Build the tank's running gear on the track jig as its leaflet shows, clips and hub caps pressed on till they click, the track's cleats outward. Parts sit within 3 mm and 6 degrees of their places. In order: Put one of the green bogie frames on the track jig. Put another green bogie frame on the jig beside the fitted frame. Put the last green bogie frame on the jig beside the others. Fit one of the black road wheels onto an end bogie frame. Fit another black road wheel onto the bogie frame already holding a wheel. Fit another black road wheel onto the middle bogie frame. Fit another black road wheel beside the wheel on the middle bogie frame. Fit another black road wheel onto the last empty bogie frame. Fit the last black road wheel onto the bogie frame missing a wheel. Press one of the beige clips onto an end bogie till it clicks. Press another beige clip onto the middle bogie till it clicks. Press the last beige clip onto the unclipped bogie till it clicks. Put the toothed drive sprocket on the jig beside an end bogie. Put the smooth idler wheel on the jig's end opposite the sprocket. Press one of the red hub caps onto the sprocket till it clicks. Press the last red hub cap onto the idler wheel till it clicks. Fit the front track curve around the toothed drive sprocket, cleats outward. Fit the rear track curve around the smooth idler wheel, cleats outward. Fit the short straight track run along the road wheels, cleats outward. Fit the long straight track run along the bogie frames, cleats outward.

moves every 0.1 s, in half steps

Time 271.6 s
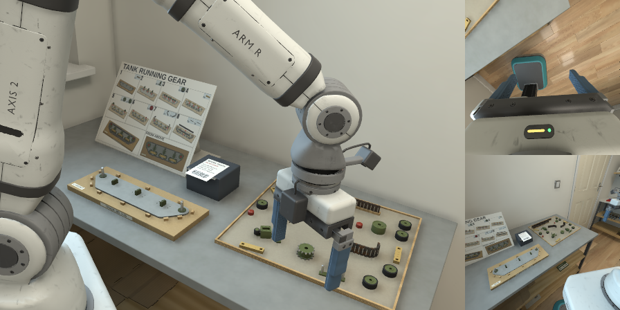C526 R531603375499600500552501415110e454493374

hold
B502500505
B507500516
B513500534
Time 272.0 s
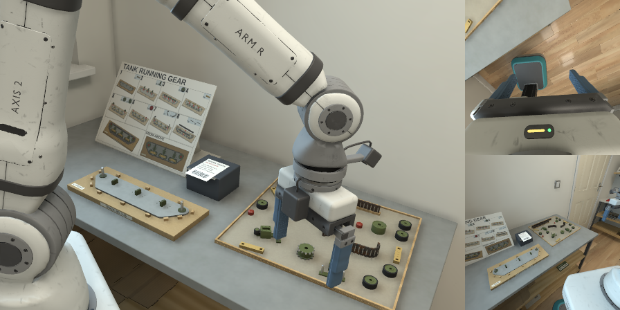C526 R533603378499600500553501416110e455493375

R501500504 B518501554
B524501572
R500500502 B528502584
R501502504 B529503593
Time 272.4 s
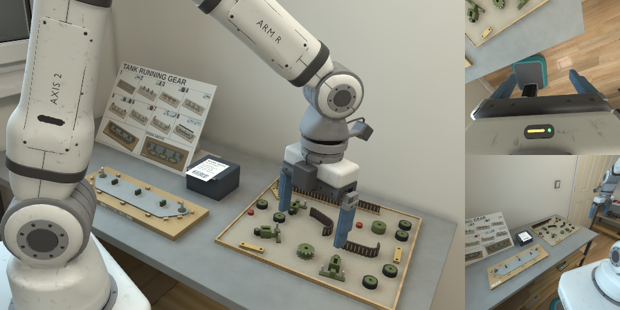C526 R537603397499600500563501423110e461493385

B528503598
B528506594
B526507581
B518505566
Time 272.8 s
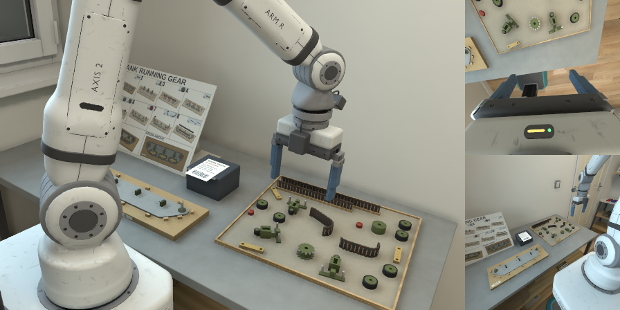C526 R538603433499600499580500441110e466493400

R500498490 B511507544
R499498496 B505511515
hold
R501498492
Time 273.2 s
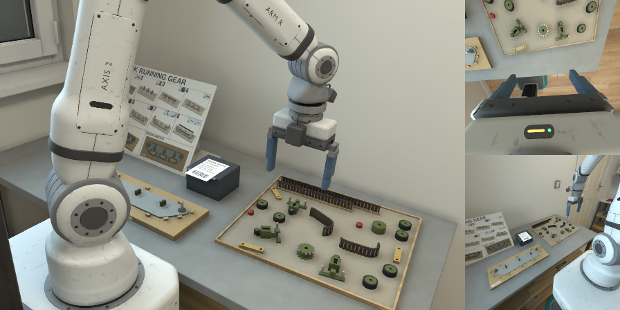C526 R538603438499600500583501444110e468493404

hold
hold
hold
R500500500
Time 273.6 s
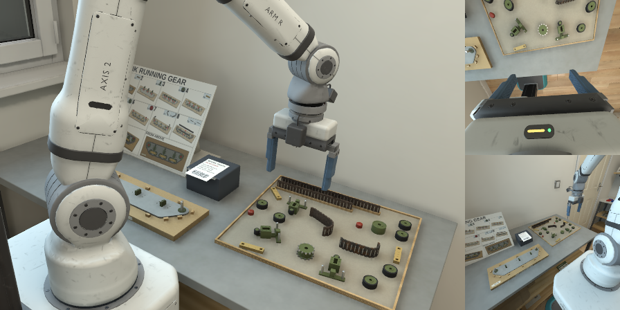C526 R538603437499600500583501445110e468493404

hold
hold
hold
R514500502500500500460 B500500500
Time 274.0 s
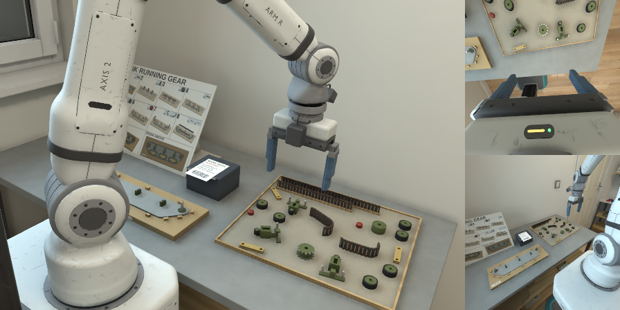C526 R538603437499600500583501445110e468493404

R533500508500500500460
R559506512500496500460
R578518516500494500460
R588548519500490500460
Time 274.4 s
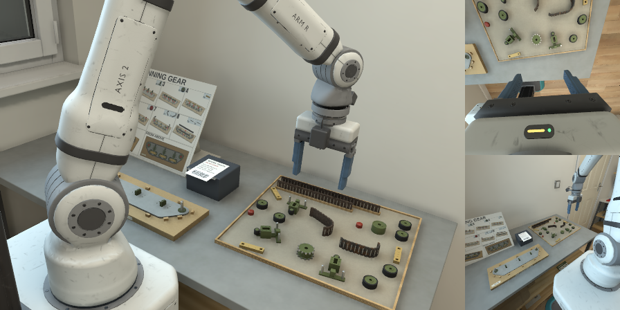C526 R549605440499600500585501447087e478496408

R586578519500488498460
R568602516500486498460
R549616511500486498468
R531624507500486498500
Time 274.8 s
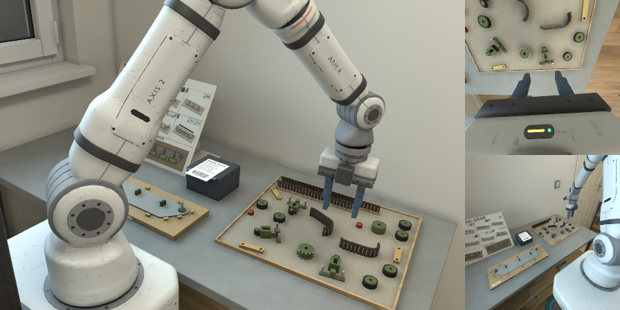C526 R565629443499600500590501456046e498507415

R520624503500486498500
R510614502500488498500
R506596501500492498500
R502570500
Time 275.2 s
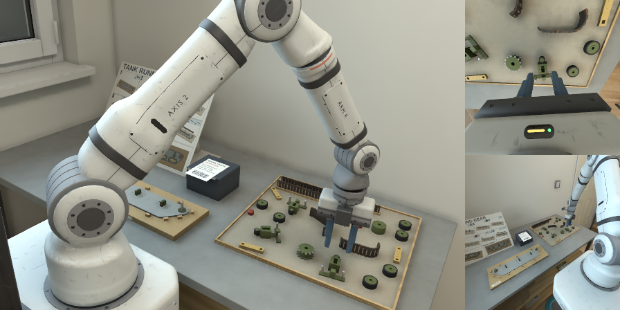C526 R567649444499600500593501463037e512519421

R500544500
R500520500
hold
R500500500
hold
R500502500
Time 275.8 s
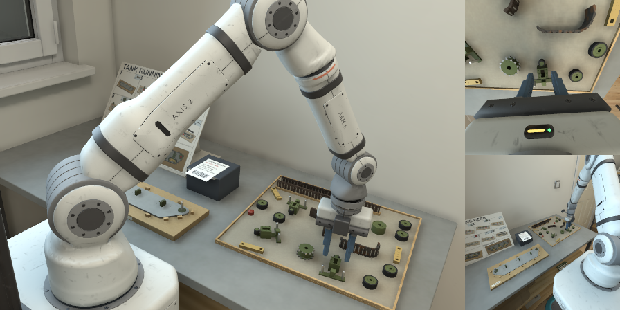C526 R567656444500600500593500463037e515522422

R500510500
R500522498
R500528498
R500526500
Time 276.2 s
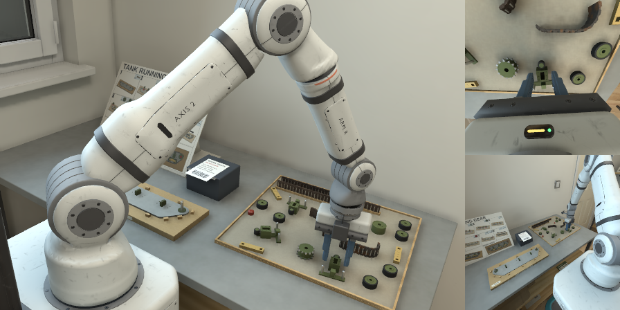C526 R567660443500600500593500463037e517525423

R500516500
R500506500
hold
R500500500502500500471
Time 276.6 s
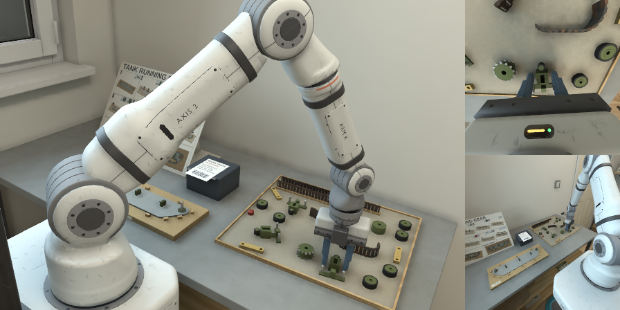C526 R567662443500600500593500463037e518526424

R500500500
hold
hold
hold
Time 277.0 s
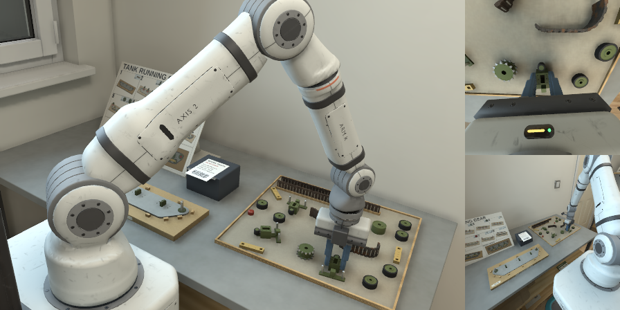C526 R567662443500600501593500463023e518526423

hold
hold
hold
R498486500
R496468501
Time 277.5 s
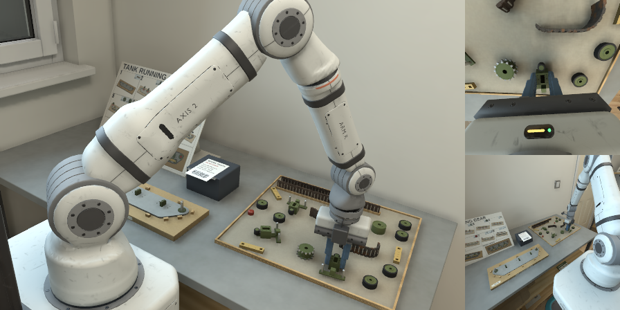C526 R567660443500600501593500463023e518525423

R484446507
R469430515
R440430528500504500500
R416438542500506500500
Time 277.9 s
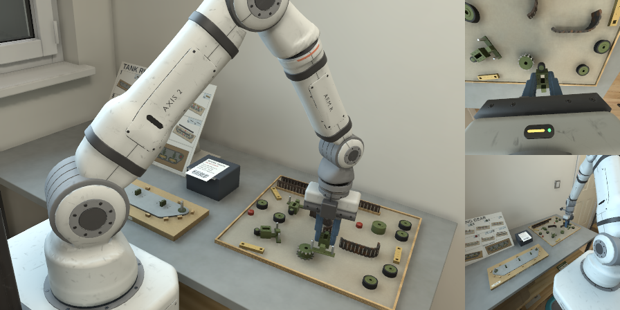C526 R558646448501600501592500461023e508516422

R398458551500506500500
R391476554500506502500
R389490556500508502500
R388498558500508502500
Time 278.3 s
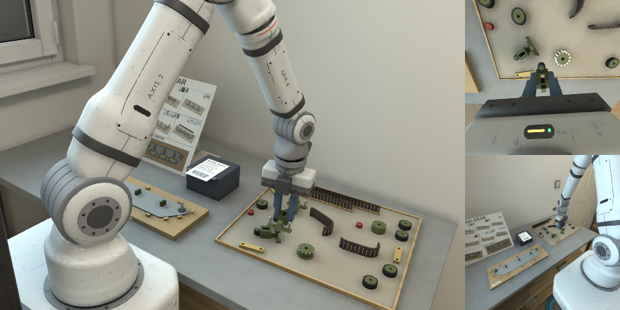C526 R534641460501600500590499457023e492507426

R387500557502506502500
R387500557502506500500
R385500555502506500500
R387500557502506502500
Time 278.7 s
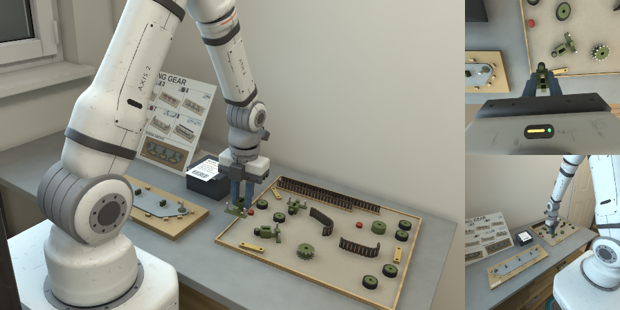C526 R510641472501600500588499453023e480504432

R387502557502508502500
R387502557502508502500
R387502557500506502500
R387504557500506502500
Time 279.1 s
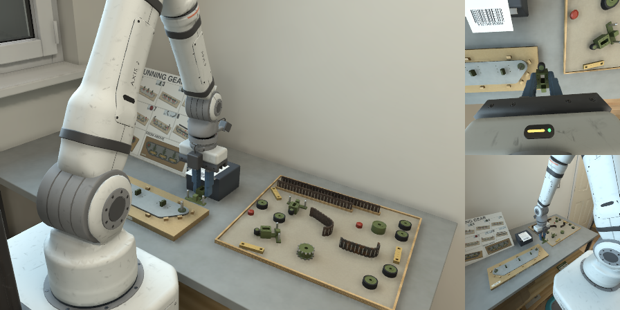C526 R486641484501600499585499448023e468503438

R387510557502506502500
R391518556502506502500
R409532547
R429544536502502502500
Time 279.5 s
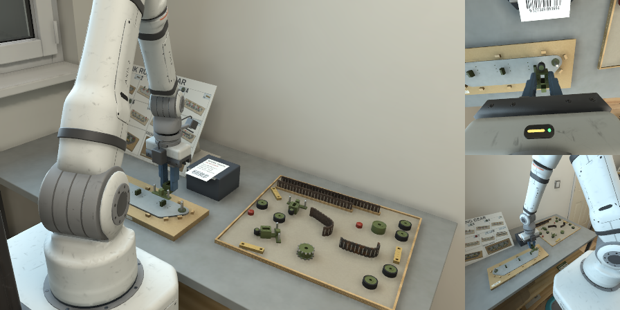C526 R467645493501600500584499445023e458506446

R460544521
R484534511
R497520504
hold
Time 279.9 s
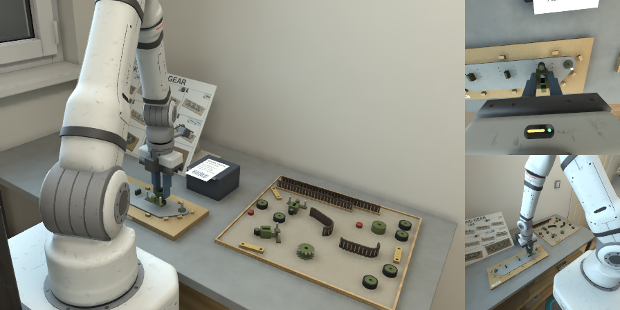C526 R462652496500600500583500445023e456511453

hold
hold
R500492498
R503486494
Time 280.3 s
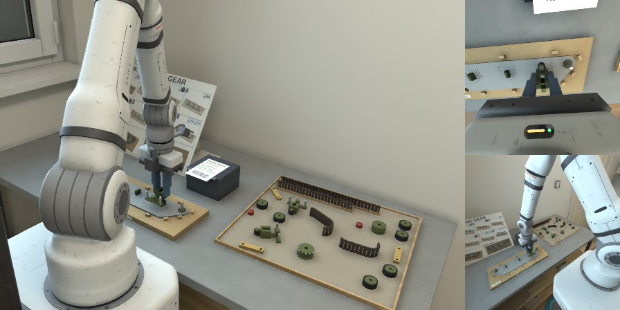C526 R462652496500600500583500445023e456510453

R503496492
R503512494498502500500
R502514498
R502504500500500500500
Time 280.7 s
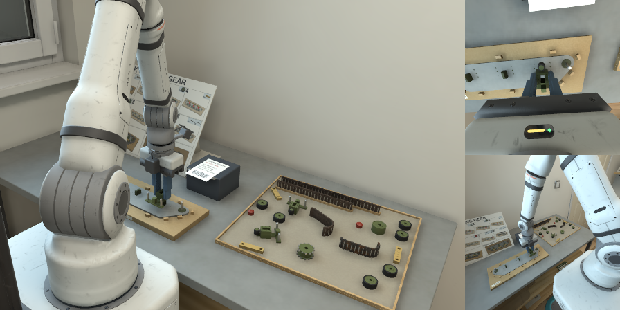C526 R462653495500600500583500444023e456511453

hold
hold
hold
R500502500
R500504500
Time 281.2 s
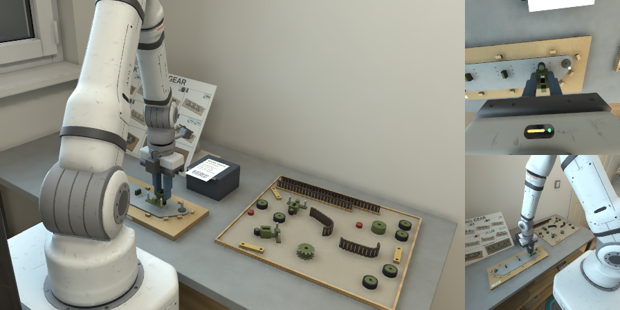C526 R462653495500600500583500444023e456511454

R500508500
R500510500
R500512500
R500510500
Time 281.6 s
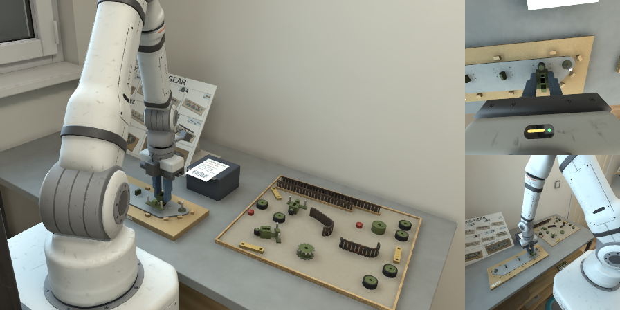C526 R462655495500600500583500444023e457512455

R500510500
R500510500
R500512500
hold
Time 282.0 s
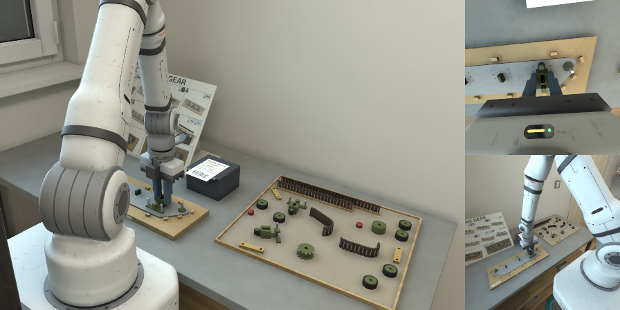C526 R462658495500600500583500444023e457514457

hold
hold
R500500500500500500510
hold
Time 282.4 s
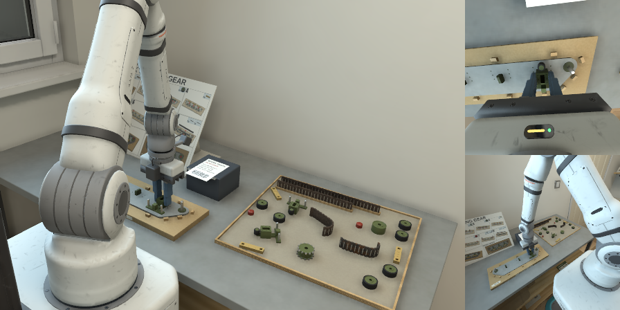C526 R462658495500600500583500444026e457514457

hold
hold
hold
hold
R500484500
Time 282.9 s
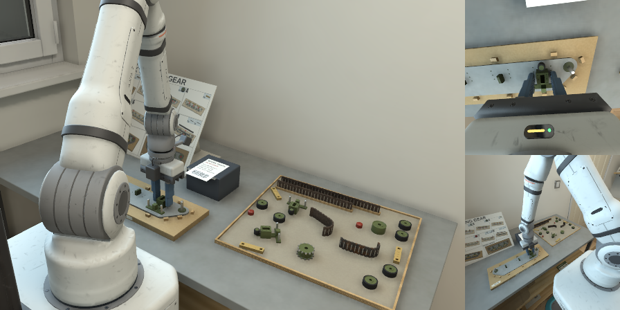C526 R462658495500600500583500444033e457514457

R505466497500496500500
R524452490500486498500
R548450482500472498500
R563460478500452500500
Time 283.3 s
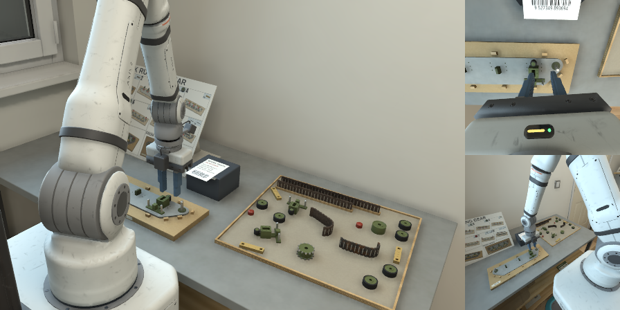C526 R469648493501600501591500458033e459508449

R567476477500436500504
R569486477498430500500
R569490475498430498500
R571494476498428498500
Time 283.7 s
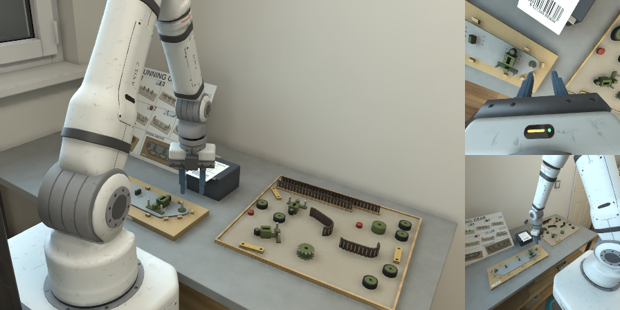C526 R484645487500600500600500508037e466506443

R571498476498428498500
R571500476498430498500
R569500475500430498500
R569500475500428500500
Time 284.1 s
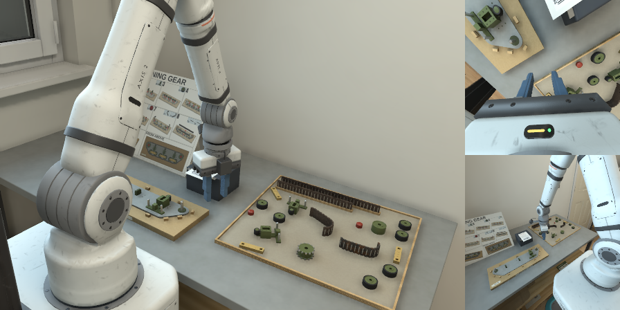C526 R499645482500600501582500558037e474506441

R569500475498428500500
R571502476498428498500
R571504476500428498500
R569508475500430498500
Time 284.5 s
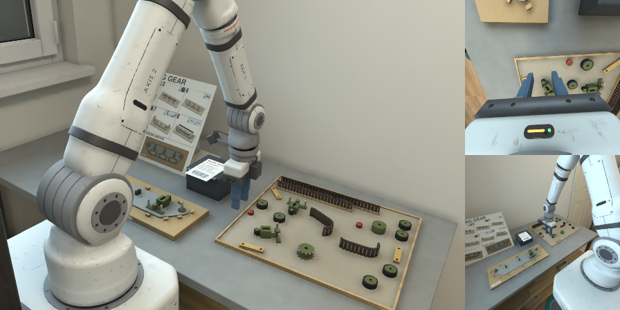C526 R512645478499600500547500588037e482508438

R569514475498432498500
R567524477498440498500
R563534478500452500500
R543538485500472500500
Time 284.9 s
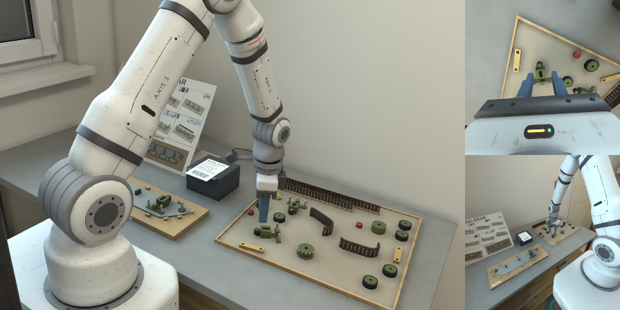C526 R528652472499600500502500600037e492512438

R519534493
R506520499
hold
R500500500
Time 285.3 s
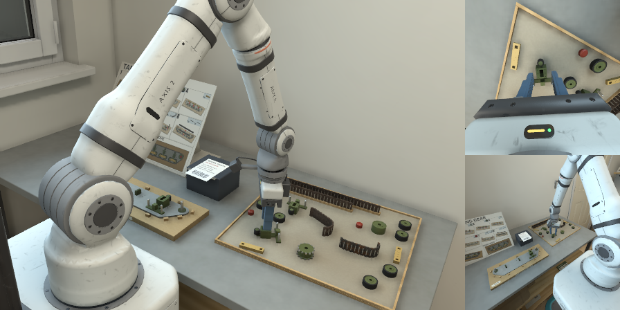C526 R530655472499600500500500600037e496516440

hold
hold
hold
R500512498
R501524496500500498500
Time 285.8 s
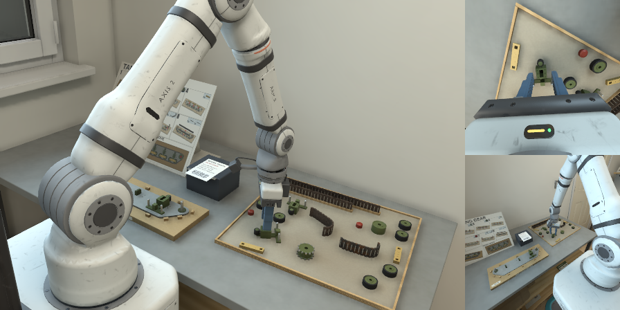C526 R529656472500600500500500600037e496516440

R501530496
R498526498
R500516500
R500506500
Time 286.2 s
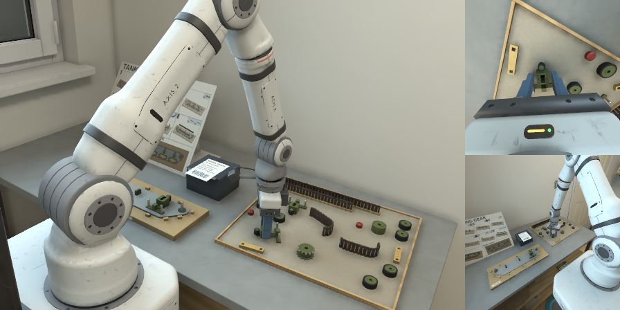C526 R529661471500600500500500600037e499519443

R500502500
R500500500500500500471
R500500500
hold
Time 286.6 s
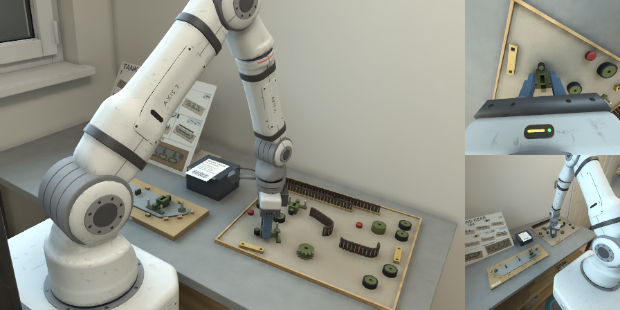C526 R529662471500600500500500600027e499520443

hold
hold
hold
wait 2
R498484500
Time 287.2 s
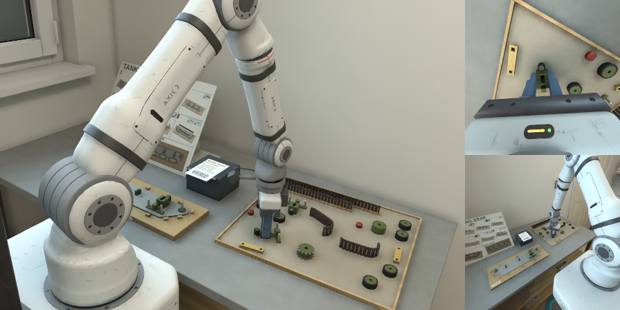C526 R529662471500600500500500600023e499520443

R494464501500504500500
R478440508500516500500
R461428516500532500500
R439432526500550502500
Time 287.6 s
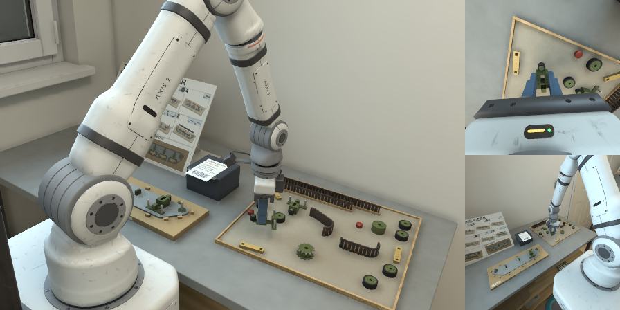C526 R526653473501600500509500600023e491512438

R421448533500564502500
R410466539500570502500
R406480540502572502500
R402490540502574502500
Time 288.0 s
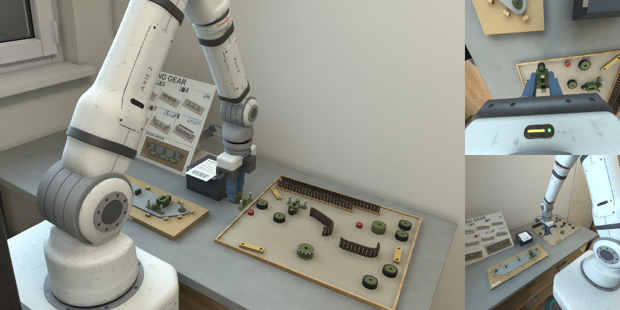C526 R509643480501600500553500585023e477506438

R401496542502572502500
R401500542500572502500
R401500542500572502500
R401500542502572502500
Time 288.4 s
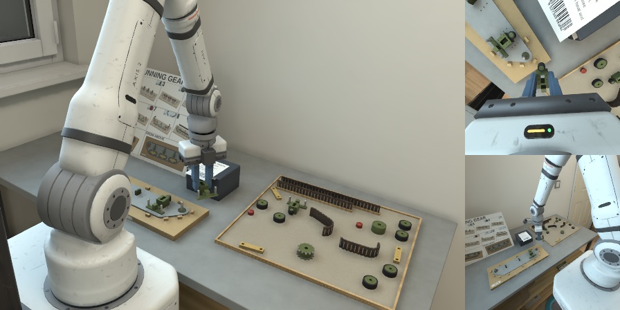C526 R488642489501600499589500545023e467505442

R401500542502572502500
R401502542502572502500
R401504542502572502500
R401510542500574502500
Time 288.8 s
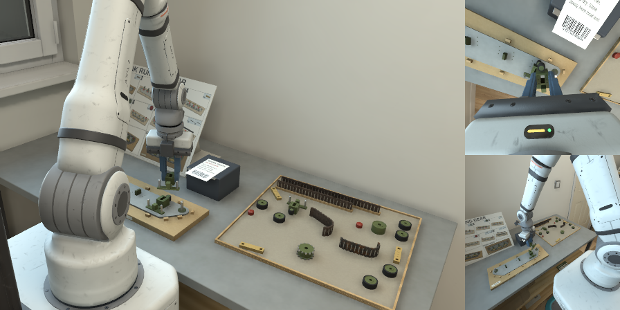C526 R465642499500600500599500486023e456506447

R403516542500570502500
R410530539502556502500
R423542533502538502500
R452544522500520502500
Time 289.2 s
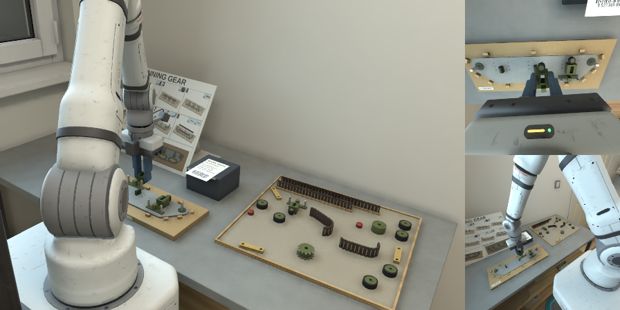C526 R446648507500600499585500447023e447511455

R478538510
R495522503
R500508500502500500500
hold
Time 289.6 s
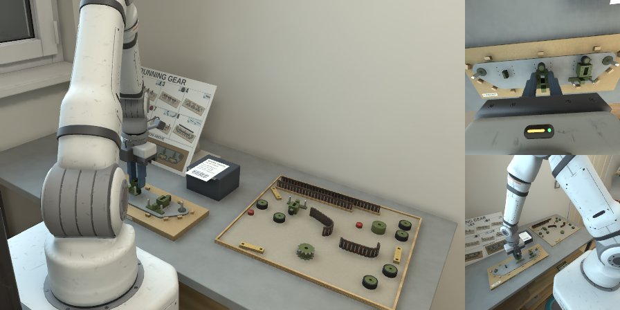C526 R443653508500600499583500445023e445515459

R500500500
hold
R500502498498500500500
R503504496
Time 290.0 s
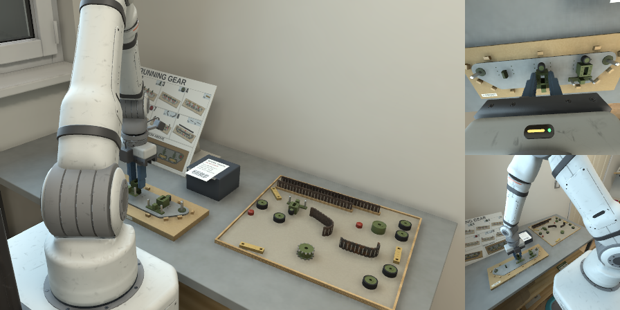C526 R443653508500600499583500445023e445515459

R502506498
R500510498
R500512500
R500512500
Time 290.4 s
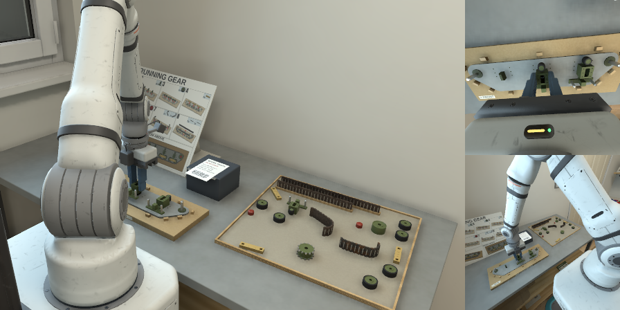C526 R443655508500600499583499445023e445516461

R500510500
R500510498
R500512498
R500512498
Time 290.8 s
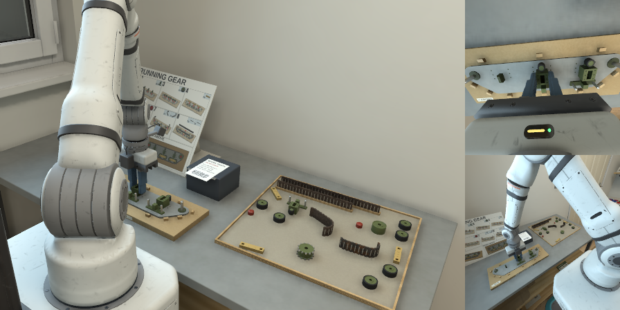C526 R443658508500600499583500445023e445518462

hold
hold
R500500500
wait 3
R500500500500500500510
R500500500500500500509
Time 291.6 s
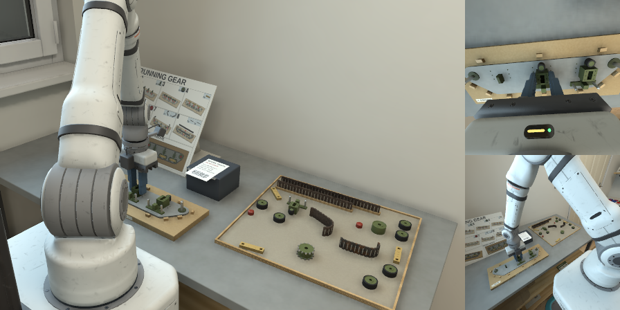C526 R443658508500600498583499445030e445518463

hold
hold
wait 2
R500484498
R504468499
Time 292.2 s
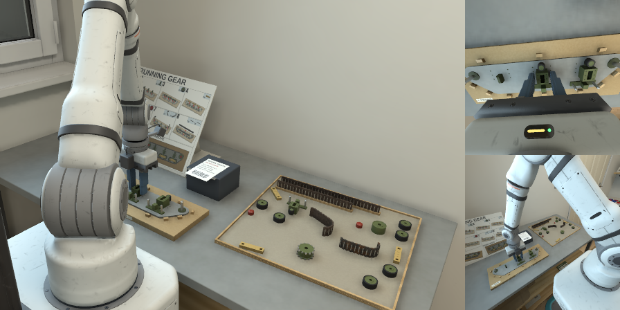C526 R443657508500600499583499445032e445517462

R519444497
R541430497500498500500
R576432495
R605446492500496500505
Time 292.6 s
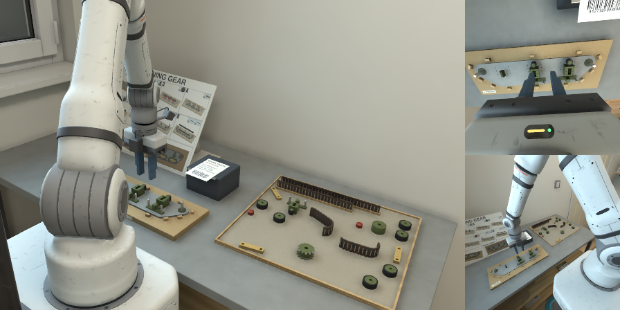C526 R452644507500600499584500445032e450510453

R623466493500494500500
R629482492
R631494492500496498500
R631500492500494498500
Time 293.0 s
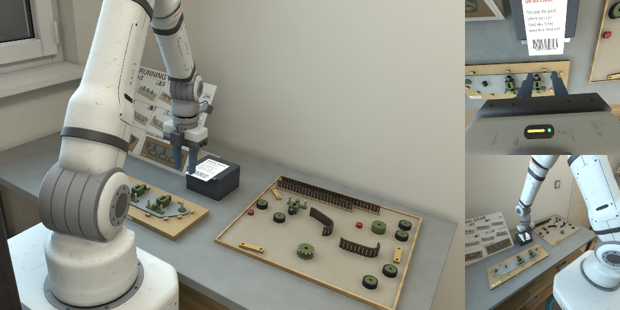C526 R479639505499600499586501448037e463508448

R634500491500494498500
R634500491500496498500
R634502491498496498500
R633502493498494498500
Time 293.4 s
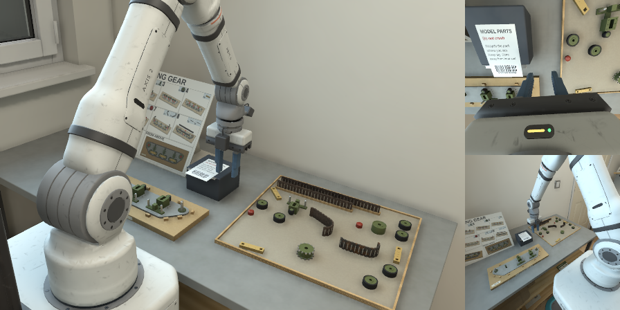C526 R504639504499600500587501451037e477512448

R631504492500494498500
R631508492500496498500
R629520492500496498500
R621534493500494498500
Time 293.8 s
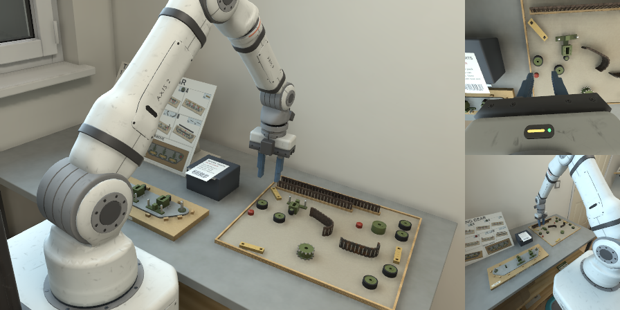C526 R535641502499600500589501455037e492519448

R596550494
R568562496
R537558498
R514544500
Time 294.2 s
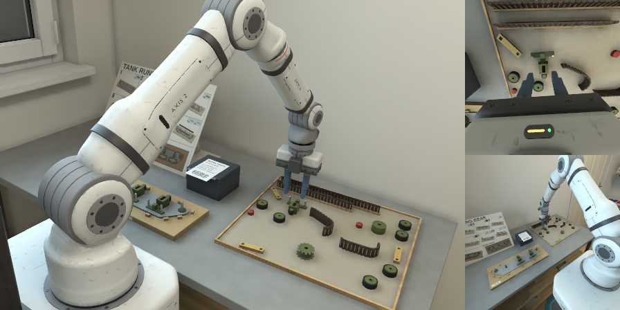C526 R551652501499600500590500457037e503530452

R502522500
hold
hold
hold
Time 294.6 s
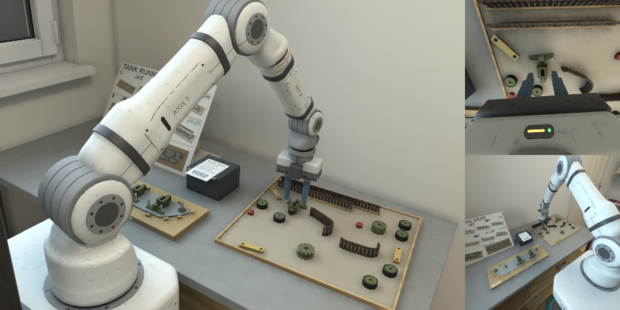C526 R551655501500600500590500456037e504532452

R500512500
R500524500
R502530502
R500528502
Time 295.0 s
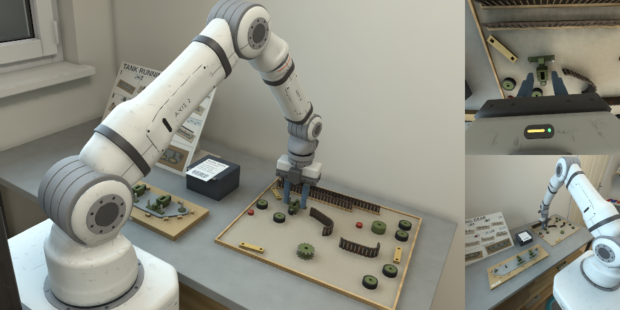C526 R552659501500600500590500456037e505534454

R498518500
R500508500
hold
hold
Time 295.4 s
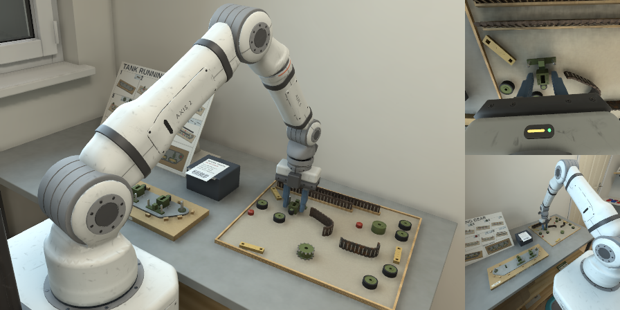C526 R551662501500600500590500456037e506536455

R500498498500500500471
hold
hold
hold
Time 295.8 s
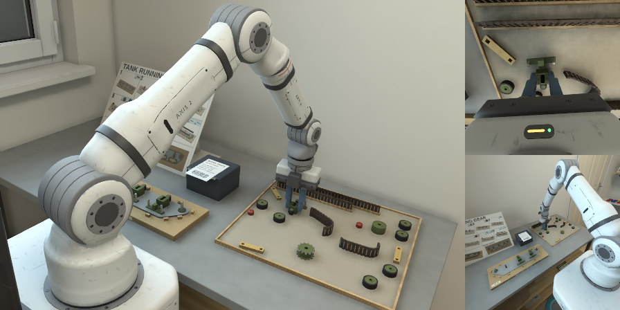C526 R551662501500600500590500456023e506536455

hold
hold
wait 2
R498484500
R496466501500498500500
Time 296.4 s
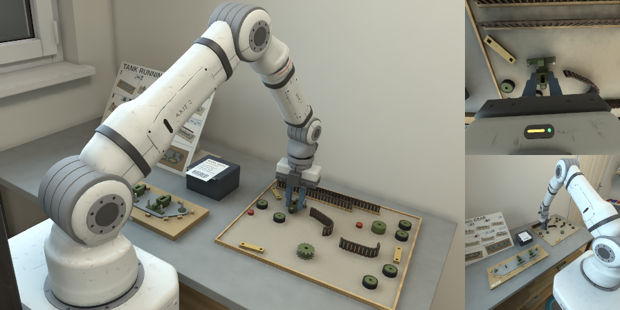C526 R551660501500600500590500457023e506535454

R486440502500490500500
R473422503500478500500
R452418508500458500500
R429428510500442500500
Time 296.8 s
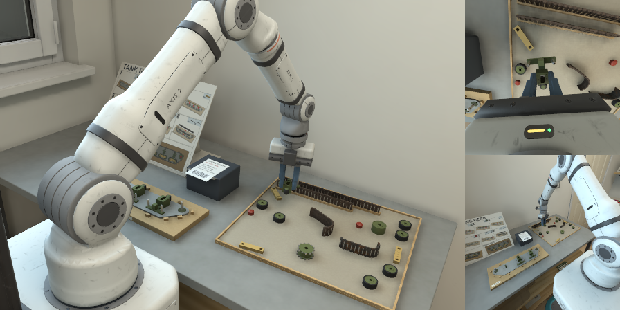C526 R543644502500600500598500479023e498525450

R414446514500434500500
R406462514498432500500
R402478515498430500500
R400490517500430502500
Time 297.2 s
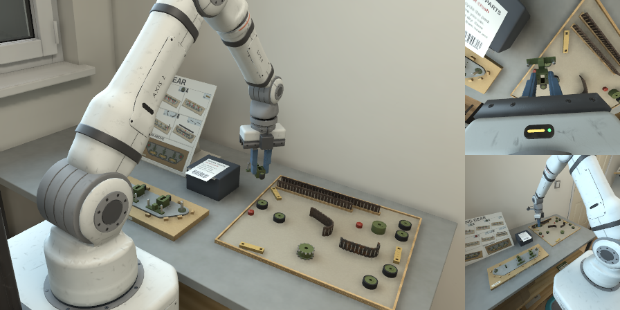C526 R523637505501600500595499530023e486516448

R398496515500432502500
R398500515500432500500
R398500515500430500500
R398500515500430502500
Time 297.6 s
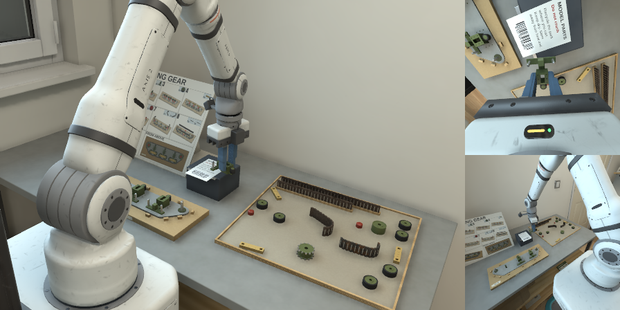C526 R501637509500600500568500574023e475512449

R400498517500432502500
R400500517500432500500
R398500515500432500500
R398498515500432500500
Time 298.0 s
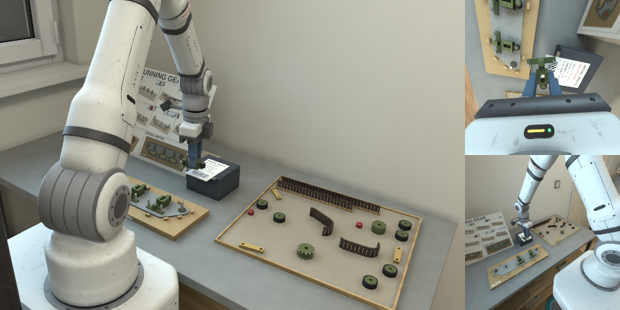C526 R479637512500600500523500597023e464510450

R398498515500432500500
R398500515500430502500
R398500515500430502500
R400502517500432500500
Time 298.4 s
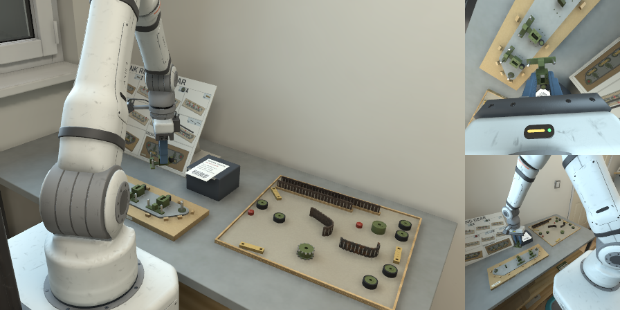C526 R458637515500600500471500596023e454509452

R398504517500432500500
R398508515500432502500
R398518515500434502500
R400530515500438500500
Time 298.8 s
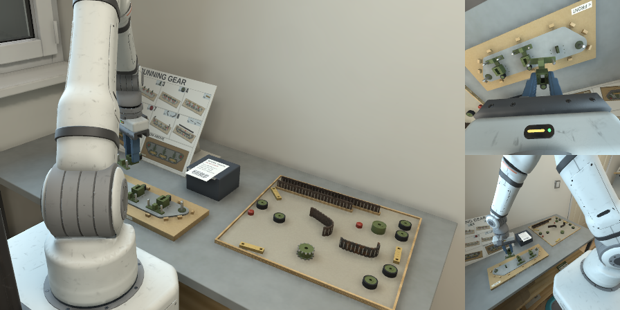C526 R436640519500600500428500570023e443512455

R416550514500454500500
R439560510502472502500
R467556504502488502500
R487540502
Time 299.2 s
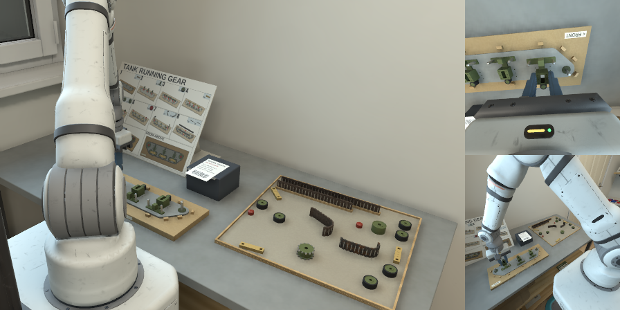C526 R424651520500600500416500555023e435519463

R498520502
hold
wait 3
R500500498
R500502498498500500500
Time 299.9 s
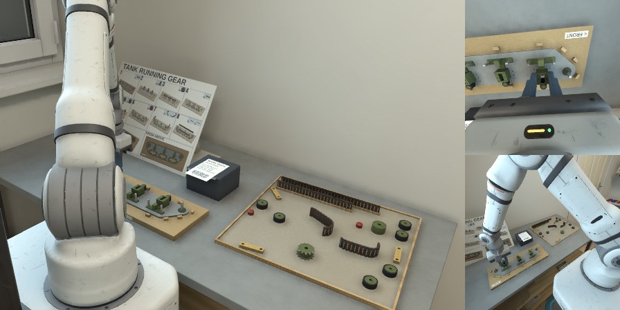C526 R424653521500600500417500555023e435521464

R502504498
R502508498
R500510498
R500510500
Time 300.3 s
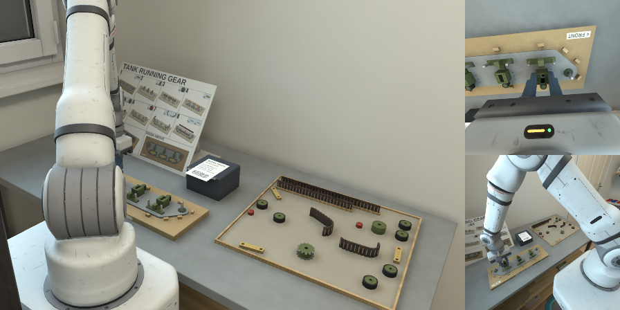C526 R425654520500600499417500555023e435522465

R500512500
R500512500
R502512498
R502510498
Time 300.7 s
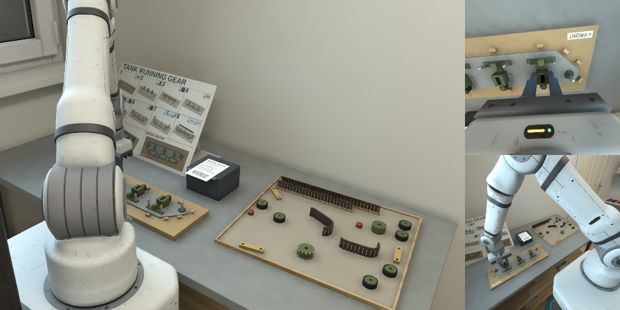C526 R424657520500600499417500555023e435523466

R502508498498500500500
hold
hold
R500500498500500500500
hold
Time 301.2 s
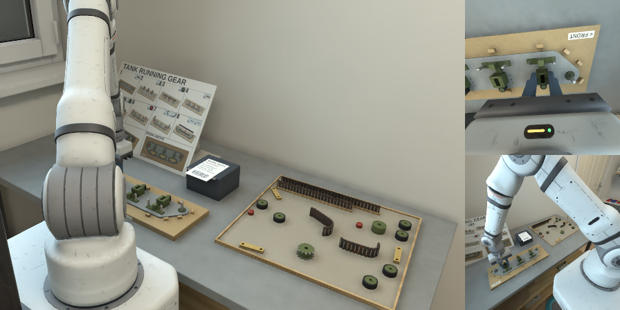C526 R424658520499600499417500555023e435524467

R502500498500500500510
hold
hold
hold
hold
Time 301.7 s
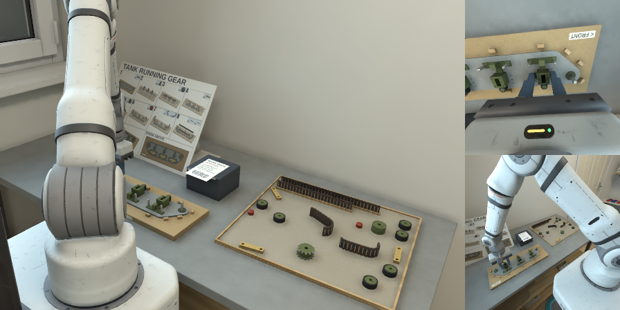C526 R425658520499600499417500555033e435524467

hold
R500484500
R504464499
R521440496500502500500
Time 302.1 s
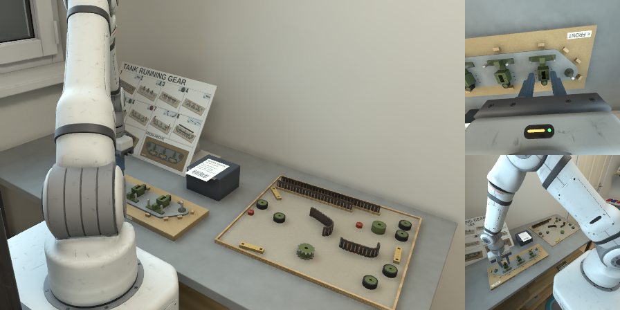C526 R425655520499600499417500555033e435521465

R544428489500504500500
R578434481500510498500
R606448474498518498512
R622468473498522498500
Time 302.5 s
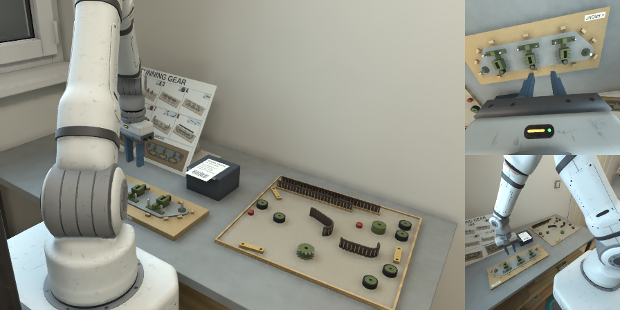C526 R440641517500600499421501562033e444512456

R629484472500526498500
R631494470500528498500
R631498468498528498500
R631502470498526498500
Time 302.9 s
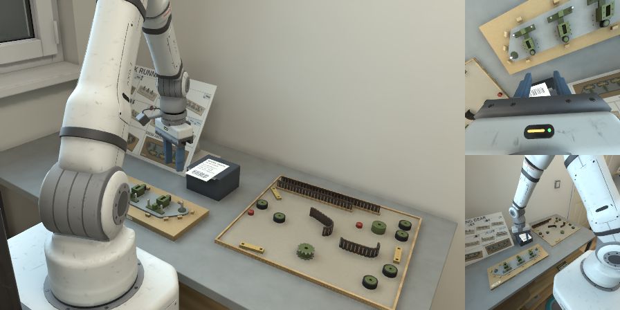C526 R472639509500600499437501577045e458509451

R631502470499526496500
R631500468499528496500
R631500468501528496500
R633502470501526496500
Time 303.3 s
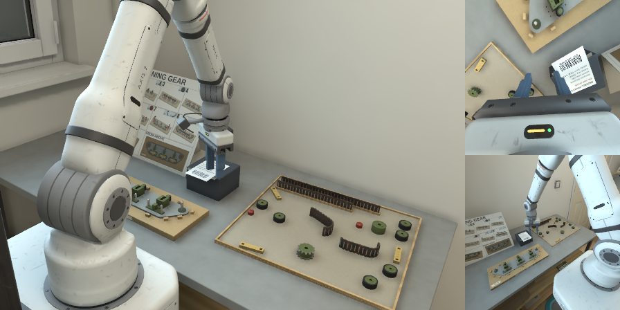C526 R499639503502600499454502589045e471510448

R633502470501526496500
R631500470500528498500
R631500470500528498500
R633502470499528496500
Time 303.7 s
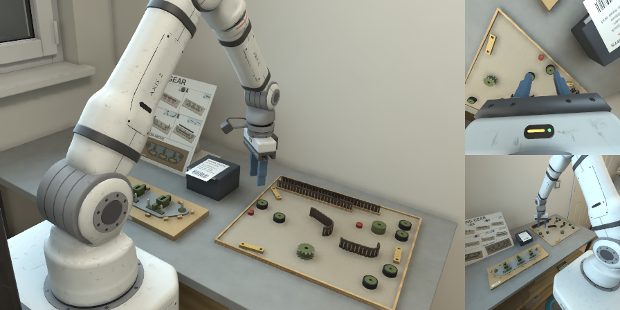C526 R524639497502600499470502595045e485513445

R633502470499528496500
R631500470501526496500
R631500468501526496500
R631500470501528496500
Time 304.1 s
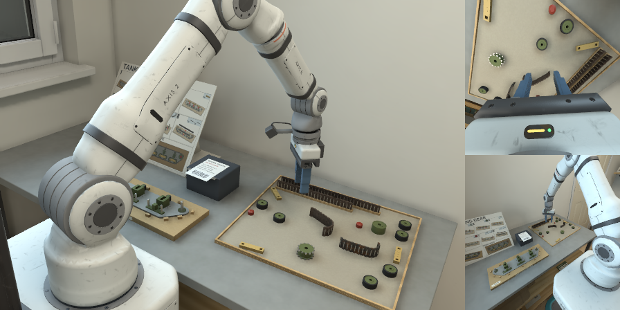C526 R556639490504600498492503600045e499519443

R631500470501528496500
R631500470501526496500
R629500470503526496500
R629502470502528498500
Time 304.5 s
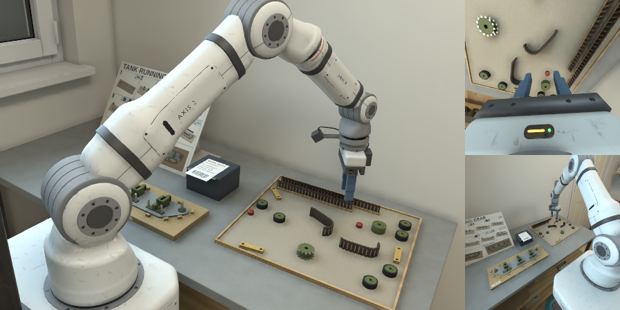C526 R584639483505600498513501599045e513530440

R629506470500528498500
R629518472501524496500
R621532472501520496500
R597550476500514498500
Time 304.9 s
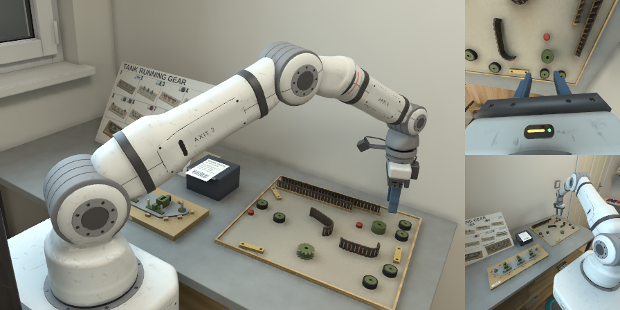C526 R610644477506600497529501596045e528549438

R569564486
R538558494500502498500
R514544498
R502522500
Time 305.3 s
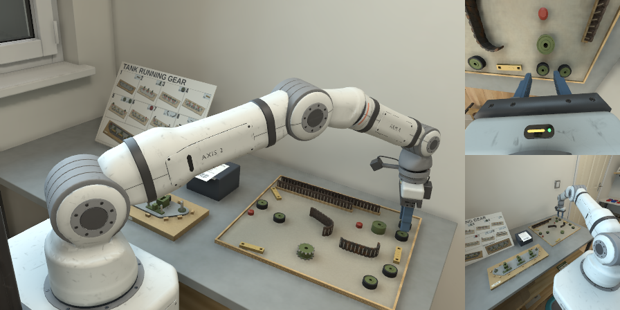C526 R617655475506600497531501595045e535565438

hold
hold
hold
hold
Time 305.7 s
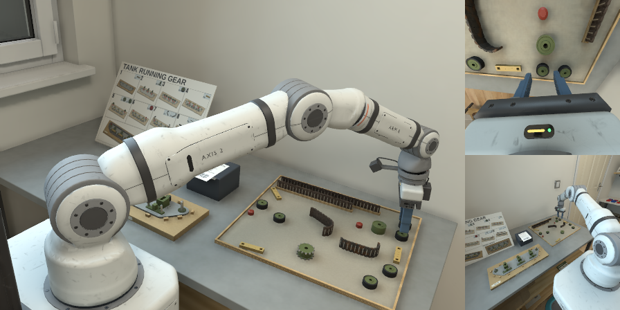C526 R617655476506600497531501595045e535566438

R502514498
R504530499502500498500
R504538499
R500532498
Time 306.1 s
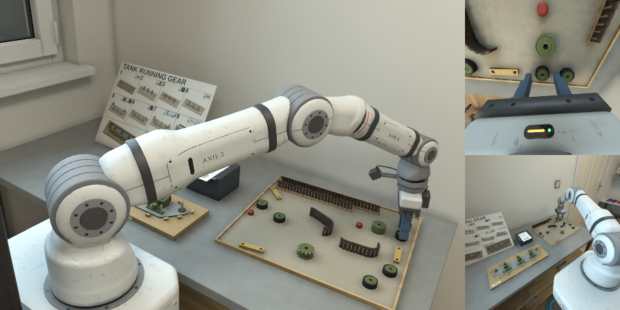C526 R618661475507600498531499595045e536569438

R498520500
R500508500
hold
hold
R500500500500500500469
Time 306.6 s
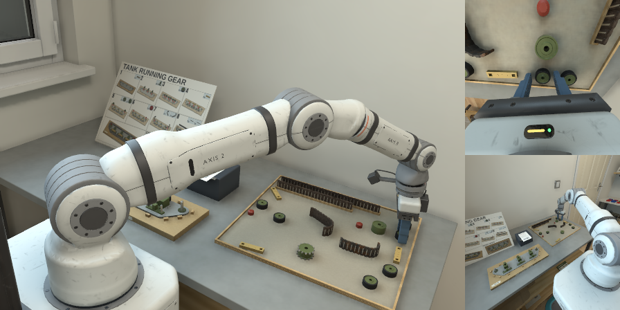C526 R618663475507600498531499595045e536570438

hold
hold
R500498500
hold
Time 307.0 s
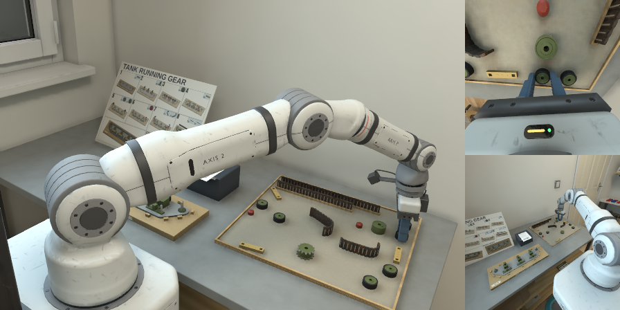C526 R618663475507600498531499595031e536570438

hold
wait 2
R498484500
R496464499
R484438501500502500500
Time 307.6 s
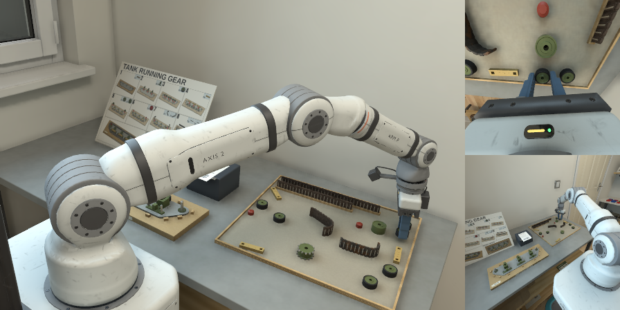C526 R618659475507600498531499595031e535567438

R463422502500504502500
R430418504500508500500
R402430505500512500500
R381452508500514502500
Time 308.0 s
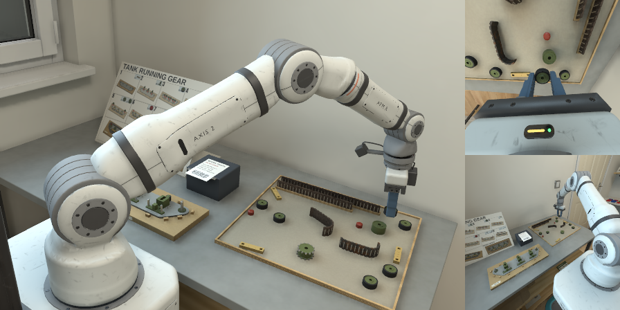C526 R604644476508600498536499593031e526544437

R371472508499516504500
R366490509498516502500
R366496509500516502500
R366500509500516502500
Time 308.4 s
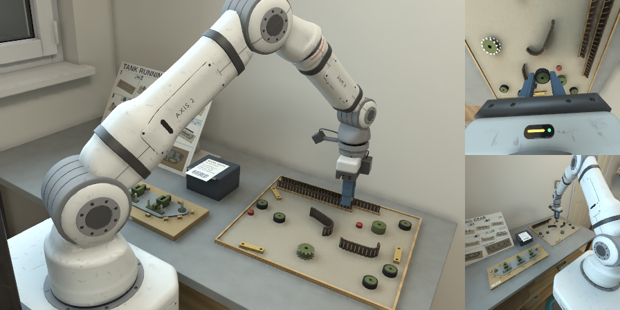C526 R576640478507600497547499588031e510525437

R366502509500518502500
R366502509500516502500
R366500509500516502500
R366500509500516502500
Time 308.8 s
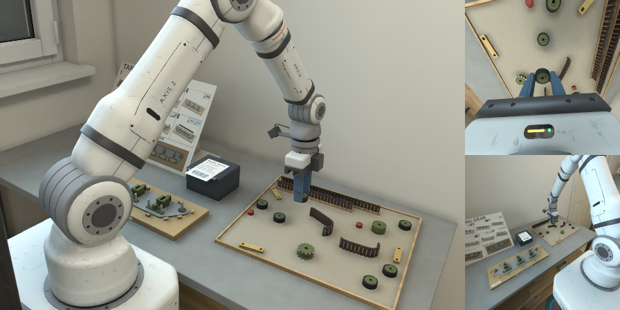C526 R547640480506600496558500582031e495515438

R366500509500516502500
R366500509500516502500
R366500509500516502500
R366502509500516502500
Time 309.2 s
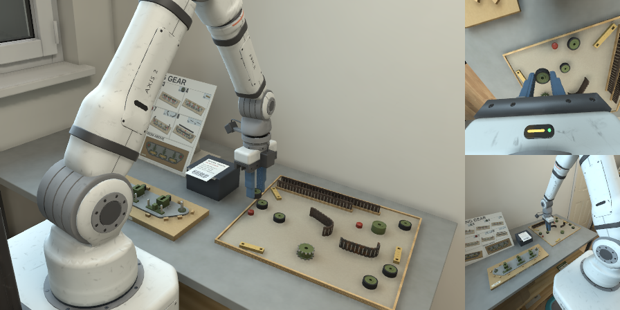C526 R519640482506600495567500574030e481508439

R366502511500516502500
R366502511500516502500
R366502511500516502500
R366508511500516502500
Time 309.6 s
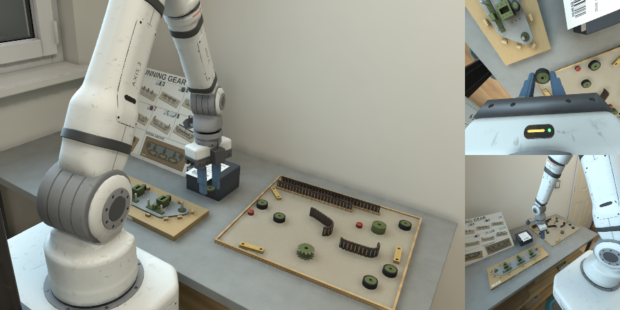C526 R490640483505600494576500565030e467504439

R370516510500514502500
R387530509502510502500
R410542507
R446544507500502502500
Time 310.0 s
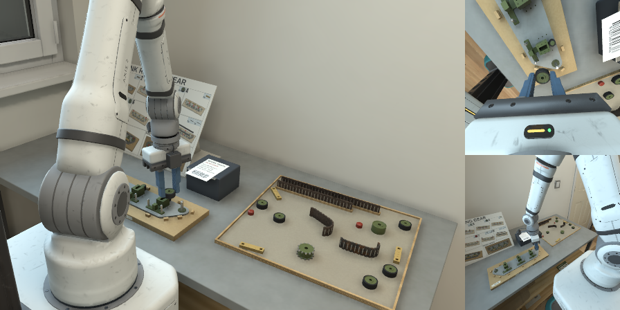C526 R468645485505600494580500560030e456505445

R477538504
R496522501
R500508500
hold
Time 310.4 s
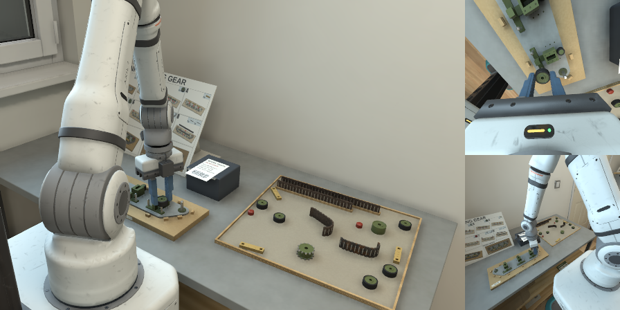C526 R463651485504600493581501559030e455508450

hold
R500500502
R498502502
R498504502
R498506500
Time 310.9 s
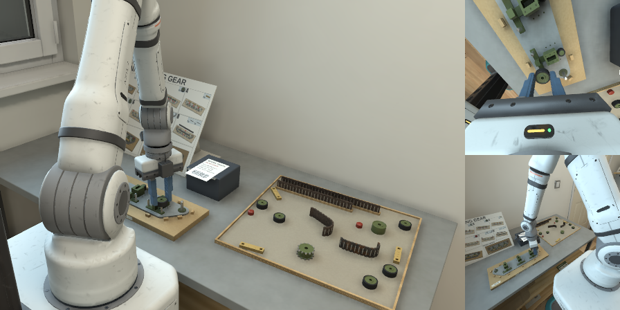C526 R463652485504600493581501559030e455509450

R498510500
R500512500
R500512500
R500510500
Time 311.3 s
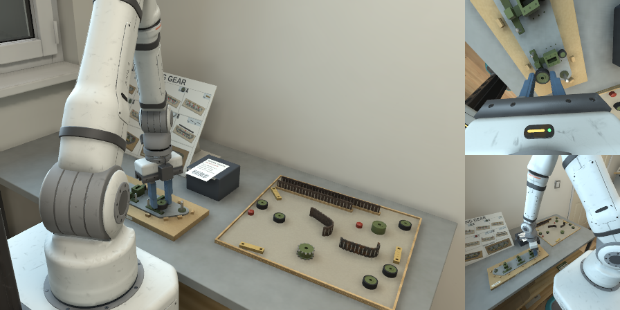C526 R463654485504600493581501559030e455510452

R500510500
R500510500
R500512500
R500512500
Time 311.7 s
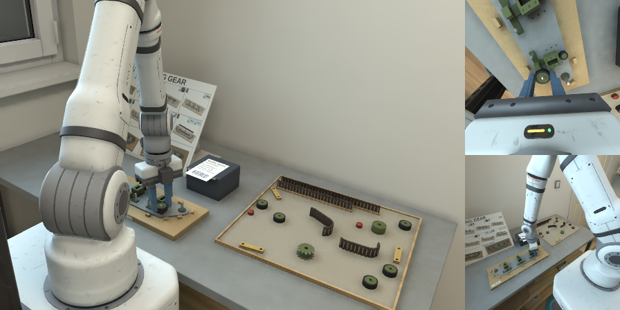C526 R463656485504600493581501559030e456511454

R500512500
R500508500
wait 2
R500500500
hold
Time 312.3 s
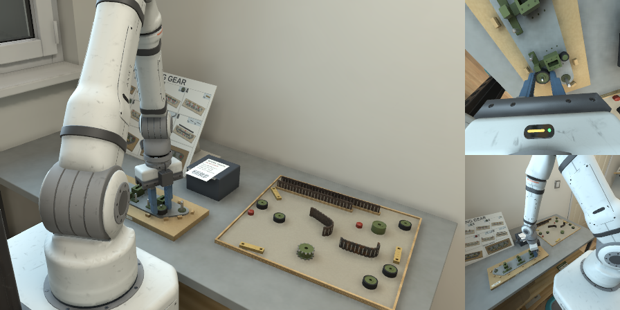C526 R463658485504600493581501559030e456512456

hold
hold
R500500500500500500510
hold
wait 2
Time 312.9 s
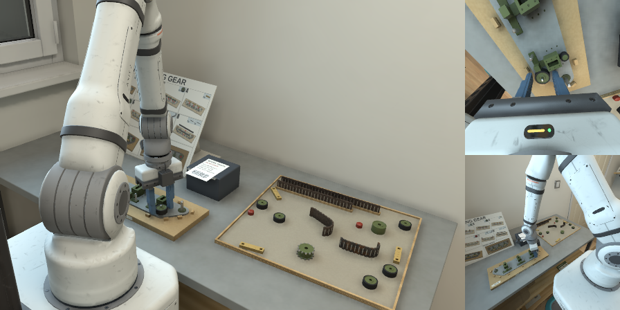C526 R463658485504600493581501559040e456512456

hold
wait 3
R500486500
R504468499
R529450499500498500500
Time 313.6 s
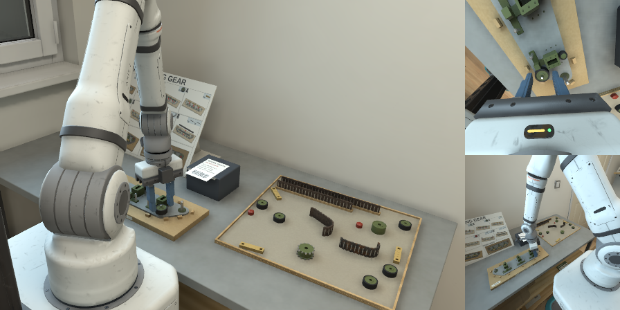C526 R463656486504600493581501559040e456510453

R559442500500496498500
R593452502500488498500
R620466500501480496505
R634482501501476494500
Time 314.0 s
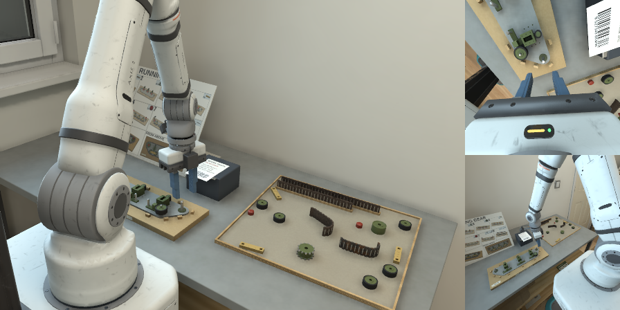C526 R481645486506600494575499566040e464506444

R636492501501474494500
R636498501499472494500
R638500502499470492500
R638500502499470492500
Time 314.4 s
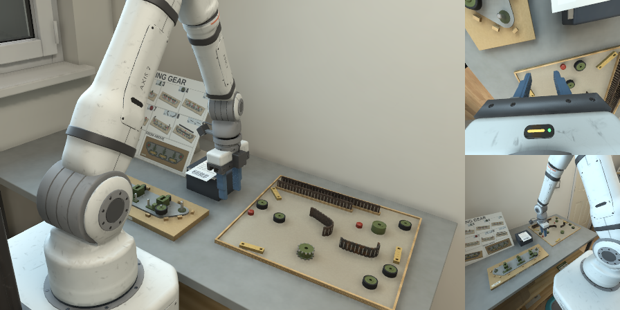C526 R510643486510599496560497580045e477508443

R636500501499472492500
R636500501497472491500
R635500503497472491500
R635500503499472494500
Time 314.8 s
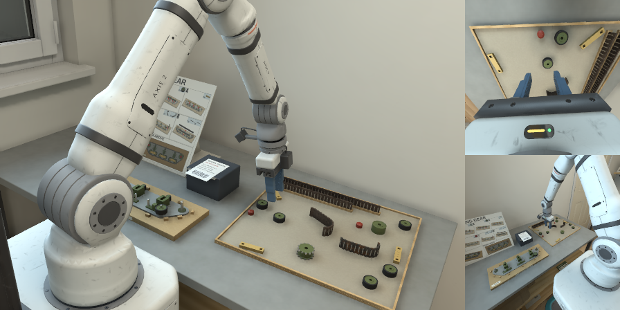C526 R539643486515599498542495591045e490514442

R636500501497472493500
R638500502497472491500
R635500503497472491500
R635500503497472491500
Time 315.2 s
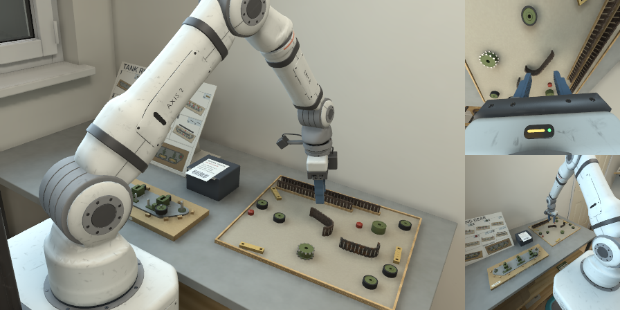C526 R568643487519598500522496597045e504523442

R636500501497472491500
R636502501497472491500
R635504503495472491500
R635510505495474491500
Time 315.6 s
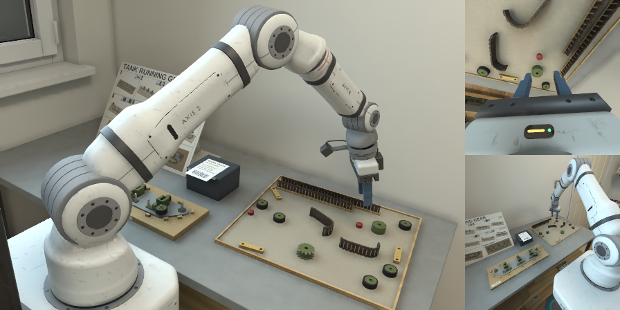C526 R598643487524597502501498600045e518537442

R629516504497476493500
R613530501497484493500
R589542501499492496500
R552546503
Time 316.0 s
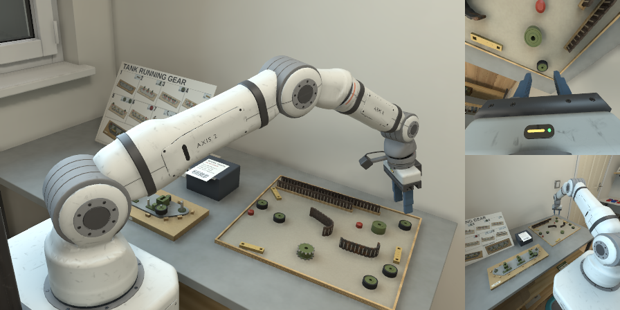C526 R622649487526596503489500599045e530559442

R522540504500498498500
R506522503
hold
R500502500
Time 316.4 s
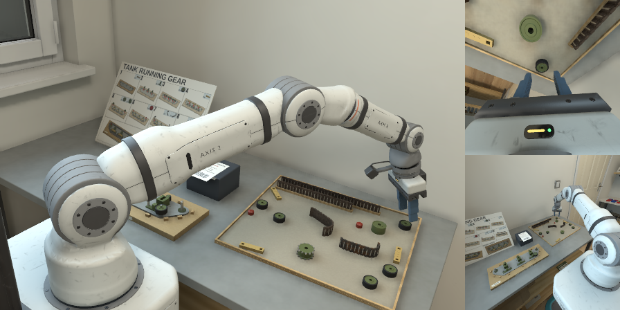C526 R625654488527596503488500599045e532566443

hold
R500502500
R500516500
R500530500
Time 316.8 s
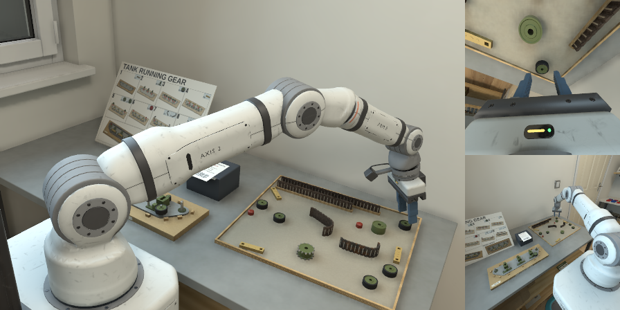C526 R625657488527596503488500599045e533567443

R500536500
R500534498
R498522498
R500508500
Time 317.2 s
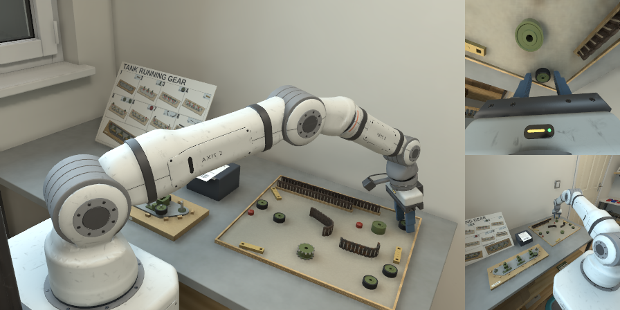C526 R625663487527596503488500599045e533571443

hold
hold
R500500500500500498469
hold
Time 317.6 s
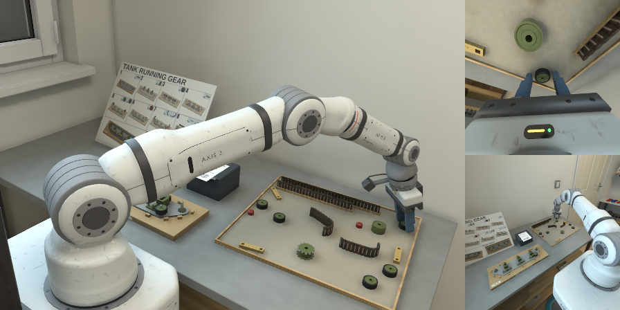C526 R625663487528596504488500599037e533571443

hold
hold
hold
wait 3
R498484498
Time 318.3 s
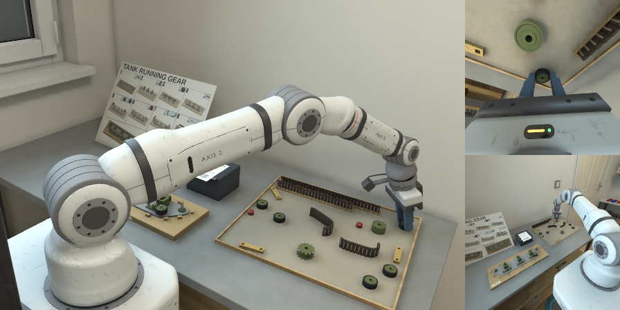C526 R625663488528596504488500599030e533570443

R494464499
R482436501
R463420502500502502500
R431416500
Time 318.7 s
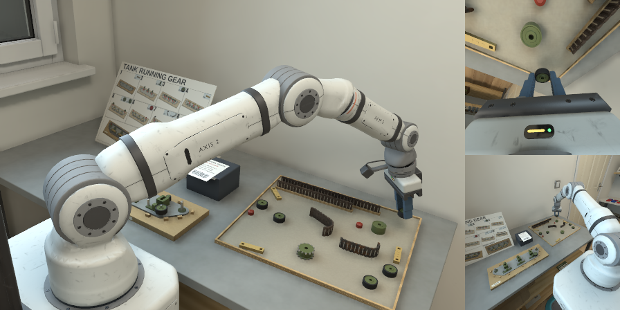C526 R621651488528596504488500599030e530558442

R400428501500504502500
R380452503500504500500
R369474504500504500500
R365490505500504502500
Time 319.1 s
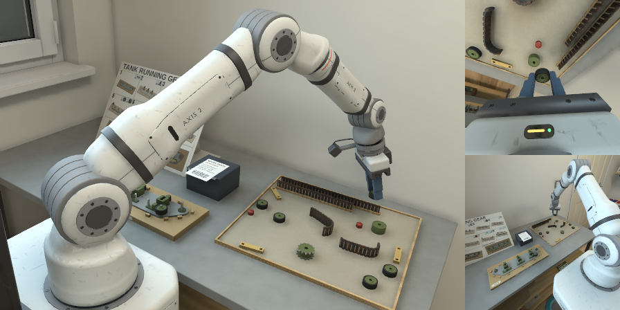C526 R597640488529596503491500600030e515533441

R365496505500504502500
R365502503498504502500
R364502503500506502500
R363502505500506502500
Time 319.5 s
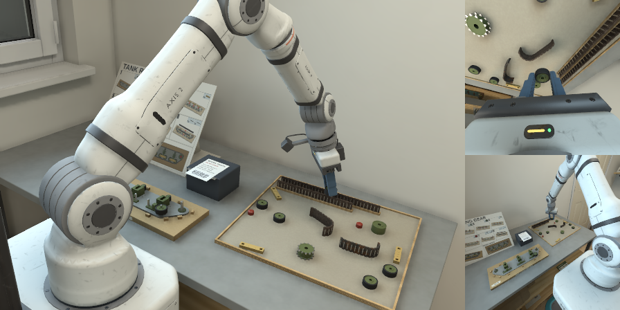C526 R567639489528596502495500600030e500520442

R365502505500504502500
R365502505500504502500
R365502505500504502500
R363500505500504502500
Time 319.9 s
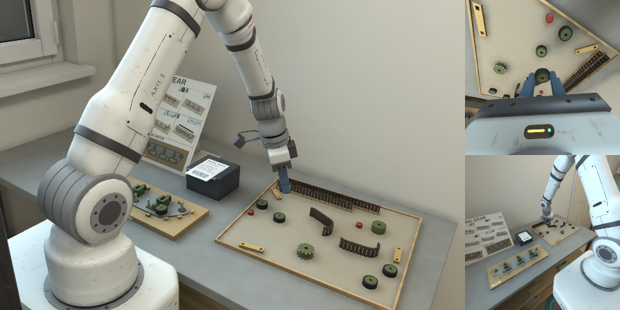C526 R538639489528596501498500600030e485511442

R363500505500504500500
R365502505500504500500
R365502505500504502500
R365502507500506502500
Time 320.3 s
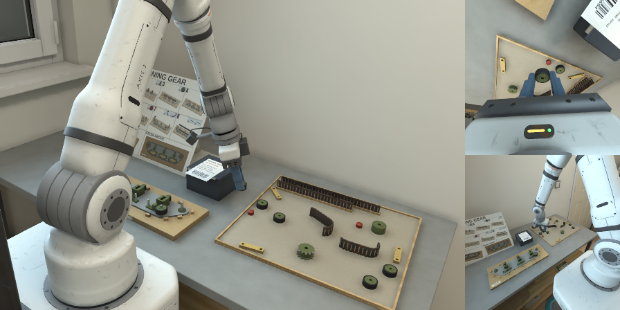C526 R510639490529596500501500600030e470506442

R363502507500506502500
R363502505500504502500
R363504505500504502500
R363510505500504502500
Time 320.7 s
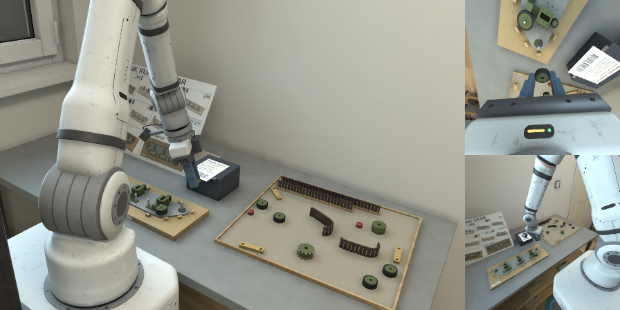C526 R481639491529596498505500600030e456504443

R367518505500504502500
R384532504
R408542504
R444544505
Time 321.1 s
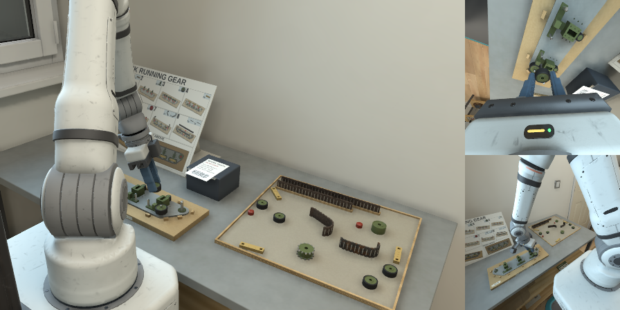C526 R456645491529596498506501600030e443507448

R475540504
R493524503
hold
R500500500
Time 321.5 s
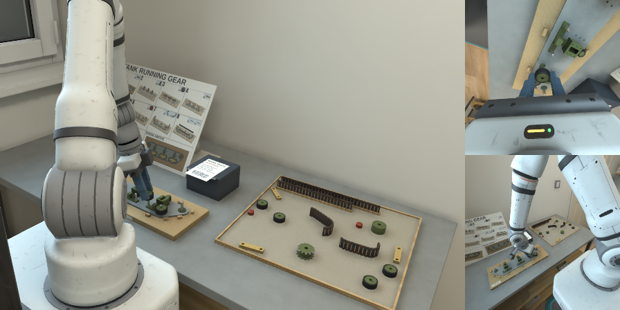C526 R453651492528596498506501600030e441510453

hold
hold
R500502500
R502504500500500502500
R502508502
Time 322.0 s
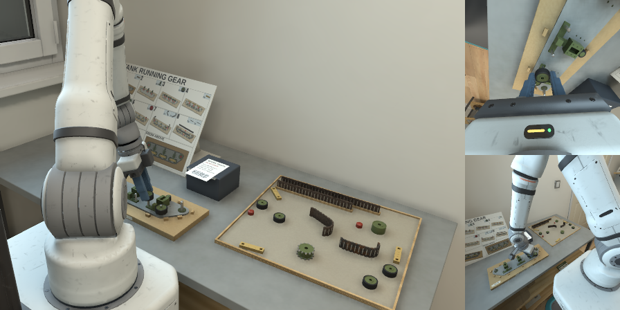C526 R453651491528596498506501600030e441511453

R500510502
R498510500
R500510498
R500512500
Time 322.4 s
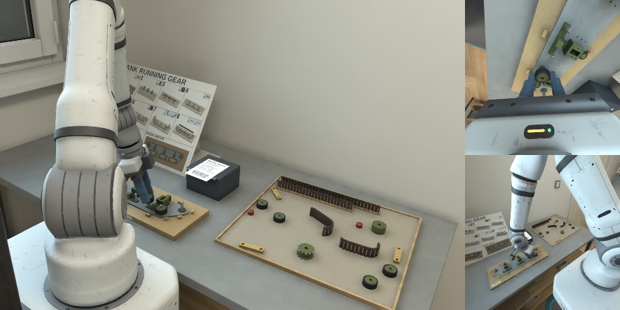C526 R453653492528596498506501600030e441512455

R498512500
R500512500
R500512500
R500512500
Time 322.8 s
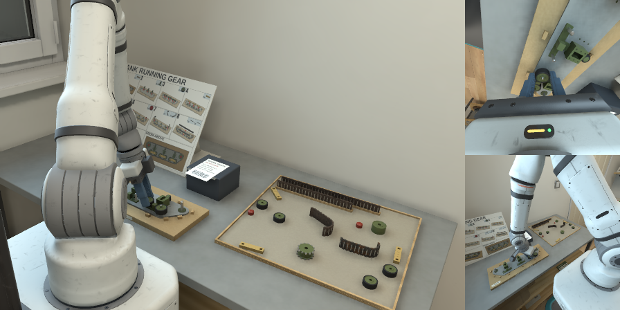C526 R453656492527596497506501600030e441514457

R500510500
R498508500
R498506500
hold
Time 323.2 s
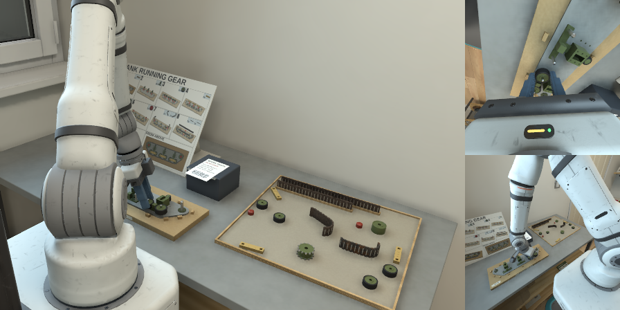C526 R453657492528596498506501600030e441515458

hold
R500500500500500500500
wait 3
R500500500500500500510
hold
hold
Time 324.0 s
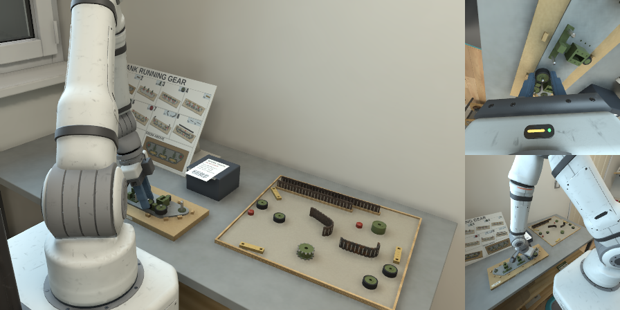C526 R453657492528596498507501600036e441515458

hold
hold
hold
R500486500
R504470501500502502500
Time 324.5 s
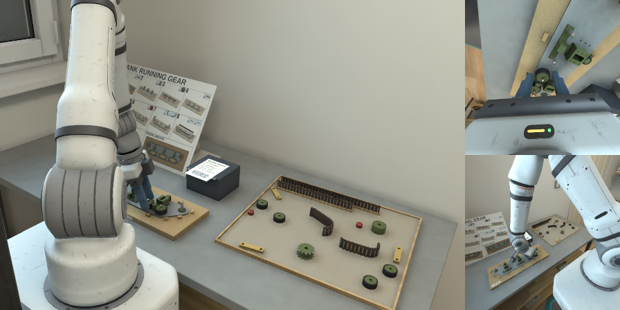C526 R453656492528596497506501600040e441514458

R518448501502506502500
R540432505503510505500
R571432510507520507500
R600446517508530510505
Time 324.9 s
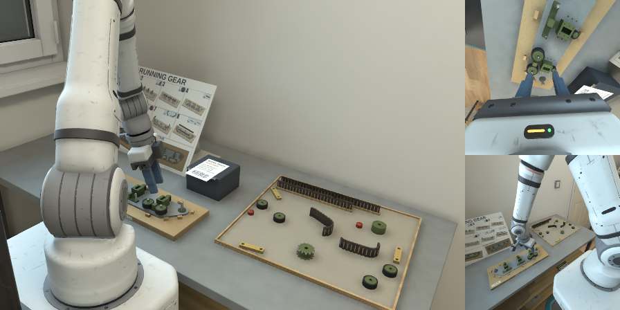C526 R462644493524597498515498599040e448506447

R618466521508536512500
R624482522508536512500
R626492520506536511500
R626498520506536511500
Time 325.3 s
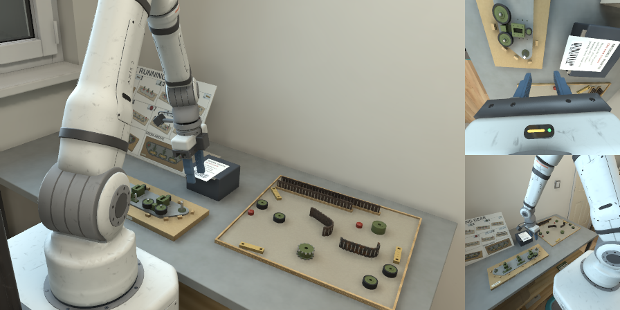C526 R488639498514599499541495591045e463506445

R626504522506536511500
R624508522504534511500
R623520519504534513500
R616534520502534511500
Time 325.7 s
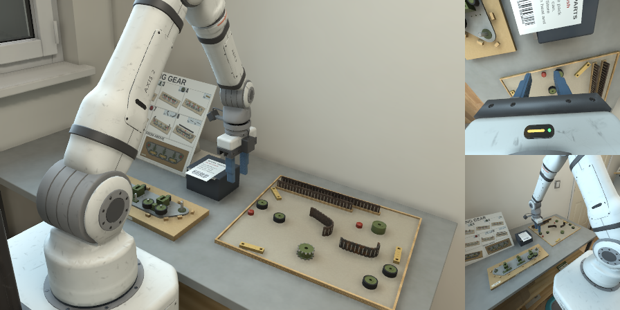C526 R514641502504600499564498577045e480513448

R593550516503526509500
R563562511501518504500
R533556506
R512542502
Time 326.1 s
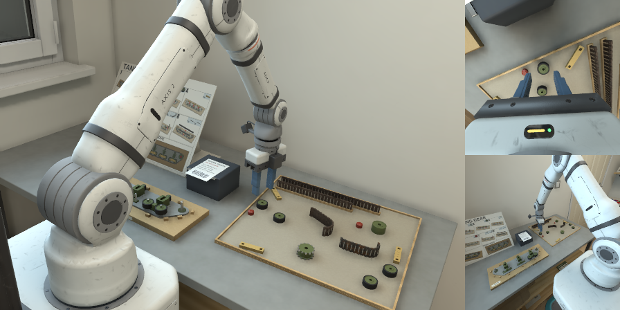C526 R530653505500600500574501567045e492524455

R500522500
hold
hold
hold
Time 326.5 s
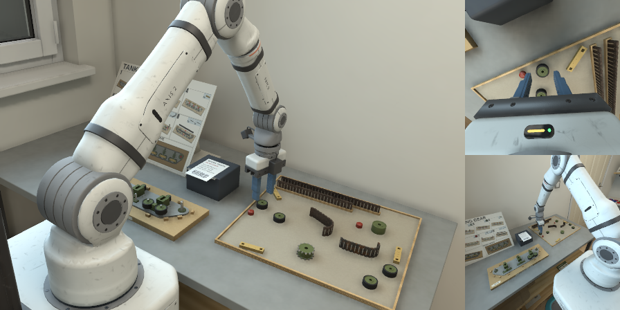C526 R530655505500600500574500567045e493526456

R500514500
R500528500
R500536500
R500532500
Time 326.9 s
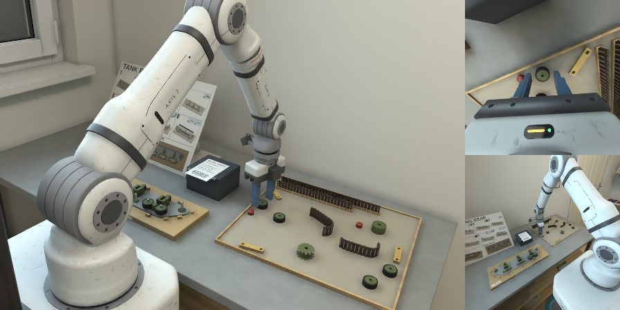C526 R530660505500600500574500567045e494529458

R500520500
R500508500
hold
hold
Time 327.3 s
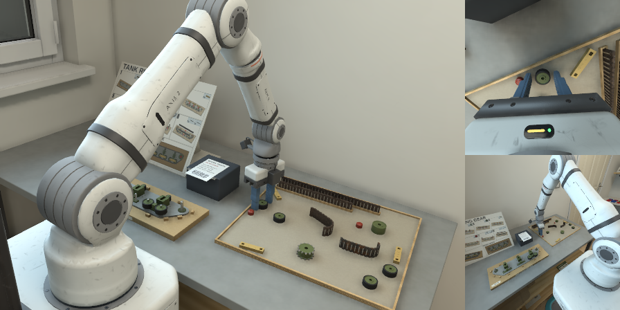C526 R530663505500600500574500567045e495531459

R500500500500500500469
hold
hold
hold
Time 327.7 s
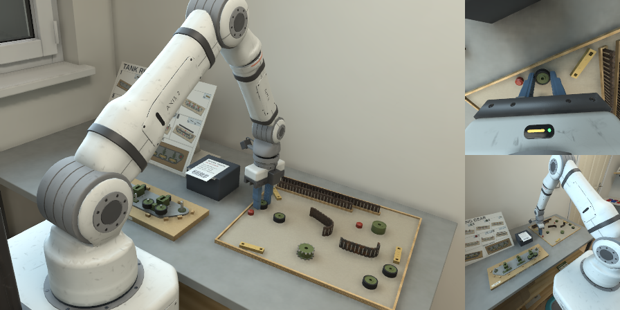C526 R530663505500600500574500567031e495531459

hold
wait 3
R498482500
R494462499
R480436497
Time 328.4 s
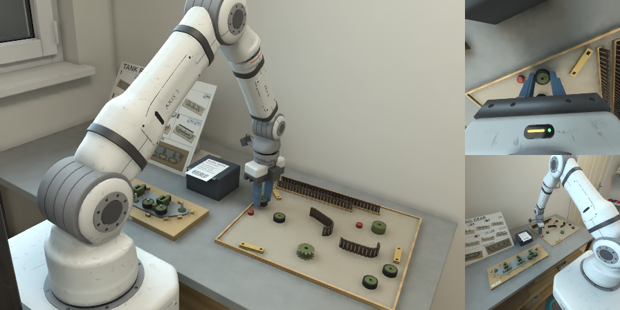C526 R529659505500600500574500567031e494528457

R462420495
R428420494
R396432492500500502500
R376456491
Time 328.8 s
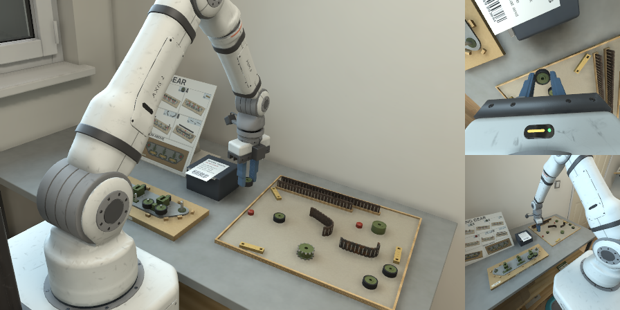C526 R515643504501600500574499567031e482515450

R368476489
R364492491500502502500
R364498491
R364502489
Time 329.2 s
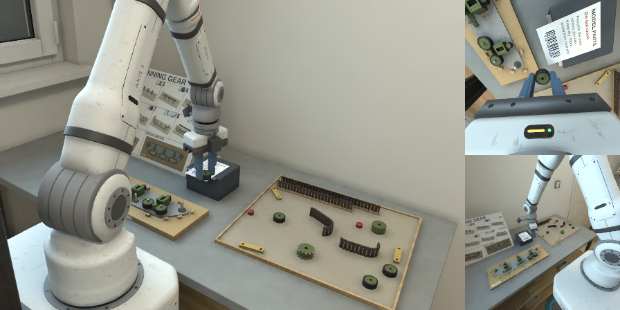C526 R486640501501600500575500566031e467508447

R364504491
R362508490
R366516491
R384530492
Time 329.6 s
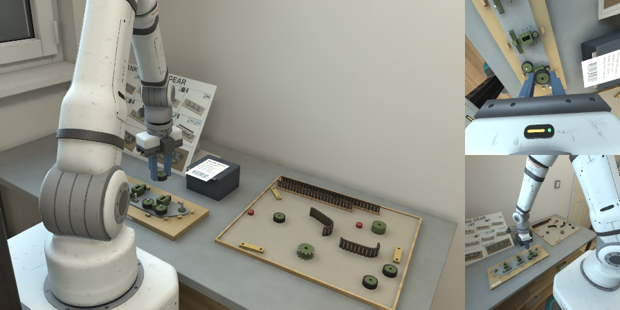C526 R457642499501600500575499566031e452506447

R406544492
R444546496
R476540500
R494524501
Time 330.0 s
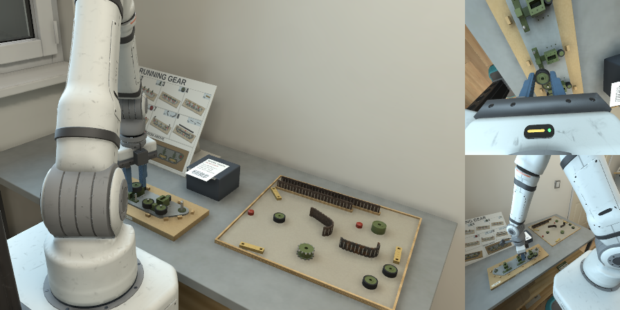C526 R444650498500600500575500566031e446510453

hold
hold
hold
R500500500
hold
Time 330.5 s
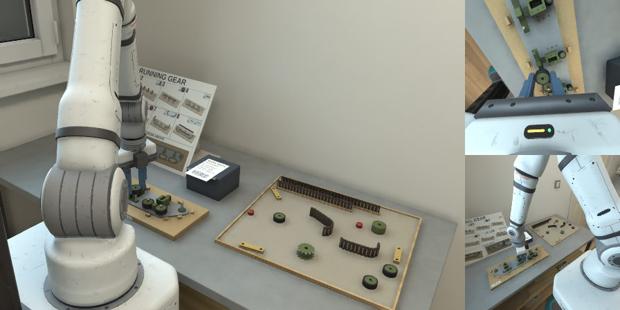C526 R444652498500600500575500566031e446511454

R498504498500500502500
R498508498
R500510500
R500512500
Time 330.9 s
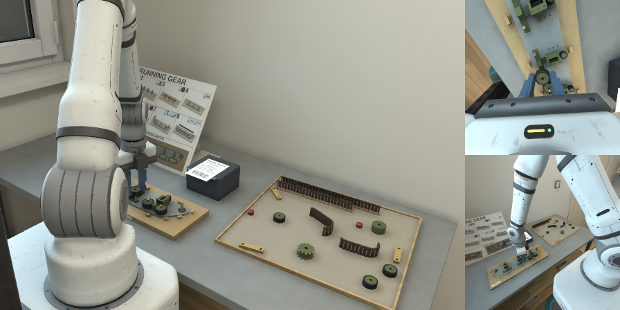C526 R444653498499600500575501566031e446512455

R500512500
R500512500
R500510500
R500510500
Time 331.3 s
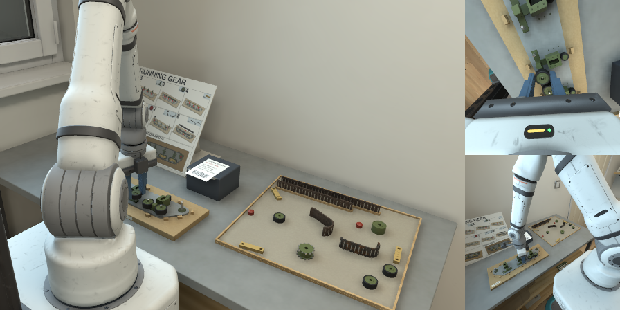C526 R444655498499600500575501566031e446513457

R500512500
R500512500
R500510500
hold
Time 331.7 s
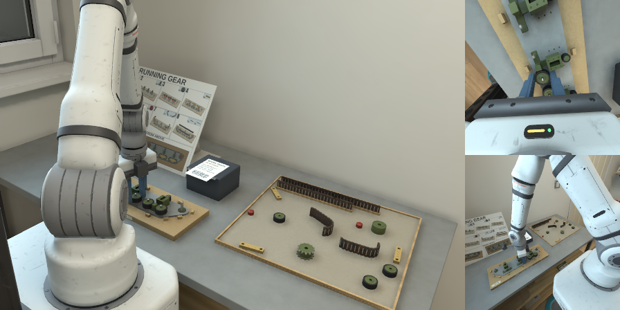C526 R444658498499600500575501566031e446515459

hold
R500500500500500500510
hold
hold
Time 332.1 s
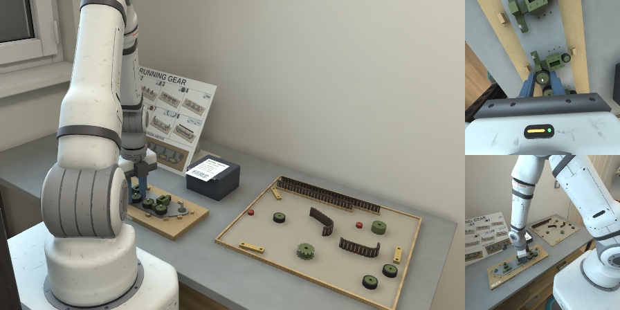C526 R444658498499600500575501566035e446515459

hold
hold
hold
R500484498
R504464499
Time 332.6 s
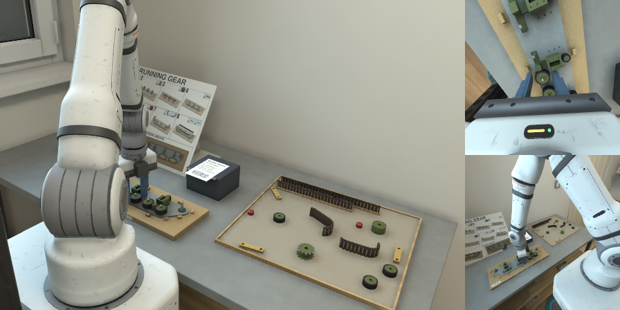C526 R444658498499600500575501566041e446514458

R523440498
R545428496
R579434491
R608448488498500498504
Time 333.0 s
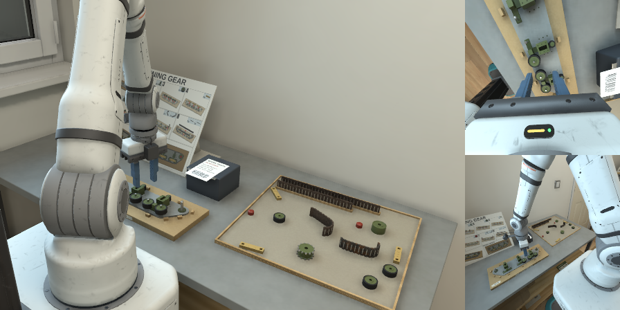C526 R453644497499600500575501566041e451506447

R626468489
R634484491
R636494489
R634498487500498498500
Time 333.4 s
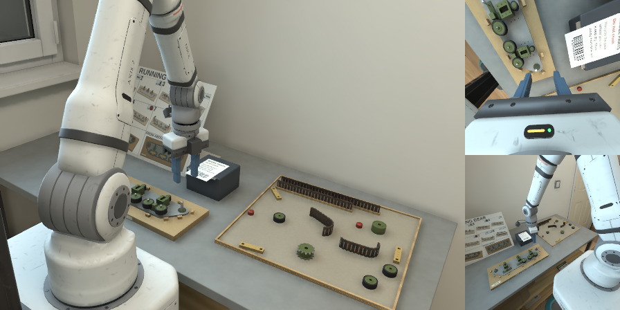C526 R477639495499600500575501566045e464505443

R634500487
R634502489
R636504489
R636508489
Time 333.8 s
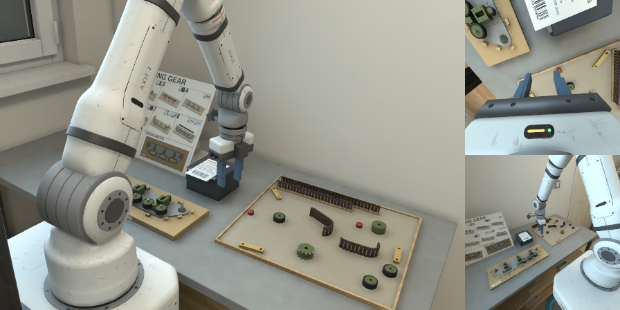C526 R506639492499600500574501567045e478508442

R632520488
R626534489500498498500
R601552491
R572564494
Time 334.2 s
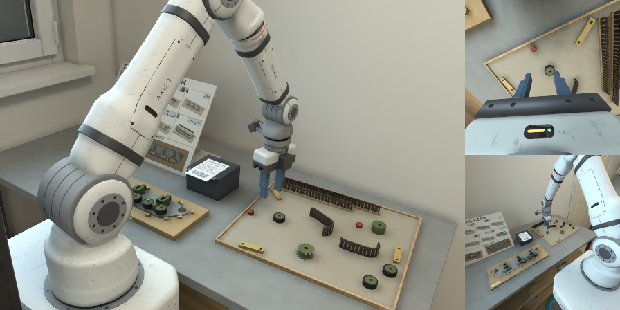C526 R535646490499600500574501568045e493517444

R539558499
R516544499
R504524499
R500508500
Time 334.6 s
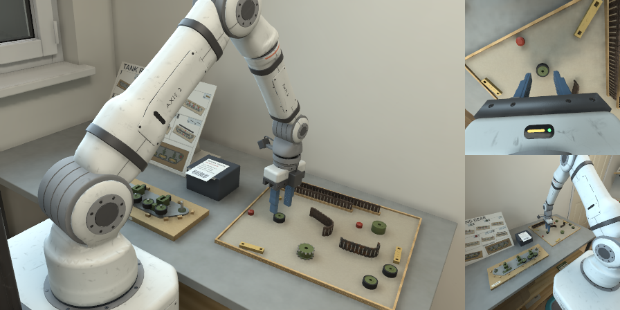C526 R540655489500600500574500568045e500524447

hold
hold
R500514500
R500530500
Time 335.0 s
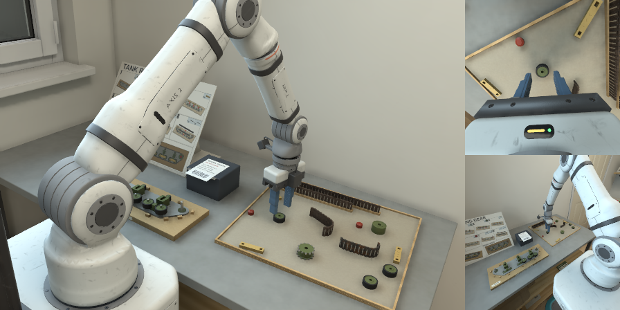C526 R540656489500600500574500568045e500524448

R498536500
R498532500
R500520500
R500508500
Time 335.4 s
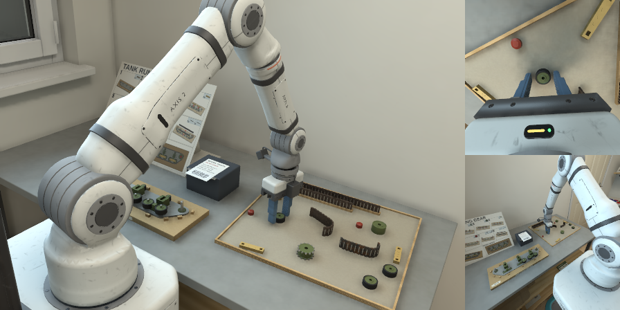C526 R540663489500600500574500568045e502528450

hold
hold
R500500500500500500469
hold
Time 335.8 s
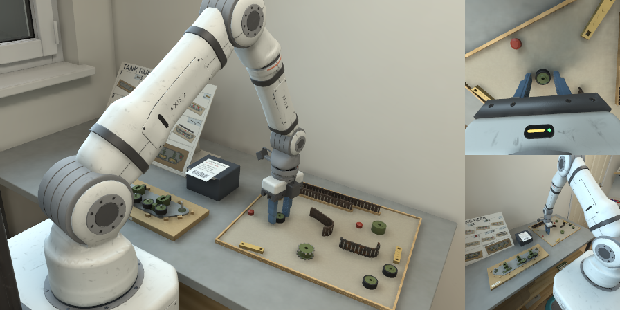C526 R540663489500600500574500568045e502528451

hold
hold
hold
hold
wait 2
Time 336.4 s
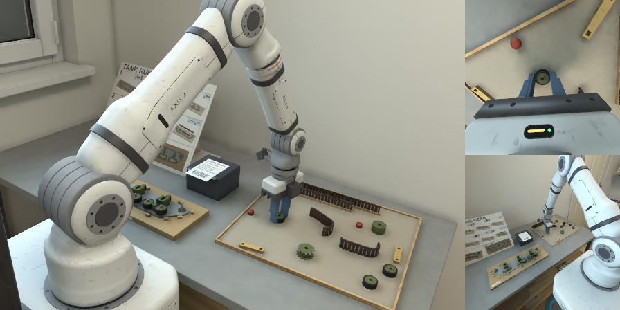C526 R540663489500600500574500568031e502528451

R500484500
R496466499
R484440501500498500500
R467424504500494500500
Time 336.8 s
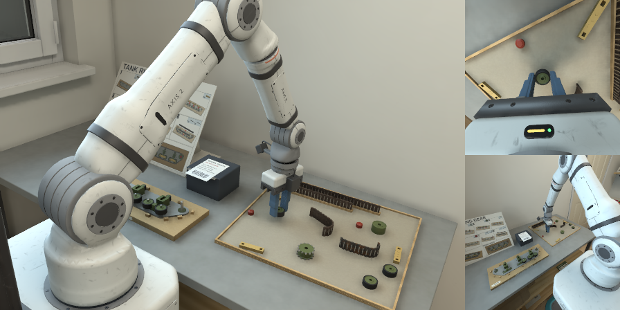C526 R538656489500600500573500568031e499524448

R437422509500490500500
R409432513500486500500
R388450515498482500500
R377470517498482502500
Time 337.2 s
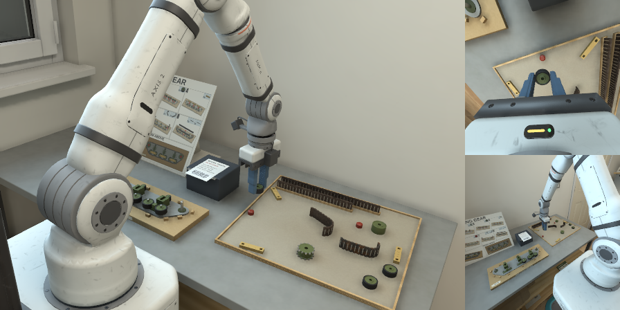C526 R521642492501600500566499575031e484512444

R373488519500482502500
R373496519502482502500
R371500518500482502500
R371500518500482502500
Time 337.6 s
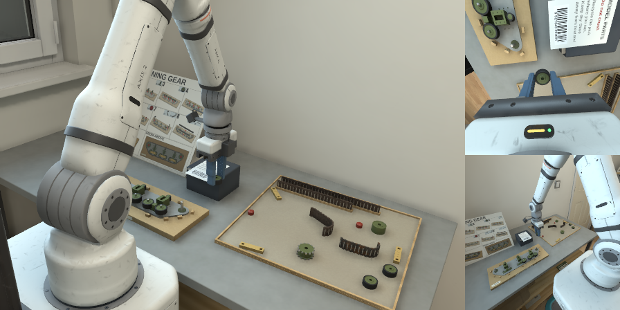C526 R494640496501600500556500583031e470507444

R371502518500482502500
R371500518502482502500
R371502518502482502500
R371504518500482502500
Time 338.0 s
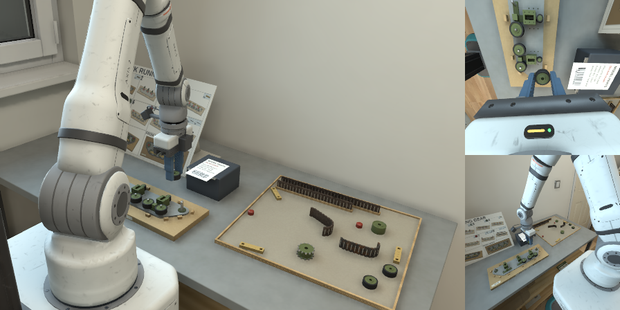C526 R466640500500600500544500590031e457506446

R371510520500482502500
R375518519500482502500
R394532516500488502500
R417542512500494502500
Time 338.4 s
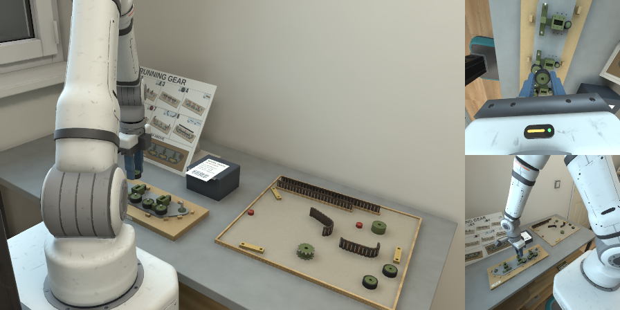C526 R443643503500600500534500594031e444508450

R452544508
R479538504502498500500
R496522501
hold
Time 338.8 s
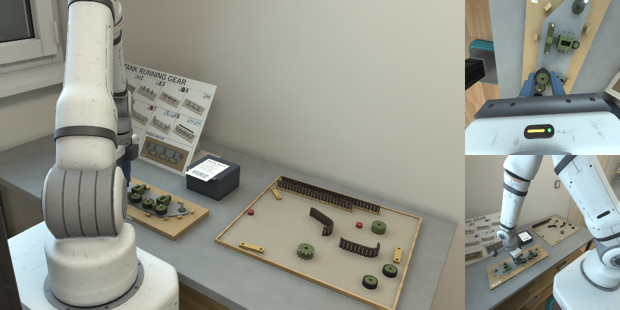C526 R434651504500600500532500595031e440513456

R500500500
hold
hold
R500502500498500502500
R500504500
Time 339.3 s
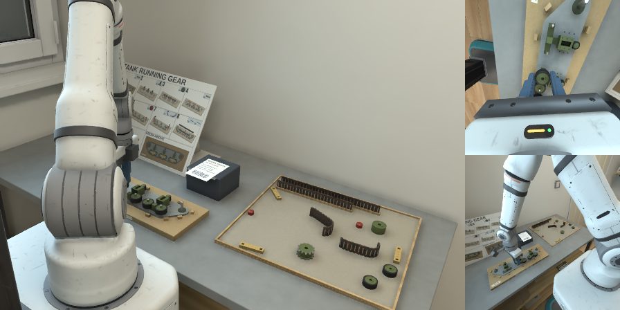C526 R434652504499600499532501595031e440513456

R500508500
R500510500
R500510500
R500510500
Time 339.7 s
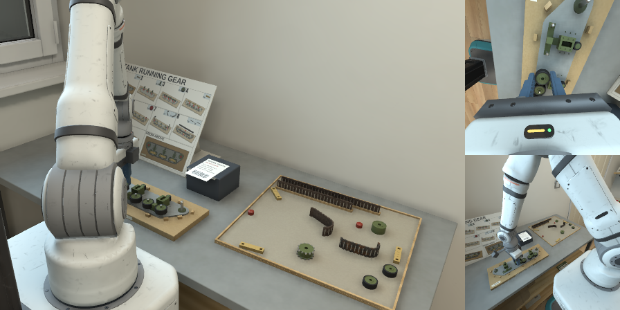C526 R434654504499600499532501595031e440514458

R500512498
R500512500
R500512500
R500510500
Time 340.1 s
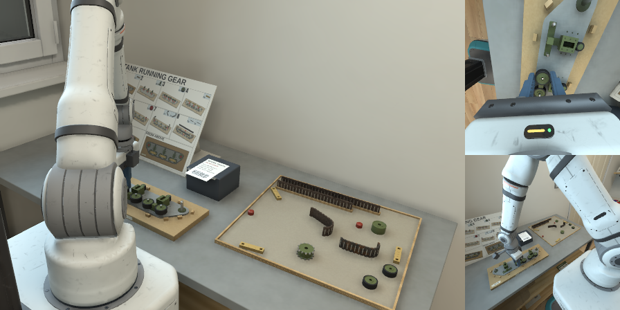C526 R434656504499600499532501595031e440516460

R500510500
R500510500
R500508500
hold
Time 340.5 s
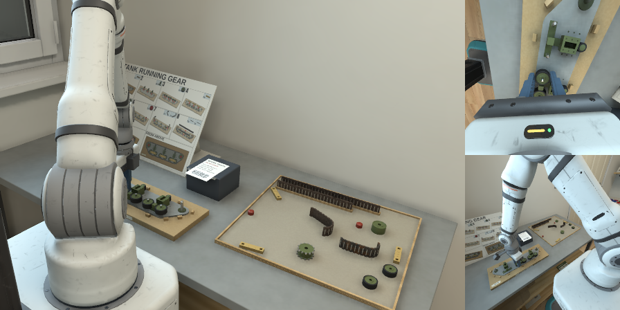C526 R434658504499600499532501595031e440517461

hold
R500500500500500500510
R500500500500500500509
hold
hold
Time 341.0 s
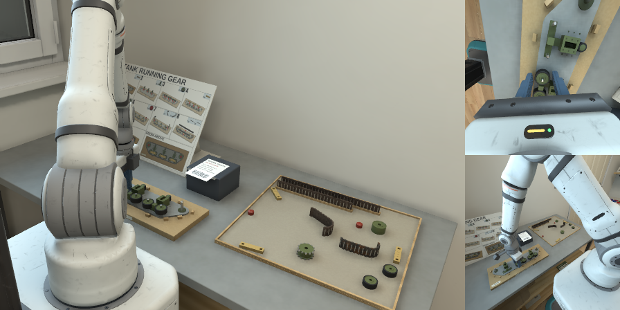C526 R434658504499600499532501595040e440517461

hold
hold
R502484498
R507468497
R524452488500502500500
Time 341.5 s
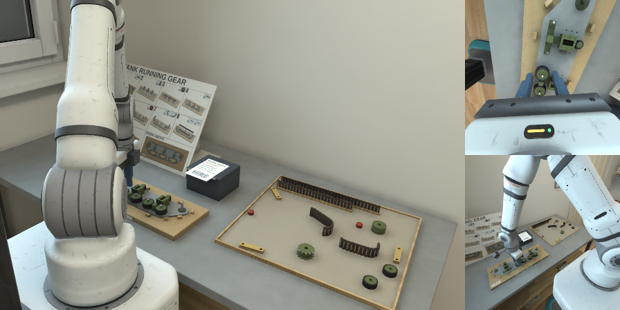C526 R435654504499600499532501595040e440515459

R549444476
R580450461500504500500
R602466451498508500505
R613482446498512498500
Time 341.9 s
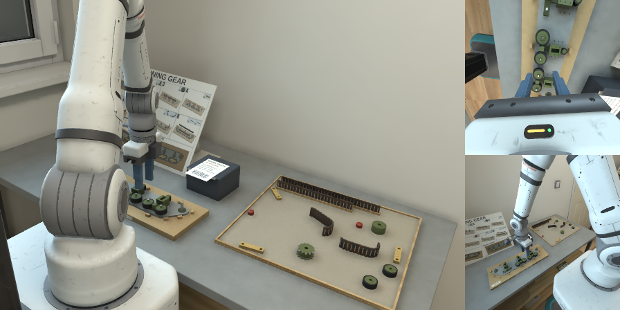C526 R453645495499600499536501593045e449507448

R615492445500512498500
R615496443500512498500
R617500443498512500500
R617502443498512498500
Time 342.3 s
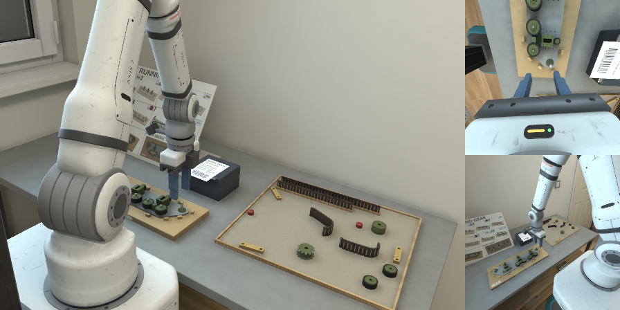C526 R478644483499600499544501590045e462504441

R617500443500512498500
R617500443500512498500
R618500441498514498500
R617500443498512498500
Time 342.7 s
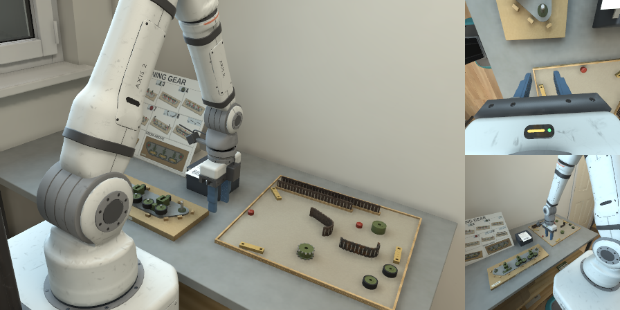C526 R502644471499600499553501585045e475504435

R619500444500512498500
R619500444500512498500
R617502443498512498500
R617500443498512498500
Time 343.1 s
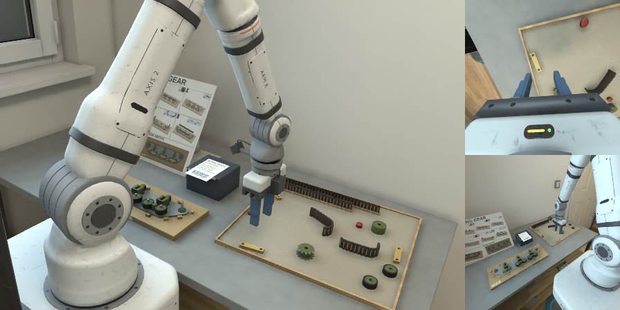C526 R527644459499600500560500580045e488506428

R617500443498512498500
R618500441498514500500
R617502443498514500500
R619502444500512498500
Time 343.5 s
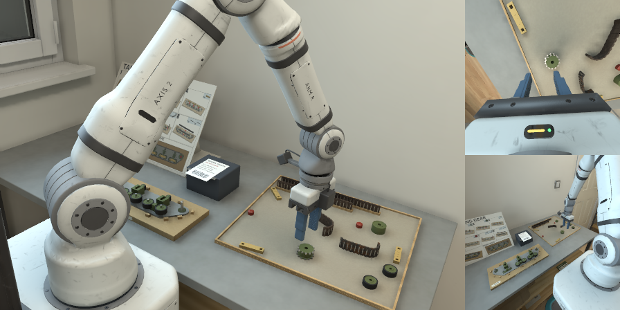C526 R552644447499600500567501574045e500510422

R617504443500512498500
R615510443498512498500
R613518446498510498500
R597532454
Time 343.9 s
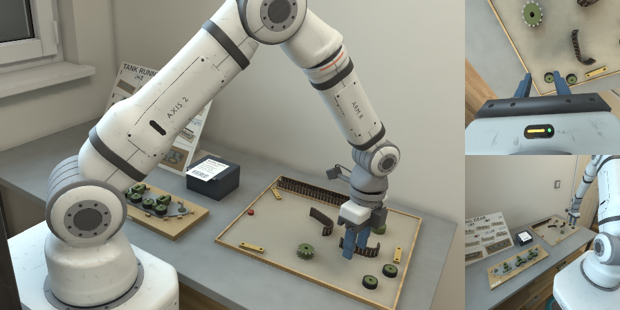C526 R576647435499600500573500569045e514519416

R575542464500504500500
R544542481
R517536493
R504520499
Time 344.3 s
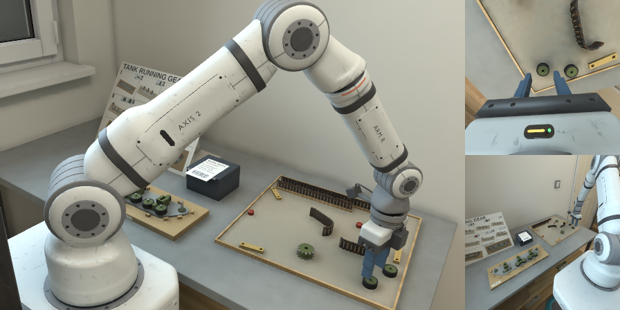C526 R584655431499600500574501568045e523528415

hold
R500500500
hold
R500502500
R500514500500500498500
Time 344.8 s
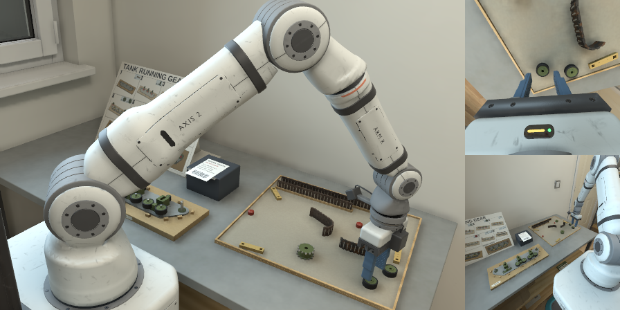C526 R584655431499600500574500568045e523528415

R500528502
R498536502
R498534502
R500522500
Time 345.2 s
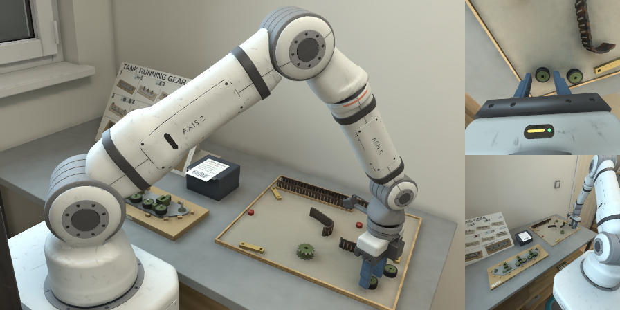C526 R584662431500600500574500568045e526532416

hold
hold
R500498500500500500469
hold
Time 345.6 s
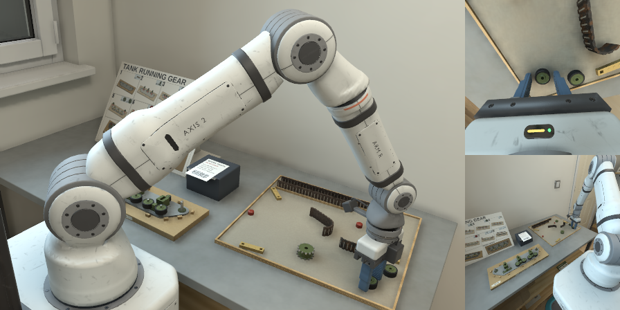C526 R584663431500600500574500568045e527532416

hold
hold
hold
hold
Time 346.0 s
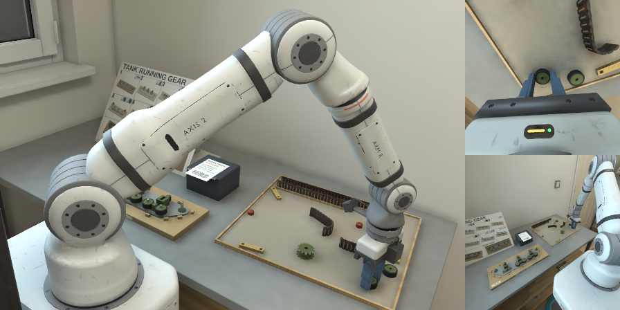C526 R584663431500600500574500568031e527532416

hold
hold
R498484500
R496466501
R485442505
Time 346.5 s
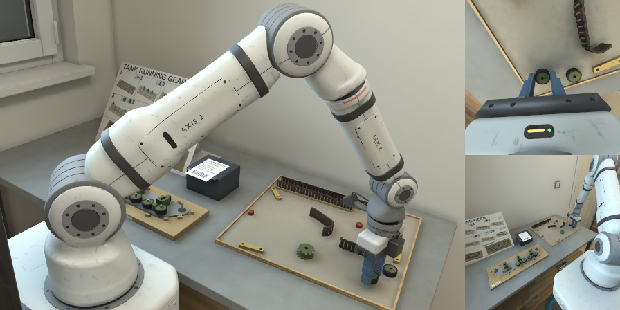C526 R583658432500600500574500568031e525530415

R469426515
R442422529
R416430542
R398450551
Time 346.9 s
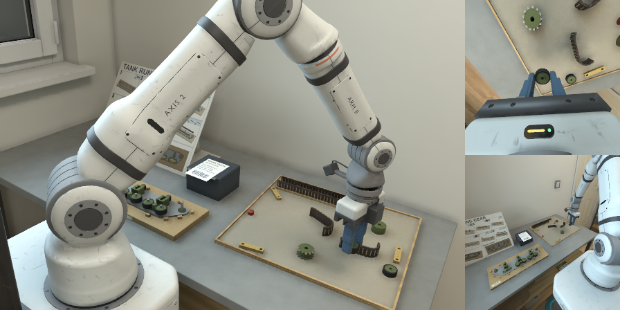C526 R569643439501600500574499568031e512517417

R389472556
R385490557
R384498559
R382500559
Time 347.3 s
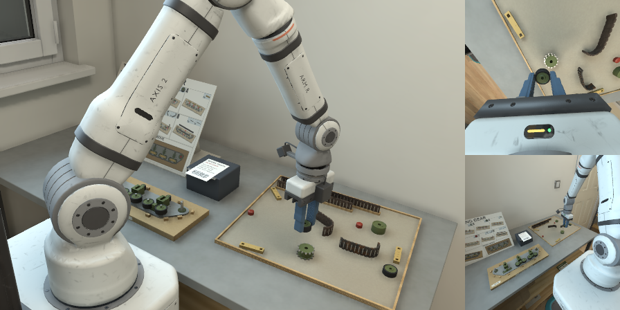C526 R545640451501600500574500568031e497508422

R382500559
R382500559
R384500561
R384500561502502502500
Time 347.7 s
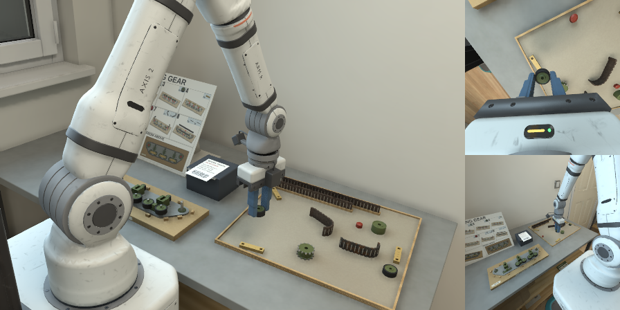C526 R520640463501600499574500568031e484504427

R382502559
R382502559
R382500561
R382500561
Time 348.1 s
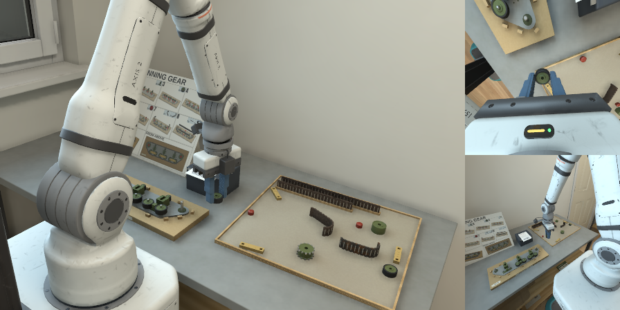C526 R495640476501600499574500567031e472502433

R382500561
R382500561
R382500561
R380500560
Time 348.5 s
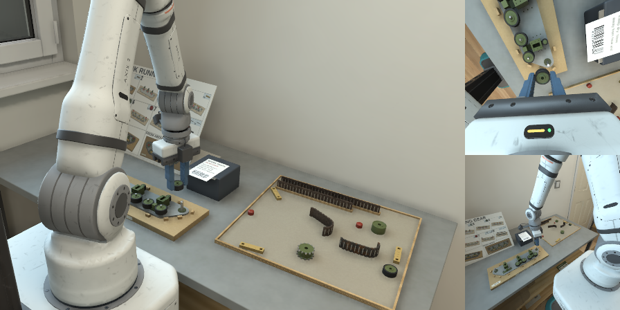C526 R473640487501600499574500567031e460502439

R380502558
R382502559
R382504561502502502500
R382510561
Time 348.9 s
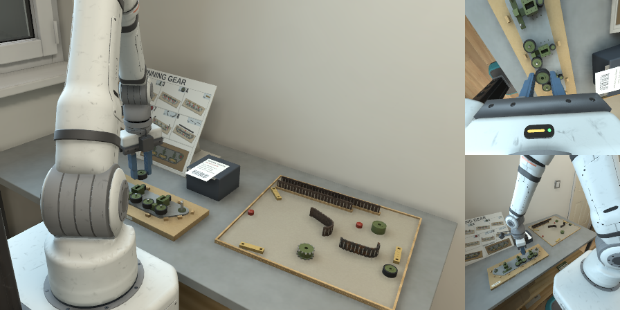C526 R445641501501600500575499566031e448505446

R386518559
R402532550
R422542539
R455542525
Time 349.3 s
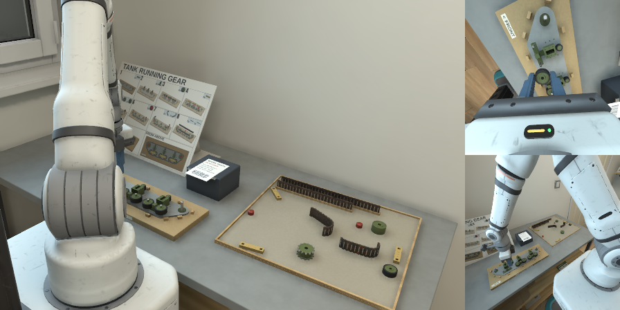C526 R427647509501600499575500566031e437513455

R482536511
R495522503
hold
hold
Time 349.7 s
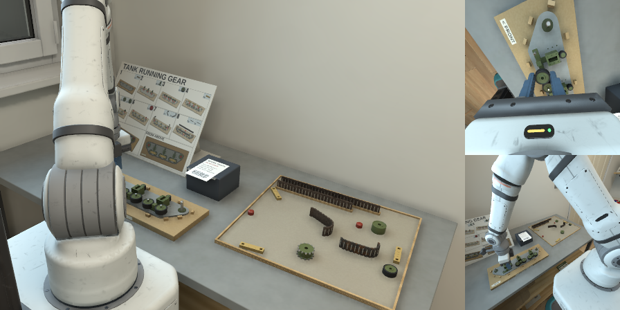C526 R425652511501600500575500566031e435516459

hold
hold
R500502498500500502500
R500504498498500502500
R500508500
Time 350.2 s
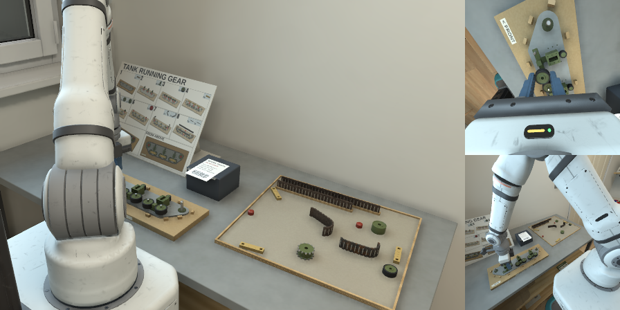C526 R425652511500600499575501566031e435516459

R500510500
R500510500
R500510500
R500512500
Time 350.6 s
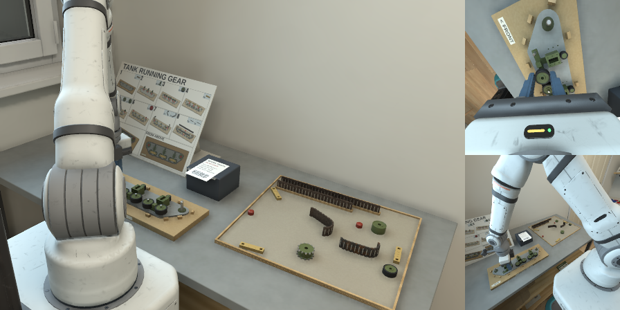C526 R425654511500600499575501566031e435518461

R500512500
R500510500
R500510500
R500512500
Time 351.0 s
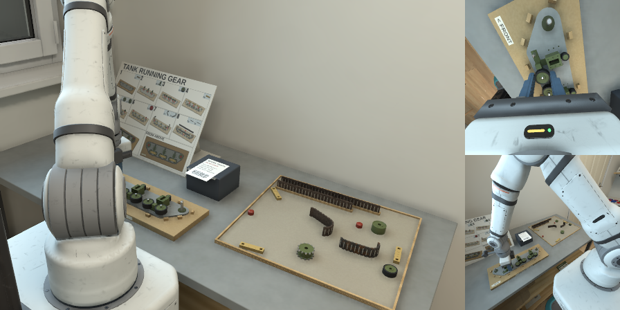C526 R425657511500600499575501566031e435519462

R500512500
hold
R500502500
hold
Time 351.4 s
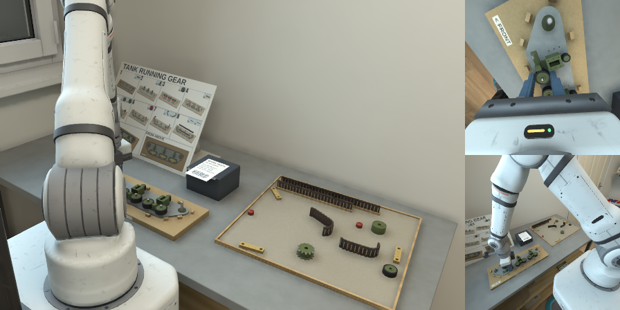C526 R425658511500600499575501566031e434520463

hold
R500500500500500500510
hold
hold
hold
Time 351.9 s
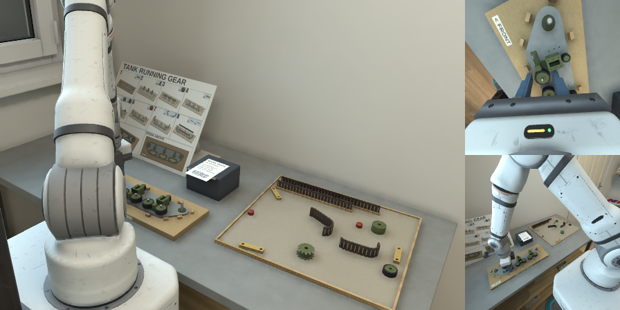C526 R425658511500600499575501566041e434520463

hold
hold
R500484498
R507466497
R528450489
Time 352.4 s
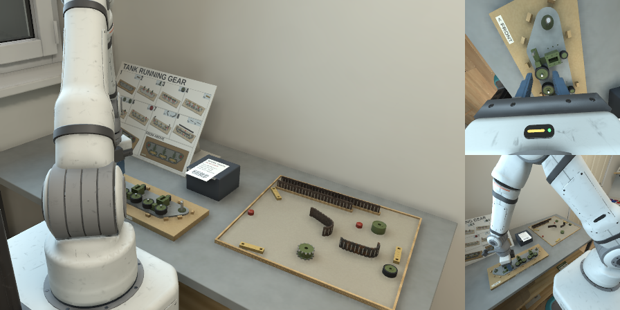C526 R426654510500600499575501566041e435518461

R555444477
R587452464
R609466456500500500504
R620482454
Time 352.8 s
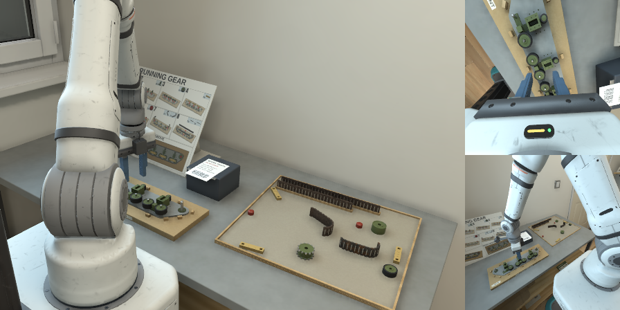C526 R446644502499600499575501566045e445509452

R624492452
R624498451
R625502449
R624502451
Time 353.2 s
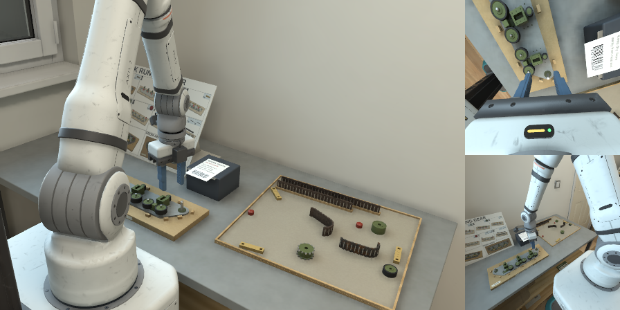C526 R472644492499600499575501566045e459506445

R624500451
R624500451500498498500
R624500451
R626500451
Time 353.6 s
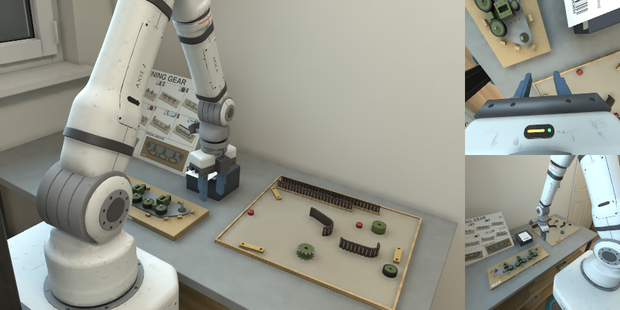C526 R498644481498600500574501567045e472505440

R626502451499500496500
R625502449
R625500449
R626500451
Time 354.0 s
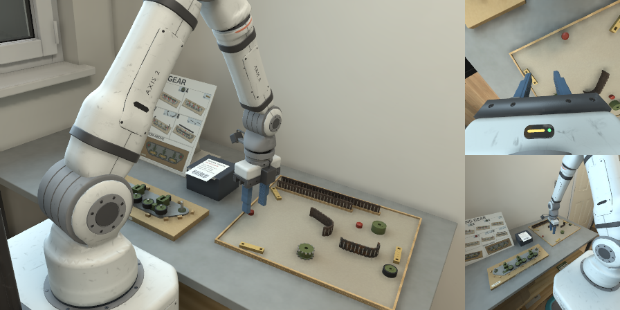C526 R524644471499600500574500567045e486507434

R626500451
R624500451
R625500449
R624500451
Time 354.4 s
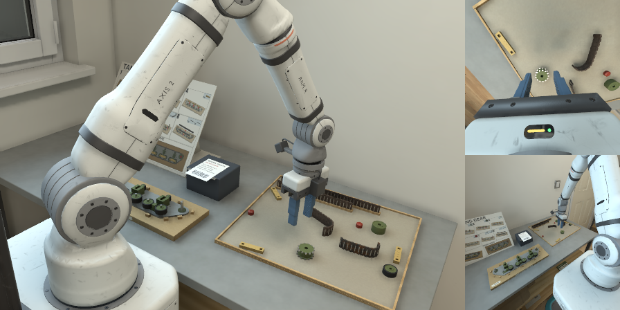C526 R551644460499600500574500567045e499512429

R626502451
R626502451
R624504451
R622510450
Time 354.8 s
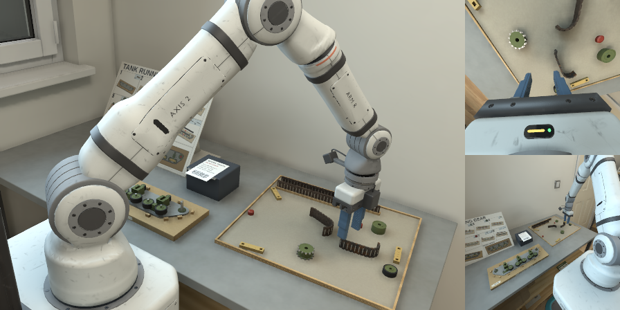C526 R577644449499600500574500567045e513521423

R620518452
R604530459
R581540467
R548544482
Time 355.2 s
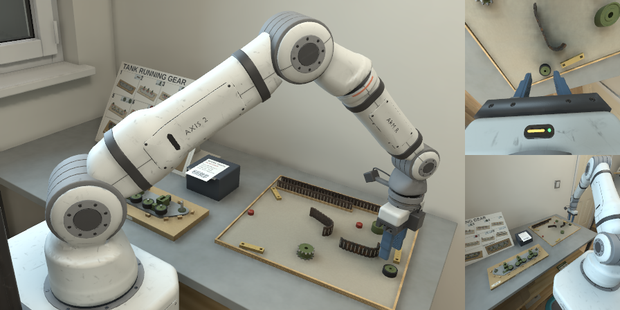C526 R597651441499600500574500567045e526534419

R519538493500498498500
R504522499
hold
hold
hold
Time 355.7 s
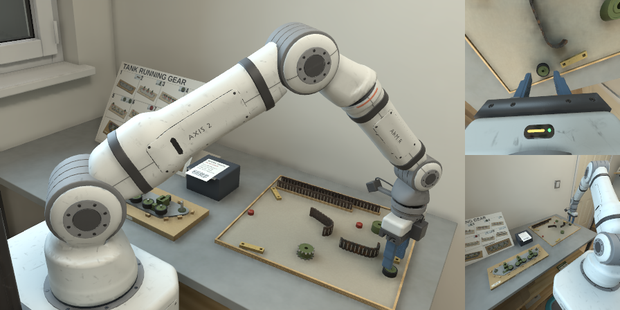C526 R598655441500600500574500568045e529538419

R502514502
R502528500498500500500
R500536500
R498534500
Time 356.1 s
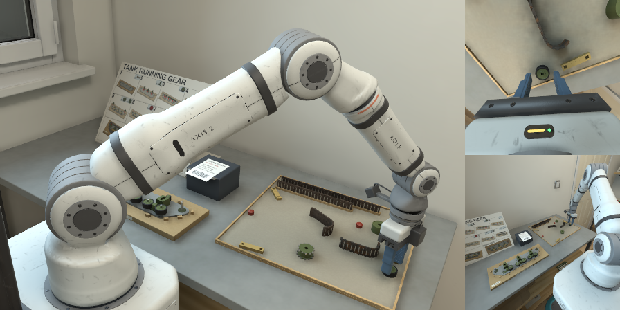C526 R599660441500600499574500568045e531541420

R500520500
R500508500
hold
R498500500500500500469
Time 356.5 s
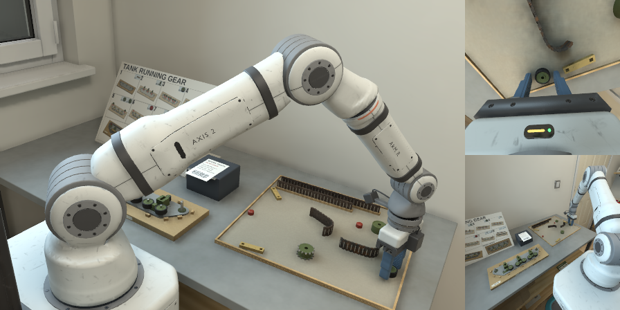C526 R599663441500600499574500568045e532542421

R500500500
hold
hold
hold
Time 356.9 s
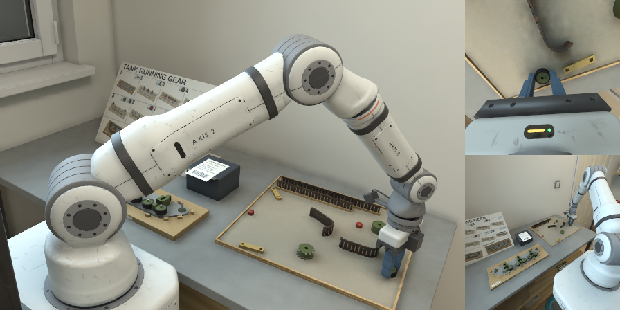C526 R599663441500600500574500568031e532543421

hold
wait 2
R498484500
R496464501
R483438507
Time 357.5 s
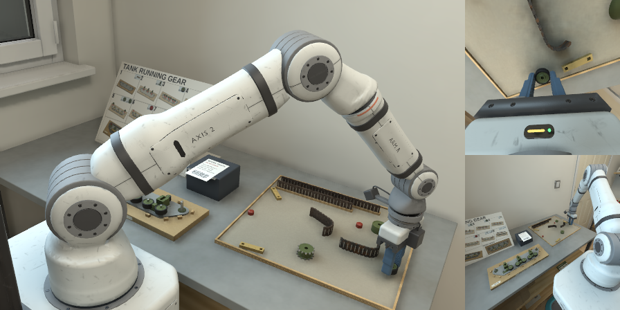C526 R598660441500600499574500568030e530540420

R467422515500498500500
R436420528500496500500
R408432539500494502500
R389454546500490502500
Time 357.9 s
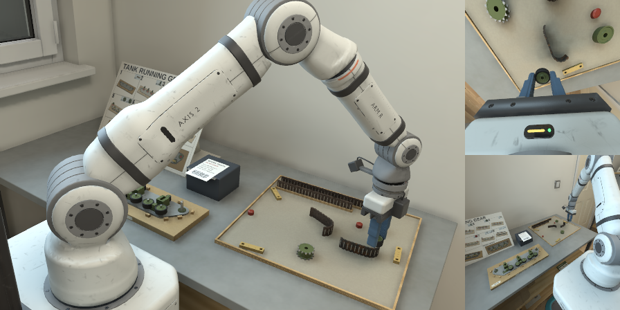C526 R586644447501600500572500570030e518525421

R380474548500490502500
R377490552500490502500
R377498552502490502500
R377500552502488500500
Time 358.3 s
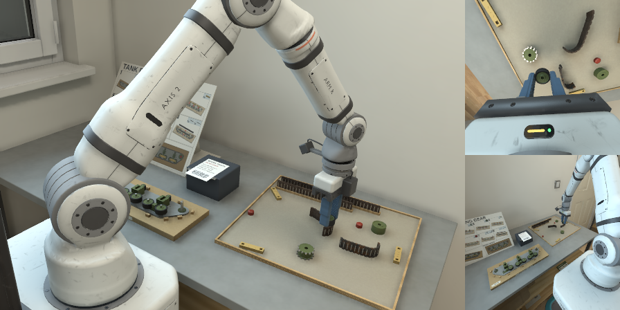C526 R560640457500600499566500575030e504514426

R375500551500490500500
R375500551500490502500
R377502552502490502500
R377500552502490502500
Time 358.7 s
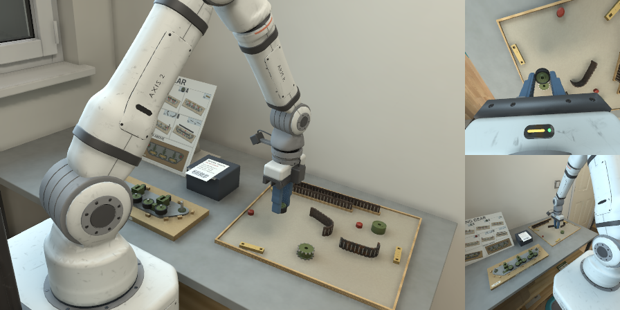C526 R533640468501600500560500580030e490508431

R375500553500490502500
R375500553500488502500
R375500551502488502500
R375500551502490502500
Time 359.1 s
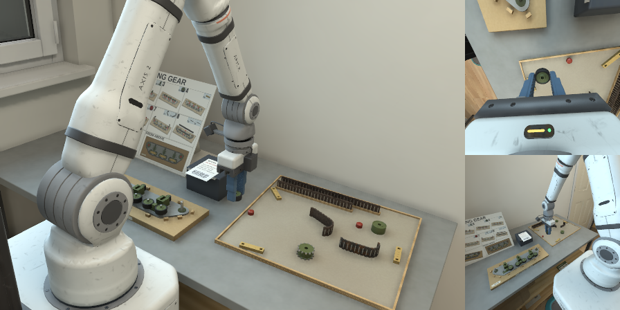C526 R506640479500600499553500585030e476505436

R375500553502490500500
R375502553500490502500
R375500553500490502500
R375500553502490502500
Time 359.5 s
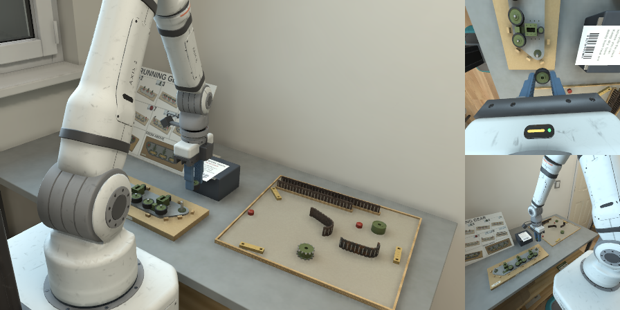C526 R480640490501600499547500588030e463504441

R375500553502490502500
R375500553500490502500
R375500553500490502500
R375500553502490502500
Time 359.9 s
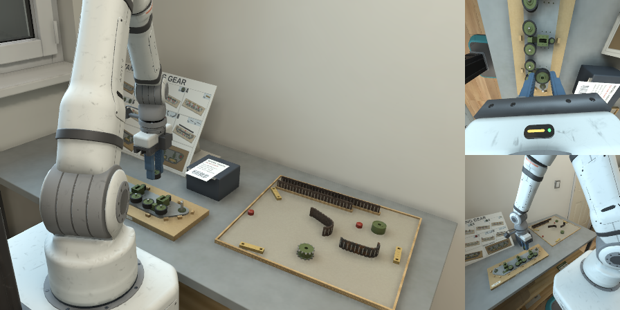C526 R454640501501600499540500592030e450506447

R375502553502490502500
R375508553500490502500
R379518552500492502500
R395530545
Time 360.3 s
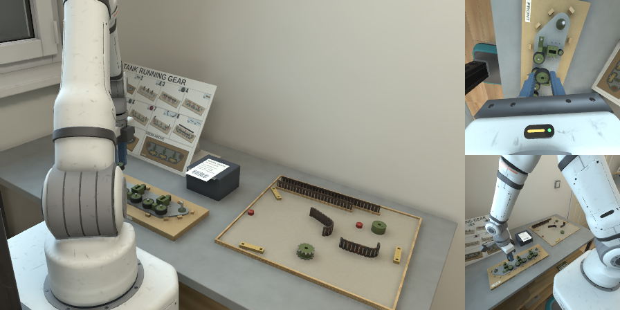C526 R427642512501600499533500594030e437511454

R417542536502498502500
R451544524
R480538511
R493522503
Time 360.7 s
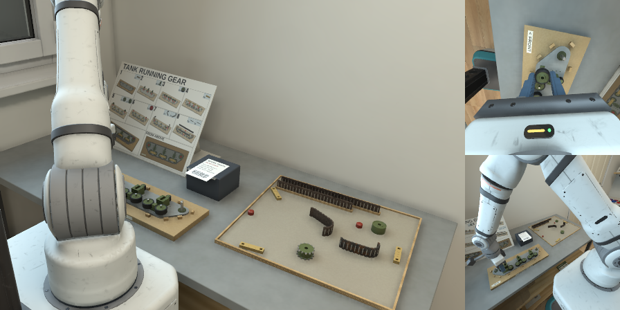C526 R416650517500600500533500595030e430519461

hold
R500500500
hold
hold
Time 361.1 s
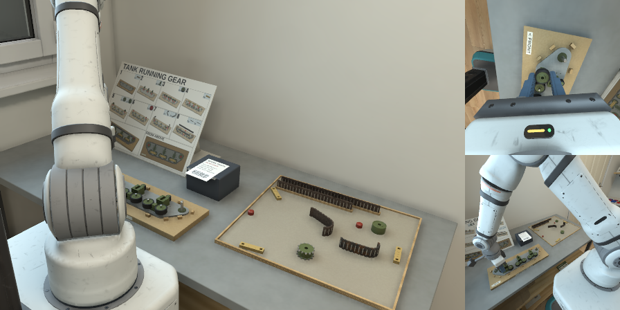C526 R415652517500600500533500595030e430519462

R500502500498500500500
R500504498
R500508498
R500510500
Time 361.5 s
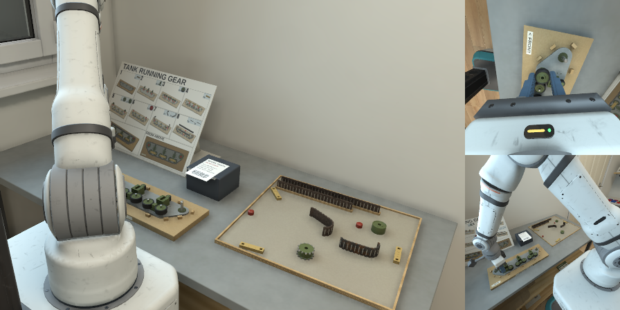C526 R415653517500600499533501595030e430520462

R500510500
R500510500
R500512500
R500512500
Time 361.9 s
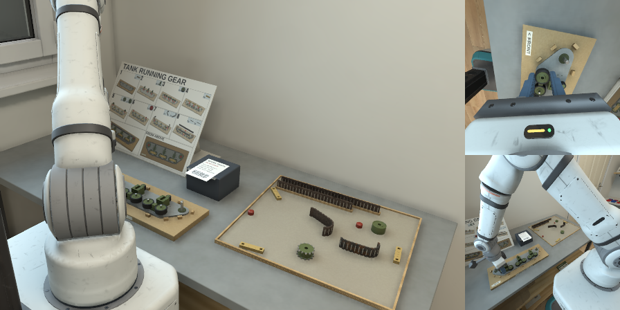C526 R415655517500600499533501595030e430521464

R500512500
R500510500
R500510500
R500510500
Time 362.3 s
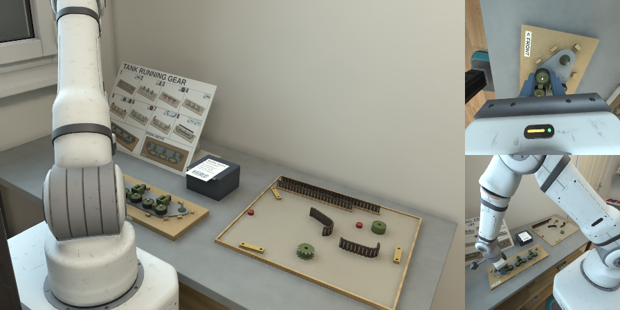C526 R415657517500600499533501595030e429523465

R500508500
hold
hold
R500502500500498500510
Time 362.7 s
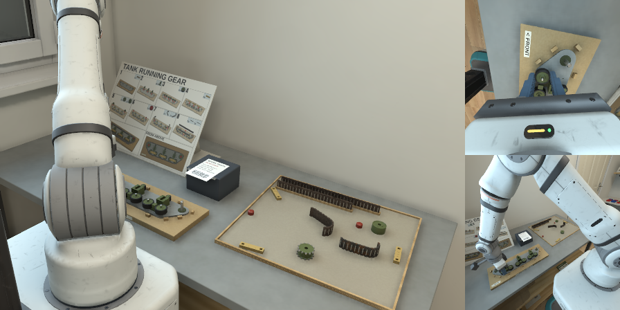C526 R415658517500600499532501595030e429523465

hold
hold
hold
hold
hold
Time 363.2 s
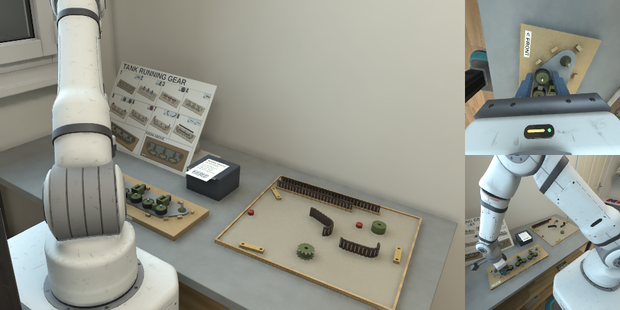C526 R415659517500600499532501595040e429523466

R500484498
R504466499
R517444493
R537432488
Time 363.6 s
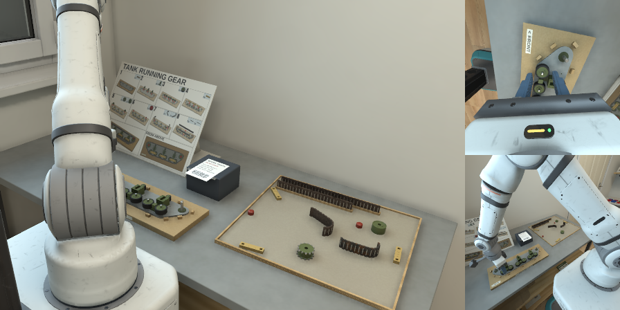C526 R417652516500600499532501595040e431519462

R569432479500502500500
R599444470500502500533
R616464465498502500500
R620480462
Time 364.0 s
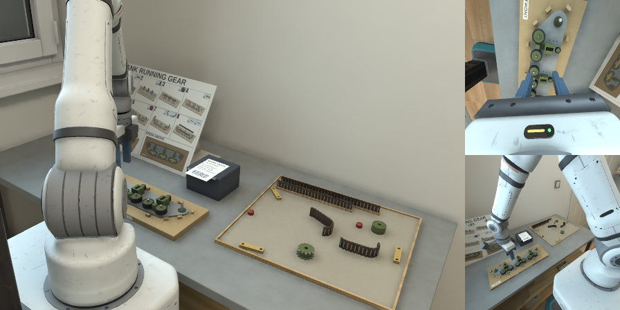C526 R436640511499600499533501594043e442510452

R622492462500502498500
R625498461500502498500
R627500461
R626500463500502498500
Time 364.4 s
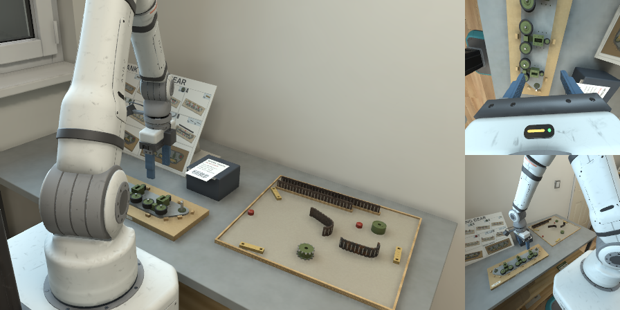C526 R459639503499600499534501594073e455506446

R625502461
R625502461498502498500
R626502463498502498500
R626500463500502498500
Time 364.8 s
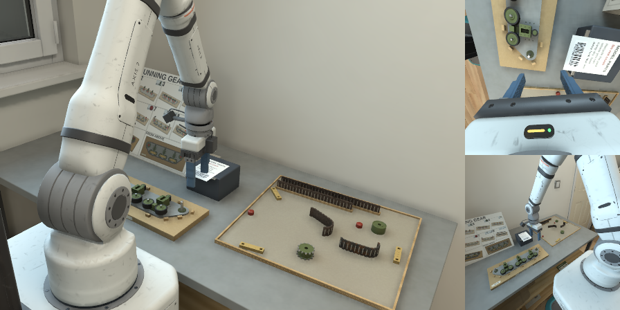C526 R489639494500600499536501593073e468506443

R625500461500504498500
R625500461
R627502461
R627502461498502498500
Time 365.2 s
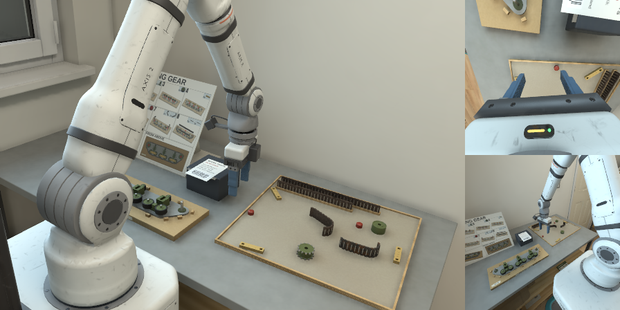C526 R515639486499600500537500593073e481507439

R627500461
R624500463
R624500463500502498500
R627500461
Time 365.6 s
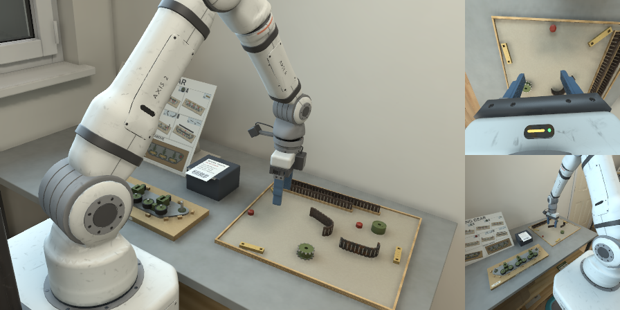C526 R542639478500600500539500592073e494512435

R627502461498502500500
R625502461498504500500
R624500463
R625500461500502498500
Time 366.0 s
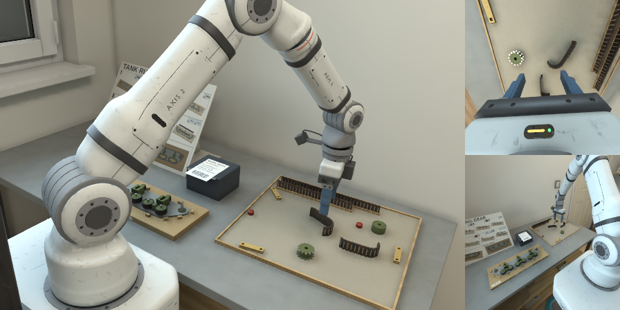C526 R568639469499600499540501591073e508520432

R625504461500502498500
R622508462
R620520464500502498500
R614534465
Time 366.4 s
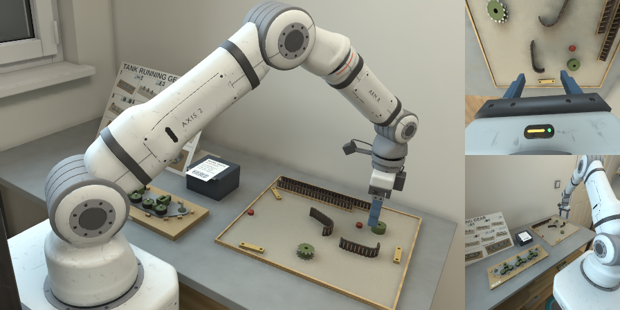C526 R595641461500600500542500591073e523533429

R590552471
R562562482
R532556491
R513540498
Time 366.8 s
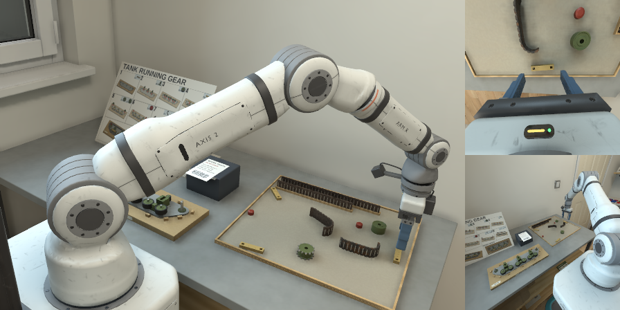C526 R609653457500600500542500591073e533549427

R502520500
hold
hold
hold
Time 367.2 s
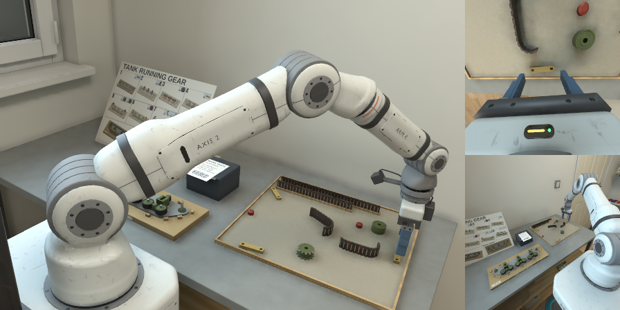C526 R609655457500600500542500591073e534550428

R498516500500502500500
R496532499
R496540499500502500500
R498536500
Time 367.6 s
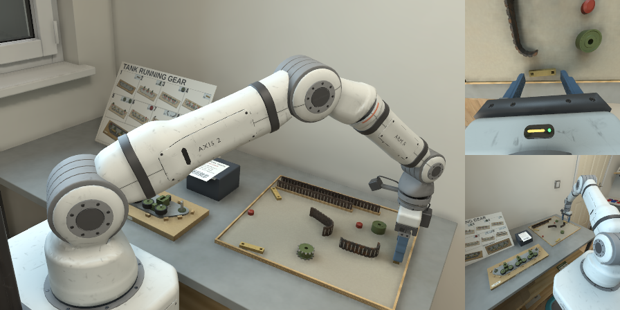C526 R609661457500600500543500590073e535553428

R500524500
hold
hold
R498498500500500500469
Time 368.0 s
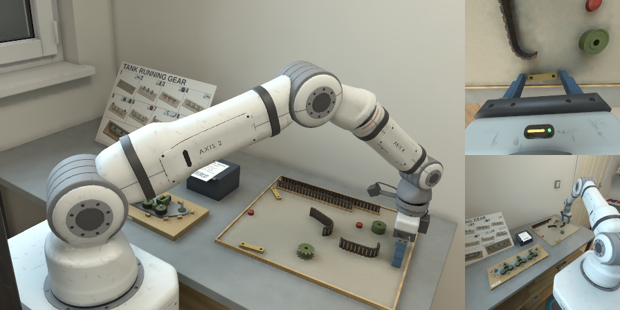C526 R609664457500600500543500590073e535555428

R500500500
hold
hold
hold
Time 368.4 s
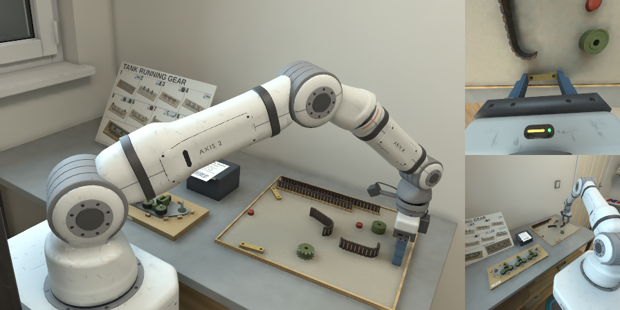C526 R609664457500600500543500590059e535555428

hold
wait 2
R498484500
R494464499500502500500
R483438503500506500500
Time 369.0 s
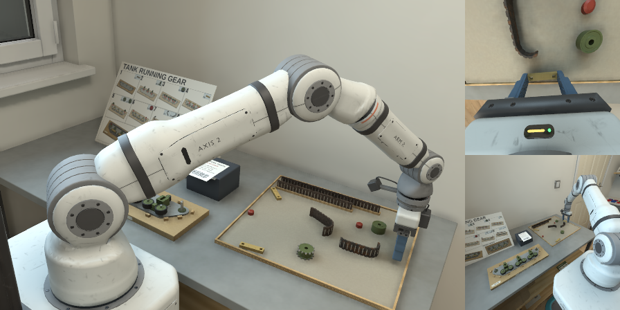C526 R608659457500600500544500590059e534552428

R464422506500510500500
R434420515500522500500
R405430520500534502500
R384452525500542502500
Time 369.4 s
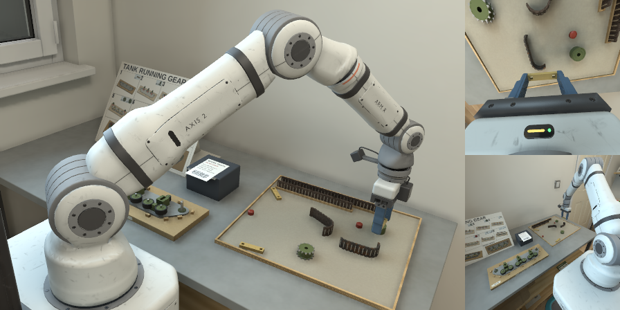C526 R592643460501600500561500580059e524534428

R376472527500544502500
R371490528500544502500
R369498528502546502500
R369500528502546502500
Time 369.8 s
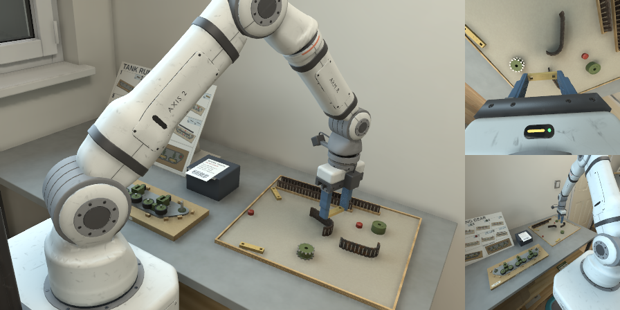C526 R568641465500600500581500558059e508519430

R370500526500544502500
R369502528500544502500
R371502528502546500500
R371500528502546500500
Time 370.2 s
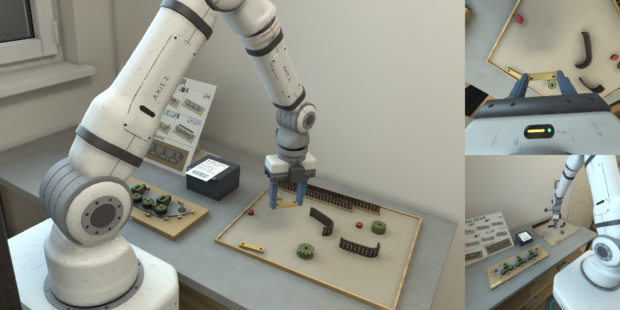C526 R537641472501600500597499524059e494511433

R369500528500544502500
R369500530500544502500
R369500530502544502500
R369500528502544502500
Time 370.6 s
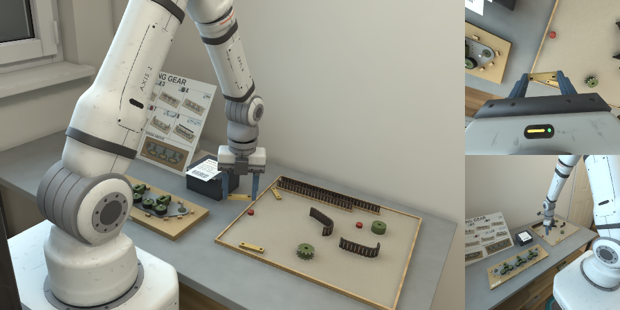C526 R509641478501600500600499491059e479505435

R369500528502546502500
R369502530502546502500
R369504530502544502500
R371508528502542502500
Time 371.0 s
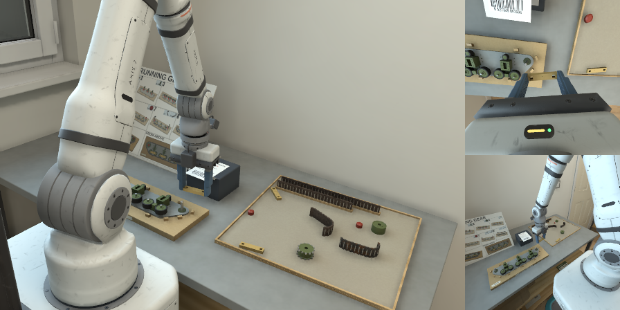C526 R481641484501600500591499458059e465503438

R373516529501538504500
R390532524499526504500
R413542519500514502500
R449542513
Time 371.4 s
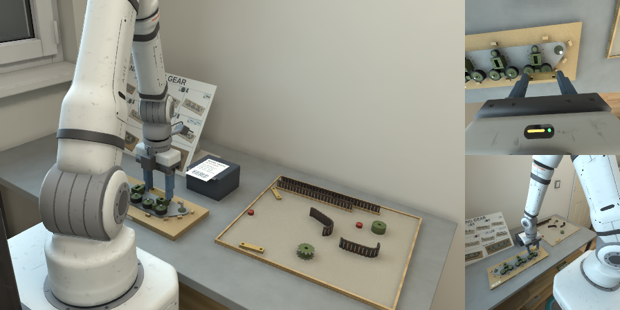C526 R460648488500600500582499443059e455505445

R478536508
R495522503
R500508502
hold
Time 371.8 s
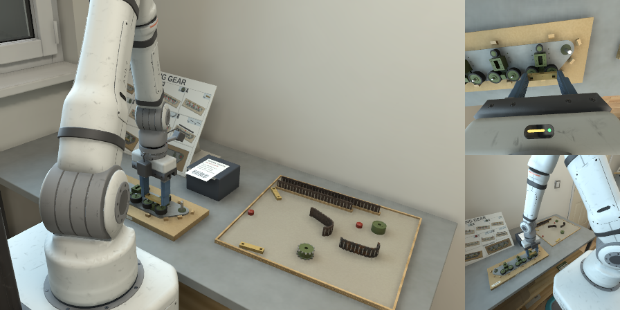C526 R458652489500600500583500444059e454508450

R500500500
hold
R498502500
R496504499
R498508502498502500500
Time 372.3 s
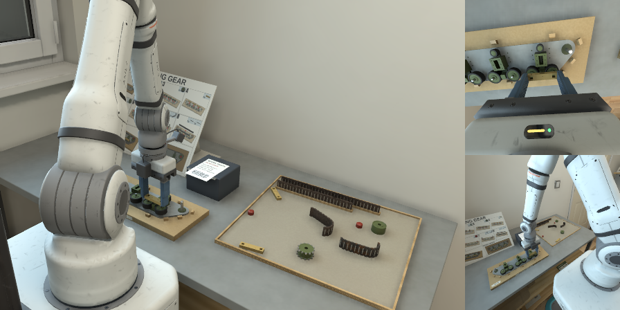C526 R458653488500600500583500443059e454509451

R500510500
R500510500500500500500
R500510498
hold
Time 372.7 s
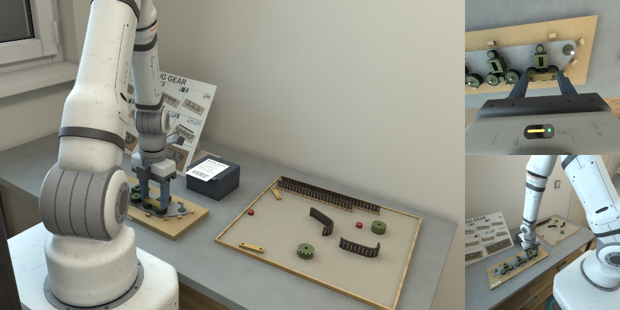C526 R458655489500600499582500443059e454510453

hold
R500502500
hold
R500504500
R500510500
R500516500
R500520500
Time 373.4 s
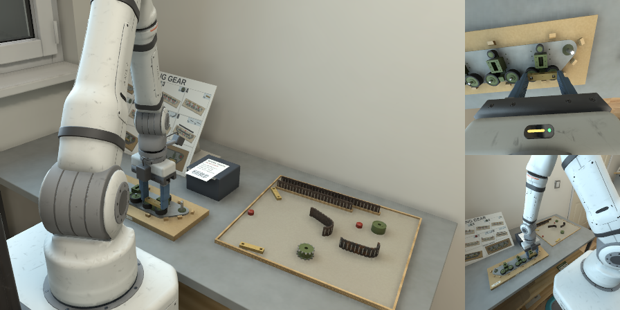C526 R458655489500600500582500443059e454510453

R500522500
hold
R500516500
R500506500
R500500500
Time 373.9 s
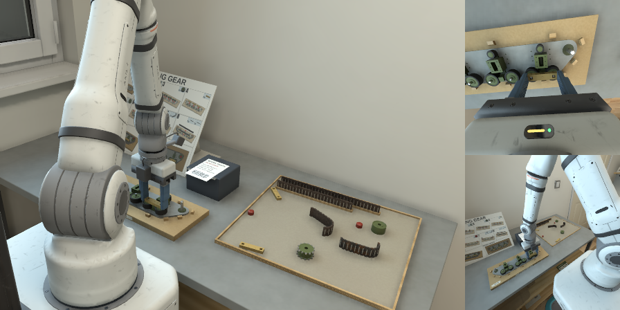C526 R458655489500600499582500443059e454510453

R500500500
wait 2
R500500500500500500510
R500500500500500500509
hold
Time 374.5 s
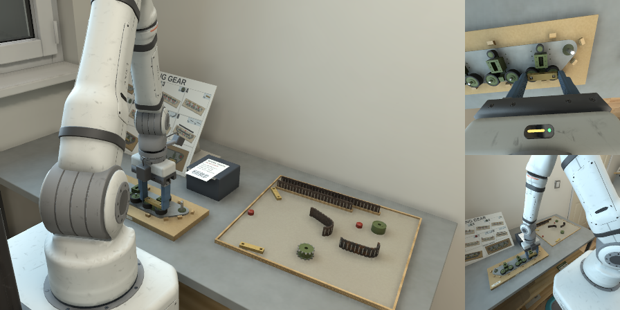C526 R458655489500600499582500443068e454510453

hold
hold
hold
R500484500
R504468501
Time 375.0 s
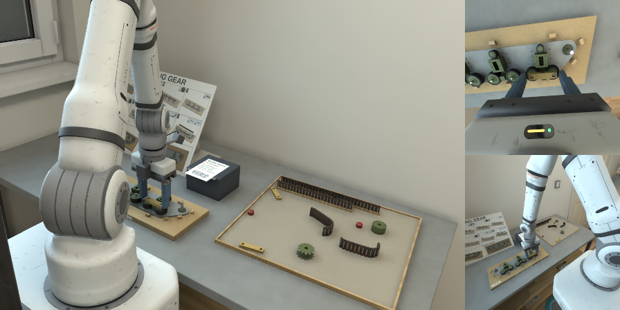C526 R458653489500600499582500443068e454510452

R521450506500496500500
R542440515500490500500
R570446528500482500500
R595458539500472500460
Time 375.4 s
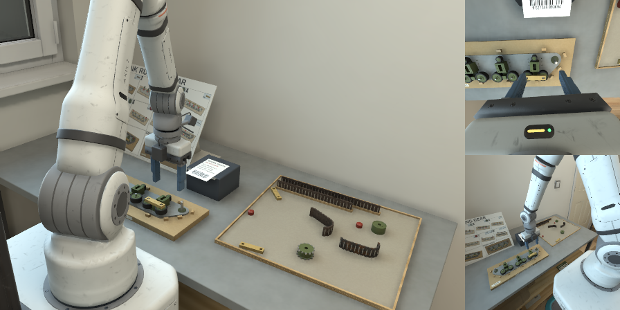C526 R469641493500600500588500452068e457505444

R610474543500466500460
R614486544500466498460
R616494544500466498500
R616498546500466498500
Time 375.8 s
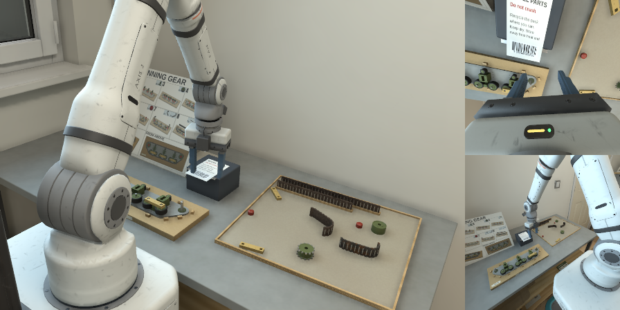C526 R494638503499600500597501476059e469508446

R616500546500466498464
R616502544500466498500
R616506544500466498500
R616510544500466498500
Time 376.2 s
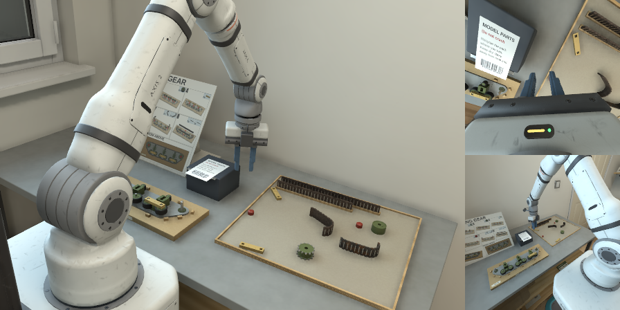C526 R519639513499600500600501501027e482517452

R612522544500466498500
R602538542500468498500
R580554532500476498500
R553562521500486498500
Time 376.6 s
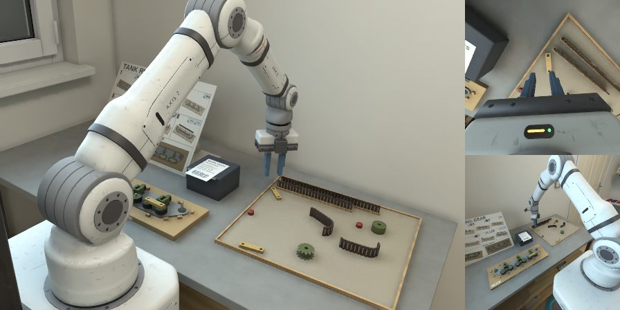C526 R539648520499600499598501522027e494531460

R526554513
R507540505
R500520502
hold
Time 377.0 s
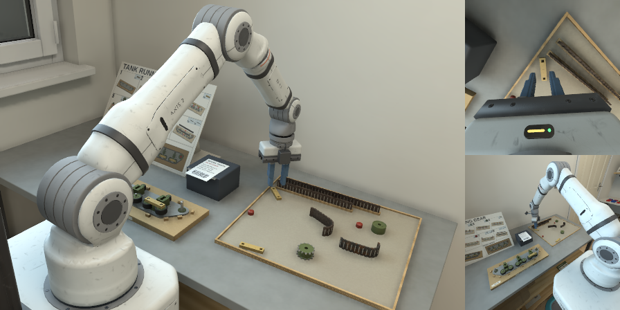C526 R541655521500600500597500523027e498538463

hold
hold
R502514500
R504528501
R504536501
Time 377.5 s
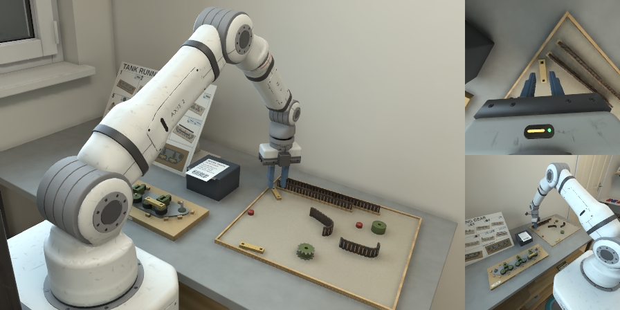C526 R541658522500600500597500523027e499540464

R500534498
R500522498
hold
R500500500
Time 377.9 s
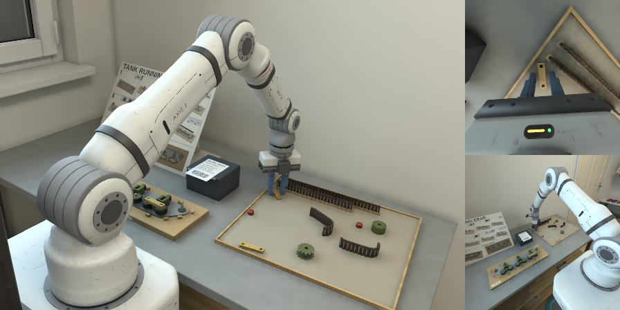C526 R541663522500600500597500523027e500543465

R498498500500500500473
hold
R500500500
hold
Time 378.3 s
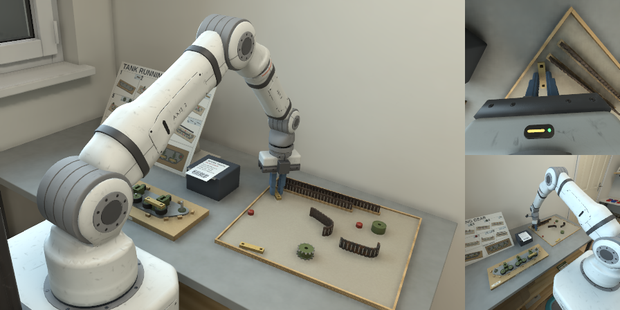C526 R541663522500600500597500523014e500543465

hold
hold
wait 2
R498486500
R496466499
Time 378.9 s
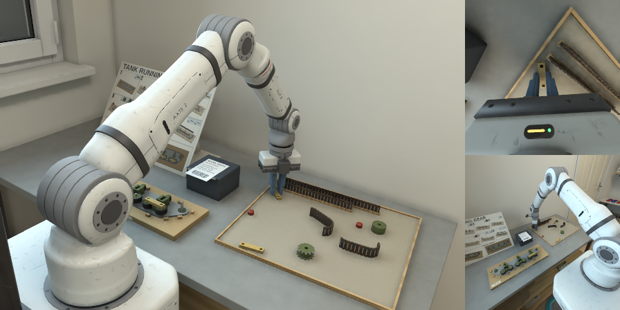C526 R541662522500600500597500523013e499542465

R487442496500496500500
R471426493500492500500
R441422488500484500500
R412428483500478500500
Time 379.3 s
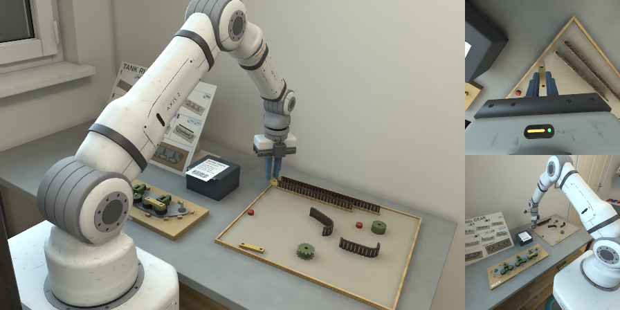C526 R534648520500600500596500529013e493530460

R392448479500474500500
R382470478498472502500
R376488476498474502500
R374496476500474502500
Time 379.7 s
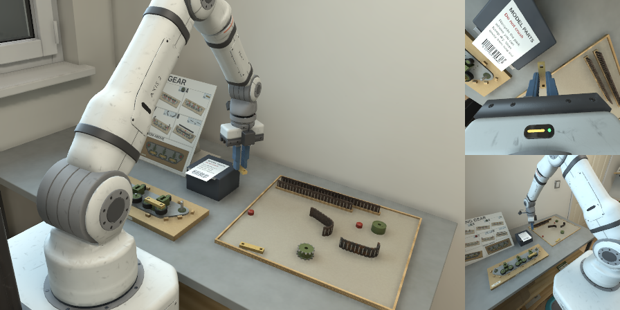C526 R513640516500600500589500545013e479518455

R375498474500474500500
R377498475500472500500
R376500476500472502500
R376500476500474502500
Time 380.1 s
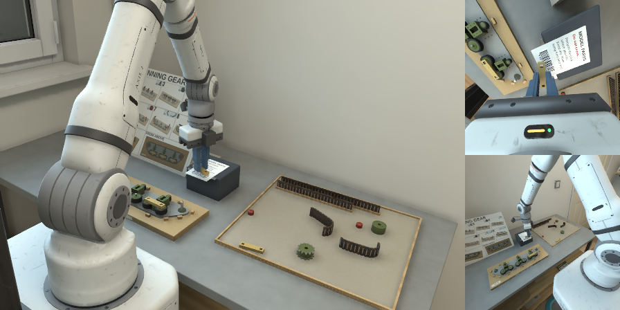C526 R483640510501600500577499564013e465511451

R374502476500474502500
R374504476500474502500
R376510476500474502500
R380518475500476502500
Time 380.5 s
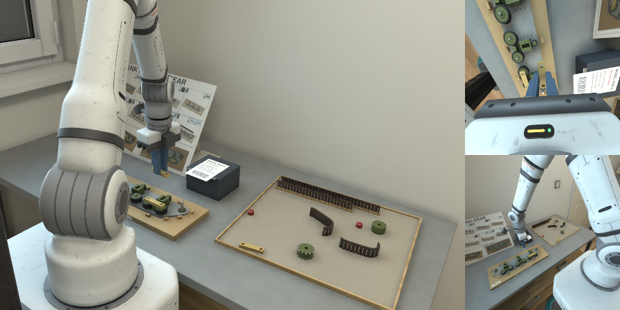C526 R456641505500600500563500578013e452507449

R398532480500482502500
R421542486500490502500
R455542492500496502500
R482534497
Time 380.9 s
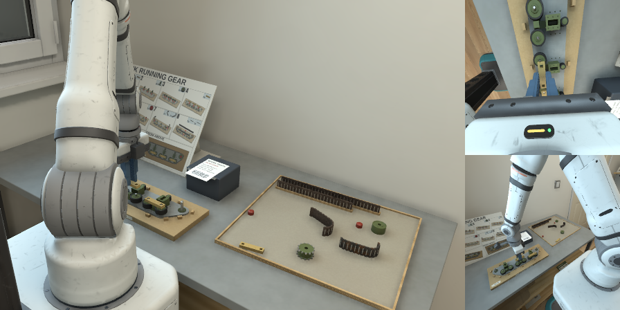C526 R439649501500600500556500583013e443510453

R496520499
R500508500500500500500
hold
hold
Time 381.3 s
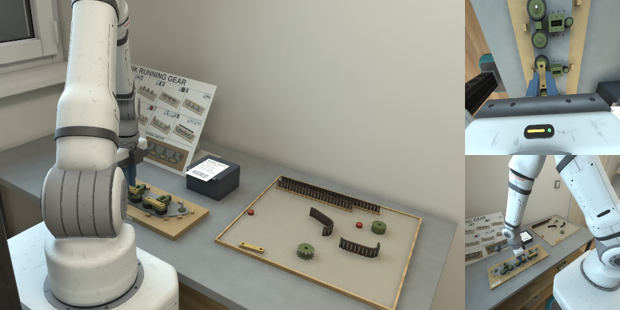C526 R439651501500600500556500583013e443512455

hold
R502500500500496500500
R504504499500494498500
R502508498
R500510500498498500500
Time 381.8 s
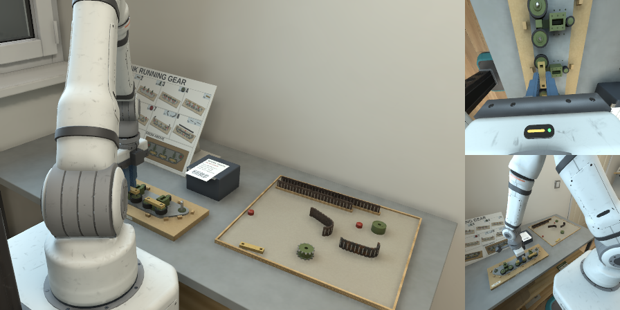C526 R439652501501600500553500585013e443512456

R500510500
R500510500
R500506500
hold
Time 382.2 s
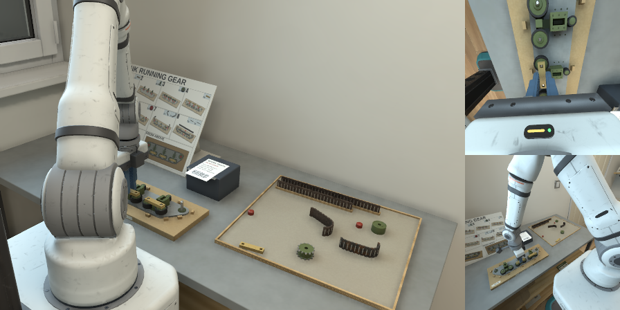C526 R439654501500600499553500585013e443513457

hold
R500510500
R500516500
R500520500500500500500
R500522500
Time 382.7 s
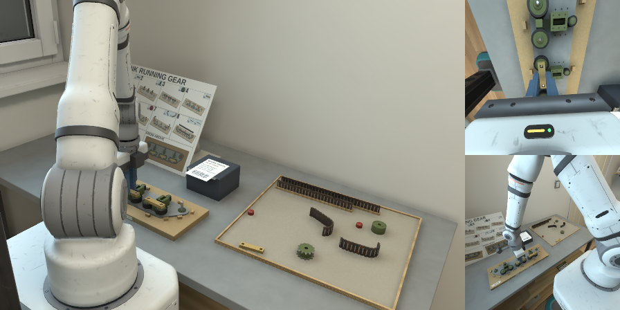C526 R439654501500600500553500585013e443514458

R500522500
R500520500
R500510500
R500502500
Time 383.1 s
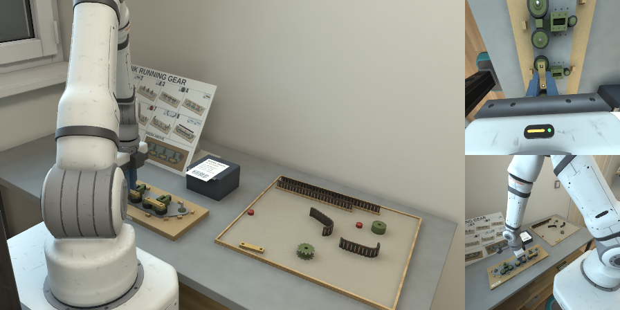C526 R439654501500600500553500585013e443514457

R500500500
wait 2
R500500500500500500510
R500500500500500500509
hold
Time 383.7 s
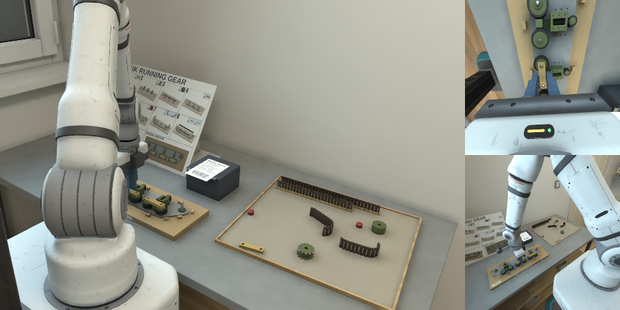C526 R439654501500600499553500585021e443514457

hold
hold
hold
R502482498
R507466495
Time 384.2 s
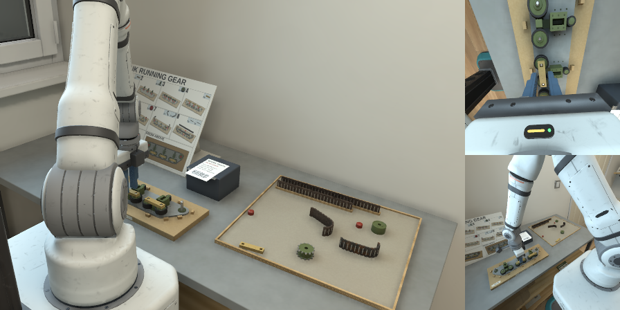C526 R440652501500600499553500585022e443513456

R531456483500508500500
R562456468500518500500
R594466451500538500500
R612478442500556500540
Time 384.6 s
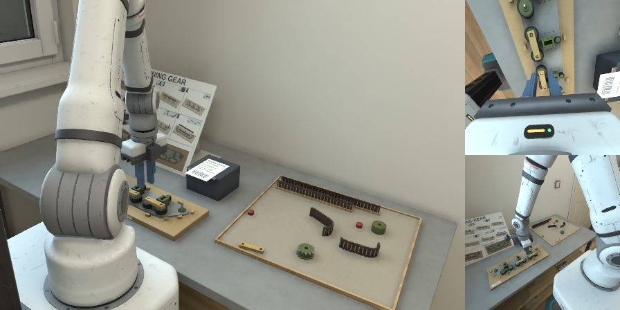C526 R455644493500600500569500572022e450506447

R620490440500564500540
R620498438500566498540
R621500436500566498540
R621500436500566500540
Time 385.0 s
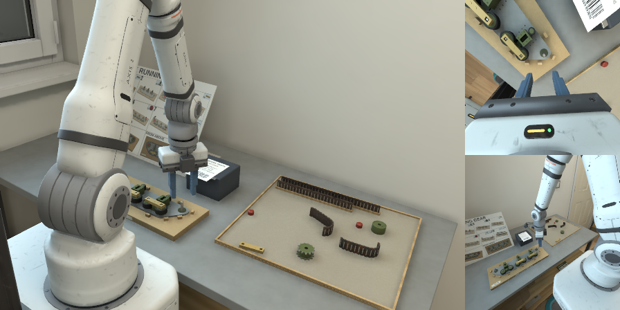C526 R480643480500600500595500531045e463503439

R623502436498566500533
R623504436498566498500
R621510436498566498500
R618518437500564498500
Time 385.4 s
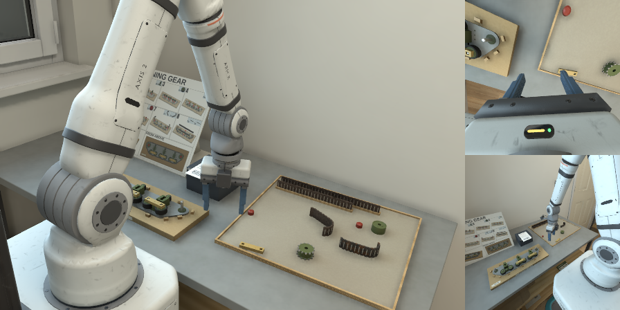C526 R506644466499600500599501483073e476503432

R603532447500550498500
R580544459498532498500
R549548476498516500500
R522540492
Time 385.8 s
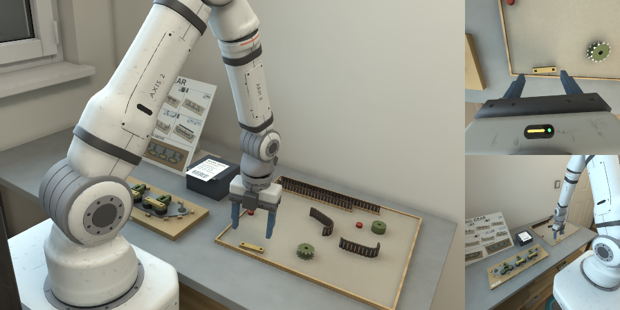C526 R520653459499600500593501463073e490509433

R507524497
R500508500500500498500
R500500500
hold
R500502500
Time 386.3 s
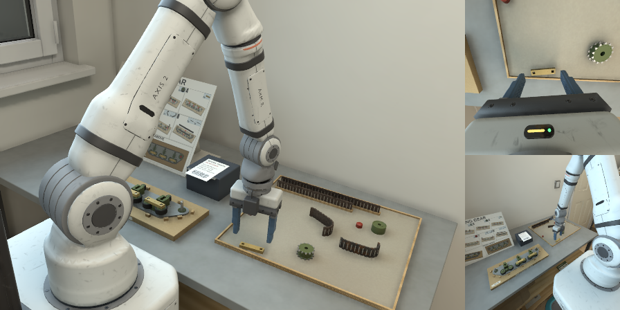C526 R520655458500600500593500463073e493511434

R500516500
R502530500
R502536502
R502534502
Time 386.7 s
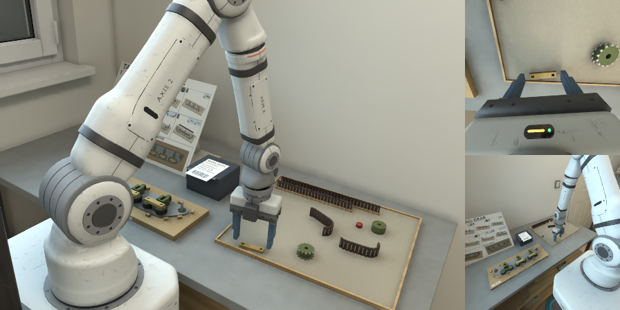C526 R521660459500600500593500463073e496514437

R500522500
hold
hold
R500498500500502500469
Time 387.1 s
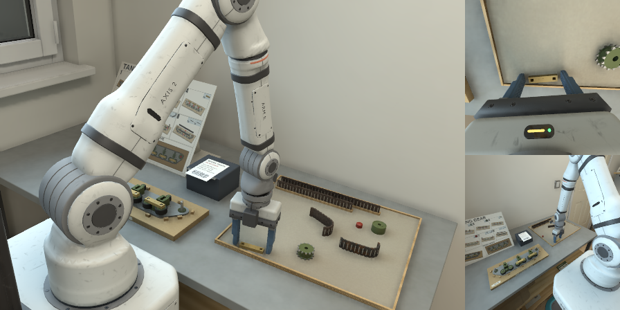C526 R521663459500600500593500463073e498516439

hold
R500500500
hold
hold
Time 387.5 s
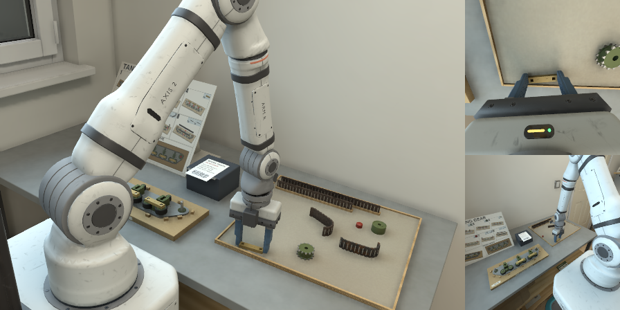C526 R521663459500600500592500462059e498516439

hold
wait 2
R500484500
R495462503
R482438509
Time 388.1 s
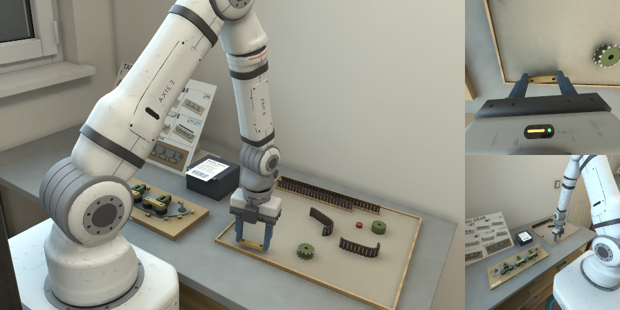C526 R520660459500600500592500462059e495514437

R464422518500502500500
R437422536500504500500
R410434551500506500500
R392456560500506500500
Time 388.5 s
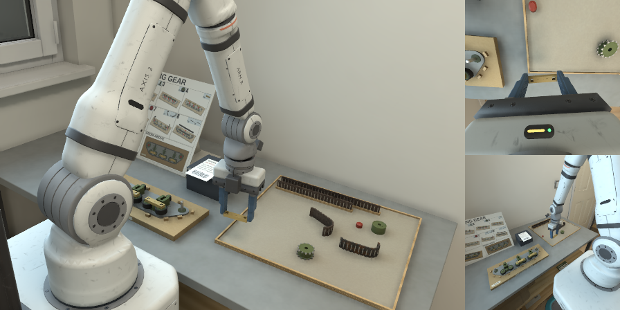C526 R508644466501600500591499459059e479503432

R383476565500506502500
R381492567500508502500
R381498569502508502500
R381500567502506502500
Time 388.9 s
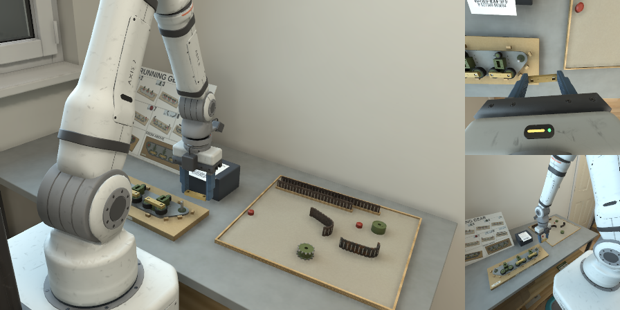C526 R483641480501600499589498454059e464502436

R381502567502506502500
R379502568502506502500
R379502568501508504500
R379502566499508504500
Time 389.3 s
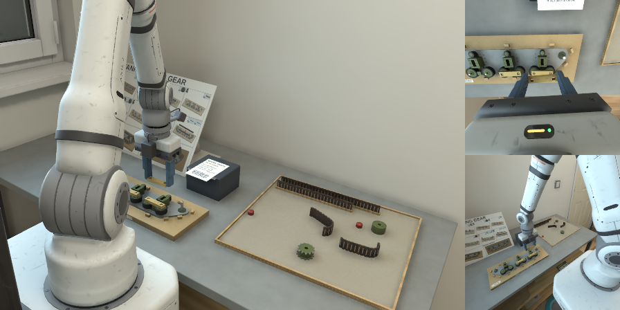C526 R457641494501600500587499450059e452504443

R381504567500506502500
R381510567502506502500
R383516565502506502500
R399530558500506502500
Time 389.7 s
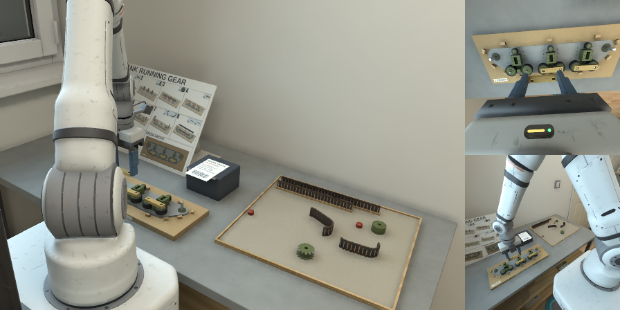C526 R432642508501600500584499446059e440510452

R419544547
R452546528
R480540513
R495524505
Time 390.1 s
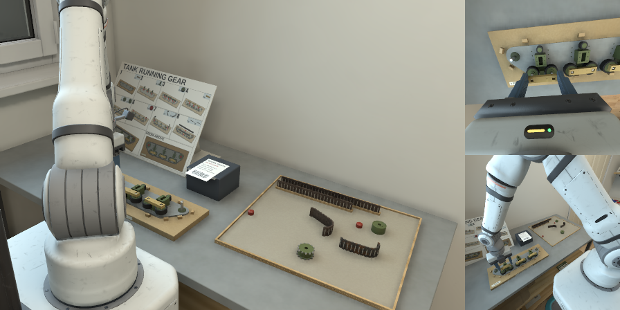C526 R421651515500600499583499445059e433518460

R500510502502500500500
hold
hold
hold
R502502500
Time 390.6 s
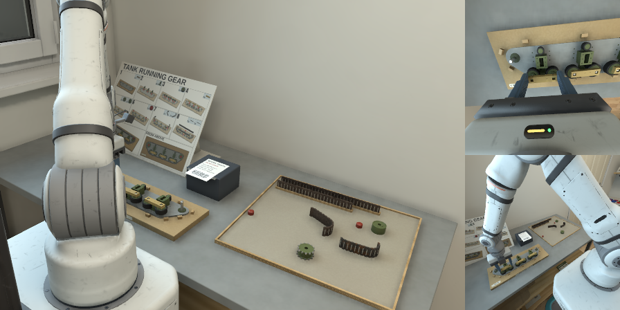C526 R421652515500600500583500445059e433518461

R502504500500500498500
R502506500
R500510500
R500512500
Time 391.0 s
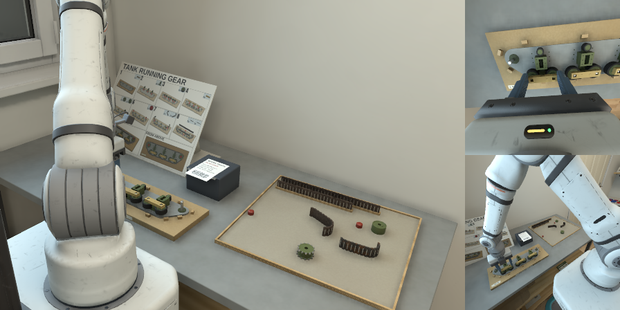C526 R421654515501600500583499445059e433519462

R500510500
R500506500
hold
hold
R500510500
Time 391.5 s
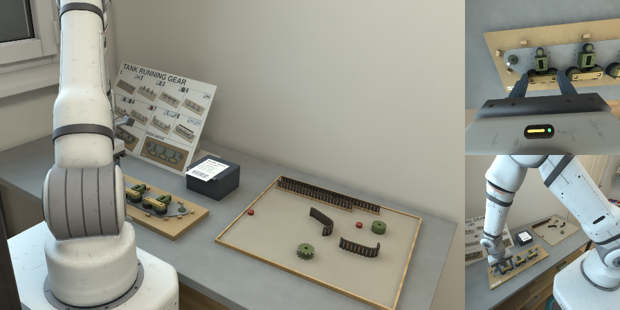C526 R421655515501600500583499445059e432520463

R500516500
R500520500
R500522500
hold
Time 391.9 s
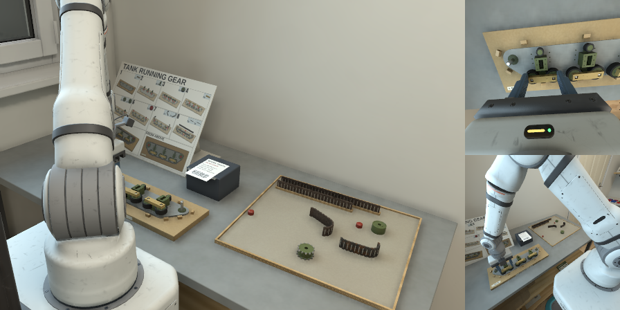C526 R421655515501600500583499445059e432520463

hold
R500512500
R500502500
R500500500
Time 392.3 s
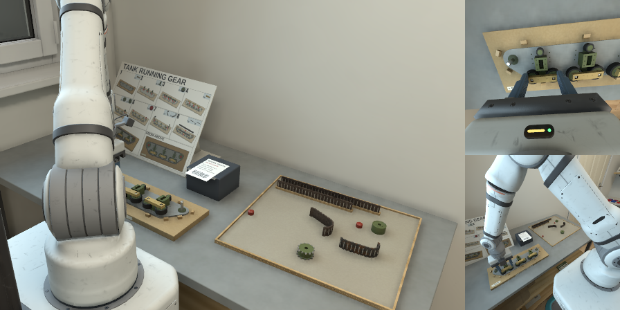C526 R421655515501600500583499445059e432520463

hold
hold
R500500500500500500510
R500500500500500500509
hold
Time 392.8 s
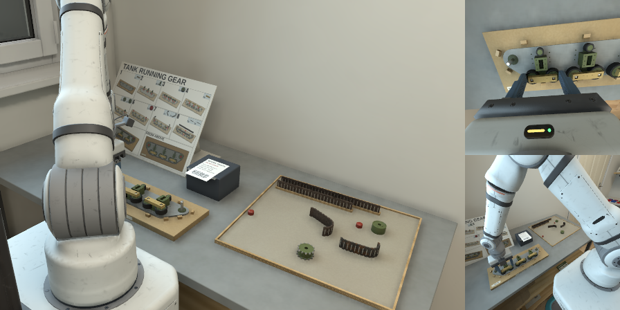C526 R421655515501600500583499445068e432520463

hold
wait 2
R502484498
R507468497
R531456485
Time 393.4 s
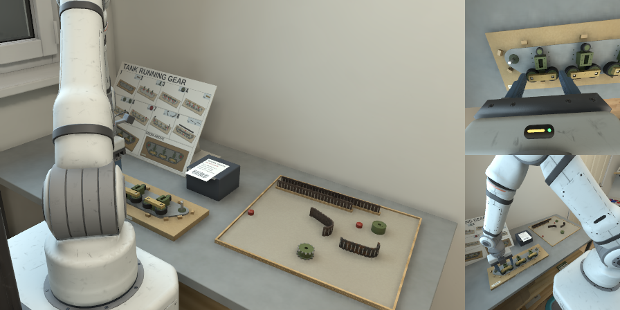C526 R422652515501600500583499445068e433518461

R560456472
R590466459
R610478450500500500486
R619490448
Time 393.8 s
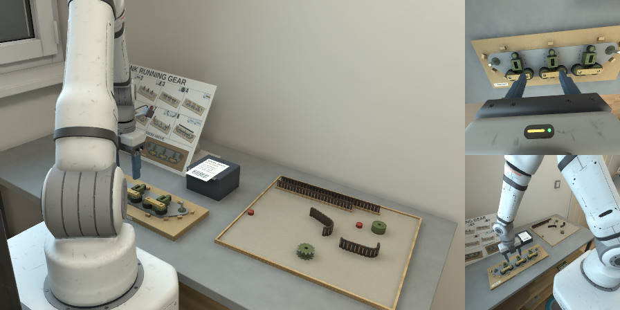C526 R439644507500600500583500445068e443510452

R619496446
R619498444498502500500
R621500444
R621500444
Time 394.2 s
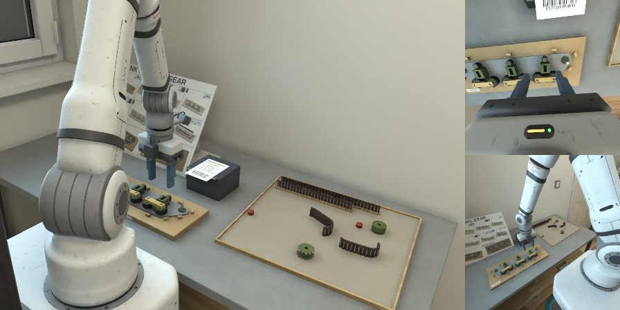C526 R461644497500600500583500444054e457506446

R621502444
R621500444500502498500
R621500446
R621500444
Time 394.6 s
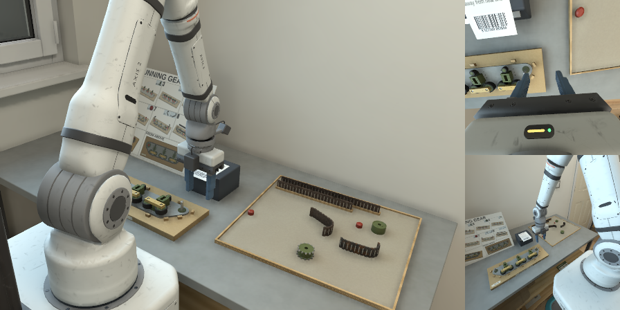C526 R490644483499600501582501443054e470505440

R621502444498500498500
R621500444
R621500444498502498500
R623500444
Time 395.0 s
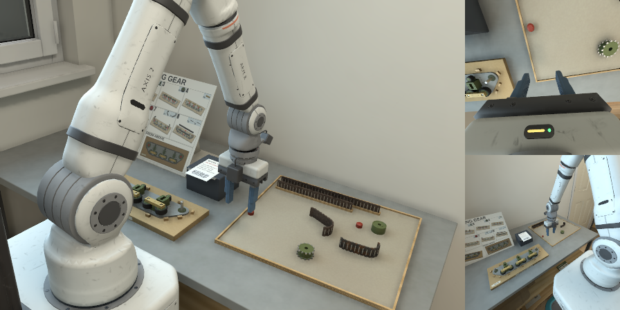C526 R512644473499600501582501443054e483506434

R623504444
R621510444
R617518447
R601530455
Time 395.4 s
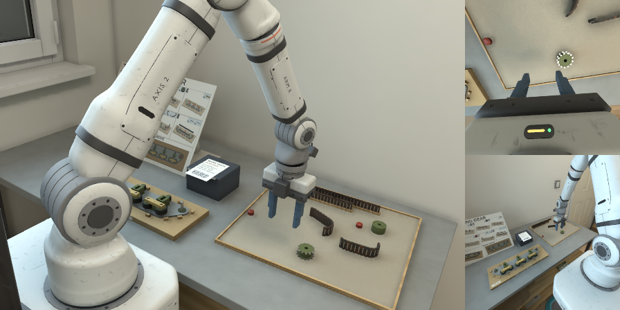C526 R541646460499600501582501443054e497511428

R579542465498502498500
R548544480
R522538492
R507520497
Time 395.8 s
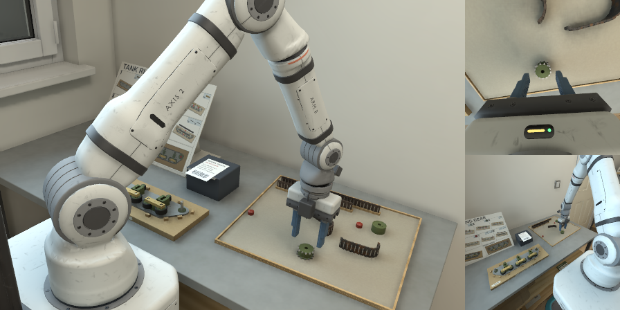C526 R552654455500600500581500442054e507518429

R500506500
R500500500
hold
R500502500
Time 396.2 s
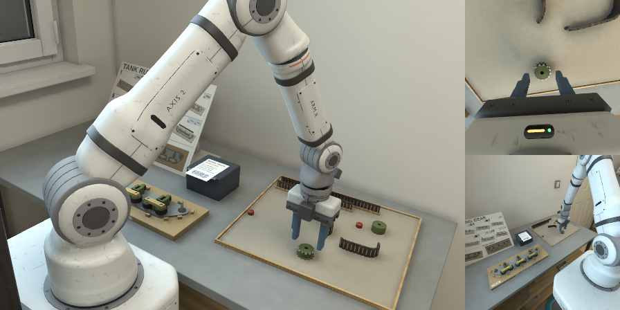C526 R552655454500600500581500442054e508518429

R498512500
R498524502500498502500
R500530502
R500530500
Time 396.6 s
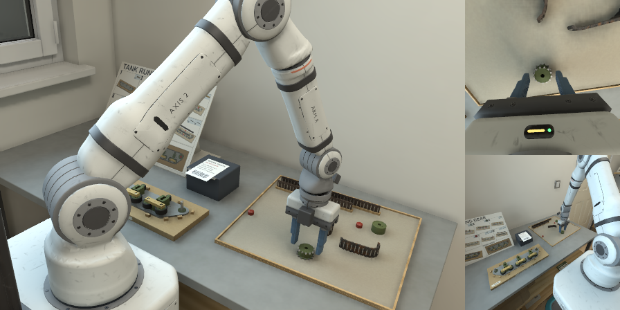C526 R552659455499600500582500443054e510521430

R498518500
R500508500
hold
hold
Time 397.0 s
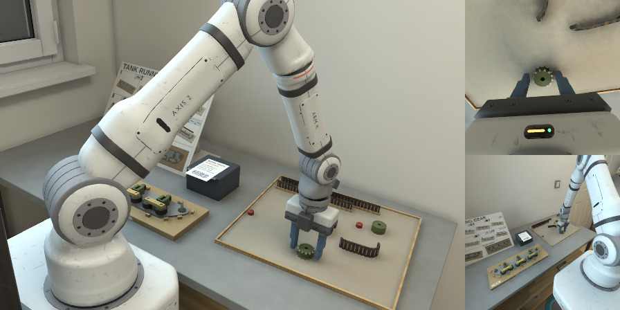C526 R552662455499600500582500443054e512523431

R500498500500500500469
hold
hold
hold
hold
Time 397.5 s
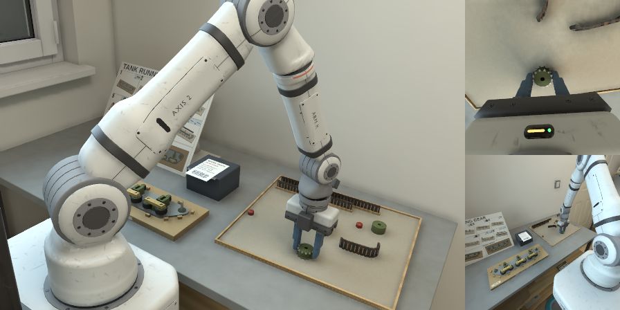C526 R552662455499600500582500443039e511523431

hold
hold
hold
R498484500
R496462501
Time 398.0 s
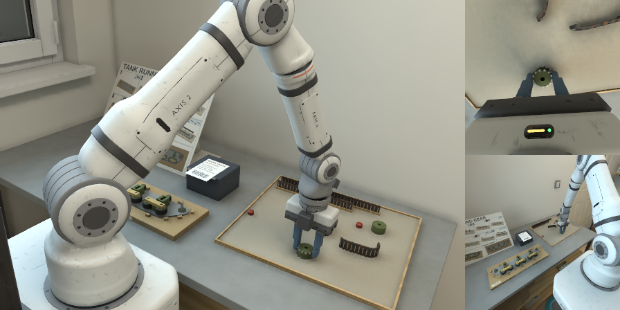C526 R552661455499600500582500443039e511522431

R483436507
R467420517
R437418534500498500500
R410430549500496500500
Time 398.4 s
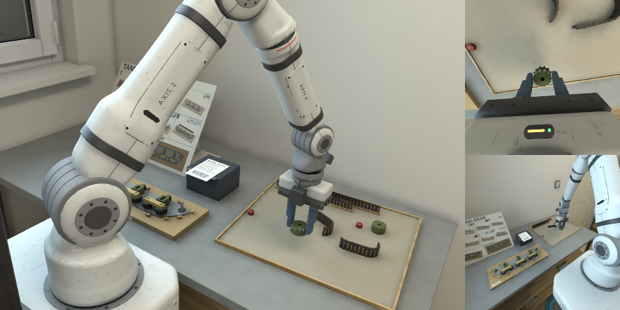C526 R547647457500600500582500443039e499511428

R392452560500494500500
R385474563500494502500
R383490565500494502500
R381498567500494502500
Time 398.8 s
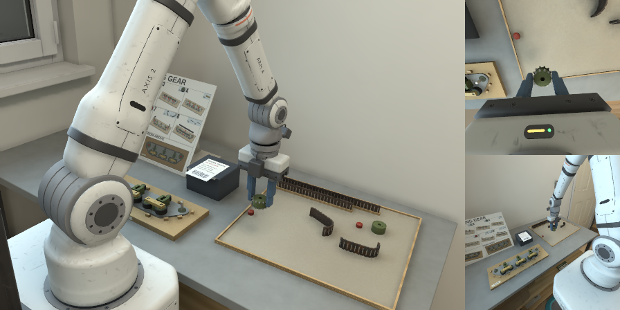C526 R521638472500600499584499446039e483505431

R379502566502494502500
R379502566502496502500
R379500566502496500500
R379500566502494502500
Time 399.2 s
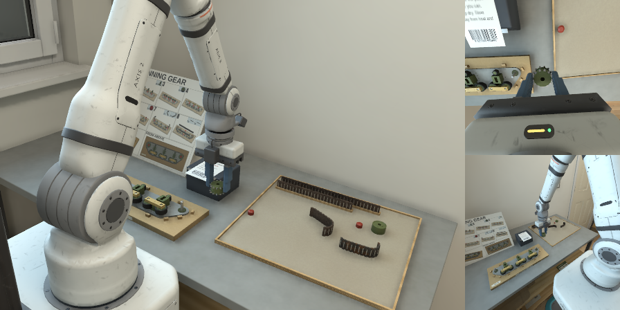C526 R495638486501600499586499449039e470504438

R379502566502494502500
R379502566500494502500
R379502566500494502500
R379502566502494502500
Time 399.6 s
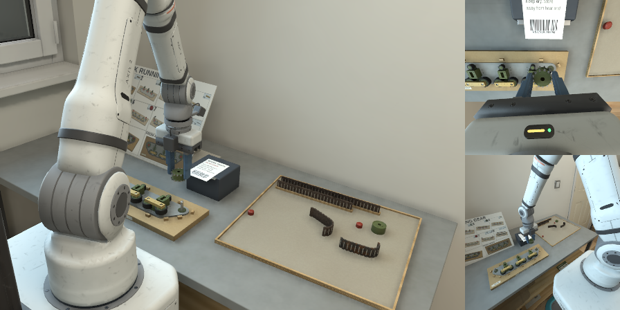C526 R470638500501600499588499453039e458505445

R379500566
R379500568500496502500
R379502568500494502500
R379504566502494502500
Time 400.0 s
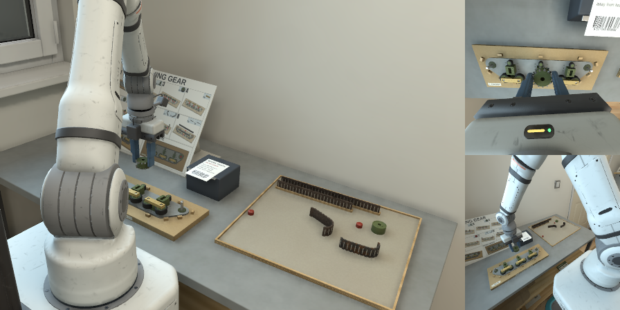C526 R444638514500600499590499457039e446510452

R381508567502494500500
R383516565
R397532557500498502500
R419544545502498502500
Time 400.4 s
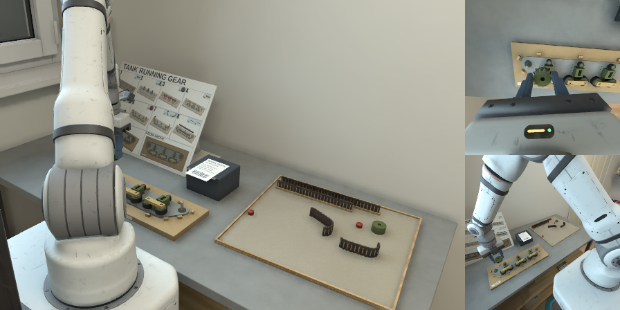C526 R420642527501600499591499459039e434518462

R452546528
R480540513
R495522505
hold
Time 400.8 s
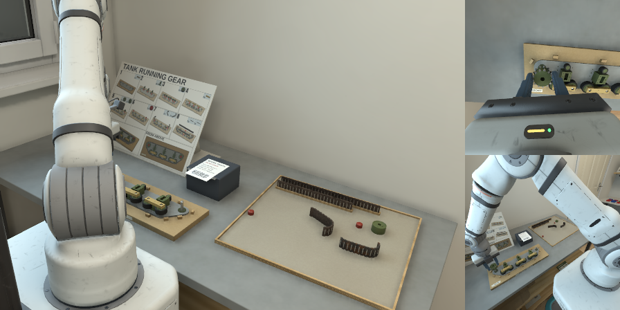C526 R413650531500600500592500460039e429525467

R500500500
hold
hold
R500502498498500500500
R498504498
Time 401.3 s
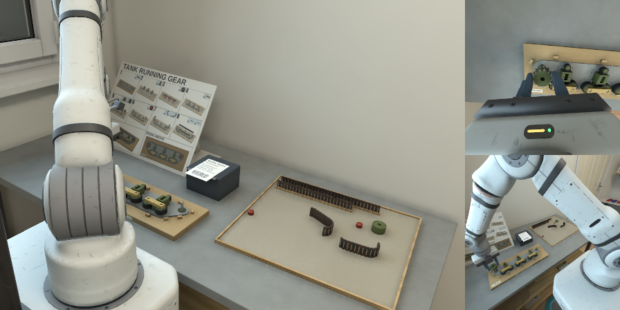C526 R413650531500600500592500460039e429525467

R498508500
R500510500
R500510500
R500512500
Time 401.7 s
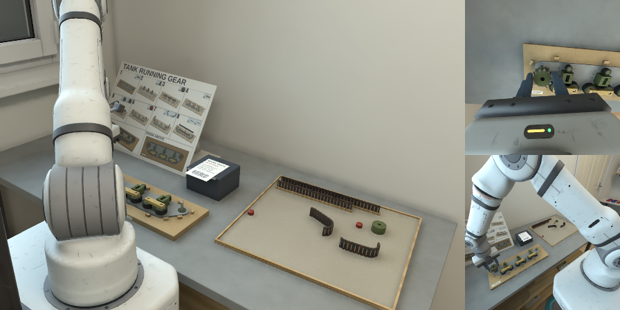C526 R413652531500600499592500460039e429526468

R500514498
R500512498
R500510498
R500510498
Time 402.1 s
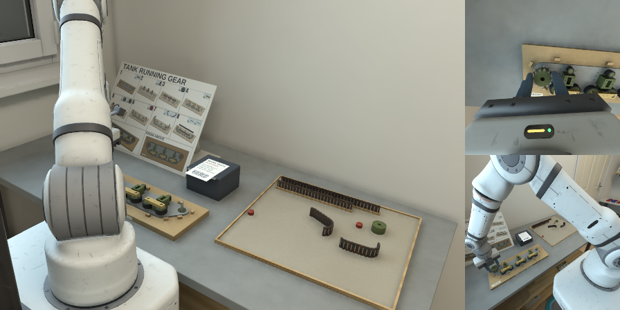C526 R413655531500600500592500460039e429527469

R500512498
R500512498
R500512498
R500512498
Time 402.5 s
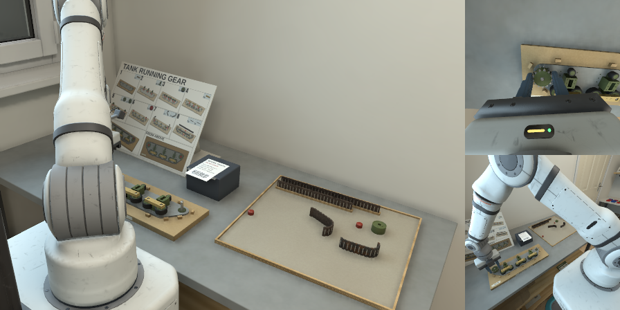C526 R413657531500600500592500460039e429529470

hold
hold
hold
R500500500500500500510
hold
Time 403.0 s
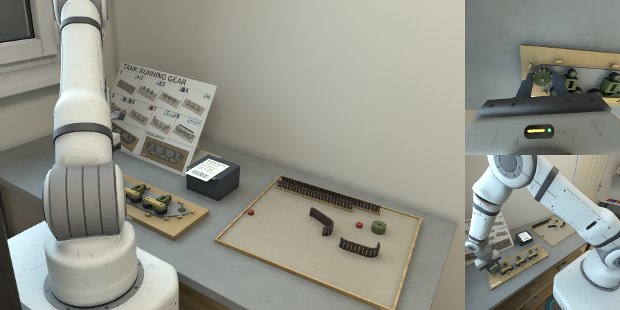C526 R413658531500600499592500460041e428529471

hold
hold
hold
hold
R500482498
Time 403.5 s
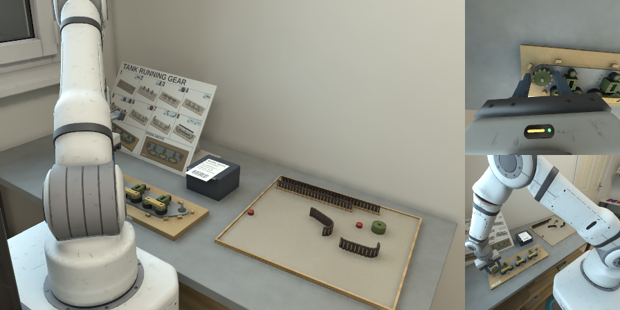C526 R413658531500600499592500460049e428530471

R504464499
R521442494
R547430488
R581434479
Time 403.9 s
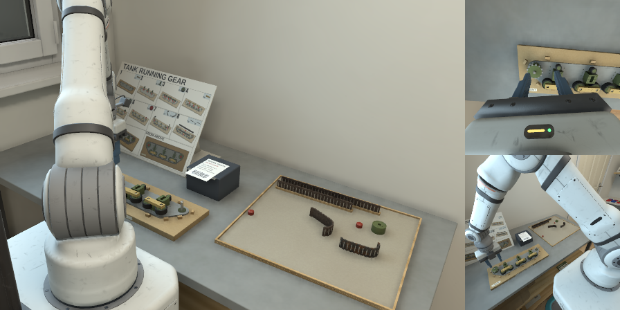C526 R420645529500600500592500460049e432522465

R606450472
R623470471
R629484470
R629494468
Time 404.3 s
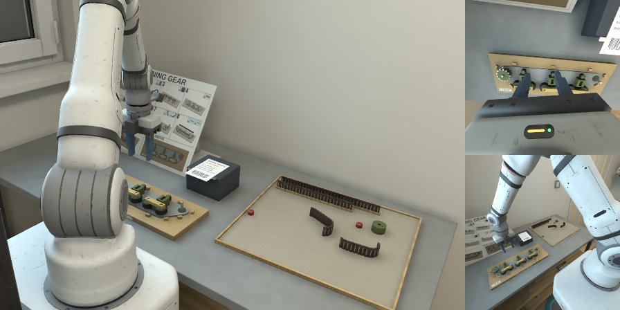C526 R446639522499600500592501460049e446514458

R630498466
R631500468
R631500468
R629502468498498498500
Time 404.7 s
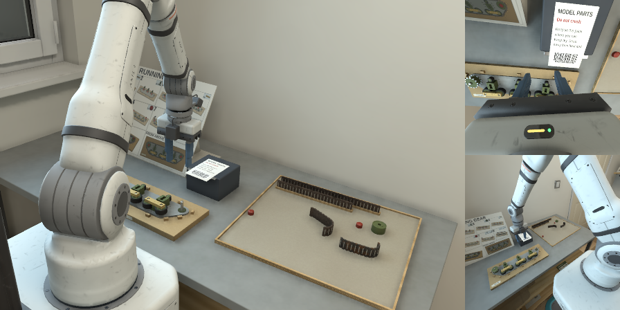C526 R474639515499600500592501460049e459512454

R629502468
R631500468
R632500466
R632500466
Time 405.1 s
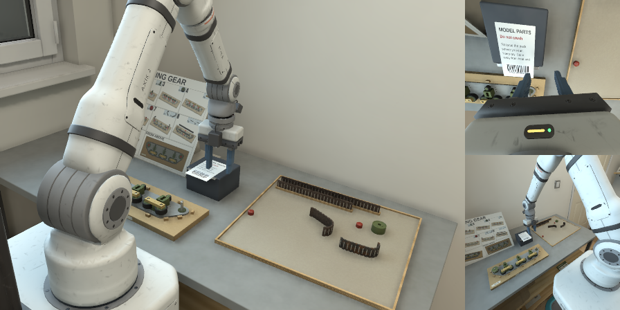C526 R502639508499600499592501461049e473512451

R631500468
R631500468
R629500468
R629500468
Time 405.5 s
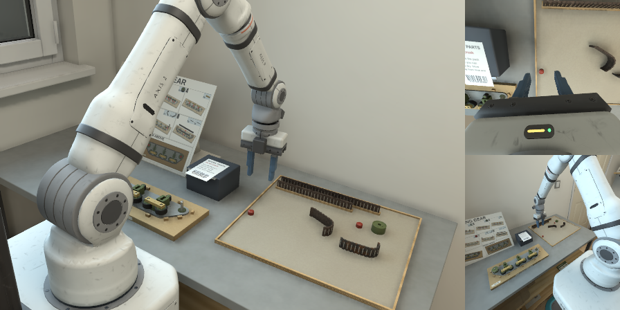C526 R530639501499600499592501461049e487516448

R629500468
R631500468
R629500468
R629500468
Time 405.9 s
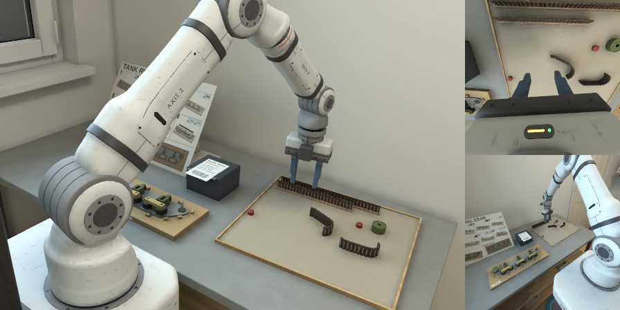C526 R558639494499600500592501461049e501523445

R629500468
R630502466
R627506467
R625518469
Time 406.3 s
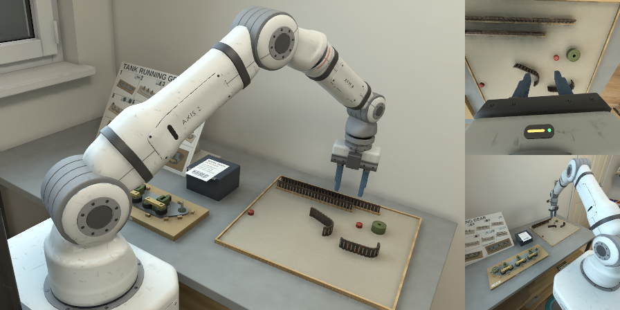C526 R586640487499600500592501461049e516535442

R619532470
R598550474
R570562482
R536558492
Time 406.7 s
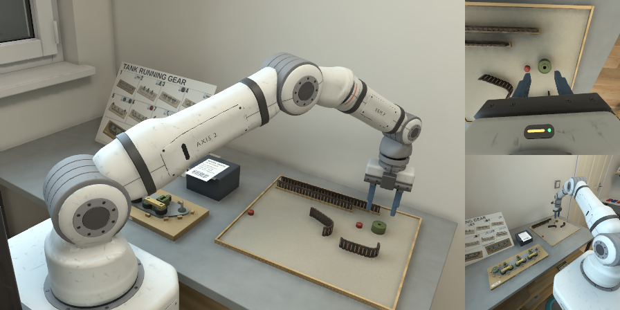C526 R605651482499600500592501461049e529554441

R513544498
R502522502
hold
hold
hold
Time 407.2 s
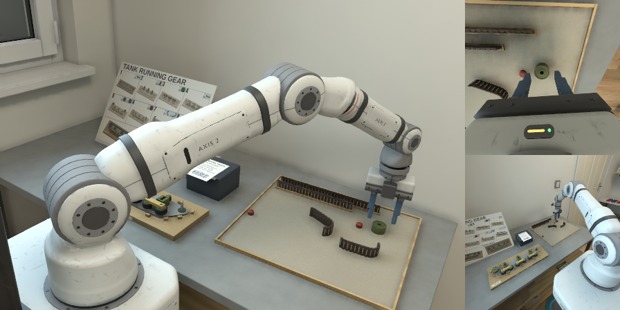C526 R605655482499600500592500461049e531559441

hold
hold
R500512500500500498500
R498526500
R498532500
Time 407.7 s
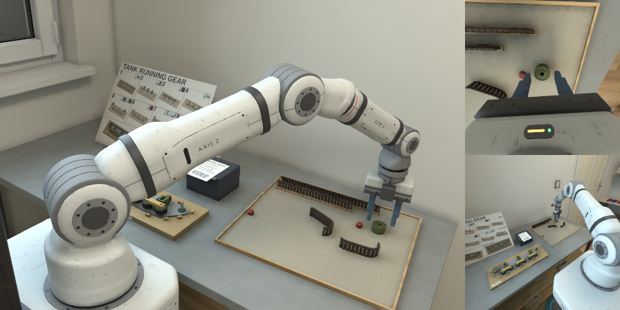C526 R605658482500600500592500461049e531560441

R498528500
R500518500
hold
hold
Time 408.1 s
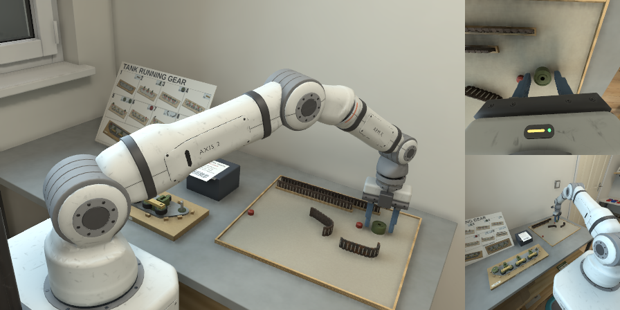C526 R605662482500600500592500461049e532562442

R500498498500500500469
hold
R500500500
hold
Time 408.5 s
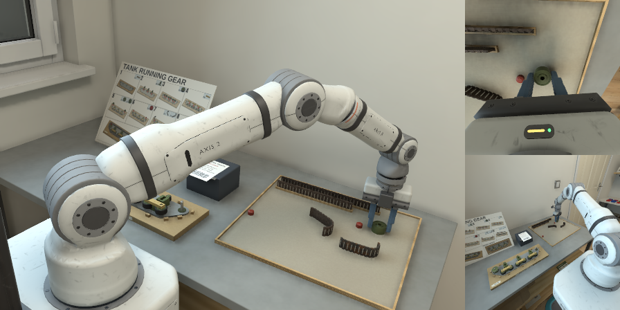C526 R605662482500600500592500461035e532562442

hold
hold
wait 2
R498484500
R494464499
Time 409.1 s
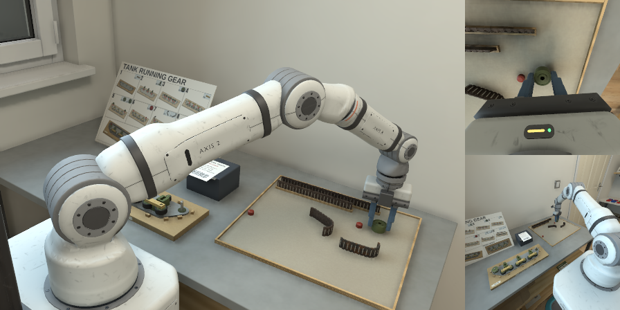C526 R605660482500600500592500461034e532561442

R482434501
R463416502
R430414504
R400428505
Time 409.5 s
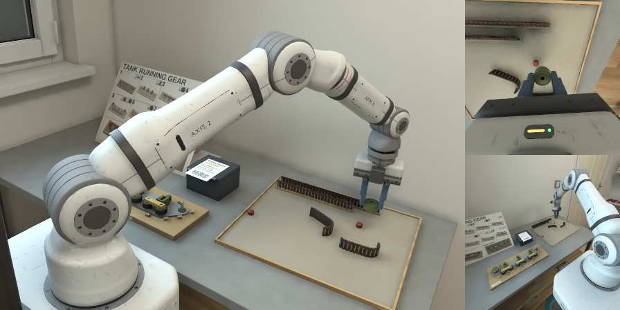C526 R597646483501600500592499461034e524545440

R379450507
R369472508
R365490507
R365496507
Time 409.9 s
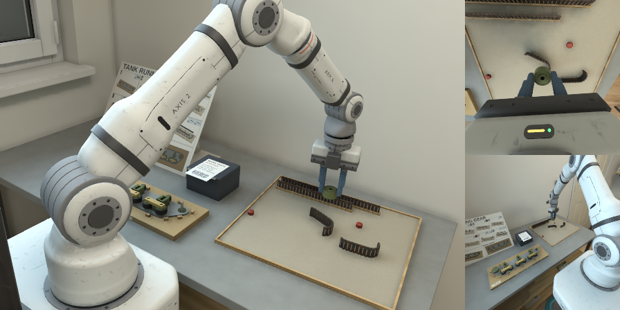C526 R566638485501600500592499461034e508525439

R363500509
R363500509
R364502509
R364500509
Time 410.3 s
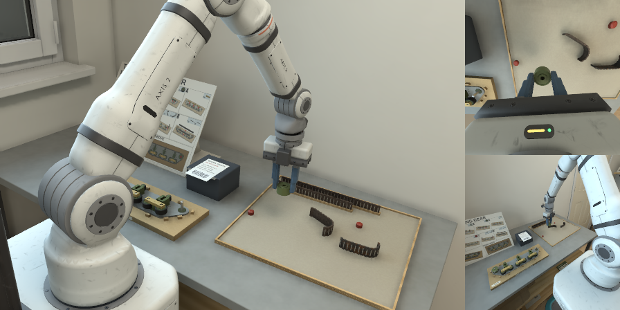C526 R537638486501600499592499460034e493514439

R363500509
R363500509
R364502509502500502500
R364504509
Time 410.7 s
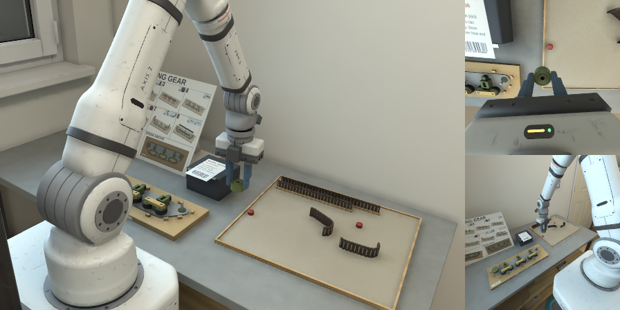C526 R507638488501600500592499460034e478507439

R363508509
R366516509
R385530508
R407542508
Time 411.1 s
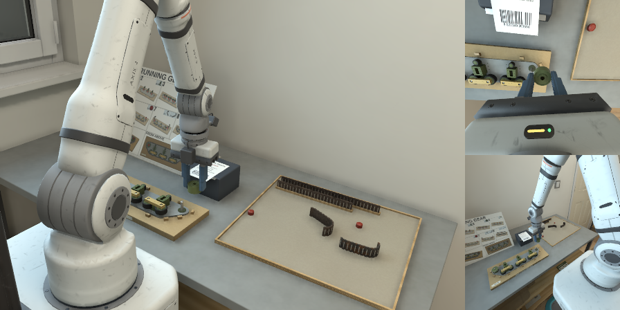C526 R481643489501600500592499461034e465505442

R444544507
R475538504
R494524501
hold
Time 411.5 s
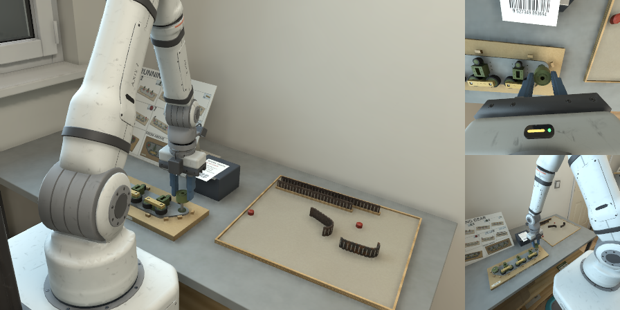C526 R476650490500600500592500460034e463508448

hold
hold
R500500500
R498502502
R496506499
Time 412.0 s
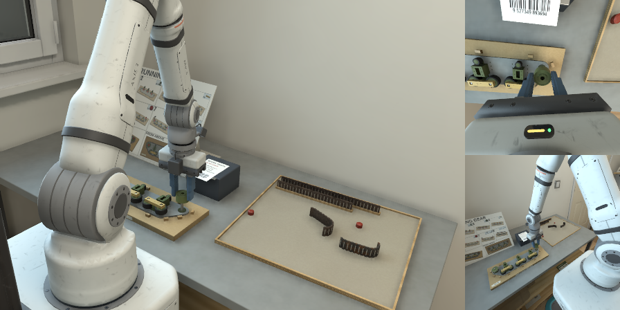C526 R476650490500600500592500460034e463508448

R498508500
R500510500
R500512500
R500512500
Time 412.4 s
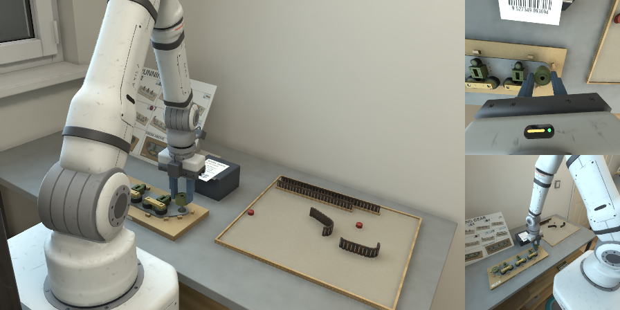C526 R476652490500600500592499460034e464510450

R500512500
R500510500
R500510500
R500510500
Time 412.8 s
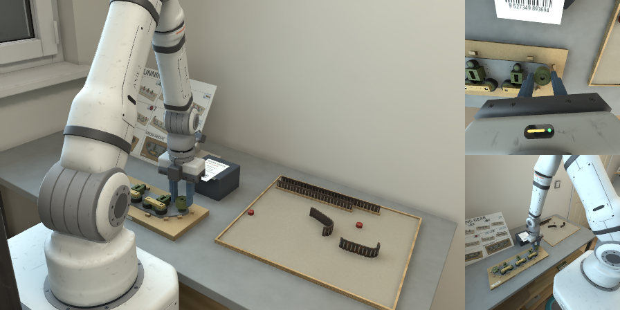C526 R476654490500600500592499460034e464511452

R500512500
R500512500
R500510500
R500508500
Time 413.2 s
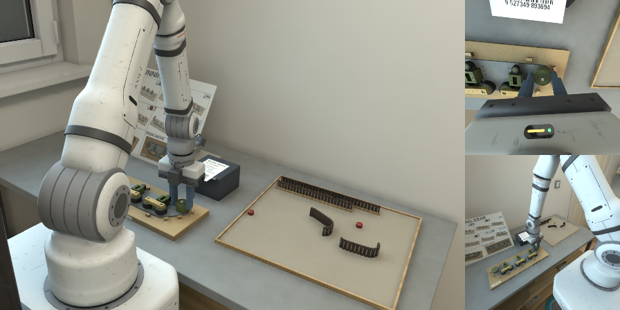C526 R476657490500600500592499460034e465513454

R500506500
hold
hold
R500500500
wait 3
R500500500500500500510
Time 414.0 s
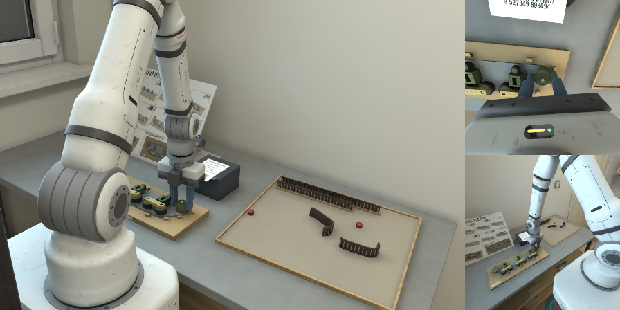C526 R476657490500600500592499460034e465513454

hold
hold
hold
hold
hold
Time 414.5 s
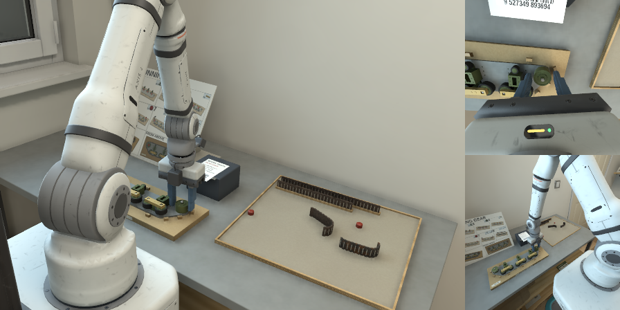C526 R476657490500600500592499460044e465513454

R500484500
R504468499
R529452497
R562446496
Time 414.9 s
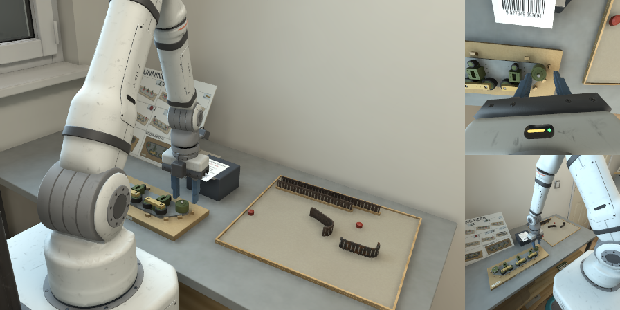C526 R480650490500600500592500460044e465509450

R598454497
R621470495500502500486
R631484496
R633494495
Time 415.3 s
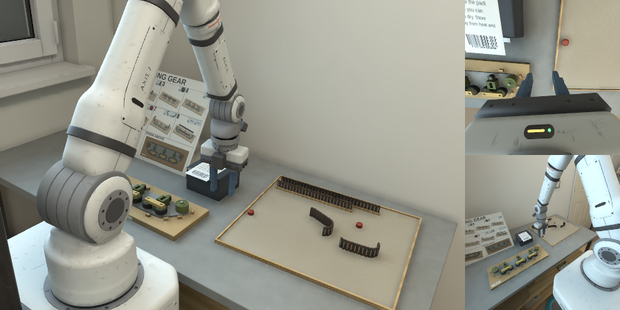C526 R502644489500600500592500460040e476508443

R635498495
R635500495
R635500495
R635500495
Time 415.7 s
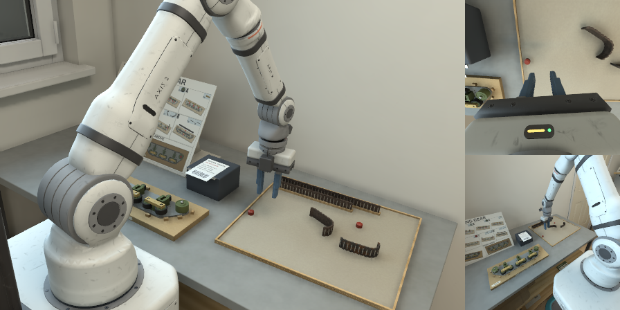C526 R534644488499600500592501460030e490514442

R635500495
R635502495
R635502495498500498500
R633504495
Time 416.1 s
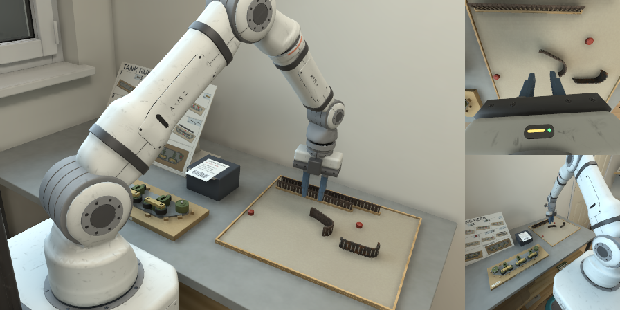C526 R559644487499600500592500460030e505524442

R633508497
R629516496
R612532497
R588542497
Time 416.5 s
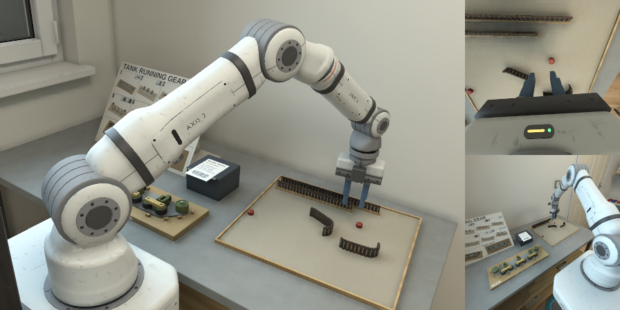C526 R588649486499600500592500460030e520540442

R553544499
R522538502
R504522503
hold
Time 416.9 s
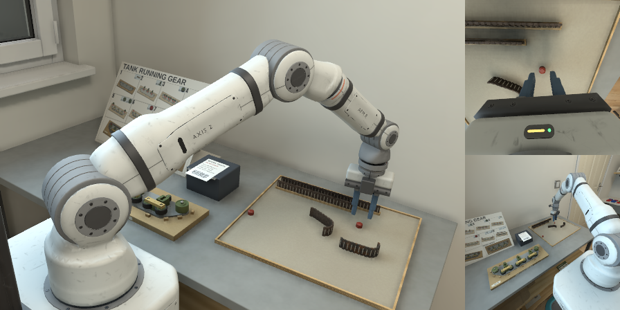C526 R593655486500600500592500460030e525549443

hold
R500500500
R500504500
R500516500
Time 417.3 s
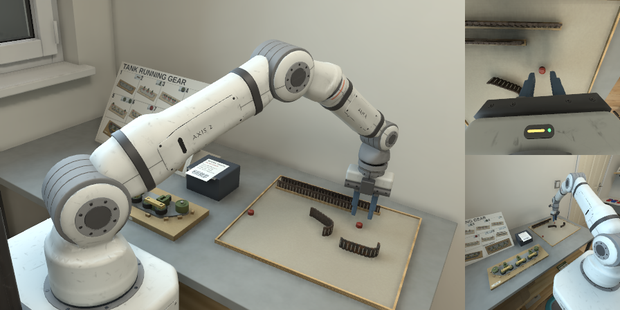C526 R593656486500600500592500460030e525549443

R498528500
R498536500
R498536500
R500522500
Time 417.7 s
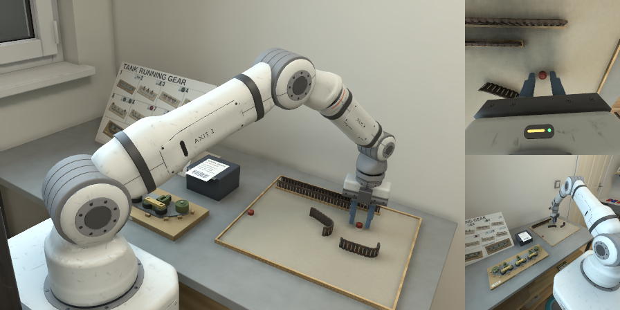C526 R593663486500600500592500460030e526553444

R500508500
R500500500
R500500500500500500470
hold
hold
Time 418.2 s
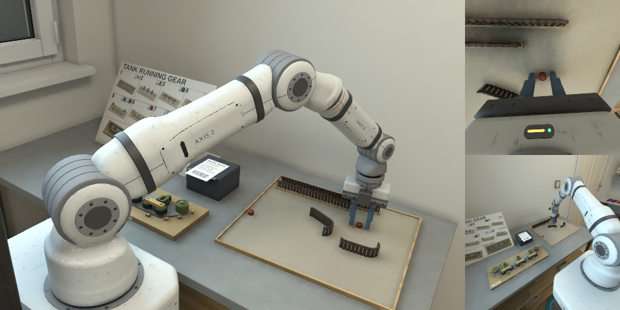C526 R593664486500600500592500460027e527554444

hold
hold
hold
hold
hold
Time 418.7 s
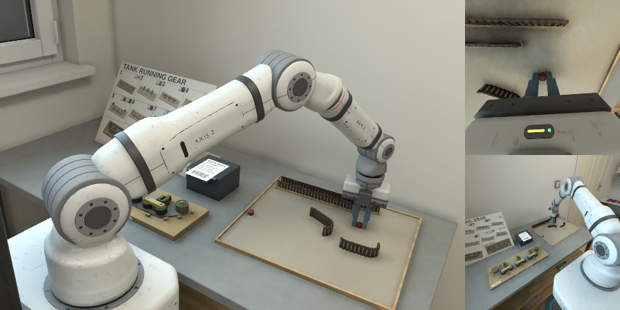C526 R593664486500600500592500460016e527554444

R498482500
R494462501
R483436503
R466420508
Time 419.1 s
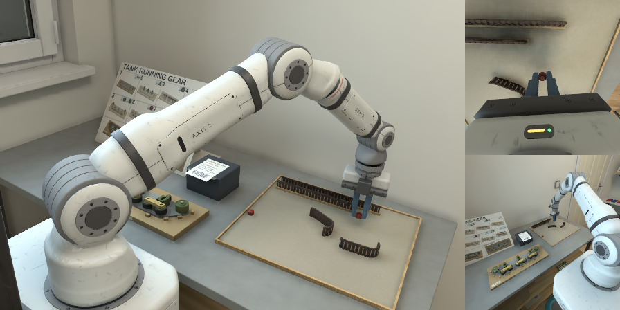C526 R591654486500600500592500460016e524548444

R432418517
R403428524
R383450528
R375474531
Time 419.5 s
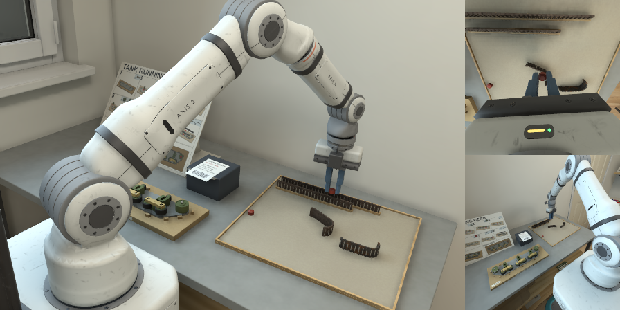C526 R569641492501600500592499460016e511531444

R371490532
R369496532
R369500532502500502500
R369500532
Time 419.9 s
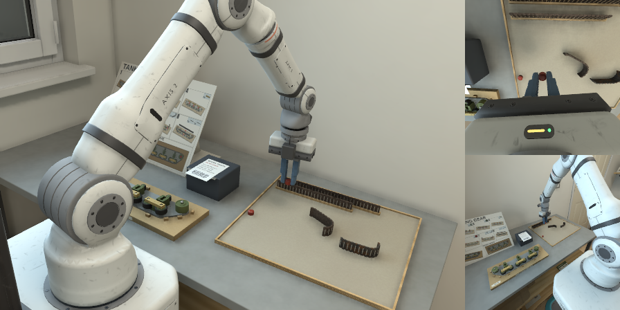C526 R545640498501600500592499460016e496520446

R370500534
R368500534
R369502532
R369500532
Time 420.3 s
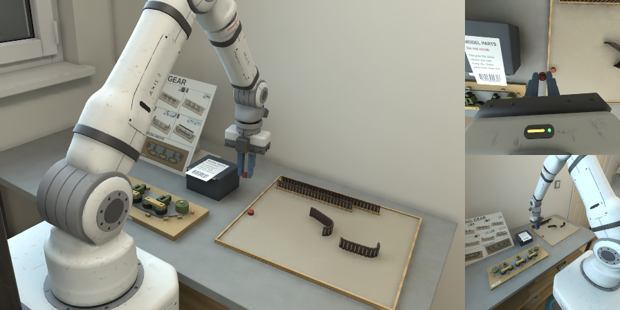C526 R513640506501600500592499460016e482515449

R370500534
R370498534
R369500532
R369500532
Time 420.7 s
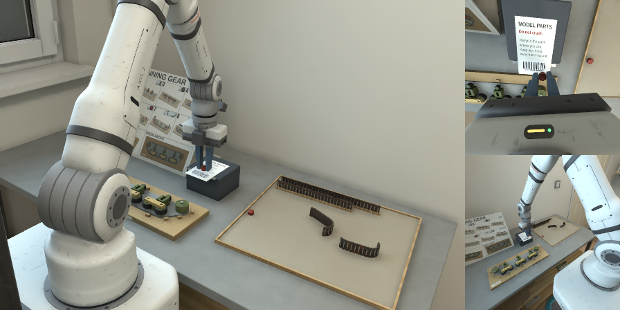C526 R485640513501600500592499460016e468512453

R368500534
R368500534
R368500534
R368498534
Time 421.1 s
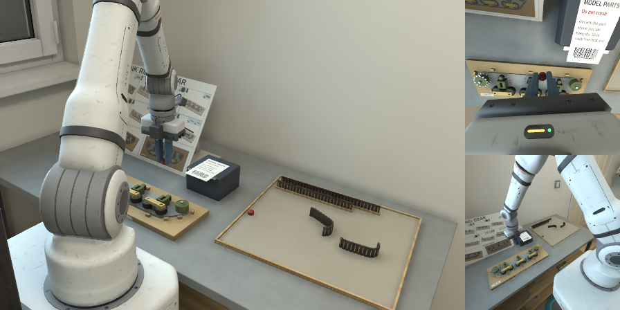C526 R460640519501600500592499460016e454513456

R368500534
R368502534
R370508534
R375516533
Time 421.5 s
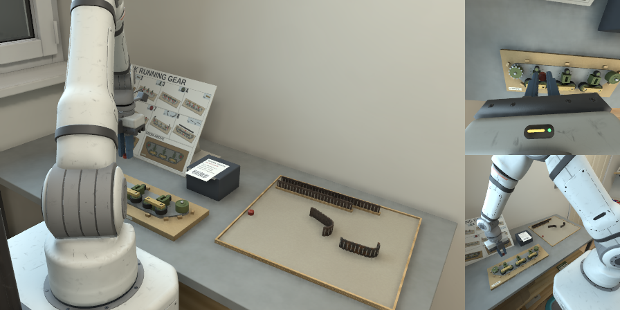C526 R429641527501600500592499460016e440516460

R389530530
R411542523502498502500
R447544515
R479538506
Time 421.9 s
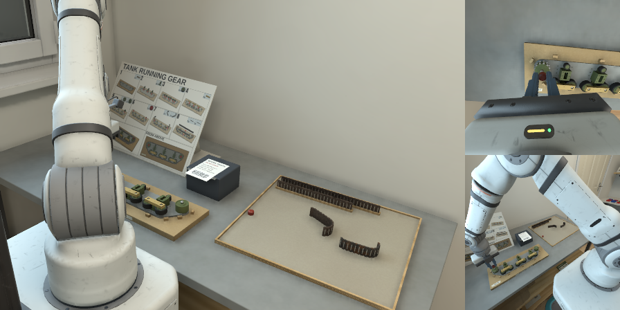C526 R413649531501600500592500460016e429524466

R496522501
hold
hold
hold
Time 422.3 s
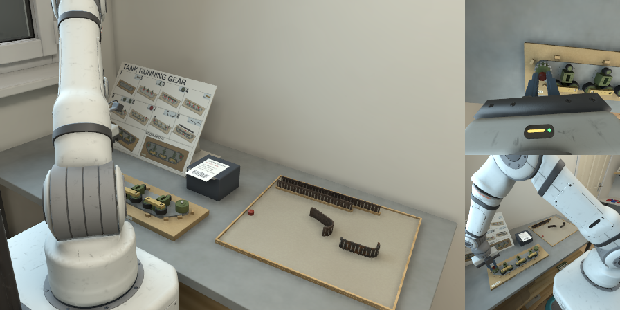C526 R413651531500600500592500461016e429526467

R502502502
R504504503498500502500
R504506501
R502510500
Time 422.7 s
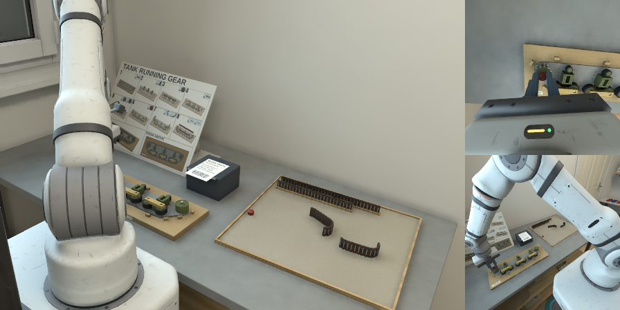C526 R413652531499600499592500461016e429526468

R500512500
R500512500
hold
hold
R500512500
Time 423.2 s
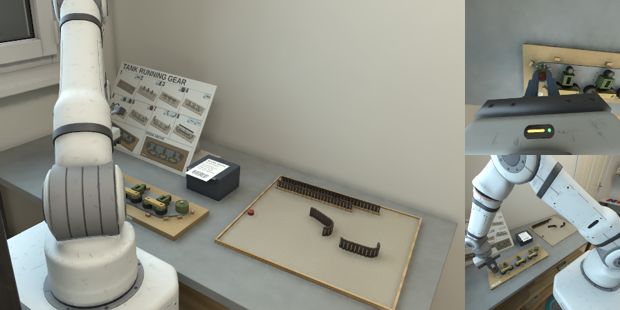C526 R413654531499600499592500461016e429527469

R500518500
R500522500
R500524502
hold
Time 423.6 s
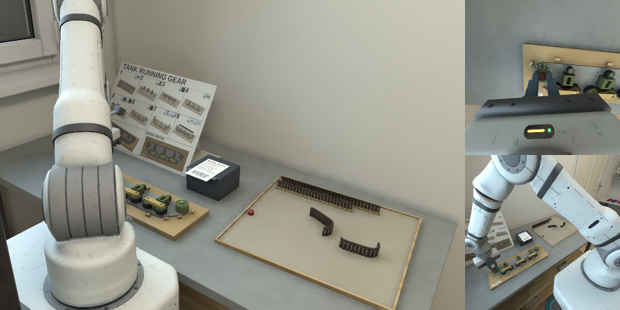C526 R413654531499600500592500461016e429528469

R500522502
R500514502
R500504502
R500502500
hold
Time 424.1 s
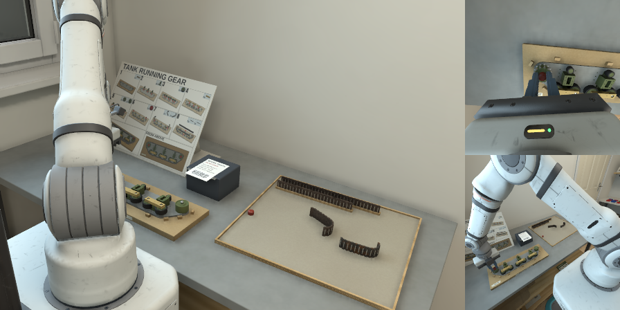C526 R413654531500600499592500461016e429527469

hold
R500502502500500500510
R500502502500502500509
hold
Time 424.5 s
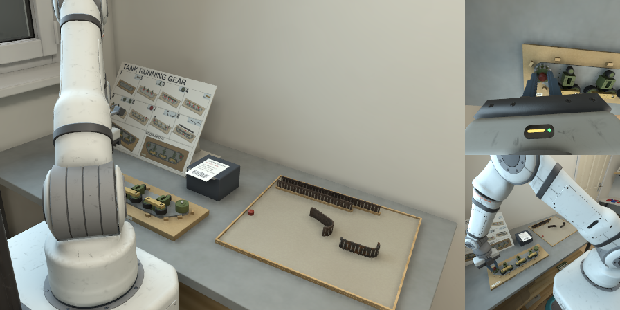C526 R413654531500600499592500460025e429528469

R500500500500500500500
hold
hold
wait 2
R502482498
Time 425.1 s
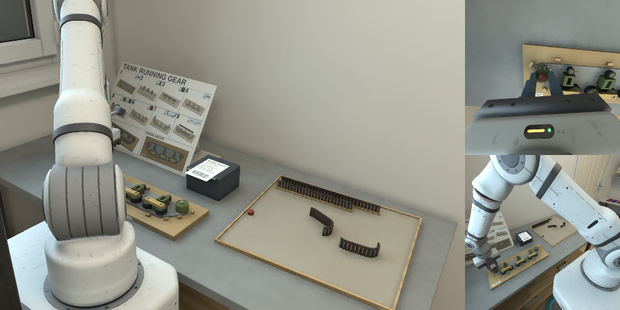C526 R413654531500600499592500460025e429528469

R507464497
R526446490500494500500
R554438481500486500500
R586444472500472500500
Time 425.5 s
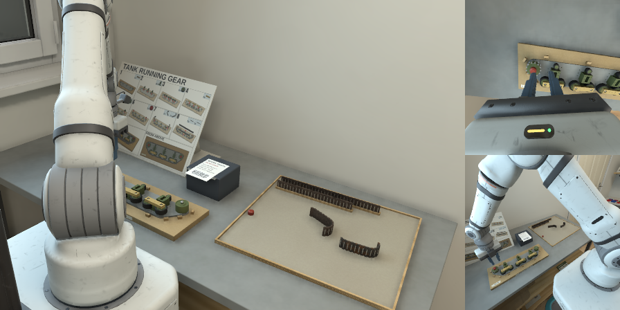C526 R421642528499600500594501467025e433520463

R610460462500460498505
R625478459500452498500
R629490457498450500500
R629498457498450500500
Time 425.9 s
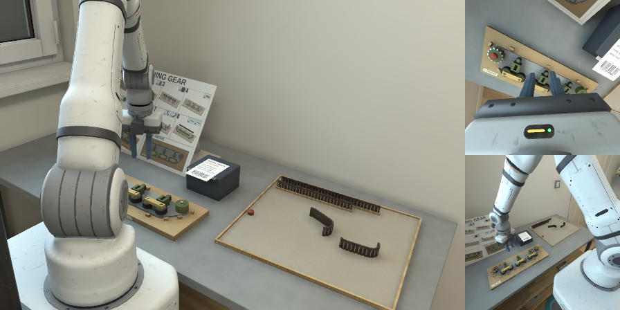C526 R448638519499600499600501502030e446512456

R627500457500450498500
R627500457500450498500
R629500457498450498500
R629502457498452498500
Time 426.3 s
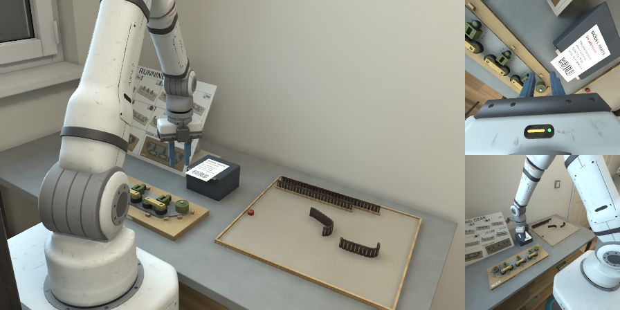C526 R475638510499600499592501538030e460509451

R629502457500452498500
R629502457500450498500
R629508457498450498500
R627520459499450496500
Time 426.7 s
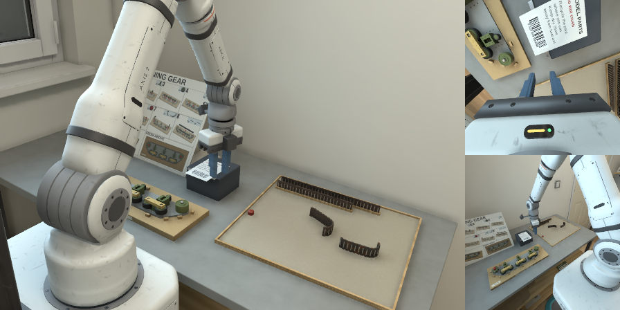C526 R502639501499600500573501569030e473510447

R621534460500454498500
R597554468500466498500
R569568479500480498500
R536562490498490498500
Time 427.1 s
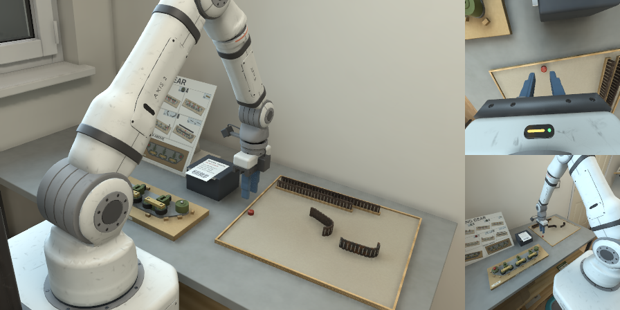C526 R520651495499600500556500583030e487516449

R513546496
R502524498
hold
hold
hold
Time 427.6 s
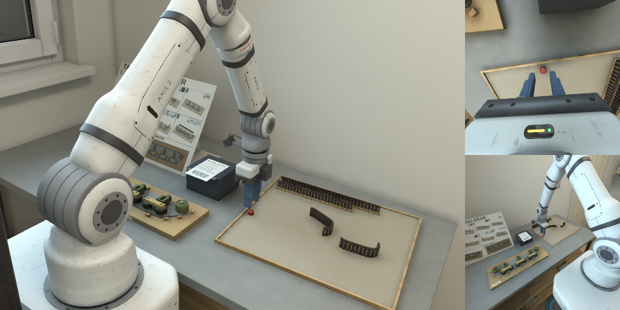C526 R521655495500600499555500583030e489520452

R502514502
R502530502502500500500
R502538500
R500534498
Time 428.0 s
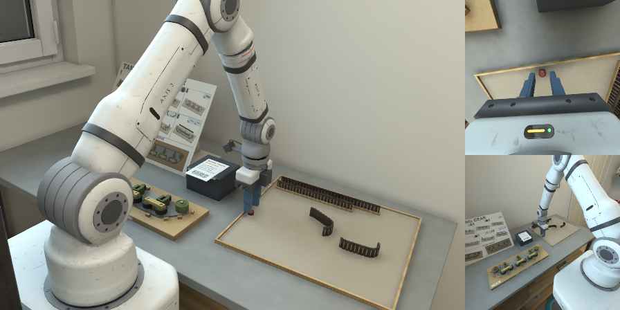C526 R522660495500600500555500583030e491523454

R500522500
hold
hold
R500498500500500500470
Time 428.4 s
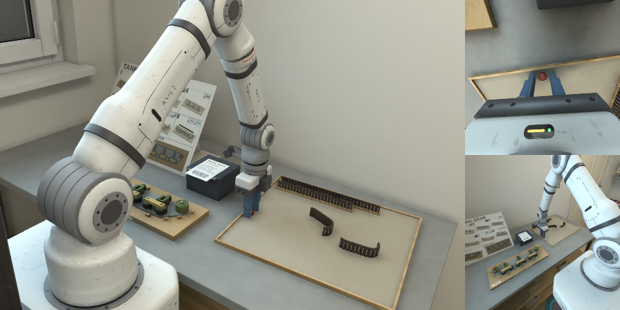C526 R522663495500600500555500583030e492525455

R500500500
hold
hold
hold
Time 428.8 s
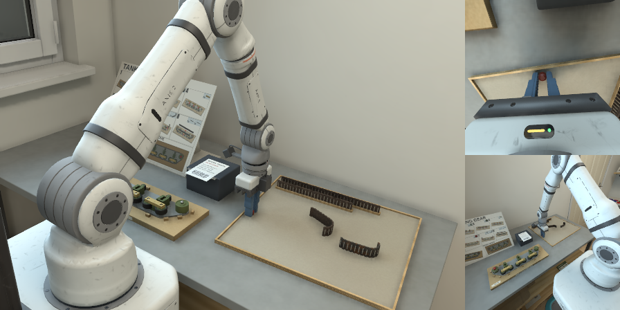C526 R522663495500600500555500583016e492525455

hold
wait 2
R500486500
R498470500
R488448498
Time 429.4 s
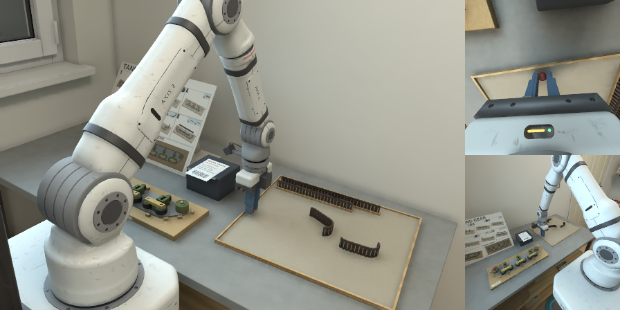C526 R522660495500600500555500583016e491523454

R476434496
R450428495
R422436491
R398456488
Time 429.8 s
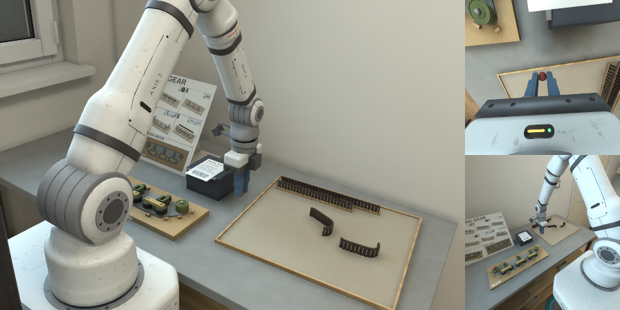C526 R514648494500600500555499583017e481512447

R386480488
R384498488
R388508489
R402518489
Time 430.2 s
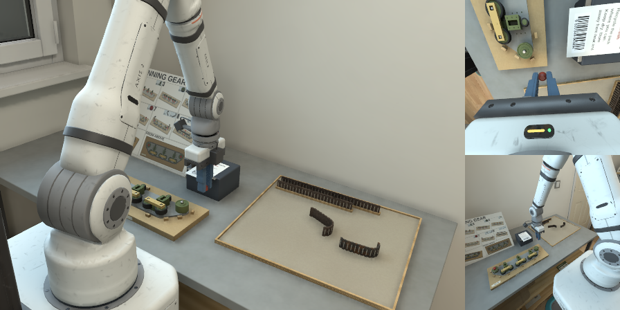C526 R490644491501600500555500583016e468507445

R424528493
R456532496
R482530499
R496518499
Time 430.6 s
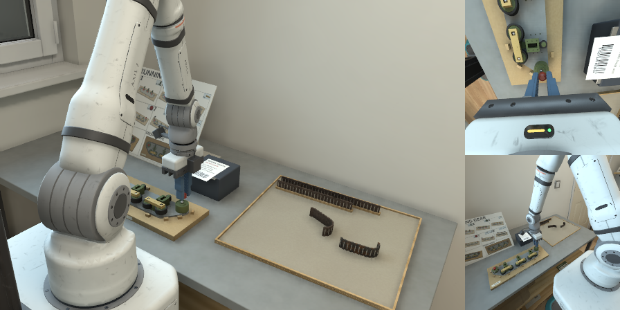C526 R476650490500600500555500583016e464509449

hold
hold
hold
R498502500
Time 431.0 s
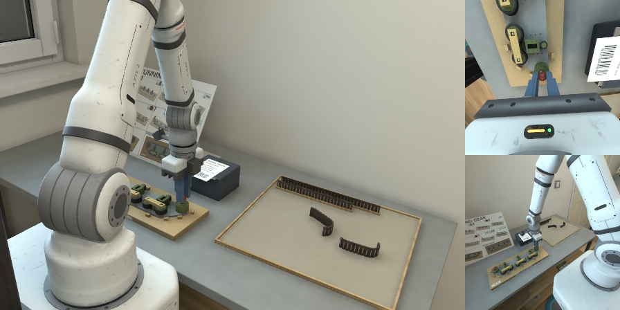C526 R476651490500600500555500583016e464509449

R496504497500500502500
R496508497
R498510500
R500510500
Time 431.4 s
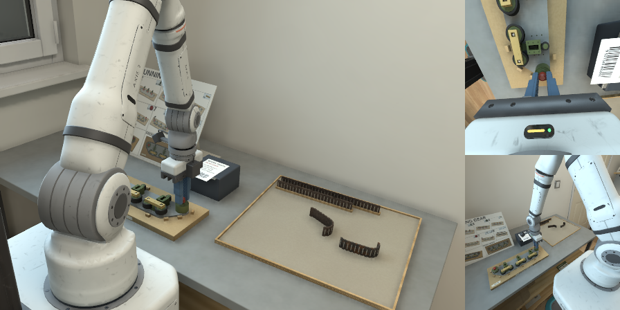C526 R476653490499600500555501583016e464510451

R500508500
R500506500
hold
hold
R500508500
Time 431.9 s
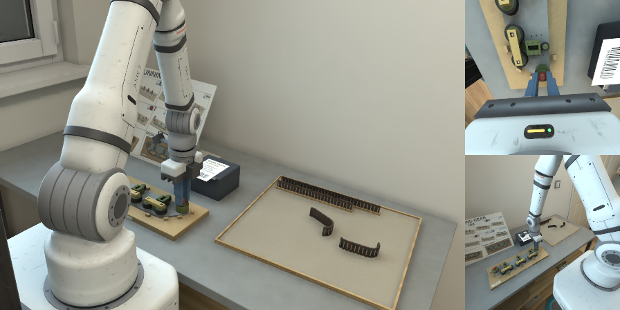C526 R476654490499600500555500583016e465511451

R500516500
R500520500
R500520500
R500522500
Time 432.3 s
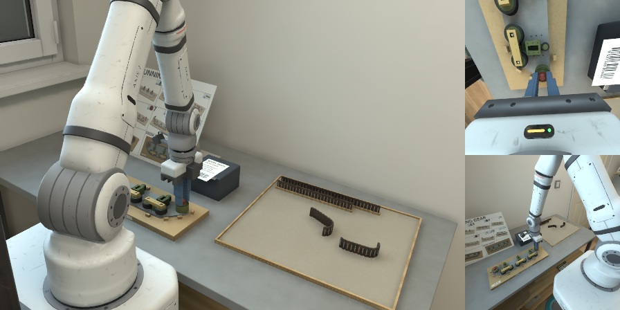C526 R476654490499600500555500583016e465511452

R500520500
R500510500
R500500500
R500498500
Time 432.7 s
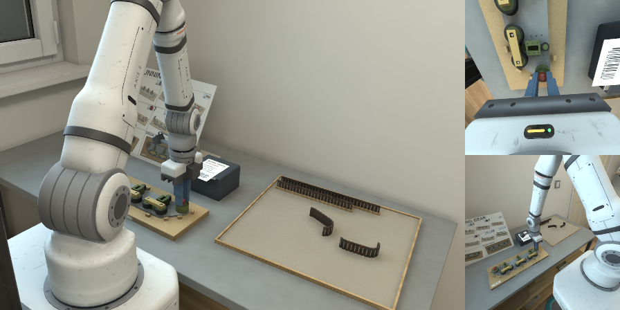C526 R476654490499600500555501583016e465511452

hold
hold
R500498500500500500510
R500498500500500500509
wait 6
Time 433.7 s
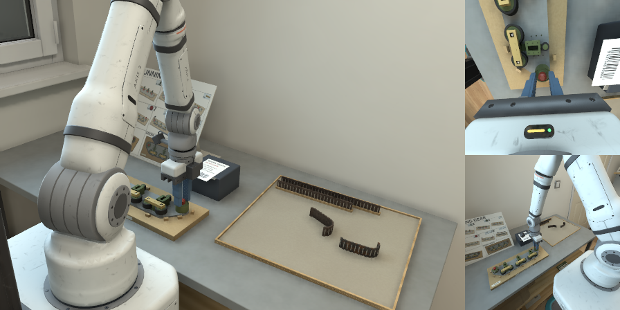C526 R476654490499600500555501583025e465511452

R500484498
R506468499500502500500
R531456499500514500500
R557458500498530500500
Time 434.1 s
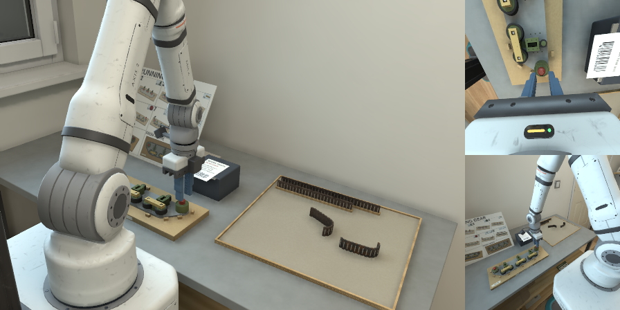C526 R477649490499600500557501582025e465508447

R567468499500548500500
R565482499500564500492
R561490498500570500500
R559494500498570500500
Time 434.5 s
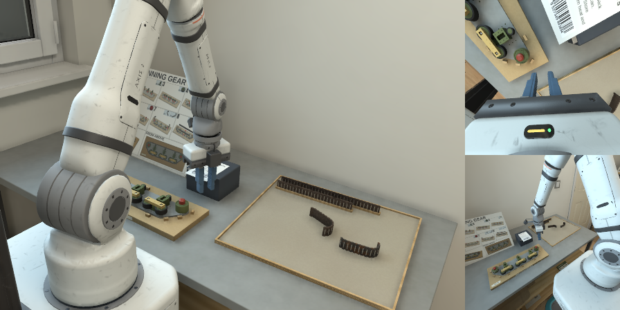C526 R492643490499600500587501549017e471507443

R559496500500572498500
R559498500500572498500
R559498498500570500500
R559498500500570500500
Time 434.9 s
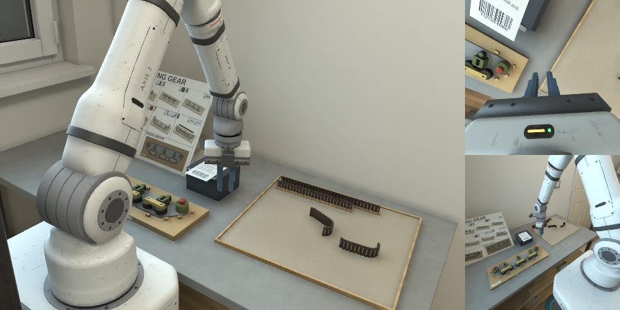C526 R505643490499600500600501497017e477508443

R559500500500572500500
R559500500500572498500
R559500498500570498500
R559498498500570500500
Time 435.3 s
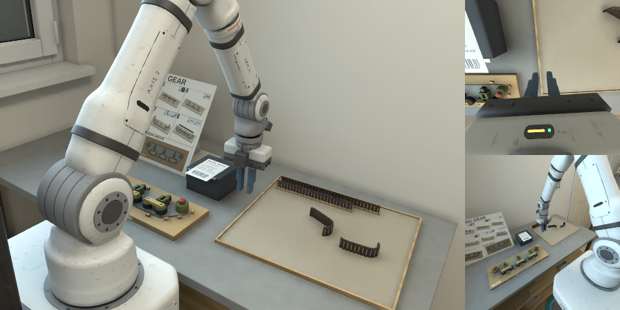C526 R518643490500600500585500447017e483511443

R559500500500572500500
R559500500500572500500
R559500500500570498500
R557500498500570498500
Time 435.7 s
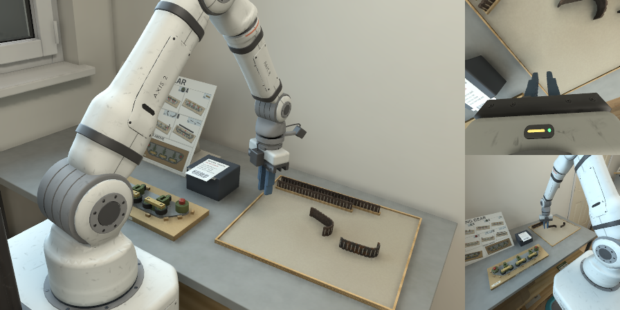C526 R529643490500600500551500414017e490514443

R559500500500570500500
R559500500502572500500
R559500498502572500500
R557502498500570500500
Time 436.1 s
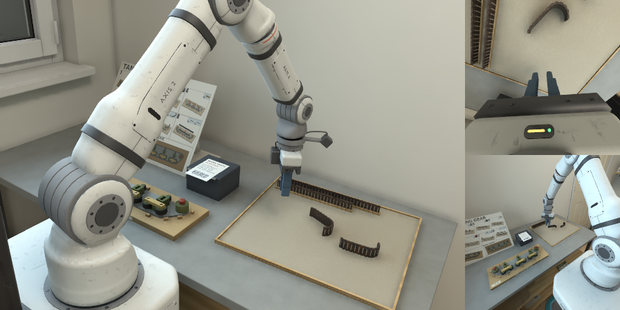C526 R543643490500600500493500400017e496518443

R557504500500570500500
R559508500500572498500
R559510500500572498500
R559514500500568500500
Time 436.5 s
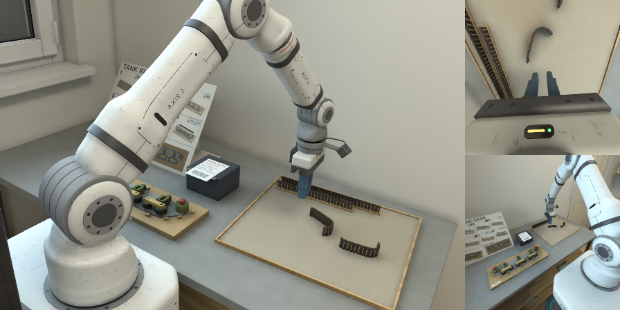C526 R556644490500600500443500418017e503524444

R561526500500560500500
R561538498500548498500
R541542499500526498500
R518536499
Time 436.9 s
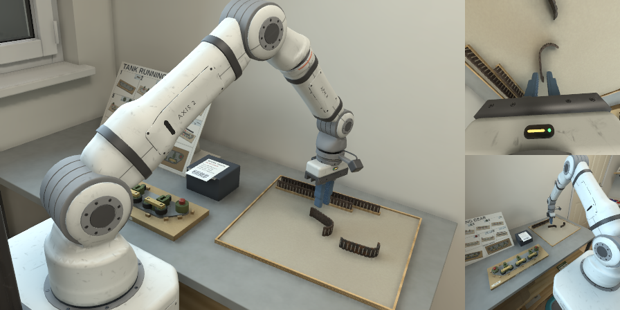C526 R567652490500600499419499442017e512533445

R504520499
R502506500502500500500
hold
hold
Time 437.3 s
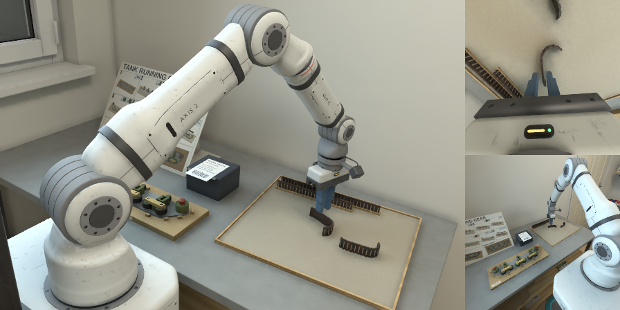C526 R568654489500600500418500442017e513535446

R498506500
R500514500
R500516502500502500500
R500514502
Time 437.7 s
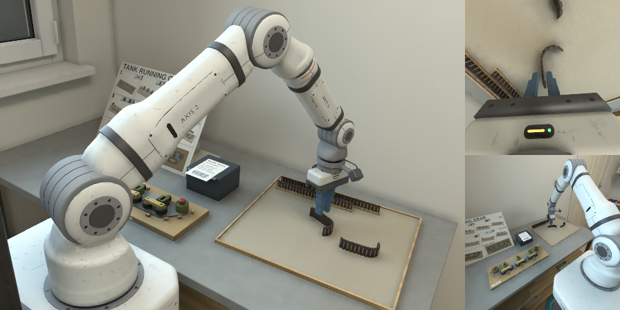C526 R568656490500600500418500442017e514536446

R500510500
hold
hold
R500500500500500498483
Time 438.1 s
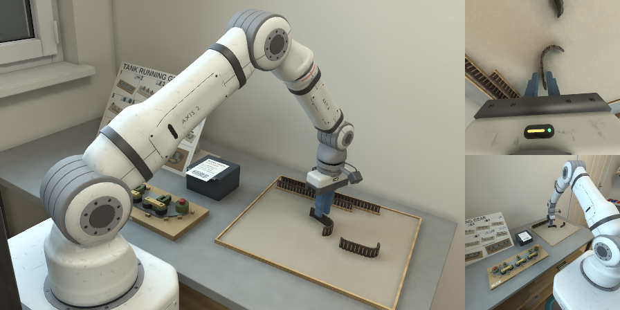C526 R568658490500600500418500443017e514537447

hold
hold
hold
hold
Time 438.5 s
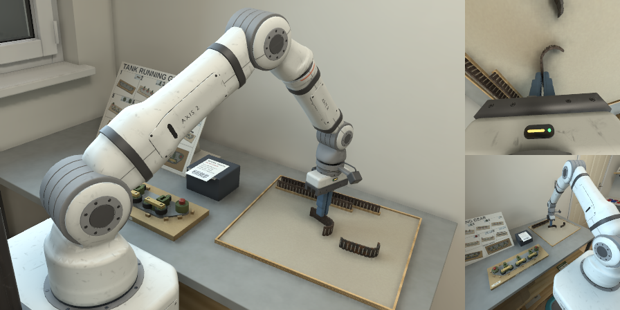C526 R568658490501600500418501443004e514537447

hold
hold
hold
R498484500
R494464501
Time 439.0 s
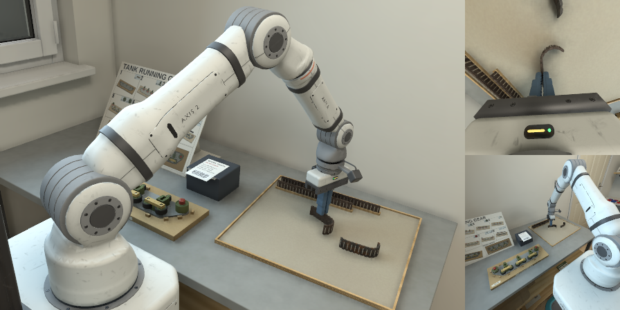C526 R568656490501600500418501443003e513536447

R483440503500494500500
R466426506498484502500
R435424513498468502500
R406432518500452500500
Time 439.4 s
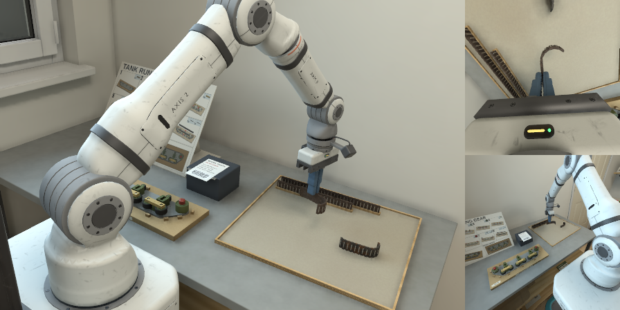C526 R560643491500600500426500433003e505526444

R386452523500440500500
R378472525500436500500
R374490527500434502500
R372496526498432502500
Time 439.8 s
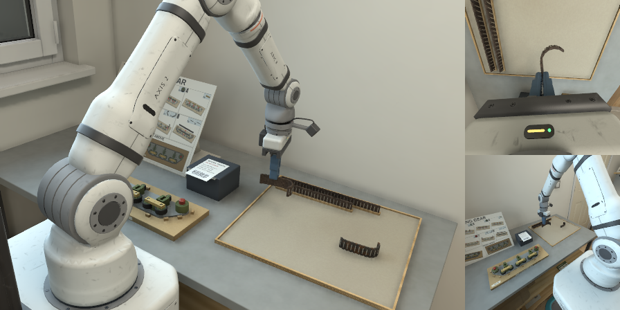C526 R531636497501600500470500405003e490514444

R372500526500432500500
R372500526500434502500
R372500526500434502500
R374500527500434500500
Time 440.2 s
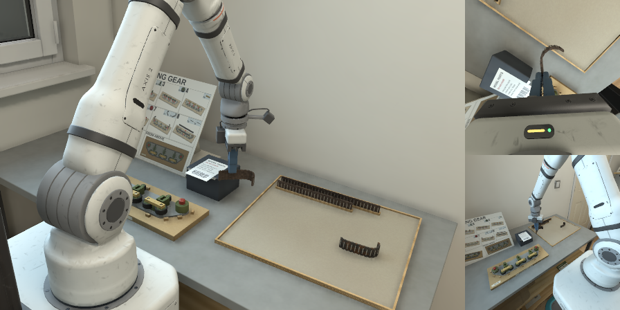C526 R507636502501600500514500401003e476510445

R374500527500432500500
R372500526500432502500
R371500528500434502500
R371500528500434502500
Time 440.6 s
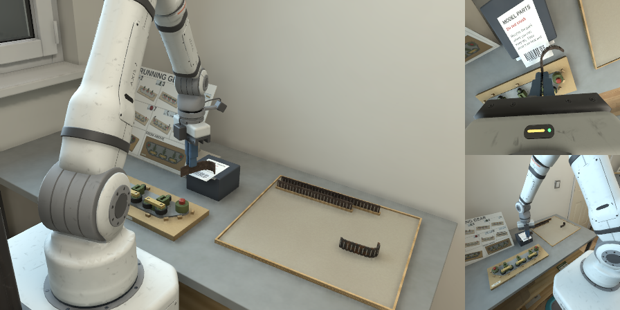C526 R480636508501600500560500420003e463508447

R372500526500434502500
R372500526500434500500
R372502526500432500500
R372502526500432502500
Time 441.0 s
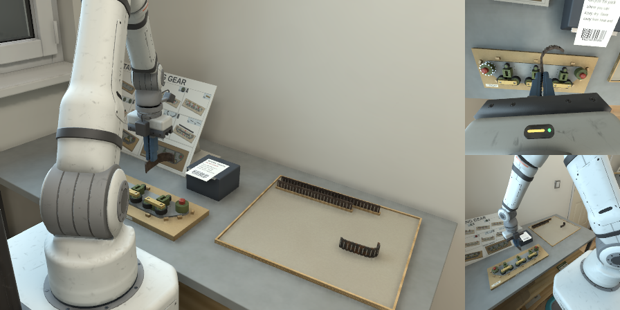C526 R449636514501600500594499465003e450508450

R371500528500434502500
R371502528500434502500
R372510526500438500500
R378518527500448500500
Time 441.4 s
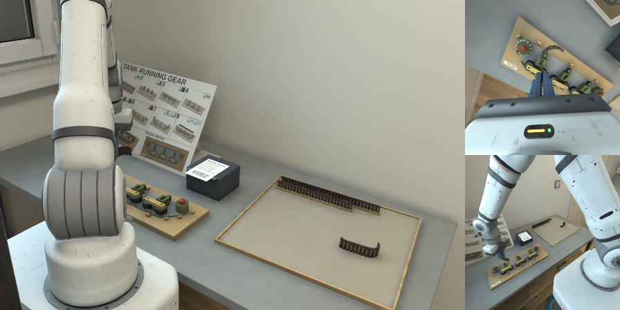C526 R425637519501600500600499506003e437512454

R395530522500464502500
R418542518502480502500
R451542512502492502500
R479536504
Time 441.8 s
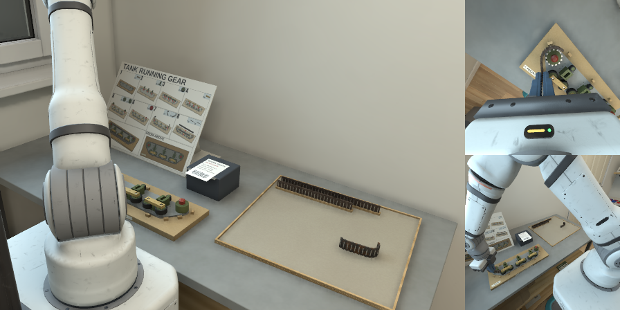C526 R407644523500600500597500525003e427519460

R496520501
hold
hold
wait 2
R502502500
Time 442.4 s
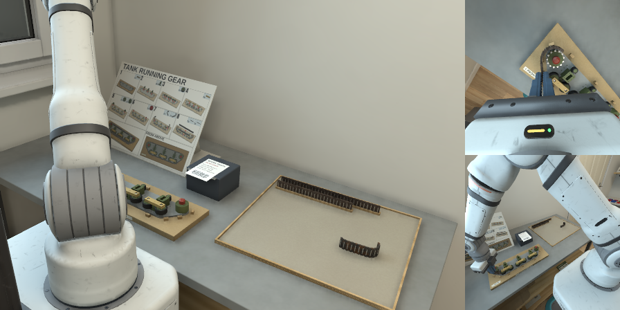C526 R407647523500600500597500524003e426520462

R504504499498500502500
R504506499497500504500
R502508500
R500510498
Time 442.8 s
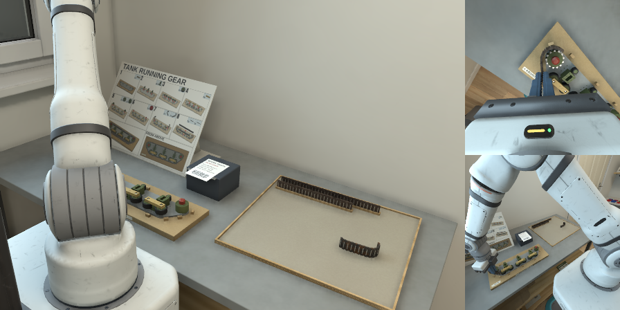C526 R407648523498600499597502524003e427521463

R500510498
R500512498
R502512498
R504510499
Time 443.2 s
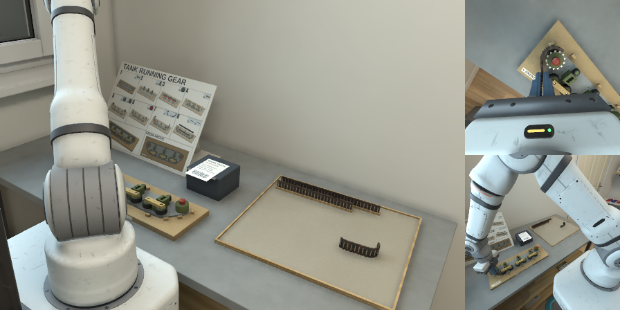C526 R408651523498600499597502524003e427522464

R505508497
R505510497
R505510497
R502510498
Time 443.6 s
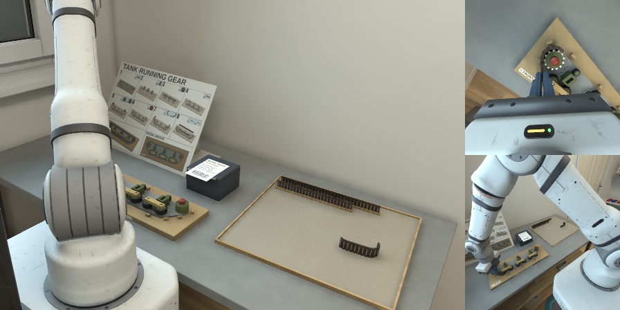C526 R409653522498600499597502524003e427523465

R500508500
R500508500
R502508498
R502510498
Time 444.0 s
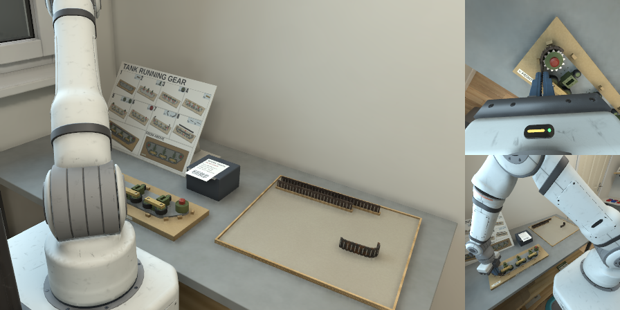C526 R409655522498600500597502524003e427524465

R500506500
R500504500
hold
R500502500
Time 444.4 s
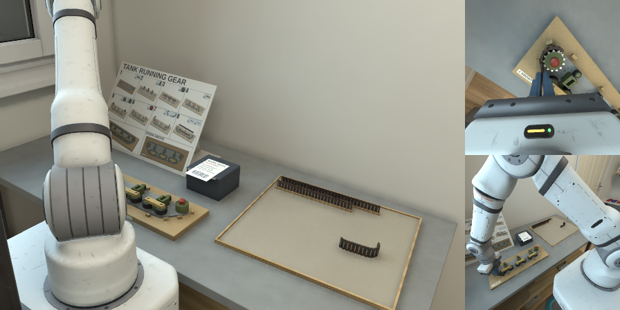C526 R409656522498600500597502524003e427524466

R500502500498500500500
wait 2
R500502500498500500510
R500502500498500500509
hold
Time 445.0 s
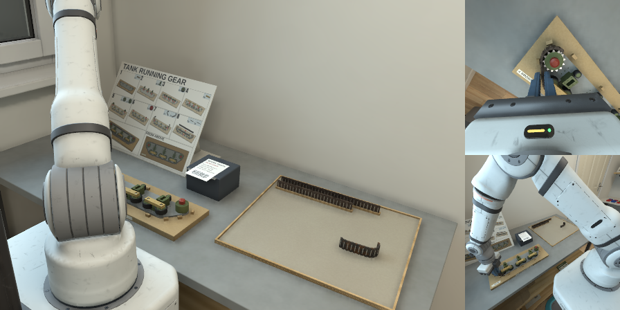C526 R409656522498600499597502524012e427525466

R500500500500500500500
hold
hold
hold
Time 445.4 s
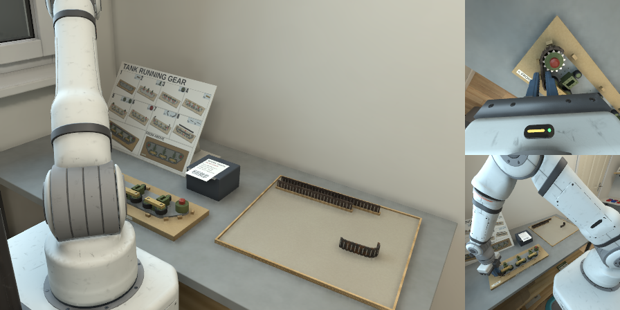C526 R409656522498600499597502524012e427525466

R500484500
R505466497
R528454489
R556450479500498500500
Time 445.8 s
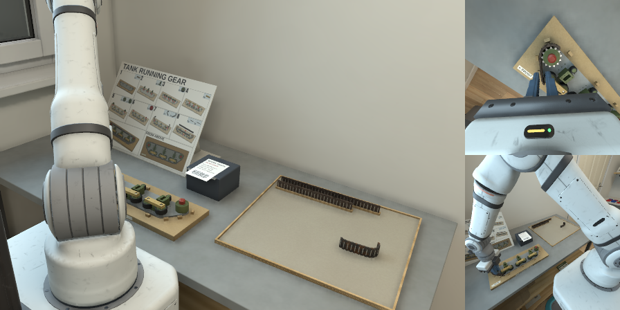C526 R411650521498600499597502524012e429521463

R589460469500492500500
R610474460500488500505
R621486456500484498500
R623494456500482498500
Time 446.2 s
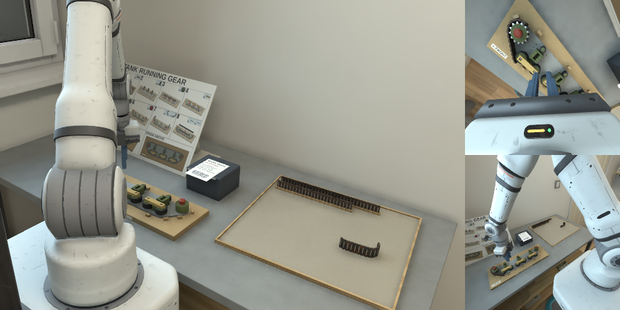C526 R433643513498600499595502532017e441512455

R624498454500482498500
R626500455500482498500
R626500455500480498500
R624502454500480498500
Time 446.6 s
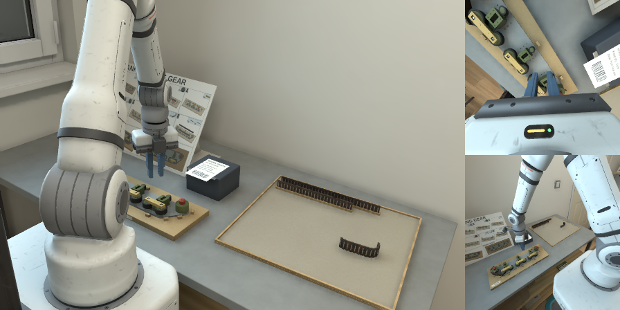C526 R456643505498600500590502543017e454508450

R623502456500480498500
R625500457498480498500
R626500455498480498500
R626500455500482498500
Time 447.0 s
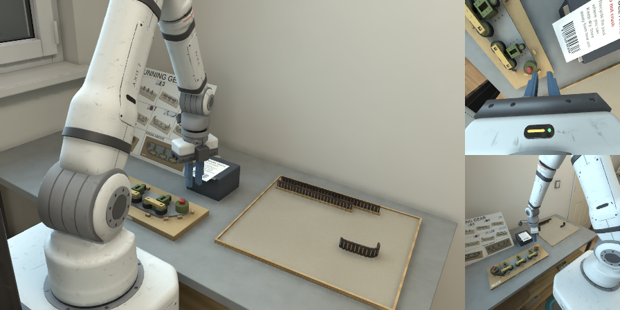C526 R486643494498600499582502558017e468507445

R626500455500482498500
R626500455501480496500
R626502455499480496500
R626502455498480498500
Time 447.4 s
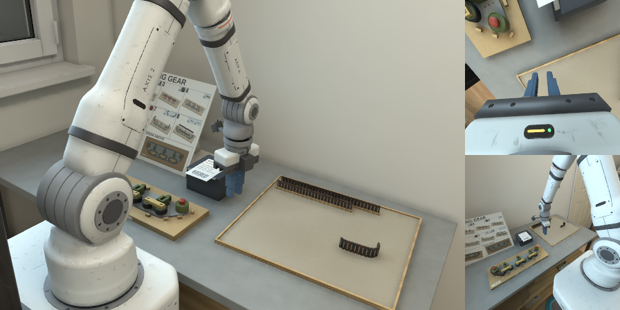C526 R512643484499600500573501569017e481508440

R625500457500480498500
R626500455500482498500
R626500455498482498500
R626500455498480498500
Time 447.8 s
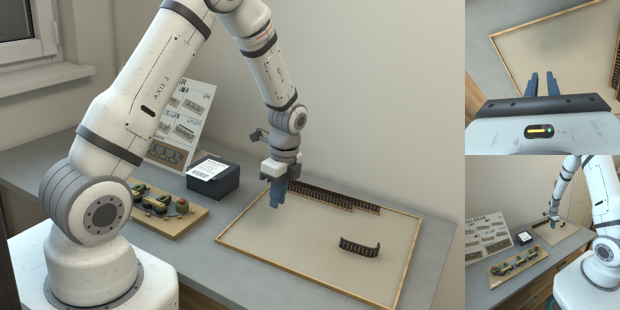C526 R539643474499600500562501578017e495512435

R626500455500480498500
R626502455500480498500
R623510456498482498500
R619518458498486498500
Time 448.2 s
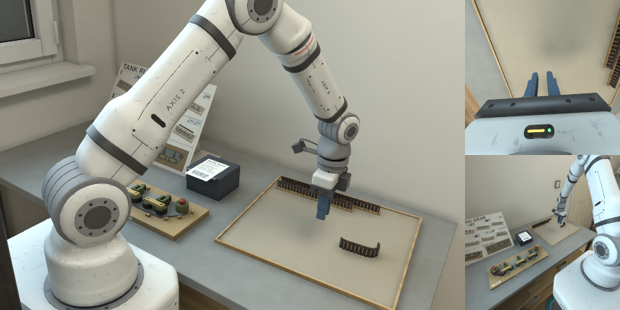C526 R565644465499600500550500586017e508520431

R602532463500490498500
R580542471
R547542484500498498500
R519536493
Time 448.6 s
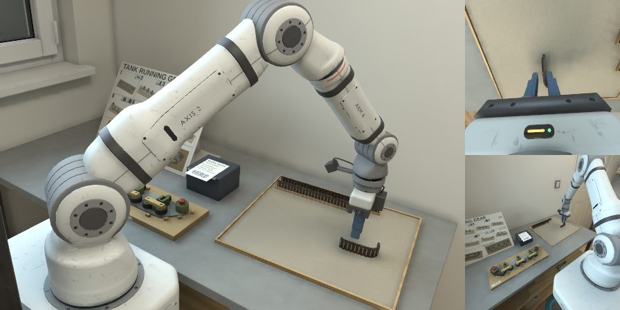C526 R582652459499600500546500589017e520530429

R504520499
hold
hold
hold
hold
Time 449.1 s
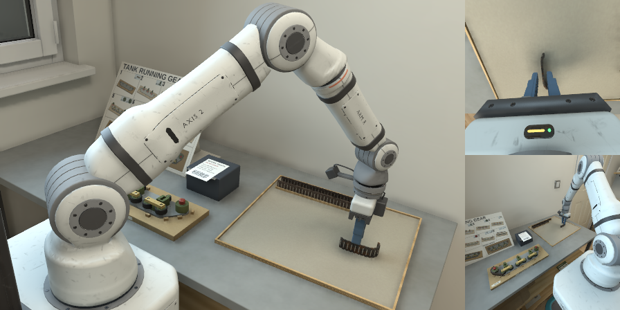C526 R583654458500600500546500589017e521532429

R500508500
R498514500
R498516500
R500514502498498500500
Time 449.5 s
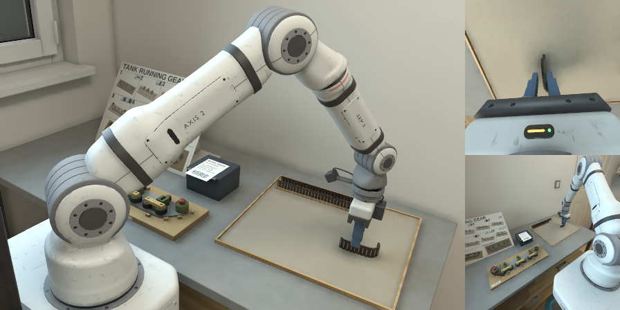C526 R583657458500600500546500589017e522533430

R500510502
R500506500
hold
hold
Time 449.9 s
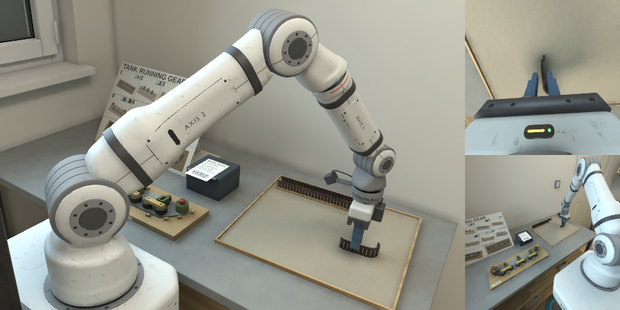C526 R583658458500600499545501589017e522534430

R500500500500500500483
hold
hold
hold
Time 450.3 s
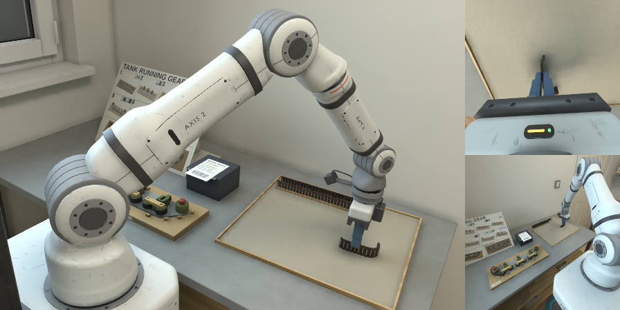C526 R583658458500600499545501589004e522534430

hold
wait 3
R498482500
R494462501
R481438505500496500500
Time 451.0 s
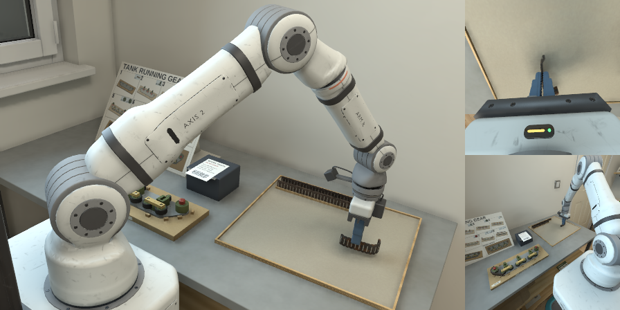C526 R582655459500600499545500589003e521532430

R462424508500492500500
R431422514500484500500
R399434519500476500500
R380456524500474502500
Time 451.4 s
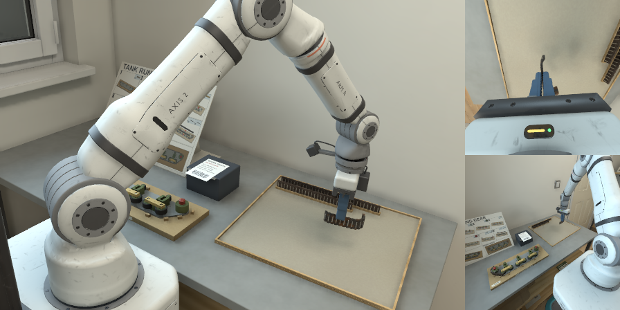C526 R571641461501600500537500593003e507518428

R374476527500474502500
R372492526500474502500
R367498528500472502500
R367500528500472502500
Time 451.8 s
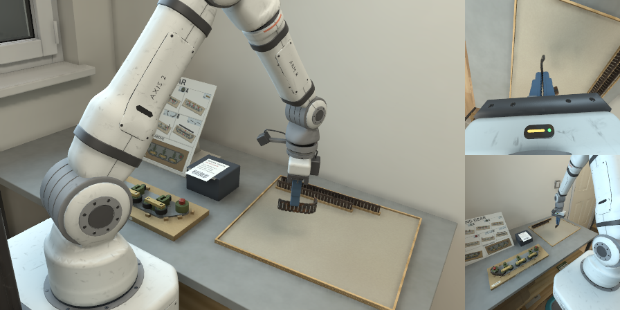C526 R541636467501600499515500599003e491508429

R369500528502474500500
R369500528502474500500
R367502528500472502500
R367502528500472502500
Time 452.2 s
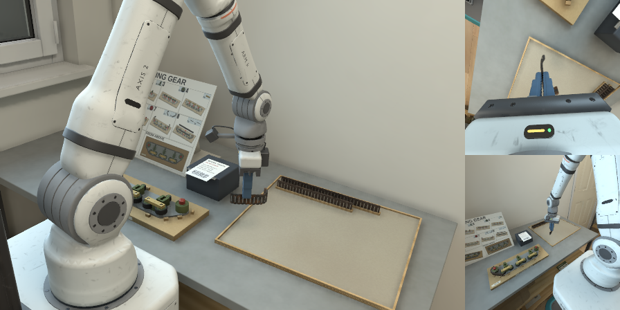C526 R512636473501600500495500600003e477502430

R367504528500474502500
R369508528502474502500
R373516529502476502500
R388530523500482502500
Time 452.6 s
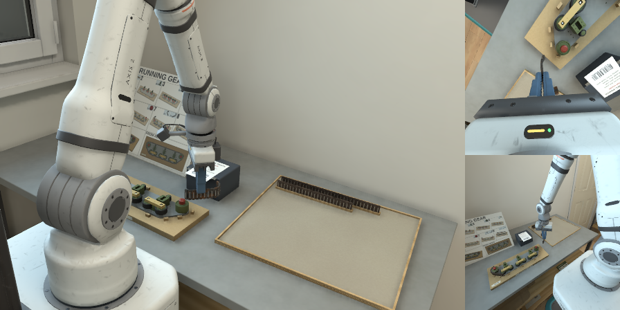C526 R485638479501600500476500597003e464500433

R412542517500488502500
R447544513
R477538506
R493524503
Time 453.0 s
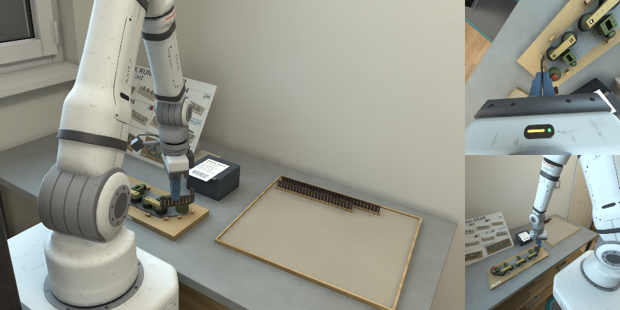C526 R472646481501600500471501596003e461504441

hold
hold
hold
hold
R498502498498500500500
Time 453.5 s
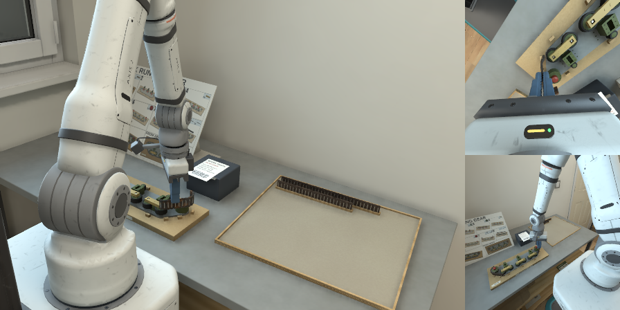C526 R472647481500600500471500596003e461504443

R498506498
R498510500498500502500
R498510502
R500510502
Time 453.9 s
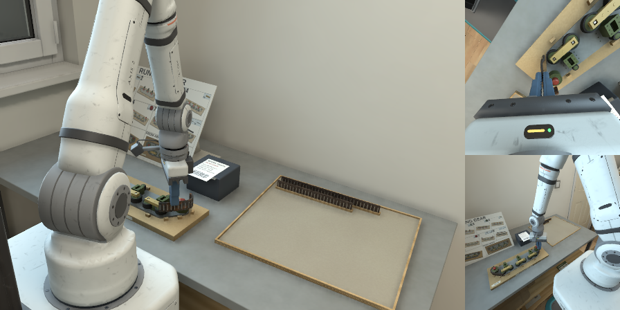C526 R472649481500600498471502596003e461506445

R498512500
R498512500
R495510503
R495508505
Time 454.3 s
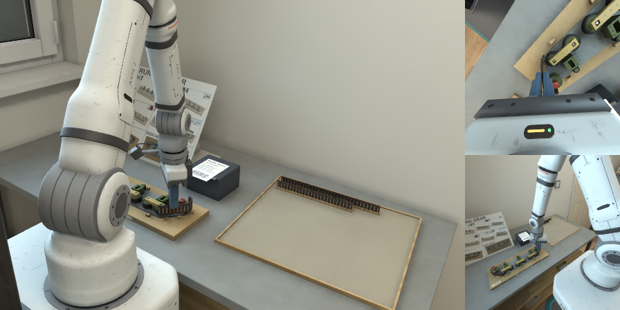C526 R471652482500600498471502596003e462507447

R495508503
R496510501
R498510502
R500510502
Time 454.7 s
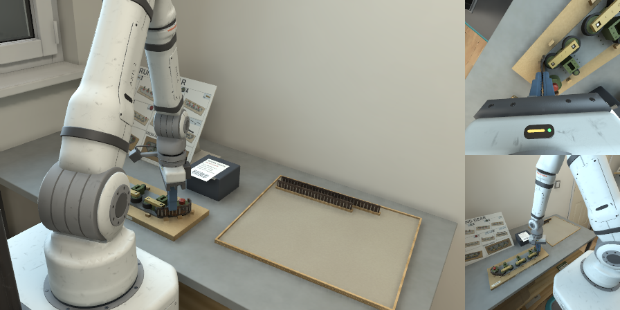C526 R470654482500600498471502596003e462508449

R500510502
R500514502500500500500
R500500500
hold
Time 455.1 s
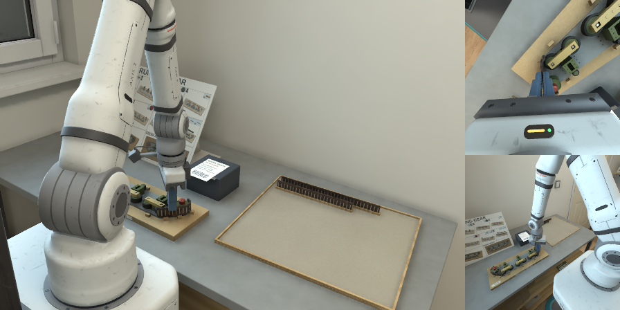C526 R470654482500600498471502596003e461509449

hold
hold
hold
hold
R500496500
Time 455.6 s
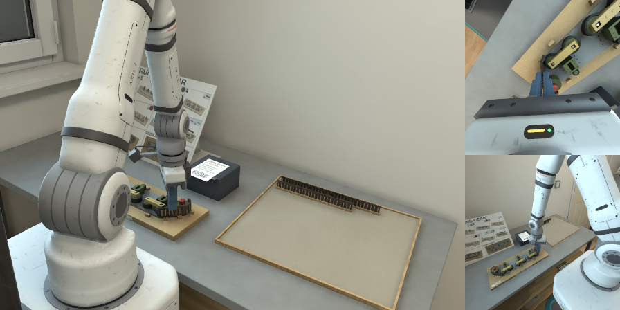C526 R470654482500600498471502596003e462508449

R500494500
hold
hold
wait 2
R500502500
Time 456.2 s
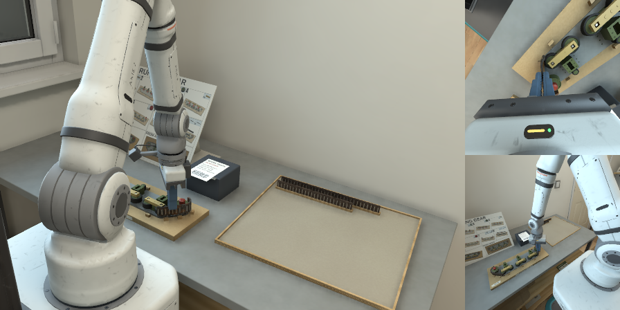C526 R470653482500600498471502596003e461508448

R500504500
R502506500
R500506502
R500506502
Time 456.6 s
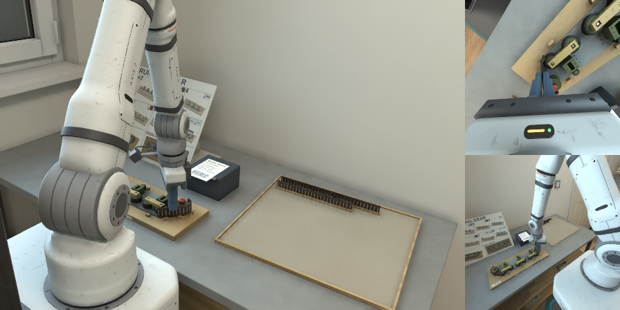C526 R470654482500600498471502596003e462509449

R498508502
R500510500
R500508500
R500502500
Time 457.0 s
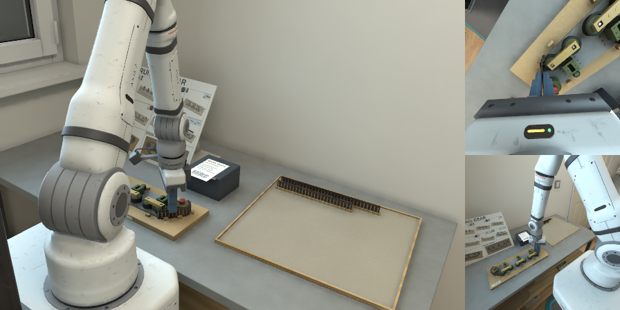C526 R470656482500600498471502596003e462510451

R500500500
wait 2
R500500500500500500510
R500500500500500500509
hold
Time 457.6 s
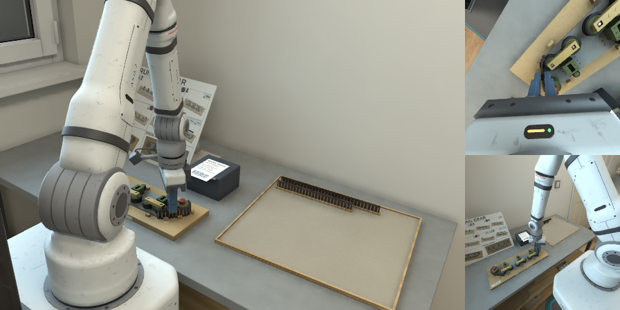C526 R470656482500600498471502596012e462510451

hold
hold
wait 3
R500484500
R504468501
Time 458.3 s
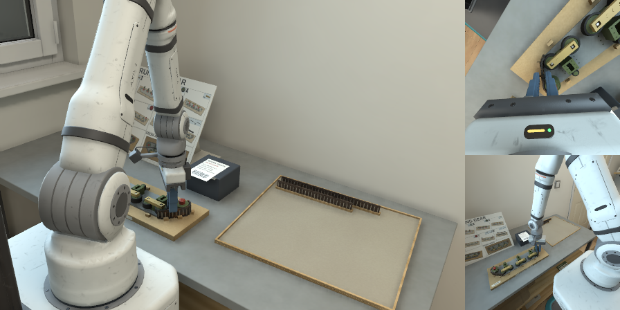C526 R470653483500600498471502596012e462509450

R527454507500502500500
R556450516500506500500
R587460523500514500500
R611474529500522498505
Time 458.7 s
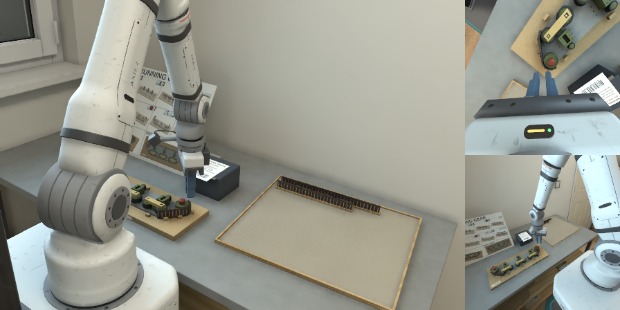C526 R484644486500600499478501598012e465505443

R622486533500528498500
R624494534500530500500
R622498533500530500500
R622500531500530498500
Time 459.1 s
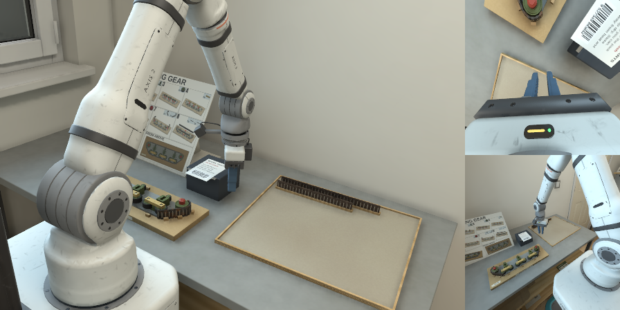C526 R511643494499600499500501600017e478510445

R624500534500528498500
R624500534500528498500
R622500533500530498500
R622500533502530498500
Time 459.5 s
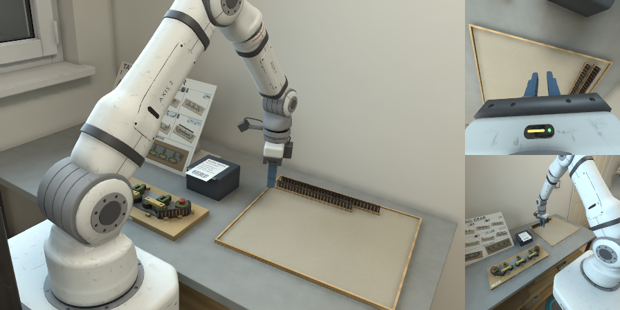C526 R537643501500600499522501598017e492519449

R622502533502530498500
R622504533500530498500
R622510533500528498500
R616518532502526498500
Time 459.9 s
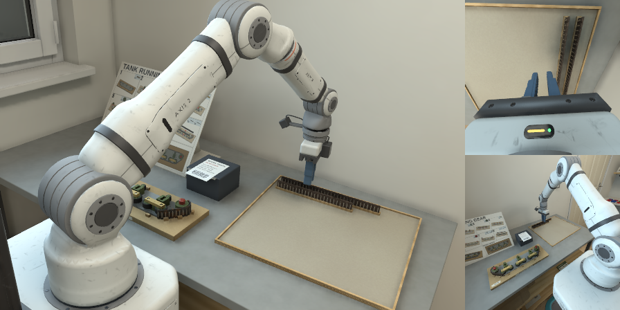C526 R564645508500600500542501591017e506534453

R599530527502520500500
R575540521500512500500
R544542514500504498500
R517536507
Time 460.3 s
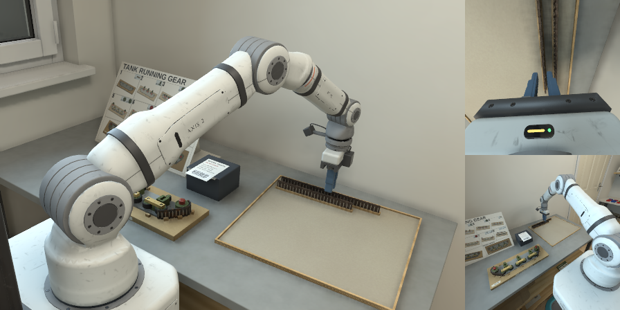C526 R577652512499600499549501587017e516551456

R504520503
R500506500
hold
hold
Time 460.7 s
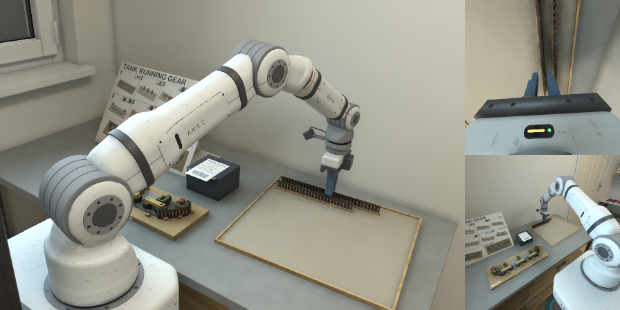C526 R578654512500600500549500587017e516552457

R498506500
R498514500500502500500
R498516500
R498514500
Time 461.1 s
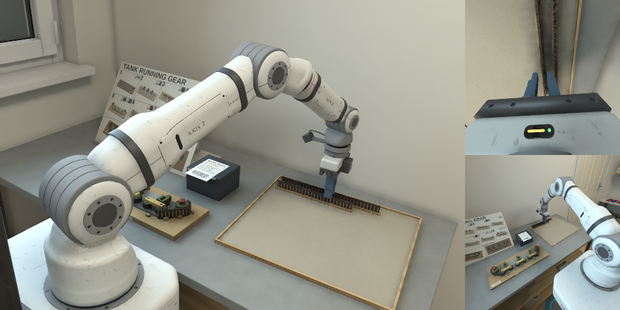C526 R577657512500600500549500587017e517553457

R498510500
hold
R500500500
R500500500500500500483
R500500500
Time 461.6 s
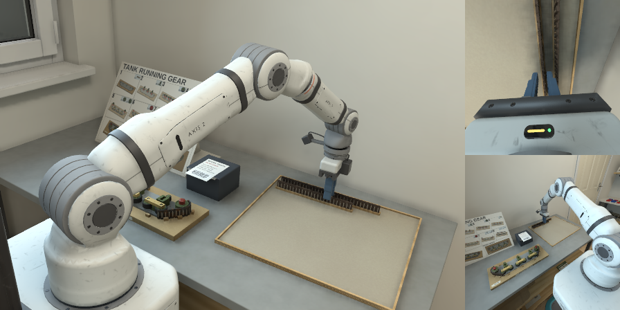C526 R577658512500600500549500587017e517554457

hold
hold
hold
hold
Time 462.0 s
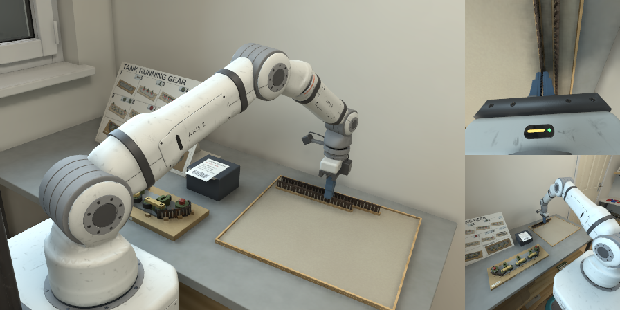C526 R577658512500600500549500587003e517554457

hold
hold
R498482500
R494462499
R480438497
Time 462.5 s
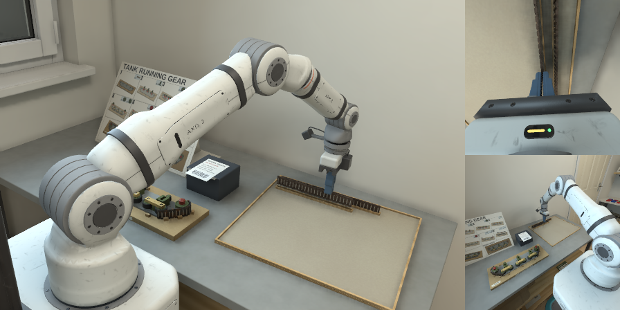C526 R576653512500600500549500587003e516552457

R463424494500502500500
R433422488
R407434484
R390456481500502502500
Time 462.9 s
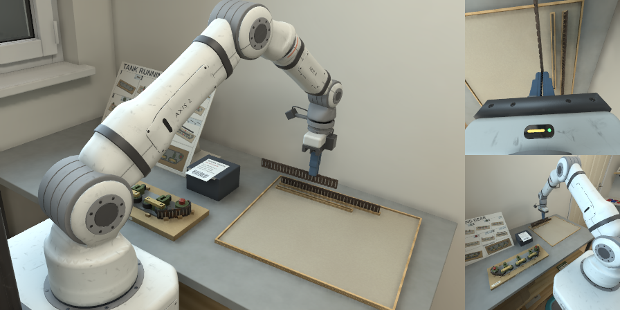C526 R561638509501600500550499586003e506534453

R382474479
R378490479
R376496480500502500500
R376500480
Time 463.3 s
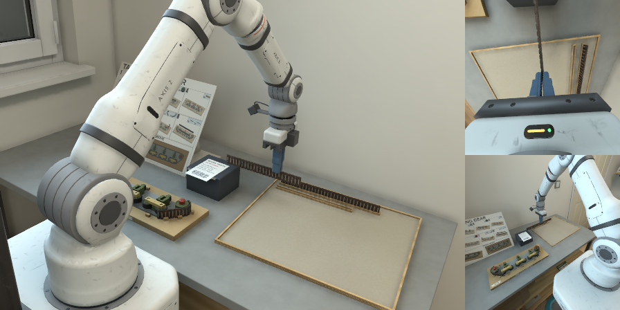C526 R534636505501600501552499585003e491519448

R378500479500502502500
R378500479
R377500481500502502500
R376500480
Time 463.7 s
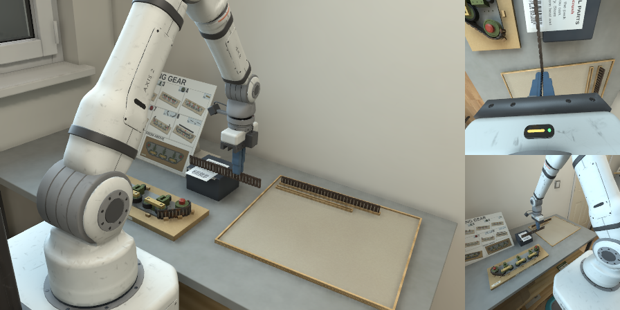C526 R508636500501600500553499585003e478510445

R376500478500502502500
R378500479
R377500481500502502500
R376500480
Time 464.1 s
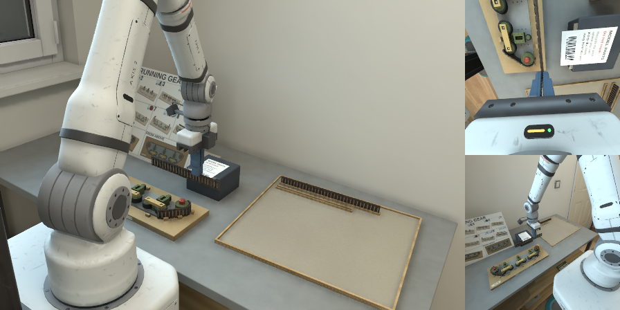C526 R481636496501600500554500584003e465504441

R377502481500502502500
R377508481
R379516481500502502500
R393530484
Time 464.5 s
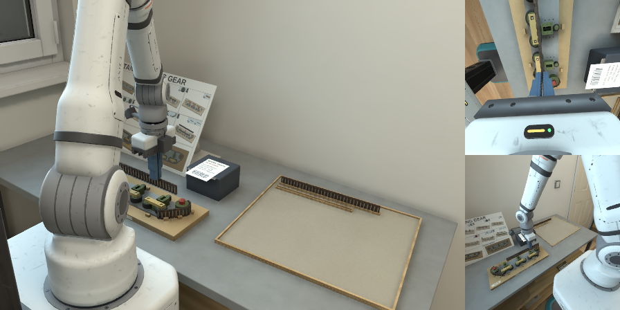C526 R459638492501600500555500583003e453502439

R415540487
R448544493
R476538498
R494522501
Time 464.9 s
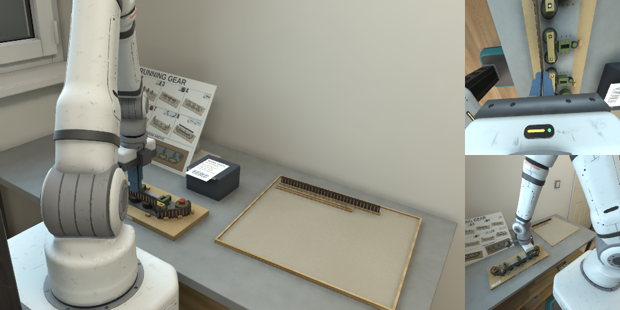C526 R446646490500600500555500583003e447505446

hold
hold
R500500500
hold
R500502500496500499500
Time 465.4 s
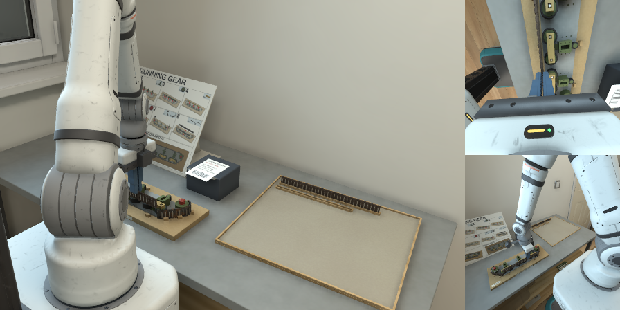C526 R446647490500600500555500583003e447506446

R500504500490500498500
R500504502490500496500
R498504502495500495500
R493502503
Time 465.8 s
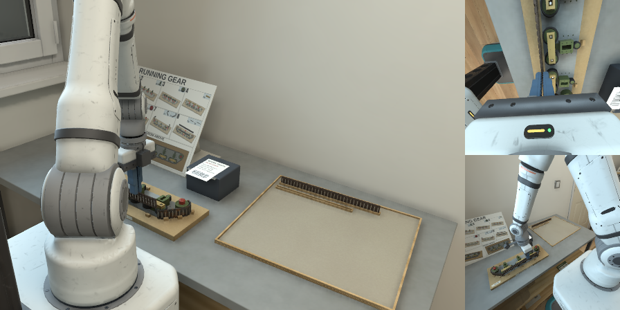C526 R446648490503600494556504583003e446507449

R491502505
R495506503500500502500
R500510500502500502500
R502510500502500502500
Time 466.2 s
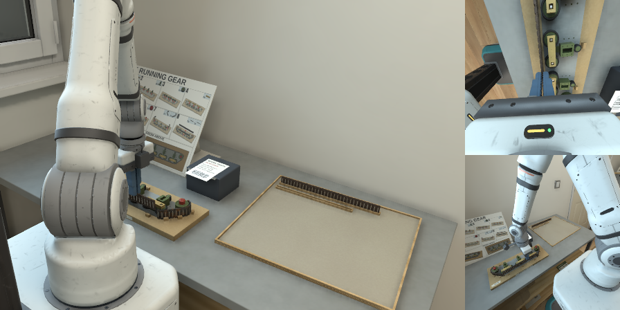C526 R445650491502600494556504583003e446508450

R502510500503500505500
R500510500
R502512498501500504500
R500512500501500504500
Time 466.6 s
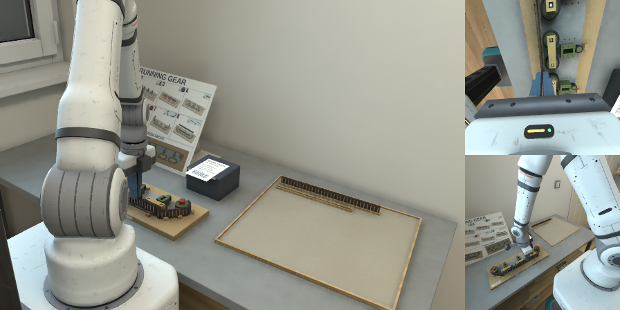C526 R445652491499600496555504583003e447509452

R502510500
R502510500502500500500
R502510500
R502512500
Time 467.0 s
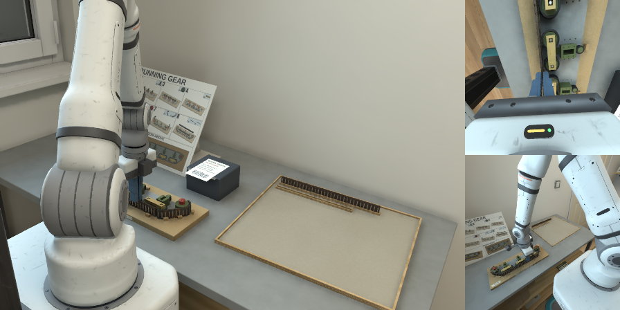C526 R446654491498600497555504583003e447511454

R502510500
hold
hold
R500502498500500500510
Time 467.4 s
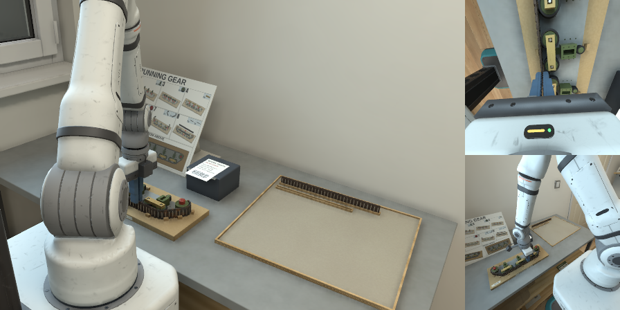C526 R446655491498600497556504583003e447511455

R500500498500500500509
hold
R500500500
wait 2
R500484500
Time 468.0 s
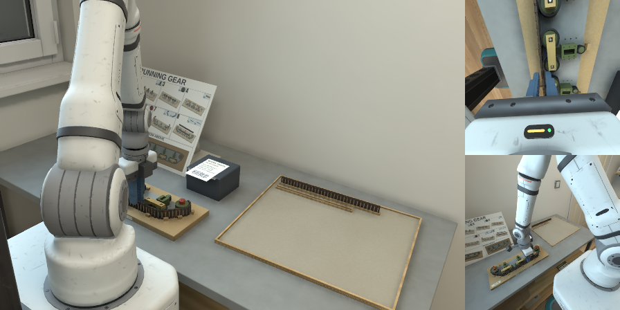C526 R446655491498600497556504583012e447511455

R504466501
R522448502
R544436506
R577440511500498500500
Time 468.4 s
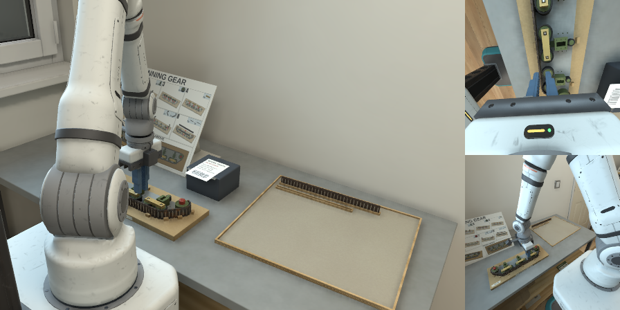C526 R451645491498600497555504583012e450506447

R605454516500498500505
R620472521500498500500
R624486520500498498500
R626494520
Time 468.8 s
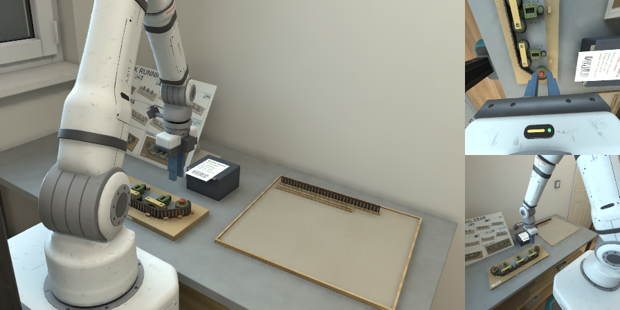C526 R475638495498600497554504584017e461505443

R628498520500498498500
R628502520502498498500
R628502520502498498500
R626500520500496498500
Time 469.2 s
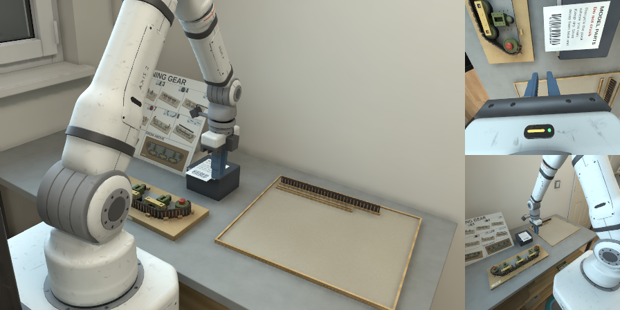C526 R502638500498600498553503585017e475509446

R626500520
R626502520501498496500
R628502520
R626500520502498498500
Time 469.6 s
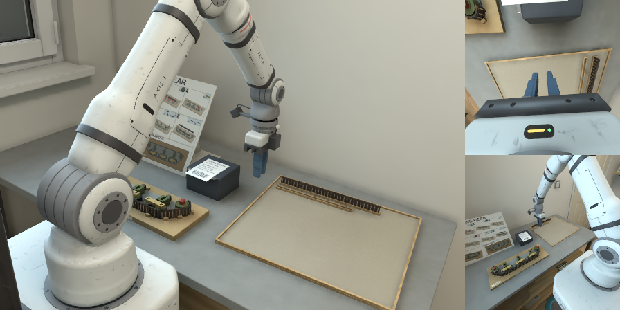C526 R529638504499600498551502586017e488517449

R626500520502498498500
R626500520500498498500
R626502520500498498500
R624504520502498498500
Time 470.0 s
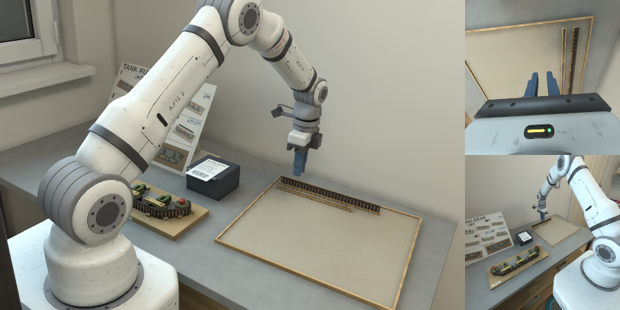C526 R556638508499600499550501587017e502530452

R624508520502498498500
R622520521
R614536520500498498500
R591552514
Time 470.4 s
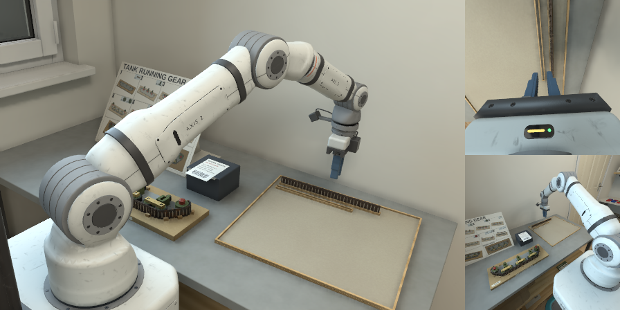C526 R582642512499600500549501587017e517551455

R561562511
R532556505
R511542504
R502520502
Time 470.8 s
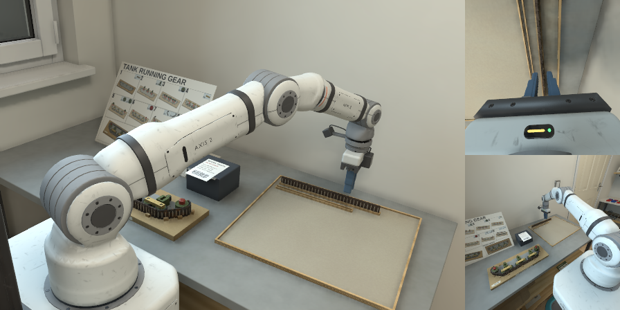C526 R591654514499600500548501587017e523568457

hold
hold
hold
R498510498500500498500
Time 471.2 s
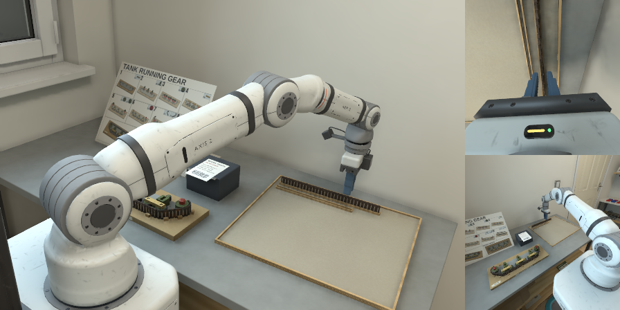C526 R591655514500600500548500588017e523568457

R499520496500502498500
R498524498
R498524498
R498516500
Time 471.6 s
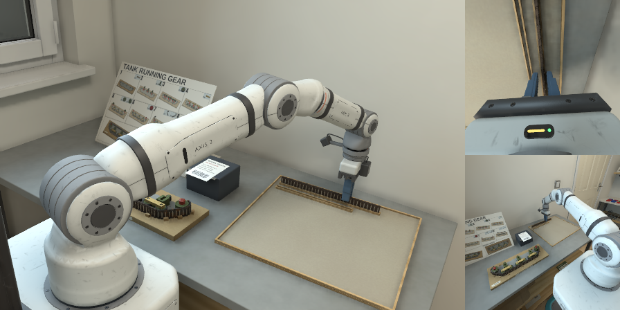C526 R591660513500600500549500587017e523569457

hold
R500500500
R500500500500500500483
hold
hold
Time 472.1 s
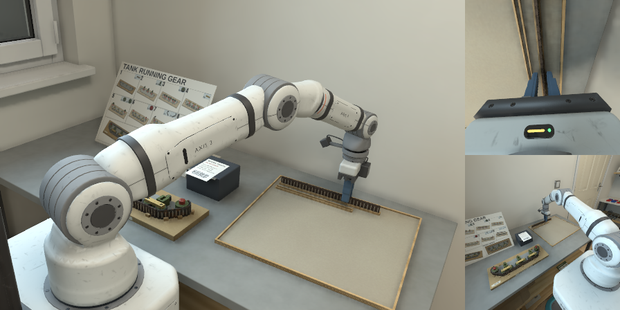C526 R591660513500600500549500587015e523569457

hold
hold
hold
hold
hold
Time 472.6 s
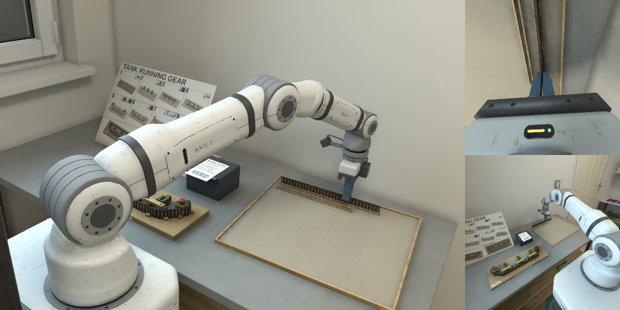C526 R591660513500600500549500587003e523569457

R498482500
R494462499500502500500
R480438501500514500500
R463424502500528500500
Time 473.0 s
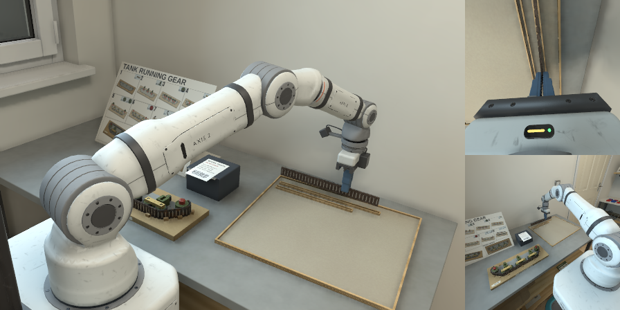C526 R588651514501600500555499583003e521563457

R440426504500546500500
R422442503502560500500
R410460505502568502500
R406474506500572502500
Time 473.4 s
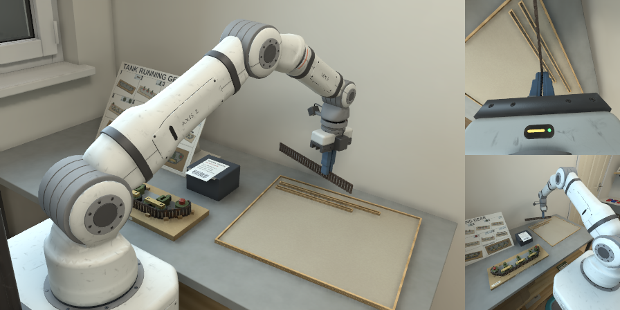C526 R574640514501600501583499556003e511543455

R403486508500572502500
R403492508500570502500
R404496506500570502500
R404500506502572500500
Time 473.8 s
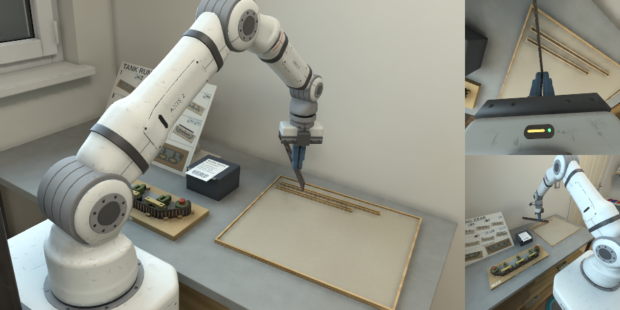C526 R550638516501600500600499499003e500531455

R404500506502572500500
R402498505502572502500
R403498508500572502500
R403500508500570502500
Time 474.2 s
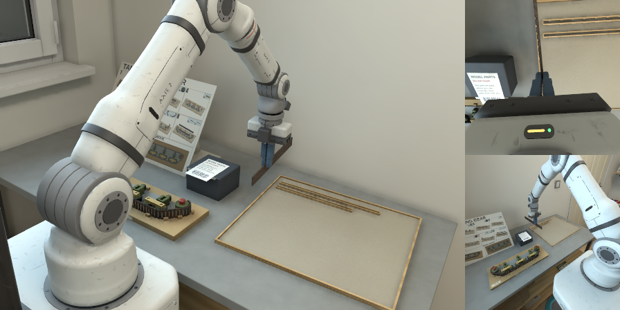C526 R529638517501600499586499448003e489523456

R403500508502570502500
R402498505502572502500
R402498505500572502500
R401500507500572502500
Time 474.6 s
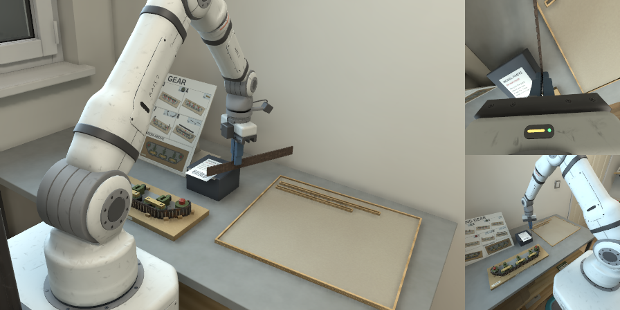C526 R508638519500600499547499412003e479518456

R403500508502572500500
R404500506502572500500
R402500505500572502500
R401500507500570502500
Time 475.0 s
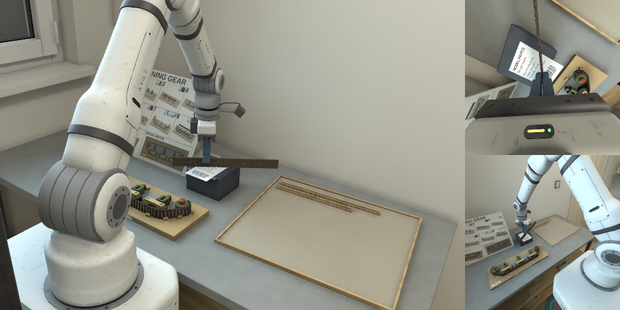C526 R487638520500600499495499400003e468515456

R401500507502570502500
R400498505502570502500
R391498508500560502500
R381502508500544502500
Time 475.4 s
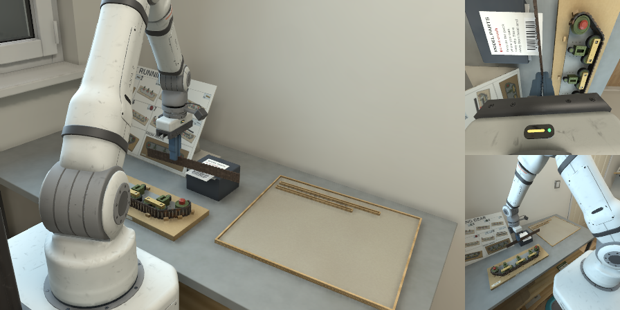C526 R464638522500600499451499413003e458513457

R377510507500524500500
R381516508500510500500
R395528508
R413540507
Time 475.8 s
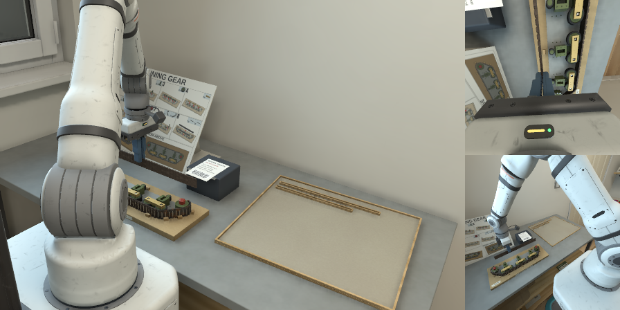C526 R440643523500600499444499417003e445515460

R447542503
R478536500
R496522499
hold
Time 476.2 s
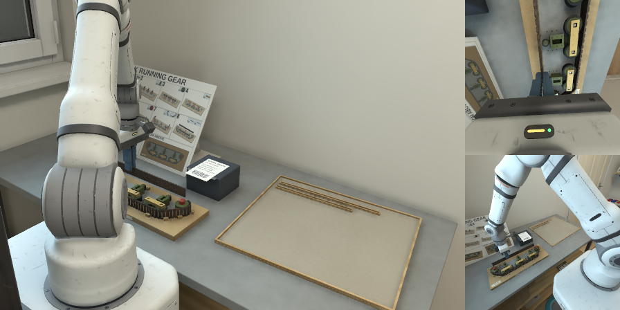C526 R435649523500600499444499417003e441519464

hold
hold
R504500501502500500500
R506502499504498503500
R507502497504498503500
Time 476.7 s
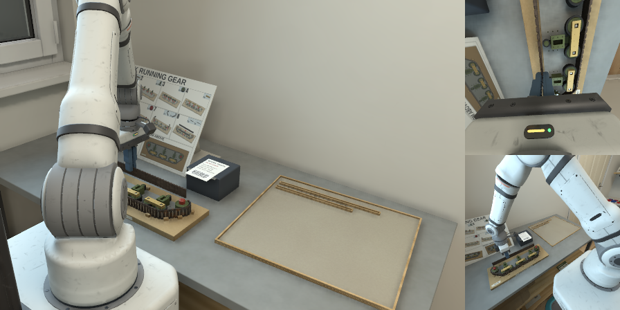C526 R436650523499600501445500417003e442519464

R505502497504500503500
R504502499503500505500
R507502495502500502500
R507504495
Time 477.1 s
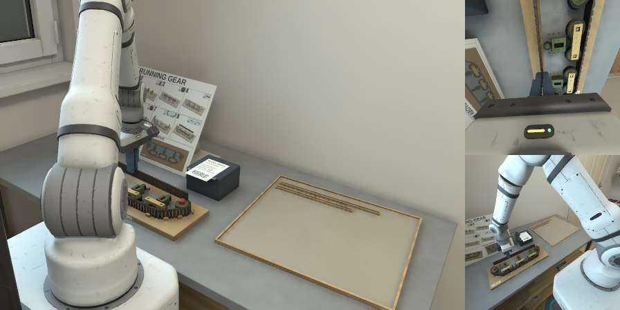C526 R437650523497600503445500417003e443519463

R502508498498500498500
R500510500
R500512500498500498500
R500512498498500498500
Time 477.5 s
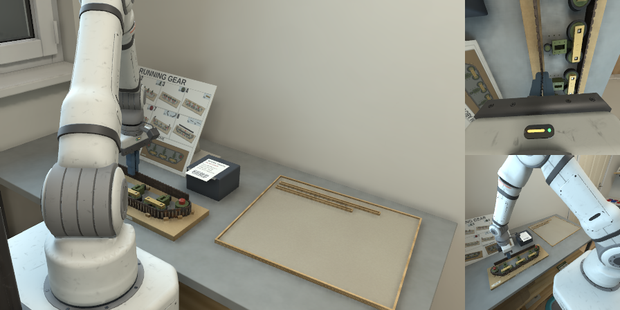C526 R437652523498600502445500416003e443520464

R498512498498500498500
R498510500498502498500
R498510500498502498500
R500510500498500498500
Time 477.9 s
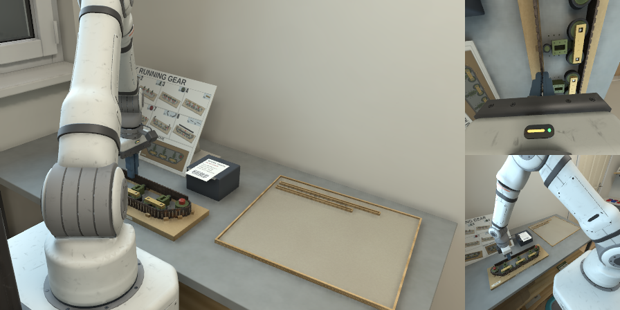C526 R437655522500600501445500417003e442522466

R500512498
R498512498
R498512500
R500508500
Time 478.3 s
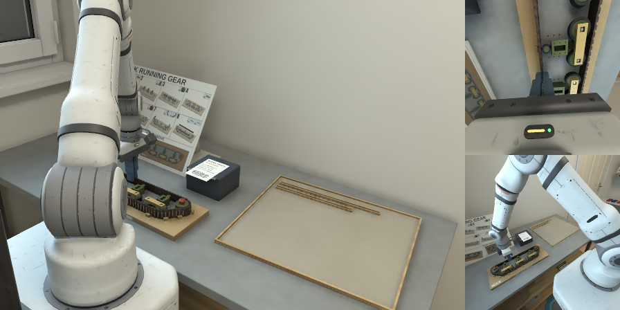C526 R437657522500600500445500416003e441523467

hold
hold
R500498500
R500494500
hold
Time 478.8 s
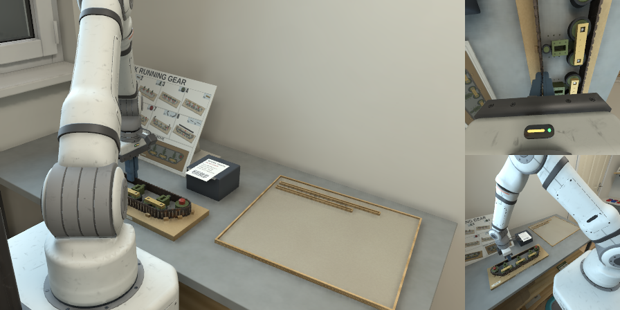C526 R437657522500600500445500416003e441523467

R500496500
hold
hold
R500500500
R498504502502500498500
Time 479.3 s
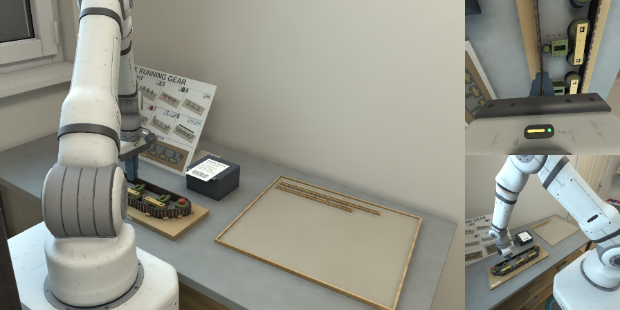C526 R437657522500600500445500416003e441523467

R495506503
R498504502502500498500
hold
hold
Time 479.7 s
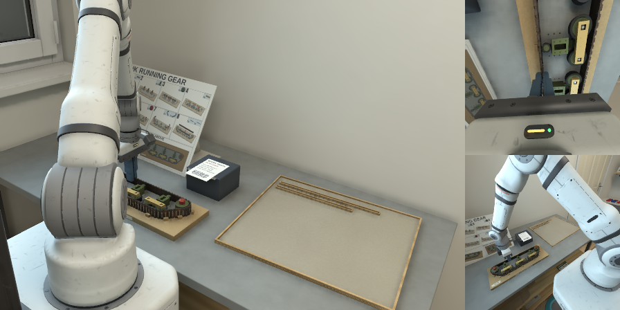C526 R436657523501600502445502417003e441523467

R500502500500500500510
R500502500500500500509
hold
hold
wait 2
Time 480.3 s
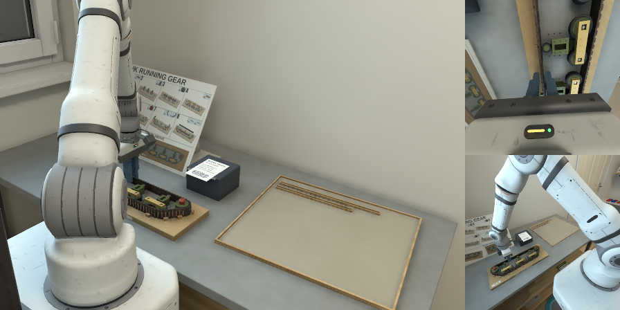C526 R436658523501600502445502417012e441523467

hold
hold
R500484500
R500466498
R499440496500496500500
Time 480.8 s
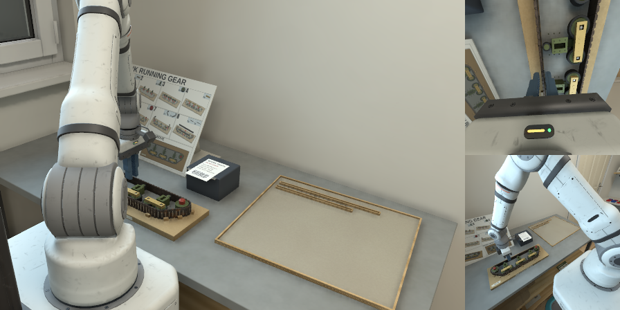C526 R436654523501600502445502417012e441521465

R495420493498492500540
R490400486498488500540
R482390475498486502540
R464406451498486502540
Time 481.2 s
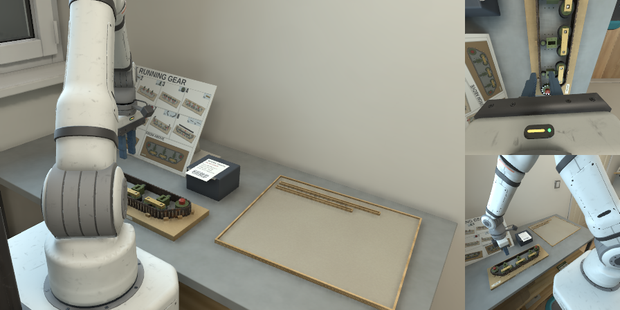C526 R435637521501600501451502413024e441510452

R447434432498486502540
R440466425498488502540
R445488430498492500533
R460500448498496500500
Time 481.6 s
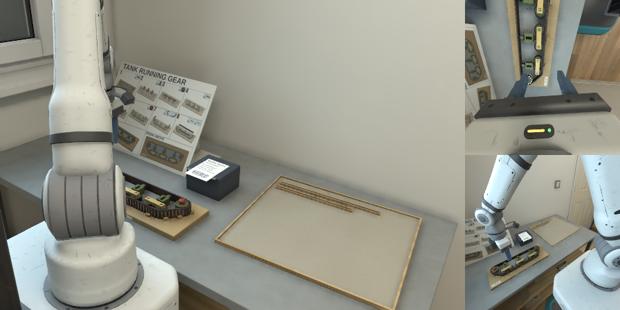C526 R424625507500600501459500409060e438502438

R473502467
R487502483500500502500
hold
hold
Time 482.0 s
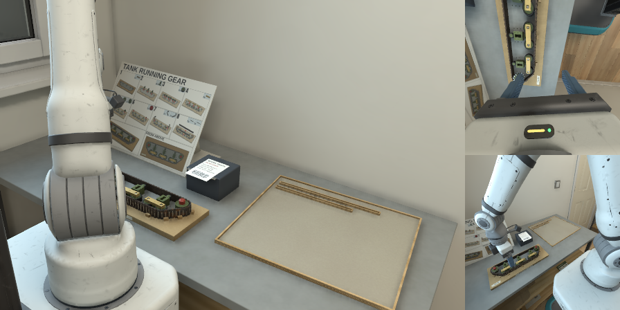C526 R419625500500600500460500408080e437501436

hold
hold
hold
hold
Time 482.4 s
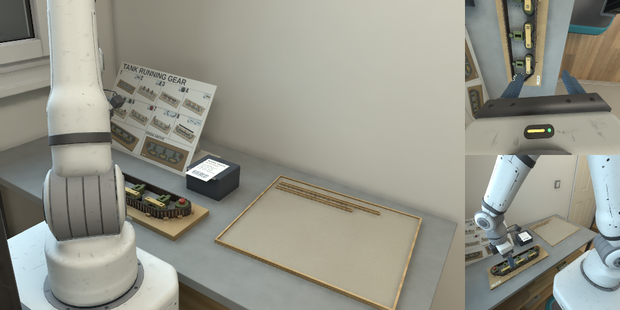C526 R419625500500600500460500408080e437501436

hold
hold
hold
hold
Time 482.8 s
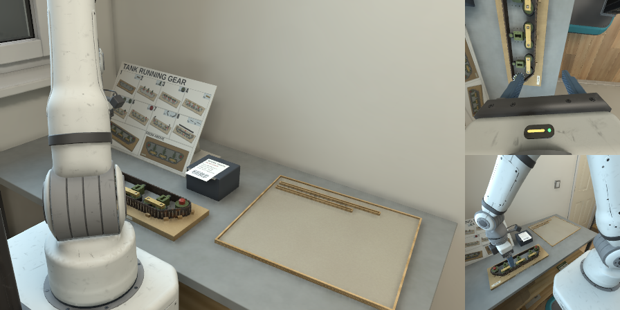C526 R419625500500600500460500408080e437501436

done
